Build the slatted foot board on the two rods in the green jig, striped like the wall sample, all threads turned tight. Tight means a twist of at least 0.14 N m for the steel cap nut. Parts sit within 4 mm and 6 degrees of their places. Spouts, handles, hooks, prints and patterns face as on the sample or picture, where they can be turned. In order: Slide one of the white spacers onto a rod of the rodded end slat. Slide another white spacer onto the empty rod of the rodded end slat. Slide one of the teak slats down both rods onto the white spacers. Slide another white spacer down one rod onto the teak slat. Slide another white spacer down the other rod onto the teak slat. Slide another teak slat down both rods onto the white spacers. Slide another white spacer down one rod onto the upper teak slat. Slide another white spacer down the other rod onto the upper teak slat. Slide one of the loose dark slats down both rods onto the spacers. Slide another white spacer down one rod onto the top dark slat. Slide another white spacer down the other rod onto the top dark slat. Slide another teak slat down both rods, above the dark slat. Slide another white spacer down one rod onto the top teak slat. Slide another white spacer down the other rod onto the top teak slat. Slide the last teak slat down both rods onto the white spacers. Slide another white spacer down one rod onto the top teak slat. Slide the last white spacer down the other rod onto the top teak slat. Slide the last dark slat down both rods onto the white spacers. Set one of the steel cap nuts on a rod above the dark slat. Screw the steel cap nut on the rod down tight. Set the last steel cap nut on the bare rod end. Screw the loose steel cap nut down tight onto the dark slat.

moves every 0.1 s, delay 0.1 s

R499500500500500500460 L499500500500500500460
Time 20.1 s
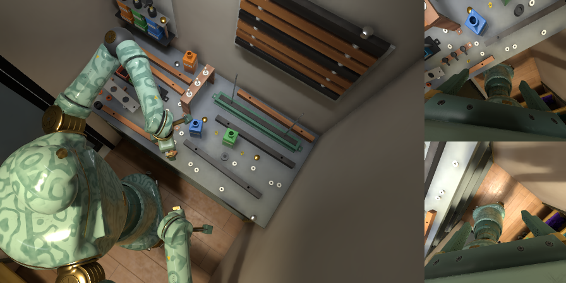C574 R477747246500600500523500403110e478703175 L463739319501600500523500403110e429685384

R498507496500502502460 L499499500500500500460
R495517489501505505460 L500499500500500500460
R492530483502508507473 L500499499500500500460
R490540479503511509500 L500500499500500500465
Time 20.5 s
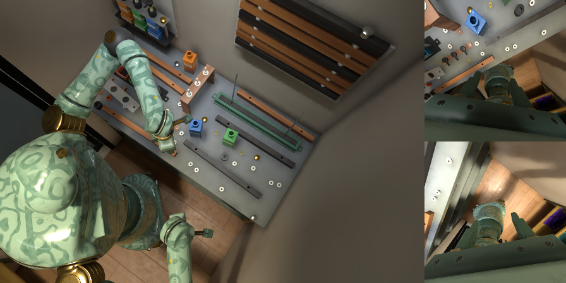C574 R475752244495600501518502402054e477705173 L463739320500600500523500403047e429685384

R489546478504512511500
R488548479504513511500
R489549482504513510500
R489550485505513508500
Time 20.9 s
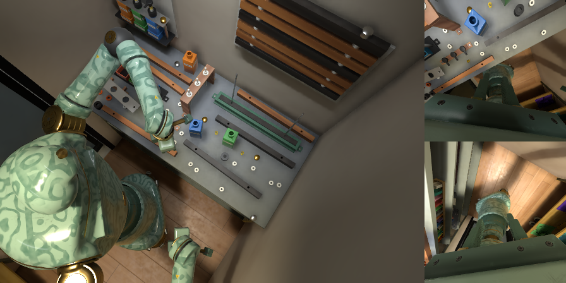C574 R471773234481598509499509400050e468718160 L463739319500600500523500403026e430685384

R489551487505514507500
R490550488505514506500
R490551490505514506500
R489551493505513505500
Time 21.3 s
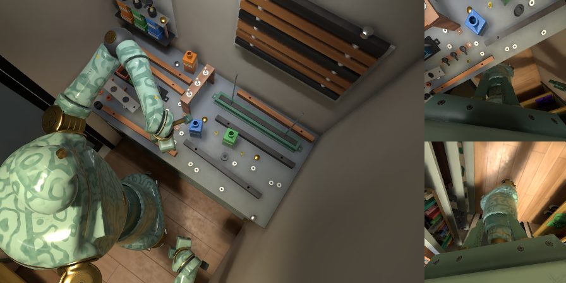C574 R466795229473594521477515404050e458727152 L463739319500600500523500403026e430685384

R488552494505514503500
R488551495504514502500
R488551497504514501500
R487551498504514501500
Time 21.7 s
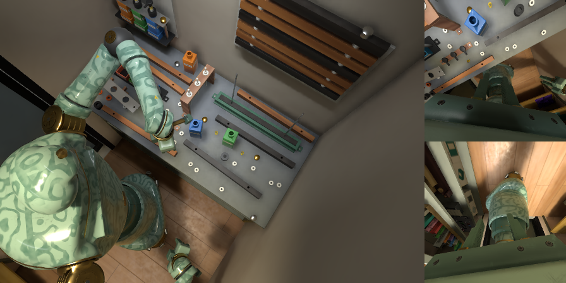C574 R461818226474591533457519412050e451735149 L463739319500600500523500403026e430685384

R486551498503514500500
R485551499502514499500
R484550500502514499500
R483550499502514498500
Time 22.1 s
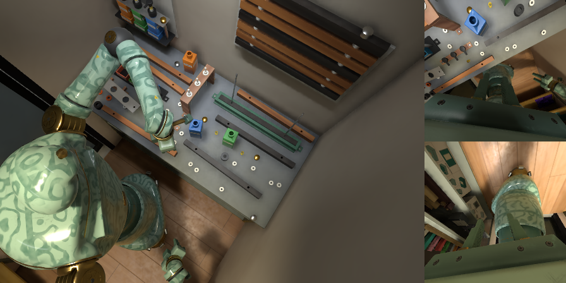C574 R455841226481589541440523424050e447744151 L463739319500600500523500403026e430685384

R482550499501514498500
R482550499500514498500
R481549499499514497500
R479548498499514497500
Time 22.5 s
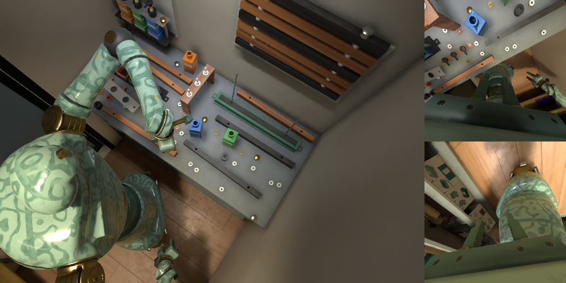C574 R447863225492589545426525438050e440757155 L463739319500600500523500403026e430685384

R478548497498514498500
R477548497497514498500
R476548496497514497500
R475547495497514497500
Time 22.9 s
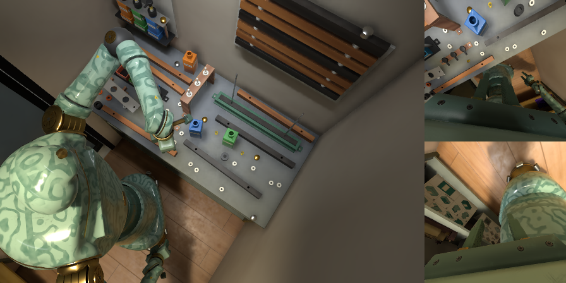C574 R437884224503590544415526454050e425772163 L463739319500600500523500403026e430685384

R475546494496514498500
R474544494496513499500
R477536495496511499500
R485525497497508499500
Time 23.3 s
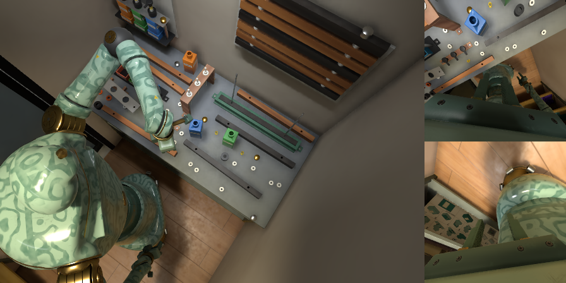C574 R425903221513591538408526470050e410783178 L463739319500600500523500403026e430685384

R492514498
hold
hold
hold
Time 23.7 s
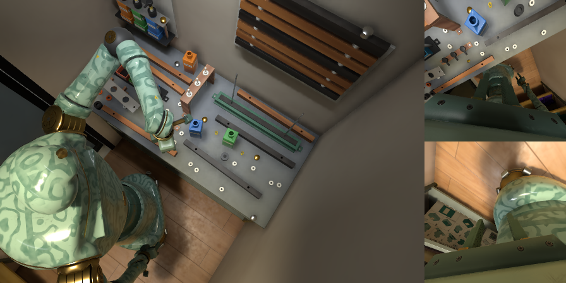C574 R422908221516592536407526474050e408787188 L463739319500600500523500403026e430685384

hold
R501498500e499498501 L499497500e498494499
R501492501e500492500 L499490500e494482497
R501484501500500499500e501484499 L498482499500500499500e491472495
R501477500e497479495 L498476500e490467494
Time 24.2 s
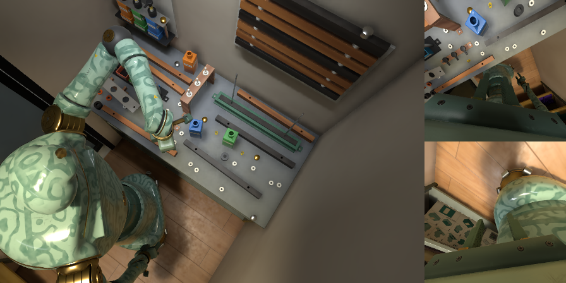C574 R423906221516592536407526474050e408784187 L463736319501600500523500403026e427678383

R501473500e493476491 L499474500e490467494
R500475500e494477493 L500476500e492470494
R500478500e498479498 L500479500e494474495
R499480500e500480500 L500480500e494476496
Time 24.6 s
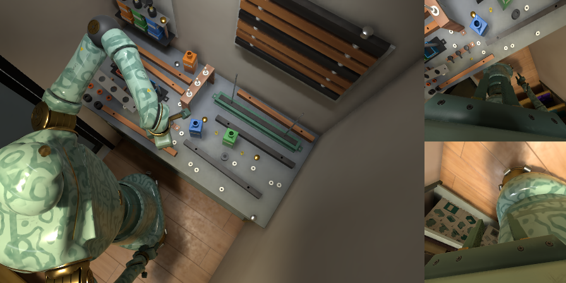C574 R423895221517592535407527474050e405774185 L463725319501600500523500403026e423665381

R500481500e502480501 L500481500e495477496
R499480500e501480500 L500481500e495477496
R499480500e501480501 L500481500e495477496
R498483500e506481505 L500483501e496477496
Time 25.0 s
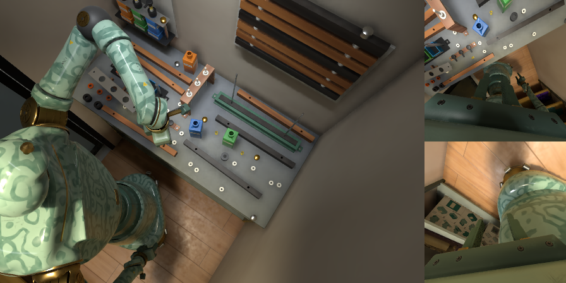C574 R423887221517592536407527474050e406765185 L463717319501600500523500403026e421654379

R499488500500500501500e512485512 L500489501e498482497
R499495500e508492508 L501496500500500501500e500491498
Re503499502 L501500500
R500501499
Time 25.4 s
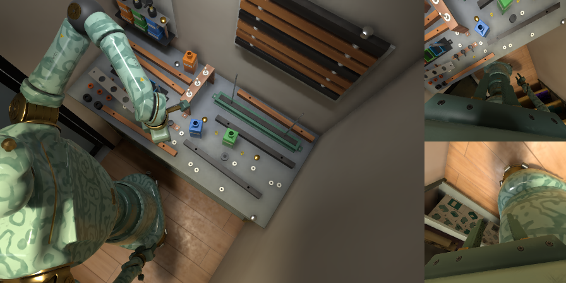C574 R422883221516592536407526474050e409761188 L463713319501600500523500403026e421649378

hold
hold
hold
B503499500
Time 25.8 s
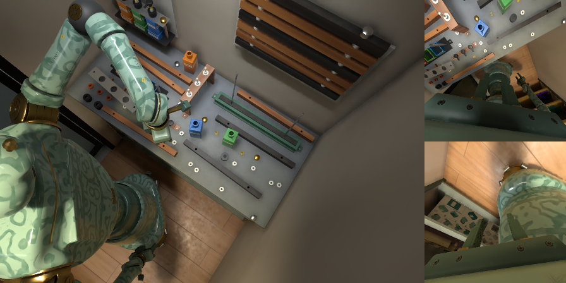C574 R422883221516592535407526474050e409761188 L463713319500600500523500403026e421650378

B507496501
B511494501
B515492501
B518490502
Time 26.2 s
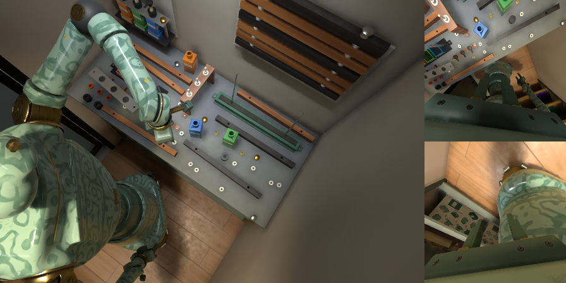C574 R425883220516592535407526474050e412761187 L466713319500600500523500403026e423650377

B521488502
B525486502
B528485503
B530484503
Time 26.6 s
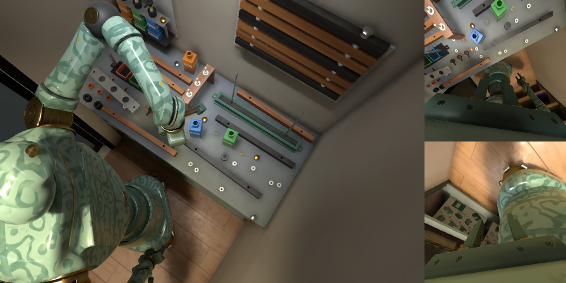C574 R435883218516592536407526473050e422761185 L475713317500600500524500403026e433650375

B531483503
B532483503
B532483503
B532482503
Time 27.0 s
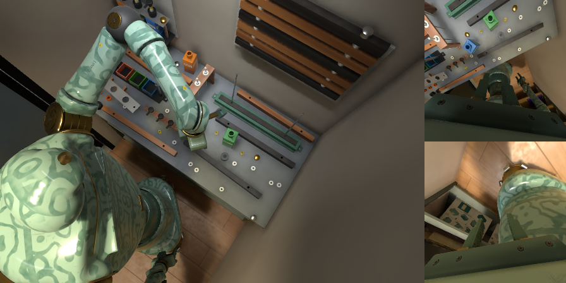C574 R451883214515592536408526472050e438761181 L490713314500600500525500403026e447650371

B532482503
B531483503
B529485503
B527486503
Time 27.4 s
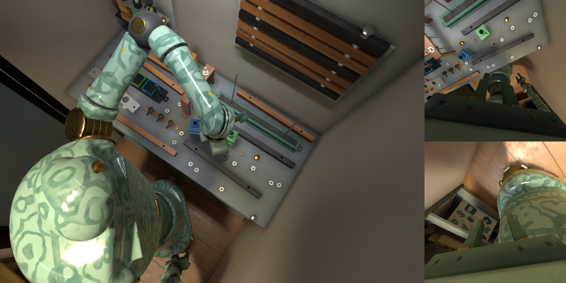C574 R467883211515592536408526472050e454761178 L505713311500600500526500403026e461650368

B525487502
B521488502
B517490502
B514492501
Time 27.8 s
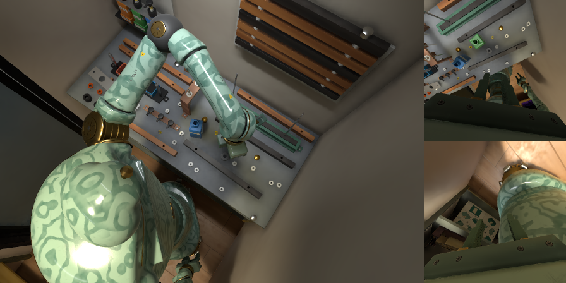C574 R479883209515592536408526471050e467761175 L517713309500600500526500404026e472650366

B510495501
B506497501
hold
hold
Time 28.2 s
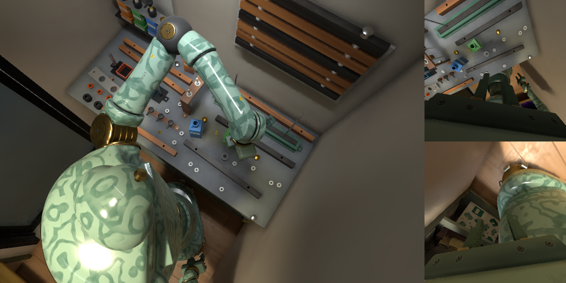C574 R484883208514592536408526471050e472761174 L521713308500600500527500404026e477650365

L497503513500504501500
L495507528500508502500
L494510541499511502500
L492512549499514503500
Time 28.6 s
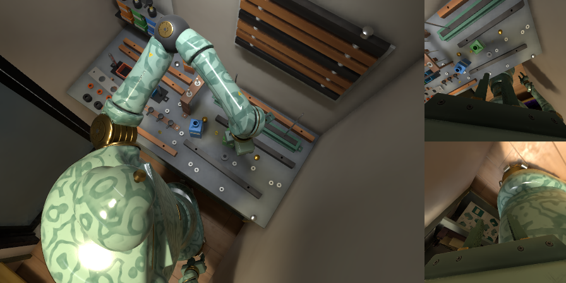C574 R484883208515592536408526471050e472761174 L520714313499600500521500402026e474652368

L492513553500516503500
L493513553501516503500
L493513554501516502500
L492514554501516502500
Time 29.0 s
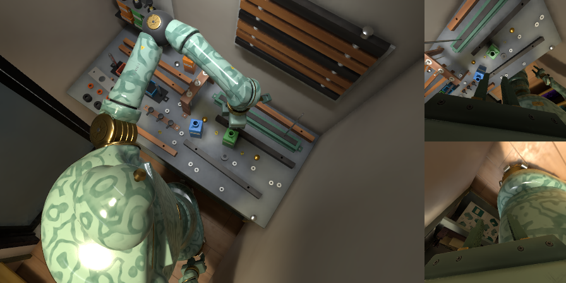C574 R484883208515592536408526471050e472761174 L517721338494600500496500400026e460665382

L489513554501516502500
L486512553501514503500
L483511553502513504500
L481511552502512504500
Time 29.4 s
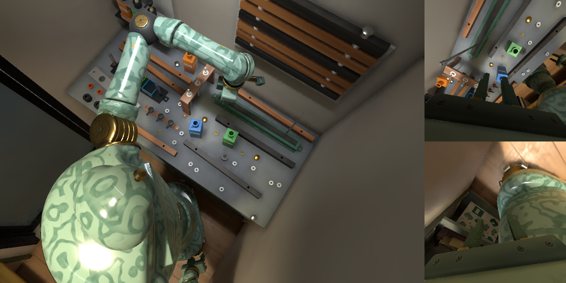C574 R484883208515592536408526471050e472761174 L513726359492600502476499403026e451672387

L480512551502512504500
L480513551503513503500
L478515550502513502500
L477516548501513502500
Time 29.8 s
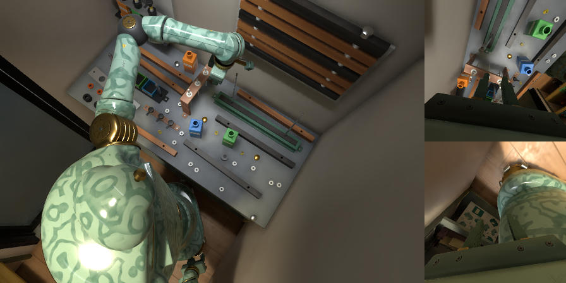C574 R484883208515592536408526471050e472761174 L505731381487599506458500409026e440678390

L476519546501515500500
L475521543500516498500
L473523536498516496500
L473525528496517494500
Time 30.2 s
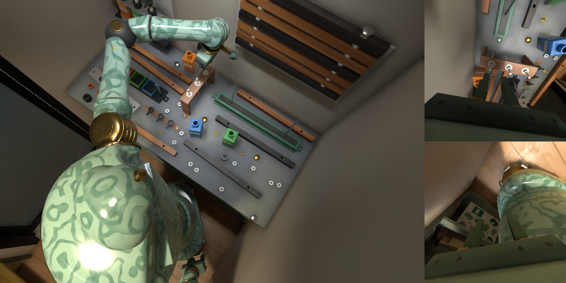C574 R484883208515592536408526471050e472761174 L494740401488599509440500420026e428684391

L474526516494516492500
L477525505492515492500
L479524496490514491500
L481523490488512491500
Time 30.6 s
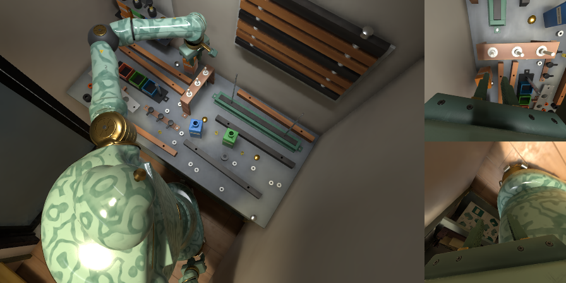C574 R484883208515592536408526471050e472761174 L483751409500600501423500437026e414688389

L482522484487511491500
L482523480487511492500e482508492
L483523477486511492500
L484523475485510492500
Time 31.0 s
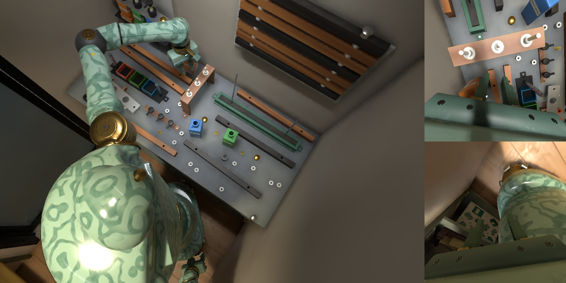C574 R484883208515592536408526470050e472761174 L475762403511598482413500451026e404690386

L484524473485510493500
L484525471485510494500
L485527469485509495500
L487529470486508495500e513498505
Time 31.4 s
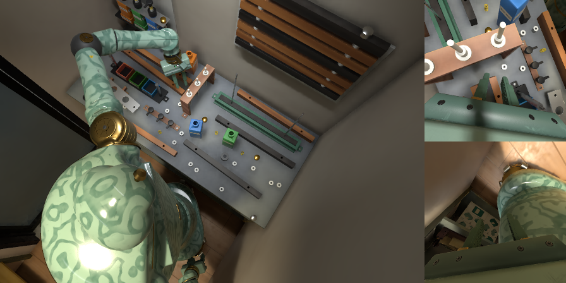C574 R484883208515592536408526471050e472762174 L468772392516590458406501465026e401692385

L491525479490505496500e517496507
L496519488495503498500
L499510494
L500503498500500500500
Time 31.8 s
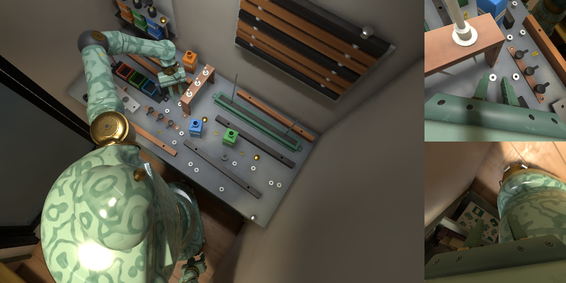C574 R484883208515592536408526471050e472761175 L465783382517581444404501473026e407691387

hold
hold
L500499500
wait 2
L500499499
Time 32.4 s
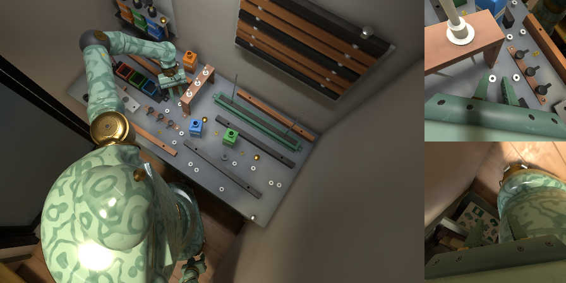C574 R484883208515592536408526471050e472761175 L465784382517581444404501473026e408691387

hold
L500499500
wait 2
L502511498
L504522495
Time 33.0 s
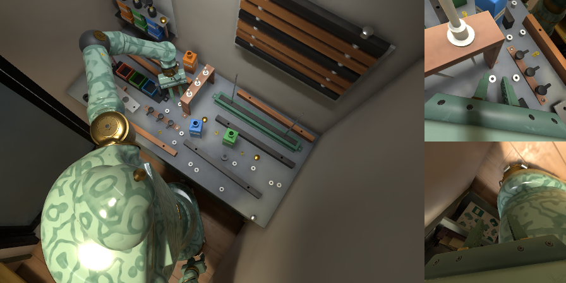C574 R484883208515592536408526471050e472761175 L465784382517581444404501473026e407691387

L504523495
L502518497500500500500
L500510498
hold
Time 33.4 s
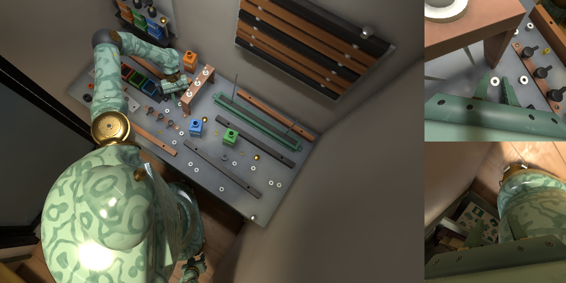C574 R484883208515592536408526471050e472761175 L466794380516581443404501473026e416692389

hold
L500499500500500500473
hold
hold
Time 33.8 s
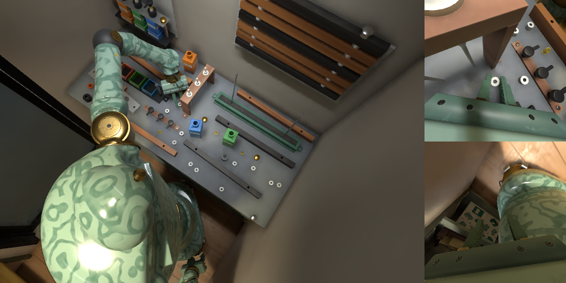C574 R484883208515592536408526471050e472761175 L466794380516581443404501473017e417693389

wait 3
L501487503501499500500
L503474509503496501500
L505465518506492502500e469492493
Re500500500 L508462526509488503500e473491492
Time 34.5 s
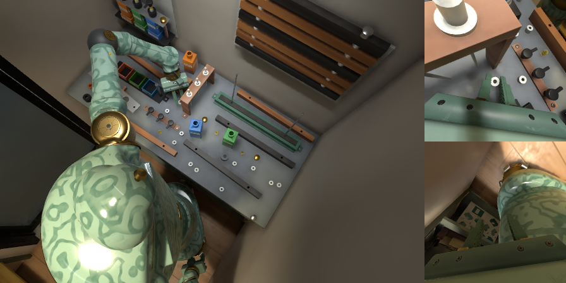C574 R484883208515592536408526471050e472761175 L467788382517582446404501471017e412692388

L510464530510486505500
L511467530510485505500
L512470528509485505500
L512472526509484506500
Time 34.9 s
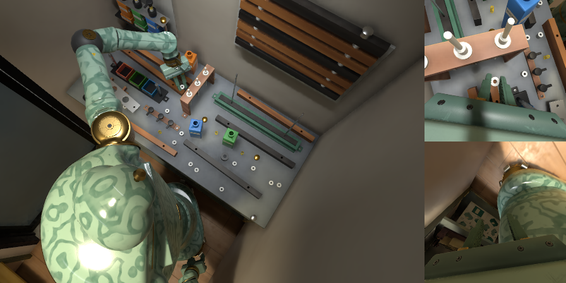C574 R484883208515592536408526471050e472761175 L471773393522590462412501452017e402688385

L514474524508484506500
L515474522508484506500
L517473518507483506500
L518473514506483506500
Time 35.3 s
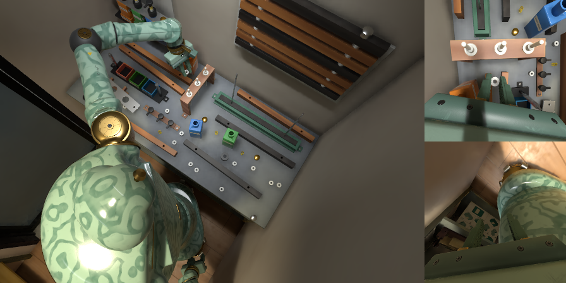C574 R484883208515592536408526471050e472761175 L476761404521595478426501433017e403687385

L520472509504483506500
L523471503503482505500
L526470497502481504500
L529470491502481503500
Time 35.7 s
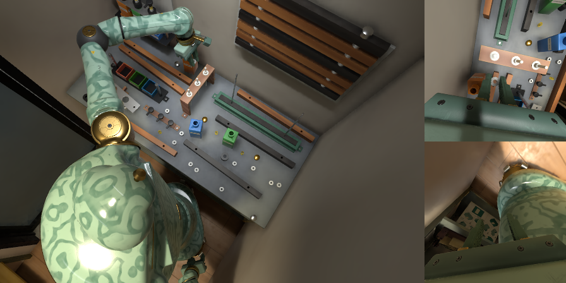C574 R484883208515592536408526471050e472761175 L485749408516598490446500416017e409686388

L531470485501481501500
L532469481500481500500
L532470477499481498500
L532471474499481497500
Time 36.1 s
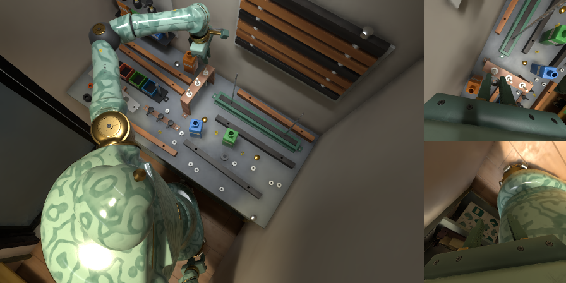C574 R484883208515592536408526471050e472761175 L498735402516599496471501404017e418686390

L530472474499482495500
L527474475499482494500
L523477479499482494500e514494502
L519479483500482493500e510493501
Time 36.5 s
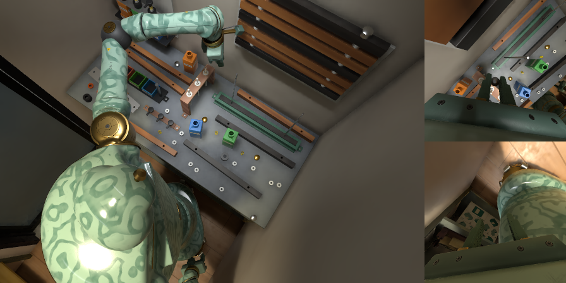C574 R484883208515592536408526471050e472761175 L511723392523597500499500400017e427685391

L513482489501483492500e504494500
L509485492501483492500
L506488495502483492500
L505491497503483493500
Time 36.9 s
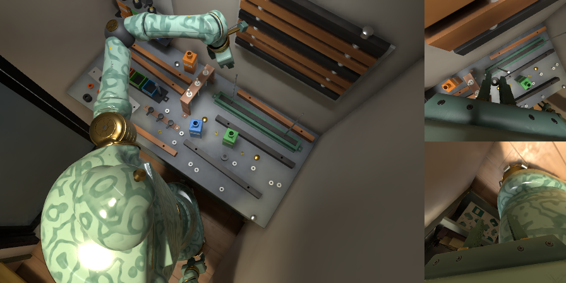C574 R484883208515592536408526471050e472761175 L517715386533594508525500403017e430682391

L504494498503483493500
L504496498503483493500
L504497498503483493500
L505498497504483494500
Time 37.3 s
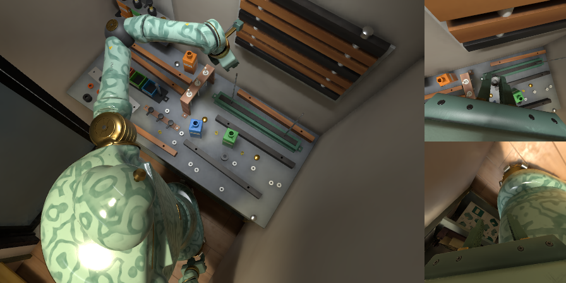C574 R484883208515592536408526471050e472761175 L519712385539590522549500413017e430682391

L506499495504483495500
L507501494505483495500
L507502494505483495500
L506504494504484496500
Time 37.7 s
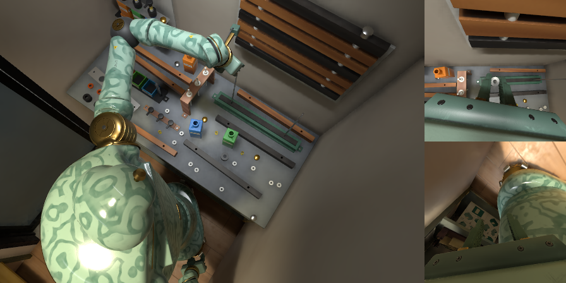C574 R484883208515592536408526471050e472761175 L522712383538584539572500431017e438681390

L505506495503488497500
L503507496502492498500
L501505498
hold
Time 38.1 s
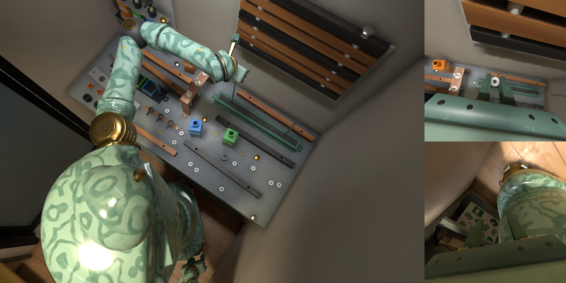C574 R484883208515592536408526471050e472761175 L524715381535581548582499443017e443681390

hold
hold
L500506501
L500513501
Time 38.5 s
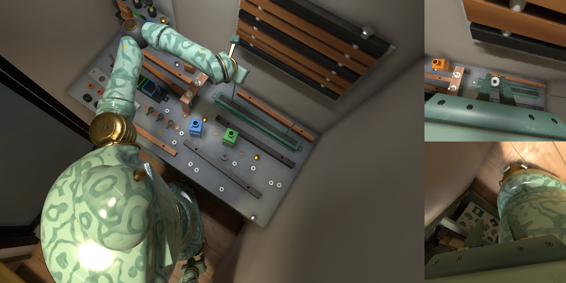C574 R484883208515592536408526471050e472761175 L524715381534581548582499443017e443681390

L499515501
L499512500
L500507500
L500502500
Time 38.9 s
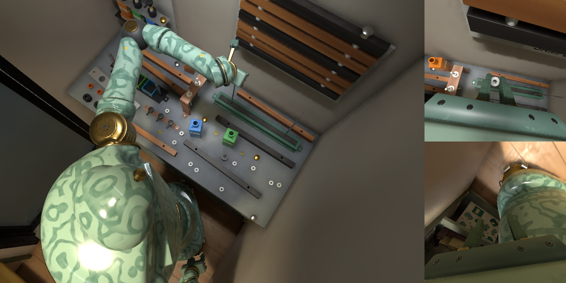C574 R484883208515592536408526471050e472761175 L524721381534581548582499443017e442683390

hold
hold
L500511500
L500524500
L499540499
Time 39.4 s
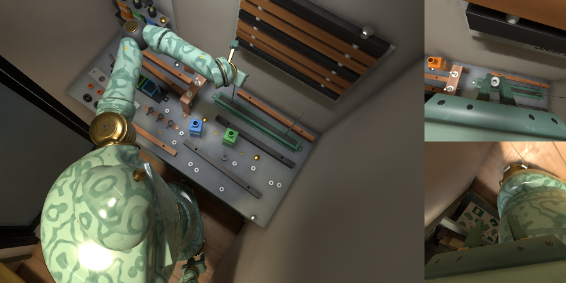C574 R484883208515592536408526471050e472761175 L525723382535580549582499443018e442684390

L500559501e502514500
L501552502
L499548498500500500500
L498548498
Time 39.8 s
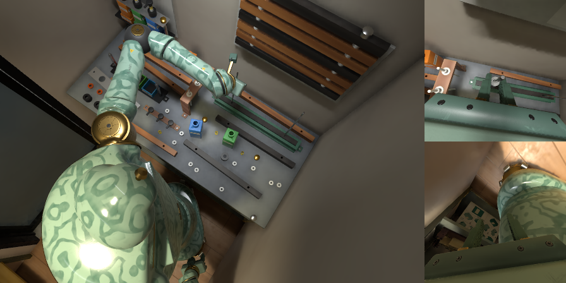C574 R484883208514592536408526470050e472762174 L525742382534581548582499443017e443689390

L500550499
L500551500
L500549500
L499546500e511515495
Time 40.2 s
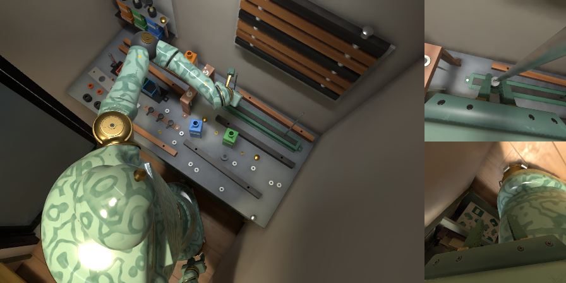C574 R484883208515592536408526471050e472761174 L525764381533581549583500444017e446697389

L499542499
L500532499
L499520500500500500510
L500509500
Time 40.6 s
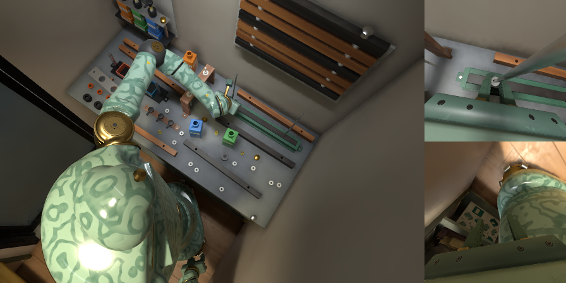C574 R484883208515592536408526471050e472761174 L525783381534581549583500444017e451704386

L500502500
hold
hold
hold
L497491491499501500500
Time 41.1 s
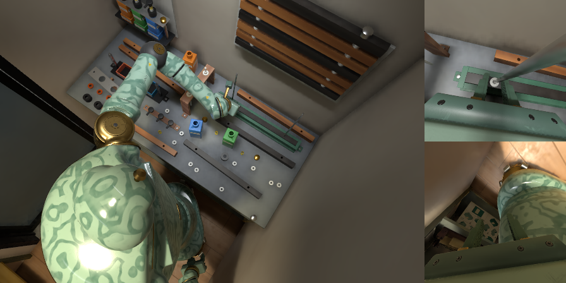C574 R484883208515592536408526471050e472761174 L525784381534581549583500444027e451705386

L496481480499503500500
L502472470500508500500
L511469463499513501500
L519471460499516501500e515490498
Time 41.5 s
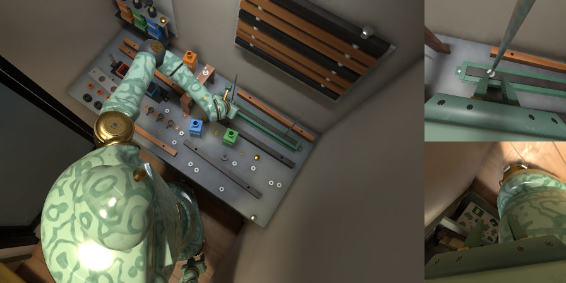C574 R484883208515592536408526471050e472761174 L524777374537581546579499439027e450703387

L525475460499518501500
L526481458500519501500
L526488456500519500500
L525494454500518499500
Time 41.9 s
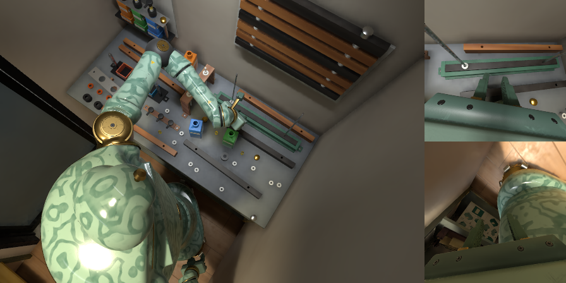C574 R484883208515592536408526471050e472761174 L534766356546582534560500420027e459700385

L525500452500519499500e529503485
L524503451500519499500
L525504451500519499500
L524505452500519500500
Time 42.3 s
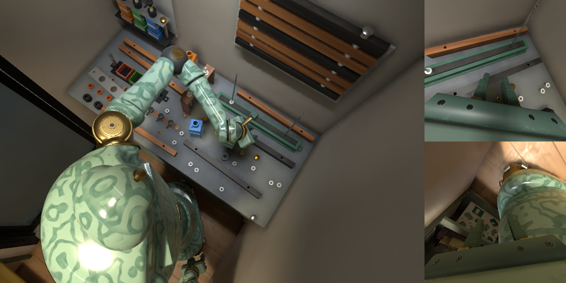C574 R484883208515592536408526471050e473761175 L545766335554581521536500407027e471701378

L525504453500519499500
L526505453499518499500e526504478
L526507453499518499500e526503475
L526511453500519499500e525506472
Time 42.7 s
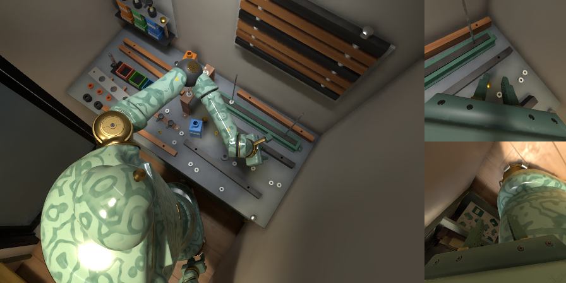C574 R484883208515592536408526470050e472761175 L556768314558581505509500400027e483704369

L526515455500518500500
L525522461500515500500
L522527467499513499500
L515526480499508499500
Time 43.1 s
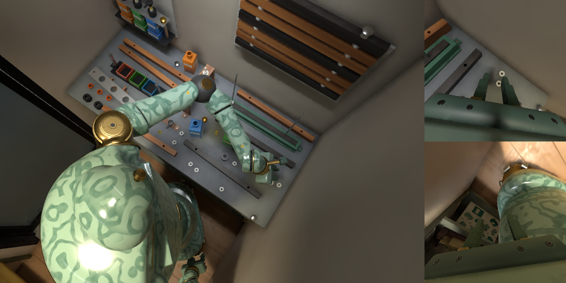C574 R484883208515592536408526471050e472761175 L567775295558581490483500401027e493708355

L508520492
L503511499500501500500
hold
hold
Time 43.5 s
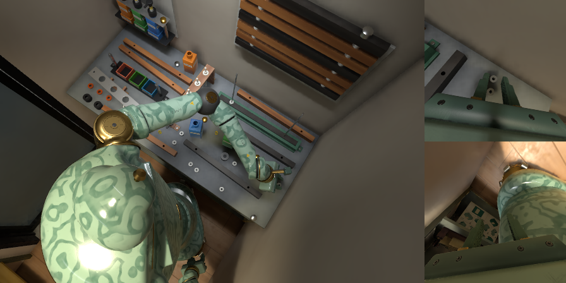C574 R484883208515592536408526471050e472761175 L571783289557581485475500403027e495713349

hold
hold
hold
L499500500
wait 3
L503512500
L506522499
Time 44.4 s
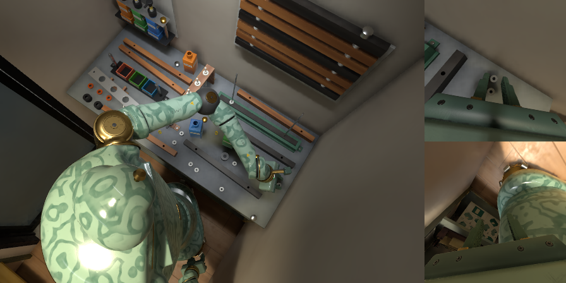C574 R484883208515592536408526471050e472761175 L572784289557581485475500403027e495713349

L505523498e502511488
L503518499e502508490
L502509500e500505495
Le500502498
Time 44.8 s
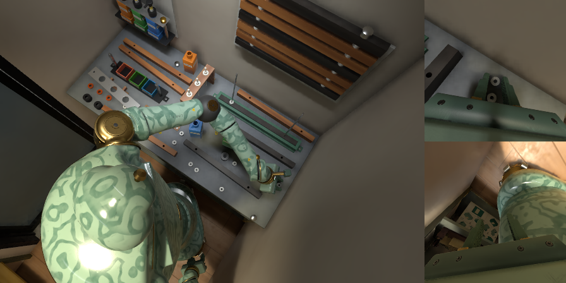C574 R484883208515592536408526470050e472761175 L574793289557581485475500403027e496718344

L500500500
L499500500500500500472
hold
L500499500
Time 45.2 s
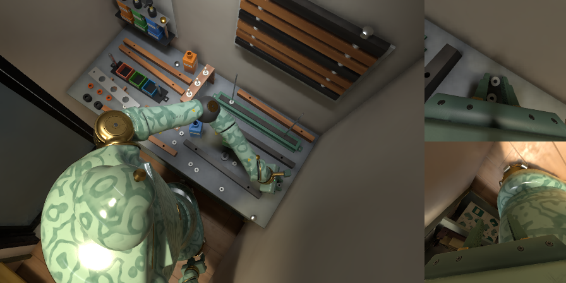C574 R484883208515592536408526471050e472761175 L574793289557581485475500403017e496718344

hold
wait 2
L500486501
L500471504
L501459510500502500500e501473520
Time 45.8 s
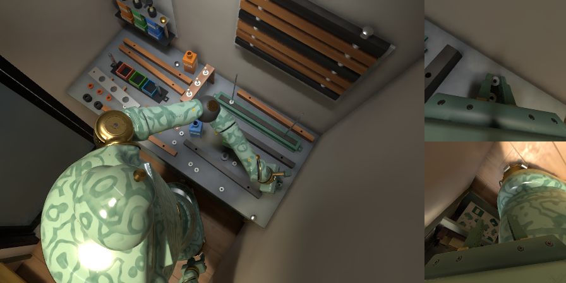C574 R484883208515592536408526471050e472761175 L574791289557581485475500403017e496717344

L502453516500504500500e499466524
L503450522500506500500e496464526
L503450525500506500500e493464525
L503452527500506500500e490468524
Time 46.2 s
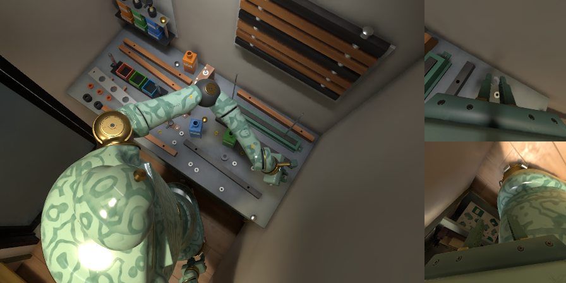C574 R484883208515592536408526471050e472761174 L575772295557580482470500405017e495704354

L504453529500507500500
L505453529500507501500
L505452529500507500500
L504453529500507500500
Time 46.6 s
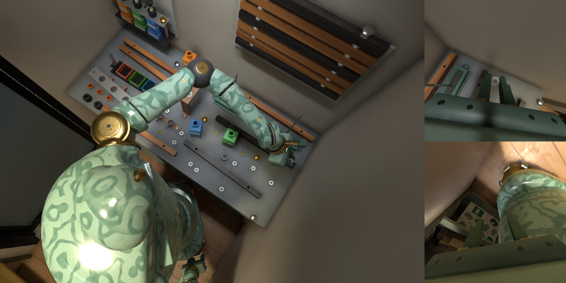C574 R484883208515592536408526471050e472761174 L576751307555581477461500408017e490691364

L504454529500506500500
L504453529500506500500
L504453530500506500500
L504455531500506500500
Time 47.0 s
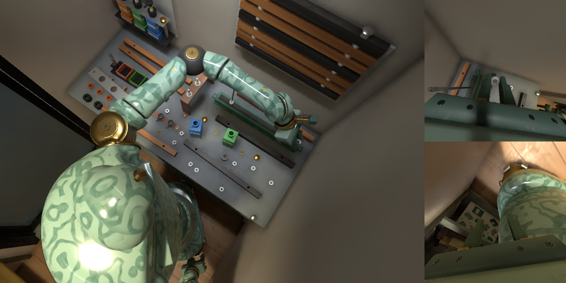C574 R484883208515592536408526471050e472761174 L578731320552580472452500412017e485683370

L504459532500506500500
L505470533500504500500
L504485531500503500500
L503500522
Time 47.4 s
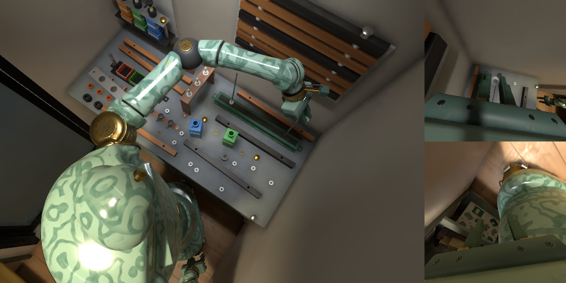C574 R484883208515592536408526471050e472761174 L580714334550580467445500417017e483679371

L502509512
L501508504
Le499497500
L499499500
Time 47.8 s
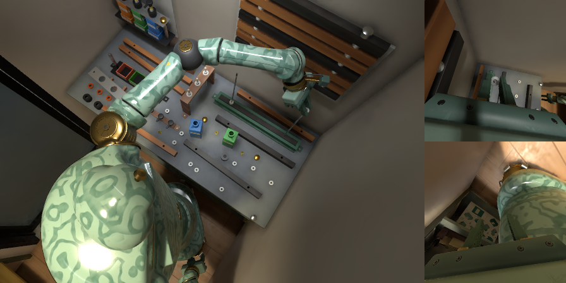C574 R484883208515592536408526471050e472761174 L581715340549580466443500418017e483681371

hold
L499501500
L500506500
L500511500
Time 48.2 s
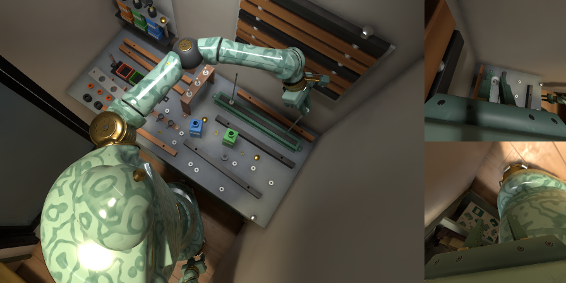C574 R484883208515592536408526471050e473761175 L581715340549580466444500417017e482680372

L500513500
L500512500
L499507500
hold
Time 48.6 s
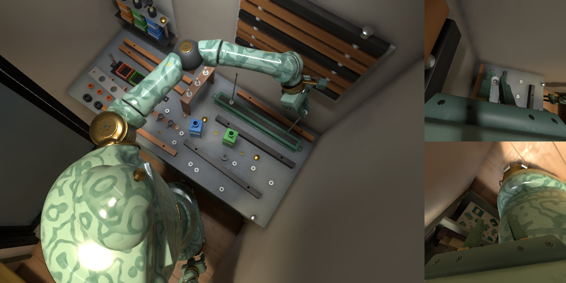C574 R484883208515592536408526471050e473761175 L581721341549580466444500417017e482682372

hold
hold
hold
L500511499
L500524499
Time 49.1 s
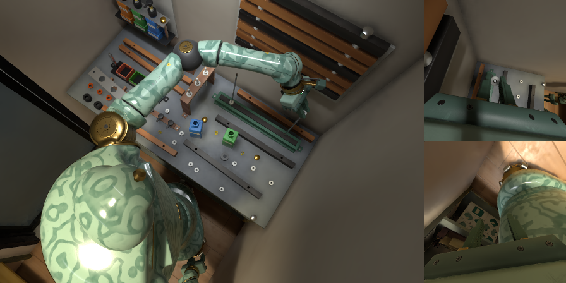C574 R484883208515592536408526471050e473761175 L581721341549580466444500417017e482683372

L500538500
L500545501
L499549500
L499549500e501522497
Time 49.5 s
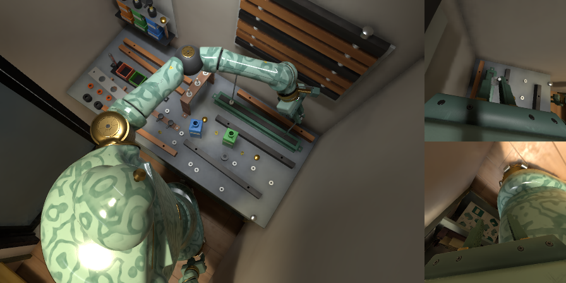C574 R484883208515592536408526471050e473761175 L581736341549580466444500417017e482690372

L500550500e503522494
L500550500e504524492
L499550500
L499549500
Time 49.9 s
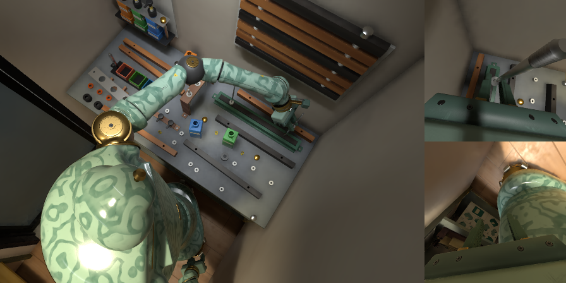C574 R484883208515592536408526471050e473761175 L581758340549580466444500417017e483700369

L500546500
L500542500
L500532500
L500520500501500500510
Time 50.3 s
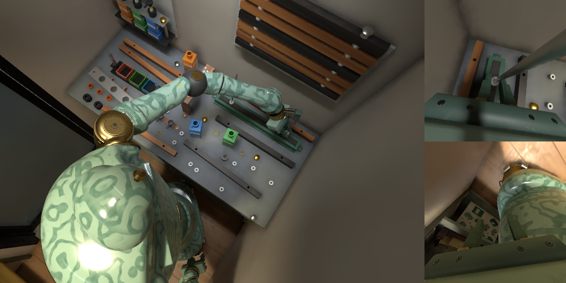C574 R484883208515592536408526471050e472761175 L581779341549580466444500417017e485712363

L499509500
hold
L500500500
hold
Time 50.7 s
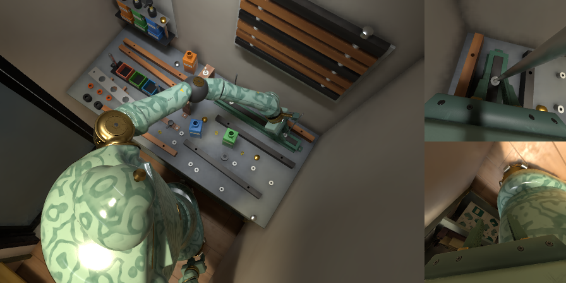C574 R484883208515592536408526471050e472761175 L581784341549581467444500417027e486715361

hold
hold
hold
L491490504501500501500
L483481508504500502500
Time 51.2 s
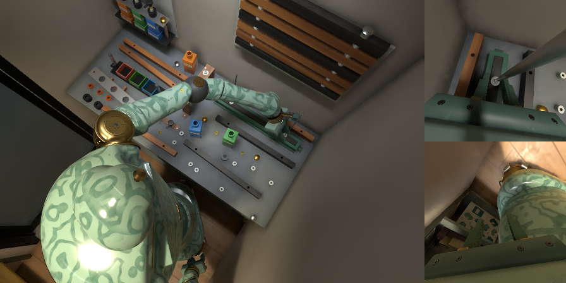C574 R484883208515592536408526471050e472761175 L581784341549581467444500417027e486716361

L478476508509499504500e488469526
L477474505514499506500
L479475502516499507500
L483478501517498507503
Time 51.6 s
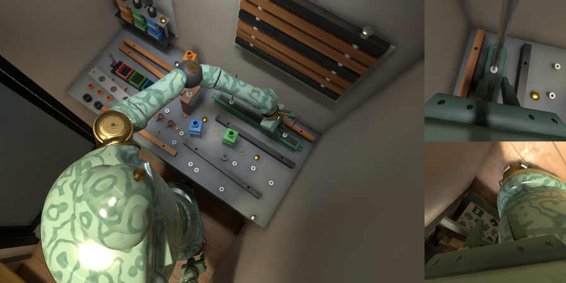C574 R484883208515592536408526471050e472761174 L573775343545586478444508417027e481704370

L485480501517497507500
L487481501517497507500
L490485504515497507500
L493490508514498506500
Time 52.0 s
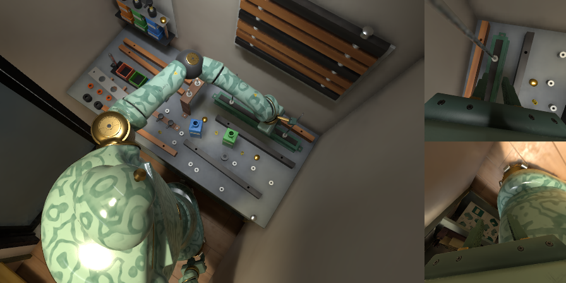C574 R484883208515592536408526471050e472761174 L566766344537593502446523419030e483693371

L497496516512498506500
L501502522510498505500
L505510529511498505500e510500489
L506516532511498505500
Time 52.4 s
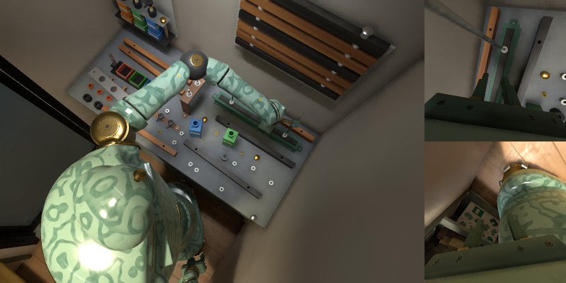C574 R484883208515592536408526471050e472761174 L565765350529594520446533422030e487690368

L506517525508499503500
L504515515504500501500
L502508506
hold
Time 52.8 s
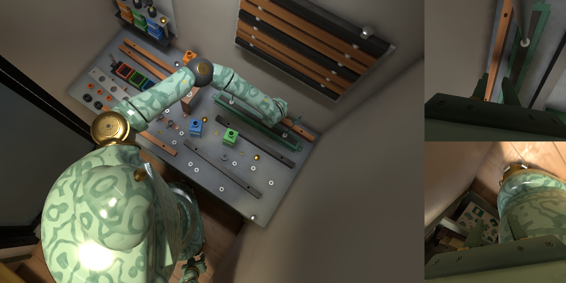C574 R484883208515592536408526470050e472761175 L568772360524592531446539426030e490693364

L500500500
hold
L500502501
L503512504
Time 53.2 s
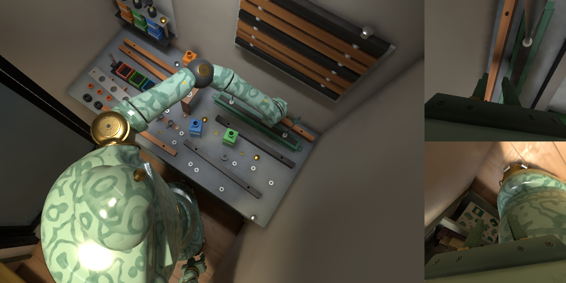C574 R484883208515592536408526471050e472761175 L568773361524592531446539426030e491694363

L506524508
L508535511
L509538513500499500500
L507531511
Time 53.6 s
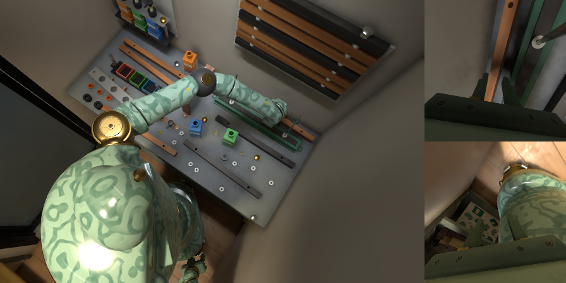C574 R484883208515592536408526471050e472761175 L571784365523592531446539425030e492701359

L505521507
L503510503
hold
hold
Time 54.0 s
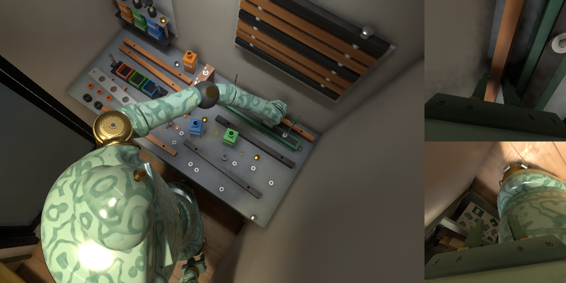C574 R484883208515592536408526471050e472761175 L573792367523592531446539425030e495709353

L499500500500500500470
hold
hold
hold
L500505502
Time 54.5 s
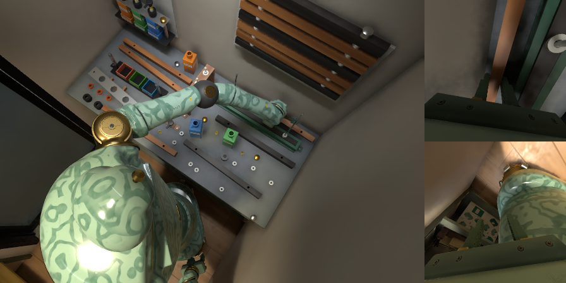C574 R484883207515592536408526471050e472761175 L572791367524592531446539425024e495709353

hold
hold
L499493502501500500500
L498479502
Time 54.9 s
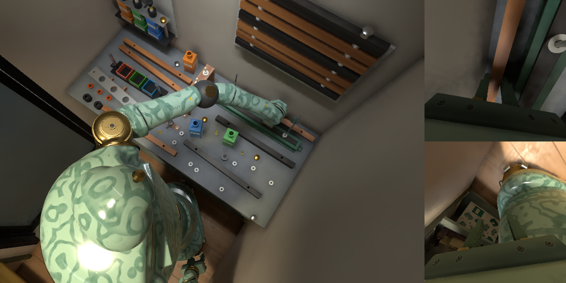C574 R484883208515592536408526471050e472761175 L572791367523592531446539425024e495709353

L496462502502500499500e493470521
L493450500502500498500
L491446499503500498500
L490446500503499498500
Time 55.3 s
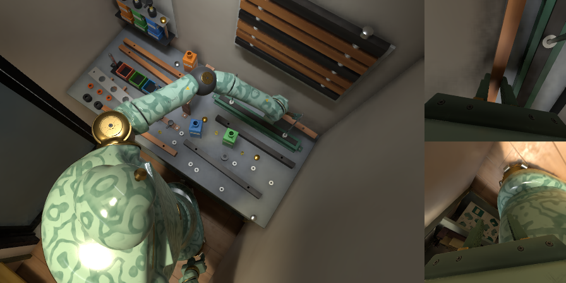C574 R484883208515592536408526471050e472761174 L571777368525591533447541426022e492698361

L489447501503499498500
L488447500502499498500e485467515
L487447499502500498500e486468512
L487447500502500498500e486469510
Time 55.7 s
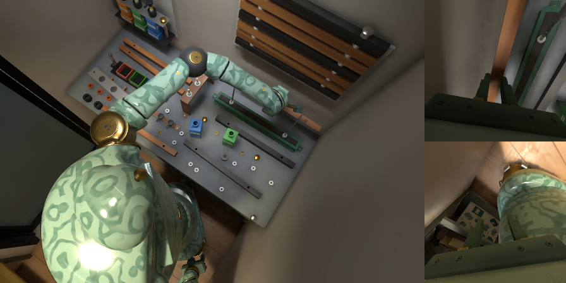C574 R484883208515592536408526471050e472761174 L566755368528589537449546427022e485684369

L488448500502499499500e485473508
L487448500e486474506
L487448499499499501500
L487448498497499502500
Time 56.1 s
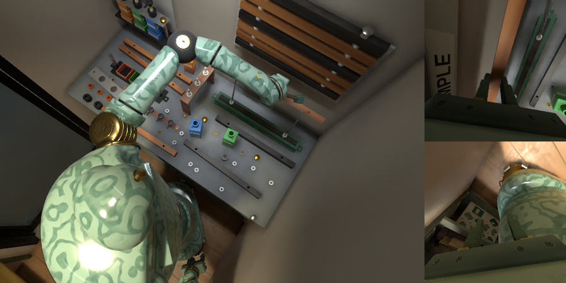C574 R484883208515592536408526471050e472761175 L560733368529587540450549428022e479672373

L488454497494499505500
L489461497491499507500
L492472495489500507500
L494483493489500507500
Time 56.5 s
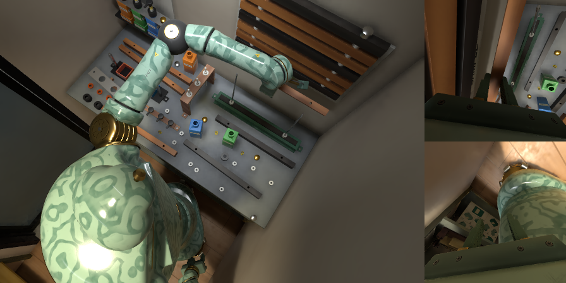C574 R484883208515592536408526471050e473761175 L555713367522592532448539424022e474663374

L495493491488500508500
L496499490486500509500
L496504490486500509500
L496506491488500508500
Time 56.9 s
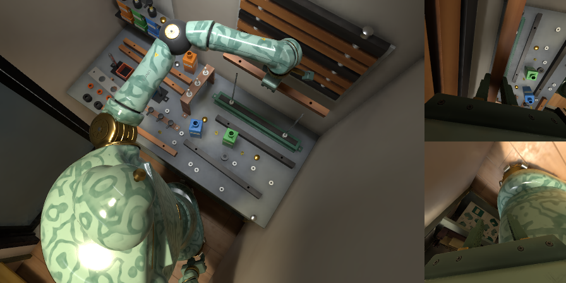C574 R484883208515592536408526471050e473761175 L553710363511598514444518419022e476662372

L497507493491500506500
L498507496494500504500
L498505498
hold
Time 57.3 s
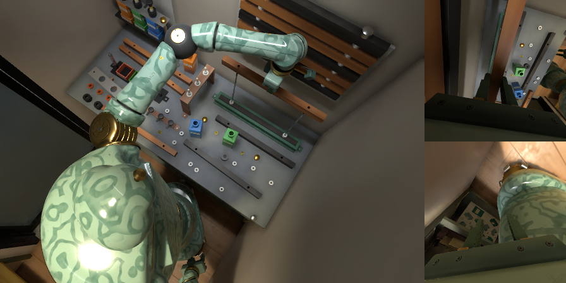C574 R484883208515592536408526471050e473761175 L552713361501600500443500418022e479664370

hold
hold
hold
L500505500
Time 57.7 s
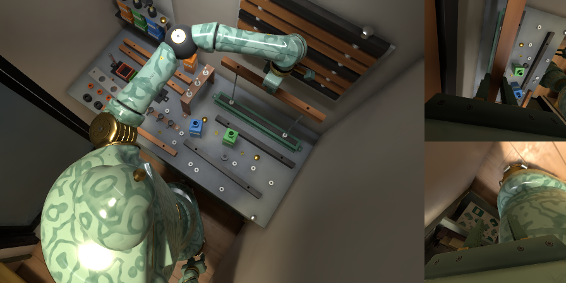C574 R484883208515592536408526471050e473761175 L551714360501600499443500418022e479664370

L499510500
L499512500
L499511500
L499506499
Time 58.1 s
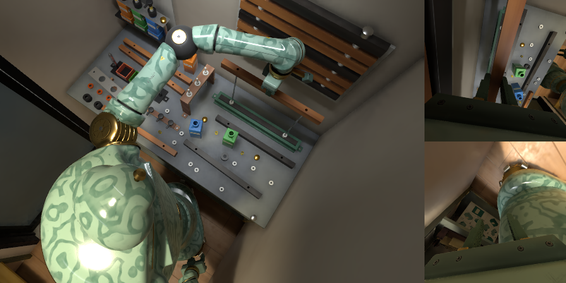C574 R484883208515592536408526471050e473761175 L551718361501600499444500417022e479666371

L500501499
hold
hold
L499510500
L499522500
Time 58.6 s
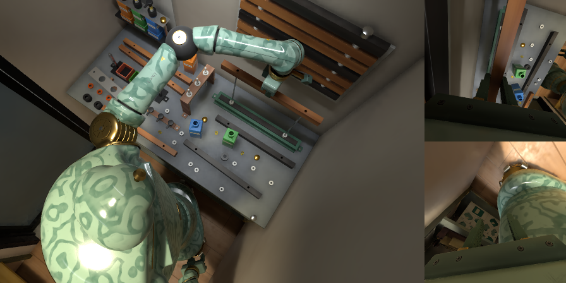C574 R484883208515592536408526471050e473761175 L552719360501600499444500417022e479667371

L499534500
L500542500
L500546500e502520502
L499547500e503520501
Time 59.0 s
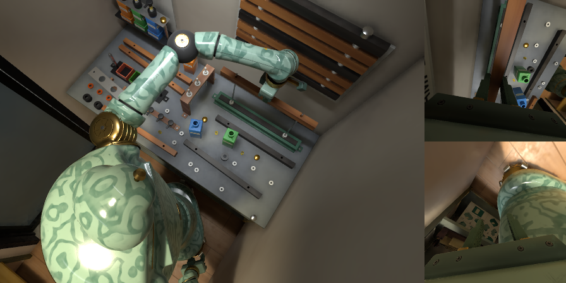C574 R484883208515592536408526471050e473761175 L552734360501600499444500417022e480674373

L499547499e503522500
L499547500e504524499
L500547500e504524497
L500547500e505524495
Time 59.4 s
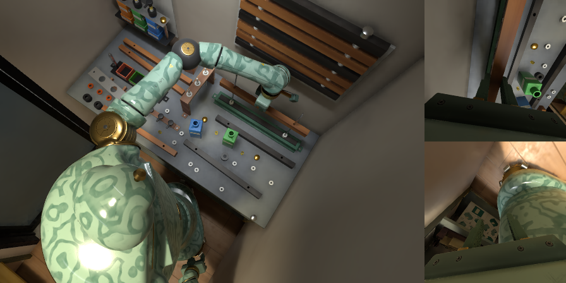C574 R484883208515592536408526470050e472761174 L552755361501600499444500417022e481684373

L500544500
L499539500
L499529499
L500518500500501499518
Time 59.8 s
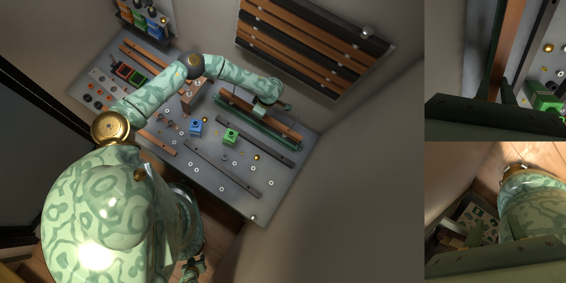C574 R484883208515592536408526470050e472761175 L552774361500600499444500417022e484695370

L500508500
L499502499500500500500
hold
L500499500
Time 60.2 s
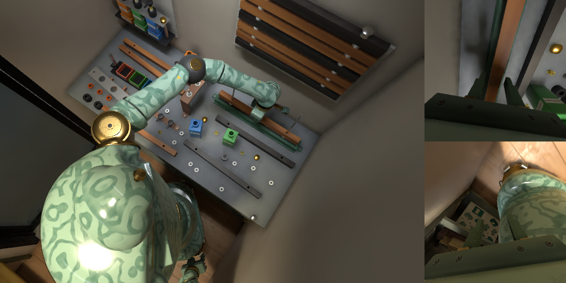C574 R484883208515592536408526471050e472761175 L552779360501600499443500418040e484698369

hold
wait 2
L501490497
L502479493500501500500
L502473483500503500500
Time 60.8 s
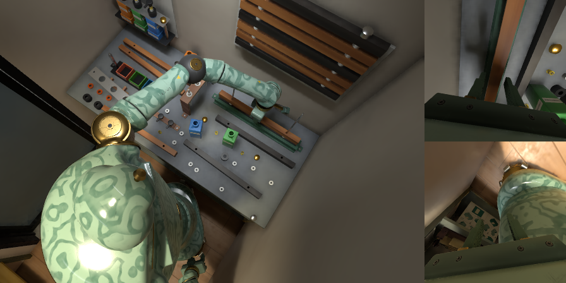C574 R484883208515592536408526471050e472761175 L552778360501600499443500418040e484697369

L499474474500504500500
L497480470500505500500
L495487471500506500500e503488498
L494493471499506500500
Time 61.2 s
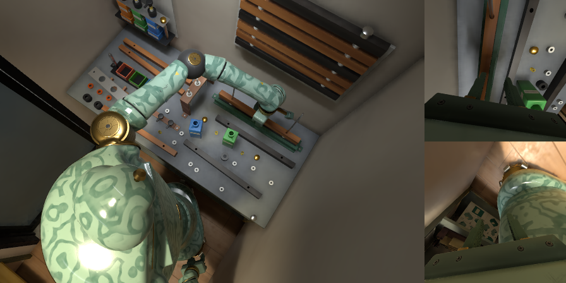C574 R484883208515592536408526471050e472761175 L552767350501600499439500421040e484691370

L493496471499505500500
L494498476499504499500
L495499483499503499500
L497499492499502500500
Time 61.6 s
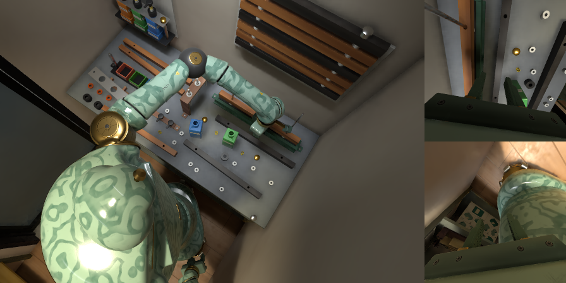C574 R484883208515592536408526471050e473761175 L549765339502600499433501426040e486688369

hold
hold
L499500500
R500499500
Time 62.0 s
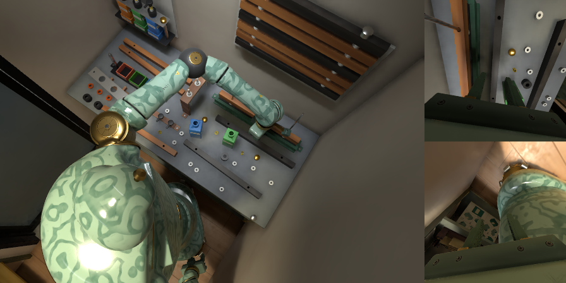C574 R484883208515592536408526471050e473761175 L548765336502600498431500427040e486688369

R500496500e500496498 L500495500e499499500
R501489500e501489500 L500488499e497497500
R501481500e500482500 L500480499500500499500e495493499
R500475500e497477494 L499475500e494488499
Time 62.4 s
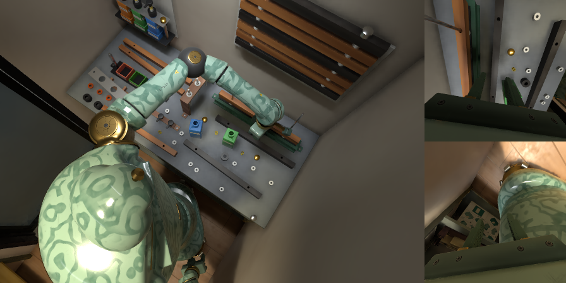C574 R485880208515592536408526471050e473759174 L549762336502600498431500427040e485687369

R499473500e492476489 L499473500e495486498
R500475500e495478494 L500476500e497486497
R500478500e499479499 L500479500e498486497
R500479500e501479501 L500480500e498485497
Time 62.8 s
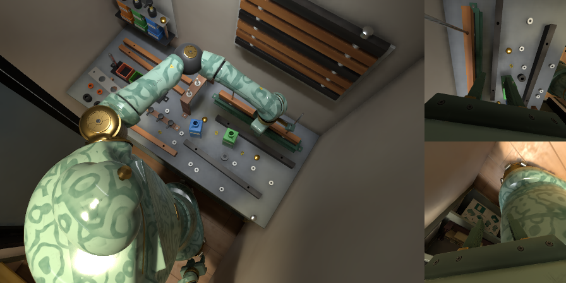C574 R485869208515592536408526471050e471749172 L548751336503600498431500427040e483682368

R499479500e501479501 L499480500e498485497
R499479500e500479500 L500479500e498486497
R500479500e501480501 L500480500e498487497
R499480500e504479504 L500481500e498487496
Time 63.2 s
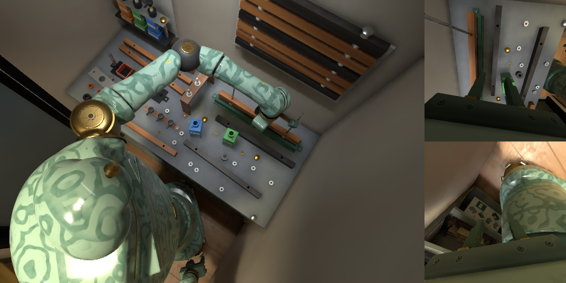C574 R485860208515592536408526471050e471740172 L548742336503600498431500427040e482675367

R499485500e508481515 L500486500e499490496
R500492500e506489514 L500493500e499496496
R501497501e502496506 Le500502498
hold
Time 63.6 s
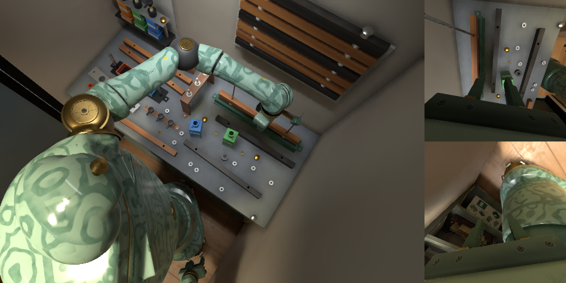C574 R484854208515592536408526471050e473733176 L548737337503600498431500427040e481671366

R500500500
L499498500
hold
L492503498499500499500
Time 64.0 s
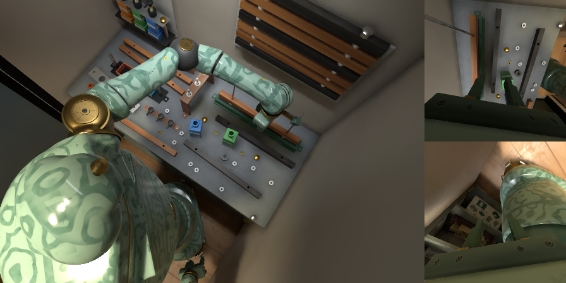C574 R484854208515592536408526471050e473733176 L548737336503600498431500427040e481672366

L482508494497499497500
L470514490495498495500
L460519487494497493486
L454521485493497492500
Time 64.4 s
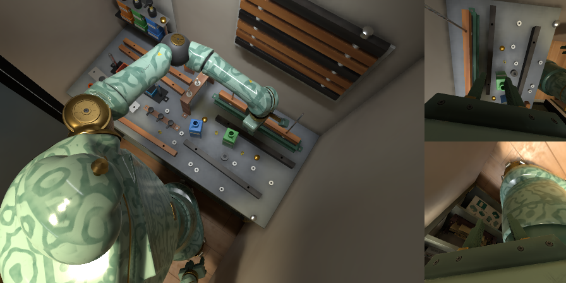C574 R484854208515592536408526471050e473733176 L539742333509599493433501426040e474674371

L453521485492497492500
L453522485492497491500
L454522485492497491500
L454521484492497491500
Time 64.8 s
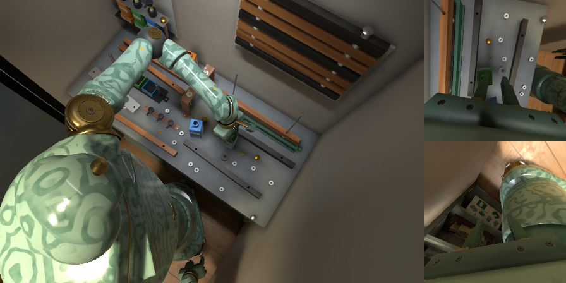C574 R484854208515592536408526471050e473733176 L519752327522596483437501423026e455680381

L454521484492497491500
L454522485493498491500
L455523486493498491500
L456524485494497492500
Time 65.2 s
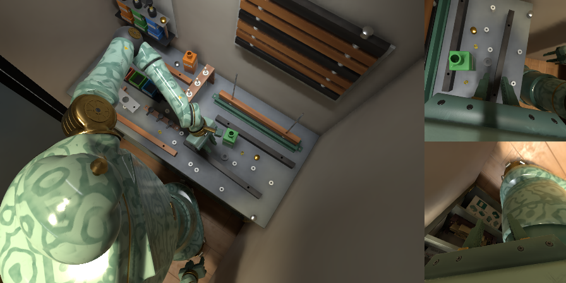C574 R484854208515592536408526471050e473733176 L499761321536590474440501420026e436684384

L456525485494497492500
L462529486495498493500
L469535487496499494500
L479533490498499496500
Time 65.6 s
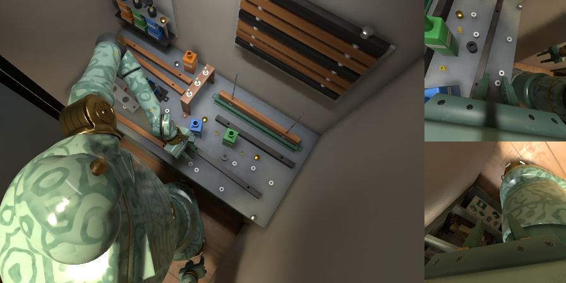C574 R484854208515592536408526471050e473733176 L482774315546583469444500417026e422689383

L491526493499500498500
L499515497
L500506500
hold
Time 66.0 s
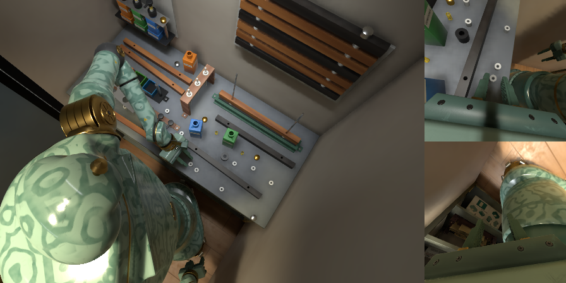C574 R484854208515592536408526471050e473733176 L478784312549581467444500417026e418696379

hold
L501500500
L503507499
L504514498500500499500
L505518498
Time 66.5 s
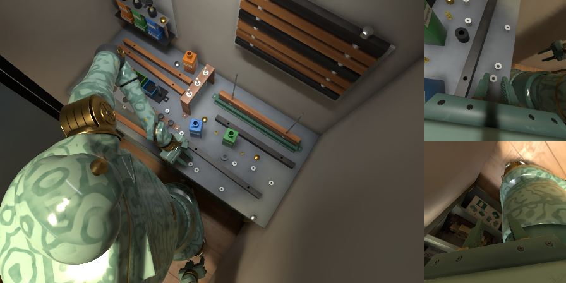C574 R484854208515592536408526471050e473733176 L479785312549581467444500417026e419697378

L505518497e507513493
L503515498e507510494
L502510499
L500505500
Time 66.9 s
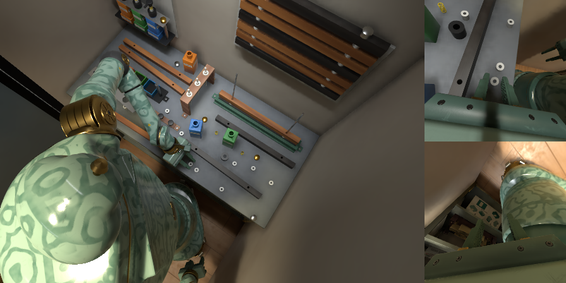C574 R484854208515592536408526471050e473733176 L481792311550580467444501417026e421702375

L500502500
hold
L500500500500500500474
hold
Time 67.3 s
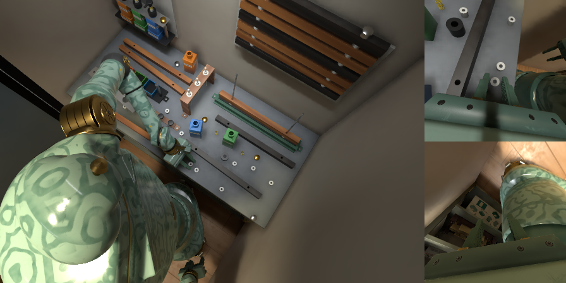C574 R484854208515592536408526471050e473733176 L481794311549581467444501417026e421703375

hold
hold
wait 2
L501486501500499500500
L504472504
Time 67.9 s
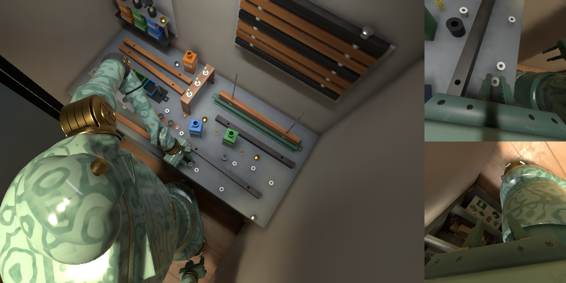C574 R484854208515592536408526471050e473733176 L481794311549580467444501417017e421703375

L509461509501497501500
L515455514501495501500
L519453519501493502500
L523455522501492502500
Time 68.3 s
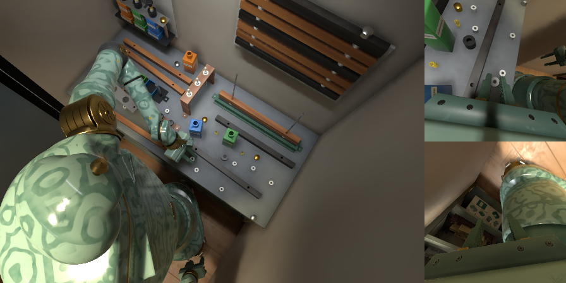C574 R484854208515592536408526471050e473733176 L484778315550581471448501415017e421694380

L525457525501492502500
L526459527501491501500
L526460529500490501500
L526462530500490502500
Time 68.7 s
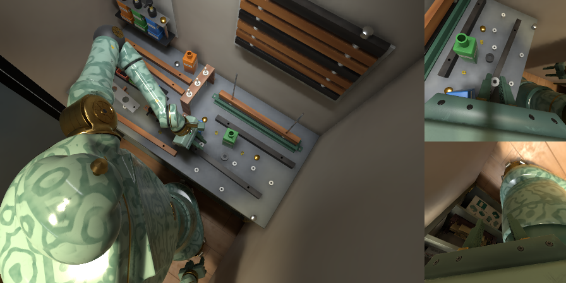C574 R484854208515592536408526471050e473733176 L494759325551583478459501409017e422682385

L525461529501489502500
L524459528501489501500
L523460531500488500500
L521463536500487499500
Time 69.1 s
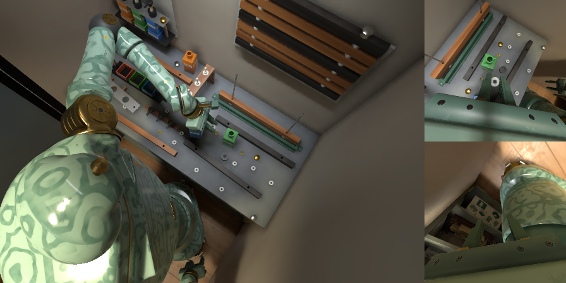C574 R484854208515592536408526471050e473733176 L505742338552585486474501404017e422673388

L520467541500487498500
L520470544500487497500
L520472544500486497500
L520473545500486497500
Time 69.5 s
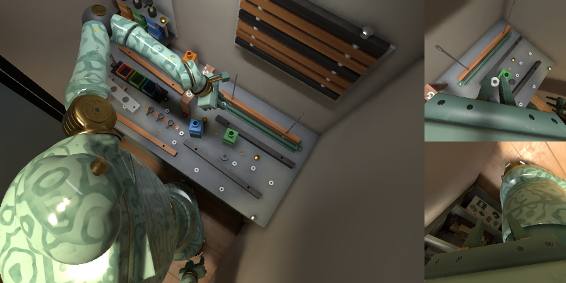C574 R484854208515592536408526471050e473733176 L514727355555583496493500400017e420667389

L520476545500487497500
L518479543501487498500
L514487533501490498500
L509495521501494498500
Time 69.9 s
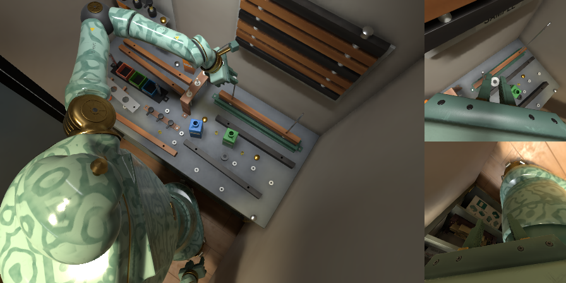C574 R484854208515592536408526471050e473733176 L523717374558581507513500401017e421665389

L504498510501497499500
L500499503500499500500
hold
hold
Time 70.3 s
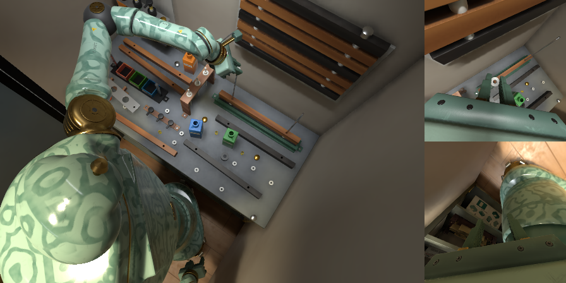C574 R484854208515592536408526471050e473733176 L525715380559580511519500402017e422665389

L500500499
hold
L500500499
L500500499
L500500499
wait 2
L500506500
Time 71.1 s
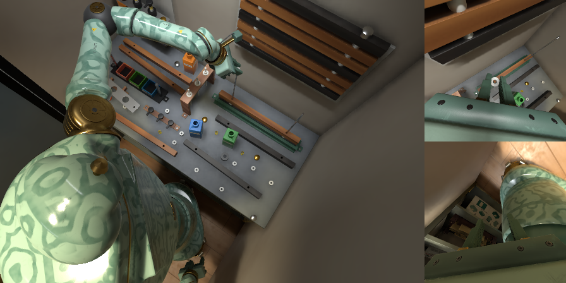C574 R484854208515592536408526471050e473733176 L525715380559580511519500402017e422665389

L501512500
L501514500
L500512500
L499507501
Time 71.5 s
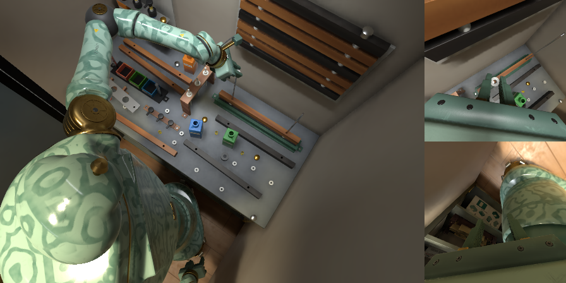C574 R484854208515592536408526471050e473733176 L525720380559580511519500402017e423667389

hold
hold
hold
hold
hold
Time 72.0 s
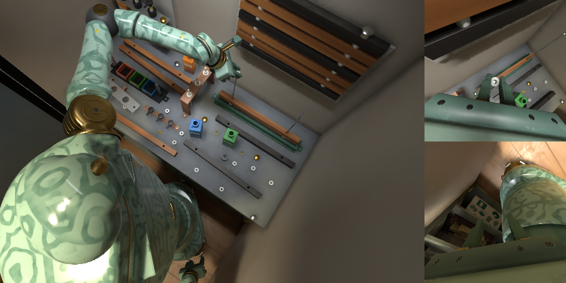C574 R484854208515592536408526471050e473733176 L525721380559580511519500402017e423667389

hold
L500499501
hold
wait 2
L499512499
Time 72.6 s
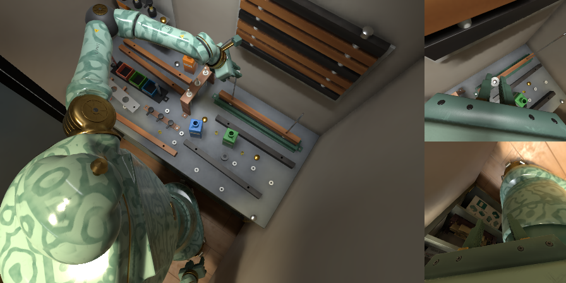C574 R484854208515592536408526471050e473733176 L525721380559580511519500402017e423667389

L499525499e504504500
L500537500
L501544500
L500550499
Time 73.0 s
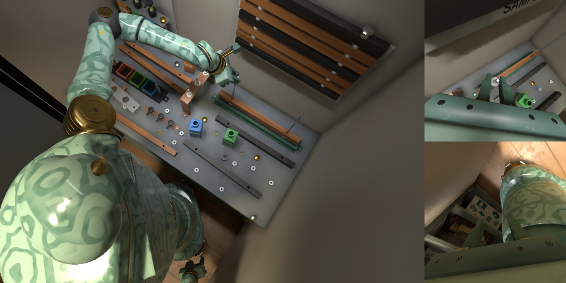C574 R484854208515592536408526471050e473733175 L525733380558580511519500402017e424669389

L499551500
L499550500
L499549500
L500548500
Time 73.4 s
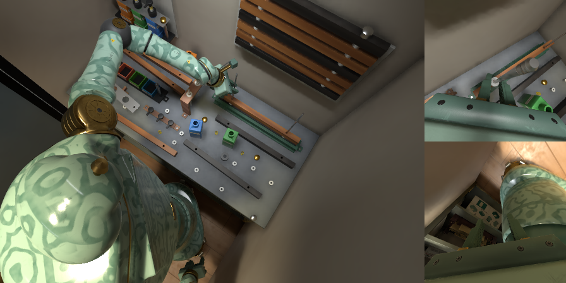C574 R484854208515592536408526471050e473733175 L526756380558580511519500402017e429678387

L500544500
L499532499
L499520499500500500510
L500509500
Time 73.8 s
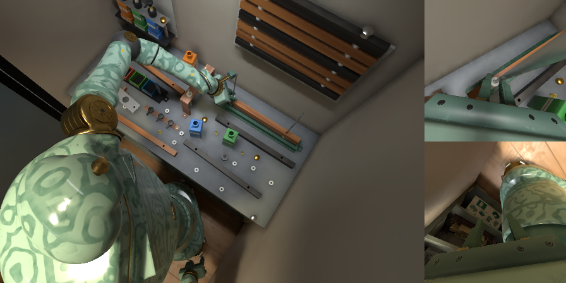C574 R484854208515592536408526471050e473733175 L526772380559580511519500402019e433688383

hold
L500499500
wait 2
L491493496
L482486489
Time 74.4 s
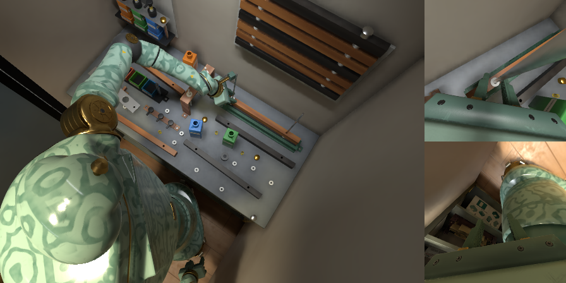C574 R484854208515592536408526471050e473733175 L526774380558580511519500402027e434689383

L475482478500502500500
L473481467500503499500
L475482459500504499500
L479485455500505499500e490492502
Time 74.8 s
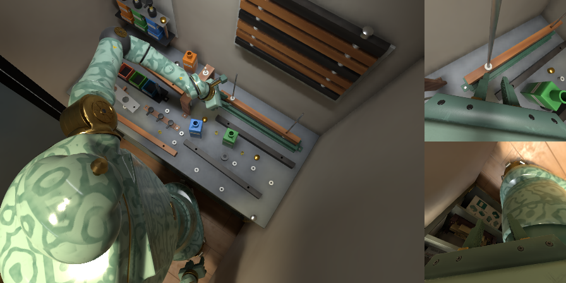C574 R484854208515592536408526471050e473733175 L516767371559580510517500401027e425684385

L484488452500506499500
L488488450500507498500
L493491448500509498500
L498494448500509497500
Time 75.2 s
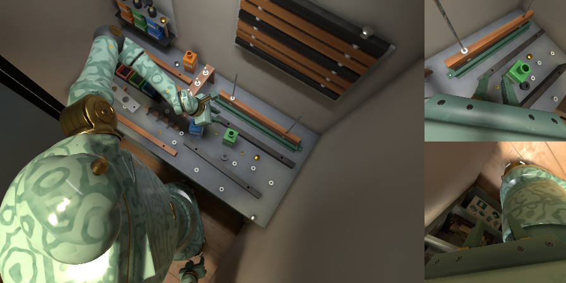C574 R484854208515592536408526471050e473733176 L508761351561579505508500400027e422684385

L503501447500509497500
L505507447500510497500
L506512449500509498500
L504515450499508498500e517532480
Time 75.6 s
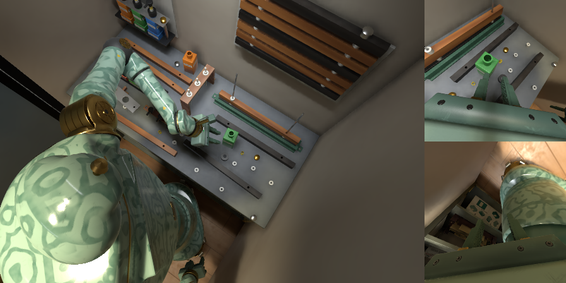C574 R484854208515592536408526471050e473733176 L509761328565576497494501400027e426695380

L502517450499507498500e516531478
L500516450499506498500e514531475
L498518451500506498500e511530472
L498520453500506498500e510528470
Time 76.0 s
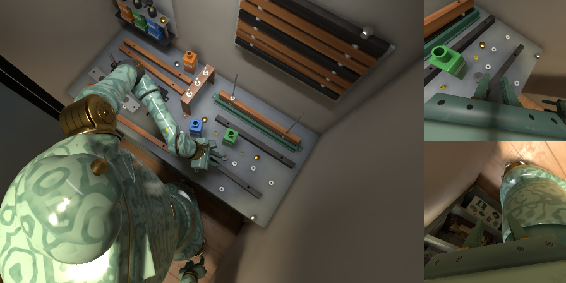C574 R484854208515592536408526471050e473733176 L510768307566574489484500401027e433709370

L500524457499505499500
L501527465499503500500
L502524478500502500500
L503517490
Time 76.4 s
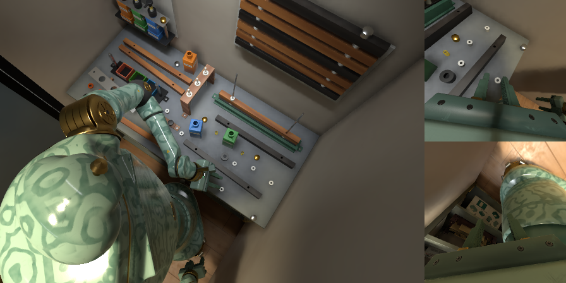C574 R484854208515592536408526471050e473733176 L510779288567573484477500403027e437720357

L502509498
L500503500
hold
hold
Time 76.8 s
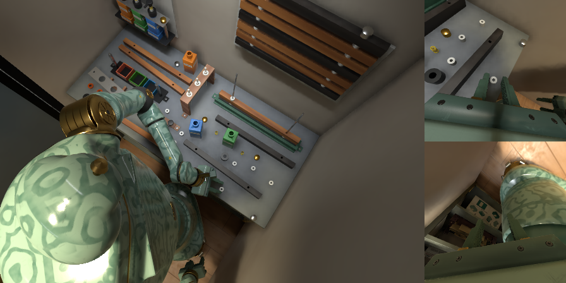C574 R484854208515592536408526471050e473733176 L511784286566573484476500403027e438722354

L503511499
L507522499e507504492
L506523498e507504491
L505517499
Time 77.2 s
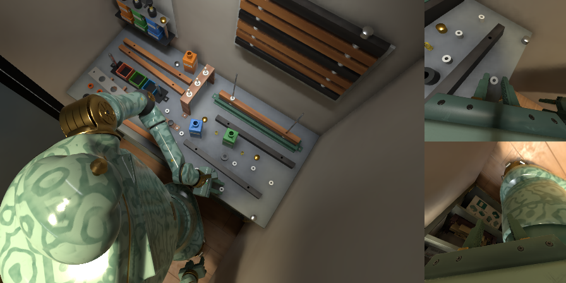C574 R484854208515592536408526471050e473733176 L513790285567573484476500403027e439723352

L502509500
L500503500
hold
L500500500500500500473
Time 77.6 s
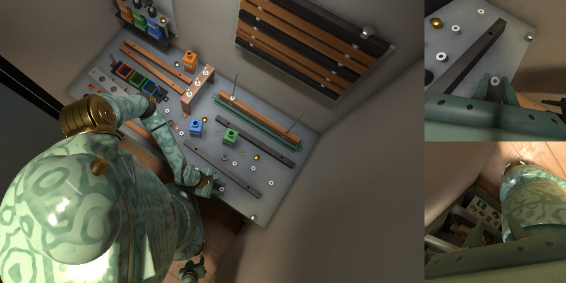C574 R484854208515592536408526471050e473733176 L514793285566573484476500403027e440724350

hold
L500499500
hold
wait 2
L501487501
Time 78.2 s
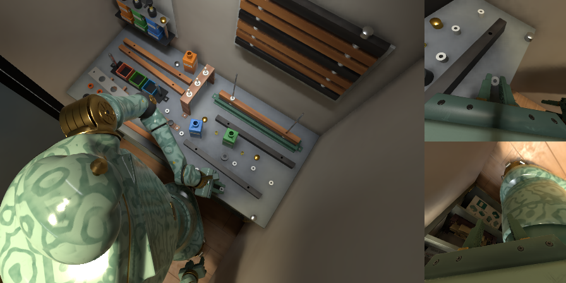C574 R484854208515592536408526471050e473733176 L514793285566573484476500403017e440724350

L504474504
L511463509
L518457515500499500500e512484519
L523457519500498500500e515482520
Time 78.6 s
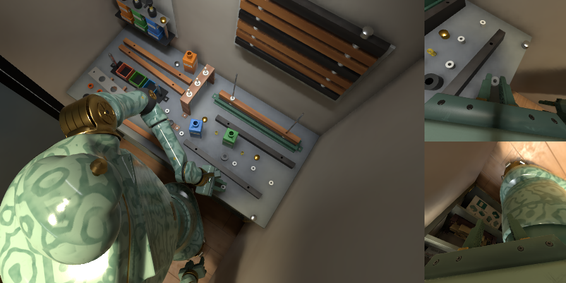C574 R484854208515592536408526471050e473733176 L516783287566573484476500403017e441722354

L527460522e516481519
L529461523500498499500e516480517
L530462525500498500500
L531463526500498500500
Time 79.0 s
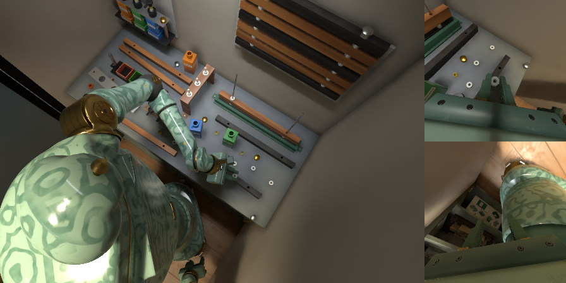C574 R484854208515592536408526471050e473733176 L527765296567573485478500402017e448713362

L530464525500498500500
L530463525500497500500
L530462525500497500500
L530463525500497500500
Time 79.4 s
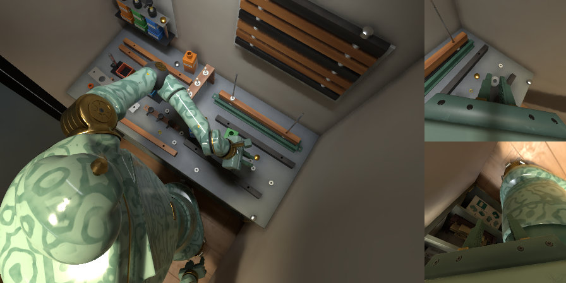C574 R484854208515592536408526471050e473733176 L540749307567573487482500402017e455704368

L530463525500497500500
L530463526500497500500e516476507
L530462526501497500500e516475506
L530463526501497500500
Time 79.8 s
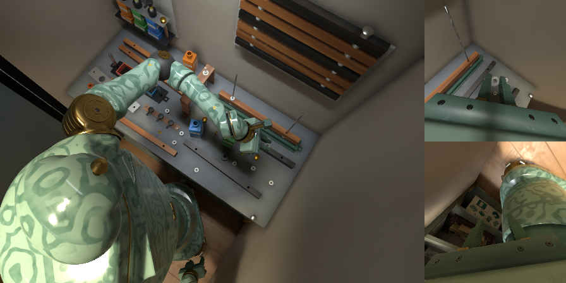C574 R484854208515592536408526471050e473733176 L554731319568573491486500401017e463691372

L531464526500497500500
L532467526500497499500
L533470528500497499500
L534479529
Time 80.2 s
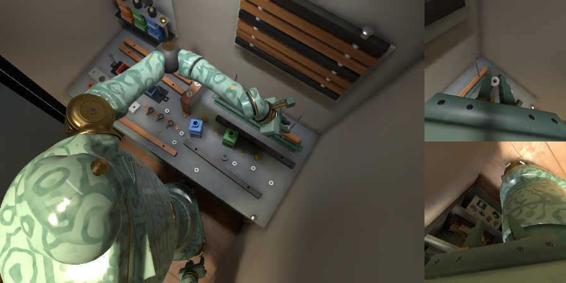C574 R484854208515592536408526471050e473733176 L566718329568573493490500400017e468685372

L533488528500498500500
L524500520
L513508511
L504508505
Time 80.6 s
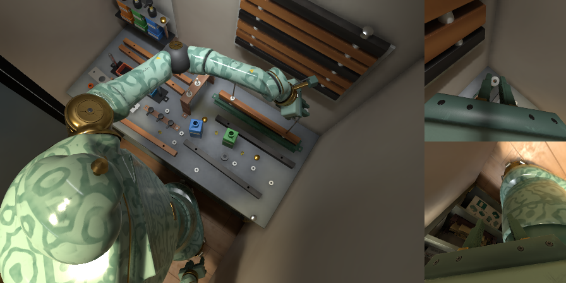C574 R484854208515592536408526471050e473733176 L580712340568573494492499400017e475681368

L500503501500500499500
hold
hold
L500507500
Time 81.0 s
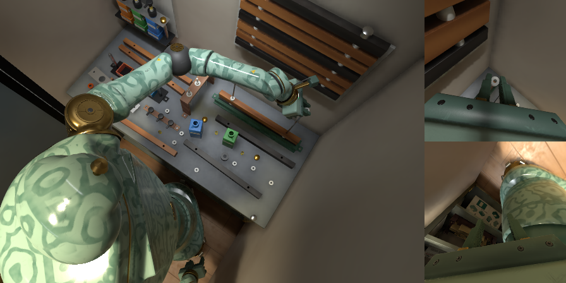C574 R484854208515592536408526471050e473733176 L581714341569573495493500400017e475682368

L500513501
L499515500
L499513500
hold
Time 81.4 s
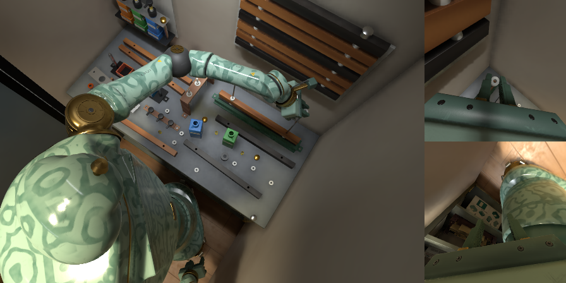C574 R484854208515592536408526471050e473733176 L581719341569573495493500400017e474684367

L500502499
hold
L499500500
L499501500
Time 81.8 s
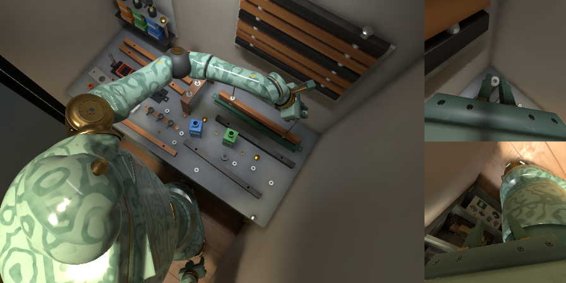C574 R484854208515592536408526471050e473733176 L581721341569573495493500400017e474685367

L499511500
L500524500
L500537500
L500545500
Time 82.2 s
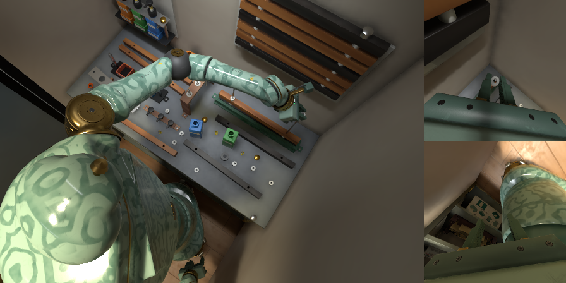C574 R484854208515592536408526471050e473733176 L581726341568573495493500400017e474687366

L500549500
L500550500e501517487
L499550500
L499550500
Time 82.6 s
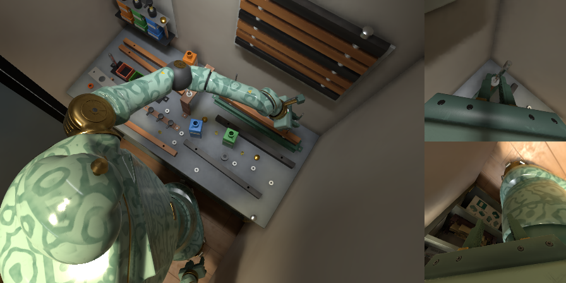C574 R484854208515592536408526471050e473733176 L581747341568573495493499400017e474695361

L499547500
L500543500
L500533500
L500521500500500500510
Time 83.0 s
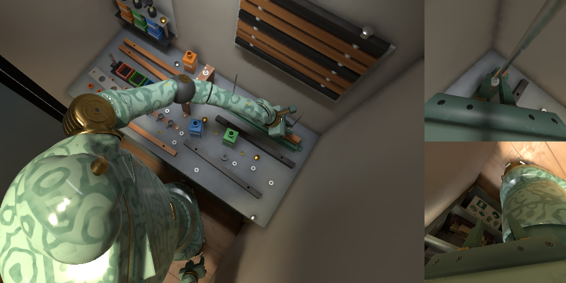C574 R484854208515592536408526471050e473733176 L581768341569573495493499400017e476702352

L499509500
L499502501
hold
hold
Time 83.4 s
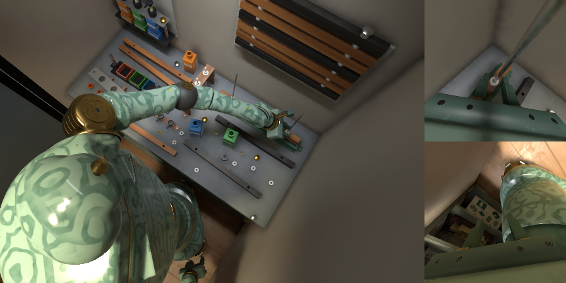C574 R484854208515592536408526471050e473733176 L581773342569573495493499400027e477704349

hold
L490491501500498500500
L479483502500495500500
L473477507499489501500
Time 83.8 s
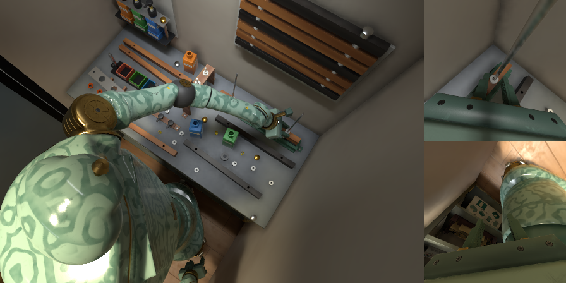C574 R484855208515592536408526471050e473733176 L578771342568573496495500400027e475704351

L471475509499484501500
L473477511499482500500
L476481512498481500503
L476485514498481500500e483503508
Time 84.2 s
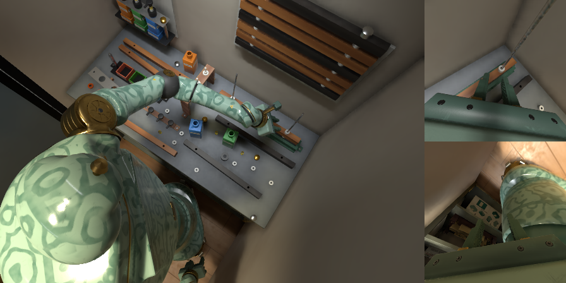C574 R484854208515592536408526471050e473733176 L567761346567573510518498402027e463707361

L475487515498481500500
L472489517498481500500
L468492518498481500500
L462493519498481500500
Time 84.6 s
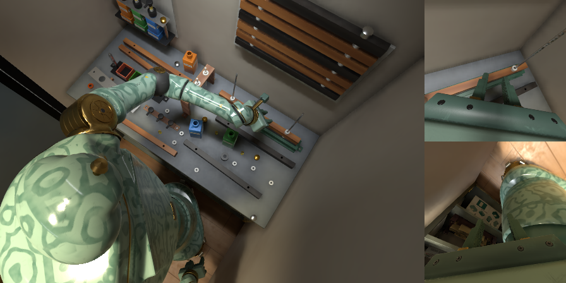C574 R484854208515592536408526471050e473733176 L555756353562574526544494411030e455708364

L458494518497480500500
L454494517498480500500
L451494515499481501500e472500508
L450492512499481501500e472499508
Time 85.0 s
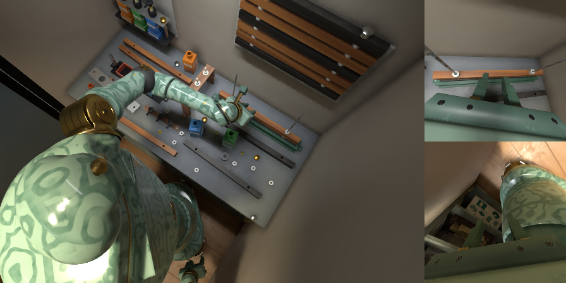C574 R484854208515592536408526471050e473733176 L537753360553575540568491427030e443710367

L449491510499480500500e472500504
L449491509499480501500
L450491509499481501500
L451491509499481501500
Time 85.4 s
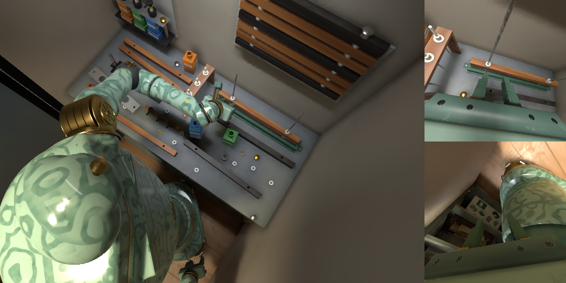C574 R484854208515592536408526471050e473733176 L515749364540576551585490449030e430710370

L452492509499481501500
L452493511499480501500e474499499
L453495512498480501500e473497499
L456496514497481500500e470503492
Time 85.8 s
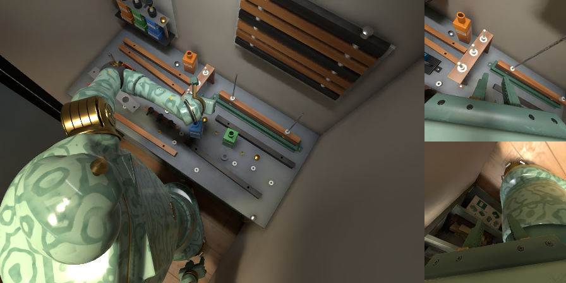C574 R484854208515592536408526471050e473733176 L494746369524577559596489475030e418709369

L457497516497481500500e466509483
L458499518496481500500e465512476
L459501520496481499500e466511473
L461504522495482498500e468511472
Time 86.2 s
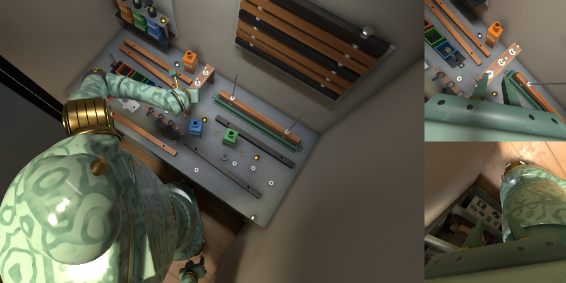C574 R484854208515592536408526471050e473733176 L477745376509581558599487502030e404711364

L462505525495482498500e471505477
L464507527495483497500
L466509529495483496500
L468510531495483496500
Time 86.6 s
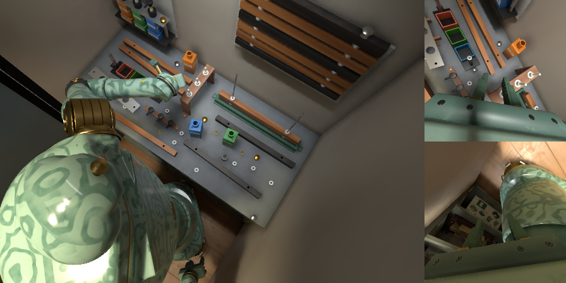C574 R484854208515592536408526471050e473733176 L461748387499585552595484528030e391712355

L471511531495484495500
L472512533495485494500
L473513535495485493500
L474515536496485492500e494498496
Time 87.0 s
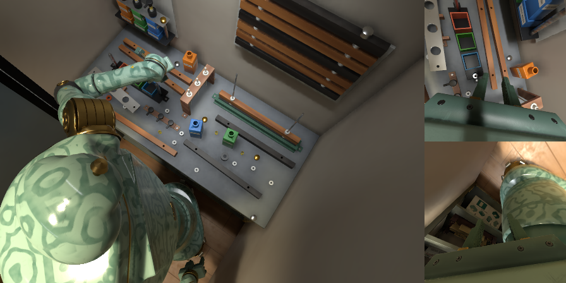C574 R484854208515592536408526471050e473733176 L448753401495590544583480551030e384709352

L476517537496485492500e498499499
L477519539497486492500e502501501
L478522540497486492500
L480525540498488492500
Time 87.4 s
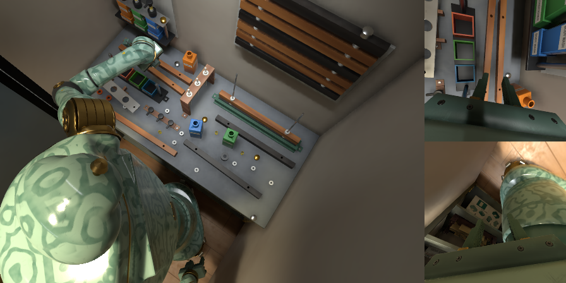C574 R484854208515592536408526471050e473733176 L438761417497593537567474570030e383709351

L484526537499490492500
L490522526500493495500
L495517515500497498500
L499509507500499499500
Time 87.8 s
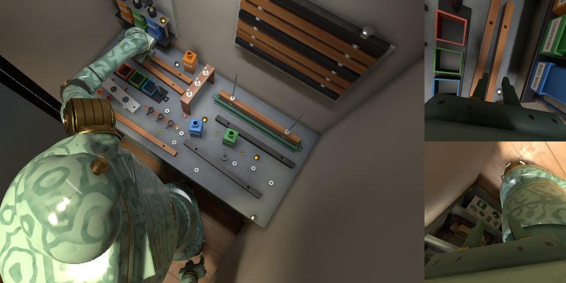C574 R484854208515592536408526471050e473733176 L432771431500594535554471579030e388711354

hold
hold
hold
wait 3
L501501499
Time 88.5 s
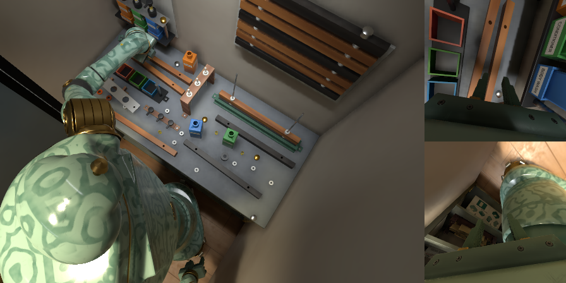C574 R484854208515592536408526471050e473733176 L432773432501594535554470579030e389711355

hold
L500500500
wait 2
L500509503
L500520507
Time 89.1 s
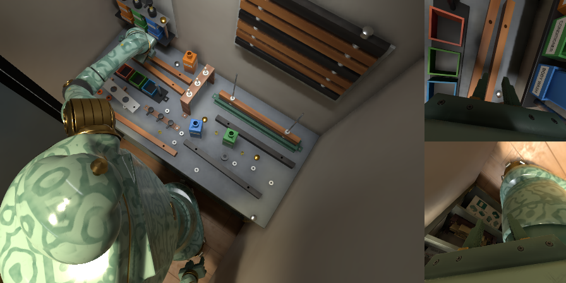C574 R484854208515592536408526471050e473733176 L432773432501594535554470579030e389711355

L500527511
L500529511
L500524509
L500517507
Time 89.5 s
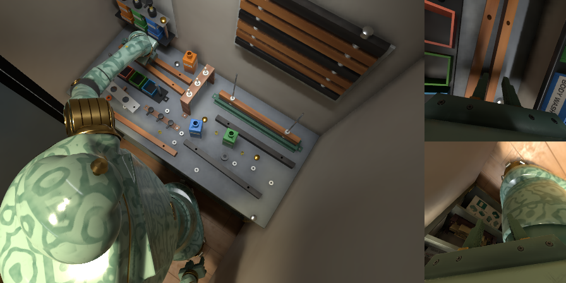C574 R484854208515592536408526471050e473733176 L432784436501594534554471579030e395714357

L500512505
L500511504
L500510504
L500508503
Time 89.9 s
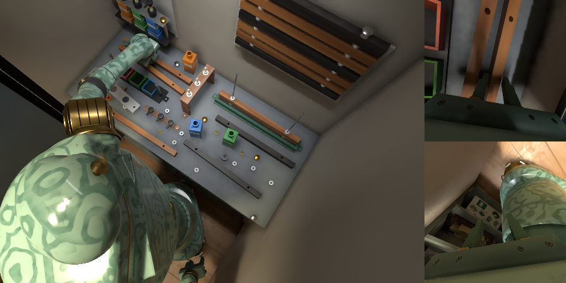C574 R484854208515592536408526471050e473733176 L432790438501594535554470579030e400714359

L500505501
L500501500
hold
L500500500500500500470
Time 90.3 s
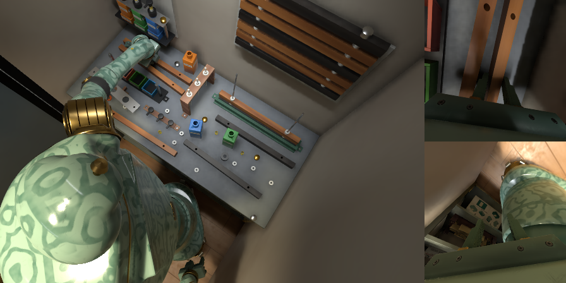C574 R484854208515592536408526471050e473733176 L432793439501594535554470579030e402715359

L500500500
hold
hold
hold
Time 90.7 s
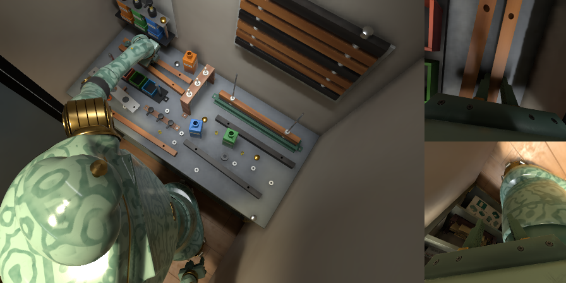C574 R484854207515592536408526471050e473733176 L432792439501594535554470579022e402715359

hold
L499489498500501500500
L499475494499503500500
L498460487498507499500e469487495
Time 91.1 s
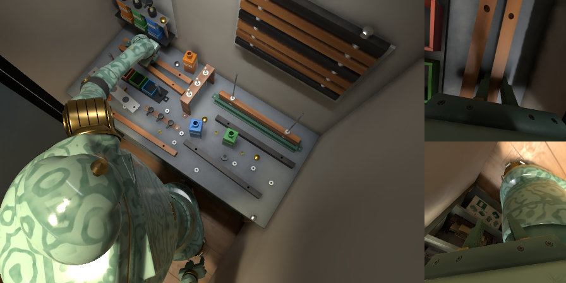C574 R484854208515592536408526471050e473733176 L432791439501594535554471579022e401714359

L497451479497511499500e463482494
L497449474496514499500
L497450471495516500500
L498453469494518500500
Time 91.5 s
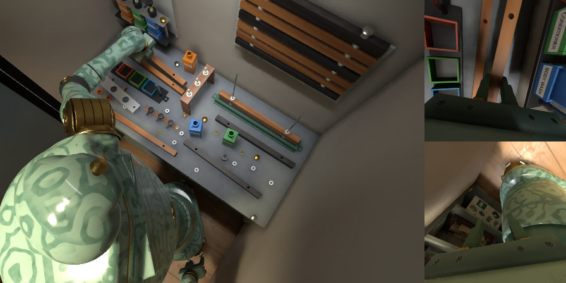C574 R484854208515592536408526471050e473733176 L431772431507595531565472571022e386708356

L498456468494518500500
L498466474496515500500
L499476480497512500500
L500480483497510500500
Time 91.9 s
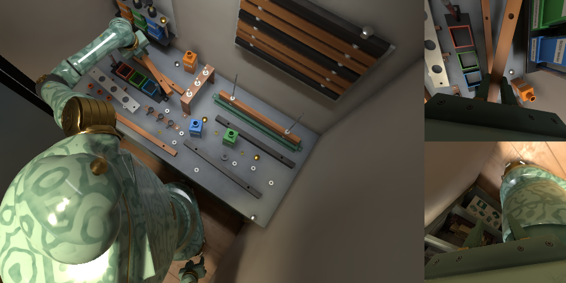C574 R484854208515592536408526471050e473733176 L430754418514597522581477554022e374699352

L501481484497510499500e494497495
L501483484498510499500e497504492
L501484484498510500500e497503493
L501485485498510500500e495496496
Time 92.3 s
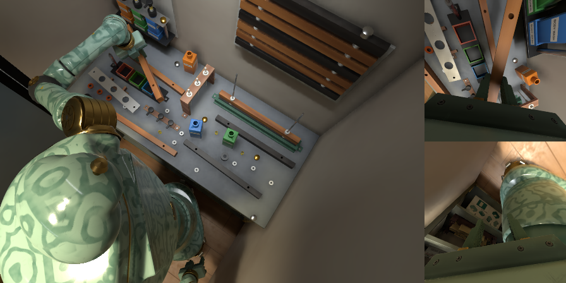C574 R484854208515592536408526471050e473733176 L430746411517597516588477542022e371698350

L501485485498510499500e496498496
L502484480498514499500e497502493
L504483475497518499500e495499494
L507485474497519499500
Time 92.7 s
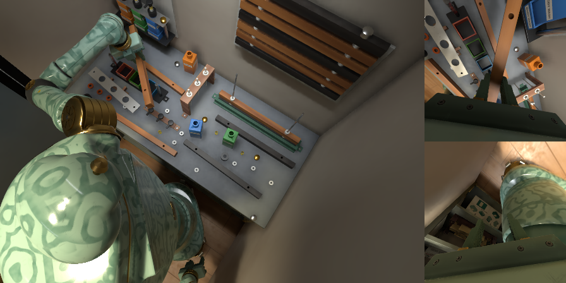C574 R484854208515592536408526471050e473733176 L430740404520597510594478526022e369698347

L508489475498519498500e498501496
L510491477498519497500e503509494
L511494477498519497500e504508496
L513496478499519497500
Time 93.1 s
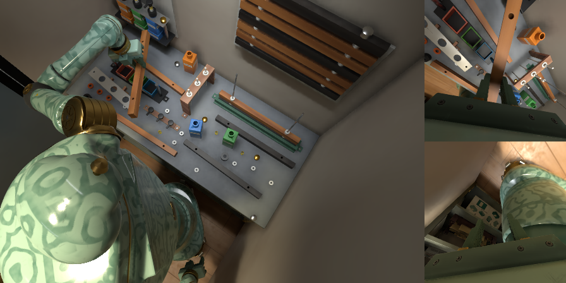C574 R484854208515592536408526471050e473733176 L433735394525597501597475499022e369699345

L514497479499519497500
L515497480499519497500
L516498481500518497500
L518497482500517496500e507506504
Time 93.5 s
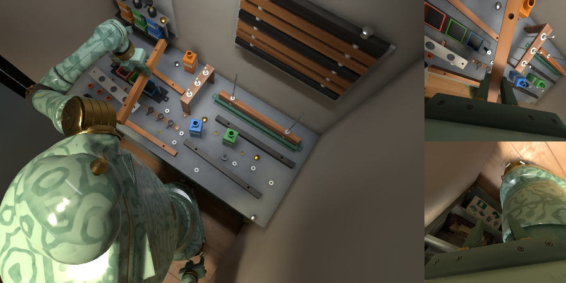C574 R484854208515592536408526471050e473733176 L439734384528596492591471472022e369700345

L519496481500518496500
L520495481501518496500
L521493482501517496500
L522491482501516496500
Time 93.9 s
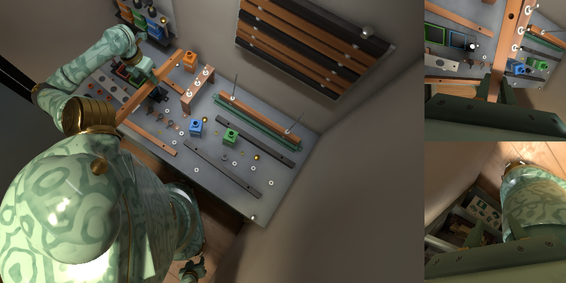C574 R484854208515592536408526471050e473733176 L447733376530594486579467448022e372702347

L523490482502516496500e512503513
L525489482502517495500
L527487483502517495500
L528487484502516496500
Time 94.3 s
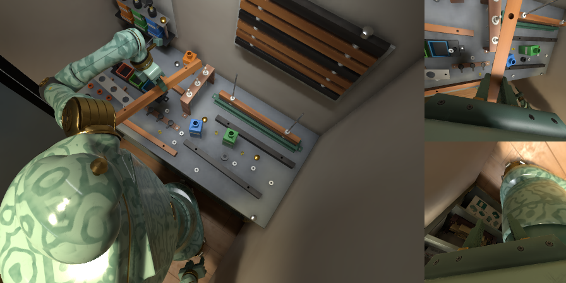C574 R484854208515592536408526471050e473733176 L458729369532593481561465429022e377702353

L529487485502516496500
L532486485502516496500
L534486486502516496500e531492529
L537486487503517497500e536490530
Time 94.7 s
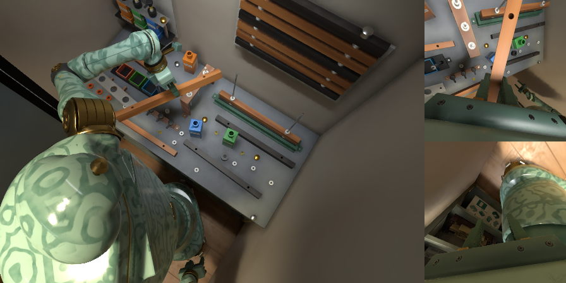C574 R484854208515592536408526471050e473733176 L471724362532592476539465415022e387699364

L539487489503517497500e540484531
L542487491503517497500e543477531
L544488492504517497500e547474528
L543489495505516498500e547475523
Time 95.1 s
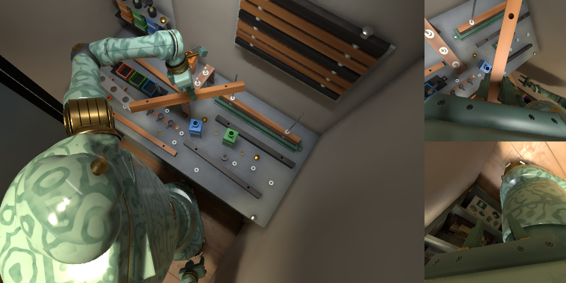C574 R484854208515592536408526471050e473733176 L488718356528592472514468406022e404692378

L540491498504514498500e546487513
L541492499504513498500e551504502
L548493499506515499500e561512495
L554493500507517499500e568513488
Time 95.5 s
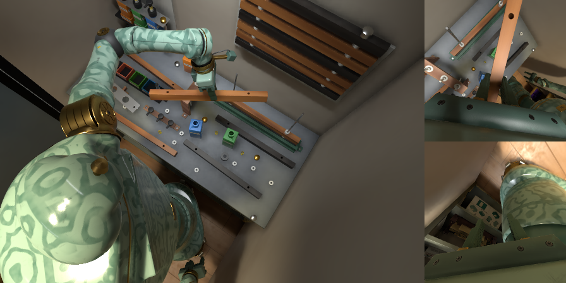C574 R484854208515592536408526471050e473733176 L505715355524593473491474404022e425687384

L557493501508517499500
L557495501508516498500
L556496502509516498500
L555497504509515498500e556499470
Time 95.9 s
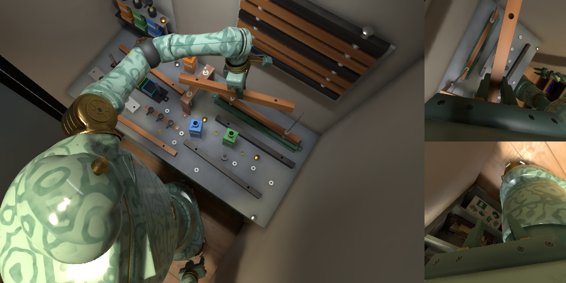C574 R484854208515592536408526471050e473733176 L529713355518596478467485407022e453690377

L554499505509514497500
L547501504508512497500
L533503502506508498500
L518504501504504499500
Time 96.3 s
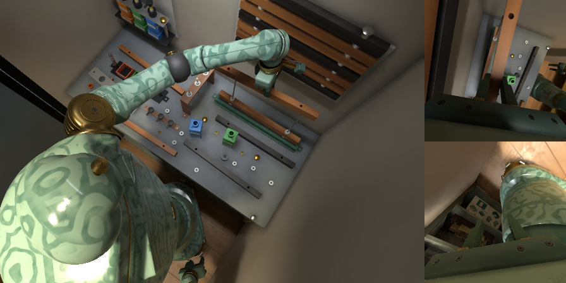C574 R484854208515592536408526471050e473733176 L551713357516598486447497415022e475688364

L507502500502502499500
hold
hold
L500505499
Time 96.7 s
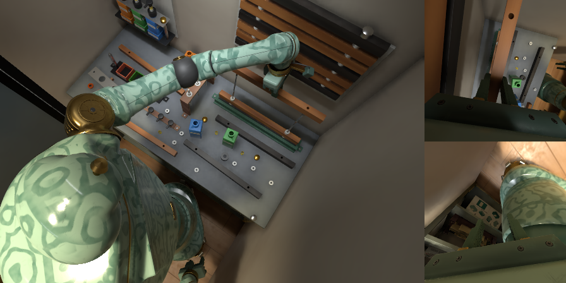C574 R484854208515592536408526471050e473733176 L556714358517598489443500418022e479687361

L500510499
L500513500
L500511500
L500506500
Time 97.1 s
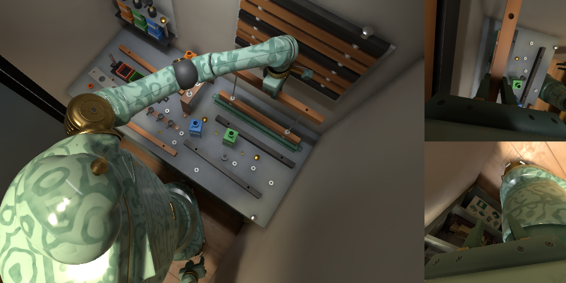C574 R484854208515592536408526471050e473733176 L556718357517598489443500418022e479689360

hold
L499499499
hold
L499501500
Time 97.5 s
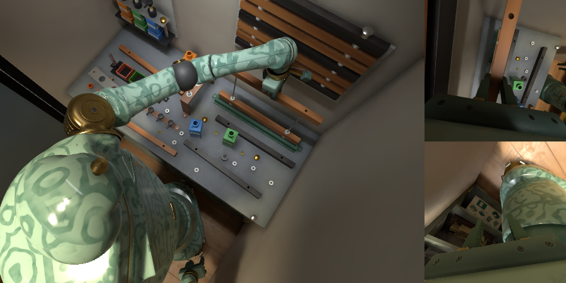C574 R484854208515592536408526471050e473733176 L556720357517598489443500418022e478690360

L500510500
L500521500
L500533500
L499542500e495520490
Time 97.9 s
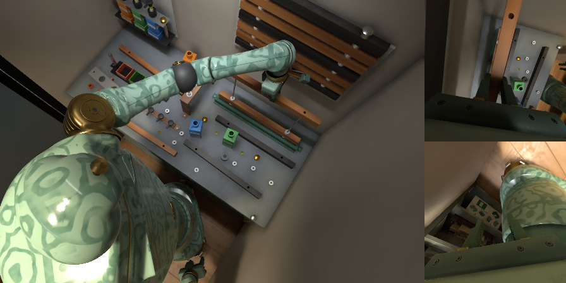C574 R484854208515592536408526471050e473733176 L556725357517598488444500417022e478693359

L499546500
L499547500
L499548500
L499547500
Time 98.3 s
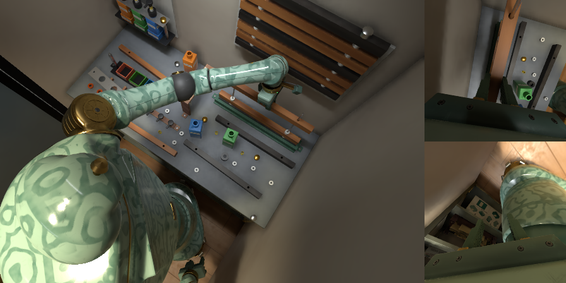C574 R484854208515592536408526471050e473733176 L556744357517598488443500418022e476700355

L500544500
L500539500
L499529500
L499519500501500500518
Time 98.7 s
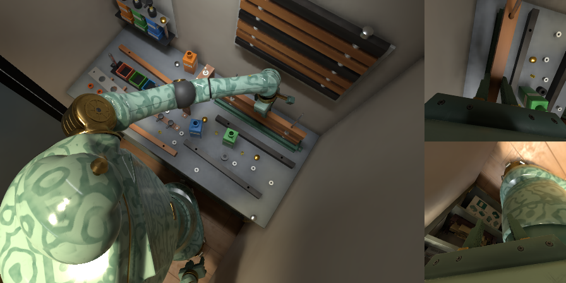C574 R484854208515592536408526471050e473733176 L556764357517598488443500418022e476704350

L500509500
hold
hold
hold
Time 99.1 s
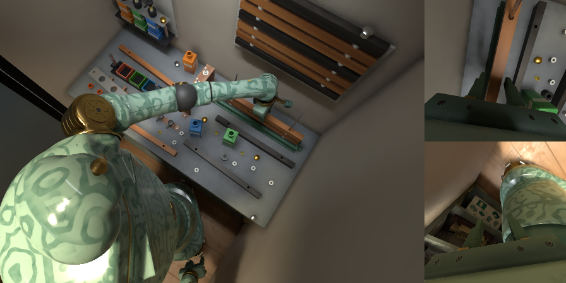C574 R484854208515592536408526471050e473733176 L556769357517598489443500418040e477704348

hold
hold
hold
L499499500
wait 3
L494488498499499500500
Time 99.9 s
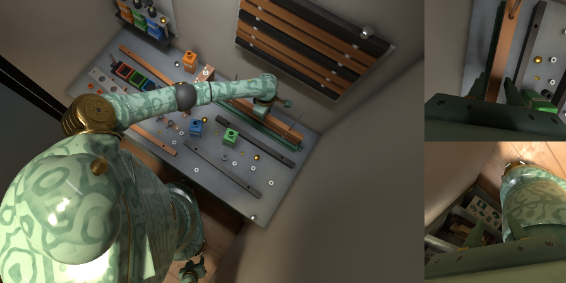C574 R484854208515592536408526471050e473733176 L556769357517598489443500418040e477705349

L486476496499498499500
L472472494499496498500
L459474491498494497486
L451480489497493496500
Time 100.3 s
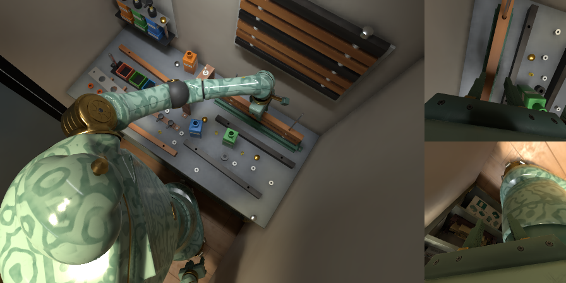C574 R484854208515592536408526471050e473733176 L550761356519598489446501416040e467709354

L448485488497492496500
L446488489497492496500
L446491490496492496500
L445493492496492495500e437496514
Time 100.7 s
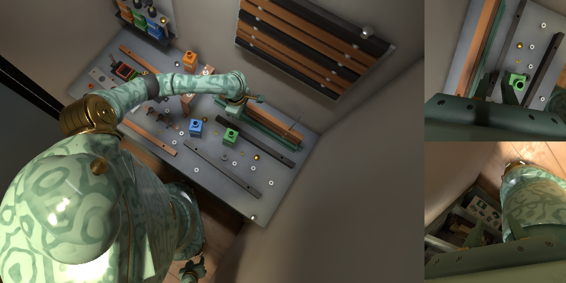C574 R484854208515592536408526471050e473733176 L529754352527596489457502410026e442714364

L445495494497492495500e435492509
L445498495497492494500e432487504
L445500497497492494500e430484497
L445503499497493493500e428486485
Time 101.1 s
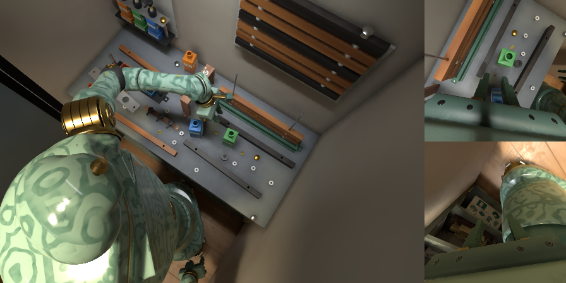C574 R484854208515592536408526471050e473733176 L505752350536592489469501405026e414710368

L447507499498493492500e429488471
L449515499498492492500e432492456
L452522498499492493500e440495445
L459532497499492493500
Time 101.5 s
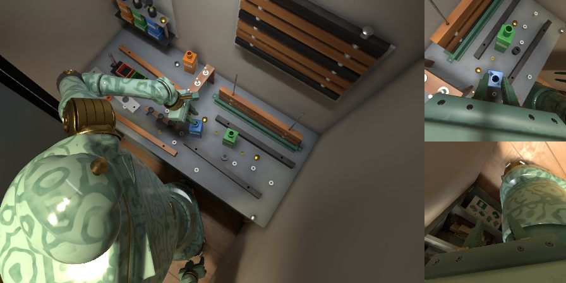C574 R484854208515592536408526471050e473733176 L482756349548587490479500402026e383705356

L467540495499492493500
L478546495500493495500
L487547495500495496500
L496537497
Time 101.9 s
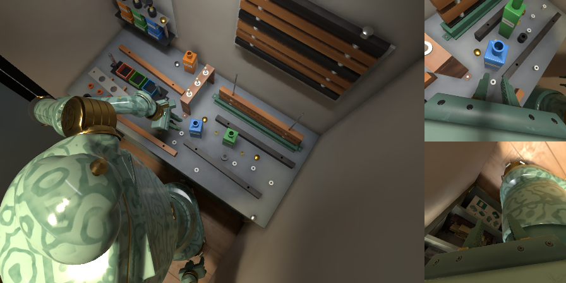C574 R484854208515592536408526471050e473733176 L468772348557582495491500400026e369706335

L500524499500499499500e507511491
L501512499e505508493
Le502503497
hold
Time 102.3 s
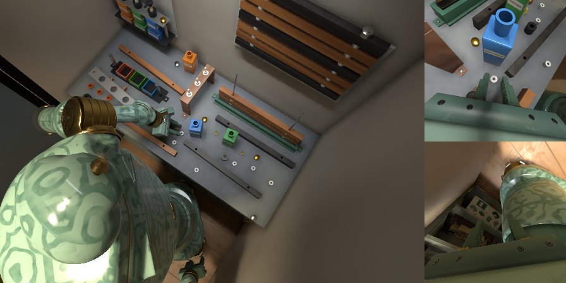C574 R484854208515592536408526471050e473733176 L467784347559580496493500400026e371710330

hold
L503511500
L506522500
L506523500
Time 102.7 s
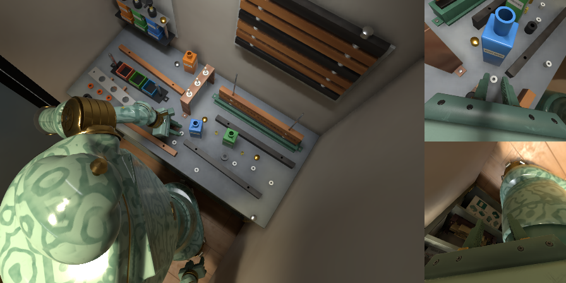C574 R484854208515592536408526471050e473733176 L468788347559581496493500400026e373712330

L504518500
L501510500
hold
hold
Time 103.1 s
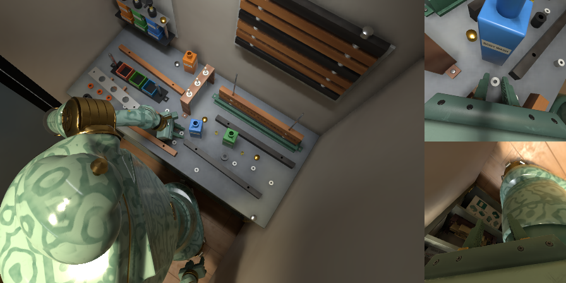C574 R484854208515592536408526471050e473733176 L469794347559580496493500400026e376714331

L500499500500500500473
hold
hold
hold
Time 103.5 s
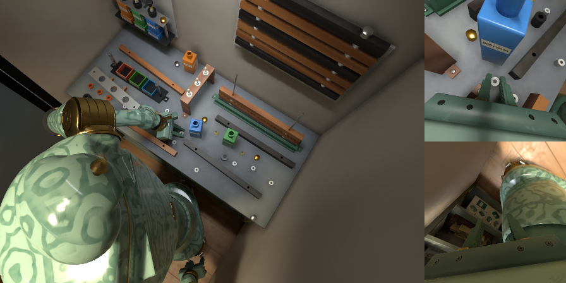C574 R484854208515592536408526471050e473733176 L469794347559580496493500400017e376714331

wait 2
L500488501
L500474502
L498462505
L498455509500499500500e487484506
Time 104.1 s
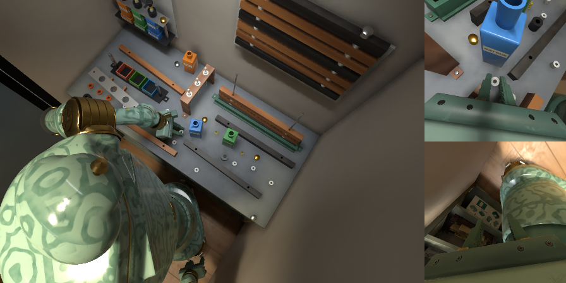C574 R484854208515592536408526471050e473733176 L469788347559581496493500400017e374712331

L501452513500498500500
L505453517500498500500
L513455519500498500500
L521458518500497500500
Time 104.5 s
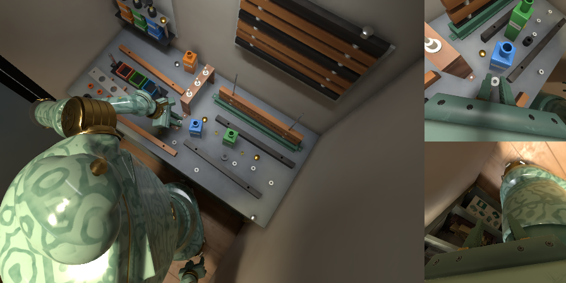C574 R484854208515592536408526471050e473733176 L470766354559581498496500400017e370704339

L527462517500496500500
L531465517500495500500
L534466518500495500500e530505532
L536467517500496499500e534503534
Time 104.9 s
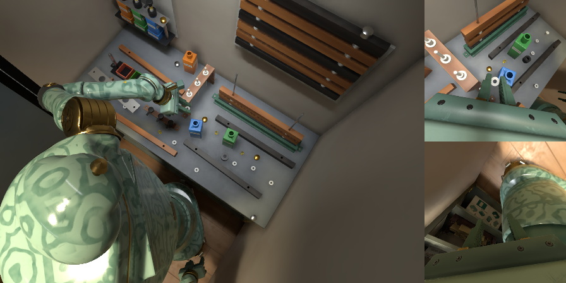C574 R484854208515592536408526471050e473733176 L482750361559581501502500400017e380705352

L537468517500496499500e537497537
L537468517500496500500e539491538
L537467517500496500500e540486536
L537468517500496500500e540483533
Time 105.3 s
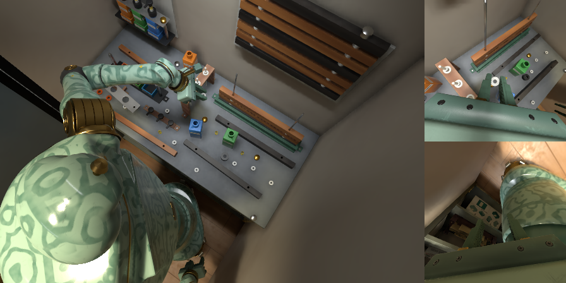C574 R484854208515592536408526471050e473733176 L496737368559581504507500400017e392703365

L537469517500495499500
L537469517500495499500
L536470517500496500500
L533473516500496500500e539490512
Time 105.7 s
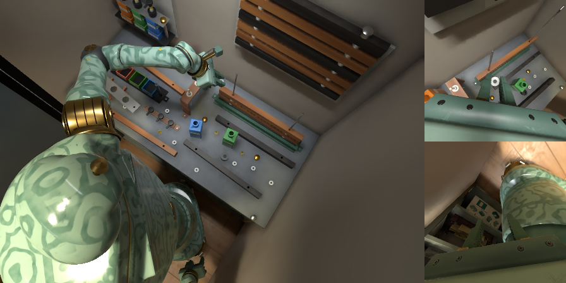C574 R484854208515592536408526471050e473733176 L513724375559581508514500401017e410695378

L526482511500497499500
L518490507500498499500
L508495503
hold
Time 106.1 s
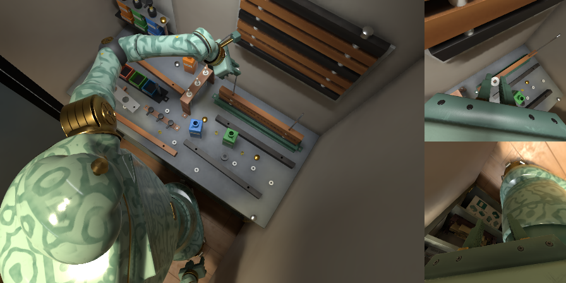C574 R484854208515592536408526471050e473733176 L524715380558581511519500402017e423693381

L500500500
hold
L500501500
L500506500
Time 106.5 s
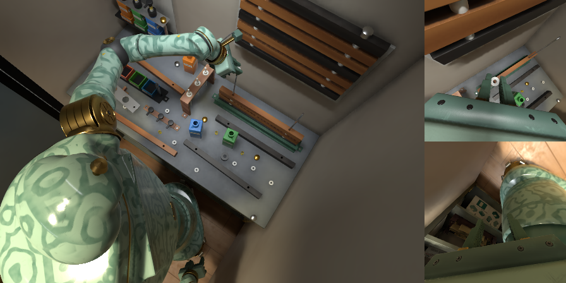C574 R484854208515592536408526471050e473733176 L525715380558581511519500402017e424693381

L500512500
L500513500
L500512500
L500507500
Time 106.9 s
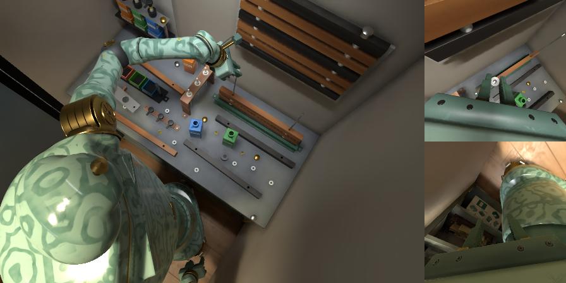C574 R484854208515592536408526471050e473733176 L525720380558581511519500402017e423695380

hold
hold
L499512499
L499525499
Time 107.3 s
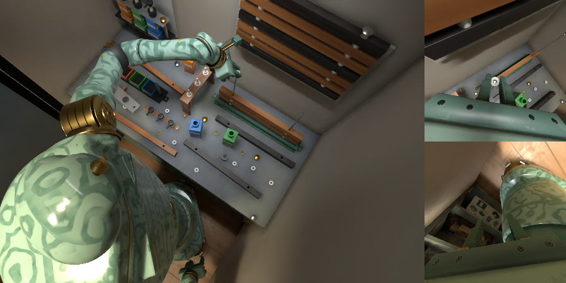C574 R484854208515592536408526471050e473733176 L525722381558580511519500402017e423696379

L500538500
L500546500e496524483
L500550500e496526481
L499550500e497523482
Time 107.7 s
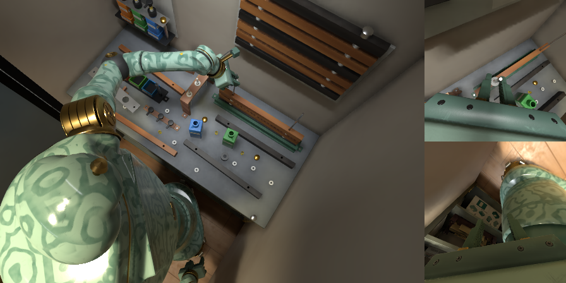C574 R484854208515592536408526471050e473733176 L525739380558581511519499402017e421704374

L499548499
L500544499
L500533500
L499521500500500500510
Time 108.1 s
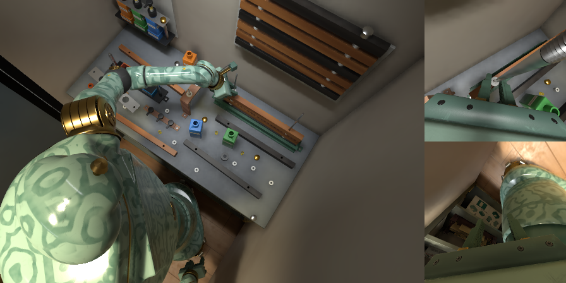C574 R484854208515592536408526471050e473733176 L525760380558581511519500402017e421712367

L499510500
hold
hold
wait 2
L491493494500499500500
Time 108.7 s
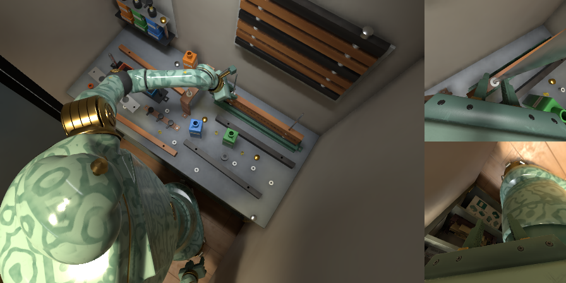C574 R484854208515592536408526471050e473733176 L525764380558581511519500402027e421714365

L482486485500497501500
L478484471500494502500
L479485459500491502500
L484489451499489502500e493521474
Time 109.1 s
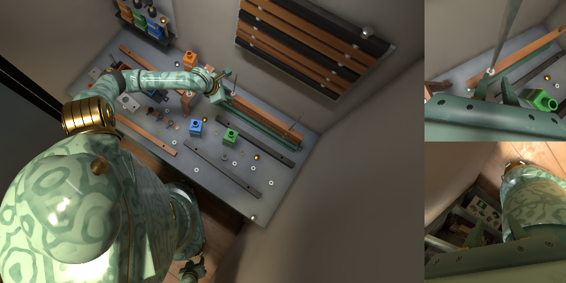C574 R484854208515592536408526471050e473733176 L519759374556582514523500403027e415714365

L488492448499487502500
L491495447499487503500
L493498446499487502500
L497504446499486501500
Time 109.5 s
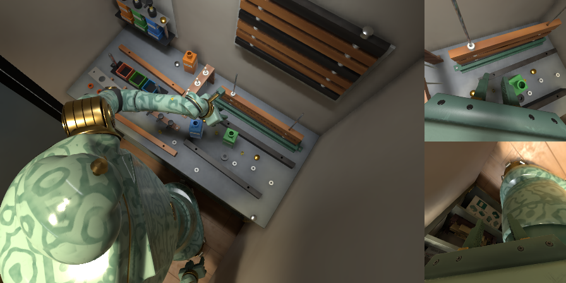C574 R484854208515592536408526471050e473733176 L513756352550584522540500408027e414724351

L501509448500486500500
L508516451501487499500
L514522455501488498500e519511458
L519528459502489498500e522507467
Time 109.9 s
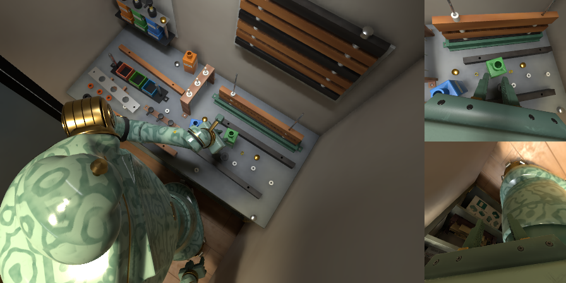C574 R484854208515592536408526471050e473733176 L513760330545584532558500419027e420734328

L521532464502491498500e524504472
L521537472501493498500e523501480
L518539480501494498500e521499488
L512533491500496499500
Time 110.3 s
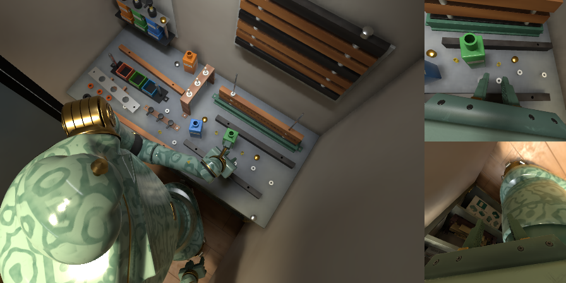C574 R484854208515592536408526471050e473733176 L522774315542581541569500428027e430736316

L506524498
L502512501
hold
hold
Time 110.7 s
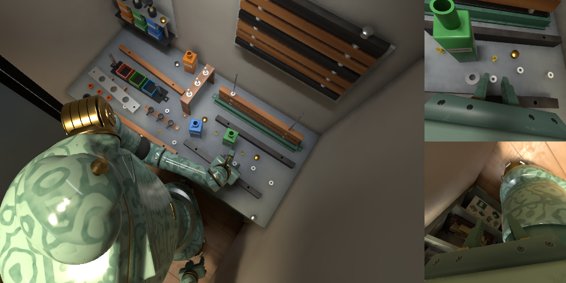C574 R484854208515592536408526471050e473733176 L525784312541581542572500431027e435736314

hold
L502512503
L503523505
L504523505
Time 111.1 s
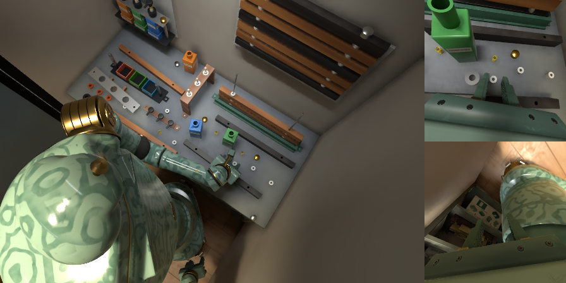C574 R484854208515592536408526471050e473733176 L526786312541581542572500431027e435735315

L503518503
L501510501
hold
hold
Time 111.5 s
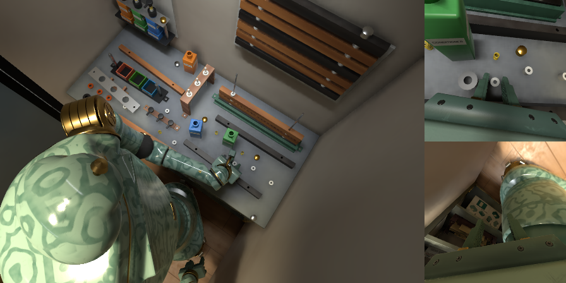C574 R484854208515592536408526471050e473733176 L527794314541581542572500431027e438735316

L499499501500500500473
hold
L500500500
hold
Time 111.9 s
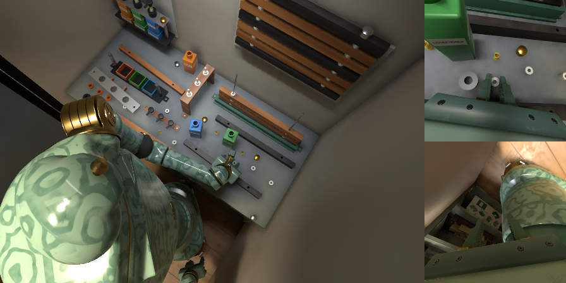C574 R484854208515592536408526471050e473733176 L527794314541581542572500431017e438735316

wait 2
L501487501e499500503
L502473502500502500500e496501504
L504461506500504500500e495500506
L506454509500506500500e497499508
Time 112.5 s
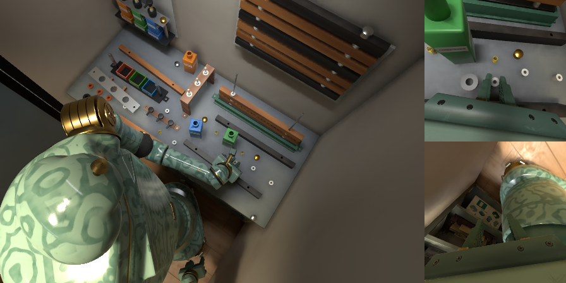C574 R484854208515592536408526471050e473733176 L527788314541581541571500430017e437735317

L509451513500509500500e501499511
L511451515501510500500e505498513
L512452517501511500500e509497514
L512454517500512501500e512496514
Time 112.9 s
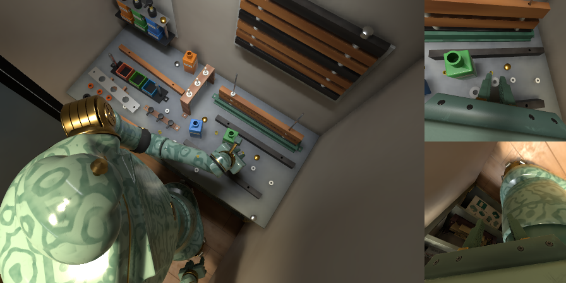C574 R484854208515592536408526471050e473733176 L531768319546581536562499421017e437735322

L511460515500511501500e513495513
L512465514500509500500
L518466514500510500500
L526465514500512500500
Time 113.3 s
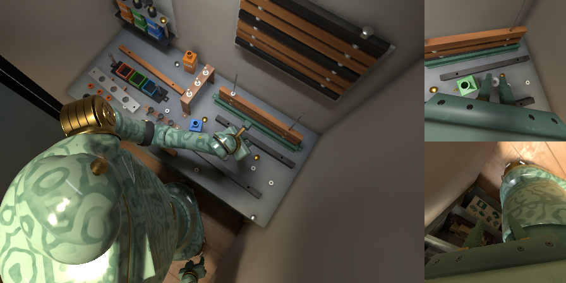C574 R484854208515592536408526471050e473733176 L536750326551581528548500412017e442733327

L533465514500513500500
L537466514500514499500
L539468514500514499500e537477521
L540470514500514499500
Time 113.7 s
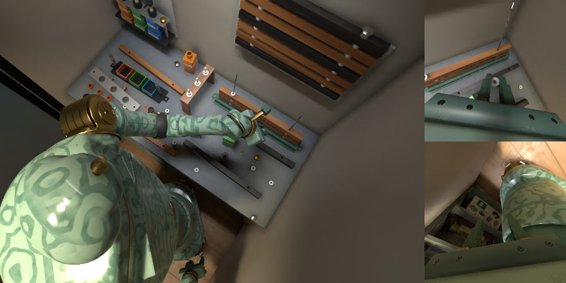C574 R484854208515592536408526471050e473733176 L549735332556581517530500405017e457727333

L542471513500514500500
L542472513500514500500
L541474512500514499500
L538478512500513499500
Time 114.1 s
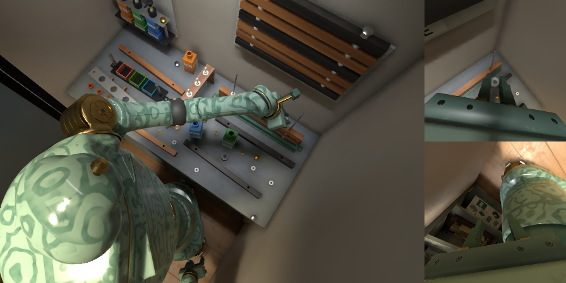C574 R484854208515592536408526471050e473733176 L568722338558581505509500400017e473714340

L529486509500510499500
L519494506500506499500
L509499502
hold
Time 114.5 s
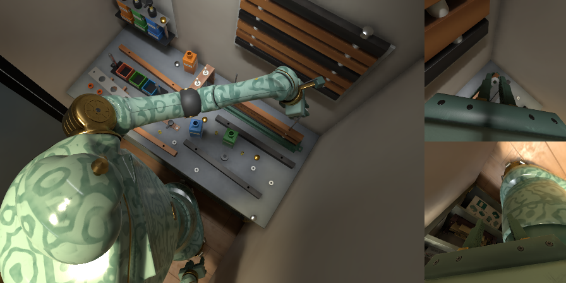C574 R484854208515592536408526471050e473733176 L580715341559581496493500400017e483703343

L500500500
hold
L500501500
L499506500
L499512500
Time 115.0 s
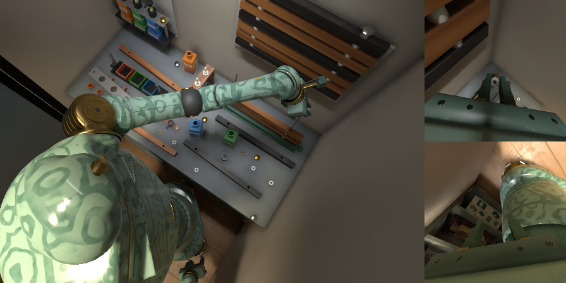C574 R484854208515592536408526471050e473733176 L581716342559581496493500400017e483702342

L500513500
L500512500
L499507500
L499502500
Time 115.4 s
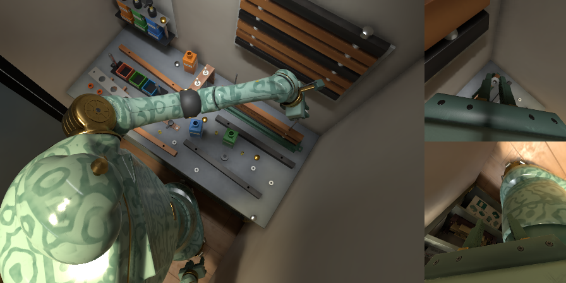C574 R484854208515592536408526471050e473733176 L581721342559581496493500400017e482704342

hold
hold
L500512500
L500525500
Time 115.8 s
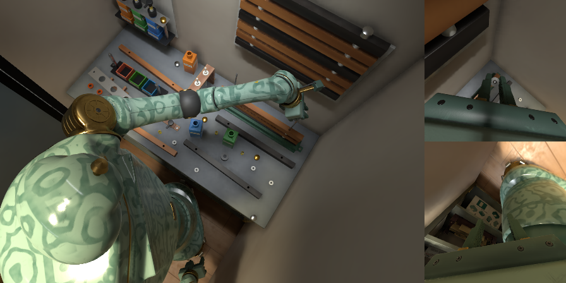C574 R484854208515592536408526471050e473733176 L581722342559581496493500400017e481704342

L500538500
L500546500
L499550499
L499550500
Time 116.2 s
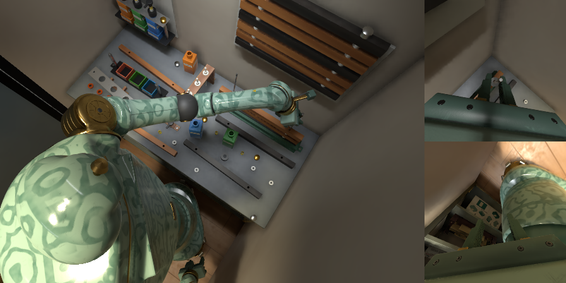C574 R484854208515592536408526471050e473733176 L582740342559581496493500400017e478708341

L499549500
L499545500
L499533500
L500520500500500500510
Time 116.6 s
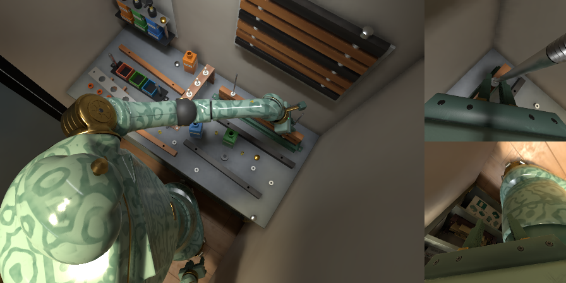C574 R484854208515592536408526471050e473733176 L581760342559581496493500400017e477712338

L500510500
hold
hold
hold
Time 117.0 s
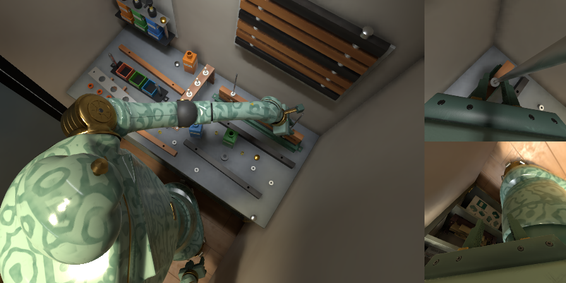C574 R484854208515592536408526471050e473733176 L581764342559581496493500400027e477712337

hold
L488492498500501501500
L475486495500503503500
L461484489501506506500
L453485483501509509503
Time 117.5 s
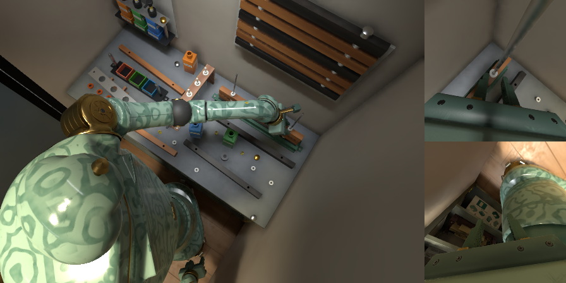C574 R484854208515592536408526471050e473733176 L574760340556583494490500400027e472715339

L449488478501511512500
L449492475502512514500
L450494473503513514500
L453496474504512514500
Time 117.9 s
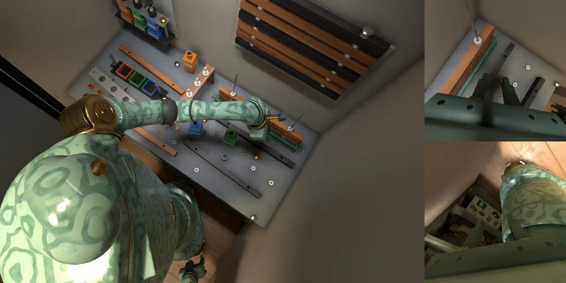C574 R484854208515592536408526471050e473733176 L553755331540591489474500403030e461721343

L462499479503510511500
L471502484503508509500
L471507483503508509500
L466510480504509510500
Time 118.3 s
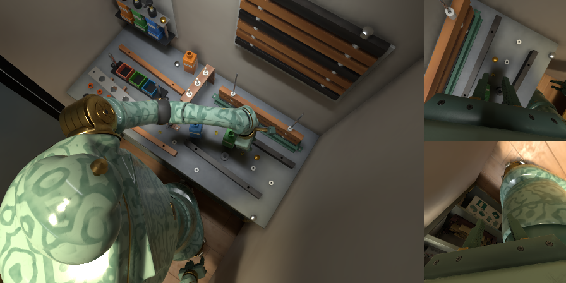C574 R484854208515592536408526471050e473733176 L537755322525596490461501408030e456723344

L460514476505511511500
L456519473506512512500
L458526475506511512500e487509489
L465530479505509510500
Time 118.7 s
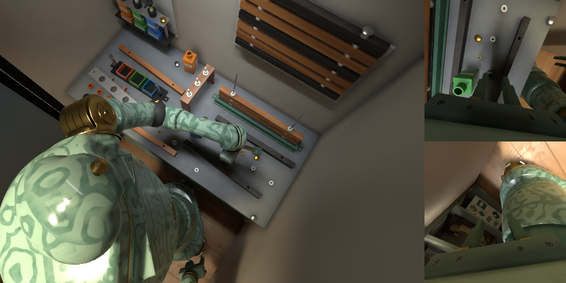C574 R484854208515592536408526471050e473733176 L520762312509600496447501416030e451725342

L477528486503506506500
L489521494502503503500
L496511499
L499504500
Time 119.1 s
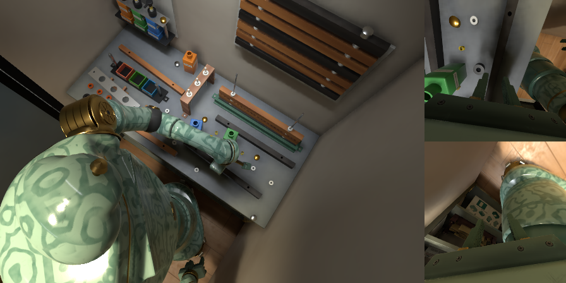C574 R484854208515592536408526471050e473733176 L512773307500600500440500420030e447728338

hold
hold
L500513500
L500527500
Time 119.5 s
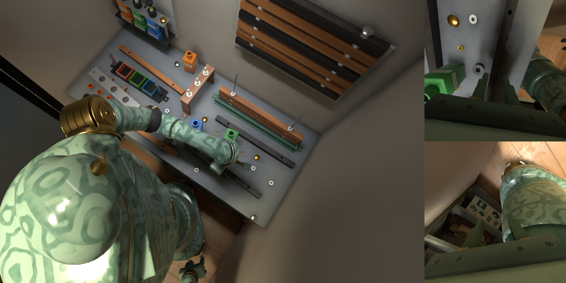C574 R484854208515592536408526471050e473733176 L512776307500600500440500420030e446728338

L499538500
L499541500
L500534500
L500522500
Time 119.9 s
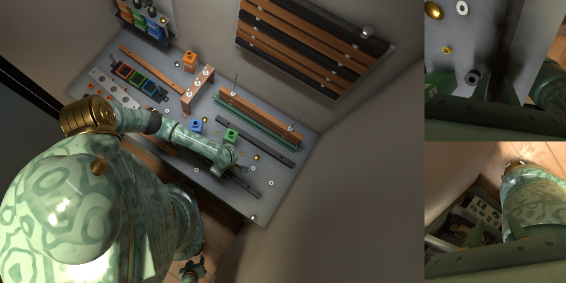C574 R484854208515592536408526471050e473733176 L512791307500600500440500420030e446729337

L500510500
hold
hold
L500500500500500500470
hold
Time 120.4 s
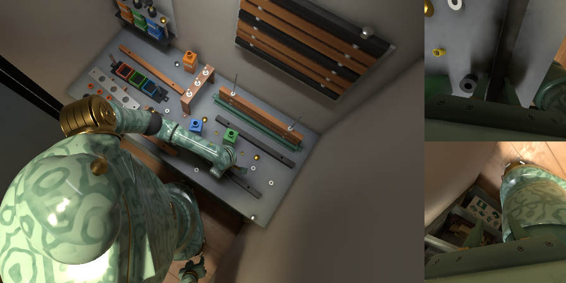C574 R484854208515592536408526471050e473733176 L512795307500600500440500420030e446730336

hold
hold
hold
hold
L500486500499500499500
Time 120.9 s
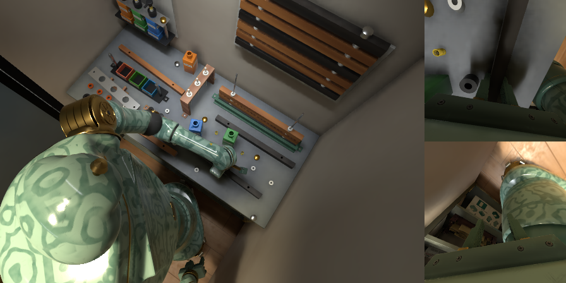C574 R484854208515592536408526471050e473733176 L512795307500600500440500420022e446730336

L500470500498500498500
L499456500497499496500
L498448500495498493500
L498444501493498490500
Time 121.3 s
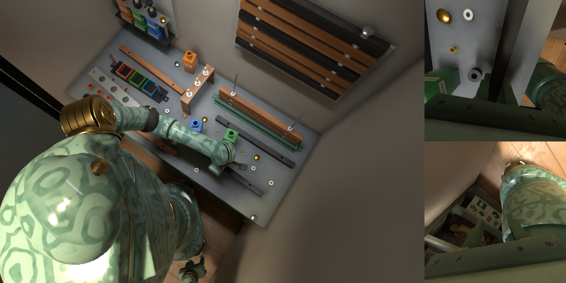C574 R484854208515592536408526471050e473733176 L512781307505600497441500419022e443729339

L499442502492498489500
L500443505492497489500e490494517
L502444509493497490500
L508449516495498493500
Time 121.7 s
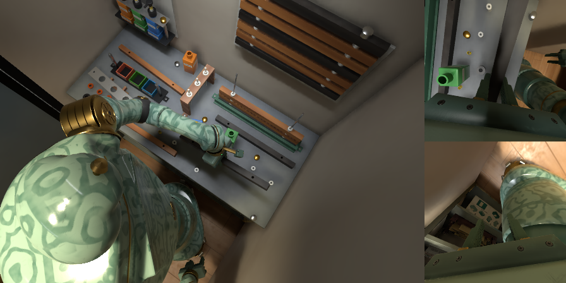C574 R484854208515592536408526471050e473733176 L511756309522597486445500417022e438727347

L515455524497500497500
L522463532500501501500
L528468537502500503500e531474521
L531472539503500505500e533473517
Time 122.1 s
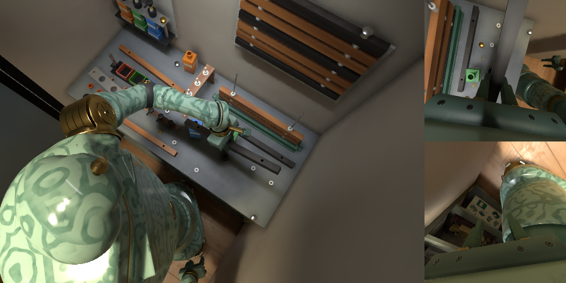C574 R484854208515592536408526471050e473733176 L518739320524596484444500417022e444718357

L531474540504500506500e534470515
L531475539505500506500
L531475539505500506500
L531476539505500506500
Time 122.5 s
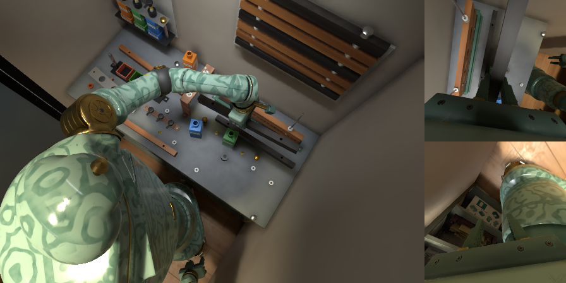C574 R484854208515592536408526471050e473733176 L532728337515598489444499417022e459706364

L532477540505500506500
L531479539506500506500e532464498
L529482536506500506500e530463496
L523488528504500504500e524474492
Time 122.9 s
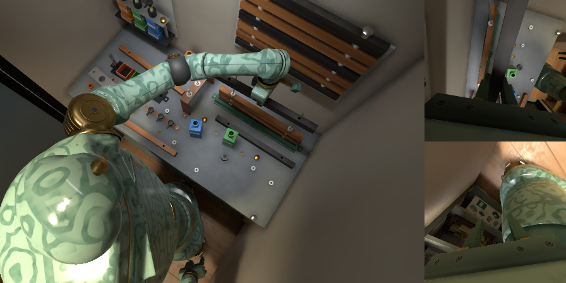C574 R484854208515592536408526471050e473733176 L546719354504600496444499417022e474690364

L515494518503500502500e517486491
L507498508502500501500
L502500503
hold
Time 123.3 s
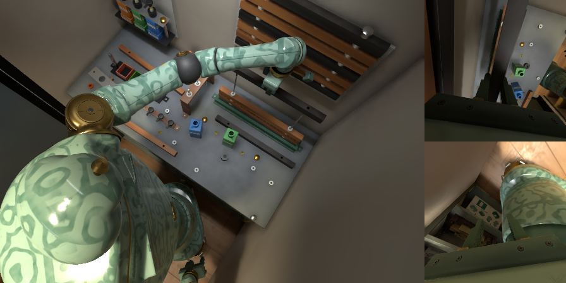C574 R484854208515592536408526471050e473733176 L551716361500600500444500417022e481682361

hold
hold
L499499499
L499502499
L499508499
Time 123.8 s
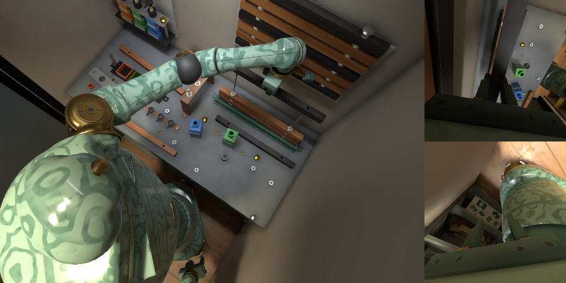C574 R484854208515592536408526471050e473733176 L551717361500600500444500417022e481682361

L500511499
L500512500
L499509500
hold
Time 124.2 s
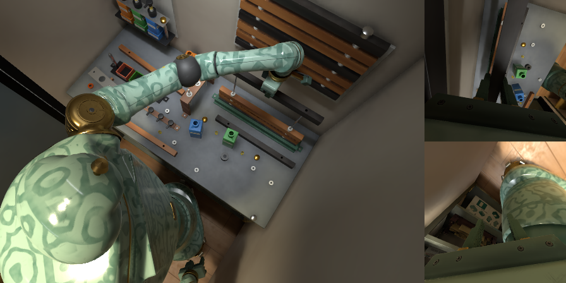C574 R484854208515592536408526471050e473733176 L551722361500600500443500417022e481685360

hold
hold
L500510500
L500522500
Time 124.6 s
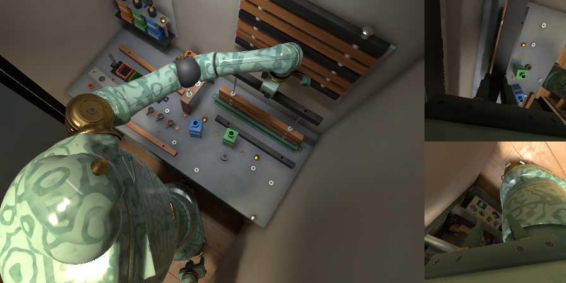C574 R484854208515592536408526471050e473733176 L551723361501600500444500417022e481686360

L500535499
L500542500
L499547499
L499547500
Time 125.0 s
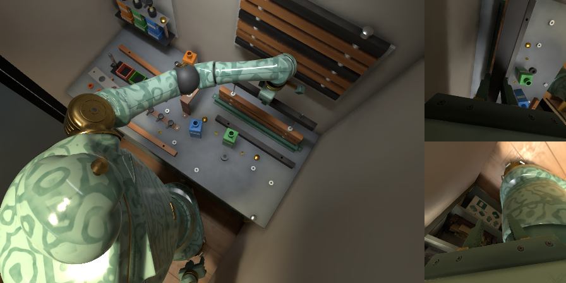C574 R484854208515592536408526471050e473733176 L551739361500600499444500417022e480692358

L500544500
L500540499
L499530499
L499519500500500500518
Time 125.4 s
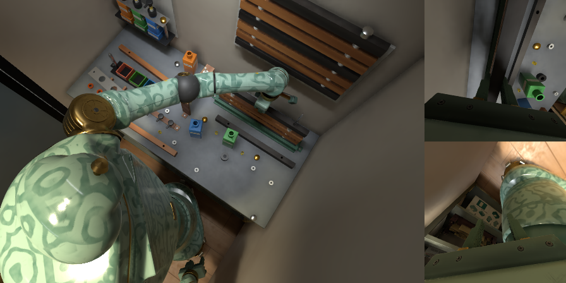C574 R484854208515592536408526471050e473733176 L551758360500600499444499417022e479698353

L500508500
L500502499
hold
hold
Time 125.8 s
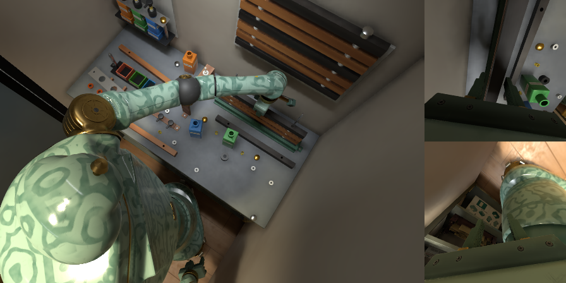C574 R484854208515592536408526471050e473733176 L552761360500600499444499417040e480699351

hold
L495488500500501499500
L489477499499502499500
L477471496498504497500
L466470490497507496500
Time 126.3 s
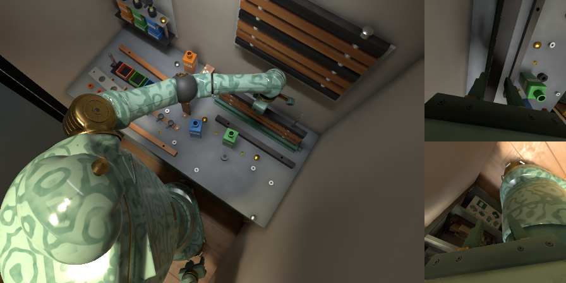C574 R484854208515592536408526471050e473733176 L549757360501600499443500418040e476700355

L458475486496510495500
L454482484495512495486
L451489483494513495500
L450494483493513495500
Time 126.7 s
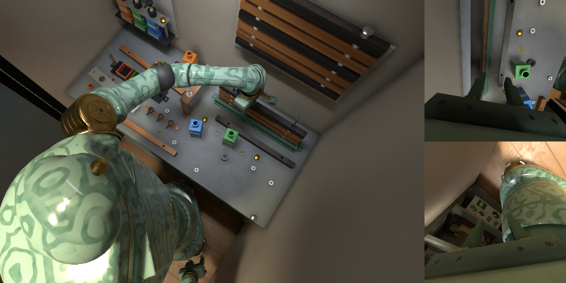C574 R484854208515592536408526471050e473733176 L533746355509599494432501427039e457703367

L449499483492513495500e445500516
L449502484491513495500e444499511
L448505485491513495500e443495508
L448508486492513496500e444490506
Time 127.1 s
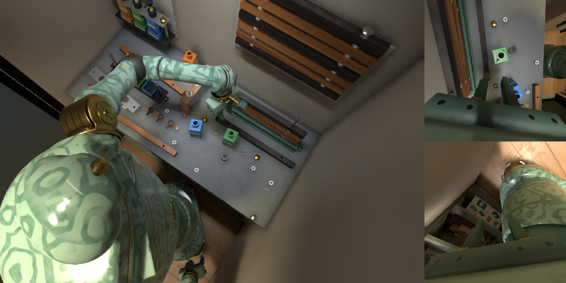C574 R484854208515592536408526471050e473733176 L511745349515597482420501440026e433703375

L449510486491514496500e445487503
L450512486491514496500e447486499
L450514488491513496500e450488494
L450517489491513497500e453493487
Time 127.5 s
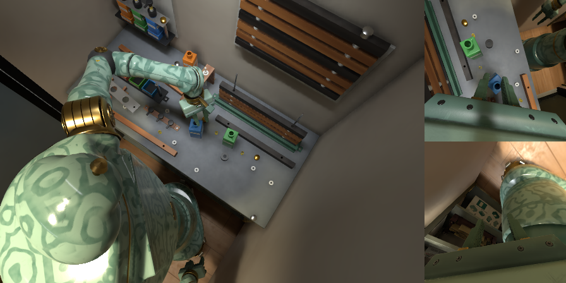C574 R484854208515592536408526471050e473733176 L489750343517593467410501457026e409698376

L452521490491513498500e458500481
L455527491491513498500
L463536495491512498500
L473542499492511499500
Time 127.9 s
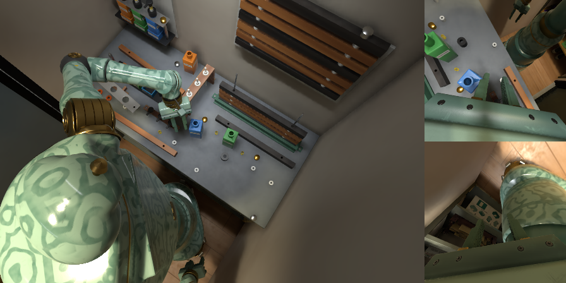C574 R484854208515592536408526471050e473733176 L469759339513587452403501475026e391698368

L483545499494509499500
L491544497496507499500e507526482
L496534496
L498522496
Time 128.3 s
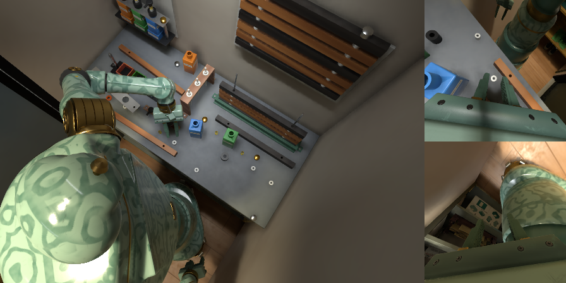C574 R484854208515592536408526471050e473733176 L461778338508581442401501488026e390707360

L500510498
L500503500
hold
hold
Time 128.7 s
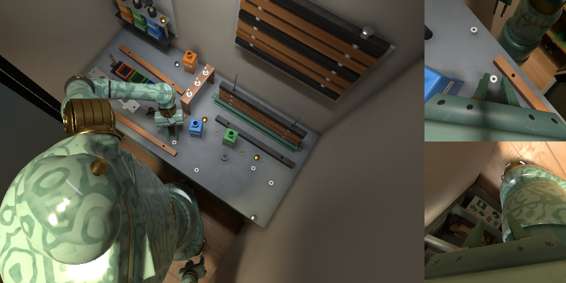C574 R484854208515592536408526471050e473733176 L460784337507581442401501489026e391710358

L500511496
L500522494
L501523495
L501518496
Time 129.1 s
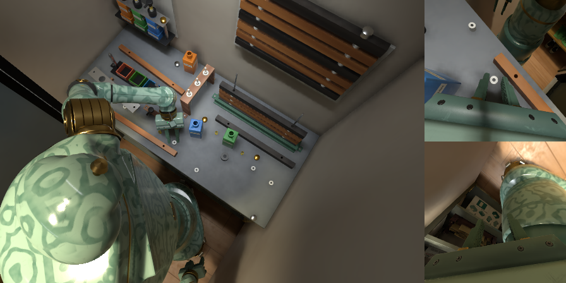C574 R484854208515592536408526471050e473733176 L460790335507581442401501489026e392713355

L500510498500500500500
hold
hold
L500499500500500500474
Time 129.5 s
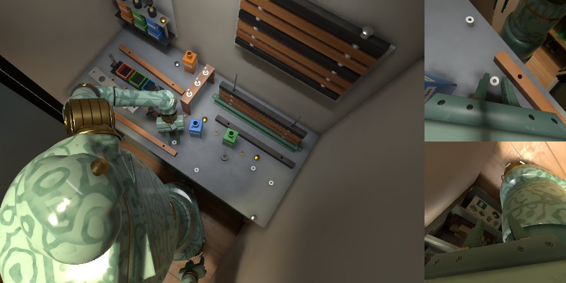C574 R484854208515592536408526471050e473733176 L461794335507581441401501489026e394716353

hold
hold
hold
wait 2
L501487500
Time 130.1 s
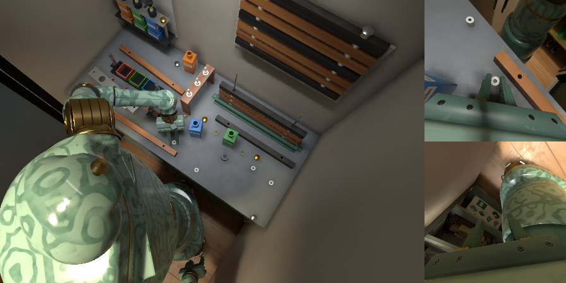C574 R484854208515592536408526471050e473733176 L461794335507581441401501489017e394715353

L501472502500499500500e491487510
L501459506500497500500e487479515
L503452509500494500500e487473519
L508450514500492501500e491471521
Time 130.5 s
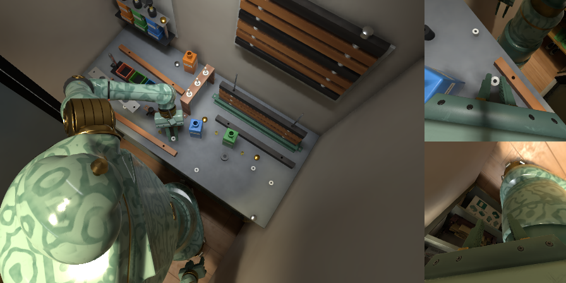C574 R484854208515592536408526471050e473733176 L461781336509581442401501486017e390710357

L515451518499489500500
L522452519499488500500
L526454518499488500500
L529455518499488500500
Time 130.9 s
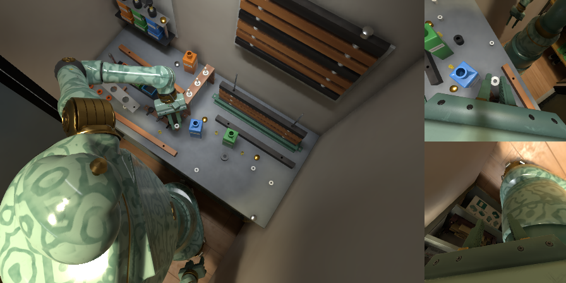C574 R484854208515592536408526471050e473733177 L468760344518581444405501470017e388698366

L530457519500487500500
L534461522500486500500e515486517
L537465524500486499500
L540468525500487499500
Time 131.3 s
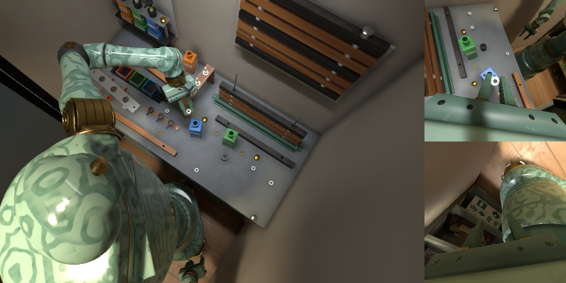C574 R484854208515592536408526471050e473733176 L482742353528581449412500452017e394690374

L540470525500487500500
L541471526500486500500
L541472526500486499500
L541473527500487499500e529488511
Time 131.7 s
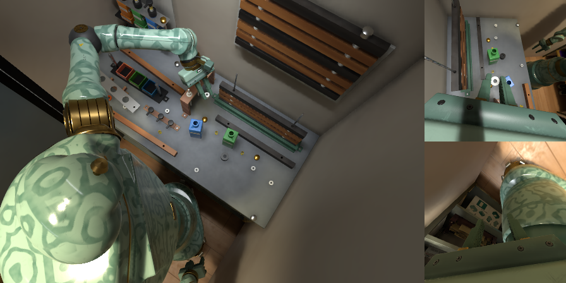C574 R484854208515592536408526471050e473733176 L500729363538581455423500436017e405681383

L542473527500487499500e531503505
L541475526500487499500
L539479524501487500500
L530487518501490500500
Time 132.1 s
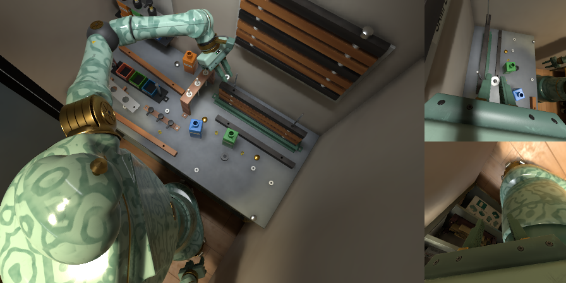C574 R484854208515592536408526471050e473733177 L517718375546580462437500422017e418680386

L520493512500494500500
L509498506500497500500
hold
L500501499
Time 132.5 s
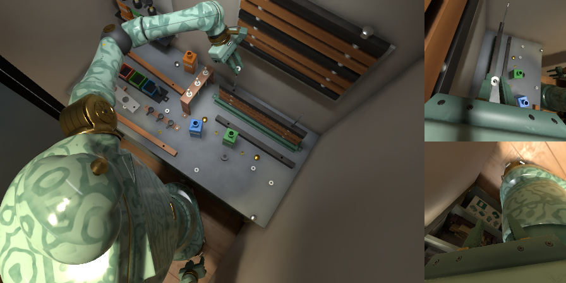C574 R484854208515592536408526471050e473733177 L525715379549581467444500417017e427683385

hold
hold
hold
L500506500
L500512499
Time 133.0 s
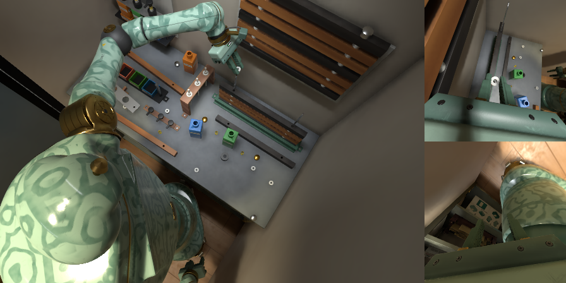C574 R484854208515592536408526471050e473733177 L525715379549581467444500417017e427684385

L500514499
L499512500
L499507500
hold
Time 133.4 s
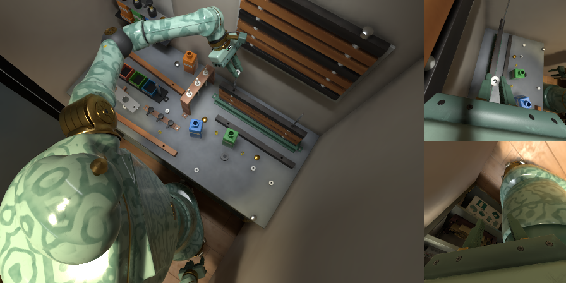C574 R484854208515592536408526471050e473733177 L525721379549581466443500417017e427686384

hold
L500512500
L500526500
L500539500
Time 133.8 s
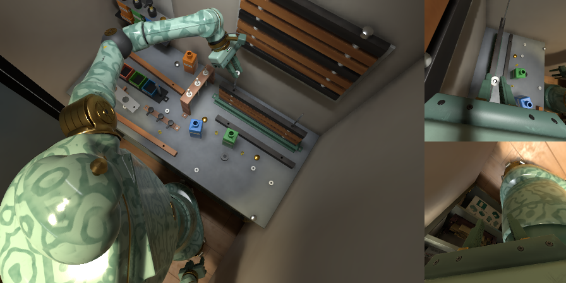C574 R484854208515592536408526471050e473733177 L525723379549581467444500417017e427687384

L500546500
L500549500
L500546500
L499534500
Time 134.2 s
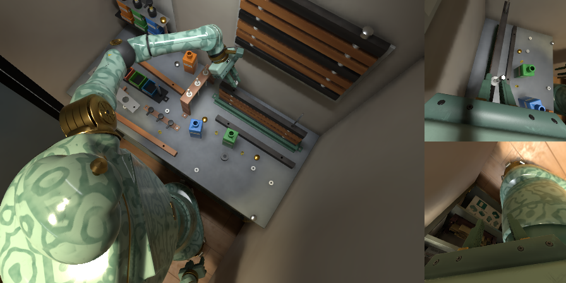C574 R484854208515592536408526471050e473733177 L525742379549580466443499418017e428696379

L499521500501499500510
L499510500
L499503500500500500500
L500500500
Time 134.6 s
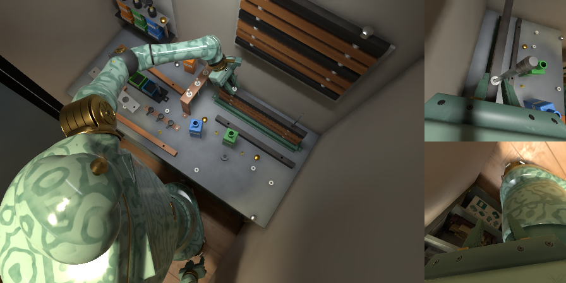C574 R484854208515592536408526471050e473733177 L525753379549581467444500417027e429701376

hold
hold
hold
L491491502
L481484502
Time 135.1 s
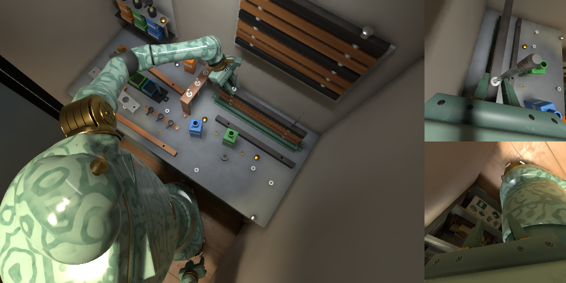C574 R484854208515592536408526471050e473733177 L525753379549581467444500417027e429701376

L476484491500499500500e471486507
L478489476500498500500
L488496460500498500500
L499501450500498500500
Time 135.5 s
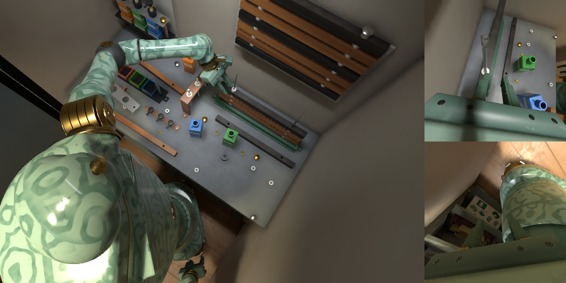C574 R484854208515592536408526471050e473733176 L516747375550581468445500416027e418695379

L510504448499497500500
L518506449499497500500
L523508450500497499500e522532482
L525511451500496499500e525535477
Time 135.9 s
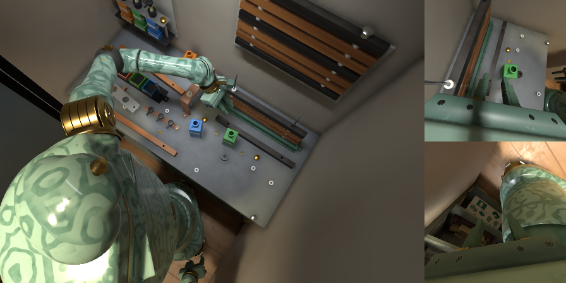C574 R484854208515592536408526471050e473733176 L519749354551581470449500414027e419700377

L525515453500496500500e527534473
L524519455500497500500e526531469
L523525458500497500500
L522529459500497500500
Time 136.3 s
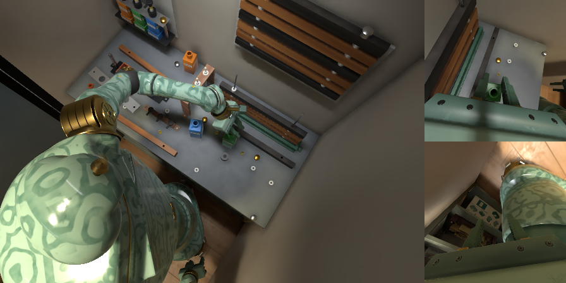C574 R484854208515592536408526471050e473733176 L530756333553581473454500411027e430715365

L521531461500497500500
L520534464500497500500
L519538469
L516539474500498500500
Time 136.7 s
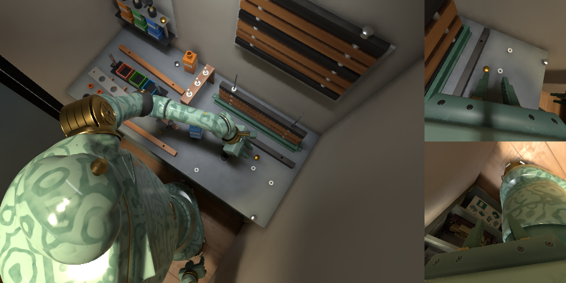C574 R484854208515592536408526471050e473733176 L539769316553581475458500409027e440725349

L511532483
L506522493
L502512499
hold
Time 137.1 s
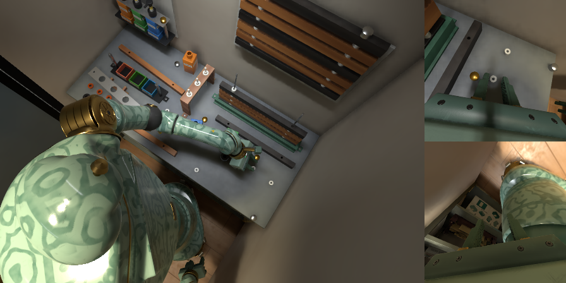C574 R484854208515592536408526471050e473733176 L545783308554581476459500409027e446728340

L499501501
hold
L500502501
L502512499
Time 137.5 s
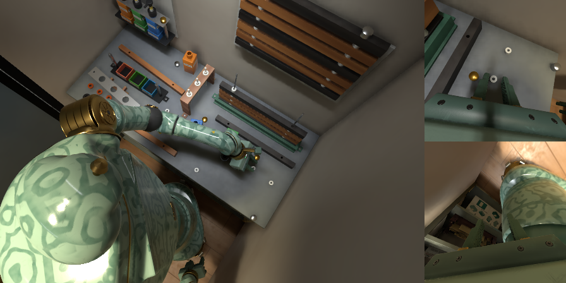C574 R484854208515592536408526471050e473733176 L545784308554581476459500409027e446728339

L504521498
L505522498
L504517498
L501510499
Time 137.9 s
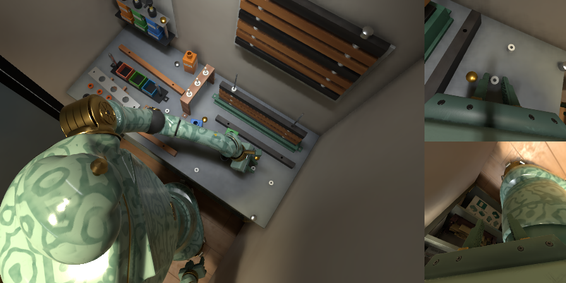C574 R484854208515592536408526471050e473733176 L547791307554581476459500409027e449728337

hold
hold
L500499500500500500472
hold
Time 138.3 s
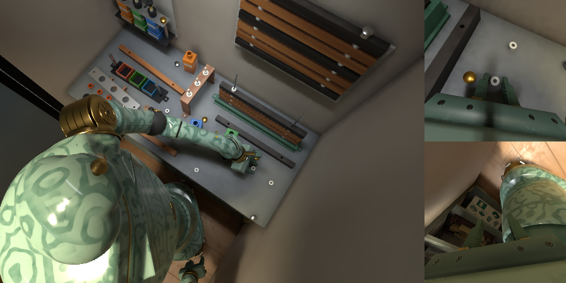C574 R484854208515592536408526471050e473733176 L547794307554581476459500409027e449729336

hold
hold
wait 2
L501487501
L502472502
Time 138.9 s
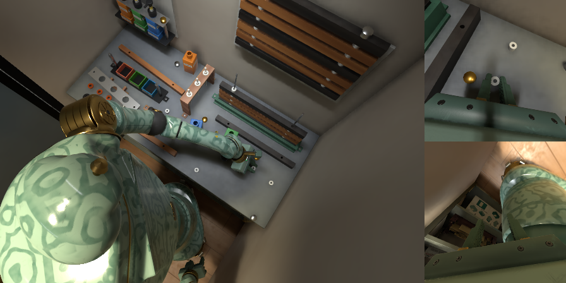C574 R484854208515592536408526471050e473733176 L547793307554581476459500409017e449728336

L505460506
L509452510500499500500
L513449513
L515450515500499500500
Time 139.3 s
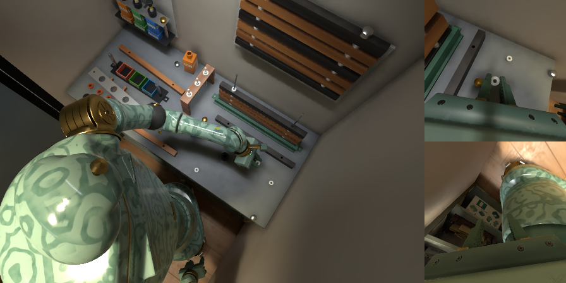C574 R484854208515592536408526471050e473733176 L550775310554581476460500408017e449727340

L517451517500499500500
L518452519500498500500
L519451520e521485509
L519453519500499500500
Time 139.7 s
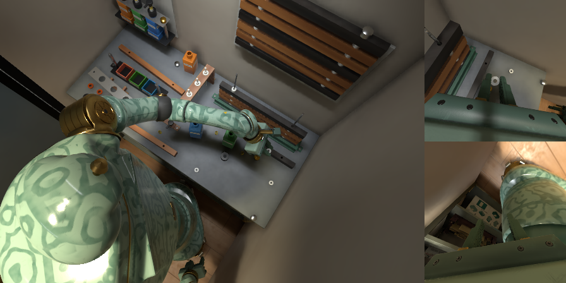C574 R484854208515592536408526471050e473733176 L557754318555581478462500407017e456721346

L519453519500498500500
L519453520500498500500
L520453521500498500500
L520454521
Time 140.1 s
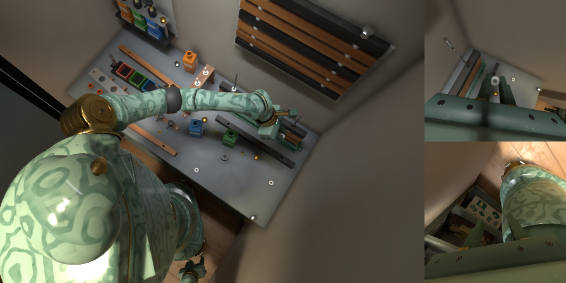C574 R484854208515592536408526471050e473733176 L567731327555581479465500406017e469710351

L521455521500498500500
L523459522
L523471523
L522485521501499499500
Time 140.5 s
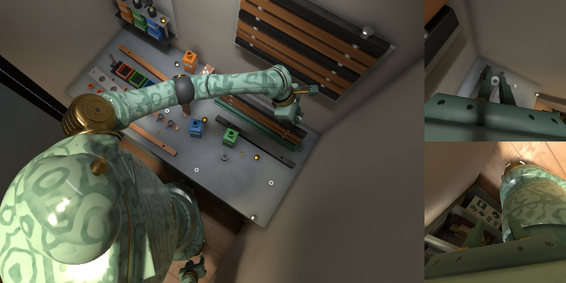C574 R484854208515592536408526471050e473733176 L575715335555581479466500406017e477701353

L515499514
L508508508500499500500
L503509504
hold
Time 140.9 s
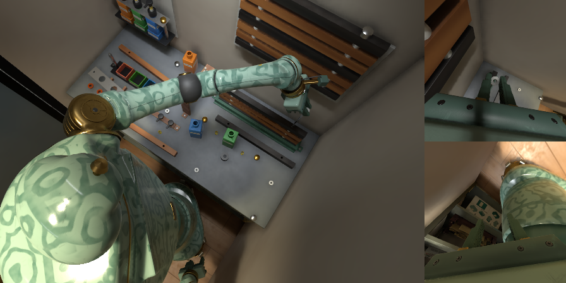C574 R484854208515592536408526471050e473733176 L581715341555581480467499406017e482695352

hold
hold
L499506500
L499512500
L499514500
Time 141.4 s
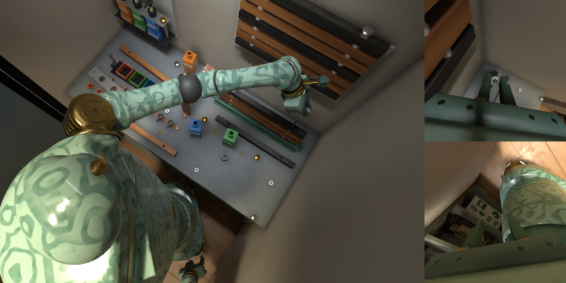C574 R484854208515592536408526471050e473733176 L581716341556581480467500406017e482696352

L499512500
L499507500
L500502499
hold
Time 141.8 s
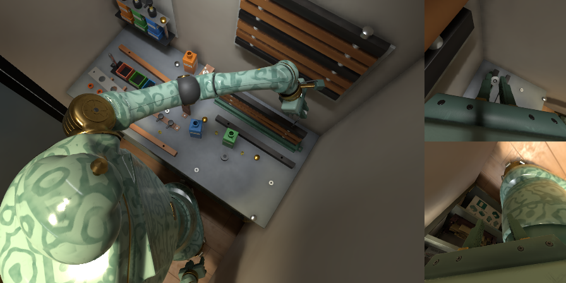C574 R484854208515592536408526471050e473733176 L581721341556581480467500406017e480698351

hold
L499512500
L499526500
L500539500
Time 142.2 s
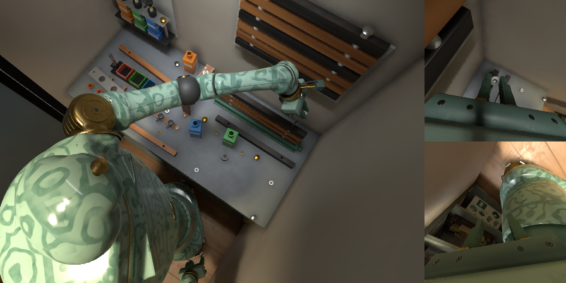C574 R484854208515592536408526471050e473733176 L581723341555581480467500406017e480699351

L500546500
L500548500
L499545501
L499534500
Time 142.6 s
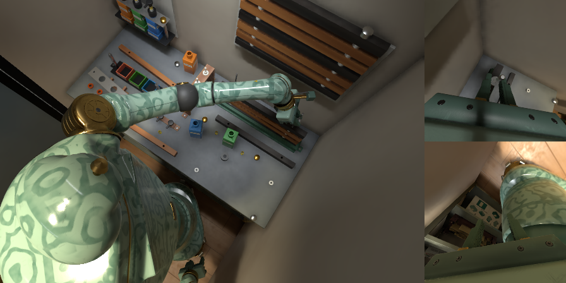C574 R484854208515592536408526471050e473733176 L581742341555581480467499406017e478704347

L499522500500500499510
L500510500
hold
hold
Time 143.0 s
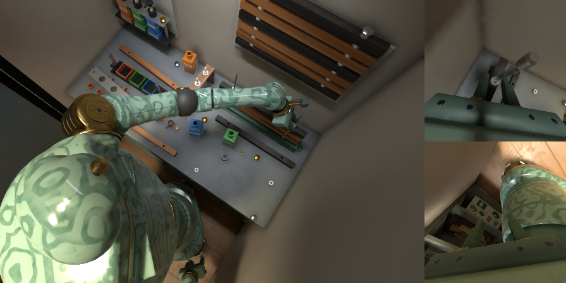C574 R484854208515592536408526471050e473733176 L581753341556580480467499406027e478706345

hold
hold
L488494503501500501500
L476487506
L462484508501501502500
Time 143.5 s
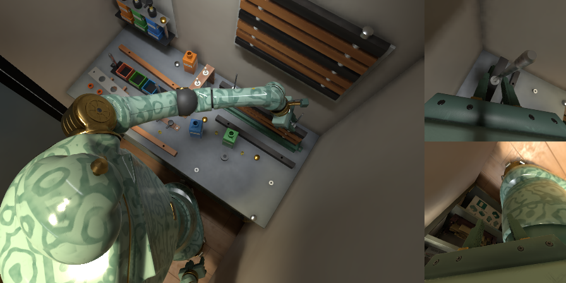C574 R484854208515592536408526471050e473733176 L579752341556581481467500406027e476707346

L453485509501502504503
L448488509501502505500
L446490509501502505500
L446492510501503506500e460500524
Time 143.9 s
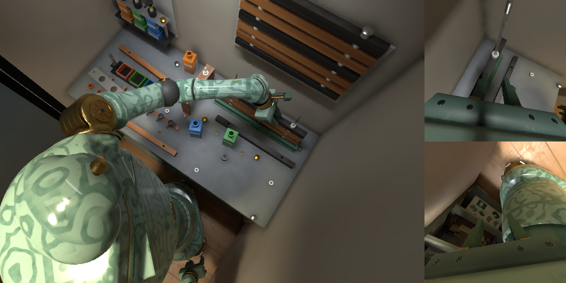C574 R484854208515592536408526471050e473733176 L561746345552584482466501406030e460711357

L445493511502503507500
L446494513502503507500
L446495516502503507500
L447495519502504507500
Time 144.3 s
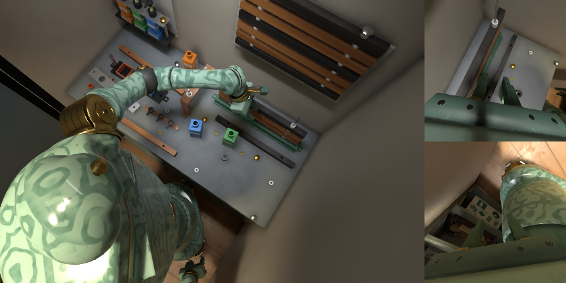C574 R484854208515592536408526471050e473733176 L538743350544588483462501407030e442709368

L448496522502504507500e459477521
L450497525502504507500e460474519
L451498528502504507500e461469518
L453498531503504507500e463465516
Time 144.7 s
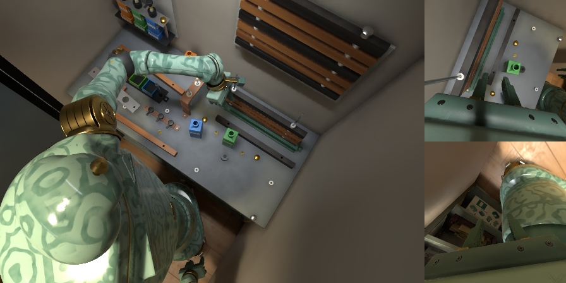C574 R484854208515592536408526471050e473733176 L515742360535592484457501410030e425700377

L454499532503504507500e465462513
L454501532503504506500e467461509
L454502532503505506500e469470503
L455504532503505507500e471487496
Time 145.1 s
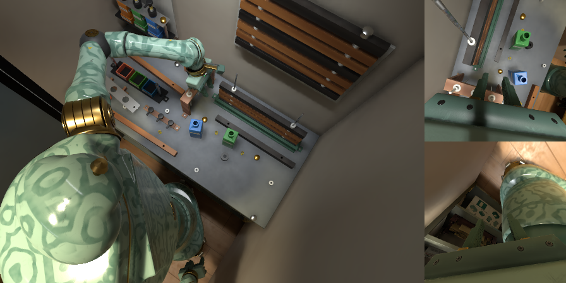C574 R484854208515592536408526471050e473733176 L495742374526596487452501412030e409684383

L455506532504504507500e472504489
L456510533504503506500
L456513534504503506500
L457516533504504506500
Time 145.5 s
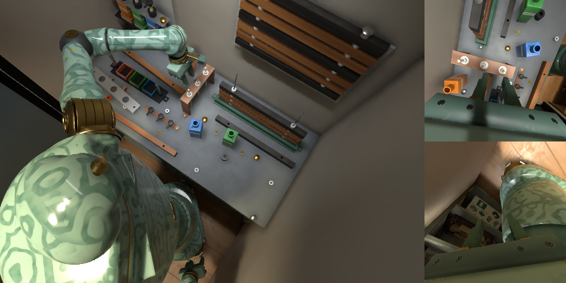C574 R484854208515592536408526471050e473733176 L477744388517598490447501415030e397684379

L457518533503504506500
L458520533503503505500
L460522532504502505500
L461525531504502505500
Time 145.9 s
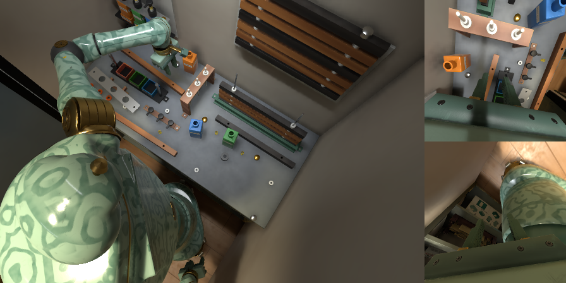C574 R484854208515592536408526471050e473733176 L458752402509599494442500418030e389688373

L463528530504503505500
L467532527503503504500
L472533523503502503500
L482529514
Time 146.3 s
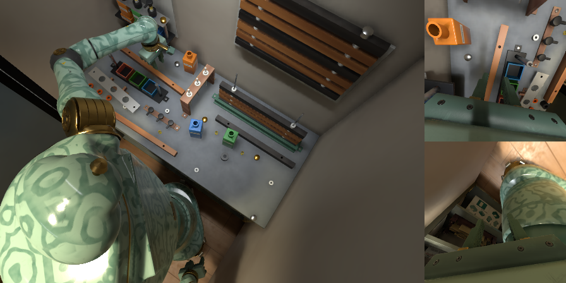C574 R484854208515592536408526471050e473733176 L443764415503600498439500421030e388692370

L491522507
L497511502501500501500
L499503500
hold
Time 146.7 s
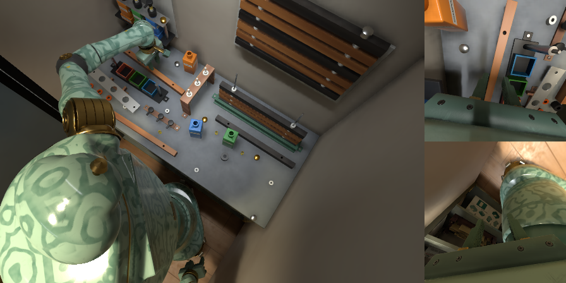C574 R484854208515592536408526471050e473733176 L438773419501600499438500421030e390697369

hold
L500514500e505511496
L500529499
L501539499
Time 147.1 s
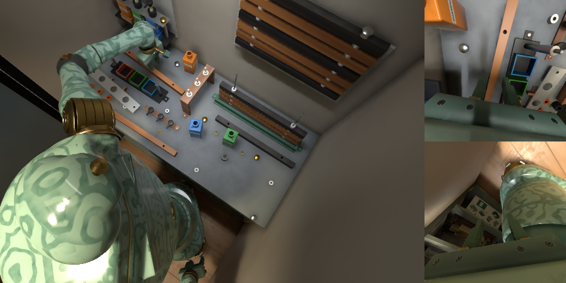C574 R484854208515592536408526471050e473733176 L438776419501600500439500421030e391698368

L500541500
L500534500
L500523500
L500511500
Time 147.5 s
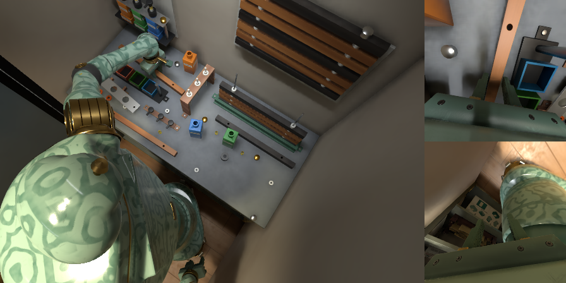C574 R484854208515592536408526471050e473733175 L438792418501600499438500421030e398707366

hold
hold
L500499500500500500469
hold
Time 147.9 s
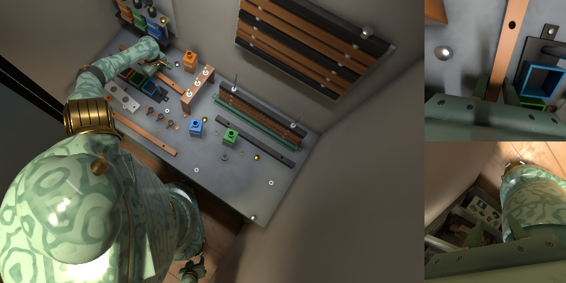C574 R484854208515592536408526471050e473733175 L438795418501600500438500421025e400708365

hold
hold
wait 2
L500487500
L499473499
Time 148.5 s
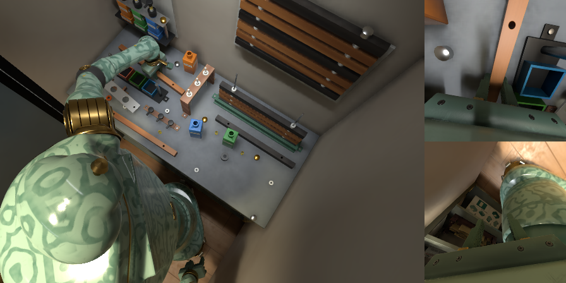C574 R484854208515592536408526471050e473733175 L438793418501600500439500421022e399707366

L499459496
L499451493499501499500
L499448488498502498500e473476500
L499449484498502498500
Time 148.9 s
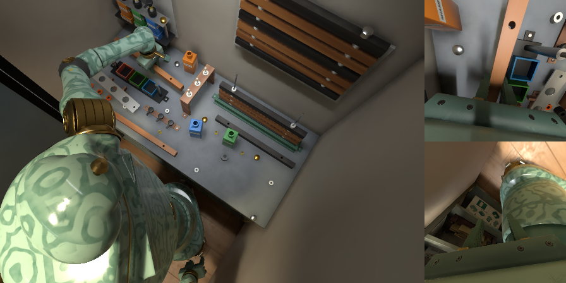C574 R484854208515592536408526471050e473733175 L438776417502600500438501422022e391700367

L500451477498502498500
L502455470497503498500
L508463463496503497500e483493489
L515470459496502496500e489502488
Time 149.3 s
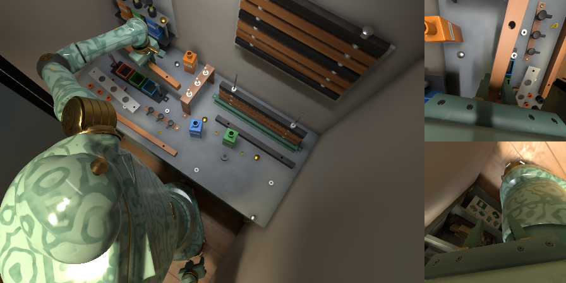C574 R484854208515592536408526471050e473733176 L438756406505600497435501424022e379690365

L524478458496501496500e495501495
L531485459497501497500e502497504
L536490461497500498500e510496512
L540493463497499498500
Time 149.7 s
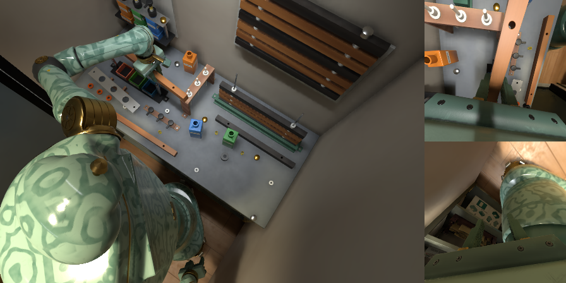C574 R484854208515592536408526471050e473733176 L449748388510599492434501424022e377690362

L542495466498499498500
L544495468499499498500
L545494469499499498500
L545493471499498498500e540484529
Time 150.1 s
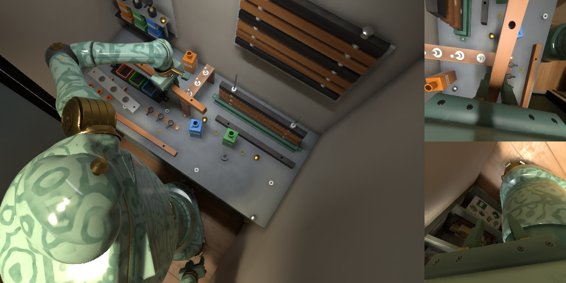C574 R484854208515592536408526471050e473733176 L467746374513599490436500423022e386687372

L539491475e540483525
L533489480499499499500
L530488483499498499500e533490514
L531484484e531506507
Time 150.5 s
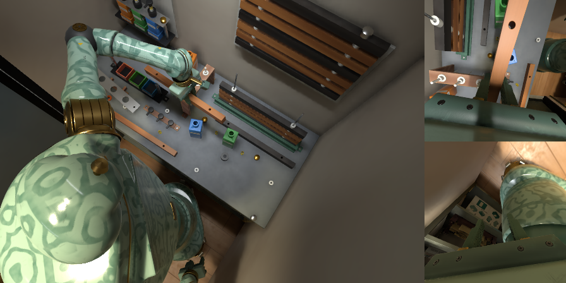C574 R484854208515592536408526471050e473733176 L483743363514598489438500422022e403680383

L532480484500498499500e532519501
L534477484
L537472485500499500500
L541468487500499501500
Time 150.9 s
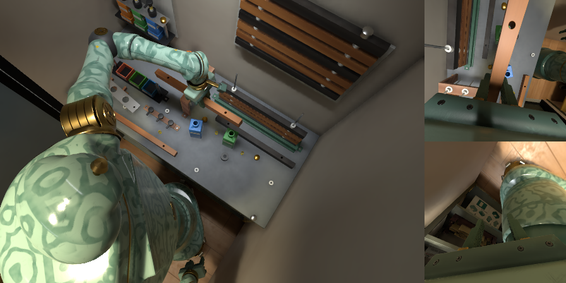C574 R484854208515592536408526471050e473733176 L497734356514598489440500420022e418686384

L543469491501499501500
L545472494502499501500
L547475497502499502500
L549479499502499502500
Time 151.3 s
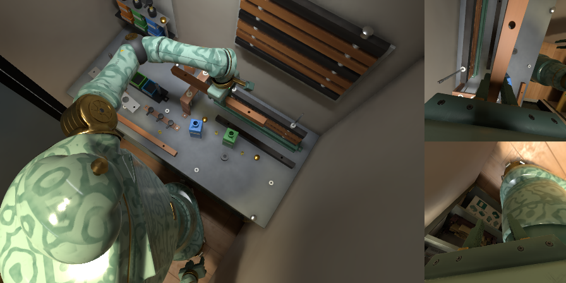C574 R484854208515592536408526471050e473733176 L516722353511599491441500419022e441689381

L551484501503499502500e554494481
L551488502503499503500e553493476
L551491503503498503500e551490472
L551493504503498502500e549489468
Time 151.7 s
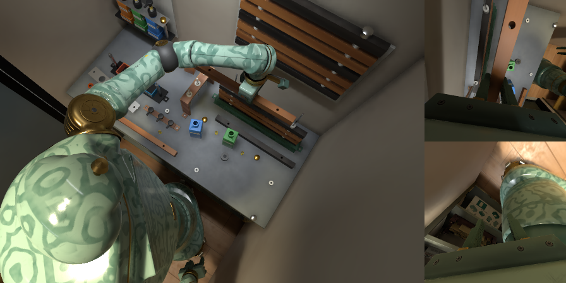C574 R484854208515592536408526471050e473733176 L538716353506600495442499419022e465686373

L550497504504499503500
L541501504503499502500
L528504503502499501500
L515504503
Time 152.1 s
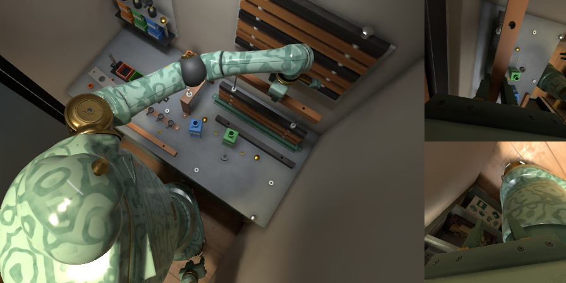C574 R484855208515592536408526471050e473733176 L557715354501600498443499418022e485680358

L506502502501500500500
hold
hold
L499500500
L499502500
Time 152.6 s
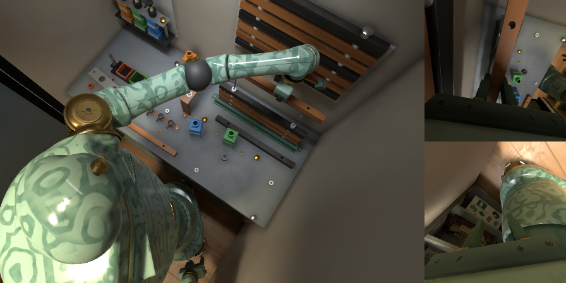C574 R484854208515592536408526471050e473733176 L560716355500600499443500418022e489678354

L499507500
L499511500
L499513500
L499510500
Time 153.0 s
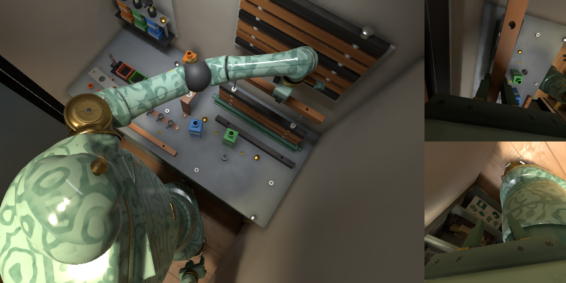C574 R484854208515592536408526471050e473733176 L560719355501600499443500418022e488680354

L500504500
hold
hold
hold
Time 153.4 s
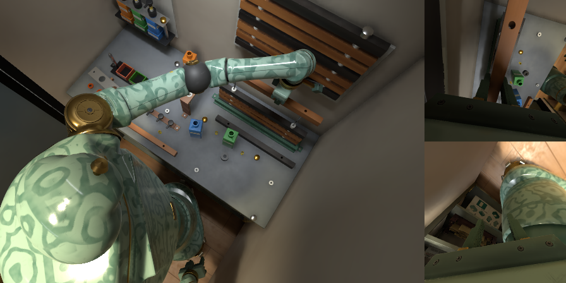C574 R484854208515592536408526471050e473733176 L560722355501600499443500418022e488681353

L499510500
L499522500
L499535499
L500542500
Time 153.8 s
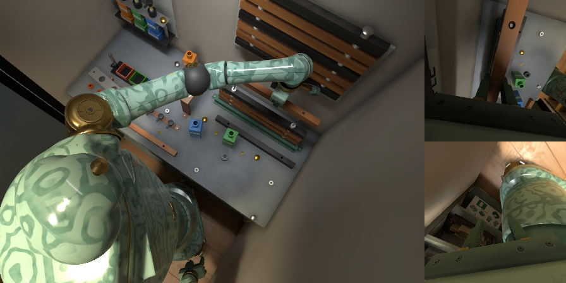C574 R484854208515592536408526471050e473733176 L560729355501600499443500418022e488684353

L499544500
L499540500501500500500
L500529500
L500519500501500500517
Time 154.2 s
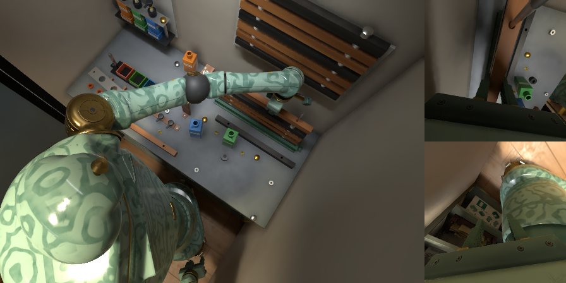C574 R484854208515592536408526471050e473733176 L560747355500600499443500418022e487690349

L500509500
hold
hold
hold
hold
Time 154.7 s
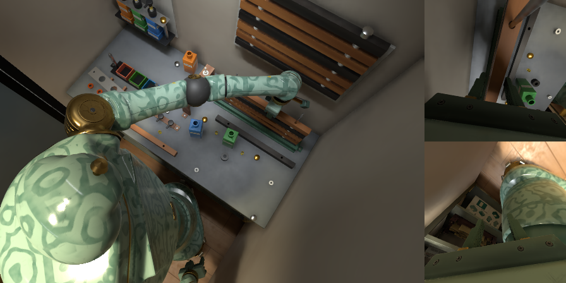C574 R484854208515592536408526471050e473733176 L560751355500600500443500418039e488691347

L494487500499499500500
L487474500499497499500
L474468499499492498500
L461469497498488497487
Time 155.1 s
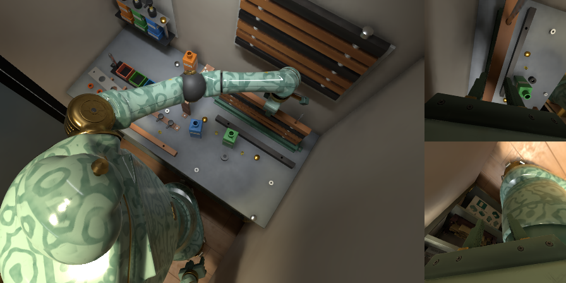C574 R484854208515592536408526471050e473733176 L556744355502600499446500416039e484692351

L452477496497485496500
L447488495497483496500
L446502496497482496500
L447513497497482495500
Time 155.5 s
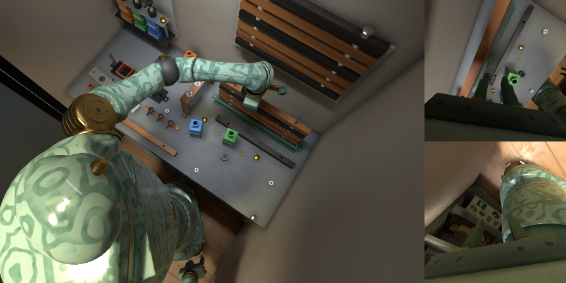C574 R484854208515592536408526471050e473733176 L536736353510600498467501406026e464697367

L448515495498481495500
L448514493498481496500
L450512493499481497500
L451512494499481496500e451490511
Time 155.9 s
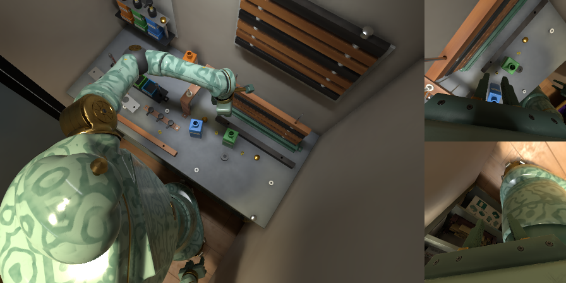C574 R484854208515592536408526471050e473733176 L514742352518598499494500400026e440698377

L451514497500481495500e448486509
L452516502501482494500
L453518507501483493500
L455520510502483492500
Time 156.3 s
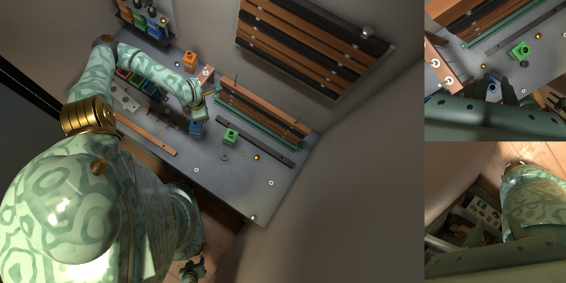C574 R484854208515592536408526471050e473733176 L493749352526596506523500403026e418691382

L455522513503483492500
L456524516504484491500
L457527518505484491500
L457528519505485491500
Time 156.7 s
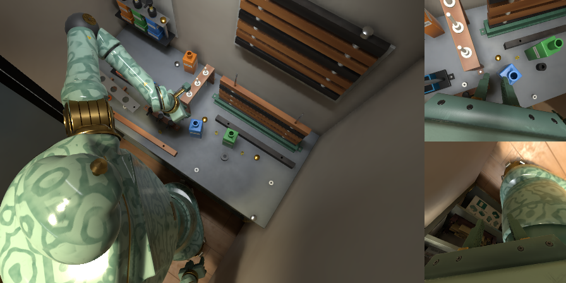C574 R484854208515592536408526471050e473733176 L474759358535592519546501411026e407672386

L458530521505485491500
L461531522506485492500
L465533521507486492500
L471534519506489493500
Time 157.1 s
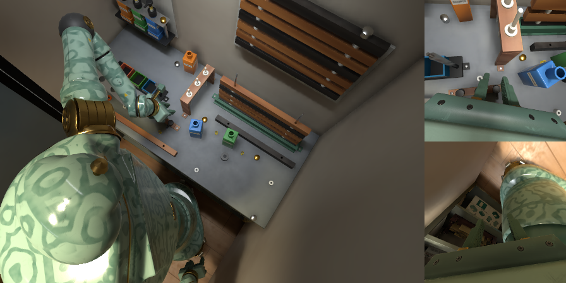C574 R484854208515592536408526471050e473733176 L457773368540585535565500424026e403671385

L481530514504493496500
L492521508502496499500
L499511503
hold
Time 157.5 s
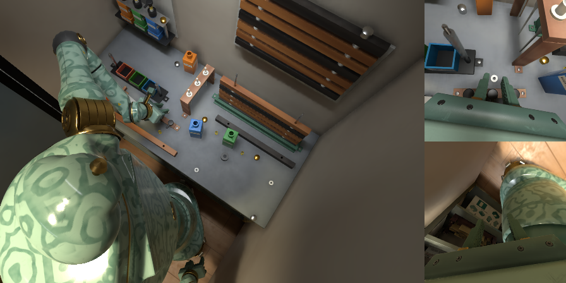C574 R484854208515592536408526471050e473733176 L450784373541581543572500431026e394682378

hold
L500499500
L500501501
L503511503
L505521504500500499500
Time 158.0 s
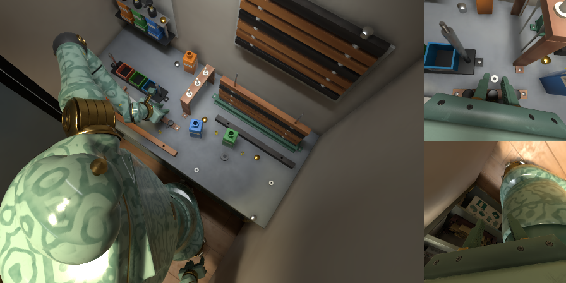C574 R484854208515592536408526471050e473733176 L450785373541581543572500431026e394683378

L505522503
L503517502
L502509501
L500503501
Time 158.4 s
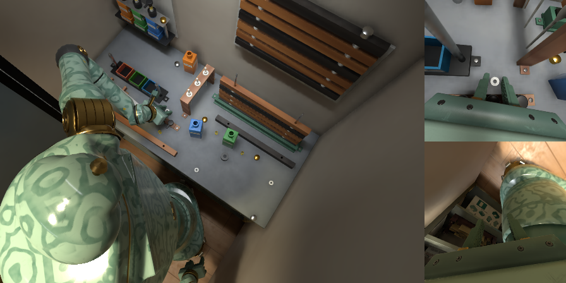C574 R484854208515592536408526471050e473733176 L452794375541580543572500431026e392691373

hold
L499499500500500500473
hold
L500500500
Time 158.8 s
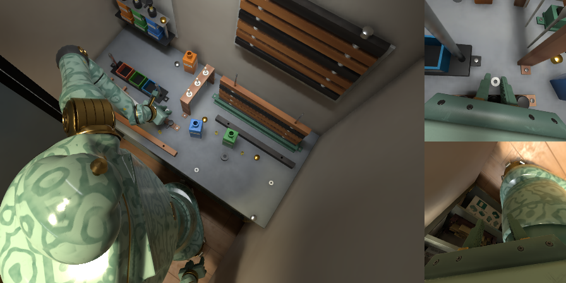C574 R484854208515592536408526471050e473733176 L452794375541580543572500431017e392691373

hold
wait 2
L501487498e505489508
L504473494499500501500
L510463486498500502500
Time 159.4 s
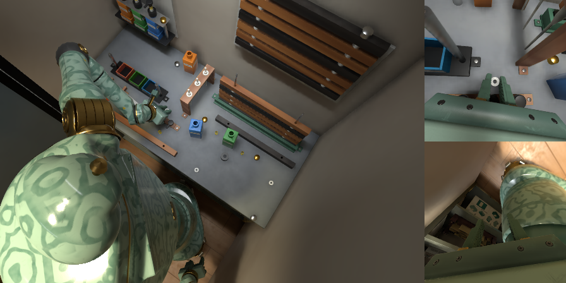C574 R484854208515592536408526471050e473733176 L452790374541581542572499431017e393690374

L517459478498499503500
L525460475498499503500
L532463475497499503500
L538465481497499503500
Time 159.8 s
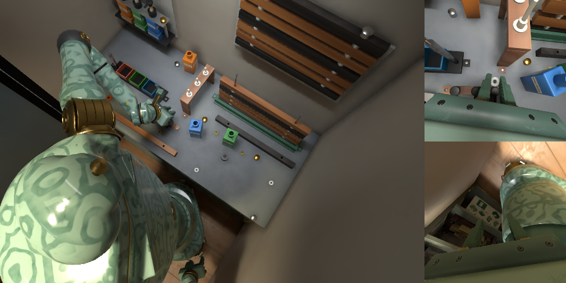C574 R484854208515592536408526471050e473733177 L461774365537584540573500432017e397682379

L541466488497500502500
L543467496498501502500
L544467502e521514502
L543466506499500500500e523513502
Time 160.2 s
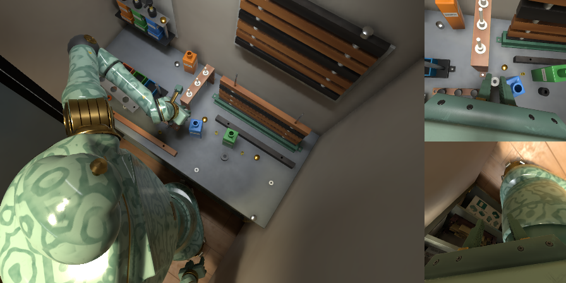C574 R484854208515592536408526471050e473733177 L479759361534586537573500431017e402687379

L542466509499500500500
L539464510
L536460510500501500500
L531457511501502499500
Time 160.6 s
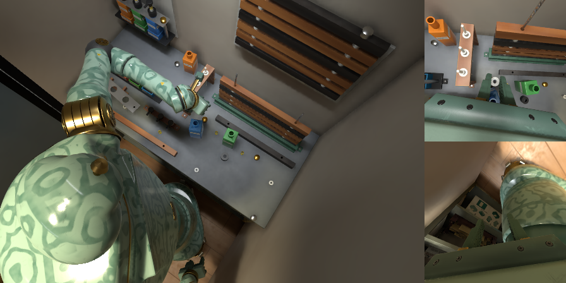C574 R484854208515592536408526471050e473733176 L496743364534587536573500431017e412693380

L528456514502503498500
L531459519503504497500
L535464523504504496500
L537469525504503496500
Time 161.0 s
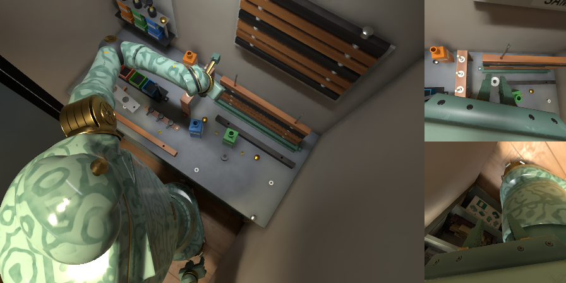C574 R484854208515592536408526471050e473733176 L510725371539585537569500427017e423692381

L536473524503503496500
L527483518502503496500
L517493512502502497500
L508499506
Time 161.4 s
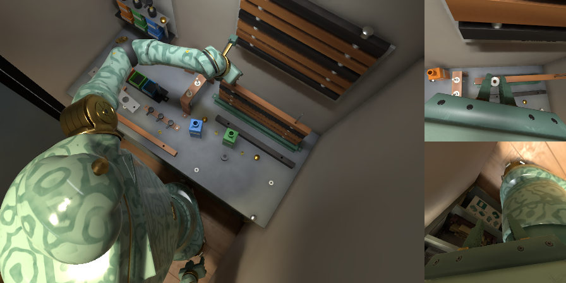C574 R484854208515592536408526471050e473733176 L523715380544581538565499424017e433693381

hold
L500500500
hold
L500501500
L500506500
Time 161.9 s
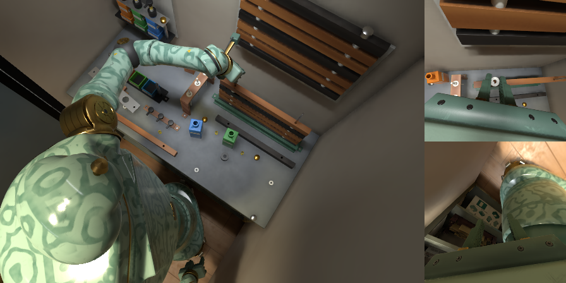C574 R484854208515592536408526471050e473733176 L524715381545581538565499424017e434693381

L500512499
L500514499
L499512500
L499507500
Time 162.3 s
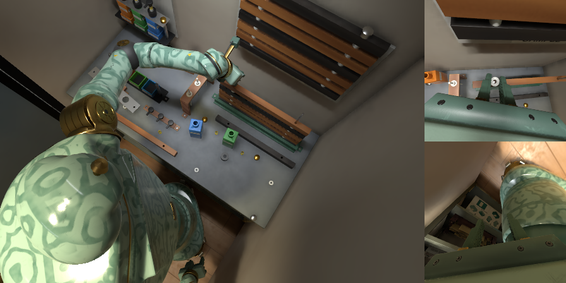C574 R484854208515592536408526471050e473733176 L525720381545581538565499424017e433695380

hold
hold
hold
L500513500
L500527500
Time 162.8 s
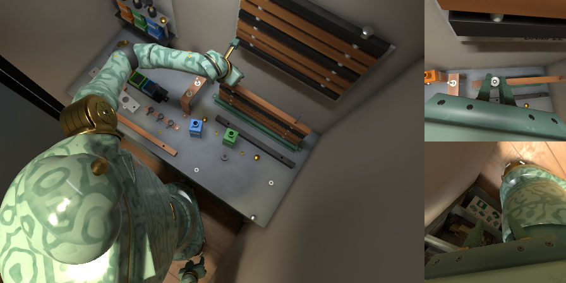C574 R484854208515592536408526471050e473733176 L524721381545581538565499424017e432696380

L500538500
L499542500
L499535499
L499523499500500500510
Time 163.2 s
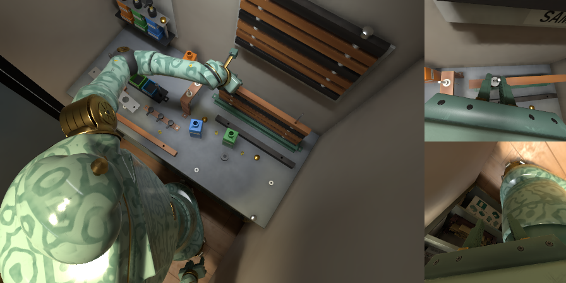C574 R484854208515592536408526471050e473733176 L525736381545581538566500424017e430701377

L500510500
hold
hold
hold
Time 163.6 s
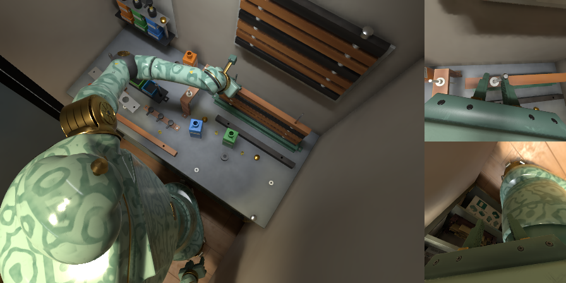C574 R484854208515592536408526471050e473733176 L525743381545581538566500424027e429703375

hold
L492496492500501500500
L483494482500503500500
L476498470500506500500
L474505462500510500500
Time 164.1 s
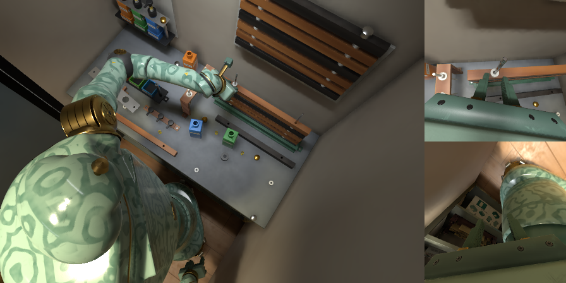C574 R484854208515592536408526471050e473733176 L520741376546581537563500422027e426702376

L475513459500514500500
L477518458500516500500
L478521457500517500500
L479522457500517500500
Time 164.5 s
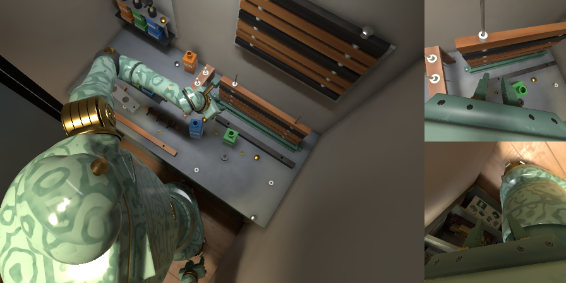C574 R484854208515592536408526471050e473733176 L508749356554580525543500410027e414700376

L479523457500517500500
L479523457499517500500
L478523457499518500500
L478522457500518500500
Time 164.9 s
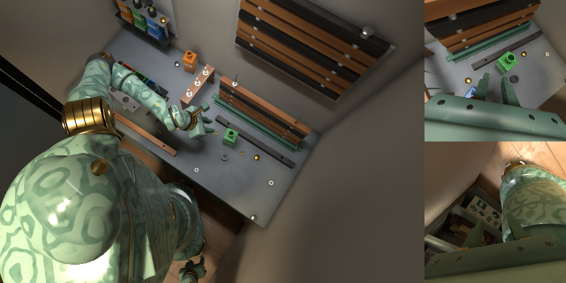C574 R484854208515592536408526471050e473733176 L500758340558580513521500402027e410702374

L478521457500517500500
L477522457500517500500
L477523458500517501500
L479525459499516501500
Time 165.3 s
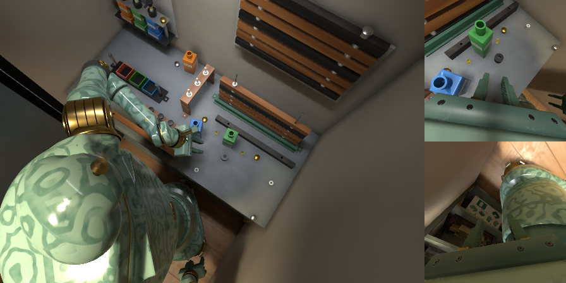C574 R484854208515592536408526471050e473733176 L490768321559580498495501400027e405706369

L484530465499513500500e500513488
L489532472500510500500
L496527483500507500500
L500519493
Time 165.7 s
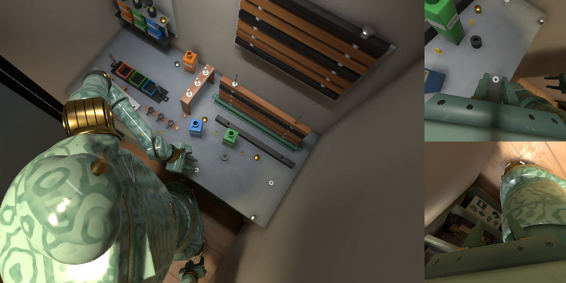C574 R484854208515592536408526471050e473733176 L484781307558581487477501403027e404712364

L501510499
hold
hold
hold
hold
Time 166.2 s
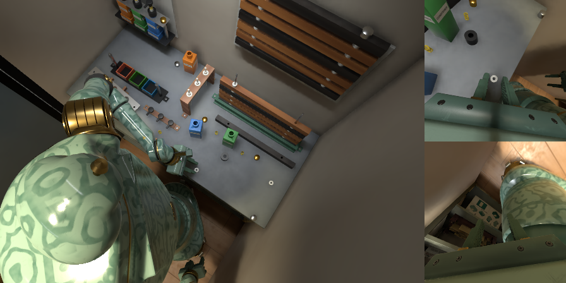C574 R484854208515592536408526471050e473733176 L485784306558581486476501403027e405714362

L503511499
L506522498
L505523498
L503518499
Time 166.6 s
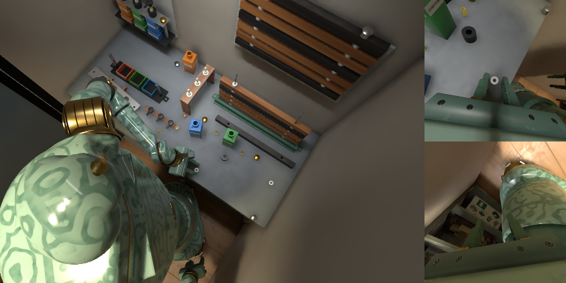C574 R484854208515592536408526471050e473733176 L486790306558581486476501403027e406716359

L501509500
L500503500
hold
L500499500500500500473
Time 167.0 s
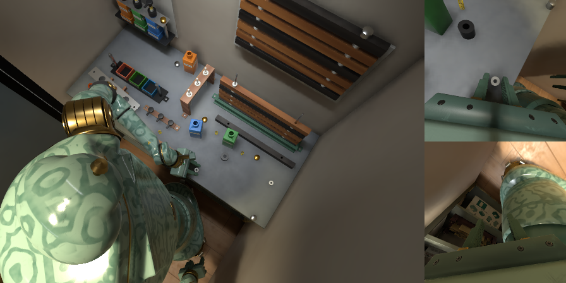C574 R484854208515592536408526471050e473733176 L487794306558581486476501403027e407718357

L500499500
hold
hold
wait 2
L502488501
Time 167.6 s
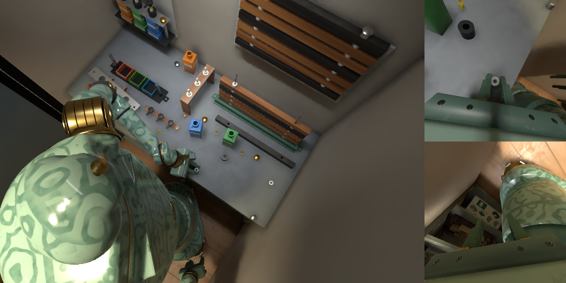C574 R484854208515592536408526471050e473733176 L487794306558581486476501403017e407718357

L505474502
L513464505500501500500
L522458508500502500500e518487520
L529458511500503500500
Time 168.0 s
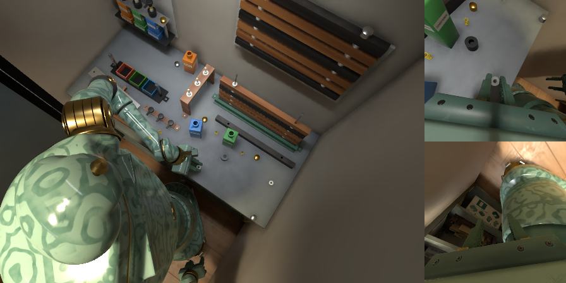C574 R484854208515592536408526471050e473733176 L491782307557581486475500403017e408715361

L533462513500503500500
L536464513500504500500
L538465514500504500500
L538467514500504500500
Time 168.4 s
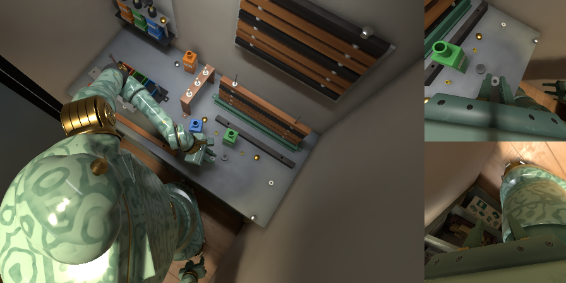C574 R484854208515592536408526471050e473733176 L505765312557581483470501405017e419710369

L538467514500504500500
L538467515500504500500
L538466515499505500500
L538466514499505500500
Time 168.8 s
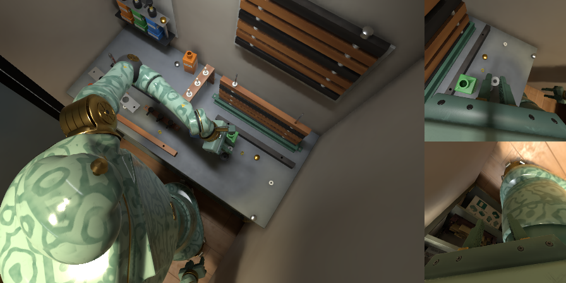C574 R484854208515592536408526471050e473733176 L522751319555581479464501407017e432705374

L537466514500505500500
L536465513500505500500
L535464513500505500500
L536464514500505500500
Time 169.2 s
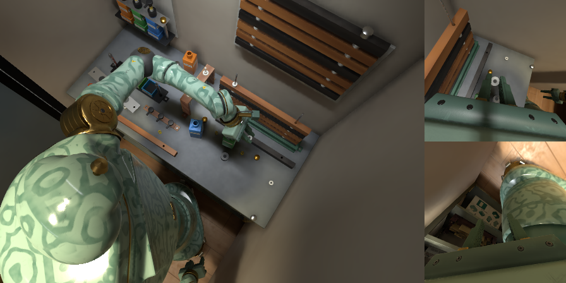C574 R484854208515592536408526471050e473733176 L540734325553581474456500410017e448697376

L537465514500505499500
L538467515500504499500
L539471516500504500500
L542476516500504500500
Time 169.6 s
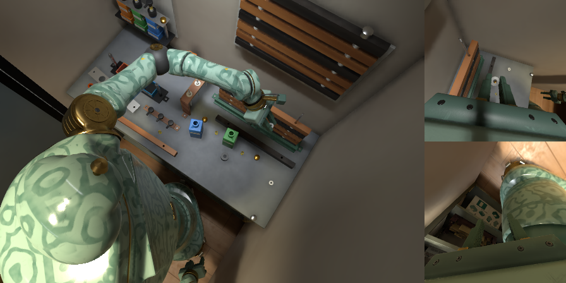C574 R484854208515592536408526471050e473733176 L554721331551581470450500414017e458692374

L545481517501504499500
L546488518501503499500
L543494517
L531501513501501500500
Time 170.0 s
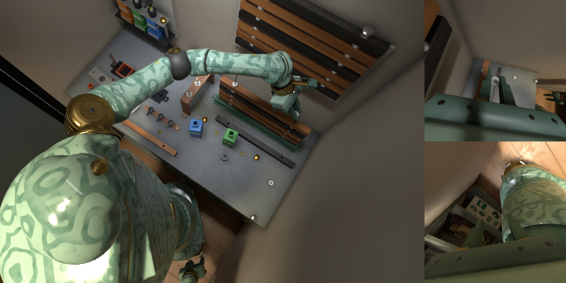C574 R484854208515592536408526471050e473733176 L574714338549580467444499417017e474686367

L518506508
L508506504
hold
L499501501500500500500
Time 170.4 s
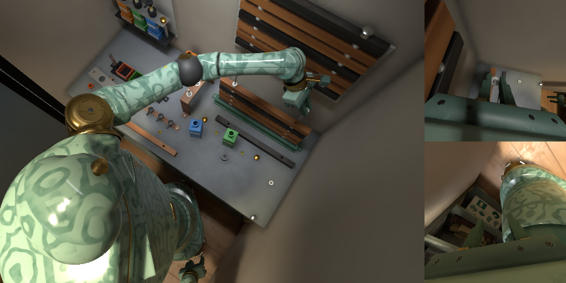C574 R484854208515592536408526471050e473733176 L581715340549581467444500417017e482683360

L499500500
hold
L500501500
L500506500
L499511500
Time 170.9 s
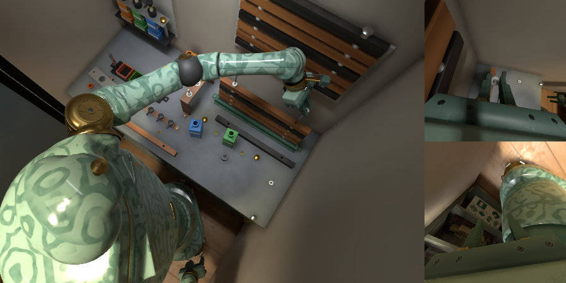C574 R484854208515592536408526471050e473733176 L581715341549581467444500417017e482683360

L499514500
L500512500
L500507500
hold
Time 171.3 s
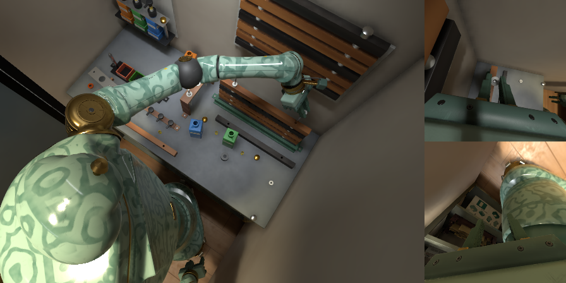C574 R484854208515592536408526471050e473733176 L581721341549581467444500417017e482686359

hold
hold
L500512500
L500526500
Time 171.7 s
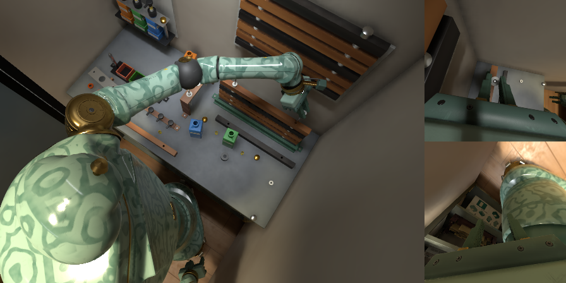C574 R484854208515592536408526471050e473733176 L581722341549581467444500417017e482686359

L500538499
L499542500
L499535500
L500523500500500499510
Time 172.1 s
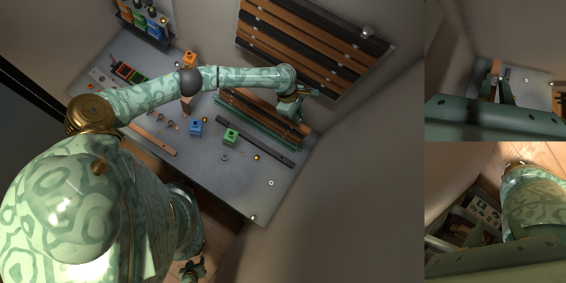C574 R484854208515592536408526471050e473733176 L581738341548581466443499418017e482692355

L500511500
hold
hold
hold
hold
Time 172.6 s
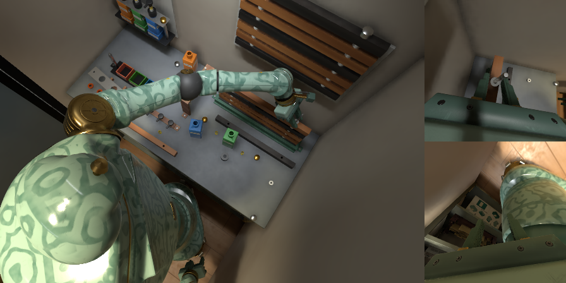C574 R484854208515592536408526471050e473733176 L581743341549580466444500417027e481694353

L489494505501500501500
L476489510501500502500
L462488511502499504500
L452488508503499506503
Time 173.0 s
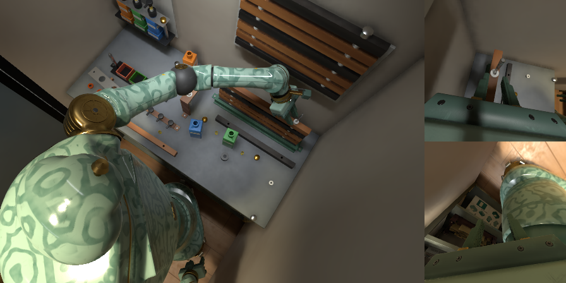C574 R484854208515592536408526471050e473733176 L574740343548582468444500417027e477695358

L446491505503500508500
L444495502504500510500
L443499502504500511500
L443502502504500512500
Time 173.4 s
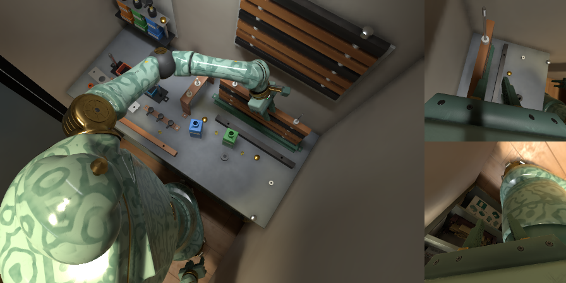C574 R484854208515592536408526471050e473733176 L552736345538589474445499416030e461693372

L443505503504500512500
L443509505504501512500
L444513507504501512500
L445516508504501513500
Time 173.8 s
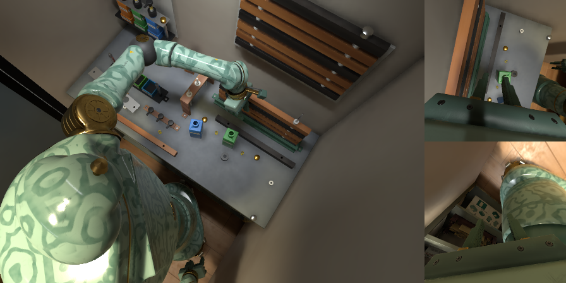C574 R484854208515592536408526471050e473733176 L528739348523595480445496416030e447689380

L446519509504501514500
L447521509504501514500
L446522508504501514500
L447521506504501513500
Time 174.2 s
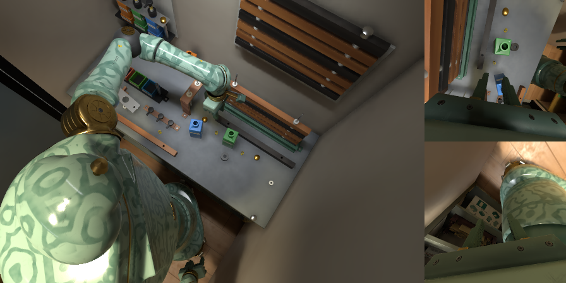C574 R484854208515592536408526471050e473733176 L505748352505599486446491417030e436684384

L446518504504501511500
L446515501504501509500
L446512499504501507500
L446511497504501506500
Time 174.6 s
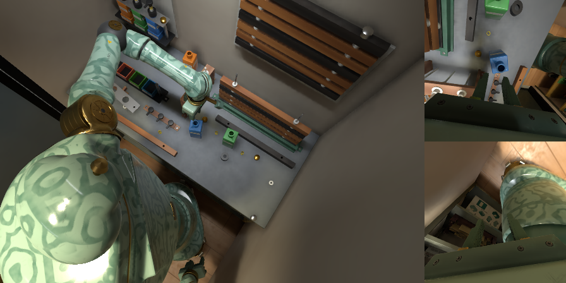C574 R484854208515592536408526471050e473733176 L482756353490599492446488417030e426680386

L447509496503501505500
L447509495503500504500
L447509495503500503500
L448509495503501503500
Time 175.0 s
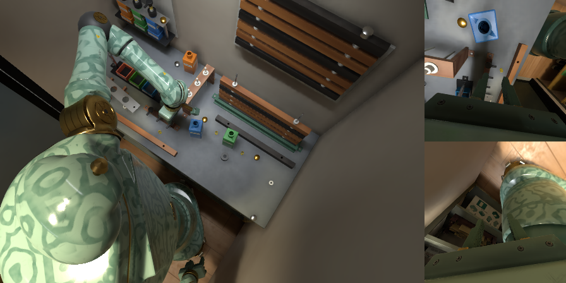C574 R484854208515592536408526471050e473733176 L459760351484599498446489416030e415672387

L448510495503501503500
L449513494503500502500
L452516495502500501500
L457519496502501501500
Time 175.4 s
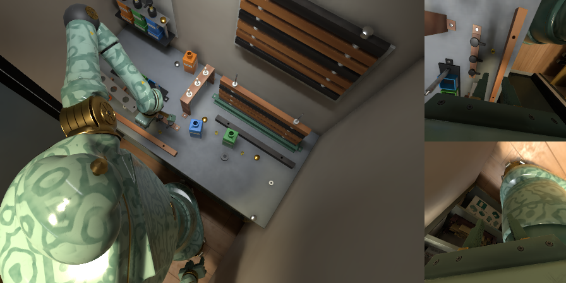C574 R484854208515592536408526471050e473733176 L434767349481598503446492416030e408664387

L470518498
L484515499501500501500
L494509500
hold
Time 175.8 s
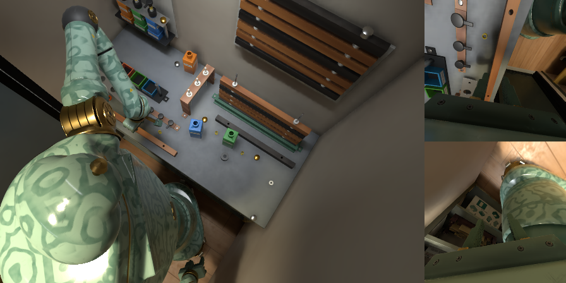C574 R484854208515592536408526471050e473733176 L425773348480598504446493416030e407666387

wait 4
L501500500
hold
hold
hold
L497513500
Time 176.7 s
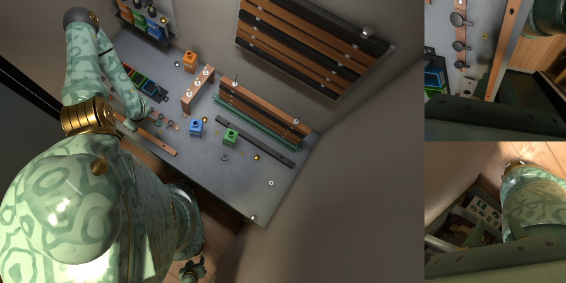C574 R484854208515592536408526471050e473733176 L426773349480598505446493416030e408667387

L494527501
L492537501
L491540502
L492533501
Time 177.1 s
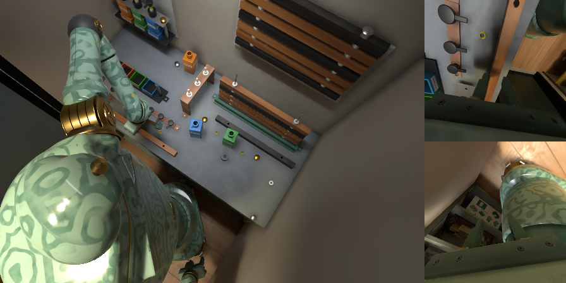C574 R484854208515592536408526471050e473733176 L424784349480598504446492416030e408675385

L495521501
L498510500
hold
L500499500
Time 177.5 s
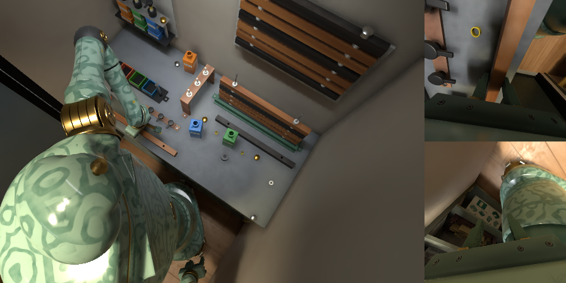C574 R484854208515592536408526471050e473733176 L421794349480598504446492416030e409682383

L500499500500500500470
hold
hold
hold
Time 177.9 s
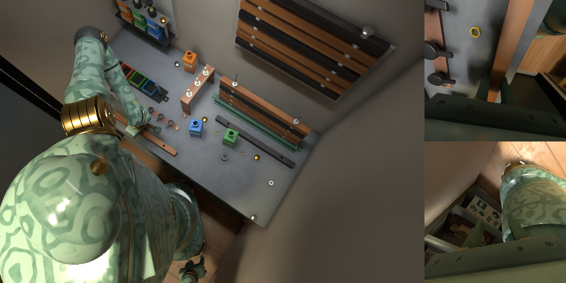C574 R484854208515592536408526471050e473733176 L421794349480598504446492416022e409682383

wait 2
L503488500
L508475499
L519467497
L530464495499500500500
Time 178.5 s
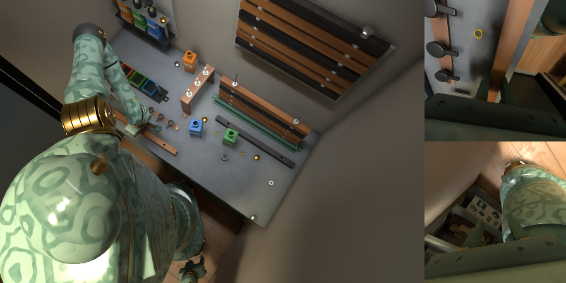C574 R484854208515592536408526471050e473733176 L423789349480598505446493416022e408679384

L538465494
L543470494499501499500
L546474494
L547475495499500498500
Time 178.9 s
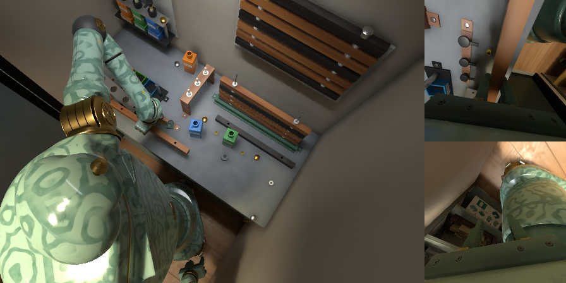C574 R484854208515592536408526471050e473733176 L438774347480598504445492417022e411675386

L547475495499500498500
L547475496499500499500e522509501
L546475497499501499500
L546473499499501498500
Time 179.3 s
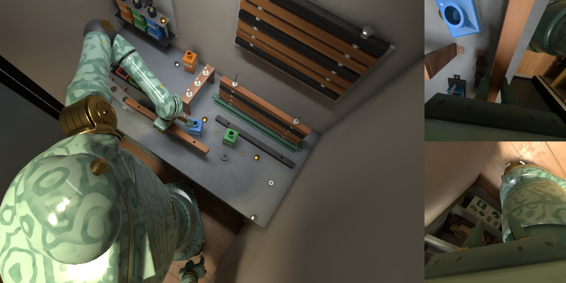C574 R484854208515592536408526471050e473733176 L458764345481598502445491417022e418679386

L544471499499500498500
L543470499499500498500
L543469497499500498500
L543470496
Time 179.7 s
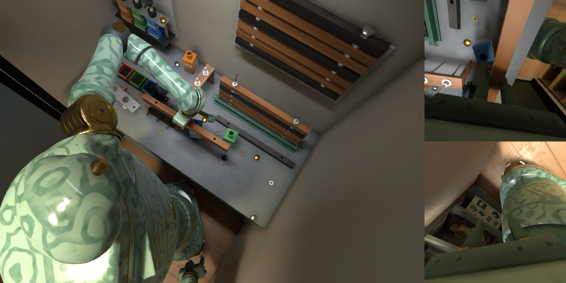C574 R484854208515592536408526471050e473733176 L478751344484599501444491418022e429681386

L544472499
L546474504501500499500
L546476509502500499500
L546477511502500500500
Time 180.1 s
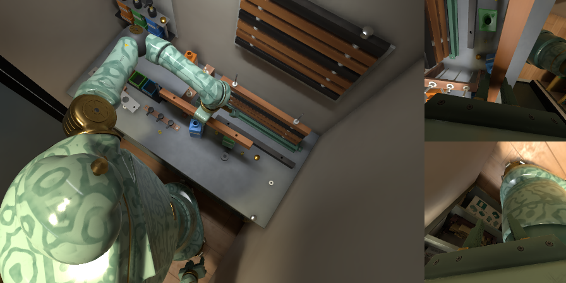C574 R484854208515592536408526471050e473733176 L497739344484599501444492418022e445682383

L545477512502500500500
L545478513503500499500
L546478515503500499500
L546478515503500499500
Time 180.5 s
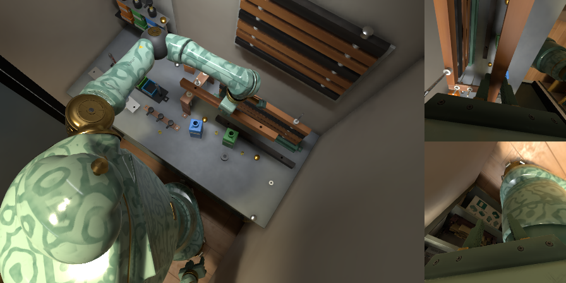C574 R484854208515592536408526471050e473733176 L517729349484599504444494418022e460678379

L546479515503500500500
L545481516504500500500
L544482516504500499500e535493472
L542484515503500499500
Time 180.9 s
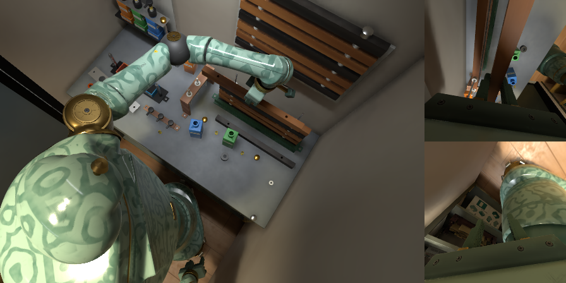C574 R484854208515592536408526471050e473733176 L537720356483598507444496417022e476673370

L531491511502500499500
L520497507502500499500
L509499504
L502500502
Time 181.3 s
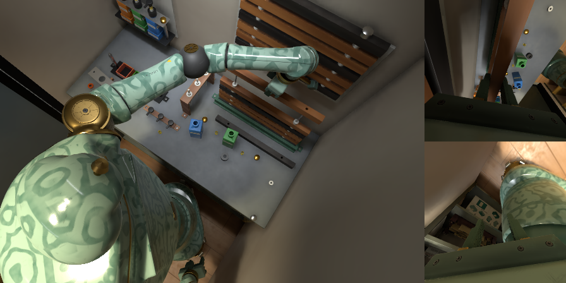C574 R484855208515592536408526471050e473733176 L551716360483598510444499417022e488670358

hold
hold
hold
hold
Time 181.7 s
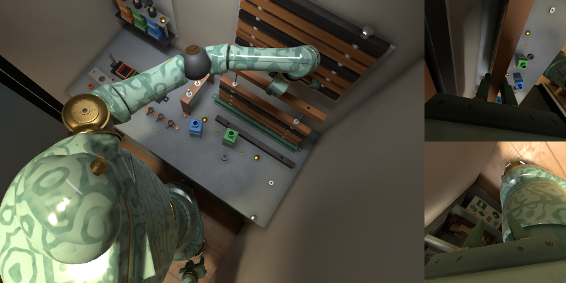C574 R484854208515592536408526471050e473733176 L551716361484598511444500417022e488670358

hold
L498499499
hold
L499499500
hold
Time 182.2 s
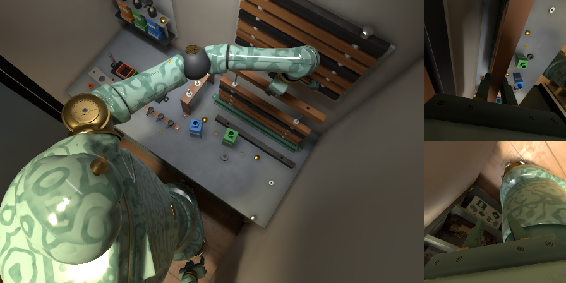C574 R484854208515592536408526471050e473733176 L551716361484598511444500417022e488670358

hold
L500505500
L499510500
L499512500
L500510500
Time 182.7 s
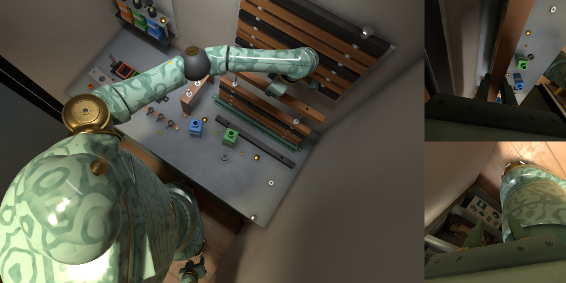C574 R484854208515592536408526471050e473733176 L551718360484598510444499417022e488672358

L500506499
hold
L499499500
L499499500
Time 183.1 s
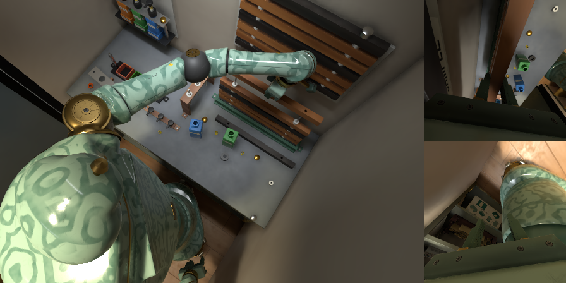C574 R484854208515592536408526471050e473733176 L551722361484598511444500417022e488673357

L500501500
L500510500
L500521499
L499531499
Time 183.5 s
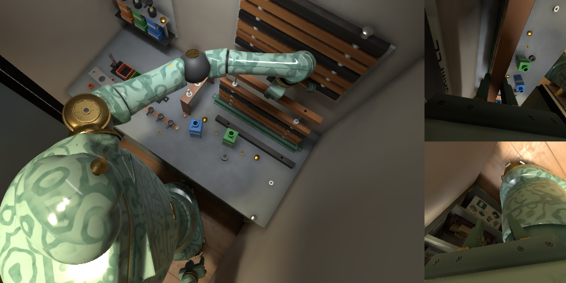C574 R484854208515592536408526471050e473733176 L551724361484598510444500417022e488674357

L499535500
L500529500
L500519500501500500518
L500508499
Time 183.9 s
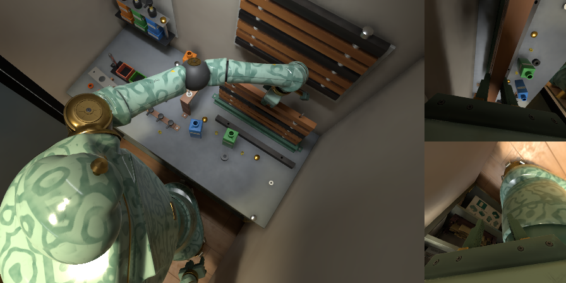C574 R484854208515592536408526471050e473733176 L551738361484598510444499417022e487681354

hold
L499500500
L499500501
hold
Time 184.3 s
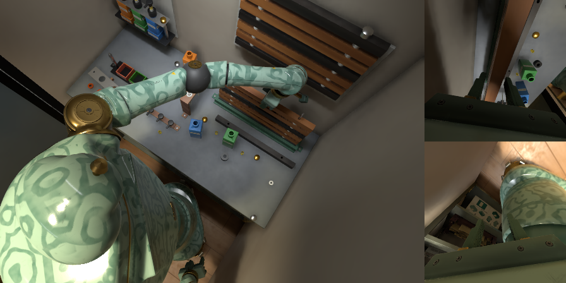C574 R484854208515592536408526471050e473733176 L551740361484598511444500417040e488682354

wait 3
L500499500
hold
L500499500
hold
hold
L501488496499500499500
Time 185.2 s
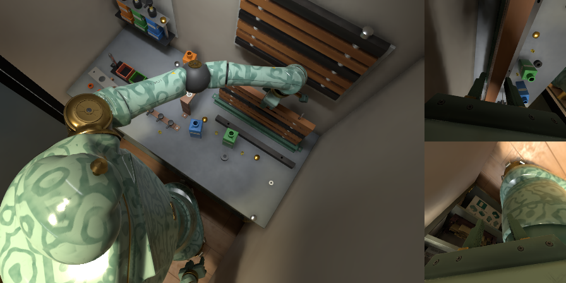C574 R484854208515592536408526471050e473733176 L551740361484598511444500417040e488682354

L503476489498500498500
L503473477497499496500
L503477464496498493500
L502490454493497490500
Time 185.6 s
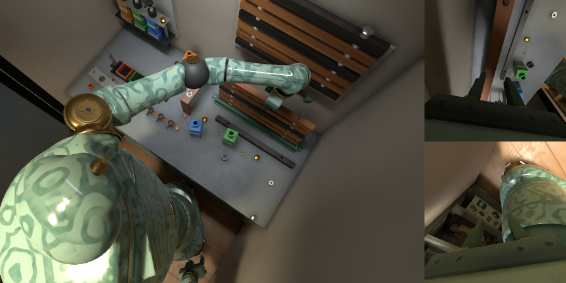C574 R484854208515592536408526471050e473733176 L552731354488599508444500417040e487680356

L501504449491497488486
L502518450491497487500
L504527452491497486500
L506534455492497486500
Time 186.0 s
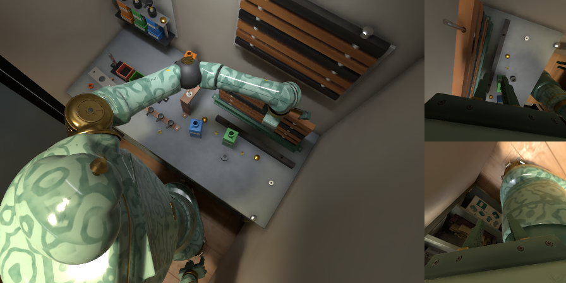C574 R484854208515592536408526471050e473733176 L553734333506600496448500414026e482685359

L506536458492496486500
L506537460492497486500
L506538462492497486500
L507539463492497486500
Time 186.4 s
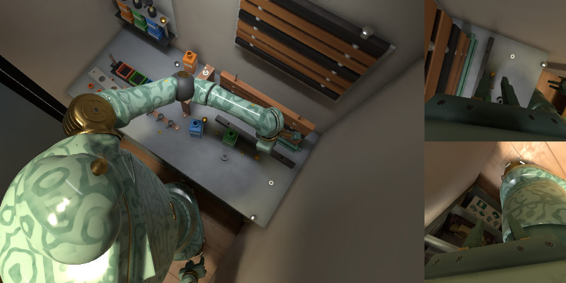C574 R484854208515592536408526471050e473733176 L556749315526595486453500412026e477699355

L508539463493497486500
L508541465494497486500
L508542468494497487500
L508542473495498489500
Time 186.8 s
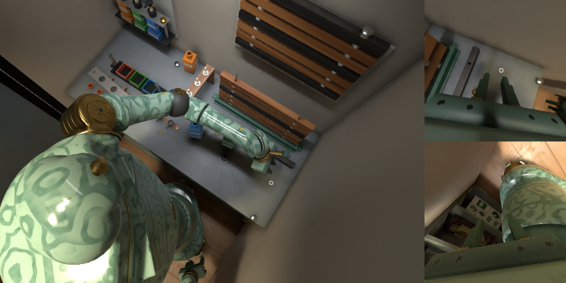C574 R484854208515592536408526471050e473733176 L560766300545587479457500410026e471711346

L508542479497498492500
L506534487498499495500
L504523493
L502512498
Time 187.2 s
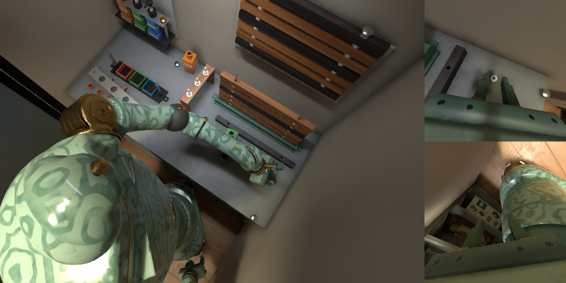C574 R484854208515592536408526471050e473733176 L563782292553581476459499409026e470718336

hold
hold
hold
L502511499
L505522498
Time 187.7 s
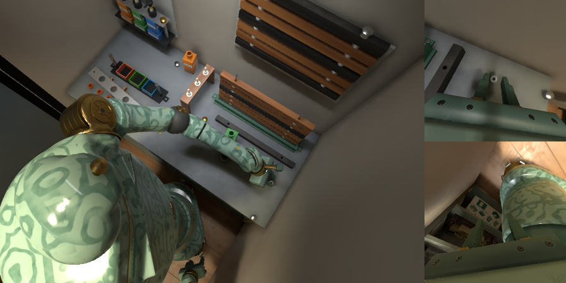C574 R484854208515592536408526471050e473733176 L563784292554581476459500409026e470718334

L505523497
L503518498
L501509500
L500502500
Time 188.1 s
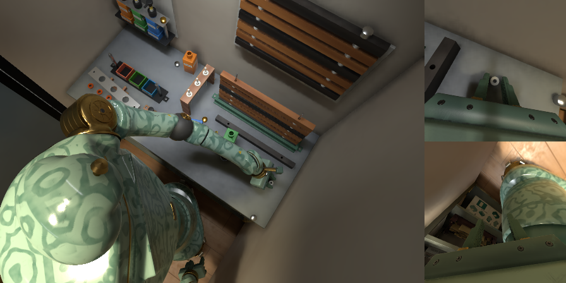C574 R484854208515592536408526471050e473733176 L565793291553581476459500409026e474718327

hold
L500499500500500500474
hold
hold
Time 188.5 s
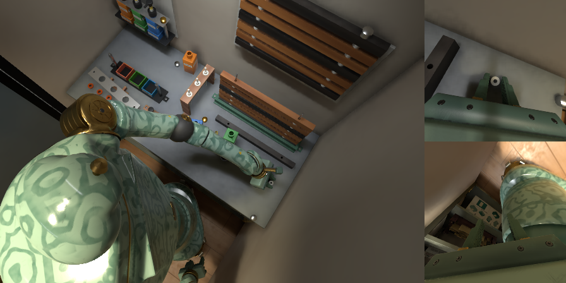C574 R484854208515592536408526471050e473733176 L565793291554581476459500409017e474718327

hold
L500500500
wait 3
L500487501
L501472502
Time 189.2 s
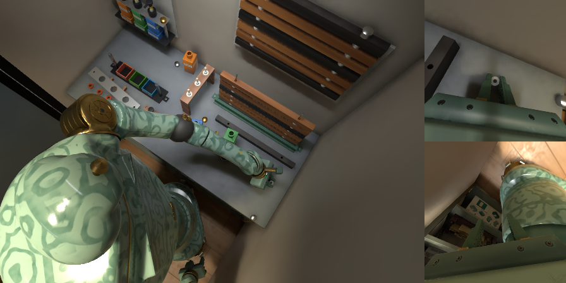C574 R484854208515592536408526471050e473733176 L565793291554581476459500409016e474718327

L502460508
L503453513
L505451518500499500500
L507451521
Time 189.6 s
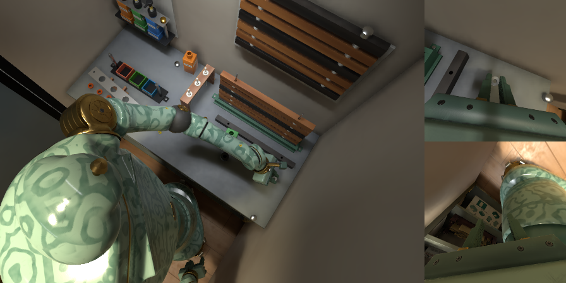C574 R484854208515592536408526471050e473733176 L566778294554581476459500409016e472717336

L508452524500499500500e505483525
L508453525500498500500e506481525
L508453526e506480522
L509452526500499500500
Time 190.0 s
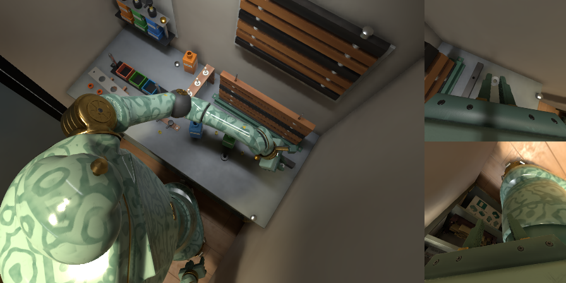C574 R484854208515592536408526471050e473733176 L569757304555581477461500408016e473710347

L509453526500498500500
L508454527
L508454528500498500500
L509455528500498500500
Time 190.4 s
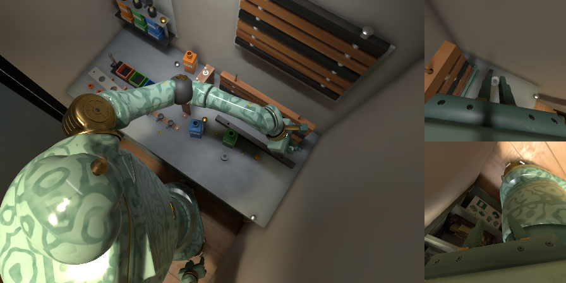C574 R484854208515592536408526471050e473733176 L573737316555581479464500407016e475701354

L510457530500498500500
L511460533500498500500
L511470536
L511481536500499500500
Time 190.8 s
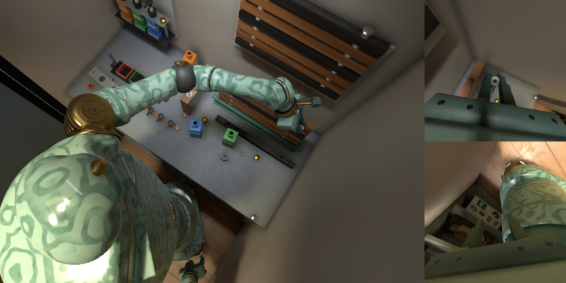C574 R484854208515592536408526471050e473733176 L577718329556581480466500406016e478691360

L508495527
L505505516
L502506506
L500503501
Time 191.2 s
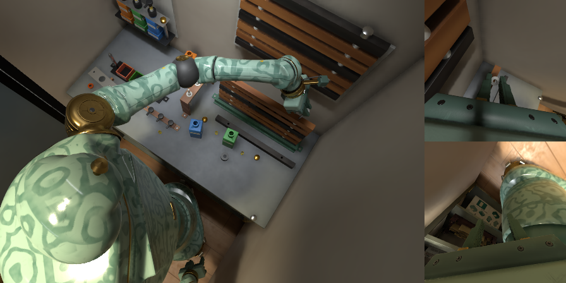C574 R484854208515592536408526471050e473733176 L581714341556581480467500406016e480687361

hold
hold
L499506500
L499512500
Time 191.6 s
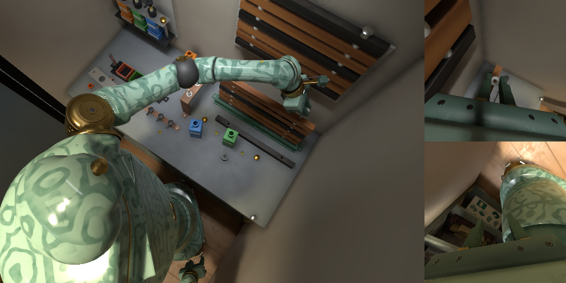C574 R484854208515592536408526471050e473733176 L581715341556581480467500406016e480687360

L500514500
L500512500
L499507500
L499502500
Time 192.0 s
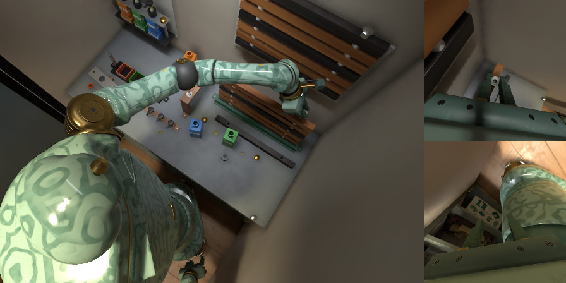C574 R484854208515592536408526471050e473733176 L581721341556581480467500406016e479690360

hold
hold
L500512500
L500524500
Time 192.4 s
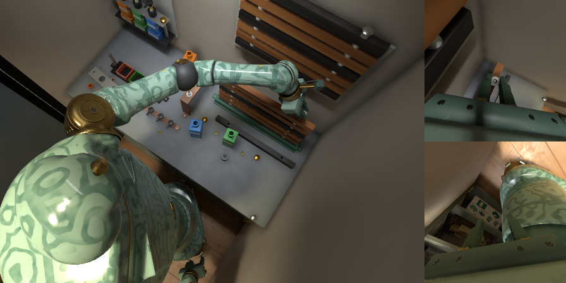C574 R484854208515592536408526471050e473733176 L581722341556581480467500406016e479690360

L500526500
L499520500500500500510
L499511500
hold
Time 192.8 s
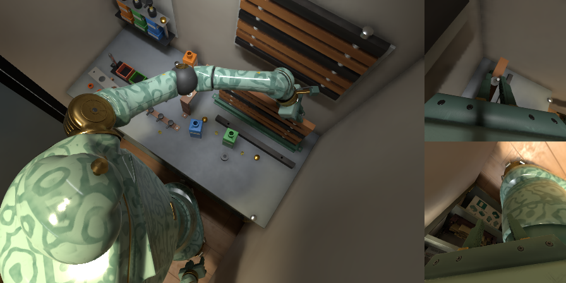C574 R484854208515592536408526471050e473733176 L581732341556581480467500406027e478694358

hold
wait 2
L489493502500499500500
L477487504
L463487503500497501500
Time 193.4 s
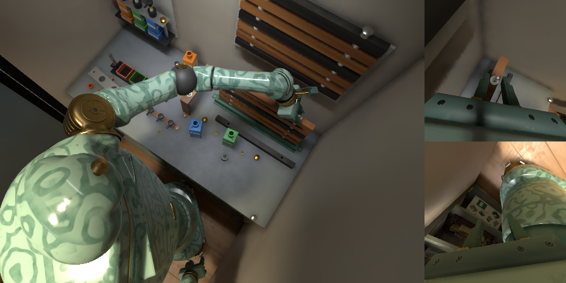C574 R484855208515592536408526471050e473733176 L579731341556581481467500405026e476694359

L454491499500495502500
L452497495501494503500
L455503492501493503500
L456506491500493503500
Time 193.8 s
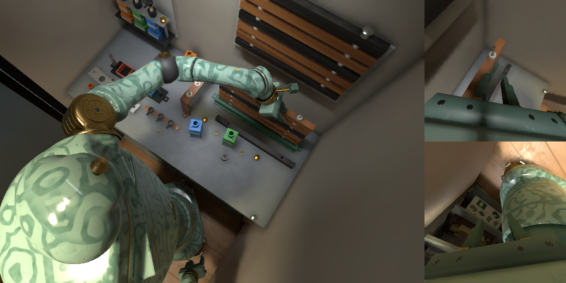C574 R484854208515592536408526471050e473733176 L561727341556582485474500403026e462695370

L457506491500493503500
L465505493500494503500
L476503495500495502500
L489502497
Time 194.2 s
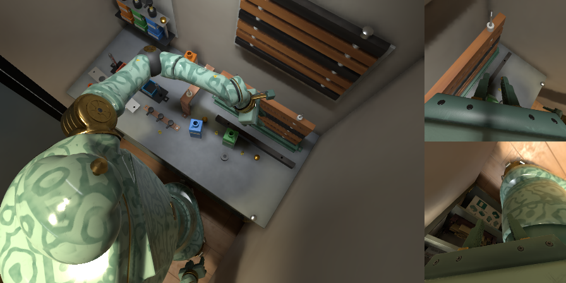C574 R484854208515592536408526471050e473733176 L544730338554584491484500401026e451695375

L496501499
L499500500500500501500
hold
hold
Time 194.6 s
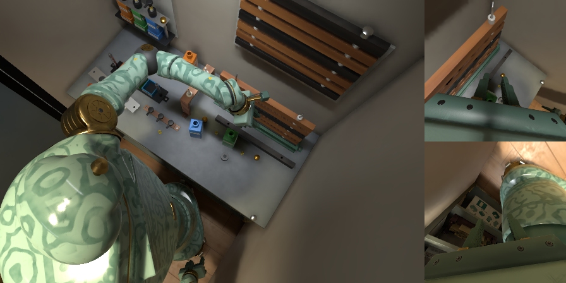C574 R484854208515592536408526471050e473733176 L541730337553584493486500401026e449695376

B500500501
B498500509
B494501523
B489501540
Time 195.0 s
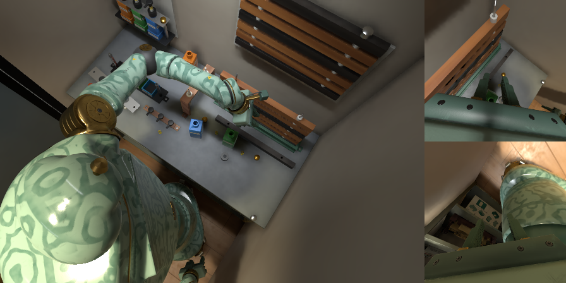C574 R485855208514592536409526469050e473733176 L540730339553585494488500401026e448695376

B484501553
B481502563
B480502568
B481501568
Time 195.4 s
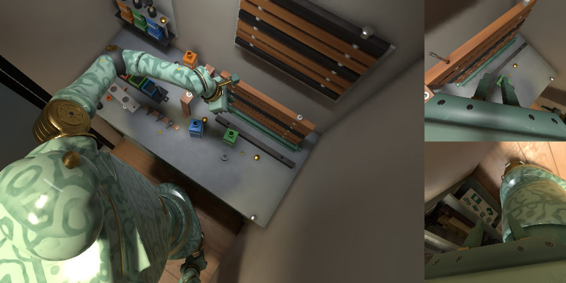C574 R484854216508592538415526454050e478733181 L516730354553585503505500400026e423695375

B482501563
B484502555
B488502542
B492501527
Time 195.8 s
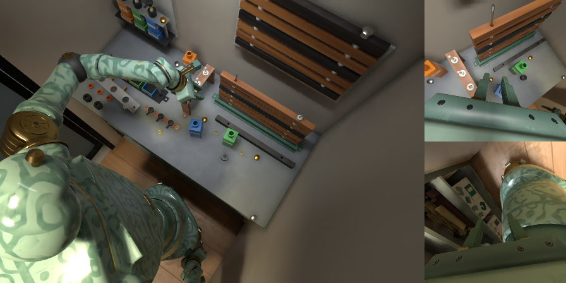C574 R482854224500592539426526439050e483733190 L487730366552584513524500403026e387695367

hold
hold
hold
hold
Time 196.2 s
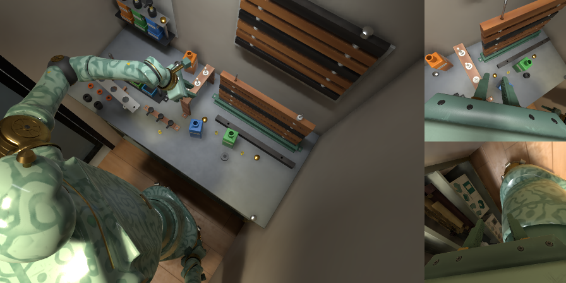C574 R482855225500592539427526437050e483733191 L484730366552585514526500403026e384695366

hold
hold
hold
L498501500
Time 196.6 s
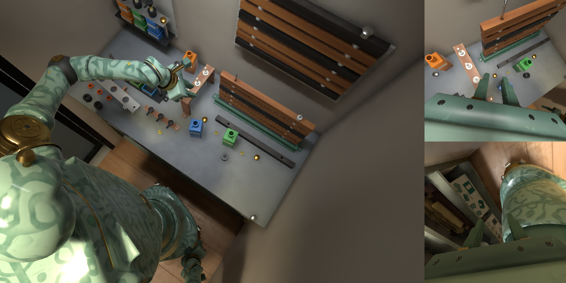C574 R482854225500592539427526437050e483733191 L484730366552585514526500403026e384695366

L488507500500498501500
L477514500499495502500
L465522501499492502500
L456527501499491503500
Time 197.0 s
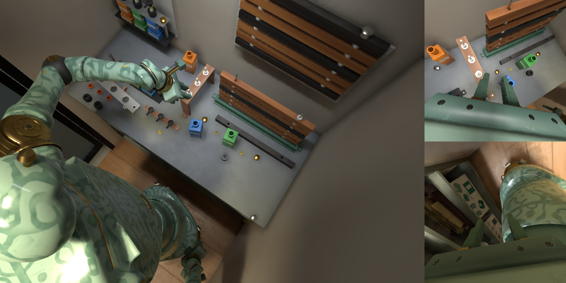C574 R482854225500592539427526437050e483733191 L477734367549586516531500405026e380695366

L452529501499490503500
L452529501499490503500
L453529501498490503500
L452529501498490503500
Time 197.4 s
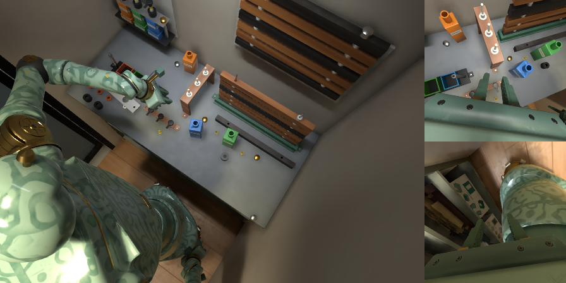C574 R482854225500592539427526437050e483733191 L457747367543588521545500411026e364692364

L452529501498490504500
L453530500498490504500
L453530500498490503500
L452530500498490503500
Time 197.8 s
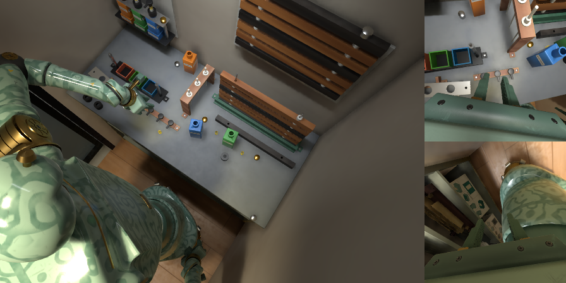C574 R482854225500592539427526437050e483733191 L437761368535590525558500418026e351685361

L451528500498491503500
L451526501498491503500
L450524503498492502500
L451524503498493502500
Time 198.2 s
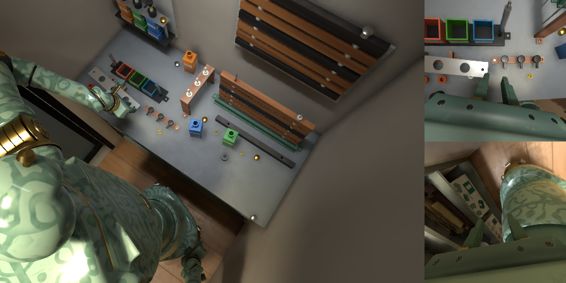C574 R482854225500592539427526437050e483733191 L415773368528592526569500427026e344677360

L456528505498494502500
L464531507498495502500
L479527507499497501500
L493520506500498501500
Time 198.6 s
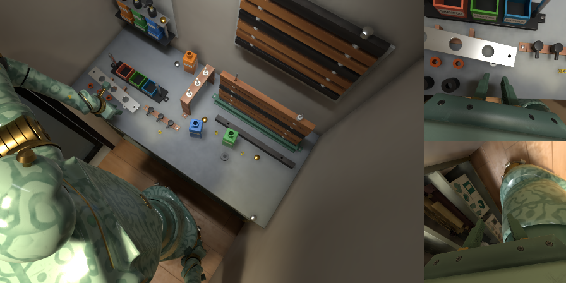C574 R482854225500592539427526437050e483733191 L398785371524594526574499433026e342675358

L500510503
L501503501
hold
hold
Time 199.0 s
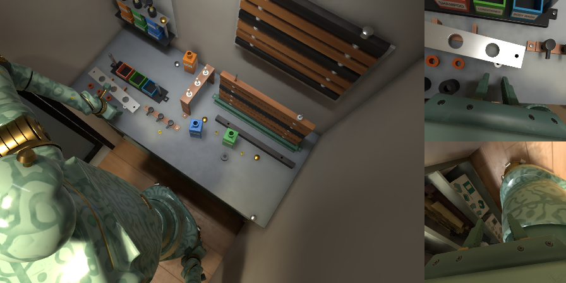C574 R482854225500592539427526437050e483733191 L397789372523594526575500434026e342679357

L503507504
L507514508
L508513509
L508507509
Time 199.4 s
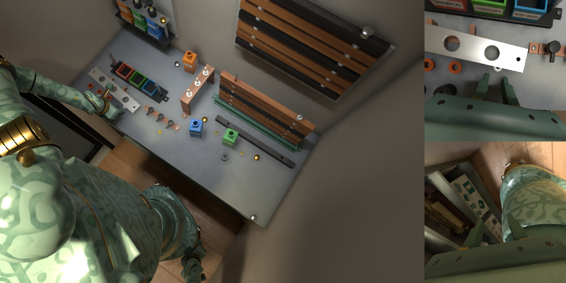C574 R482854225500592539427526437050e483733191 L399793375523594526575500434026e343683356

L507503507
L505501505
L503499503
hold
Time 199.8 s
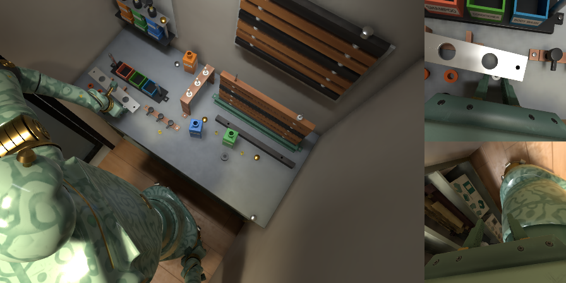C574 R482854225500592539427526437050e483733191 L402795377523594526575500434026e345686356

hold
L500500500500500500473
hold
hold
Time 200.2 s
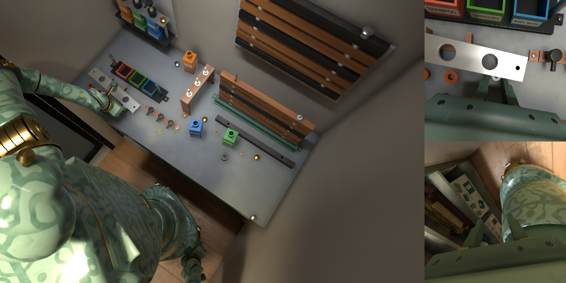C574 R482854225500592539427526437050e483733191 L402795378523594526575500434017e345686356

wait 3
L498499498
L496499495
L494499493
L493499492
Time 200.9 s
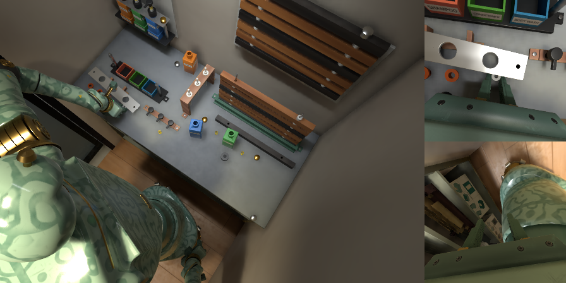C574 R482854225500592539427526437050e483733191 L401794377523594526575500434017e344685356

L493499492
L494498493
hold
L499499499
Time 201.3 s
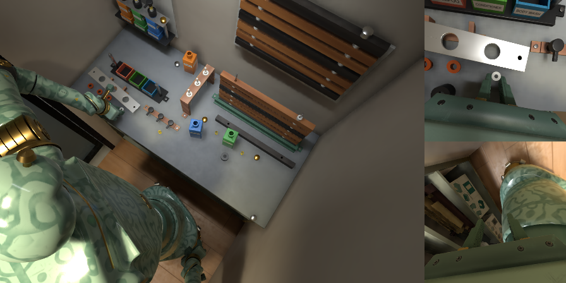C574 R482854225500592539427526437050e483733191 L398794373523594526575500434017e343684356

hold
hold
L503487500500501500500
L509473500500502500500
L521464500500504500500
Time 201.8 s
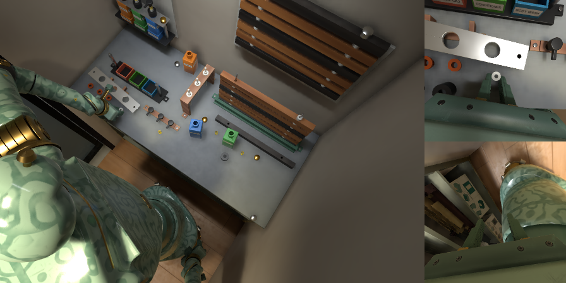C574 R482854225500592539427526437050e483733191 L398792373523594526575500434017e343682356

L532460501500506500500
L539461502500507500500
L542464502499508500500
L545467502499508500500
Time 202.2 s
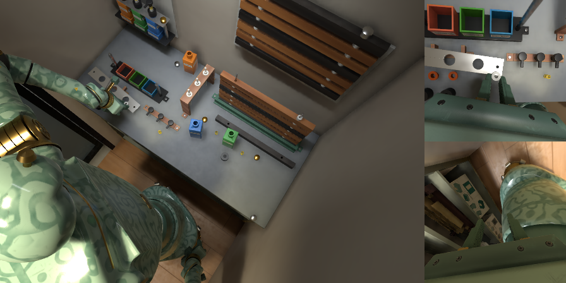C574 R482854225500592539427526437050e483733191 L411775373525594524569500428017e344674360

L547469502500508500500
L549471502500509500500
L549472502500509500500
L548472502500508500500
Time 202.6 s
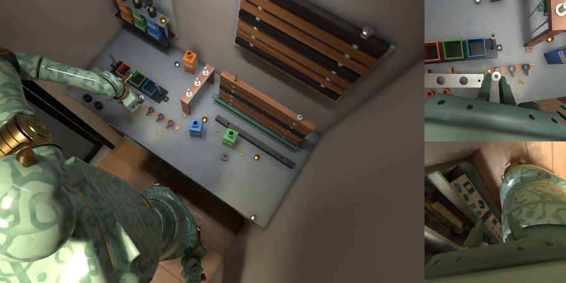C574 R482854225500592539427526437050e483733191 L431762374527594520559500420017e349680362

L546473502500507500500
L539478502500506500500
L533482502500505499500
L535481503500505499500e530508506
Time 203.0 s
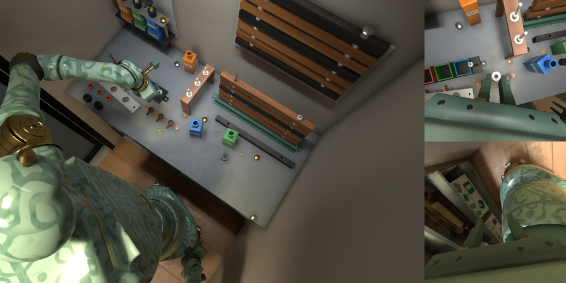C574 R482854225500592539427526437050e483733191 L450750375529594517550500413017e362689364

L541478503501505500500
L547476503501506500500
L549474503500506500500
L549474504500506499500
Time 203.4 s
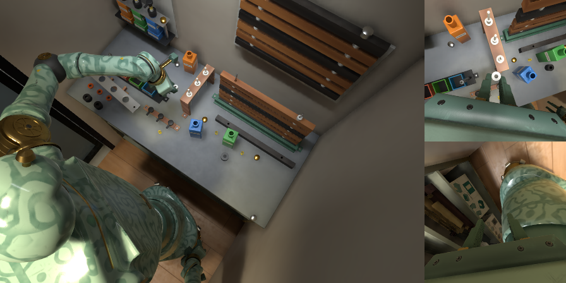C574 R482854225500592539427526437050e483733191 L468741376531594515543500410017e378693367

L549473504500507499500
L549473503500507499500
L549474503501506499500
L550475504501506500500
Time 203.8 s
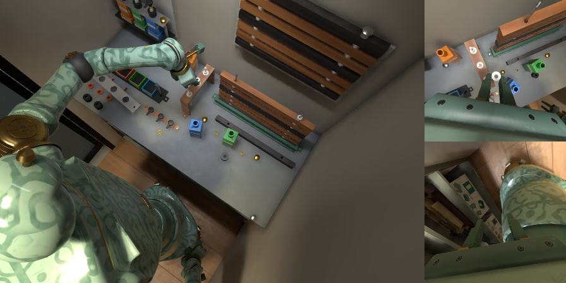C574 R482854225500592539427526437050e483733191 L489730377532594511533499406017e400692367

L549475504501507500500
L548476504501506499500
L546479503501506499500
L535486502500504499500
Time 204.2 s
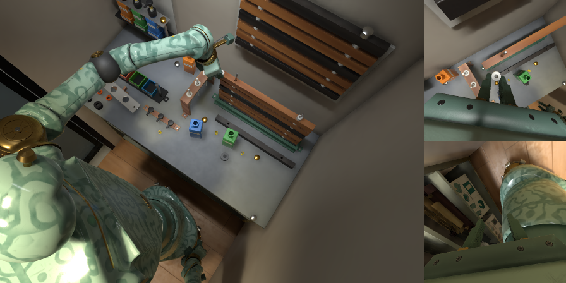C574 R482854225500592539427526437050e483733191 L511719379533594508523500403017e423684363

L523493502500503499500
L511498502
L503500502501500499500
L499500501
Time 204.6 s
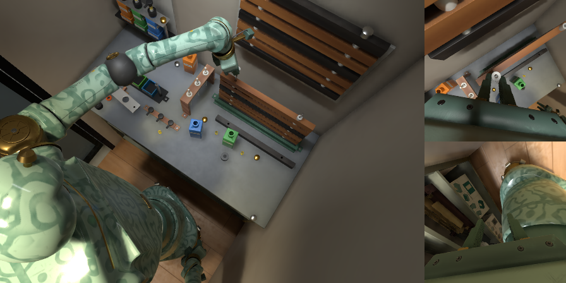C574 R482854225500592539427526437050e483733191 L522715379534594506518499402017e435678357

hold
hold
hold
hold
L500508500
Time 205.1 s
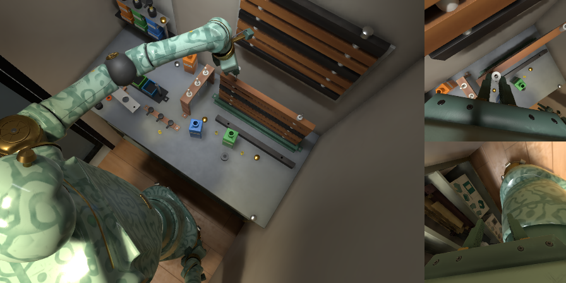C574 R482854225500592539427526437050e483733191 L522715379534594506518500402017e434679358

L500516500
L500517500
L500513500
L499507500
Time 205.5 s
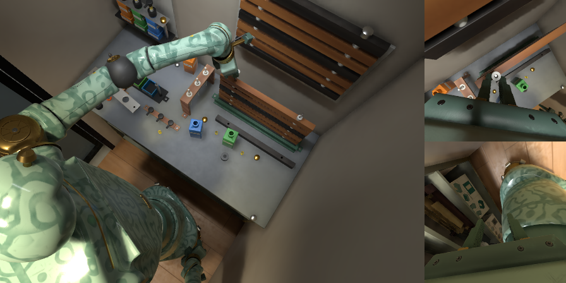C574 R482854225500592539427526437050e483733191 L522721380534594506518500402017e434681357

hold
hold
hold
L500512499
L500525499
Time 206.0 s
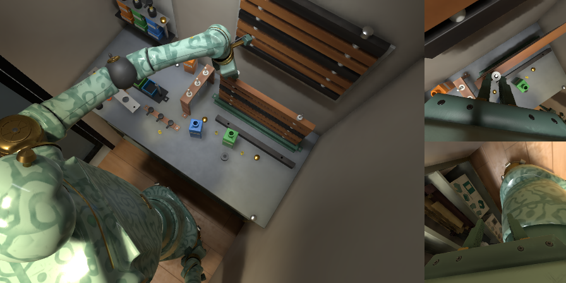C574 R482854225500592539427526437050e483733191 L522722380534594506518500402017e434682357

L500526500
L500520500500500500510
L500511500
hold
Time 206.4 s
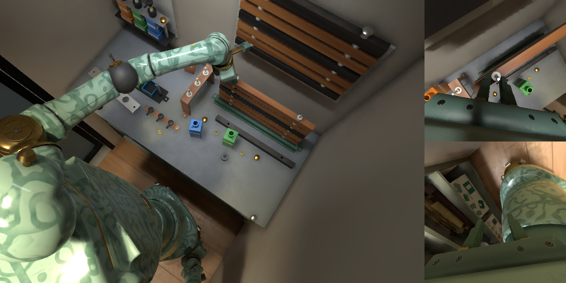C574 R482854225500592539427526437050e483733191 L522732380534594506518500402027e434686355

hold
hold
hold
L491493497
L481487494500501501500
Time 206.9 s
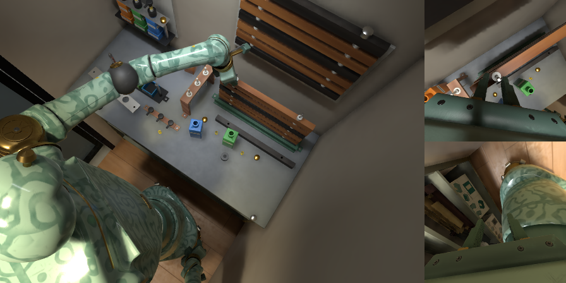C574 R482854225500592539427526437050e483733191 L522733380534594506518500402027e434686355

L469489489499502504500
L461496484498503506500
L458504482498504507500
L459511481498505508500
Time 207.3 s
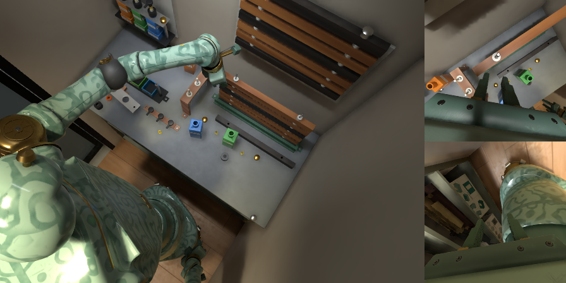C574 R482854225500592539427526437050e483733191 L510729375530595505516500401027e423689360

L464514482499505508500
L468515484499504507500
L468517484499504508500
L467518484499504508500
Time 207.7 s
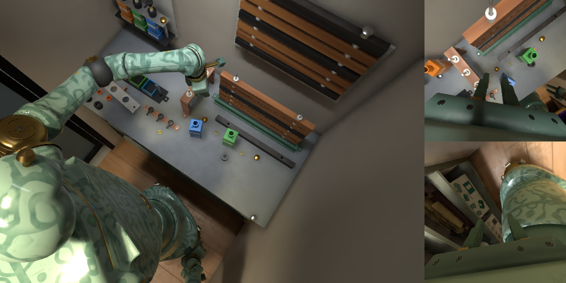C574 R482854225500592539427526437050e483733191 L493735367519598502509500400027e409693364

L474515488499503506500
L483511491499502504500
L492505495
hold
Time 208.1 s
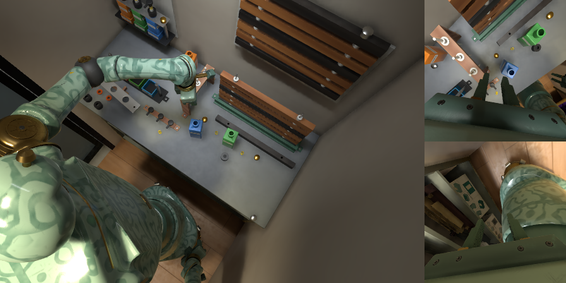C574 R482854225500592539427526437050e483733191 L483741362512599501505500400027e404695365

L500500500
hold
hold
B501500494
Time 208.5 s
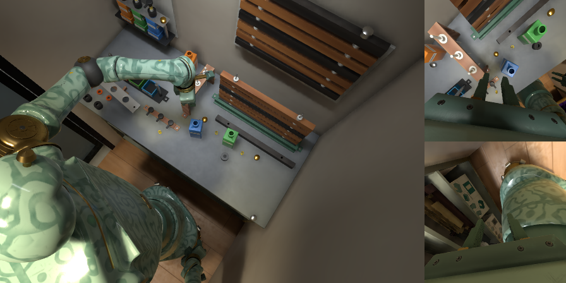C574 R482854225500592539427526437050e483733191 L483741362512599501505500400027e404695365

B502501484
B503501472
B503501462
B504502452
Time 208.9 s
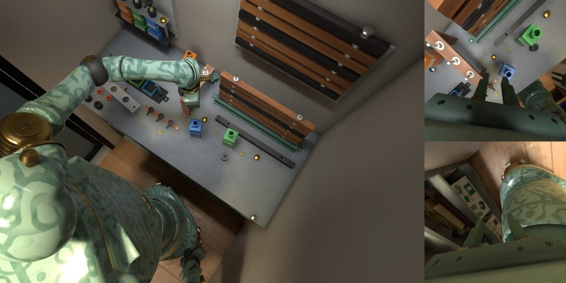C574 R481854223501592539424526441050e481733189 L489741360512599500500500400027e410695366

B506502443
B507502436
B507503429
B507503425
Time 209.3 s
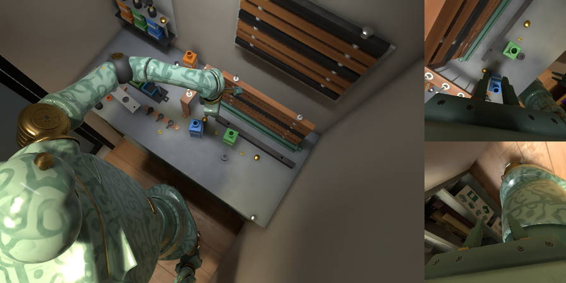C574 R478854215508592538415526454050e473733182 L508741349512599498484500401027e432695368

B508502423
B508502421
B508503422
B508503424
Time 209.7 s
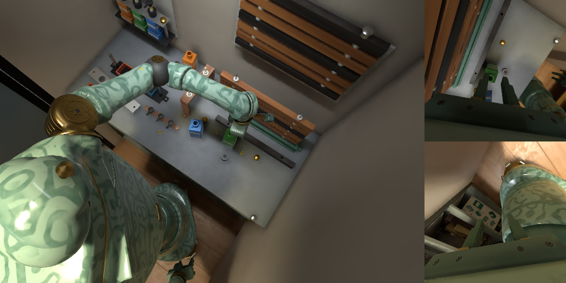C574 R471854205516592535407526475050e458733174 L532741329511599495461500408027e462695365

B507503430
B506502435
B506502442
B505502450
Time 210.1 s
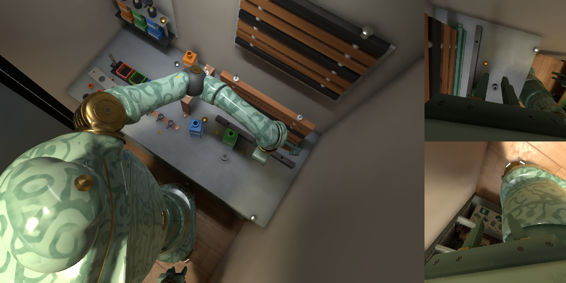C574 R463854198524592531404526496050e444733170 L549742306510599493442500418027e488695356

B504501460
B503501471
B502501483
hold
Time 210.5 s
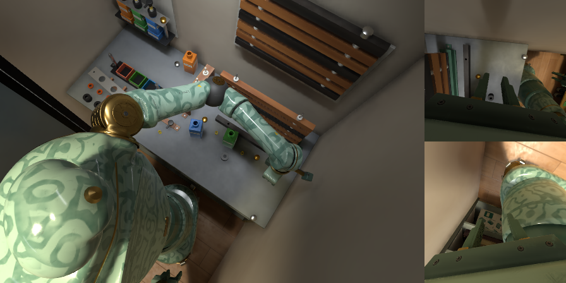C574 R458854194527592528404526508050e436733169 L557741290509599492433500426027e503695348

hold
hold
hold
hold
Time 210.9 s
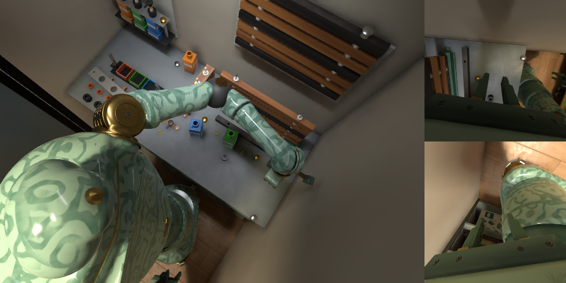C574 R457854194528592527404526509050e435733170 L557741289509599492432500427027e504695347

L499505512501499501500
L497511526502497502500
L495516538502496502500
L495519545502495503503
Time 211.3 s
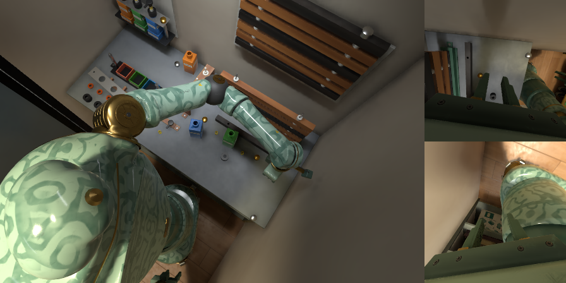C574 R457854194528592528404526509050e435733170 L556746299507600494434500424027e500695352

L494522548502495503500
L494524548502496502500
L493526547502496502500
L494528545502495502500
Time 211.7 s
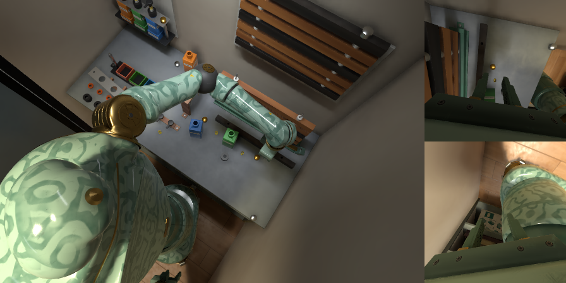C574 R457854194528592528404526509050e435733170 L554755317504600497439500421030e494695360

L494532539502496502500
L495535531501497502500
L497530519
L499521508501499500500
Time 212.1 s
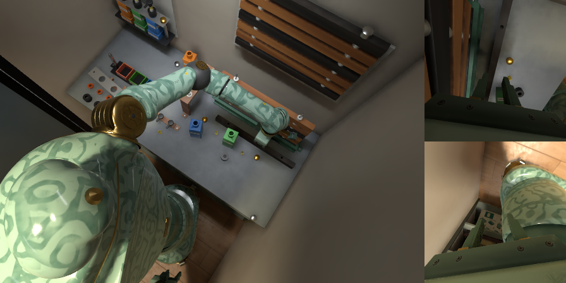C574 R457854194528592527404526509050e435733170 L552769333500600499444499417030e488697363

L500510502
hold
hold
L499513500
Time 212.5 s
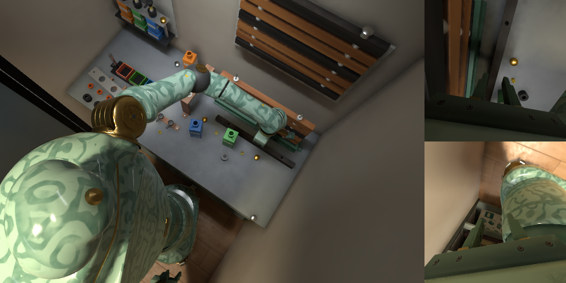C574 R457854194528592527404526509050e435733170 L552773334500600500444500417030e488699362

L499528500
L500539499
L500541500
L499533500
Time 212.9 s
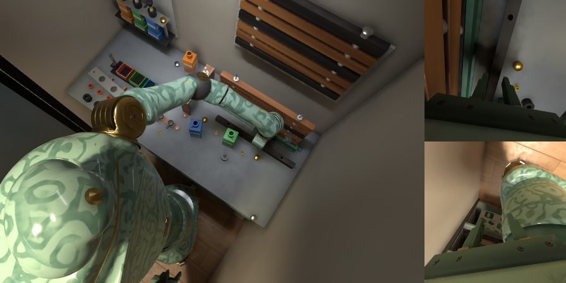C574 R457854194528592527404526509050e435733170 L552788334500600500444500417030e489706355

L499522500
L500511500
hold
hold
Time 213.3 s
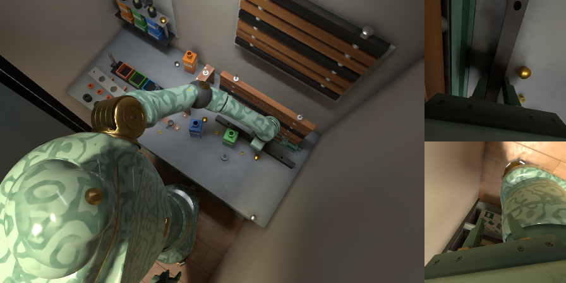C574 R457854194528592527404526509050e435733170 L552795334500600500444500417030e489708352

L500499500500500500470
hold
hold
hold
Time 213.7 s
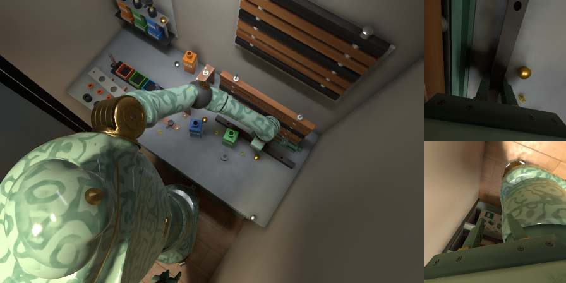C574 R457854194528592527404526509050e435733170 L552794334500600500444500417022e489708352

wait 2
L499488500
L499477500
L498471500500501500500
L497469499
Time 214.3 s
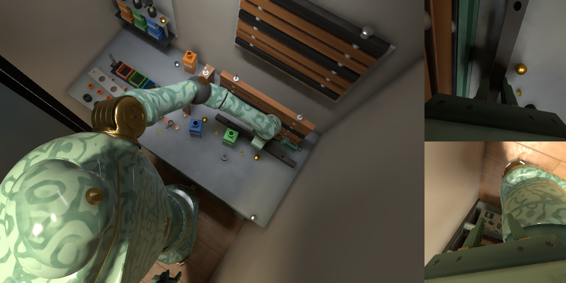C574 R457854194528592527404526509050e435733170 L552788334500600500444500417022e488706355

L496469499
L496470500500501501500
L496470500500502501500
L496470500
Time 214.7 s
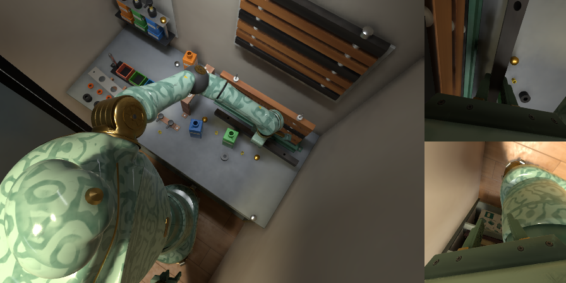C574 R457854194528592527404526509050e435733170 L550775333500600500443500418022e487701362

L496470501
L495470501500501500500
L495471501500502501500
L496471501
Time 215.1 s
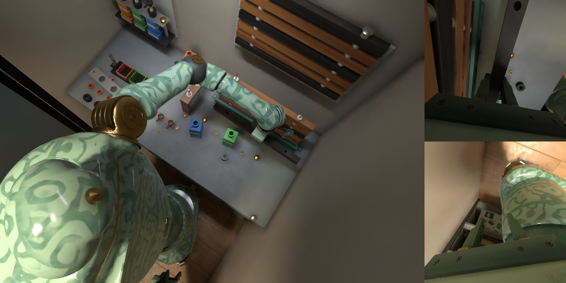C574 R457854194528592527404526509050e435733170 L548763334500600500441500419022e485695367

L497470502
L497470503500501500500
L497469504
L498467506500501501500
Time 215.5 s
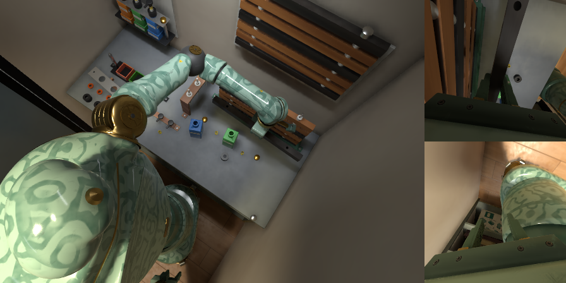C574 R457854194528592527404526509050e435733170 L547750335500600500440500420022e485689371

L500460510
L502453514
L506451520500499500500
L509453525500498500500
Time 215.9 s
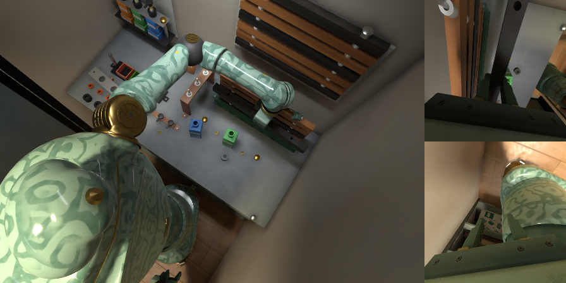C574 R457854194528592527404526509050e435733170 L547732340499600500439500421022e484681375

L513458528500497500500
L515464530500497499500
L513475526500497499500
L511487522
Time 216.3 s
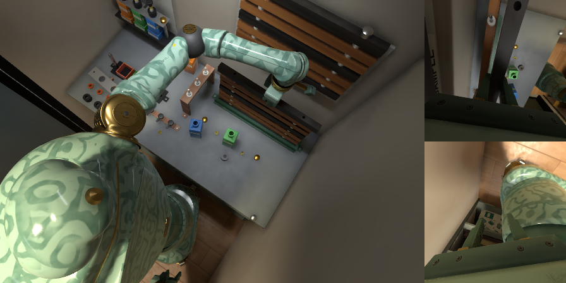C574 R457854194528592527404526509050e435733170 L553715352500600500442500418022e485673377

L507500514
L504508508
L502507503
hold
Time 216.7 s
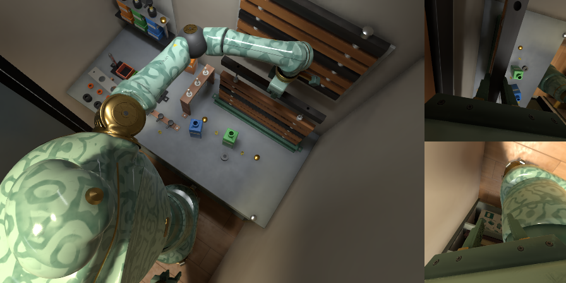C574 R457854194528592527404526509050e435733170 L556716358500600500443500418022e486673377

hold
hold
L499499500
hold
L499499500
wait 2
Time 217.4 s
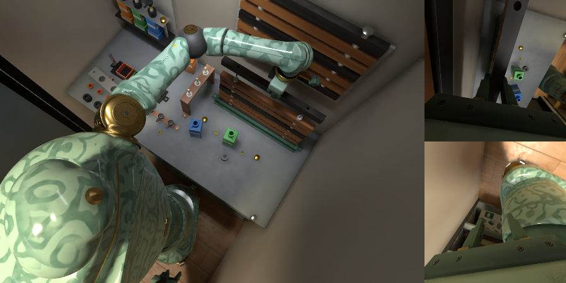C574 R457854194528592527404526509050e435733170 L556717358500600500443500418022e486673377

L499505499
L499510500
L499512500
L499511500
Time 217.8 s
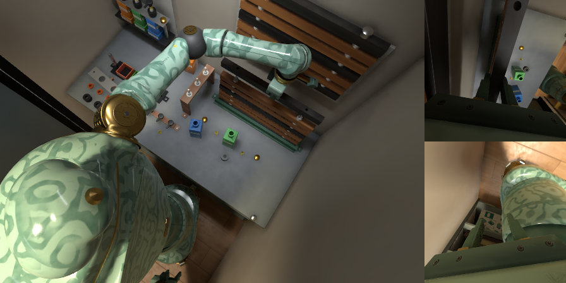C574 R457854194528592527404526509050e435733170 L555720358500600500443500418022e486674377

L499506500
hold
hold
L500508500
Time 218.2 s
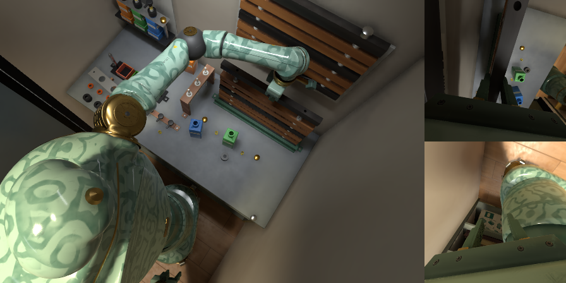C574 R457854194528592527404526509050e435733170 L555722358500600500443500418022e485675376

L500517500
L500518500
L499513500500500500518
L499507499
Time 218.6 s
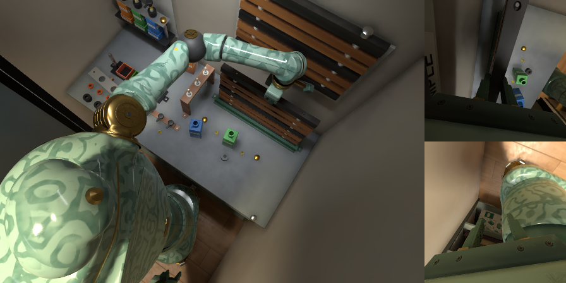C574 R457854194528592527404526509050e435733170 L555729358500600499443500418040e485678376

hold
hold
hold
hold
L499486498
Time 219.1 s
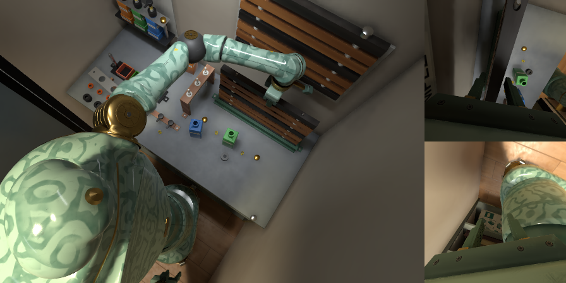C574 R457854194528592527404526509050e435733170 L555730357500600500443500418040e485678376

L498474495500499500500
L496472485500498500500
L494478474500498500500
L493490465500497500500
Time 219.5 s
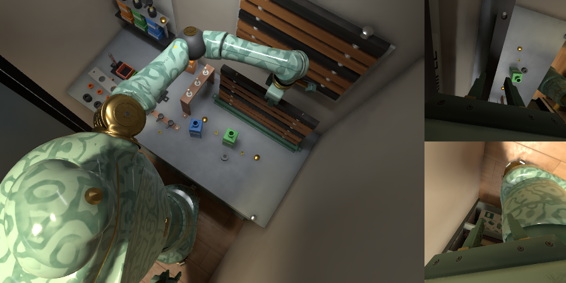C574 R457854194528592527404526509050e435733170 L554720351501600500445500416040e486674376

L493504459500495501493
L493514454500494501500
L493521453500494500500e512517486
L493525453500493500500
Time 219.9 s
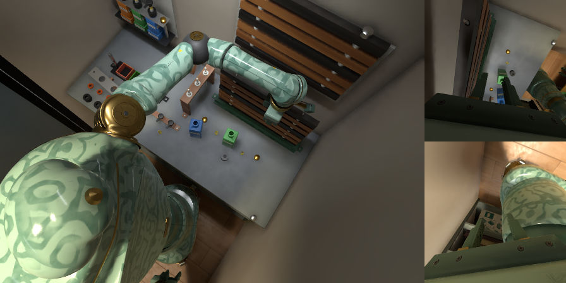C574 R457854194528592527404526509050e435733170 L551723335500600500451500413033e489676374

L494526453499493500500
L495527453499493500500
L495528454500493500500
L496529455500493499500
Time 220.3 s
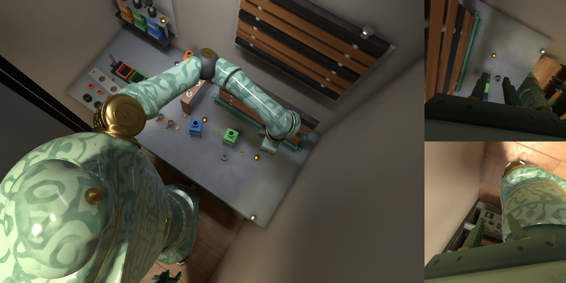C574 R457854194528592527404526509050e435733170 L549735314500600500461500408033e495684365

L496529456499494499500
L496529455499493500500
L496529456500493500500
L496530456500493499500e507523466
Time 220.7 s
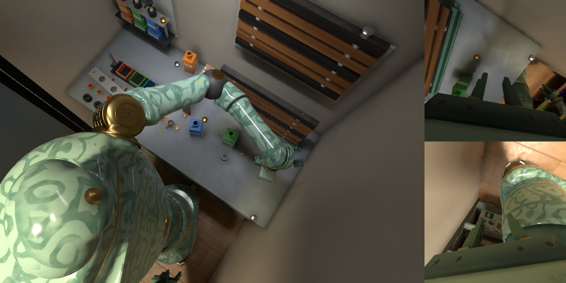C574 R457854194528592527404526509050e435733170 L547748295500600500471500404033e501693353

L497531456499493499500e505524464
L497532458499493500500
L497532459500493500500
L497533459500494499500
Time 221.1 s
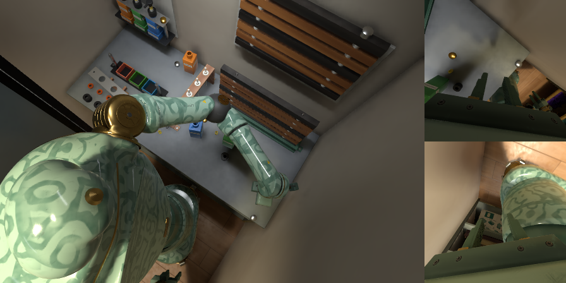C574 R458854194528592527404526509050e435733169 L546762276499600500481500402033e504702338

L497535460500494499500
L498537464499494499500
L498537470499495499500
L499530481500497499500
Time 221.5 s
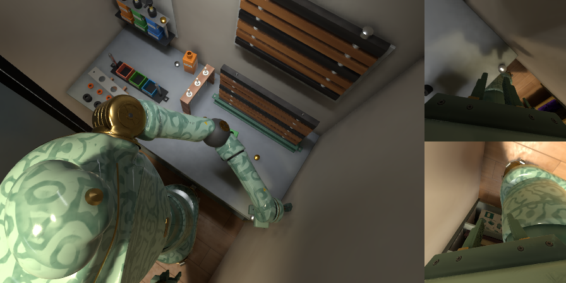C574 R457854194528592527404526509050e435733169 L544778259500600500491500400033e503709320

L500520491
L500510498
hold
L500500501
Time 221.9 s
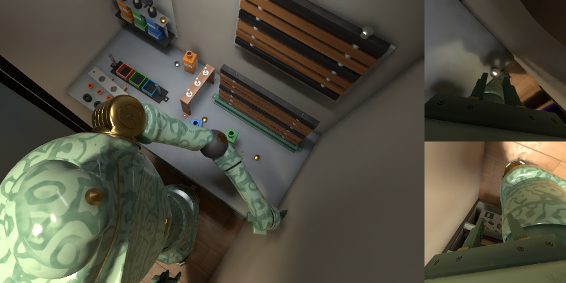C574 R457854194528592527404526509050e435733169 L544785255500600500492500400033e501712311

hold
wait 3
L501499501
hold
hold
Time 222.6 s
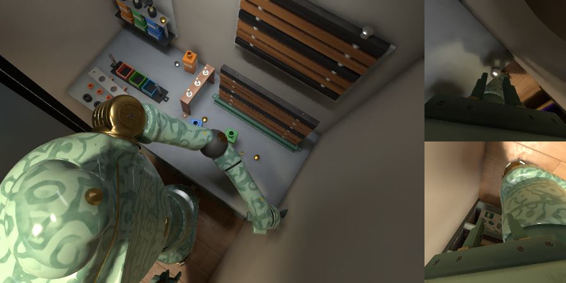C574 R457854194528592527404526509050e435733169 L544785256500600500492500400033e501712312

L500500500
hold
L500502500500501500500
L499507500500504500500
L498514500500506500500
L499519500500506500500
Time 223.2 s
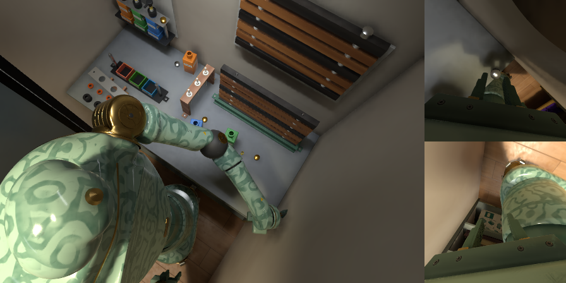C574 R457854194528592527404526509050e435733169 L544787256500600500490500401033e501712311

L499518499
L499514500500502500500
L499509500
hold
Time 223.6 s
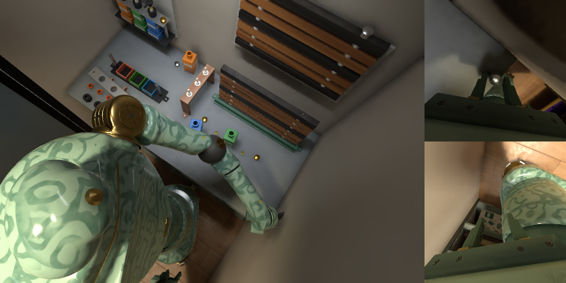C574 R457854194528592527404526509050e435733169 L544794256500600500484500401033e500713307

hold
L500500501500500500467
hold
hold
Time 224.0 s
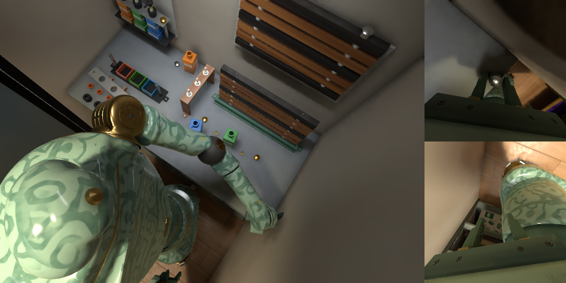C574 R457854194528592527404526509050e435733169 L544795256500600500483500401025e500713307

L500500500
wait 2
L500487502500499500500
L500474506500497500500
L499463514499494499500
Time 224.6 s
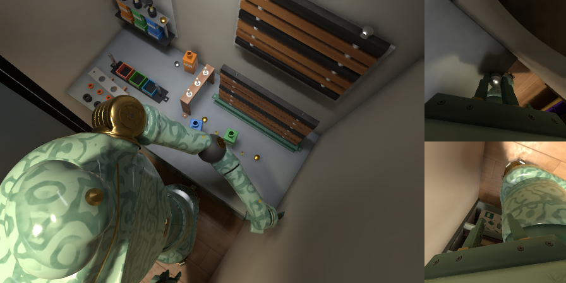C574 R457854194528592528404526509050e435733169 L544790257500600500485500401025e500713311

L498457522500490499500
L499457530500487500500
L500460535500485500500
L502463539500483500500e502483540
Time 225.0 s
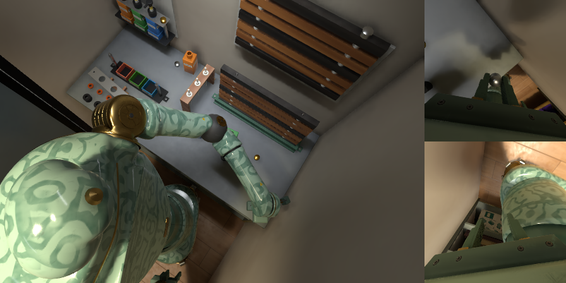C574 R457854194528592528404526509050e435733169 L544774267502600499500499400025e501711324

L505464540500482500500
L509464540500481500500
L511466539501481501500
L514466537500482501500
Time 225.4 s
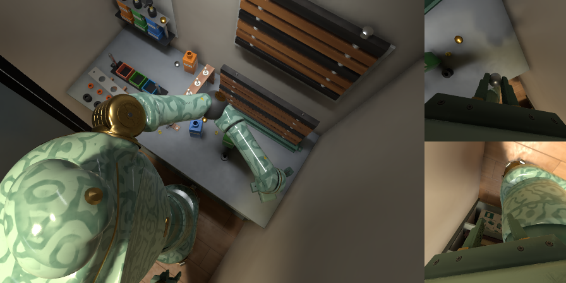C574 R457854194528592528404526509050e435733170 L547759284503600500527499404025e501703341

L516468535500483501500
L516473530500486501500
L515477526500487500500
L517476528500485500500
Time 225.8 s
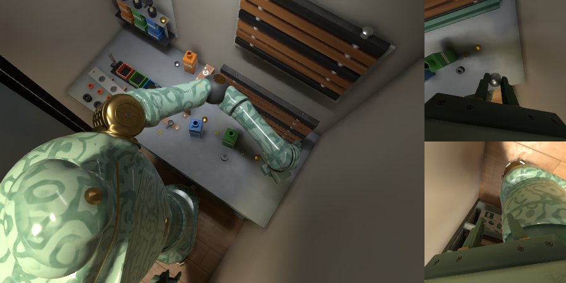C574 R457854194528592528404526509050e435733170 L553746298502600500548499412025e502694350

L520473533500483500500
L522471536500482500500
L522470537500482500500
L522470536500482500500
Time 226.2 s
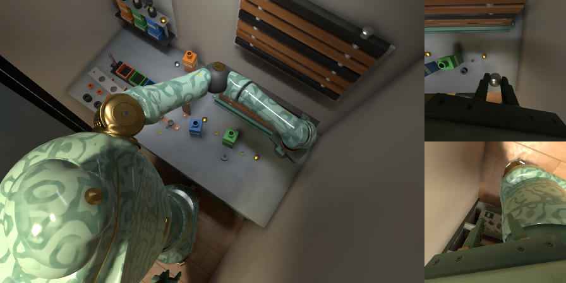C574 R457854194528592527404526509050e435733170 L562734312501600500569499428025e503686355

L521470535500482500500
L521471536500482500500
L521472536500482500500
L521474535500482500500
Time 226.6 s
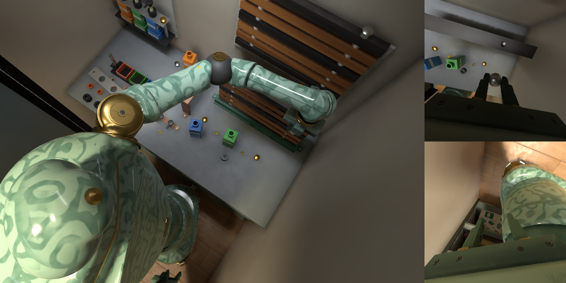C574 R457854194528592527404526509050e435733170 L571722328501600500586499449025e505677358

L519477531500484500500
L515484523501488500500
L509492515501492500500
L504498507
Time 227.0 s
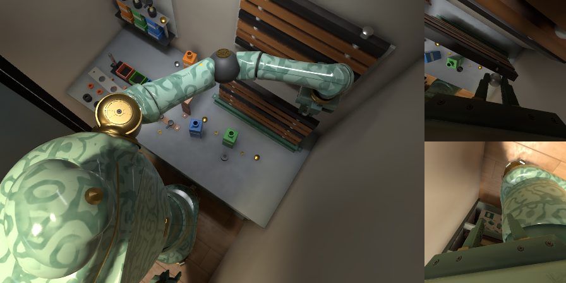C574 R457854194528592527404526509050e435733170 L579713340500600499595500469025e508671355

L501500502
hold
hold
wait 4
L499506499
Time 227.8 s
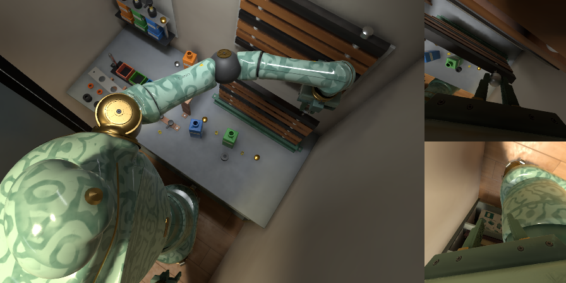C574 R457854194528592527404526509050e435733170 L579713341500600500595500470025e509670355

L499513500
L500516500
L500514500
L499513500
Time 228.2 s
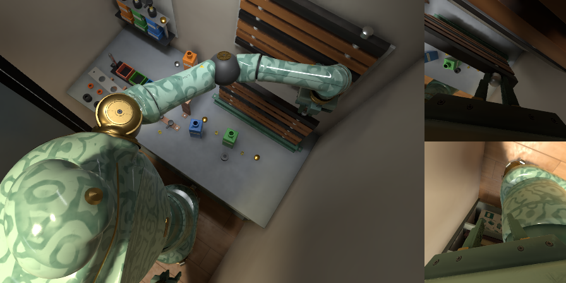C574 R457854194528592527404526509050e435733170 L579719341500600500595500470025e509672355

L500510500
L500505500
hold
hold
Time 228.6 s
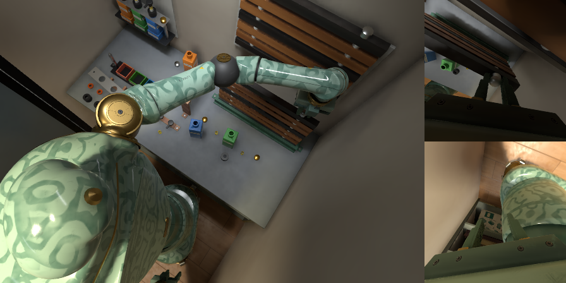C574 R457854194528592527404526509050e435732170 L579722341500600500595500470025e508674354

L499501500500507500500
L499501500500517500500
L500501500500532500500
L500501500500546500500
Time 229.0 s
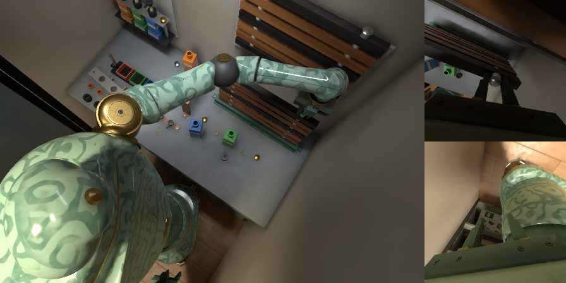C574 R457854194528592528404526509050e435733170 L579722341500600500589500454025e508674354

L500501500500553500500
L500501500500554500500
L500501500500554500500
L499501500500555500500
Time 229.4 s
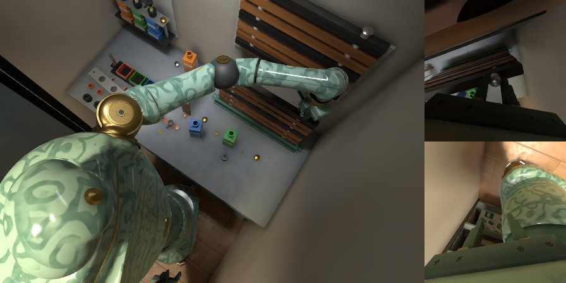C574 R457854194528592528404526509050e435733170 L579722341500600500532499405025e508676354

L500501500500555500500
L500501500500554500500e500508496
L500501499500554500500
L500501500500554500500
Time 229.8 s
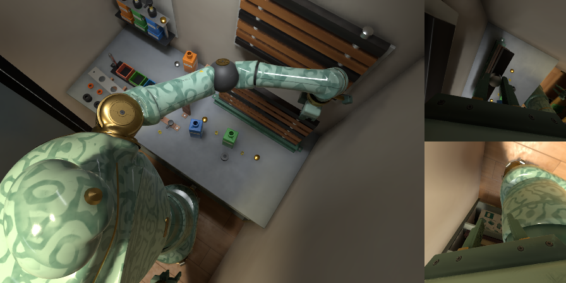C574 R457854194528592527404526509050e435733170 L579722341501600500453500412025e508678353

L500501500500555500500
L499501499500552500500
L499501499500538500500
L500501500500522501510
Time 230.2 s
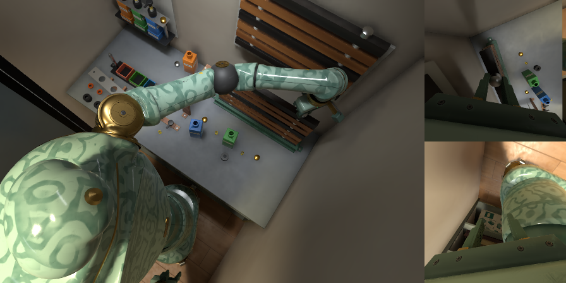C574 R457854194528592527404526509050e435733170 L579722341501600500405501468025e508680352

L500501500500510501508
L500500500500502500500
L499499500500497500500
L499499500500491500500
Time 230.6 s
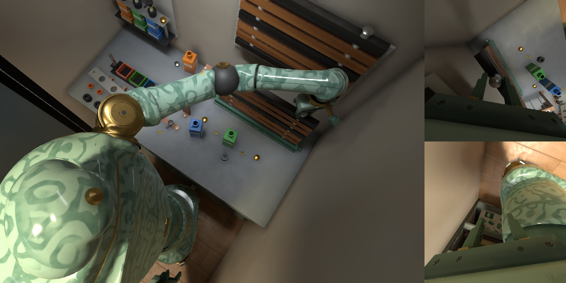C574 R457854194528592528404526509050e435733170 L579723341500600500402500480033e508680351

L500499500500475500500
L500499500500459499500
L500499500500452500500
L499499500500451500500
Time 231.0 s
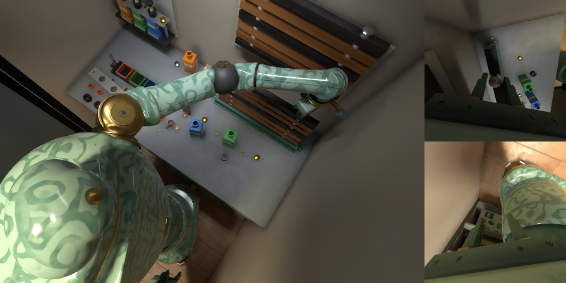C574 R457854194528592528404526509050e435733170 L579723341501600500420500440033e508680352

L500499499500451500500
L500499500500450500500
L500499500500450500500
L499499500500451499500
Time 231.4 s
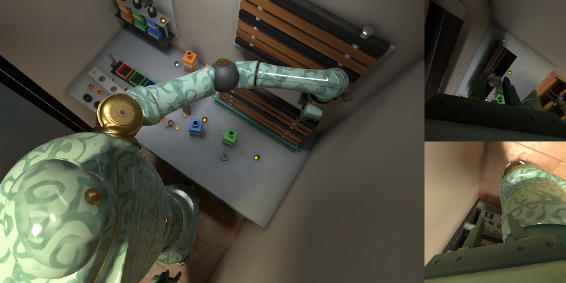C574 R457854194528592527404526509050e435733170 L580722341500600500482500402033e508678352

L499499500500451500500
L499499500499451500500
L500499499500451500500
L500499500500451500500
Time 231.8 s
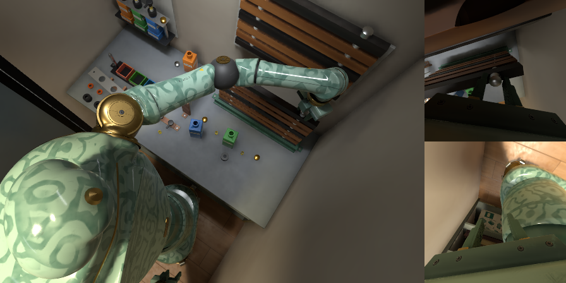C574 R457854194528592527404526509050e435733170 L579722341500600499553499415033e508676353

L500499500500450500500
L499499500500451500500
L499499500500451499500
L500499500500453499500
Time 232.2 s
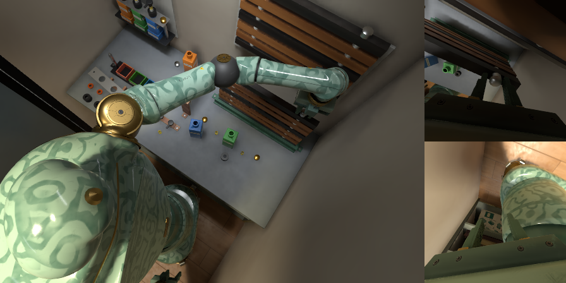C574 R457854194528592527404526509050e435733170 L579722341500600500596500473033e508674354

L500500500500466500500
L500500500500480500500
L500499500500491500500
hold
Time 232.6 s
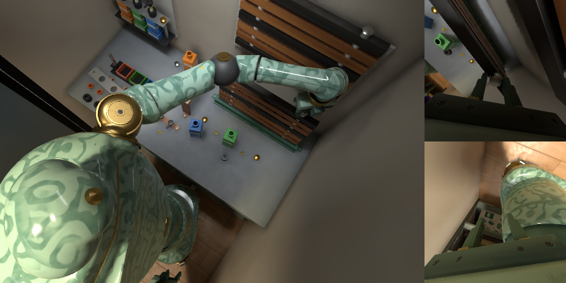C574 R457854194528592528404526509050e435733170 L579722341500600500599500517033e508673355

hold
L499500499500500500467
hold
hold
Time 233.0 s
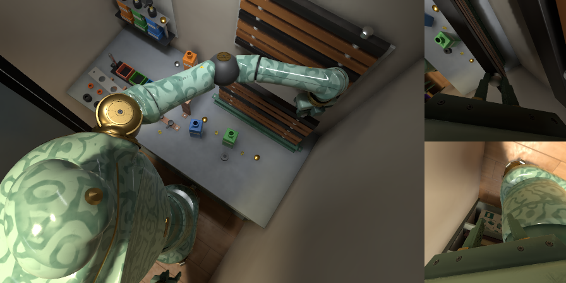C574 R457854194528592527404526509050e435733170 L579722341500600500598500518025e508673355

hold
L500500500500502500500
L500500500500512500500
L500501500500523500500
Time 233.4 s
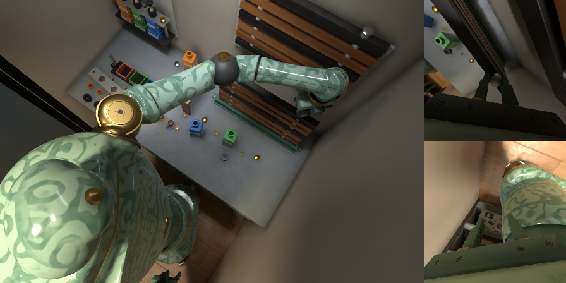C574 R457854194528592527404526509050e435733170 L579722341500600500599500515025e508673355

L500501500500537500500
L499501500500548500500
L499501500500553500500
L500501500500554500500
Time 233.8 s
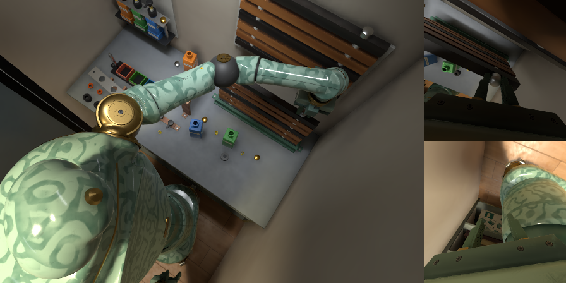C574 R457854194528592528404526509050e435733170 L579722341500600500590499457025e508674354

L500501500500554500500
L499501500500554500500
L499501500500554500500
L499501500500554500500
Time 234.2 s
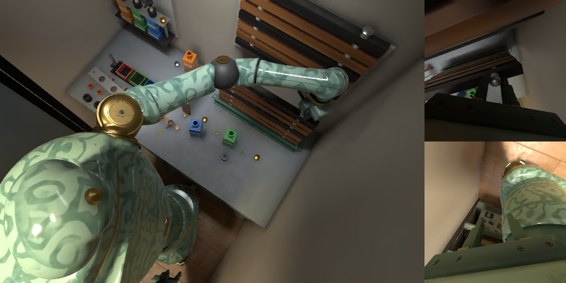C574 R457854194528592528404526509050e435733170 L579722341501600500531500405025e508676354

L499501500500554500500
L499501500500554500500
L500501500500554501500
L500501500500554501500
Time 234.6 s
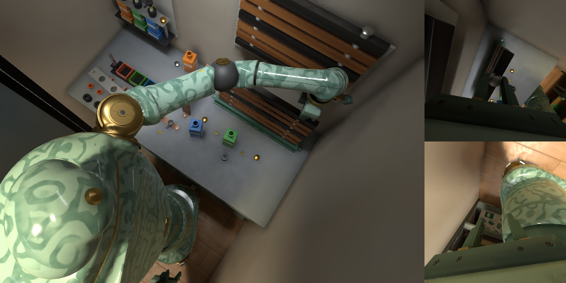C574 R457854194528592528404526509050e435733170 L579722341501600500453500412025e508678353

L499501500500554500500
L499501500500551500500
L499501500500537500500
L499501500500521500500
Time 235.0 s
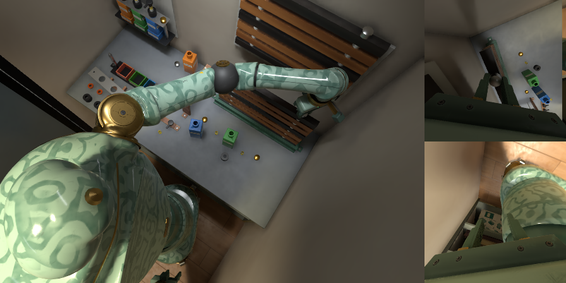C574 R457854194528592528404526509050e435733170 L579722341501600500405501468025e508679352

L500501500500509501500
hold
L499501500500501500500
hold
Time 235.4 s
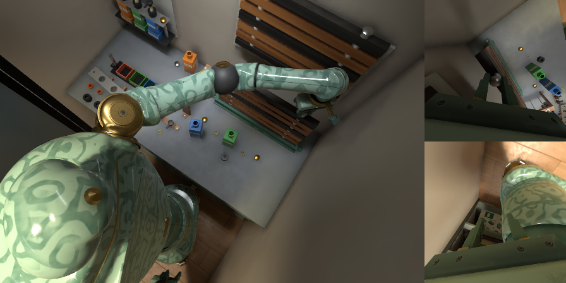C574 R457854194528592527404526509050e435733170 L579722341501600500402501481025e508680352

hold
hold
L500501500500496500510
L500501500500490500508
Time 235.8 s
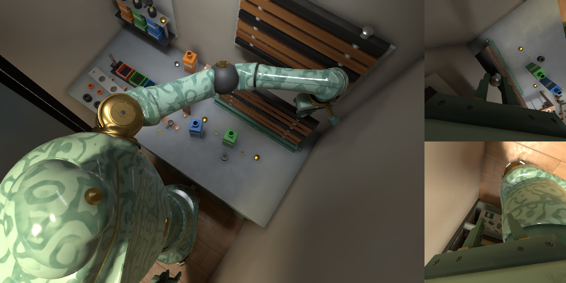C574 R457854194528592528404526509050e435733170 L579722341501600500402501481025e508680352

L499501500500474500500
L499499500500458500500
L500498500499452500500
L500499500499451500500
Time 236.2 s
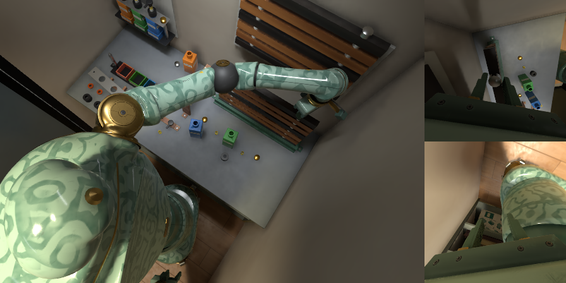C574 R457854194528592527404526509050e435733170 L579722341501600500420500440033e508679352

L500500500500451500500
L500500500500450500500
L499499500500450500500
L499499500500450500500
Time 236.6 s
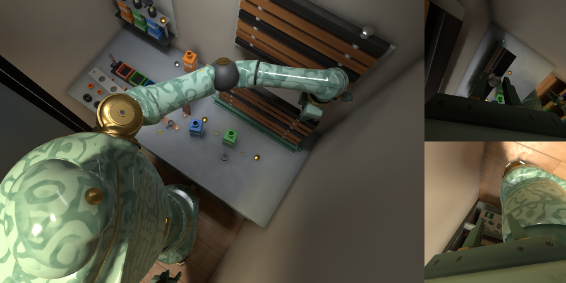C574 R457854194528592527404526509050e435733170 L580722341500600499482500402033e508677353

L500499500500451500500
L500499500500451500500
L500499500500451500500
L499500500500451500500
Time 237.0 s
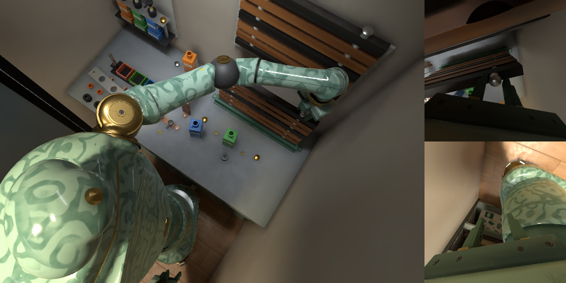C574 R457854194528592527404526509050e435733170 L580722341500600500553500415033e508676354

L499500500500450500500
L500499500500451499500
L500499500500451499500
L499500500500453500500
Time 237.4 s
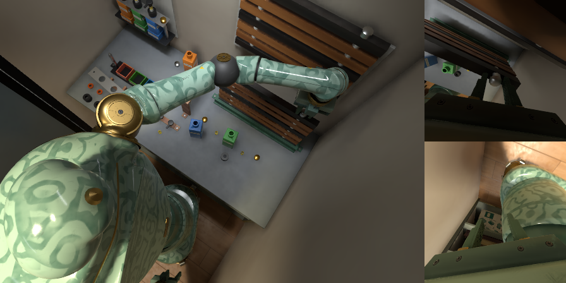C574 R457854194528592527404526509050e435733170 L580722341501600500596499473033e508674354

L499500500500465500500
L500499500500482500467
L500499500500503500500
L500500500500520500500
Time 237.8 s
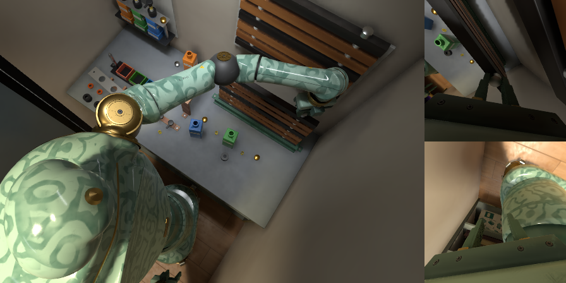C574 R457854194528592527404526509050e435733170 L579722341500600500599500514025e508673355

L500500499500537500500
L499500499500548500500
L499500500500553500500
L500500500499554500500
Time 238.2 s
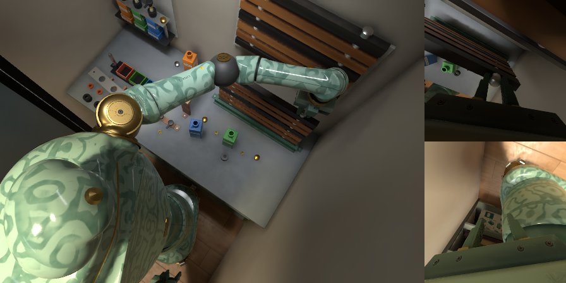C574 R457854194528592527404526509050e435733170 L579722341501600500590499457025e508674354

L500500500499554500500
L499500500500554500500e500508497
L499500499500554500500
L499500500500554500500
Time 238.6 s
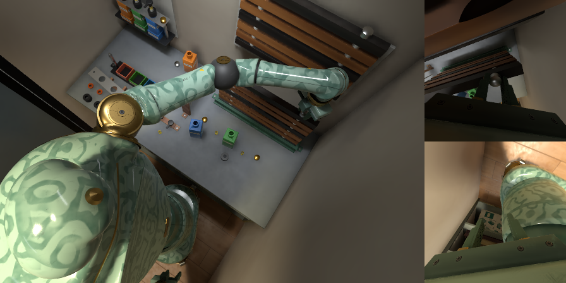C574 R457854194528592527404526509050e435733170 L580722341500600500531500405025e508676353

L499500500500553500500
L499500500500553500500
L499500500500554500500
L500500500500554500500
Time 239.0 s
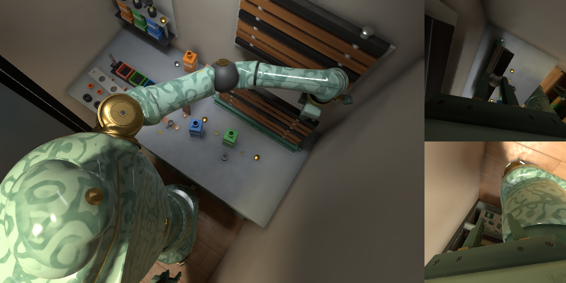C574 R457854194528592527404526509050e435733170 L579722341501600500453500412025e508678353

L499500500500554500500
L499500500500551500500
L499500500500537500500
L499500500500521500510
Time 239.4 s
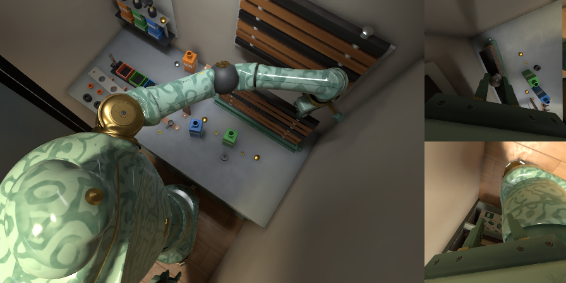C574 R457854194528592527404526509050e435733170 L579722341501600500404501473025e508680352

L499500500500506501508
L500500500500493500500
L500499500500475500500
L500499500500459500500
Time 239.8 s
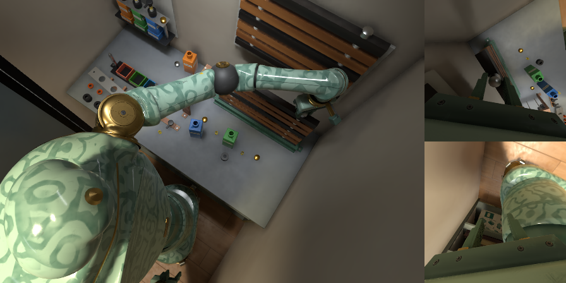C574 R457854194528592528404526509050e435733170 L579722341501600500404500470033e508680351

L500499500500451500500
L500499500500450500500
L499500500500451500500
L499500500500451500500
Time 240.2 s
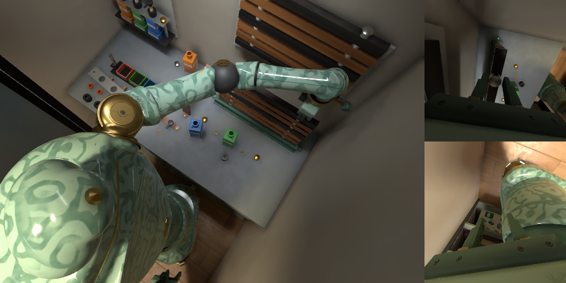C574 R457854194528592527404526509050e435733170 L579722341500600500448500415033e508679352

L500499500500451499500
L500499500500451499500
L500499500500451500500
L500499500499451500500
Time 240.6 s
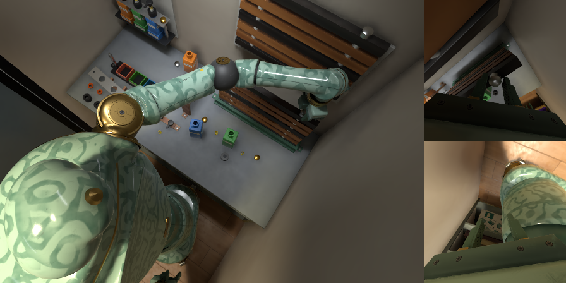C574 R457854194528592527404526509050e435733170 L579722341501600500518500402033e508677353

L500499500500451500500
L499499500500450500500
L499500499500450500500
L500500500500451500500
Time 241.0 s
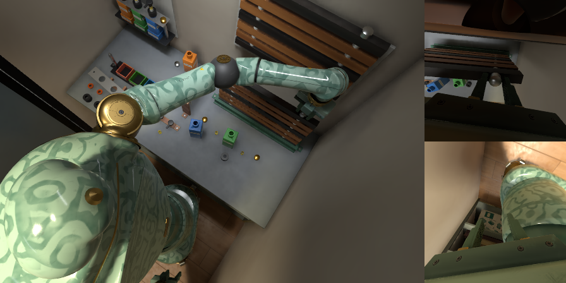C574 R457854194528592527404526509050e435733170 L579722341500600500580500440033e508675354

L500499500500451500500
L500499500500453499500
L499500500500465499500
L499500500500482500467
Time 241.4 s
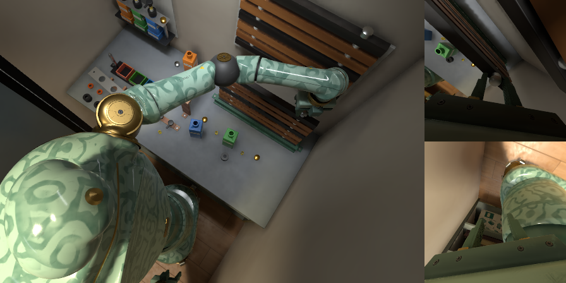C574 R457854194528592527404526509050e435733170 L580722341501600500600499506033e508674354

L500499500500503500500
L500500500500521500500
L500500500500537500500
L499500499500548500500
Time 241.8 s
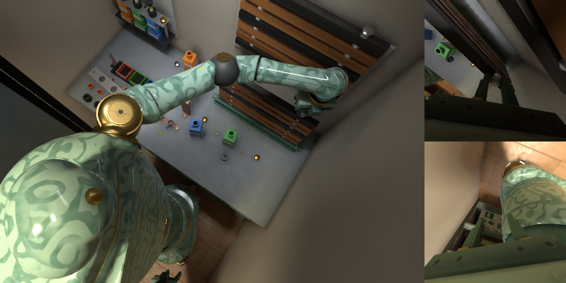C574 R457854194528592527404526509050e435733170 L580722341500600500600500494025e508674355

L499500499500553500500
L500500500500554500500
L500500500500554500500
L500500500500554500500
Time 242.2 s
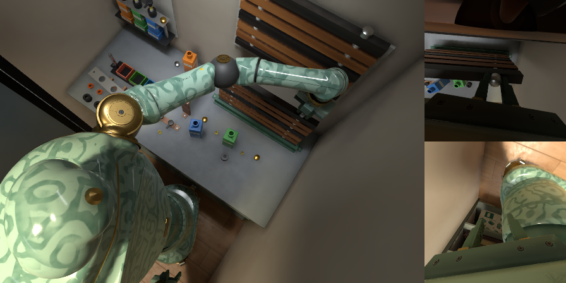C574 R457854194528592527404526509050e435733170 L580722341500600500566499425025e508675354

L499500500500554500500
L499500500500554500500
L499500500500554500500
L499500500500553500500
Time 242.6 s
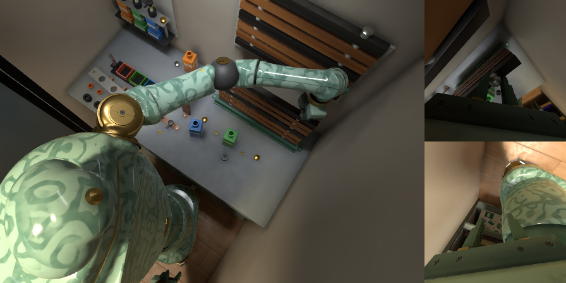C574 R457854194528592527404526509050e435733170 L580722341501600500491500400025e508677353

L499500500500554500500
L499500500500554501500
L500500500500554501500
L499500500500551500500
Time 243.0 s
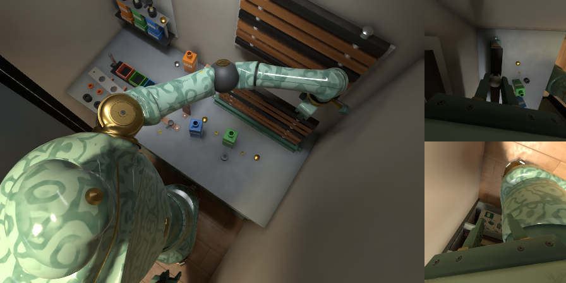C574 R457854194528592527404526509050e435733170 L580722341501600499416500446025e508679352

L499500500500537500500
L499500500500521500500
L499500500500509500500
hold
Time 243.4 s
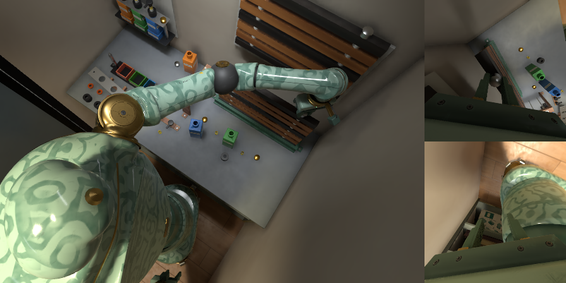C574 R457854194528592527404526509050e435733170 L579722341501600499402501481025e508680352

hold
L500500500500496500510
L500500500500490500508
L500500500500475500500
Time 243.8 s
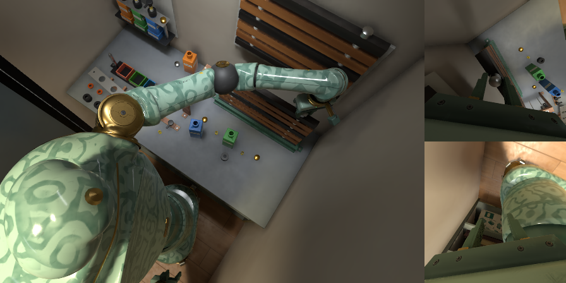C574 R457854194528592527404526509050e435733170 L579723341501600500403501477035e508680352

L499499500500459500500
L499499500500452500500
L500499500500451500500
L500499500499450500500
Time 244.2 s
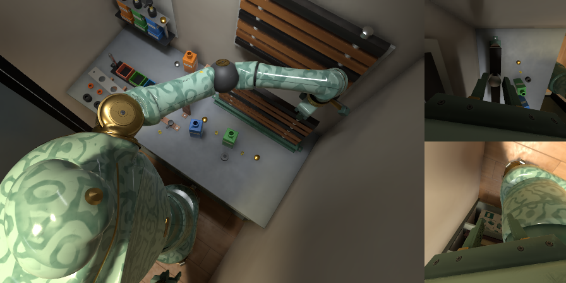C574 R457854194528592527404526509050e435733170 L579722341501600500432500426033e508679352

L500499500499450500500
L499499500500451500500
L499500500500451500500
L500500500500451500500
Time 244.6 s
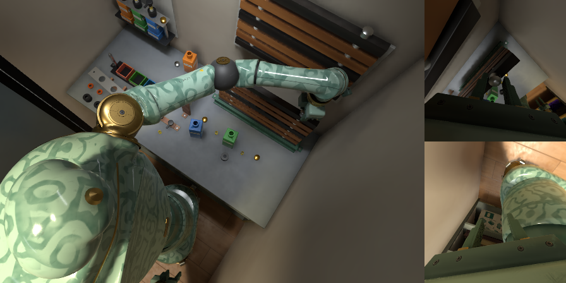C574 R457854194528592527404526509050e435733170 L579722341500600499500499400033e508677353

L500499500500451500500
L500499500500451500500
L499499500500451500500
L499499500500451500500
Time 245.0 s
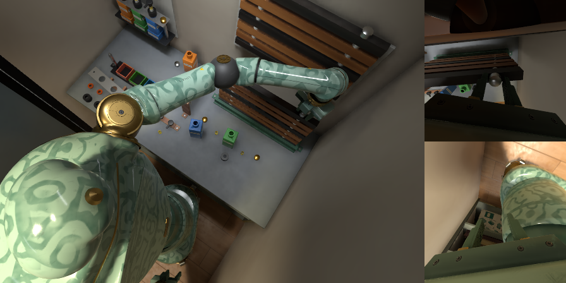C574 R457854194528592527404526509050e435733170 L580722341500600500568500426033e508675354

L500500500500451500500
L500500500500450499500
L500499500500453499500
L499499500500466500500
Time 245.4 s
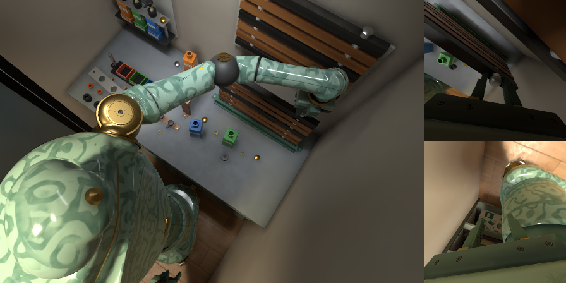C574 R457854194528592527404526509050e435733170 L580722341501600500600499491033e508674355

L499499500500482500467
L500500500500502500500
L500501500500521500500
L500501499500538500500
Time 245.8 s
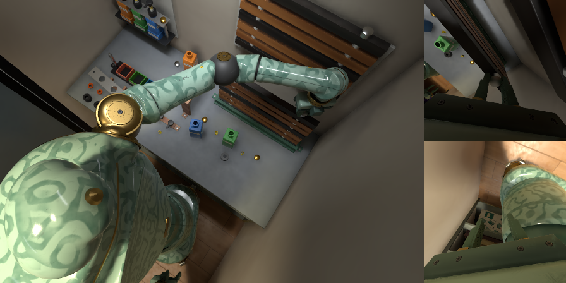C574 R457854194528592527404526509050e435733170 L579722341500600500600500507025e508673355

L500501499500548500500
L500501500500553500500e500508497
L500501500500555500500
L499501500500555500500
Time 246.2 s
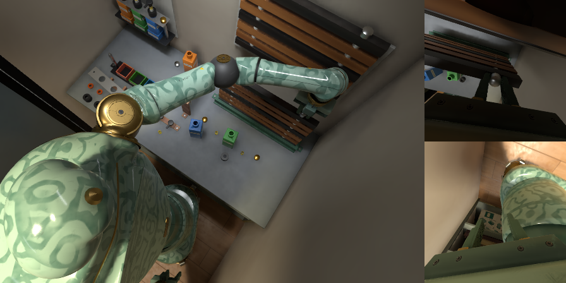C574 R457854194528592527404526509050e435733170 L580722341500600500580499440025e508675354

L499501499500554500500
L499501500500554500500
L499501500500554500500
L499501500500554501500
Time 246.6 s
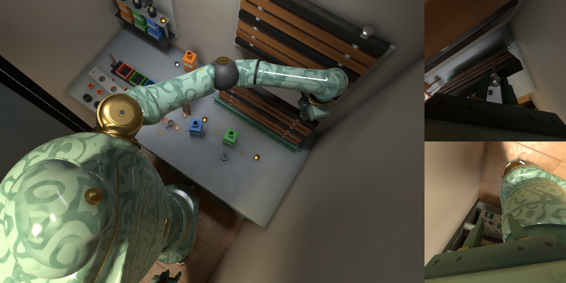C574 R457854194528592528404526509050e435733170 L580722341501600500512500401025e508677353

L499501500500554501500
L499501500500554500500
L499501500500554500500
L499501500500554501500
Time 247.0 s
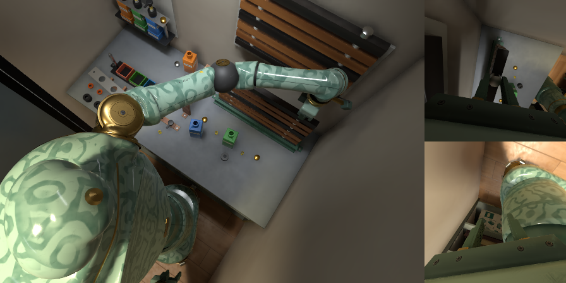C574 R457854194528592528404526509050e435733170 L579722341501600500436500423025e508679352

L499501500500551501500
L499501500500538500500
L499501500500521500510
L500501500500506501508
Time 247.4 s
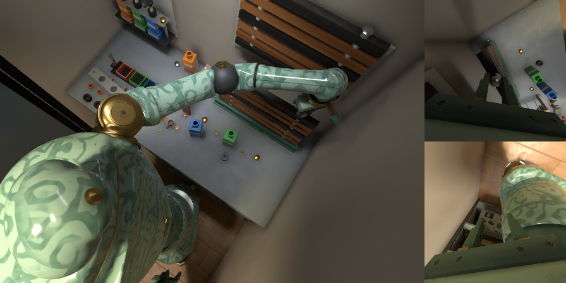C574 R457854194528592528404526509050e435733170 L579722341501600499403501476027e508680352

L500500501500493500500
L500499500500475500500
L499499500500459500500
L500499500500452500500
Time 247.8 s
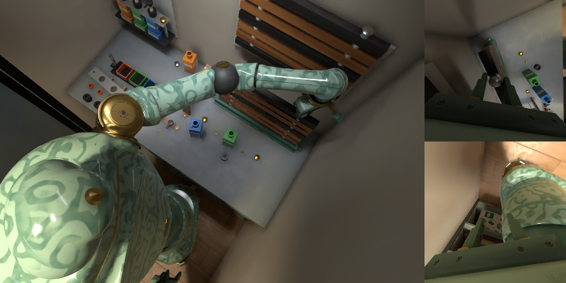C574 R457854194528592527404526509050e435733170 L579723341500600500415500447033e508679352

L500499500500451500500
L499499500500450500500
L499499500500450500500
L500499500500451499500
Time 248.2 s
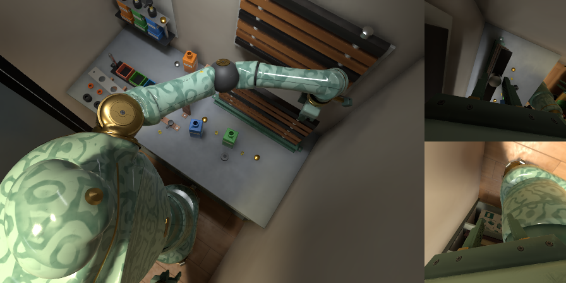C574 R457854194528592527404526509050e435733170 L579723341500600500464500407033e508678352

L500499500500451500500
L500500500500450500500
L500500500500450500500
L499499500500451500500
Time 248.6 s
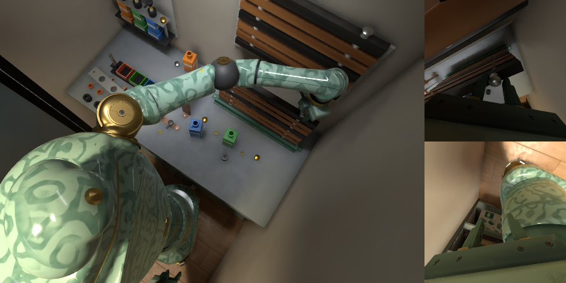C574 R457854194528592527404526509050e435733170 L580723341500600500537500407033e508677353

L499499500500451499500
L500500499500451499500
L500499500499451500500
L500499500499450500500
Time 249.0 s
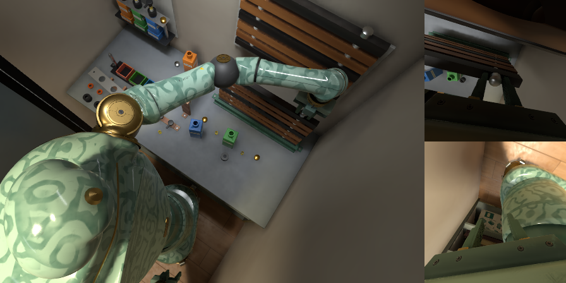C574 R457854194528592527404526509050e435733170 L579722341500600500590499456033e508675354

L499499500500453500500
L499500500500466500500
L500500500500482500467
L500500500500502500500
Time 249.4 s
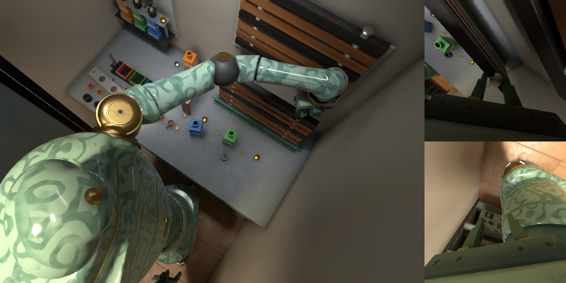C574 R457854194528592527404526509050e435733170 L579722341500600499599500513033e508674355

L500500500500521500500
L500500499500537500500
L499500499500548500500
L500500500500553500500
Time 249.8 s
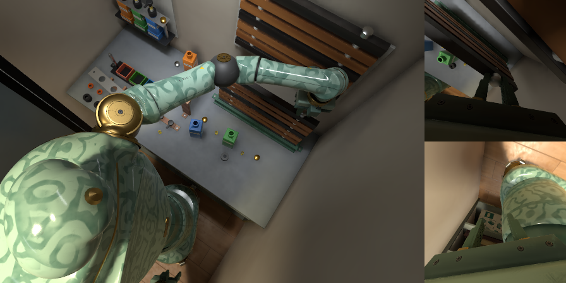C574 R457854194528592527404526509050e435733170 L579722341500600499597500476025e508674354

L500500500500554500500
L500500500500554500500
L499500499500554500500
L499500499500554500500
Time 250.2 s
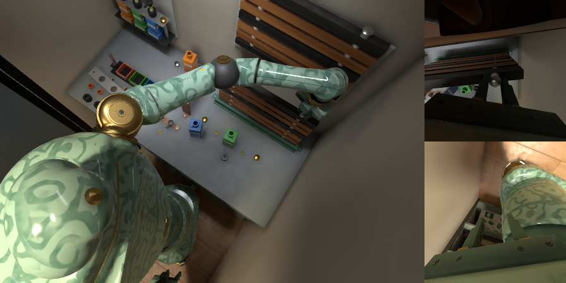C574 R457854194528592527404526509050e435733170 L580722341500600500550499413025e508676354

L500500500500554500500
L500500500500554500500
L499500500500553500500
L499500500500553500500
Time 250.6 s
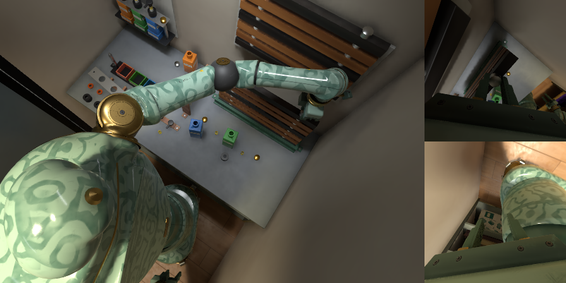C574 R457854194528592527404526509050e435733170 L579723341501600500471500404025e508678353

L500500500500554501500
L500500500500554501500
L499500499500551500500
L499500499500537500500
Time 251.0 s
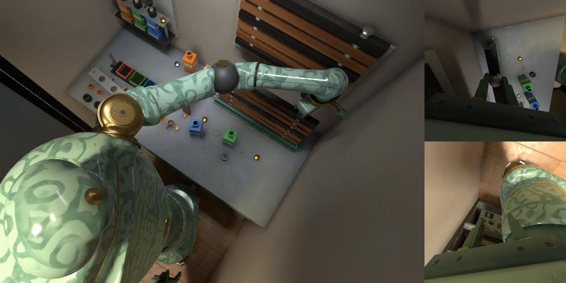C574 R457854194528592527404526509050e435733170 L580723341501600500411500454025e508679352

L500500500500521500500
L500500500499509500500
hold
L499500500500500500500
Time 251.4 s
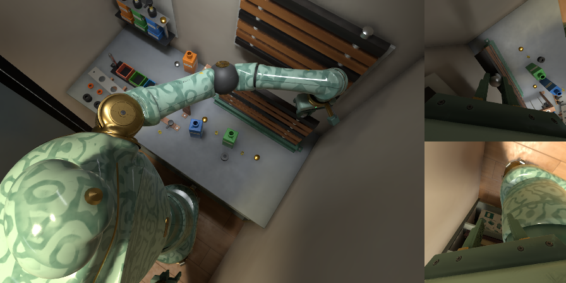C574 R457854194528592527404526509050e435733170 L579723341501600499402501481025e508680352

hold
hold
hold
hold
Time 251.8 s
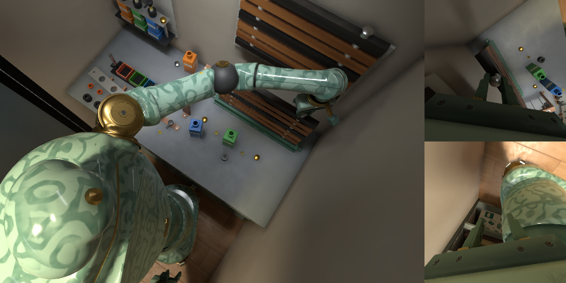C574 R457854194528592527404526509050e435733170 L579723341501600500402501481025e508680352

L500500500500497501510
L500500500500491501508
L500499500500475500500
L499499500500459499500
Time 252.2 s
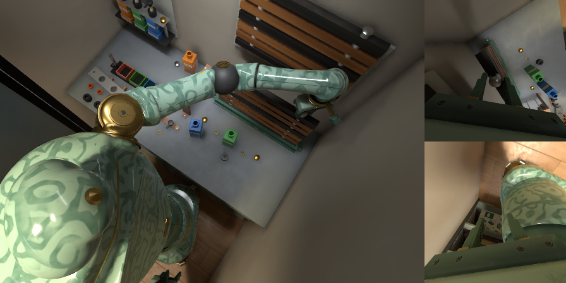C574 R457854194528592527404526509050e435733170 L580723341500600500404500470033e508680351

L499499500500452500500
L499500500500451500500
L500500500500450500500
L500499500500450500500
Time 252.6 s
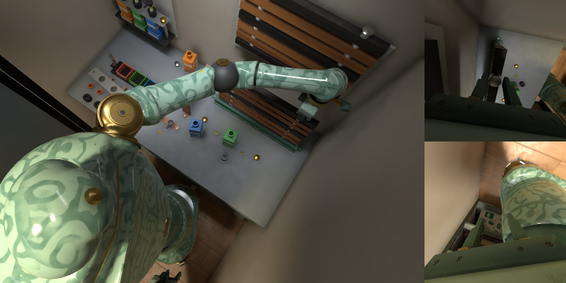C574 R457854194528592527404526509050e435733170 L579723341500600500447500415033e508678353

L500499500500451500500
L500499500500451500500
L499500500500451500500
L499499500500451499500
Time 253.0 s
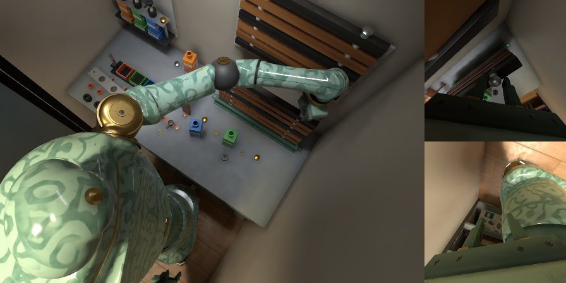C574 R457854194528592527404526509050e435733170 L580723341500600500518500402033e508677353

L500499500500450499500
L500499500499451500500
L500500500499451500500
L500500500500451500500
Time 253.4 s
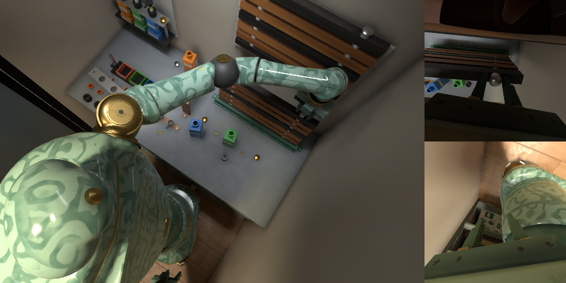C574 R457854194528592527404526509050e435733170 L579722341500600499580499440033e508675354

L499499500500450500500
L499499500500453500500
L499499500500466500500
L500499499500482500467
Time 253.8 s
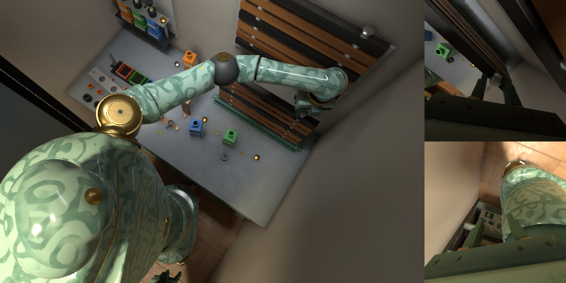C574 R457854194528592527404526509050e435733170 L579722341500600499600500505033e508673355

L500500499500502500500
L500501500500520500500
L500501500500535500500
L500501500500545500500
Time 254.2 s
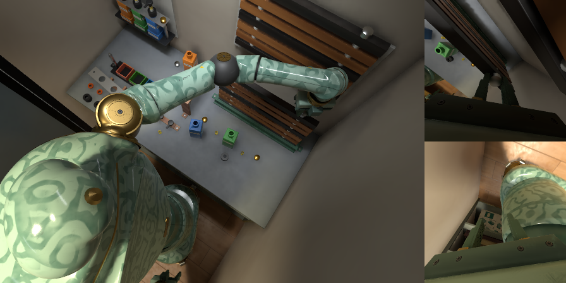C574 R457854194528592527404526509050e435733170 L579722341500600499600500495025e508673355

L500501499500550500500e500508497
L500501499500550500500
L500501500500550500500
L500501500500551500500
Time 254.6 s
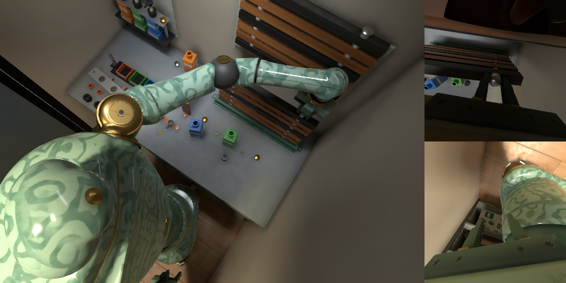C574 R457854194528592527404526509050e435733169 L579722341500600500571500429025e508676354

L499501499500550500500
L499501499500550500500
L500501500500550500500
L500501500499550500500
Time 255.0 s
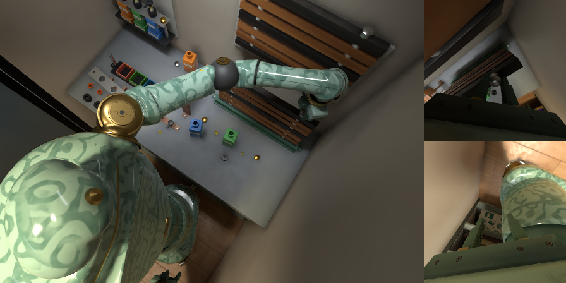C574 R457854194528592527404526509050e435733169 L579722341501600500503500400025e508677353

L499501500500550500500
L499501500500550500500
L499501500500550501500
L499501500500547501500
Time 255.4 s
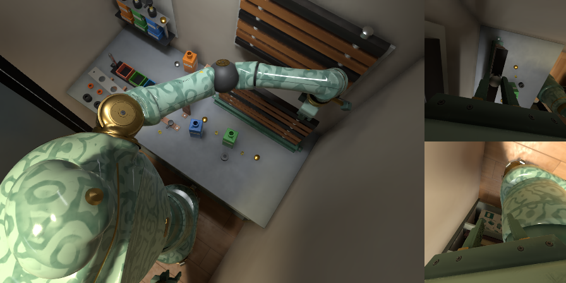C574 R457854194528592527404526509050e435733169 L580723341501600499434500425025e508679352

L499501500500535500500
L499501500500520500500
L500501500500509500500
hold
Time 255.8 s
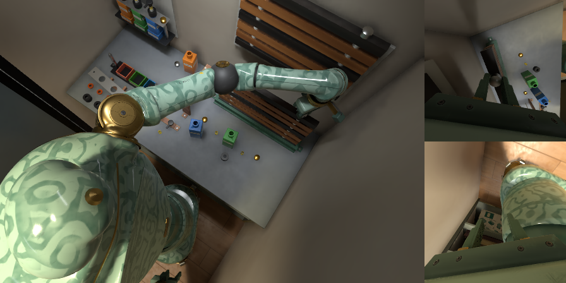C574 R457854194528592527404526509050e435733169 L579723341501600500408501460025e508680352

hold
L499501500500496500510
L499501500500489500508
L500500500500472500500
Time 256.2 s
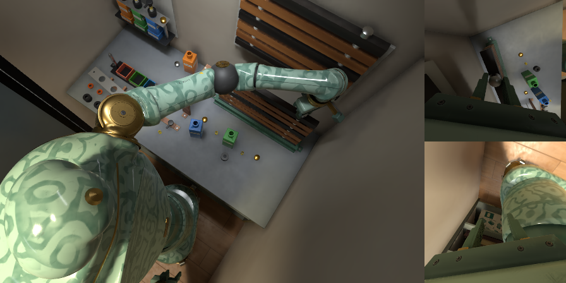C574 R457854194528592527404526509050e435733169 L579723341501600500409500458035e508680352

L500499500500455500500
L499499500500447500500
L499499500500446500500
L500499500500446500500
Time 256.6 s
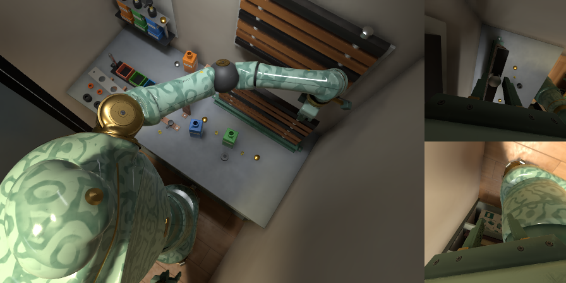C574 R457854194528592527404526509050e435733169 L579723341500600500454500411033e508679352

L500499501500446500500
L500499500500446500500
L500500500500445499500
L500499500500445499500
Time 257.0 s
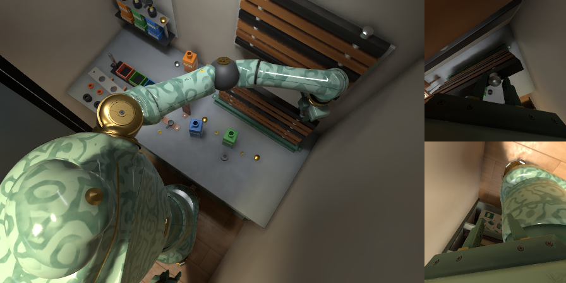C574 R457854194528592527404526509050e435733169 L580723341500600500533500406033e508677353

L499499500499446500500
L499500500499447500500
L500500500500449500500
L500499500500462500500
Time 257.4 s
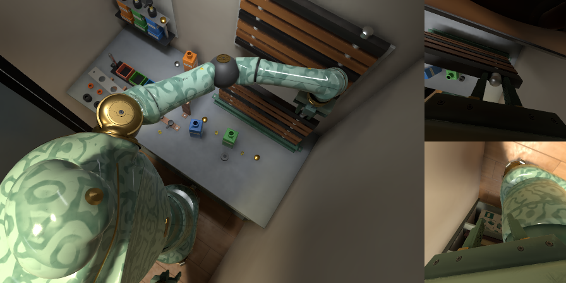C574 R457854194528592527404526509050e435733169 L579723341500600499591499459033e508675354

L499499500500480500467
L499500500500502500500
L500500500500521500500
L500501500500536500500
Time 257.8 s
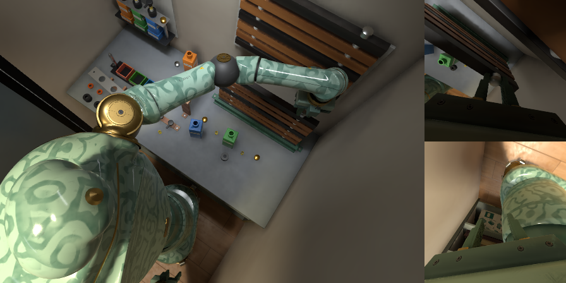C574 R457854194528592527404526509050e435733169 L579723341500600499597500476025e508674354

L500501500500546500500
L500500500500551500500
L500500500500552500500
L500500499500551500500
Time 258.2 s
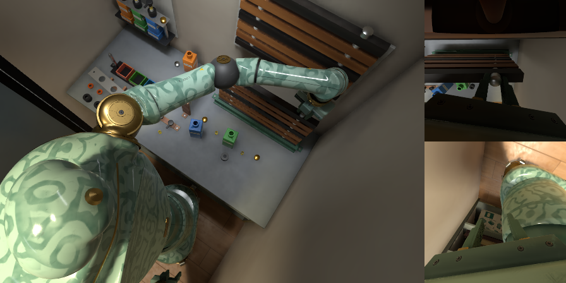C574 R457854194528592527404526509050e435733169 L579723341500600499559499420025e508676354

L500500499500551500500
L500500500500551500500
L500500500500551500500
L500500499500551500500
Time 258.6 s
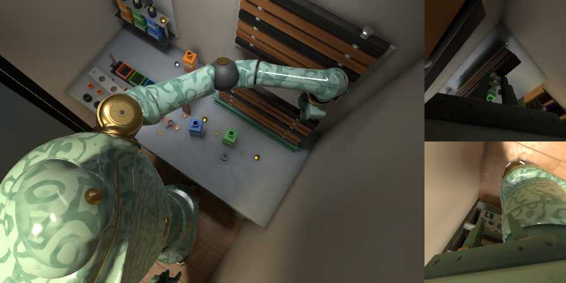C574 R457854194528592527404526509050e435733169 L579723341500600500487500401025e508677353

L500500499500551500500
L500500500500551500500
L500500500500549500500
L500500499500536500500
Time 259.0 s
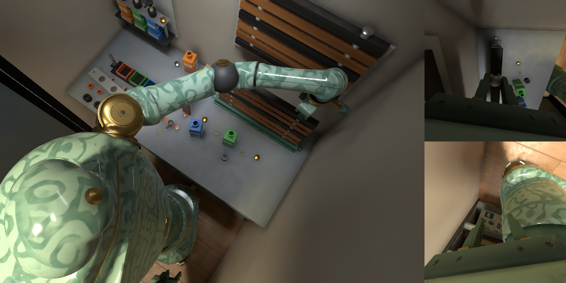C574 R457854194528592527404526509050e435733169 L579723341501600500422500437025e508679352

L500500499500520500500
L500500499500509500500
hold
hold
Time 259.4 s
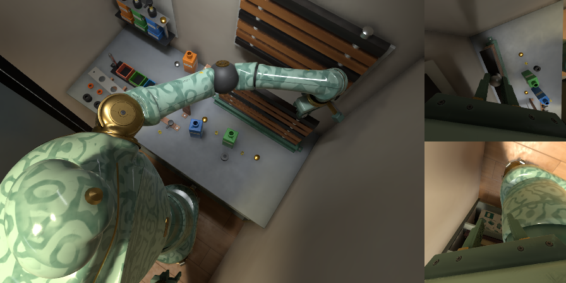C574 R457854194528592527404526509050e435733169 L579723341501600500408501461025e508680352

hold
L500500500500507500500
L500500500500514500500
L500500499500515500500
L500500499500512500500
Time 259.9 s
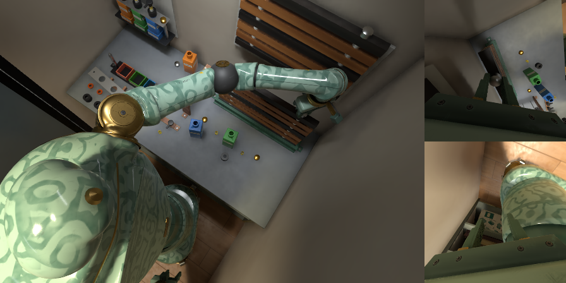C574 R457854194528592527404526509050e435733169 L579723341501600500405501470025e508680352

L500500500500508500500
hold
hold
L499500500500501500510
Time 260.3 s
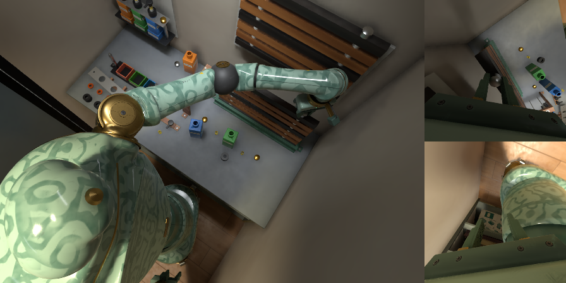C574 R457854194528592527404526509050e435733169 L580723341501600500402500480025e508680352

L499500500500501500508
hold
hold
hold
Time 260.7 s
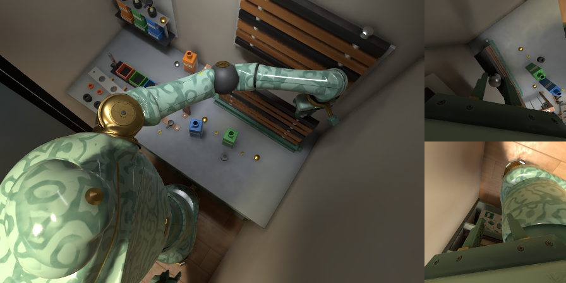C574 R457854194528592527404526509050e435733169 L579723341500600500402500481033e508680352

hold
L500490495500499500500
L498481489500498500500
L492475481499494500500
L485475477499489500500
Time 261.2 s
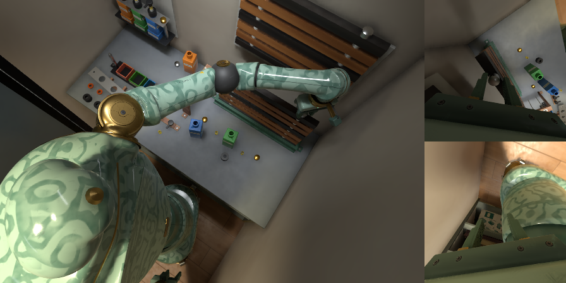C574 R457854194528592527404526509050e435733169 L579719339501600500402501479033e509679352

L480479477499486500500
L477486479499484500500
L475491481499484500500
L474494482498484500500
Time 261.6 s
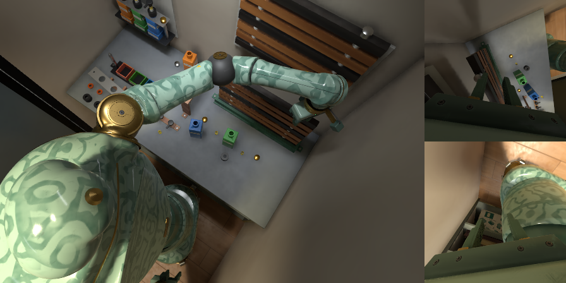C574 R457854194528592527404526509050e435733169 L571710329502600499408501461033e506675357

L474495483498484500500
L476496485499486501500
L481498488499489501500
L487499492499493500500
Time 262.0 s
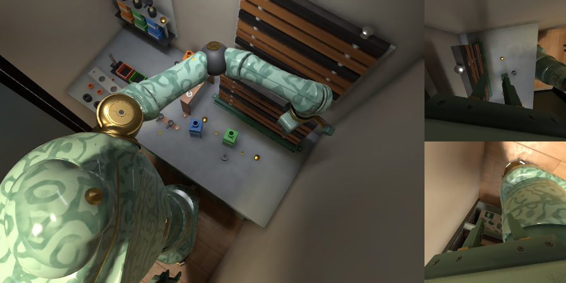C574 R457854194528592527404526509050e435733169 L561708322503600498419501441033e502673363

L494499496499497500500
L498500499
Le500503499
hold
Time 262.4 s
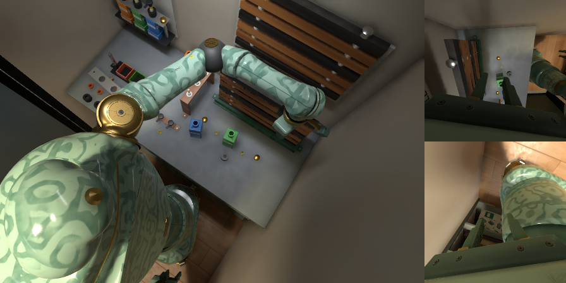C574 R457854194528592527404526509050e435733169 L557708320503600497423501436033e500672365

hold
B500500501
B498500509
B495499523
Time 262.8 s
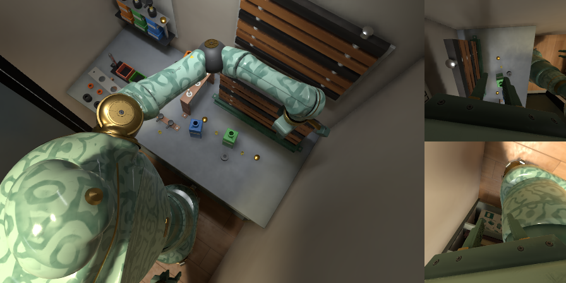C574 R457854194528592528404526509050e435733170 L557708320503600497423500436033e500673365

B492498539
B490498553
B488497563
B487497569
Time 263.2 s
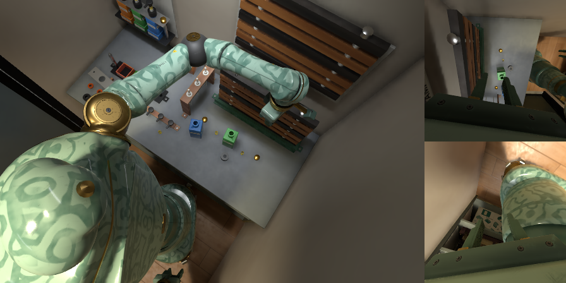C574 R461854197524592530403526498050e441733170 L546708333503600497430500428033e485673371

B487497568
B487497565
B489497557
B491498544
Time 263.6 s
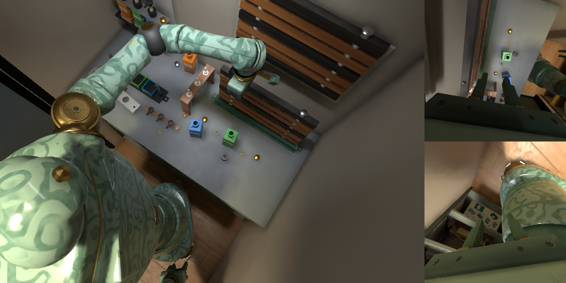C574 R465854204518592535406526479050e451733174 L522708355504600498446500416033e454673379

B494499529
B498500513
hold
hold
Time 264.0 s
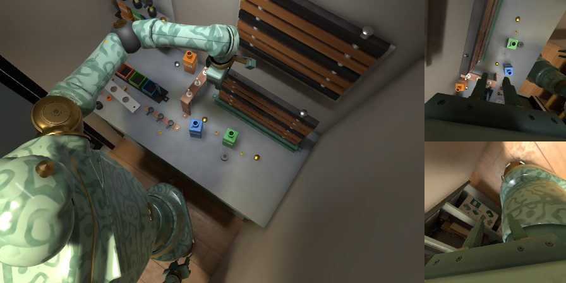C574 R467854207514592536408526470050e456733176 L508708363504600498455500411033e439673381

hold
hold
hold
hold
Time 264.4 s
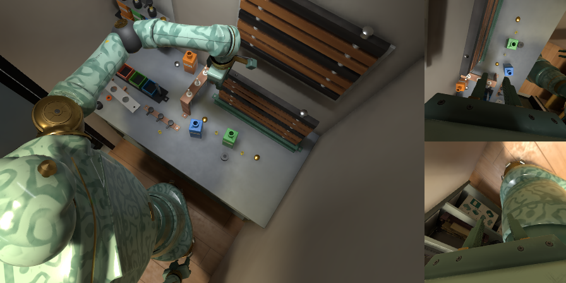C574 R467854207514592536408526470050e456733176 L509708363504600498454500411033e439673381

hold
L494506507500495499500
L488514515499490498500
L483521523498486498500
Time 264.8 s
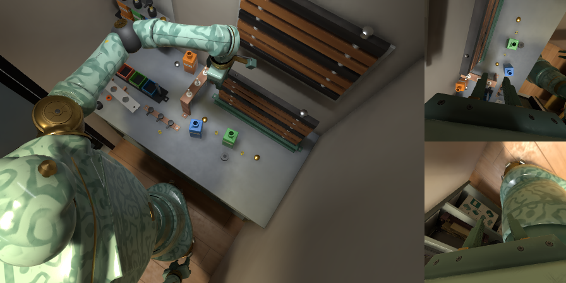C574 R467854207514592536408526470050e456733176 L508709364504600499457501410033e438673381

L480525528498483497500
L480526531498482497500
L480526532499481497497
L480526533499481497497
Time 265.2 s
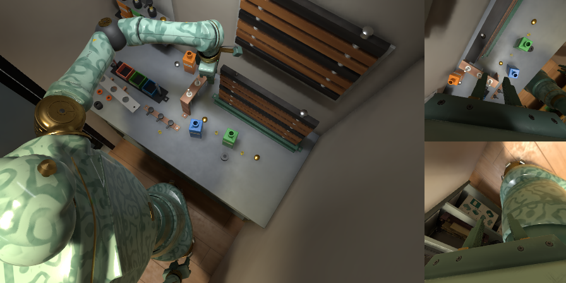C574 R467854207514592536408526470050e456733176 L501719375509600497480499402033e425676385

L480526533500481497500
L479526531500481498500
L477527527500481498500
L475528525501481497500
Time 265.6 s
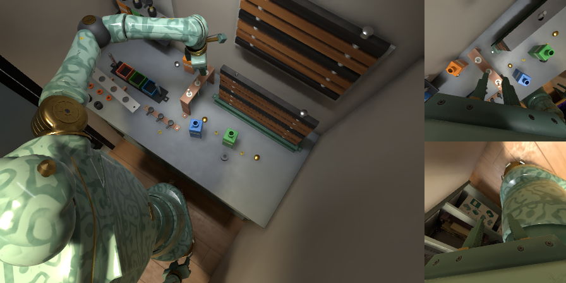C574 R467854207514592536408526470050e456733176 L491733391513599499512498401030e410675387

L473528523501481497500
L472528522501481497500
L473528522501481497500
L473528521502481497500
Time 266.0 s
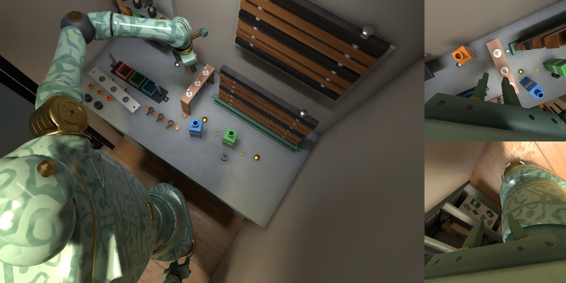C574 R467854207514592536408526470050e456733176 L481744400517598504537498407030e402672387

L473528521502481497500
L473527520502482496500
L474526520502482496500
L476525520502481495500
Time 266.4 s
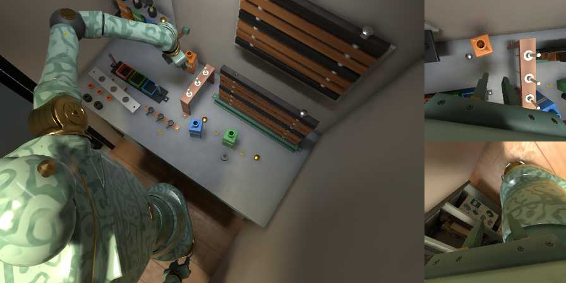C574 R467854207514592536408526470050e456733176 L469756409519597512562497421030e397669387

L478524520503481494500
L480522520504482494500
L483519519504483493500
L488514515504487494500
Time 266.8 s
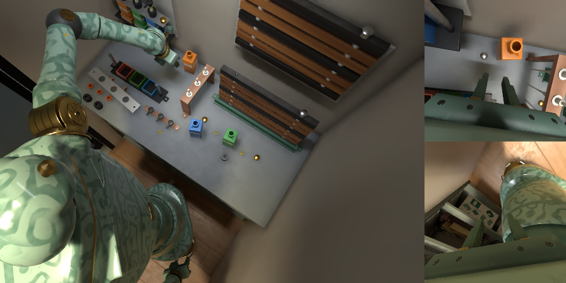C574 R467854207514592536408526470050e456733176 L460767419522595521581494441030e395669387

L492509511504490495500
L494506510503492495500
L496506510503492495500
L497506510504492496500
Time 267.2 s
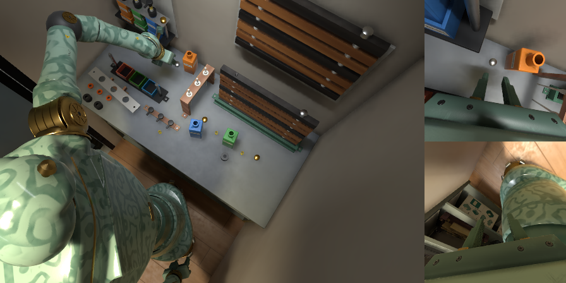C574 R467854207514592536408526470050e456733176 L456772424526592530589489456030e394671386

L498506510505492495500
L500505510504493494500
L500506510504492495500
L503510514506491494500
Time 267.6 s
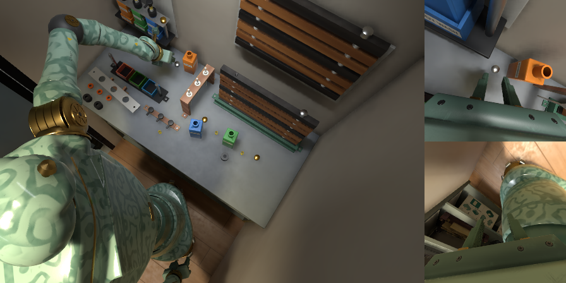C574 R467854207514592536408526470050e456733176 L455775429529588538593484466030e394674386

L506516515507491492500
L507518512506493494500
L506517507503496497500
L504510503
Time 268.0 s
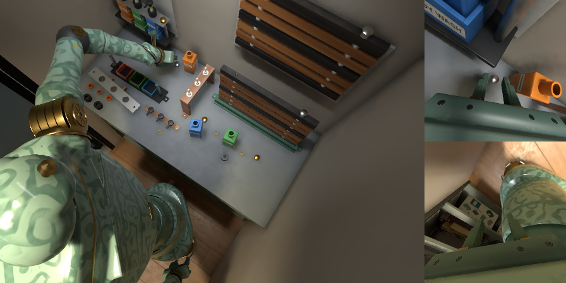C574 R467854207514592536408526470050e456733176 L457781434531581549595478476030e396684383

hold
L500500500501500500500
hold
hold
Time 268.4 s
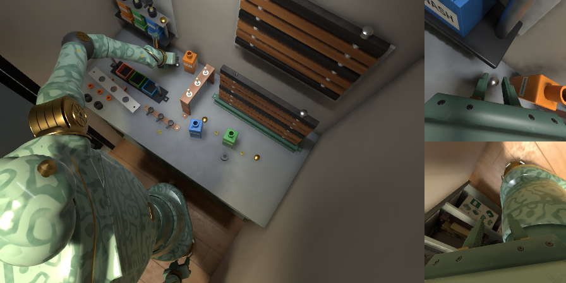C574 R467854207514592536408526470050e456733176 L458784435532580550595477477030e397687382

hold
hold
L501503500501503502500
L503508500501506505500
L504511500502508507500
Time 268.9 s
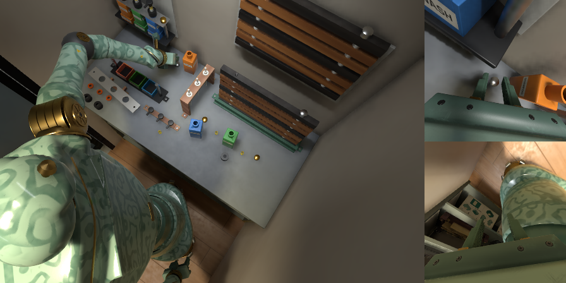C574 R467854207514592536408526470050e456733176 L458784435531580551594479475030e397688382

L505513499503509508500
L504513500503509508500
L504512500503508507500
L504510500503507506500
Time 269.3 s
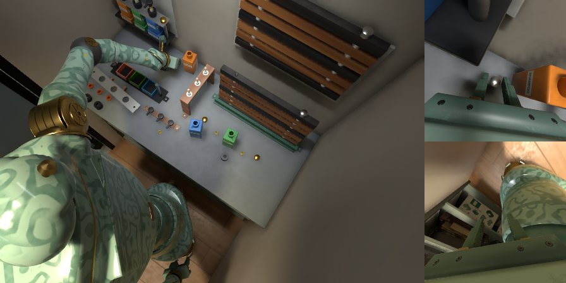C574 R467854207514592536408526470050e456733176 L460790435529582550592491462030e402692380

L503508500502506505500
L502506500501504503500
L501503500501502502500
hold
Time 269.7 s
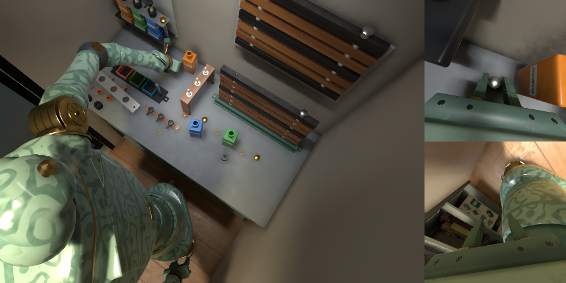C574 R467854207514592536408526470050e456733176 L461793435527582550589498454030e405695379

hold
hold
L500500500500500500470
hold
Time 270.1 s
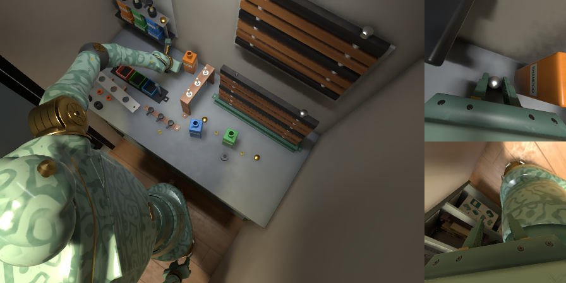C574 R467854207514592536408526470050e456733176 L461794435527582550589500454030e406696379

hold
hold
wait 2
L499487499500499500500
L498474497500498500500
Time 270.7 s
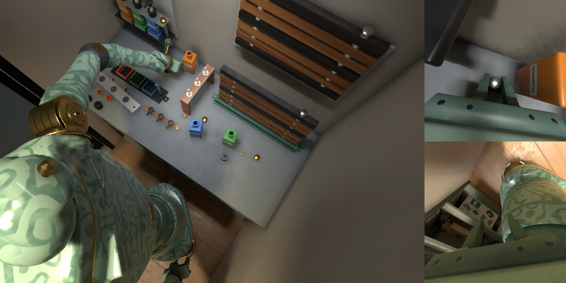C574 R467854207514592536408526470050e456733176 L461794435526582550589500454025e406696379

L496461494499495500500
L495454490499492500500
L496450486499490501500
L498451482498489501500
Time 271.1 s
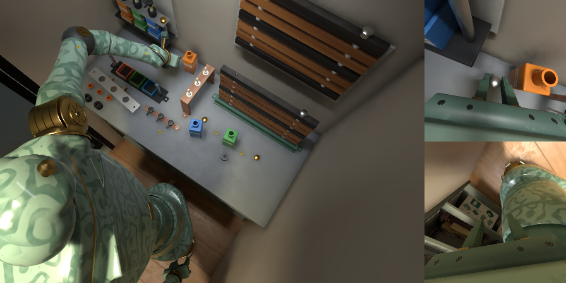C574 R467854207514592536408526470050e456733176 L460776432522583552592499462025e399683384

L502452480498489500500
L506453478499489500500
L512456477499491501500
L518458476500493501500
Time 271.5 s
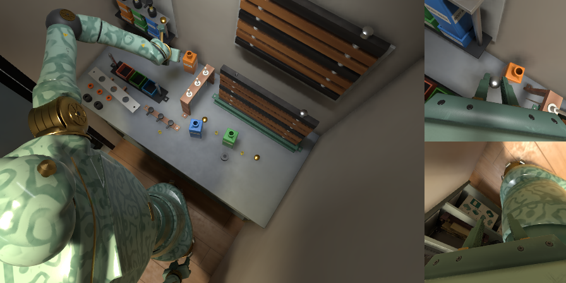C574 R467854207514592536408526470050e456733176 L461756423513584553597499477025e395669387

L523460476500495500500
L528463476500497500500
L532466476
L535468476501500500500
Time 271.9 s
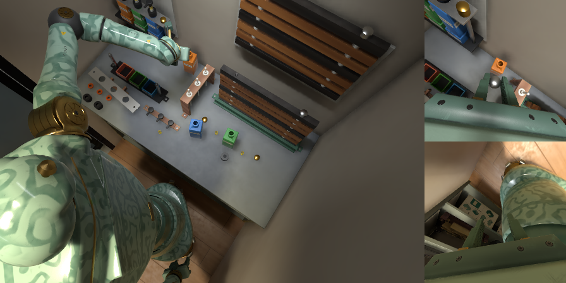C574 R467854207514592536408526470050e456733176 L471739412510584553598500482025e397668387

L536469476502501499500e526519499
L537471477502502499500e530517498
L539473478501503500500
L540474478501503500500
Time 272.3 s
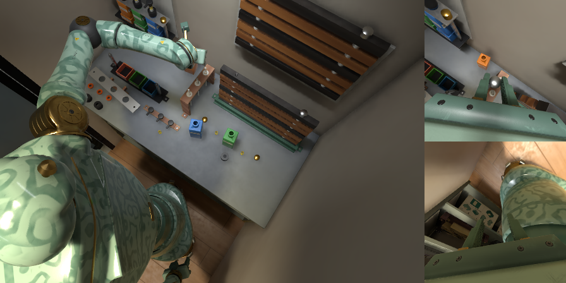C574 R467854207514592536408526470050e456733176 L487726402512583554598499480025e407676386

L540475478501504500500
L540475478501504500500
L541477478501504499500
L542481478501504499500
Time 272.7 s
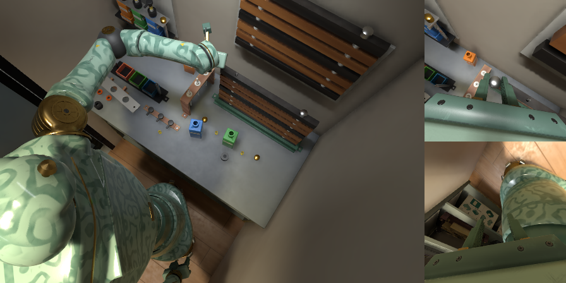C574 R467854207514592536408526470050e456733176 L504715392514583554597500475025e425683383

L541490478500503500500
L538499479500502500500
L527506485
L514509491500501499500
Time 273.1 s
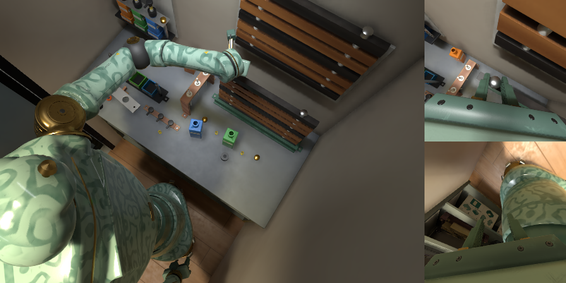C574 R467854207514592536408526470050e456733176 L521712383516583554596500471025e444685375

L505506496
hold
hold
hold
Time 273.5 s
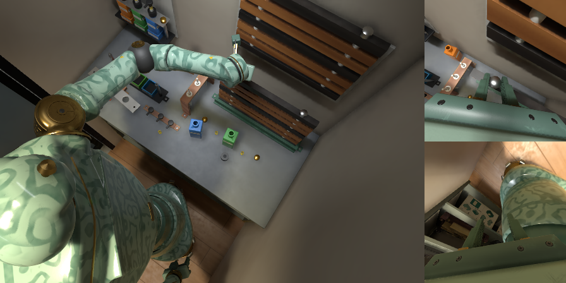C574 R467854207514592536408526470050e456733176 L524715381517583554596499471025e447686372

L499508500
L499516501
L500516501
L500511500
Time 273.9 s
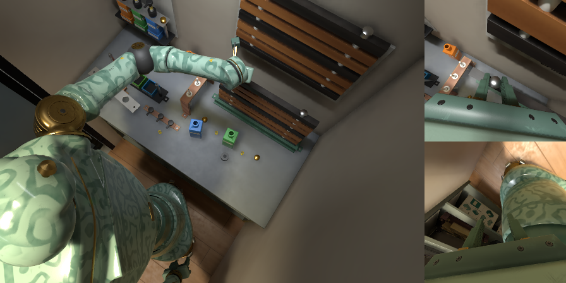C574 R467854207514592536408526470050e456733176 L524719382517583554596499471025e446688372

L500506499
hold
hold
hold
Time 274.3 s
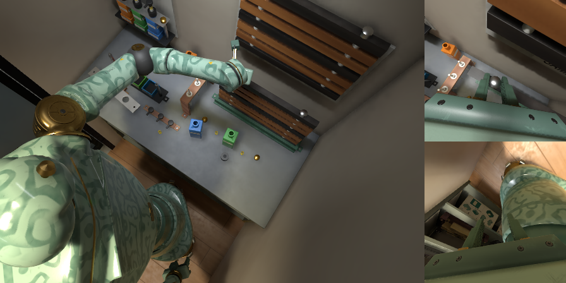C574 R467854207514592536408526470050e456733176 L524721382517582554596499471025e446689372

L500502500500500500510
L500502500500500500508
hold
hold
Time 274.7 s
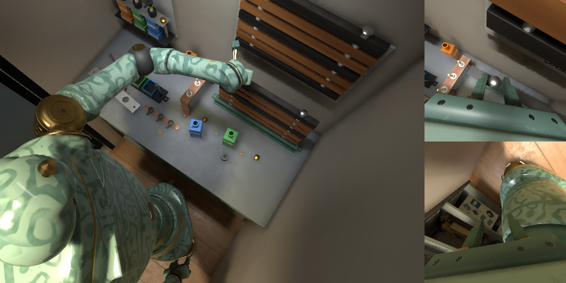C574 R467854207514592536408526470050e456733176 L524721382517582554596500471033e446689372

L499499499496500501500
L499500499490500503500
L499501499486500504500
L500502499485500505500
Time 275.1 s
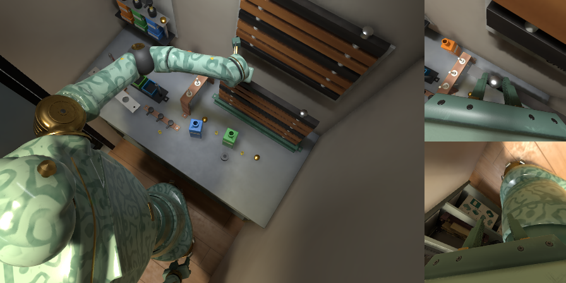C574 R467854207514592536408526470050e456733176 L524721381515588546596499471033e446688372

L500501499485500505500
L499500498485500504500
L499500498485500504500
L499501498485500505500
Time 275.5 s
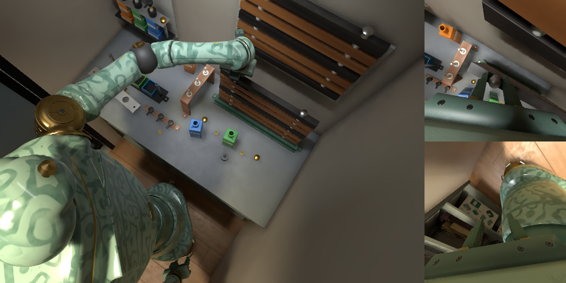C574 R467854207514592536408526470050e456733176 L524722381508597525596499471033e448686372

L500500498485500505500
L499499498485500504500
L499499498488498503500
L499499499494495501500
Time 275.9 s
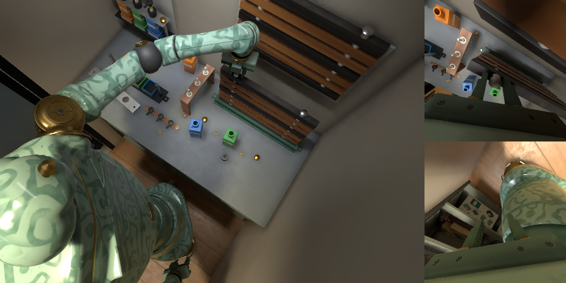C574 R467854207514592536408526470050e456733176 L523722380501600503596499471033e452683371

L500499500499484500500
L500498500500467500500
L500498500500463500500
L499499500500474500500
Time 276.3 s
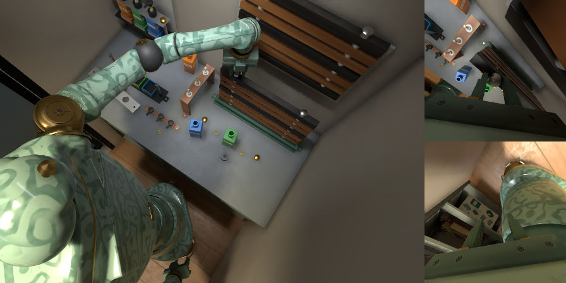C574 R467854207514592536408526470050e456733176 L524722380501600499600499504033e452681371

L499499500500487500500
L500499500500495500500
hold
hold
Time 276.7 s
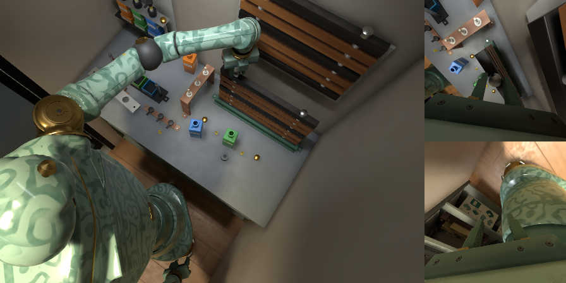C574 R467854207514592536408526470050e456733176 L523722380500600499597500522033e452680371

L499500500500501500467
hold
hold
hold
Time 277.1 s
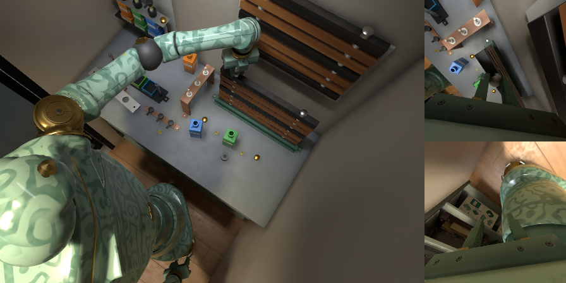C574 R467854207514592536408526470050e456733176 L523722380500600499598500522025e452680371

L500500500500506500500
L500500500500516500500
L500500500500529500500
L500500500500540500500
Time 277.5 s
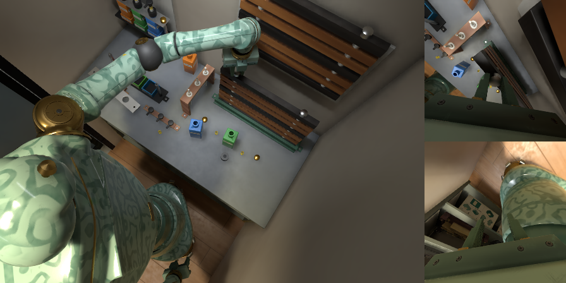C574 R467854207514592536408526470050e456733176 L523722380500600499600500505025e452681371

L500500500500546500500e502508495
L500500500500548500500
L500500500500549500500
L499500500500549500500
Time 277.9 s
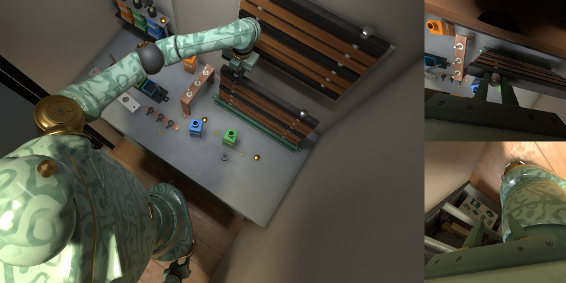C574 R467854207514592536408526470050e456733176 L523722380500600499580499441025e453683370

L499500500500549500500
L500500500500549500500
L500500500500548500500
L499500500500548500500e502507495
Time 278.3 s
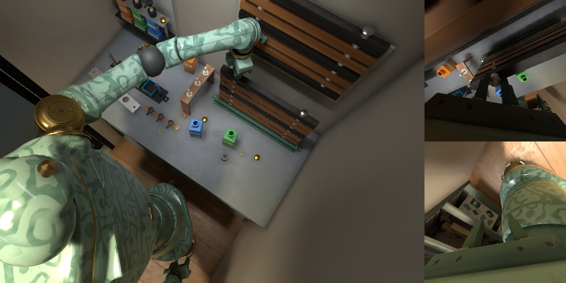C574 R467854207514592536408526470050e456733176 L524722380500600499520499402025e454685369

L499500500500549500500
L499500500500549500500
L500500500500548500500
L500500501500548500500
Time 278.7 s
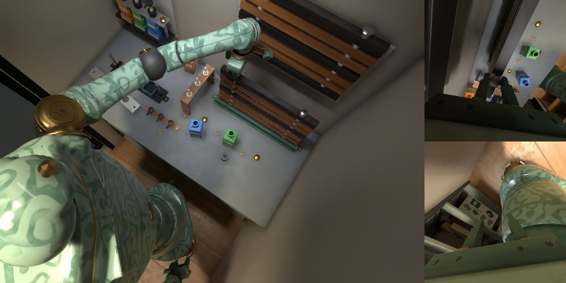C574 R467854207514592536408526470050e456733176 L523722380501600500449500414025e454687367

L499500500500549500500
L499500500500549500500e503506494
L499500500500541500500
L500500500500526500500e499498502
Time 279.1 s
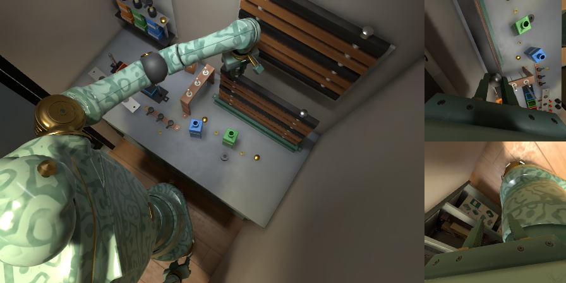C574 R467854207514592536408526470050e456733176 L523722380501600499405500468025e455689365

L500500500500512500510
L500500501500500500508
L500500501500485500500
L499500500500466500500
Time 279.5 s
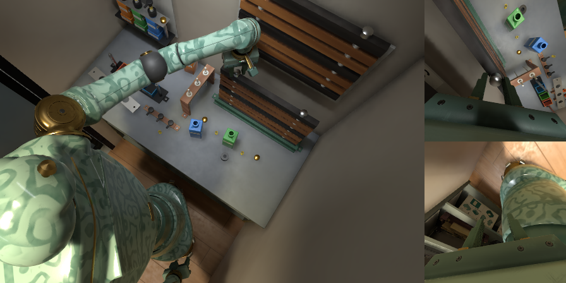C574 R467854207514592536408526470050e456733176 L523722380501600499402501480033e455688366

L499499499500454500500
L500499499500451500500
L500499500500451500500
L500499500500451500500
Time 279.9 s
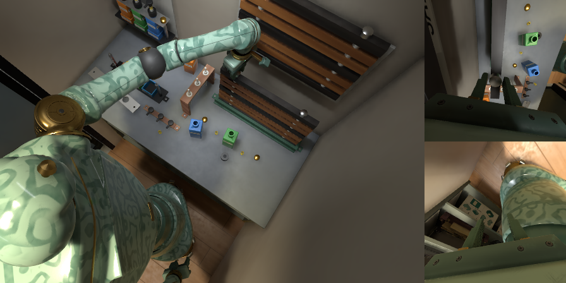C574 R467854207514592536408526470050e456733176 L523722380501600500436500424033e454686367

L500500500500451500500
L499500500500451500500
L499499500500451500500
L500499500500451500500e499496502
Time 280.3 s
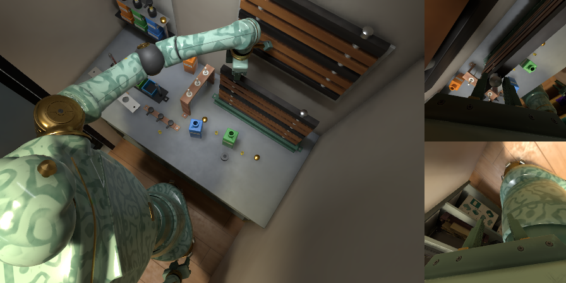C574 R467854207514592536408526470050e456733176 L523722380500600500504500400033e453684369

L500499500500450500500
L500499499500451499500
L499499500500451499500
L499500500500451500500
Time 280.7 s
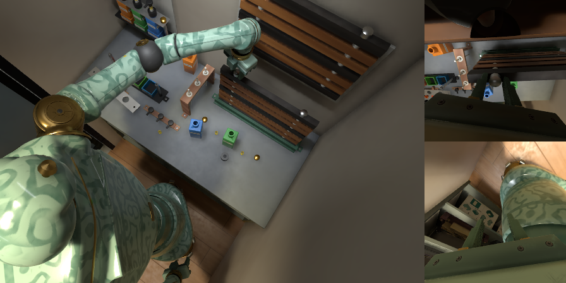C574 R467854207514592536408526470050e456733176 L523722380501600500570500429033e453682371

L500500500500450500500
L500499500500451500500e500497501
L500499500500459500500
L500500499500473500500
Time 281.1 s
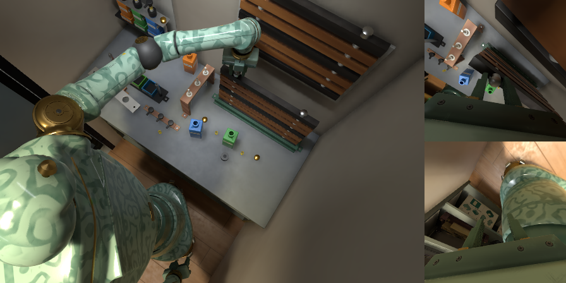C574 R467854207514592536408526470050e456733176 L524722380500600500600500500033e452679372

L499500500500492499467
L499500500500512499500
L500500500500529500500
L500500500500543500500
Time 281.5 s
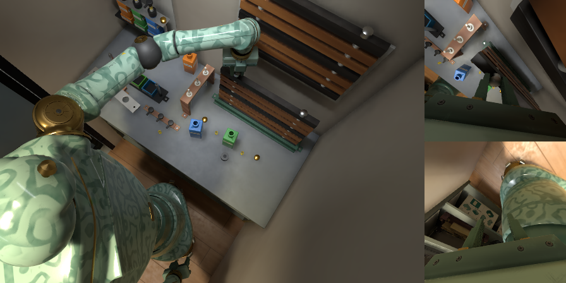C574 R467854207514592536408526470050e456733176 L523722380501600500600499495025e452680372

L500500500500551500500
L500500500500554501500
L500500500500554501500
L499500500500554500500e502509495
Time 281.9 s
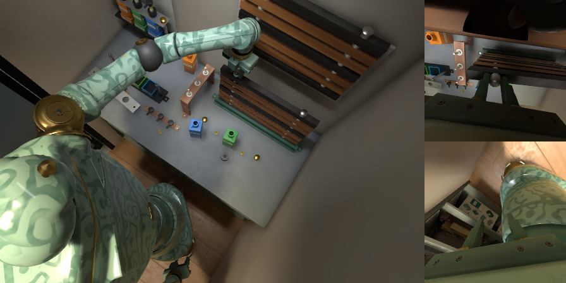C574 R467854207514592536408526470050e456733176 L524722380501600500570499428025e452681371

L499500500500554500500
L499500500500554500500
L499500500500554500500
L499500500500554500500
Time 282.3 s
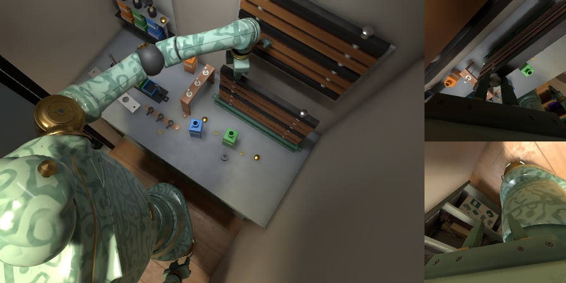C574 R467854207514592536408526470050e456733176 L523722380501600499486499401025e453685369

L500500501500554500500
L499500501500554500500
L499500500501553500500e503507495
L499500500501553500500
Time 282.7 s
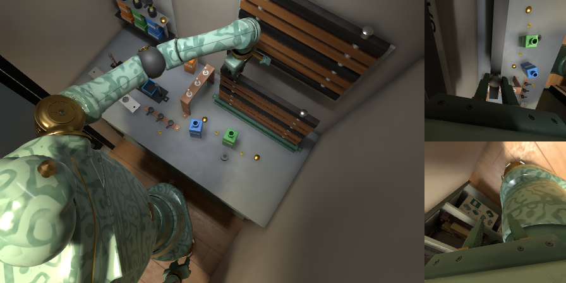C574 R467854207514592536408526470050e456733176 L524722380501600499425500434025e454686368

L499500501500545500500
L500500501500529500500
L499500500501514500500
L499500500501505500500
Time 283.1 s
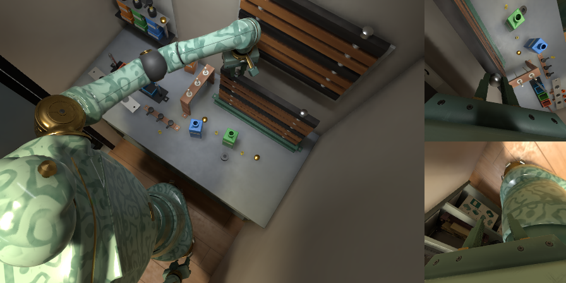C574 R467854207514592536408526470050e456733176 L523722380501600499401500485025e455688366

hold
L500500501500500500500
hold
hold
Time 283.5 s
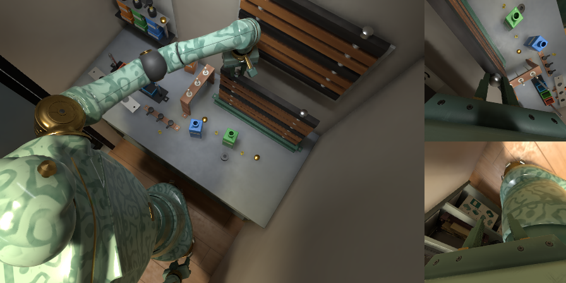C574 R467854207514592536408526470050e456733176 L523722380500600499401500486025e455688366

hold
L499500500500497500510
L499500500500490500508
L500500500501474500500
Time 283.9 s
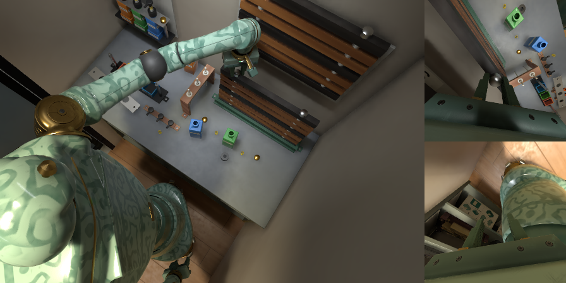C574 R467854207514592536408526470050e456733176 L523722380500600499402500482035e455688366

L500499500501460500500
L500499500500453500500
L500499500500451499500e499497503
L500499500500450500500
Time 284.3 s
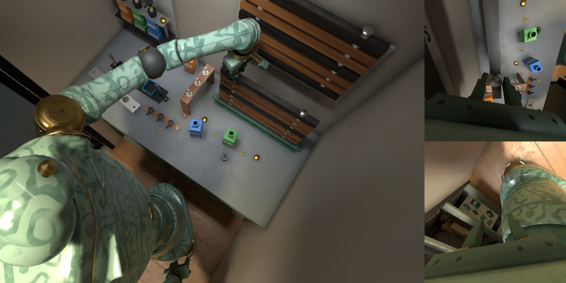C574 R467854207514592536408526470050e456733176 L523722380500600500429500430033e454686368

L499500500500450500500
L499499500500450500500
L500499500500451499500
L500499500500451499500
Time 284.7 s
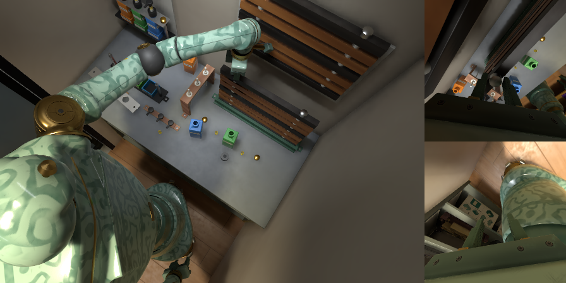C574 R467854207514592536408526470050e456733176 L523722380500600500495500400033e453684369

L500500499500451500500e499498501
L500499500499451500500
L500499500499451500500
L499499500500451500500
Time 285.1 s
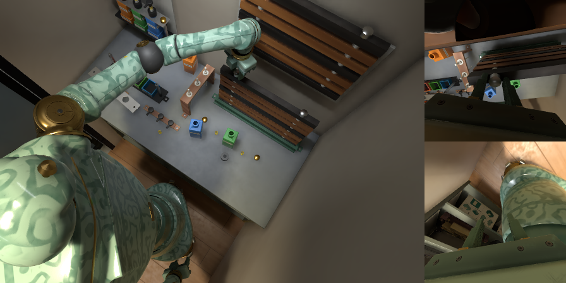C574 R467854207514592536408526470050e456733176 L524722380500600499564499423033e453682370

L499500500500451500500
L500499500500451500500
L500499500500453500500
L499500500500466500500
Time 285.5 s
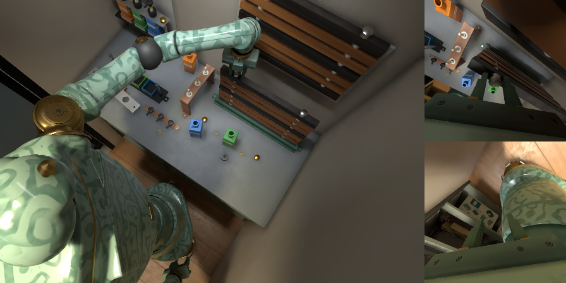C574 R467854207514592536408526470050e456733176 L524722380500600499599500486033e452680372

L499500499500482500467
L500499499500502500500
L500500500500521500500
L500500499500537499500e501507497
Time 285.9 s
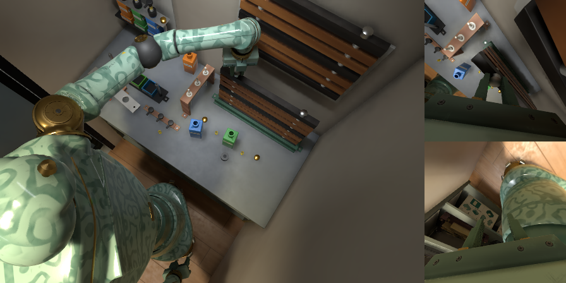C574 R467854207514592536408526470050e456733176 L523722380500600499600500501025e452679372

L500500499500548500500
L500500500500553500500
L500500500500554500500
L499500500500554500500
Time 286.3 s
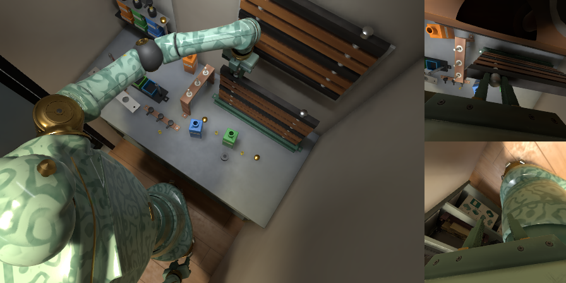C574 R467854207514592536408526470050e456732176 L524722380500600500576500435025e452681371

L499500500500554500500
L499500500500554500500e502508496
L499500500500553500500
L499500500500553500500
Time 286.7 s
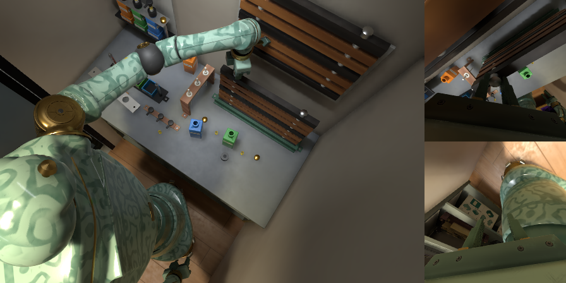C574 R467855207514592536408526470050e456733176 L524722380501600500506500400025e453684370

L499500500500554500500
L499500501500554500500
L499500501500554501500
L499500501500554501500e503506494
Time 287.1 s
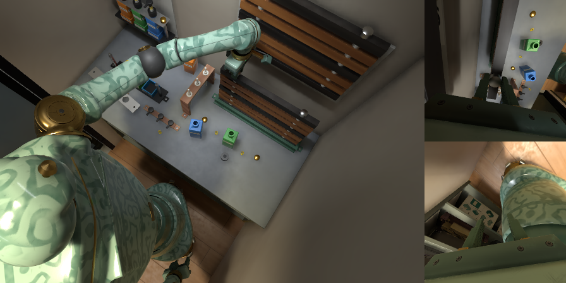C574 R467854207514592536408526470050e456733176 L524722380501600500432500426025e454686368

L499500500500551500500
L499500500500537500500
L499500501500521500510
L499500501500506500508
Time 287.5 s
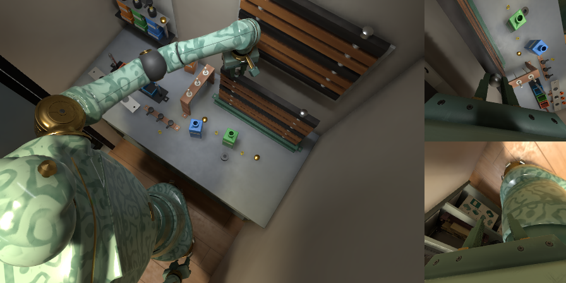C574 R467854207514592536408526470050e456733176 L524722380501600499402501481025e455688366

L499500501500493500500
L499500501500475500500
L499500500500459500500
L499500500500451500500
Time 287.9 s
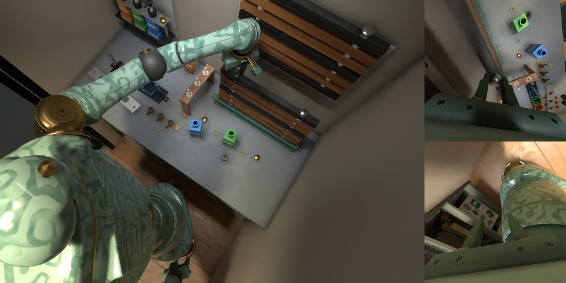C574 R467854207514592536408526470050e456733176 L524722380501600499408500461029e454687367

L500499500500449500500e500497502
L500499500500450500500
L500499499500451500500
L500499500500451500500
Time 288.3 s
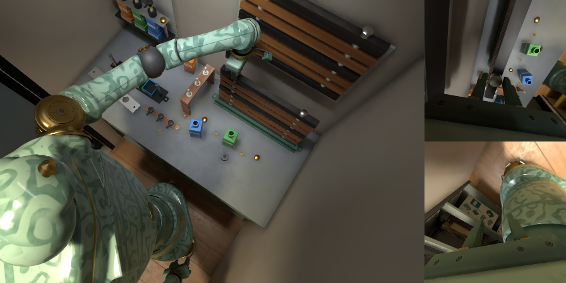C574 R467854207514592536408526470050e456733175 L523722380501600500459500409033e454686368

L500499500500450500500
L499499500500450500500
L499500499500451500500
L500499500500451500500
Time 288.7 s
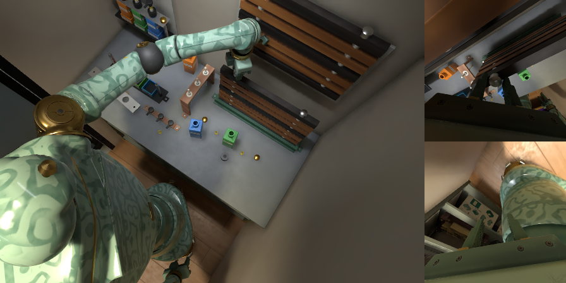C574 R467854207514592536408526470050e456733175 L523722380500600500531500405033e453683370

L500499500500450499500e499497502
L500500500500451499500
L499500500500451500500
L499499500500451500500
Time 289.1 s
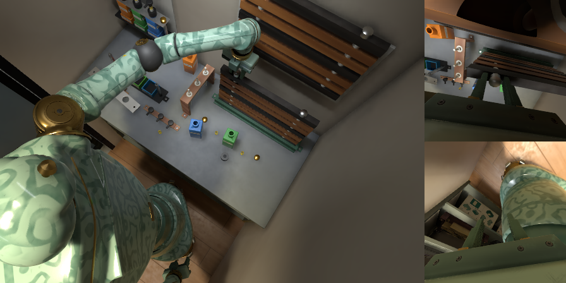C574 R467854207514592536408526470050e456733176 L523722380501600500587500451033e452681371

L500499500500453500500
L500499500500466500500
L500500500500482499467
L500500500500502499500
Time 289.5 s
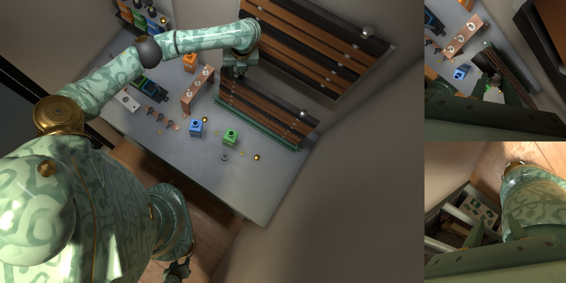C574 R467854207514592536408526470050e456733176 L524722380500600500600500507032e452679372

L500500499500520500500
L500500500500537500500
L500501500500548500500e502508496
L500501500500553500500
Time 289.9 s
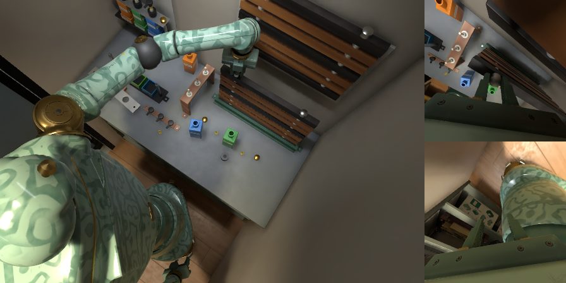C574 R467854207514592536408526470050e456733176 L524722380501600500595499470025e452680372

L500501500500554500500
L500500500500554501500
L499500500500554501500
L499500500500553500500
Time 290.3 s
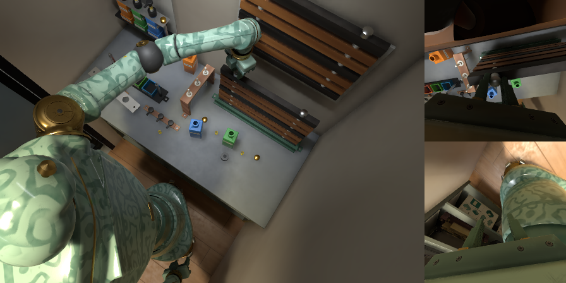C574 R467854207514592536408526470050e456733176 L524722380501600499545499411025e453682370

L499500500500553500500e502508495
L500500500500554500500
L500500500500554500500
L500500500500554500500
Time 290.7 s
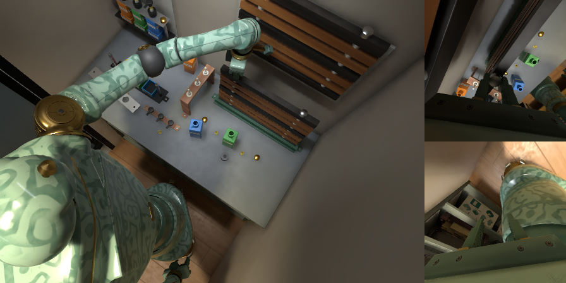C574 R467854207514592536408526470050e456733176 L524722380501600499467499406025e454685369

L499500500500554500500
L499500500500554500500
L499500500500551500500
L500500501500537500500
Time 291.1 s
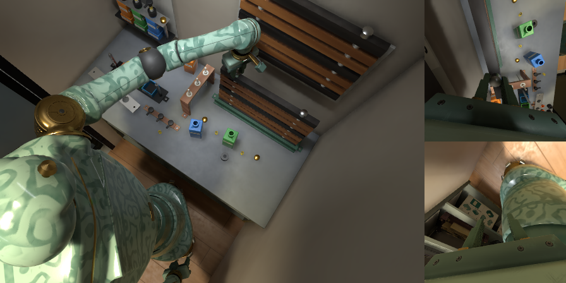C574 R467854207514592536408526470050e456733176 L523722380500600499409500459025e454686367

L500500501500521500500e502504496
L499500500501509500500
hold
L500500500500500500500
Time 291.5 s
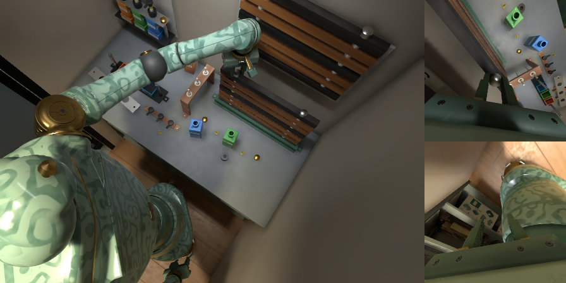C574 R467854207514592536408526470050e456733176 L523722380500600500401500486024e455688366

hold
hold
hold
hold
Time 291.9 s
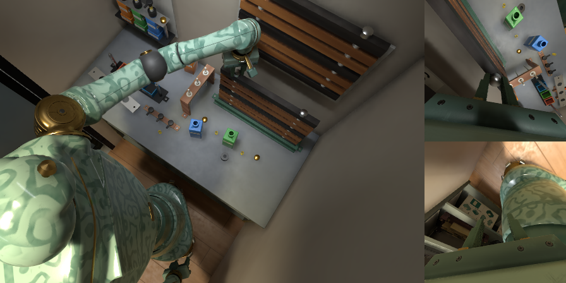C574 R467854207514592536408526470050e456733176 L523722380500600500401500486024e455688366

L499500500500497500510
L499500500500490500509
L500500500500474500500
L500499500500460500500
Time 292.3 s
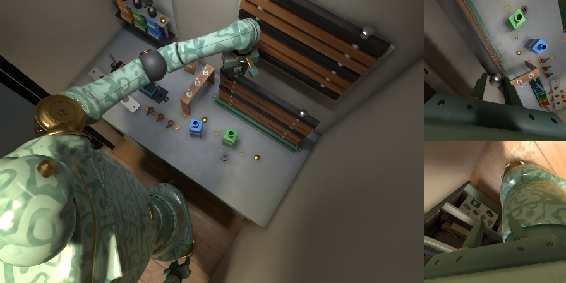C574 R467854207514592536408526470050e456733176 L523723380500600500403500475033e455688366

L500499500500453500500
L500499500500451500500
L500500500500450500500
L499500500500450500500e498498502
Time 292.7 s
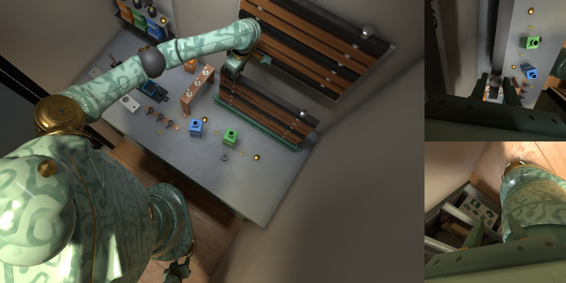C574 R467854207514592536408526470050e456733176 L524722380500600500443500418033e454685368

L499499500500450500500
L500499500500451500500
L500499500500451500500
L500499500500451500500
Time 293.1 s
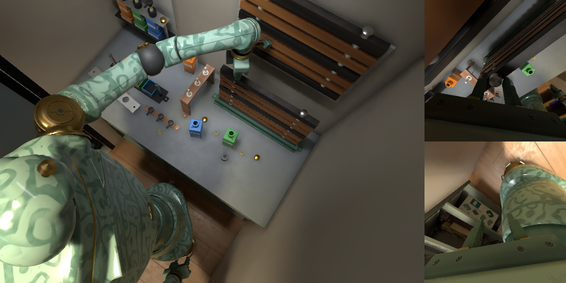C574 R467854207514592536408526470050e456733176 L524722380500600499513499401033e453684369

L499500500500451500500
L499499500500451500500
L500499500500450500500
L500500499500451500500e498497502
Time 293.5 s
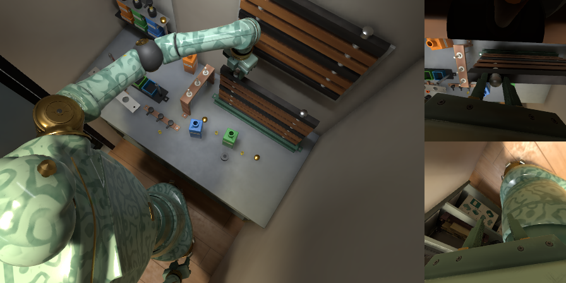C574 R467854207514592536408526470050e456733176 L523722380500600499577500436033e453681371

L500500499500451499500
L500499500500453500500
L499499500500466500500
L499499500500482500467
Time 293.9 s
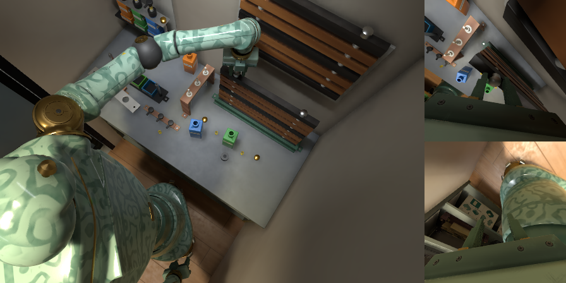C574 R467854207514592536408526470050e456733176 L524722380500600499600500500033e452679372

L500500500500502500500
L500500500500520500500
L500501499500537500500
L500501500500549500500e501508496
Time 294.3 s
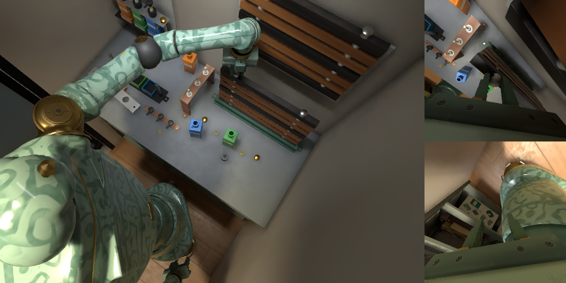C574 R467854207514592536408526470050e456733176 L523722380500600499599500489025e452679372

L500501500500554500500
L500501500500554500500
L500501500500554500500
L499501500500553500500
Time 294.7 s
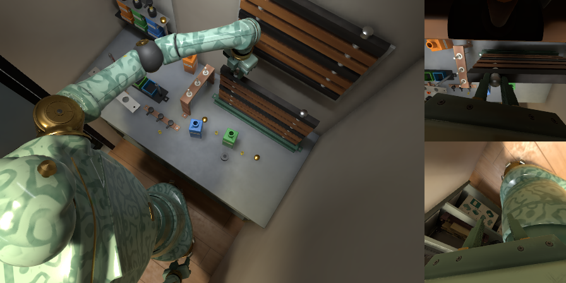C574 R467854207514592536408526470050e456733176 L524722380500600500562500421024e453682371

L499501500500553500500
L499501500500554500500e502508495
L499501500500554500500
L499501500500554500500
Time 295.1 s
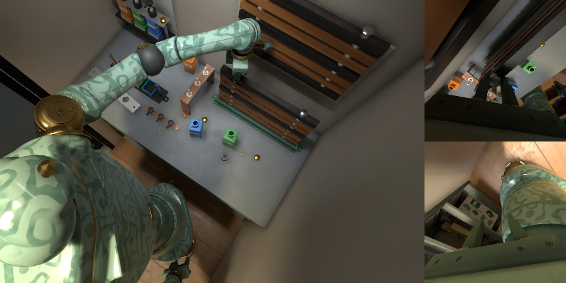C574 R467854207514592536408526470050e456733176 L524722380501600500486500401024e453684369

L499501501500554500500
L499501501500554500500
L499501501500554501500
L499500501500551500500e503507494
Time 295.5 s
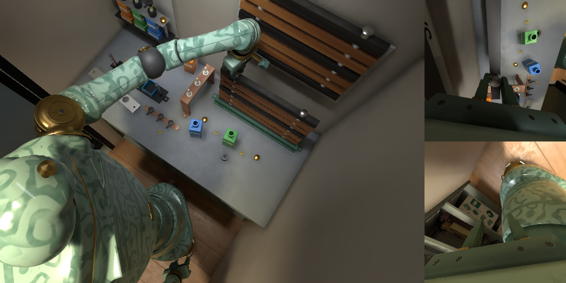C574 R467854207514592536408526470050e456733176 L524722380501600500419500442024e454686368

L499500501500536500500
L499500500500520500510
L499500500500506500508
L499500500500494500500
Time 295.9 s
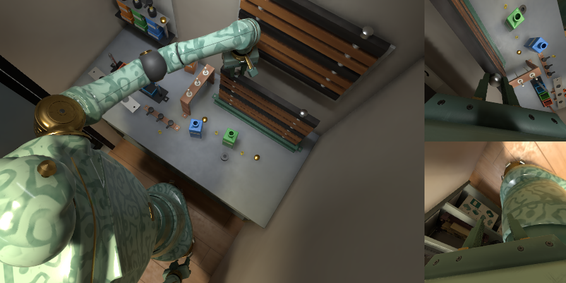C574 R467854207514592536408526470050e456732176 L523723380501600499401501484034e455688366

L500500500500475500500
L501500500500459500500
L500499500500452500500
L499499500500451500500
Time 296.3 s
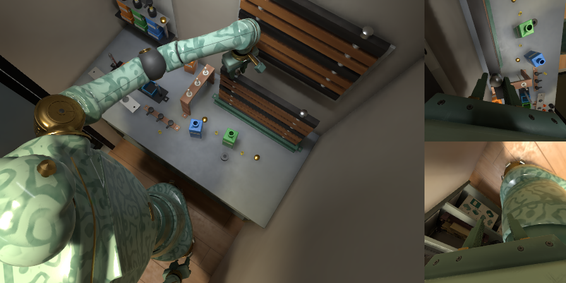C574 R467854207514592536408526470050e456733176 L523723380501600499417500444032e454687367

L500499500500450500500
L500499500500451500500
L500499500500451500500
L499499499500451500500e499498502
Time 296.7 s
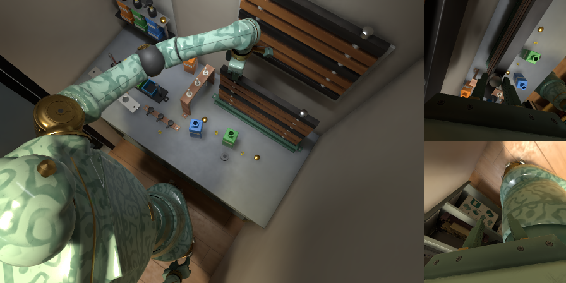C574 R467854207514592536408526470050e456732176 L523723380501600500476500403032e453685369

L499500499500451500500
L500500500500450500500
L500499501500450500500
L500499500500451500500
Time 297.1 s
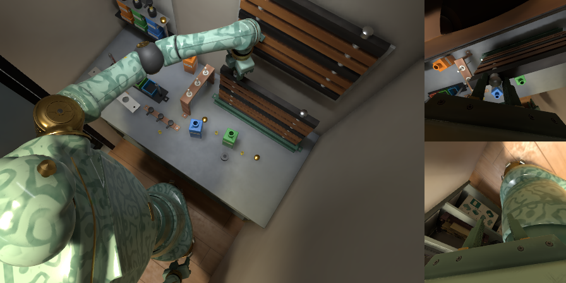C574 R467854207514592536408526470050e456733176 L524722380500600500549500413032e453683370

L499499500500451500500
L499500499500451499500
L500500499500451499500
L500499500500453500500
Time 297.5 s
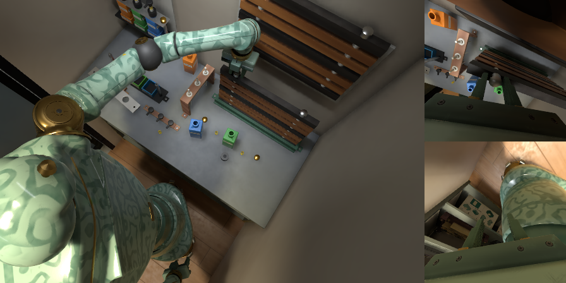C574 R467854207514592536408526470050e456733176 L523723380501600500595499468032e452680371

L500499500500466500500
L500500500500482500467
L500500500500502500500
L500500499500521500500e501505498
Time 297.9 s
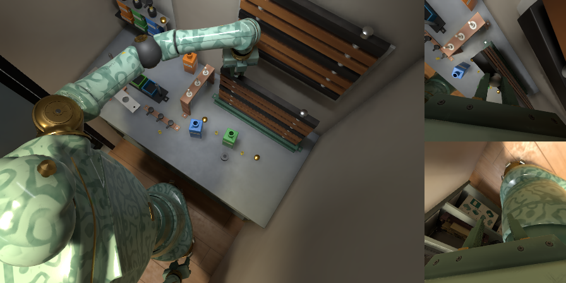C574 R467854207514592536408526470050e456733176 L523722380500600500600500509025e452679372

L500500499500537500500
L500500500499548500500
L500500500499553500500
L500500500500554500500
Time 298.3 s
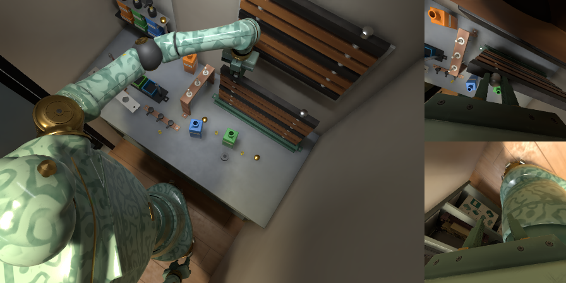C574 R467854207514592536408526470050e456733176 L523722380501600499588499452025e452681371

L500500500500554500500
L499500500500554500500e502508495
L499500500500554500500
L500500500500554500500
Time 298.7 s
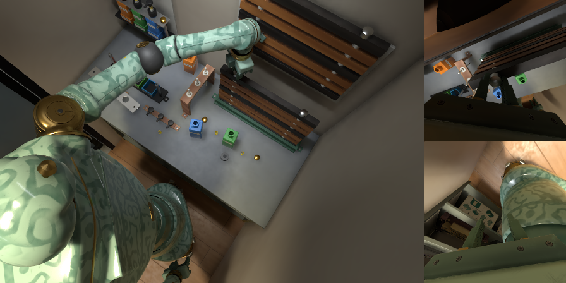C574 R467854207514592536408526470050e456733176 L523723380501600500526499403025e453683370

L500500500500554500500
L499500500500554500500
L499500500500553500500
L499500500500554500500e503507495
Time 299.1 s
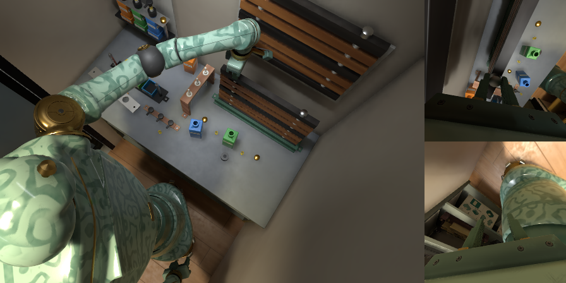C574 R467854207514592536408526470050e456733176 L523723380501600499448500414025e453685369

L500500500500554500500
L500500500500551500500
L500500500500537500500
L499500500501521500500
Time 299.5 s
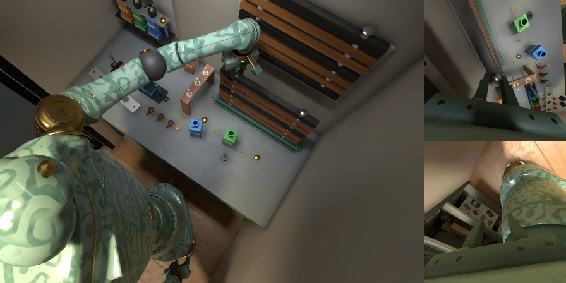C574 R467854207514592536408526470050e456733176 L523723380501600499404500473025e454687367

L499500500501509500500
L500500501500503500500
L500500501
hold
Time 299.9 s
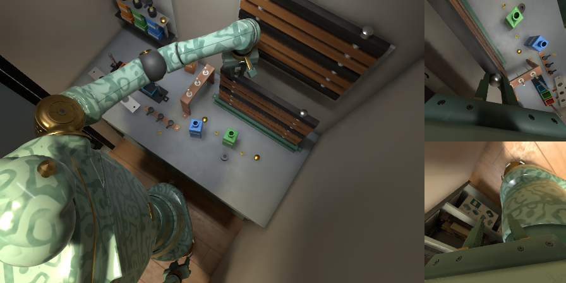C574 R467854207514592536408526470050e456733176 L523723380501600499401501486025e454688366

hold
L499500500500496500510
L500500500500490500508
L500500500500475500500
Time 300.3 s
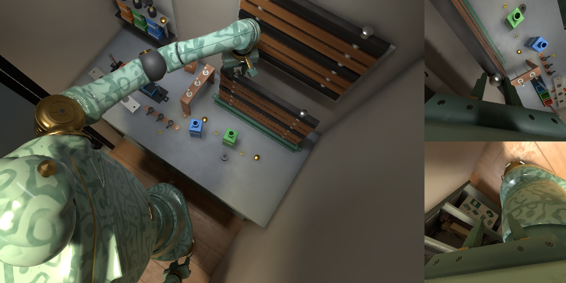C574 R467854207514592536408526470050e456733176 L523723380501600499402500482034e454688366

L500499500500460500500
L499499500500452500500
L500499500500450500500
L500499500500451500500e500498501
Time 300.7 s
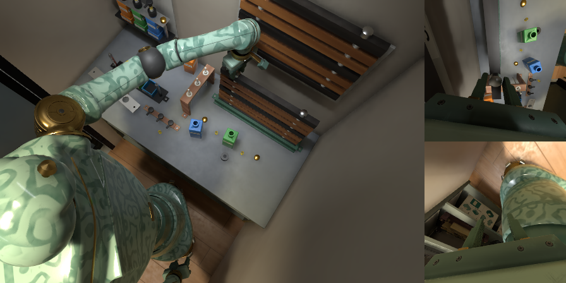C574 R467854207514592536408526470050e456733176 L523723380501600500436500423033e454685368

L500499499500451500500
L500500499500451500500
L499499500500450500500
L499499500500451500500
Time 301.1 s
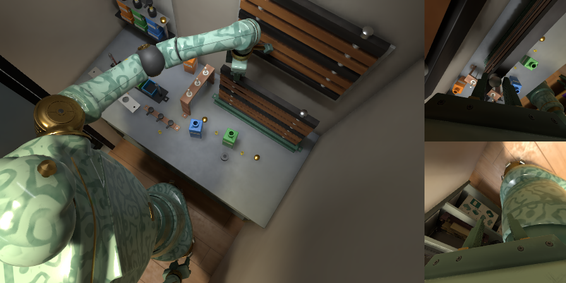C574 R467854207514592536408526470050e456733176 L523723380500600500495500400033e453685369

L500499500500451500500
L500500500500451500500
L500499500500451500500
L500499500500451499500
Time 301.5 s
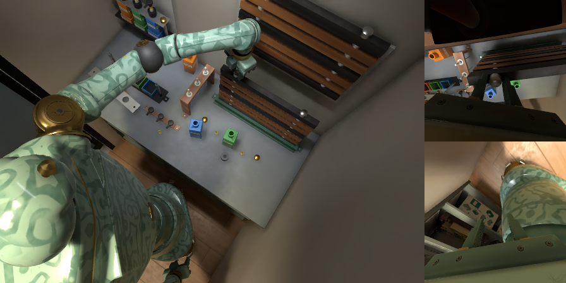C574 R467854207514592536408526470050e456733176 L524723380500600500564500423033e453682370

L499500500500450500500
L499499500500451500500e499498501
L500499500500453500500
L500500499500465500500
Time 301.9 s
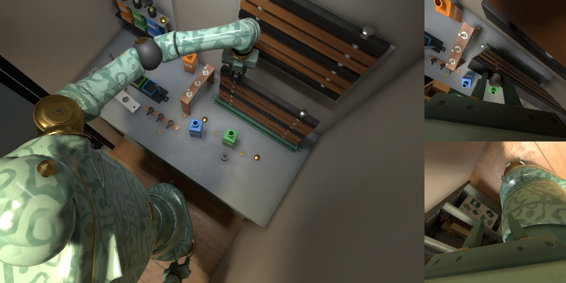C574 R467854207514592536408526470050e456733176 L523722380500600500599500486033e452680371

L500500500500482500467
L499500500500503500500
L499500499500520500500
L500500500500535500500
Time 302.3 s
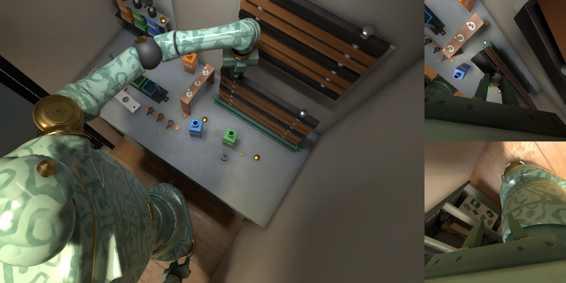C574 R467854207514592536408526470050e456733176 L523722380500600500600500496025e452680372

L500500500500545500500
L500500500500549500500
L500500500500550500500
L500500500500550500500
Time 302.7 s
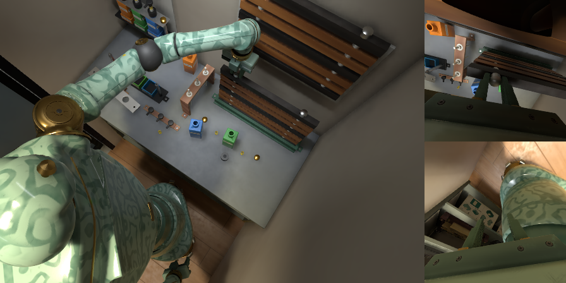C574 R467854207514592536408526470050e456733176 L523723380501600500579499439025e452681371

L500500500500550500500e502508496
L500500500500550500500
L500500500500550500500
L500500500500549500500
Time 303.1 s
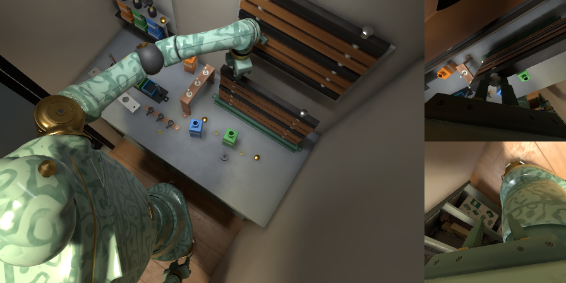C574 R467854207514592536408526470050e456733175 L523723380501600500516499401025e453684370

L500500500500549500500
L500500500500550500500
L499500500500550500500
L499500500500549500500e503506495
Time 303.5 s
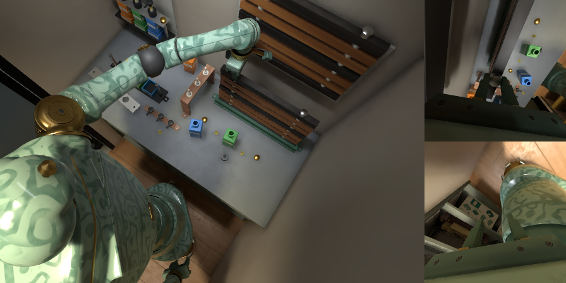C574 R467854207514592536408526470050e456733175 L523723380501600499445500416025e453685369

L500500500500547500500
L500500500501535500500
L500500500501520500510
L500500500500506500508
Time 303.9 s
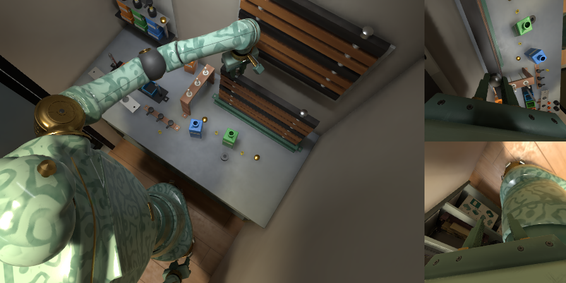C574 R467854207514592536408526470050e456733176 L523723380501600500408501461025e454687367

L500500500500493500500
L499500500500473500500
L499499500500455500500
L500499500500447500500
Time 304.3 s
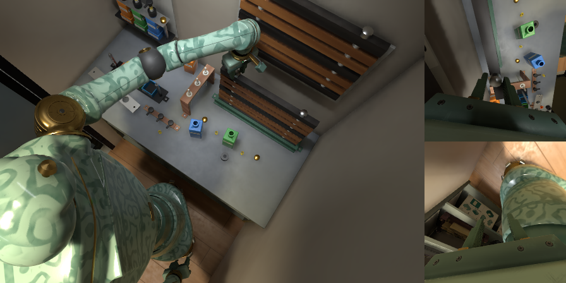C574 R467854207514592536408526470050e456733176 L523723380501600499420500441033e454687367

L500499500500445500500
L500500500500446500500e499497502
L500499500500446500500
L500499499500446500500
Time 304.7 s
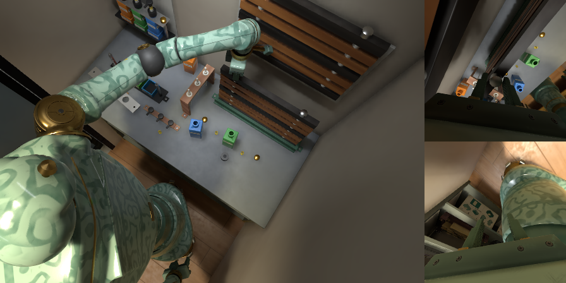C574 R467854207514592536408526470050e456733176 L523723380500600500488500401033e453685369

L499499500500446500500
L499500500500445500500
L500499500500445500500
L500499499500446499500
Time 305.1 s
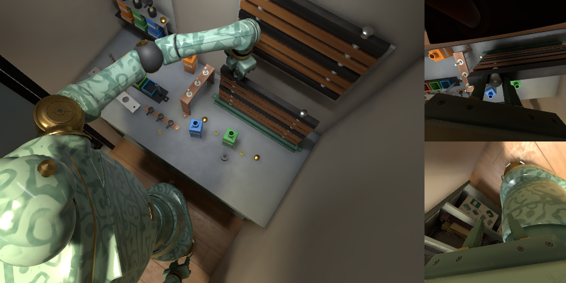C574 R467854207514592536408526470050e456733176 L523723380500600500564500423033e453682370

L500499500500449499500
L499499500500463500500e500499501
L499500500500480500467
L500501499500502500500
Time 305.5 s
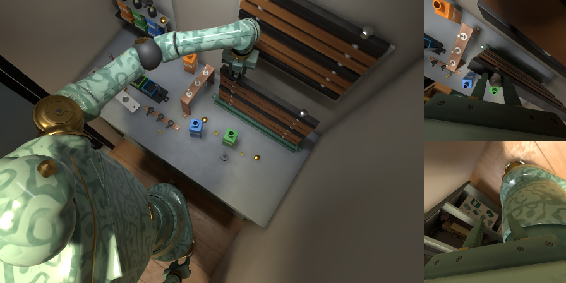C574 R467854207515592536408526470050e456733176 L523723380500600500597500477033e452680372

L500500500500521500500
L500500500500536500500
L500500500500546500500
L500500500500551500500
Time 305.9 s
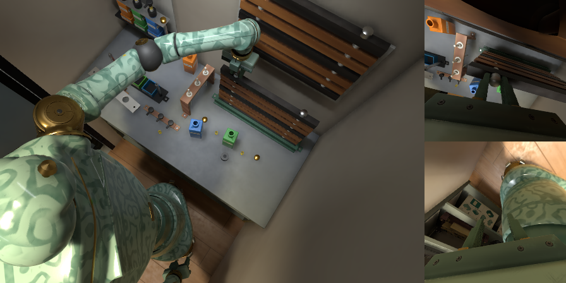C574 R467854207514592536408526470050e456733175 L523723380501600500583499444025e452681371

L500500500500551500500
L499500500500551500500
L499500500500551500500e502507495
L500500500500551501500
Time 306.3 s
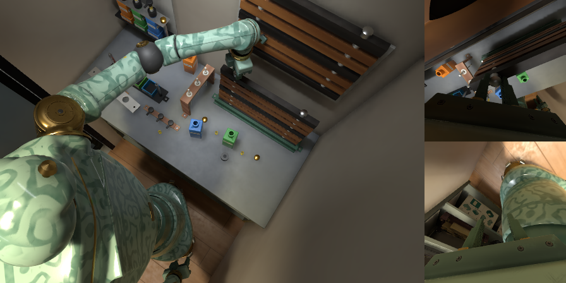C574 R467855207514592536408526470050e456733176 L523723380501600500511500401025e453684370

L500500500500551501500
L499500500500551500500
L499500500500549500500
L499500500500536500500
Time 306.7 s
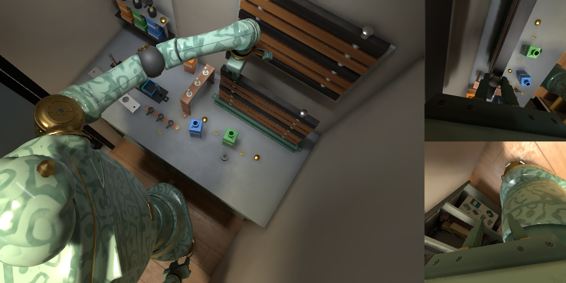C574 R467854207514592536408526470050e456732176 L523723380501600500447500415025e453685368

L499500500500520500500
L500500500500509500500
hold
hold
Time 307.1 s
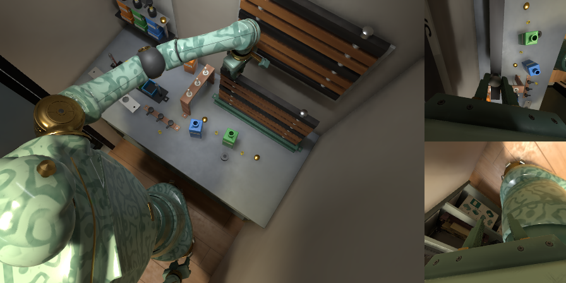C574 R467854207514592536408526470050e456732176 L523723380501600500427500432025e454686368

hold
L499500500500502500510
L499500500500502500508
hold
L500499500
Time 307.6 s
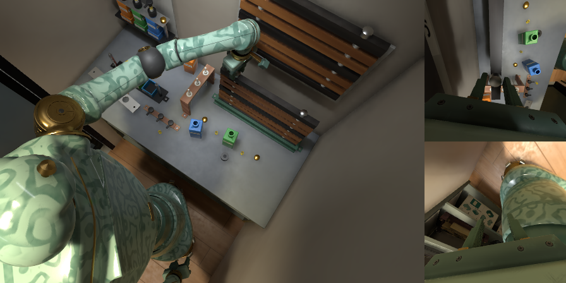C574 R467854207514592536408526470050e456733176 L523723380501600500426500433033e454686368

hold
hold
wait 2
L504490492
L506482483499500499500
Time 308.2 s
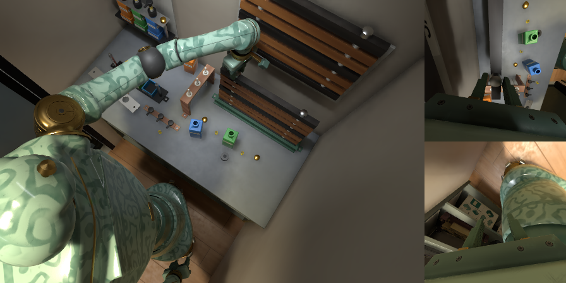C574 R467854207514592536408526470050e456732176 L523723380501600499426500433033e454686368

L500483474496499496500
L491489470494498494500
L484492474494499496500e481507511
L481491480497500499517
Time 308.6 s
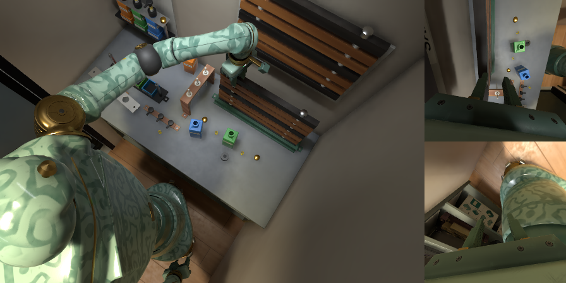C574 R467854207514592536408526470050e456732176 L522716368507600494427501432033e451685370

L480484485501501502500
L479477488504501505500
L480478491504501505500e492471514
L484483494504501504500
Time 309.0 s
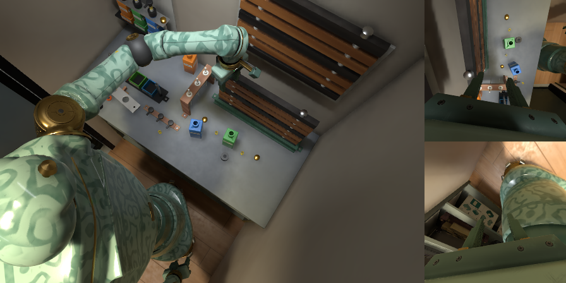C574 R467854207514592536408526470050e456733176 L514709362504600497426501433050e446681375

L490491497502500503500
hold
hold
hold
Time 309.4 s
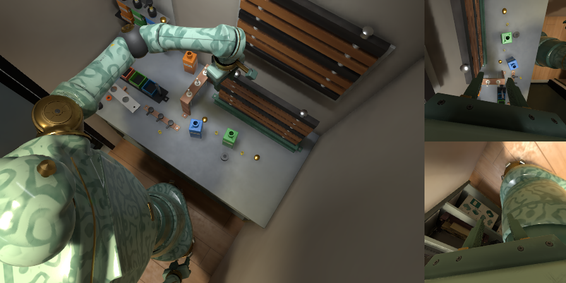C574 R467854207514592536408526470050e456733176 L511705361501600500426501433050e444675378

hold
hold
hold
hold
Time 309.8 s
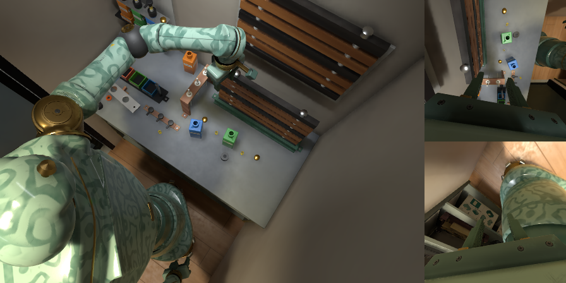C574 R467854207514592536408526470050e456733176 L511705361500600500426500433050e444675378

hold
hold
hold
hold
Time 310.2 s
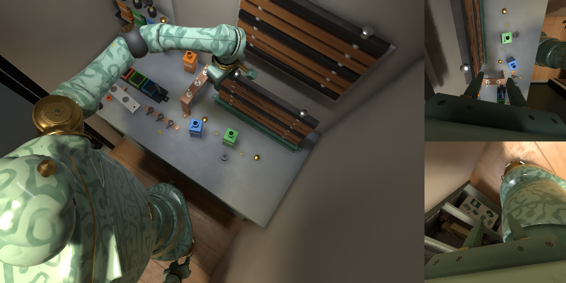C574 R467854207514592536408526470050e456733176 L511705361500600500426500433050e444675378

done
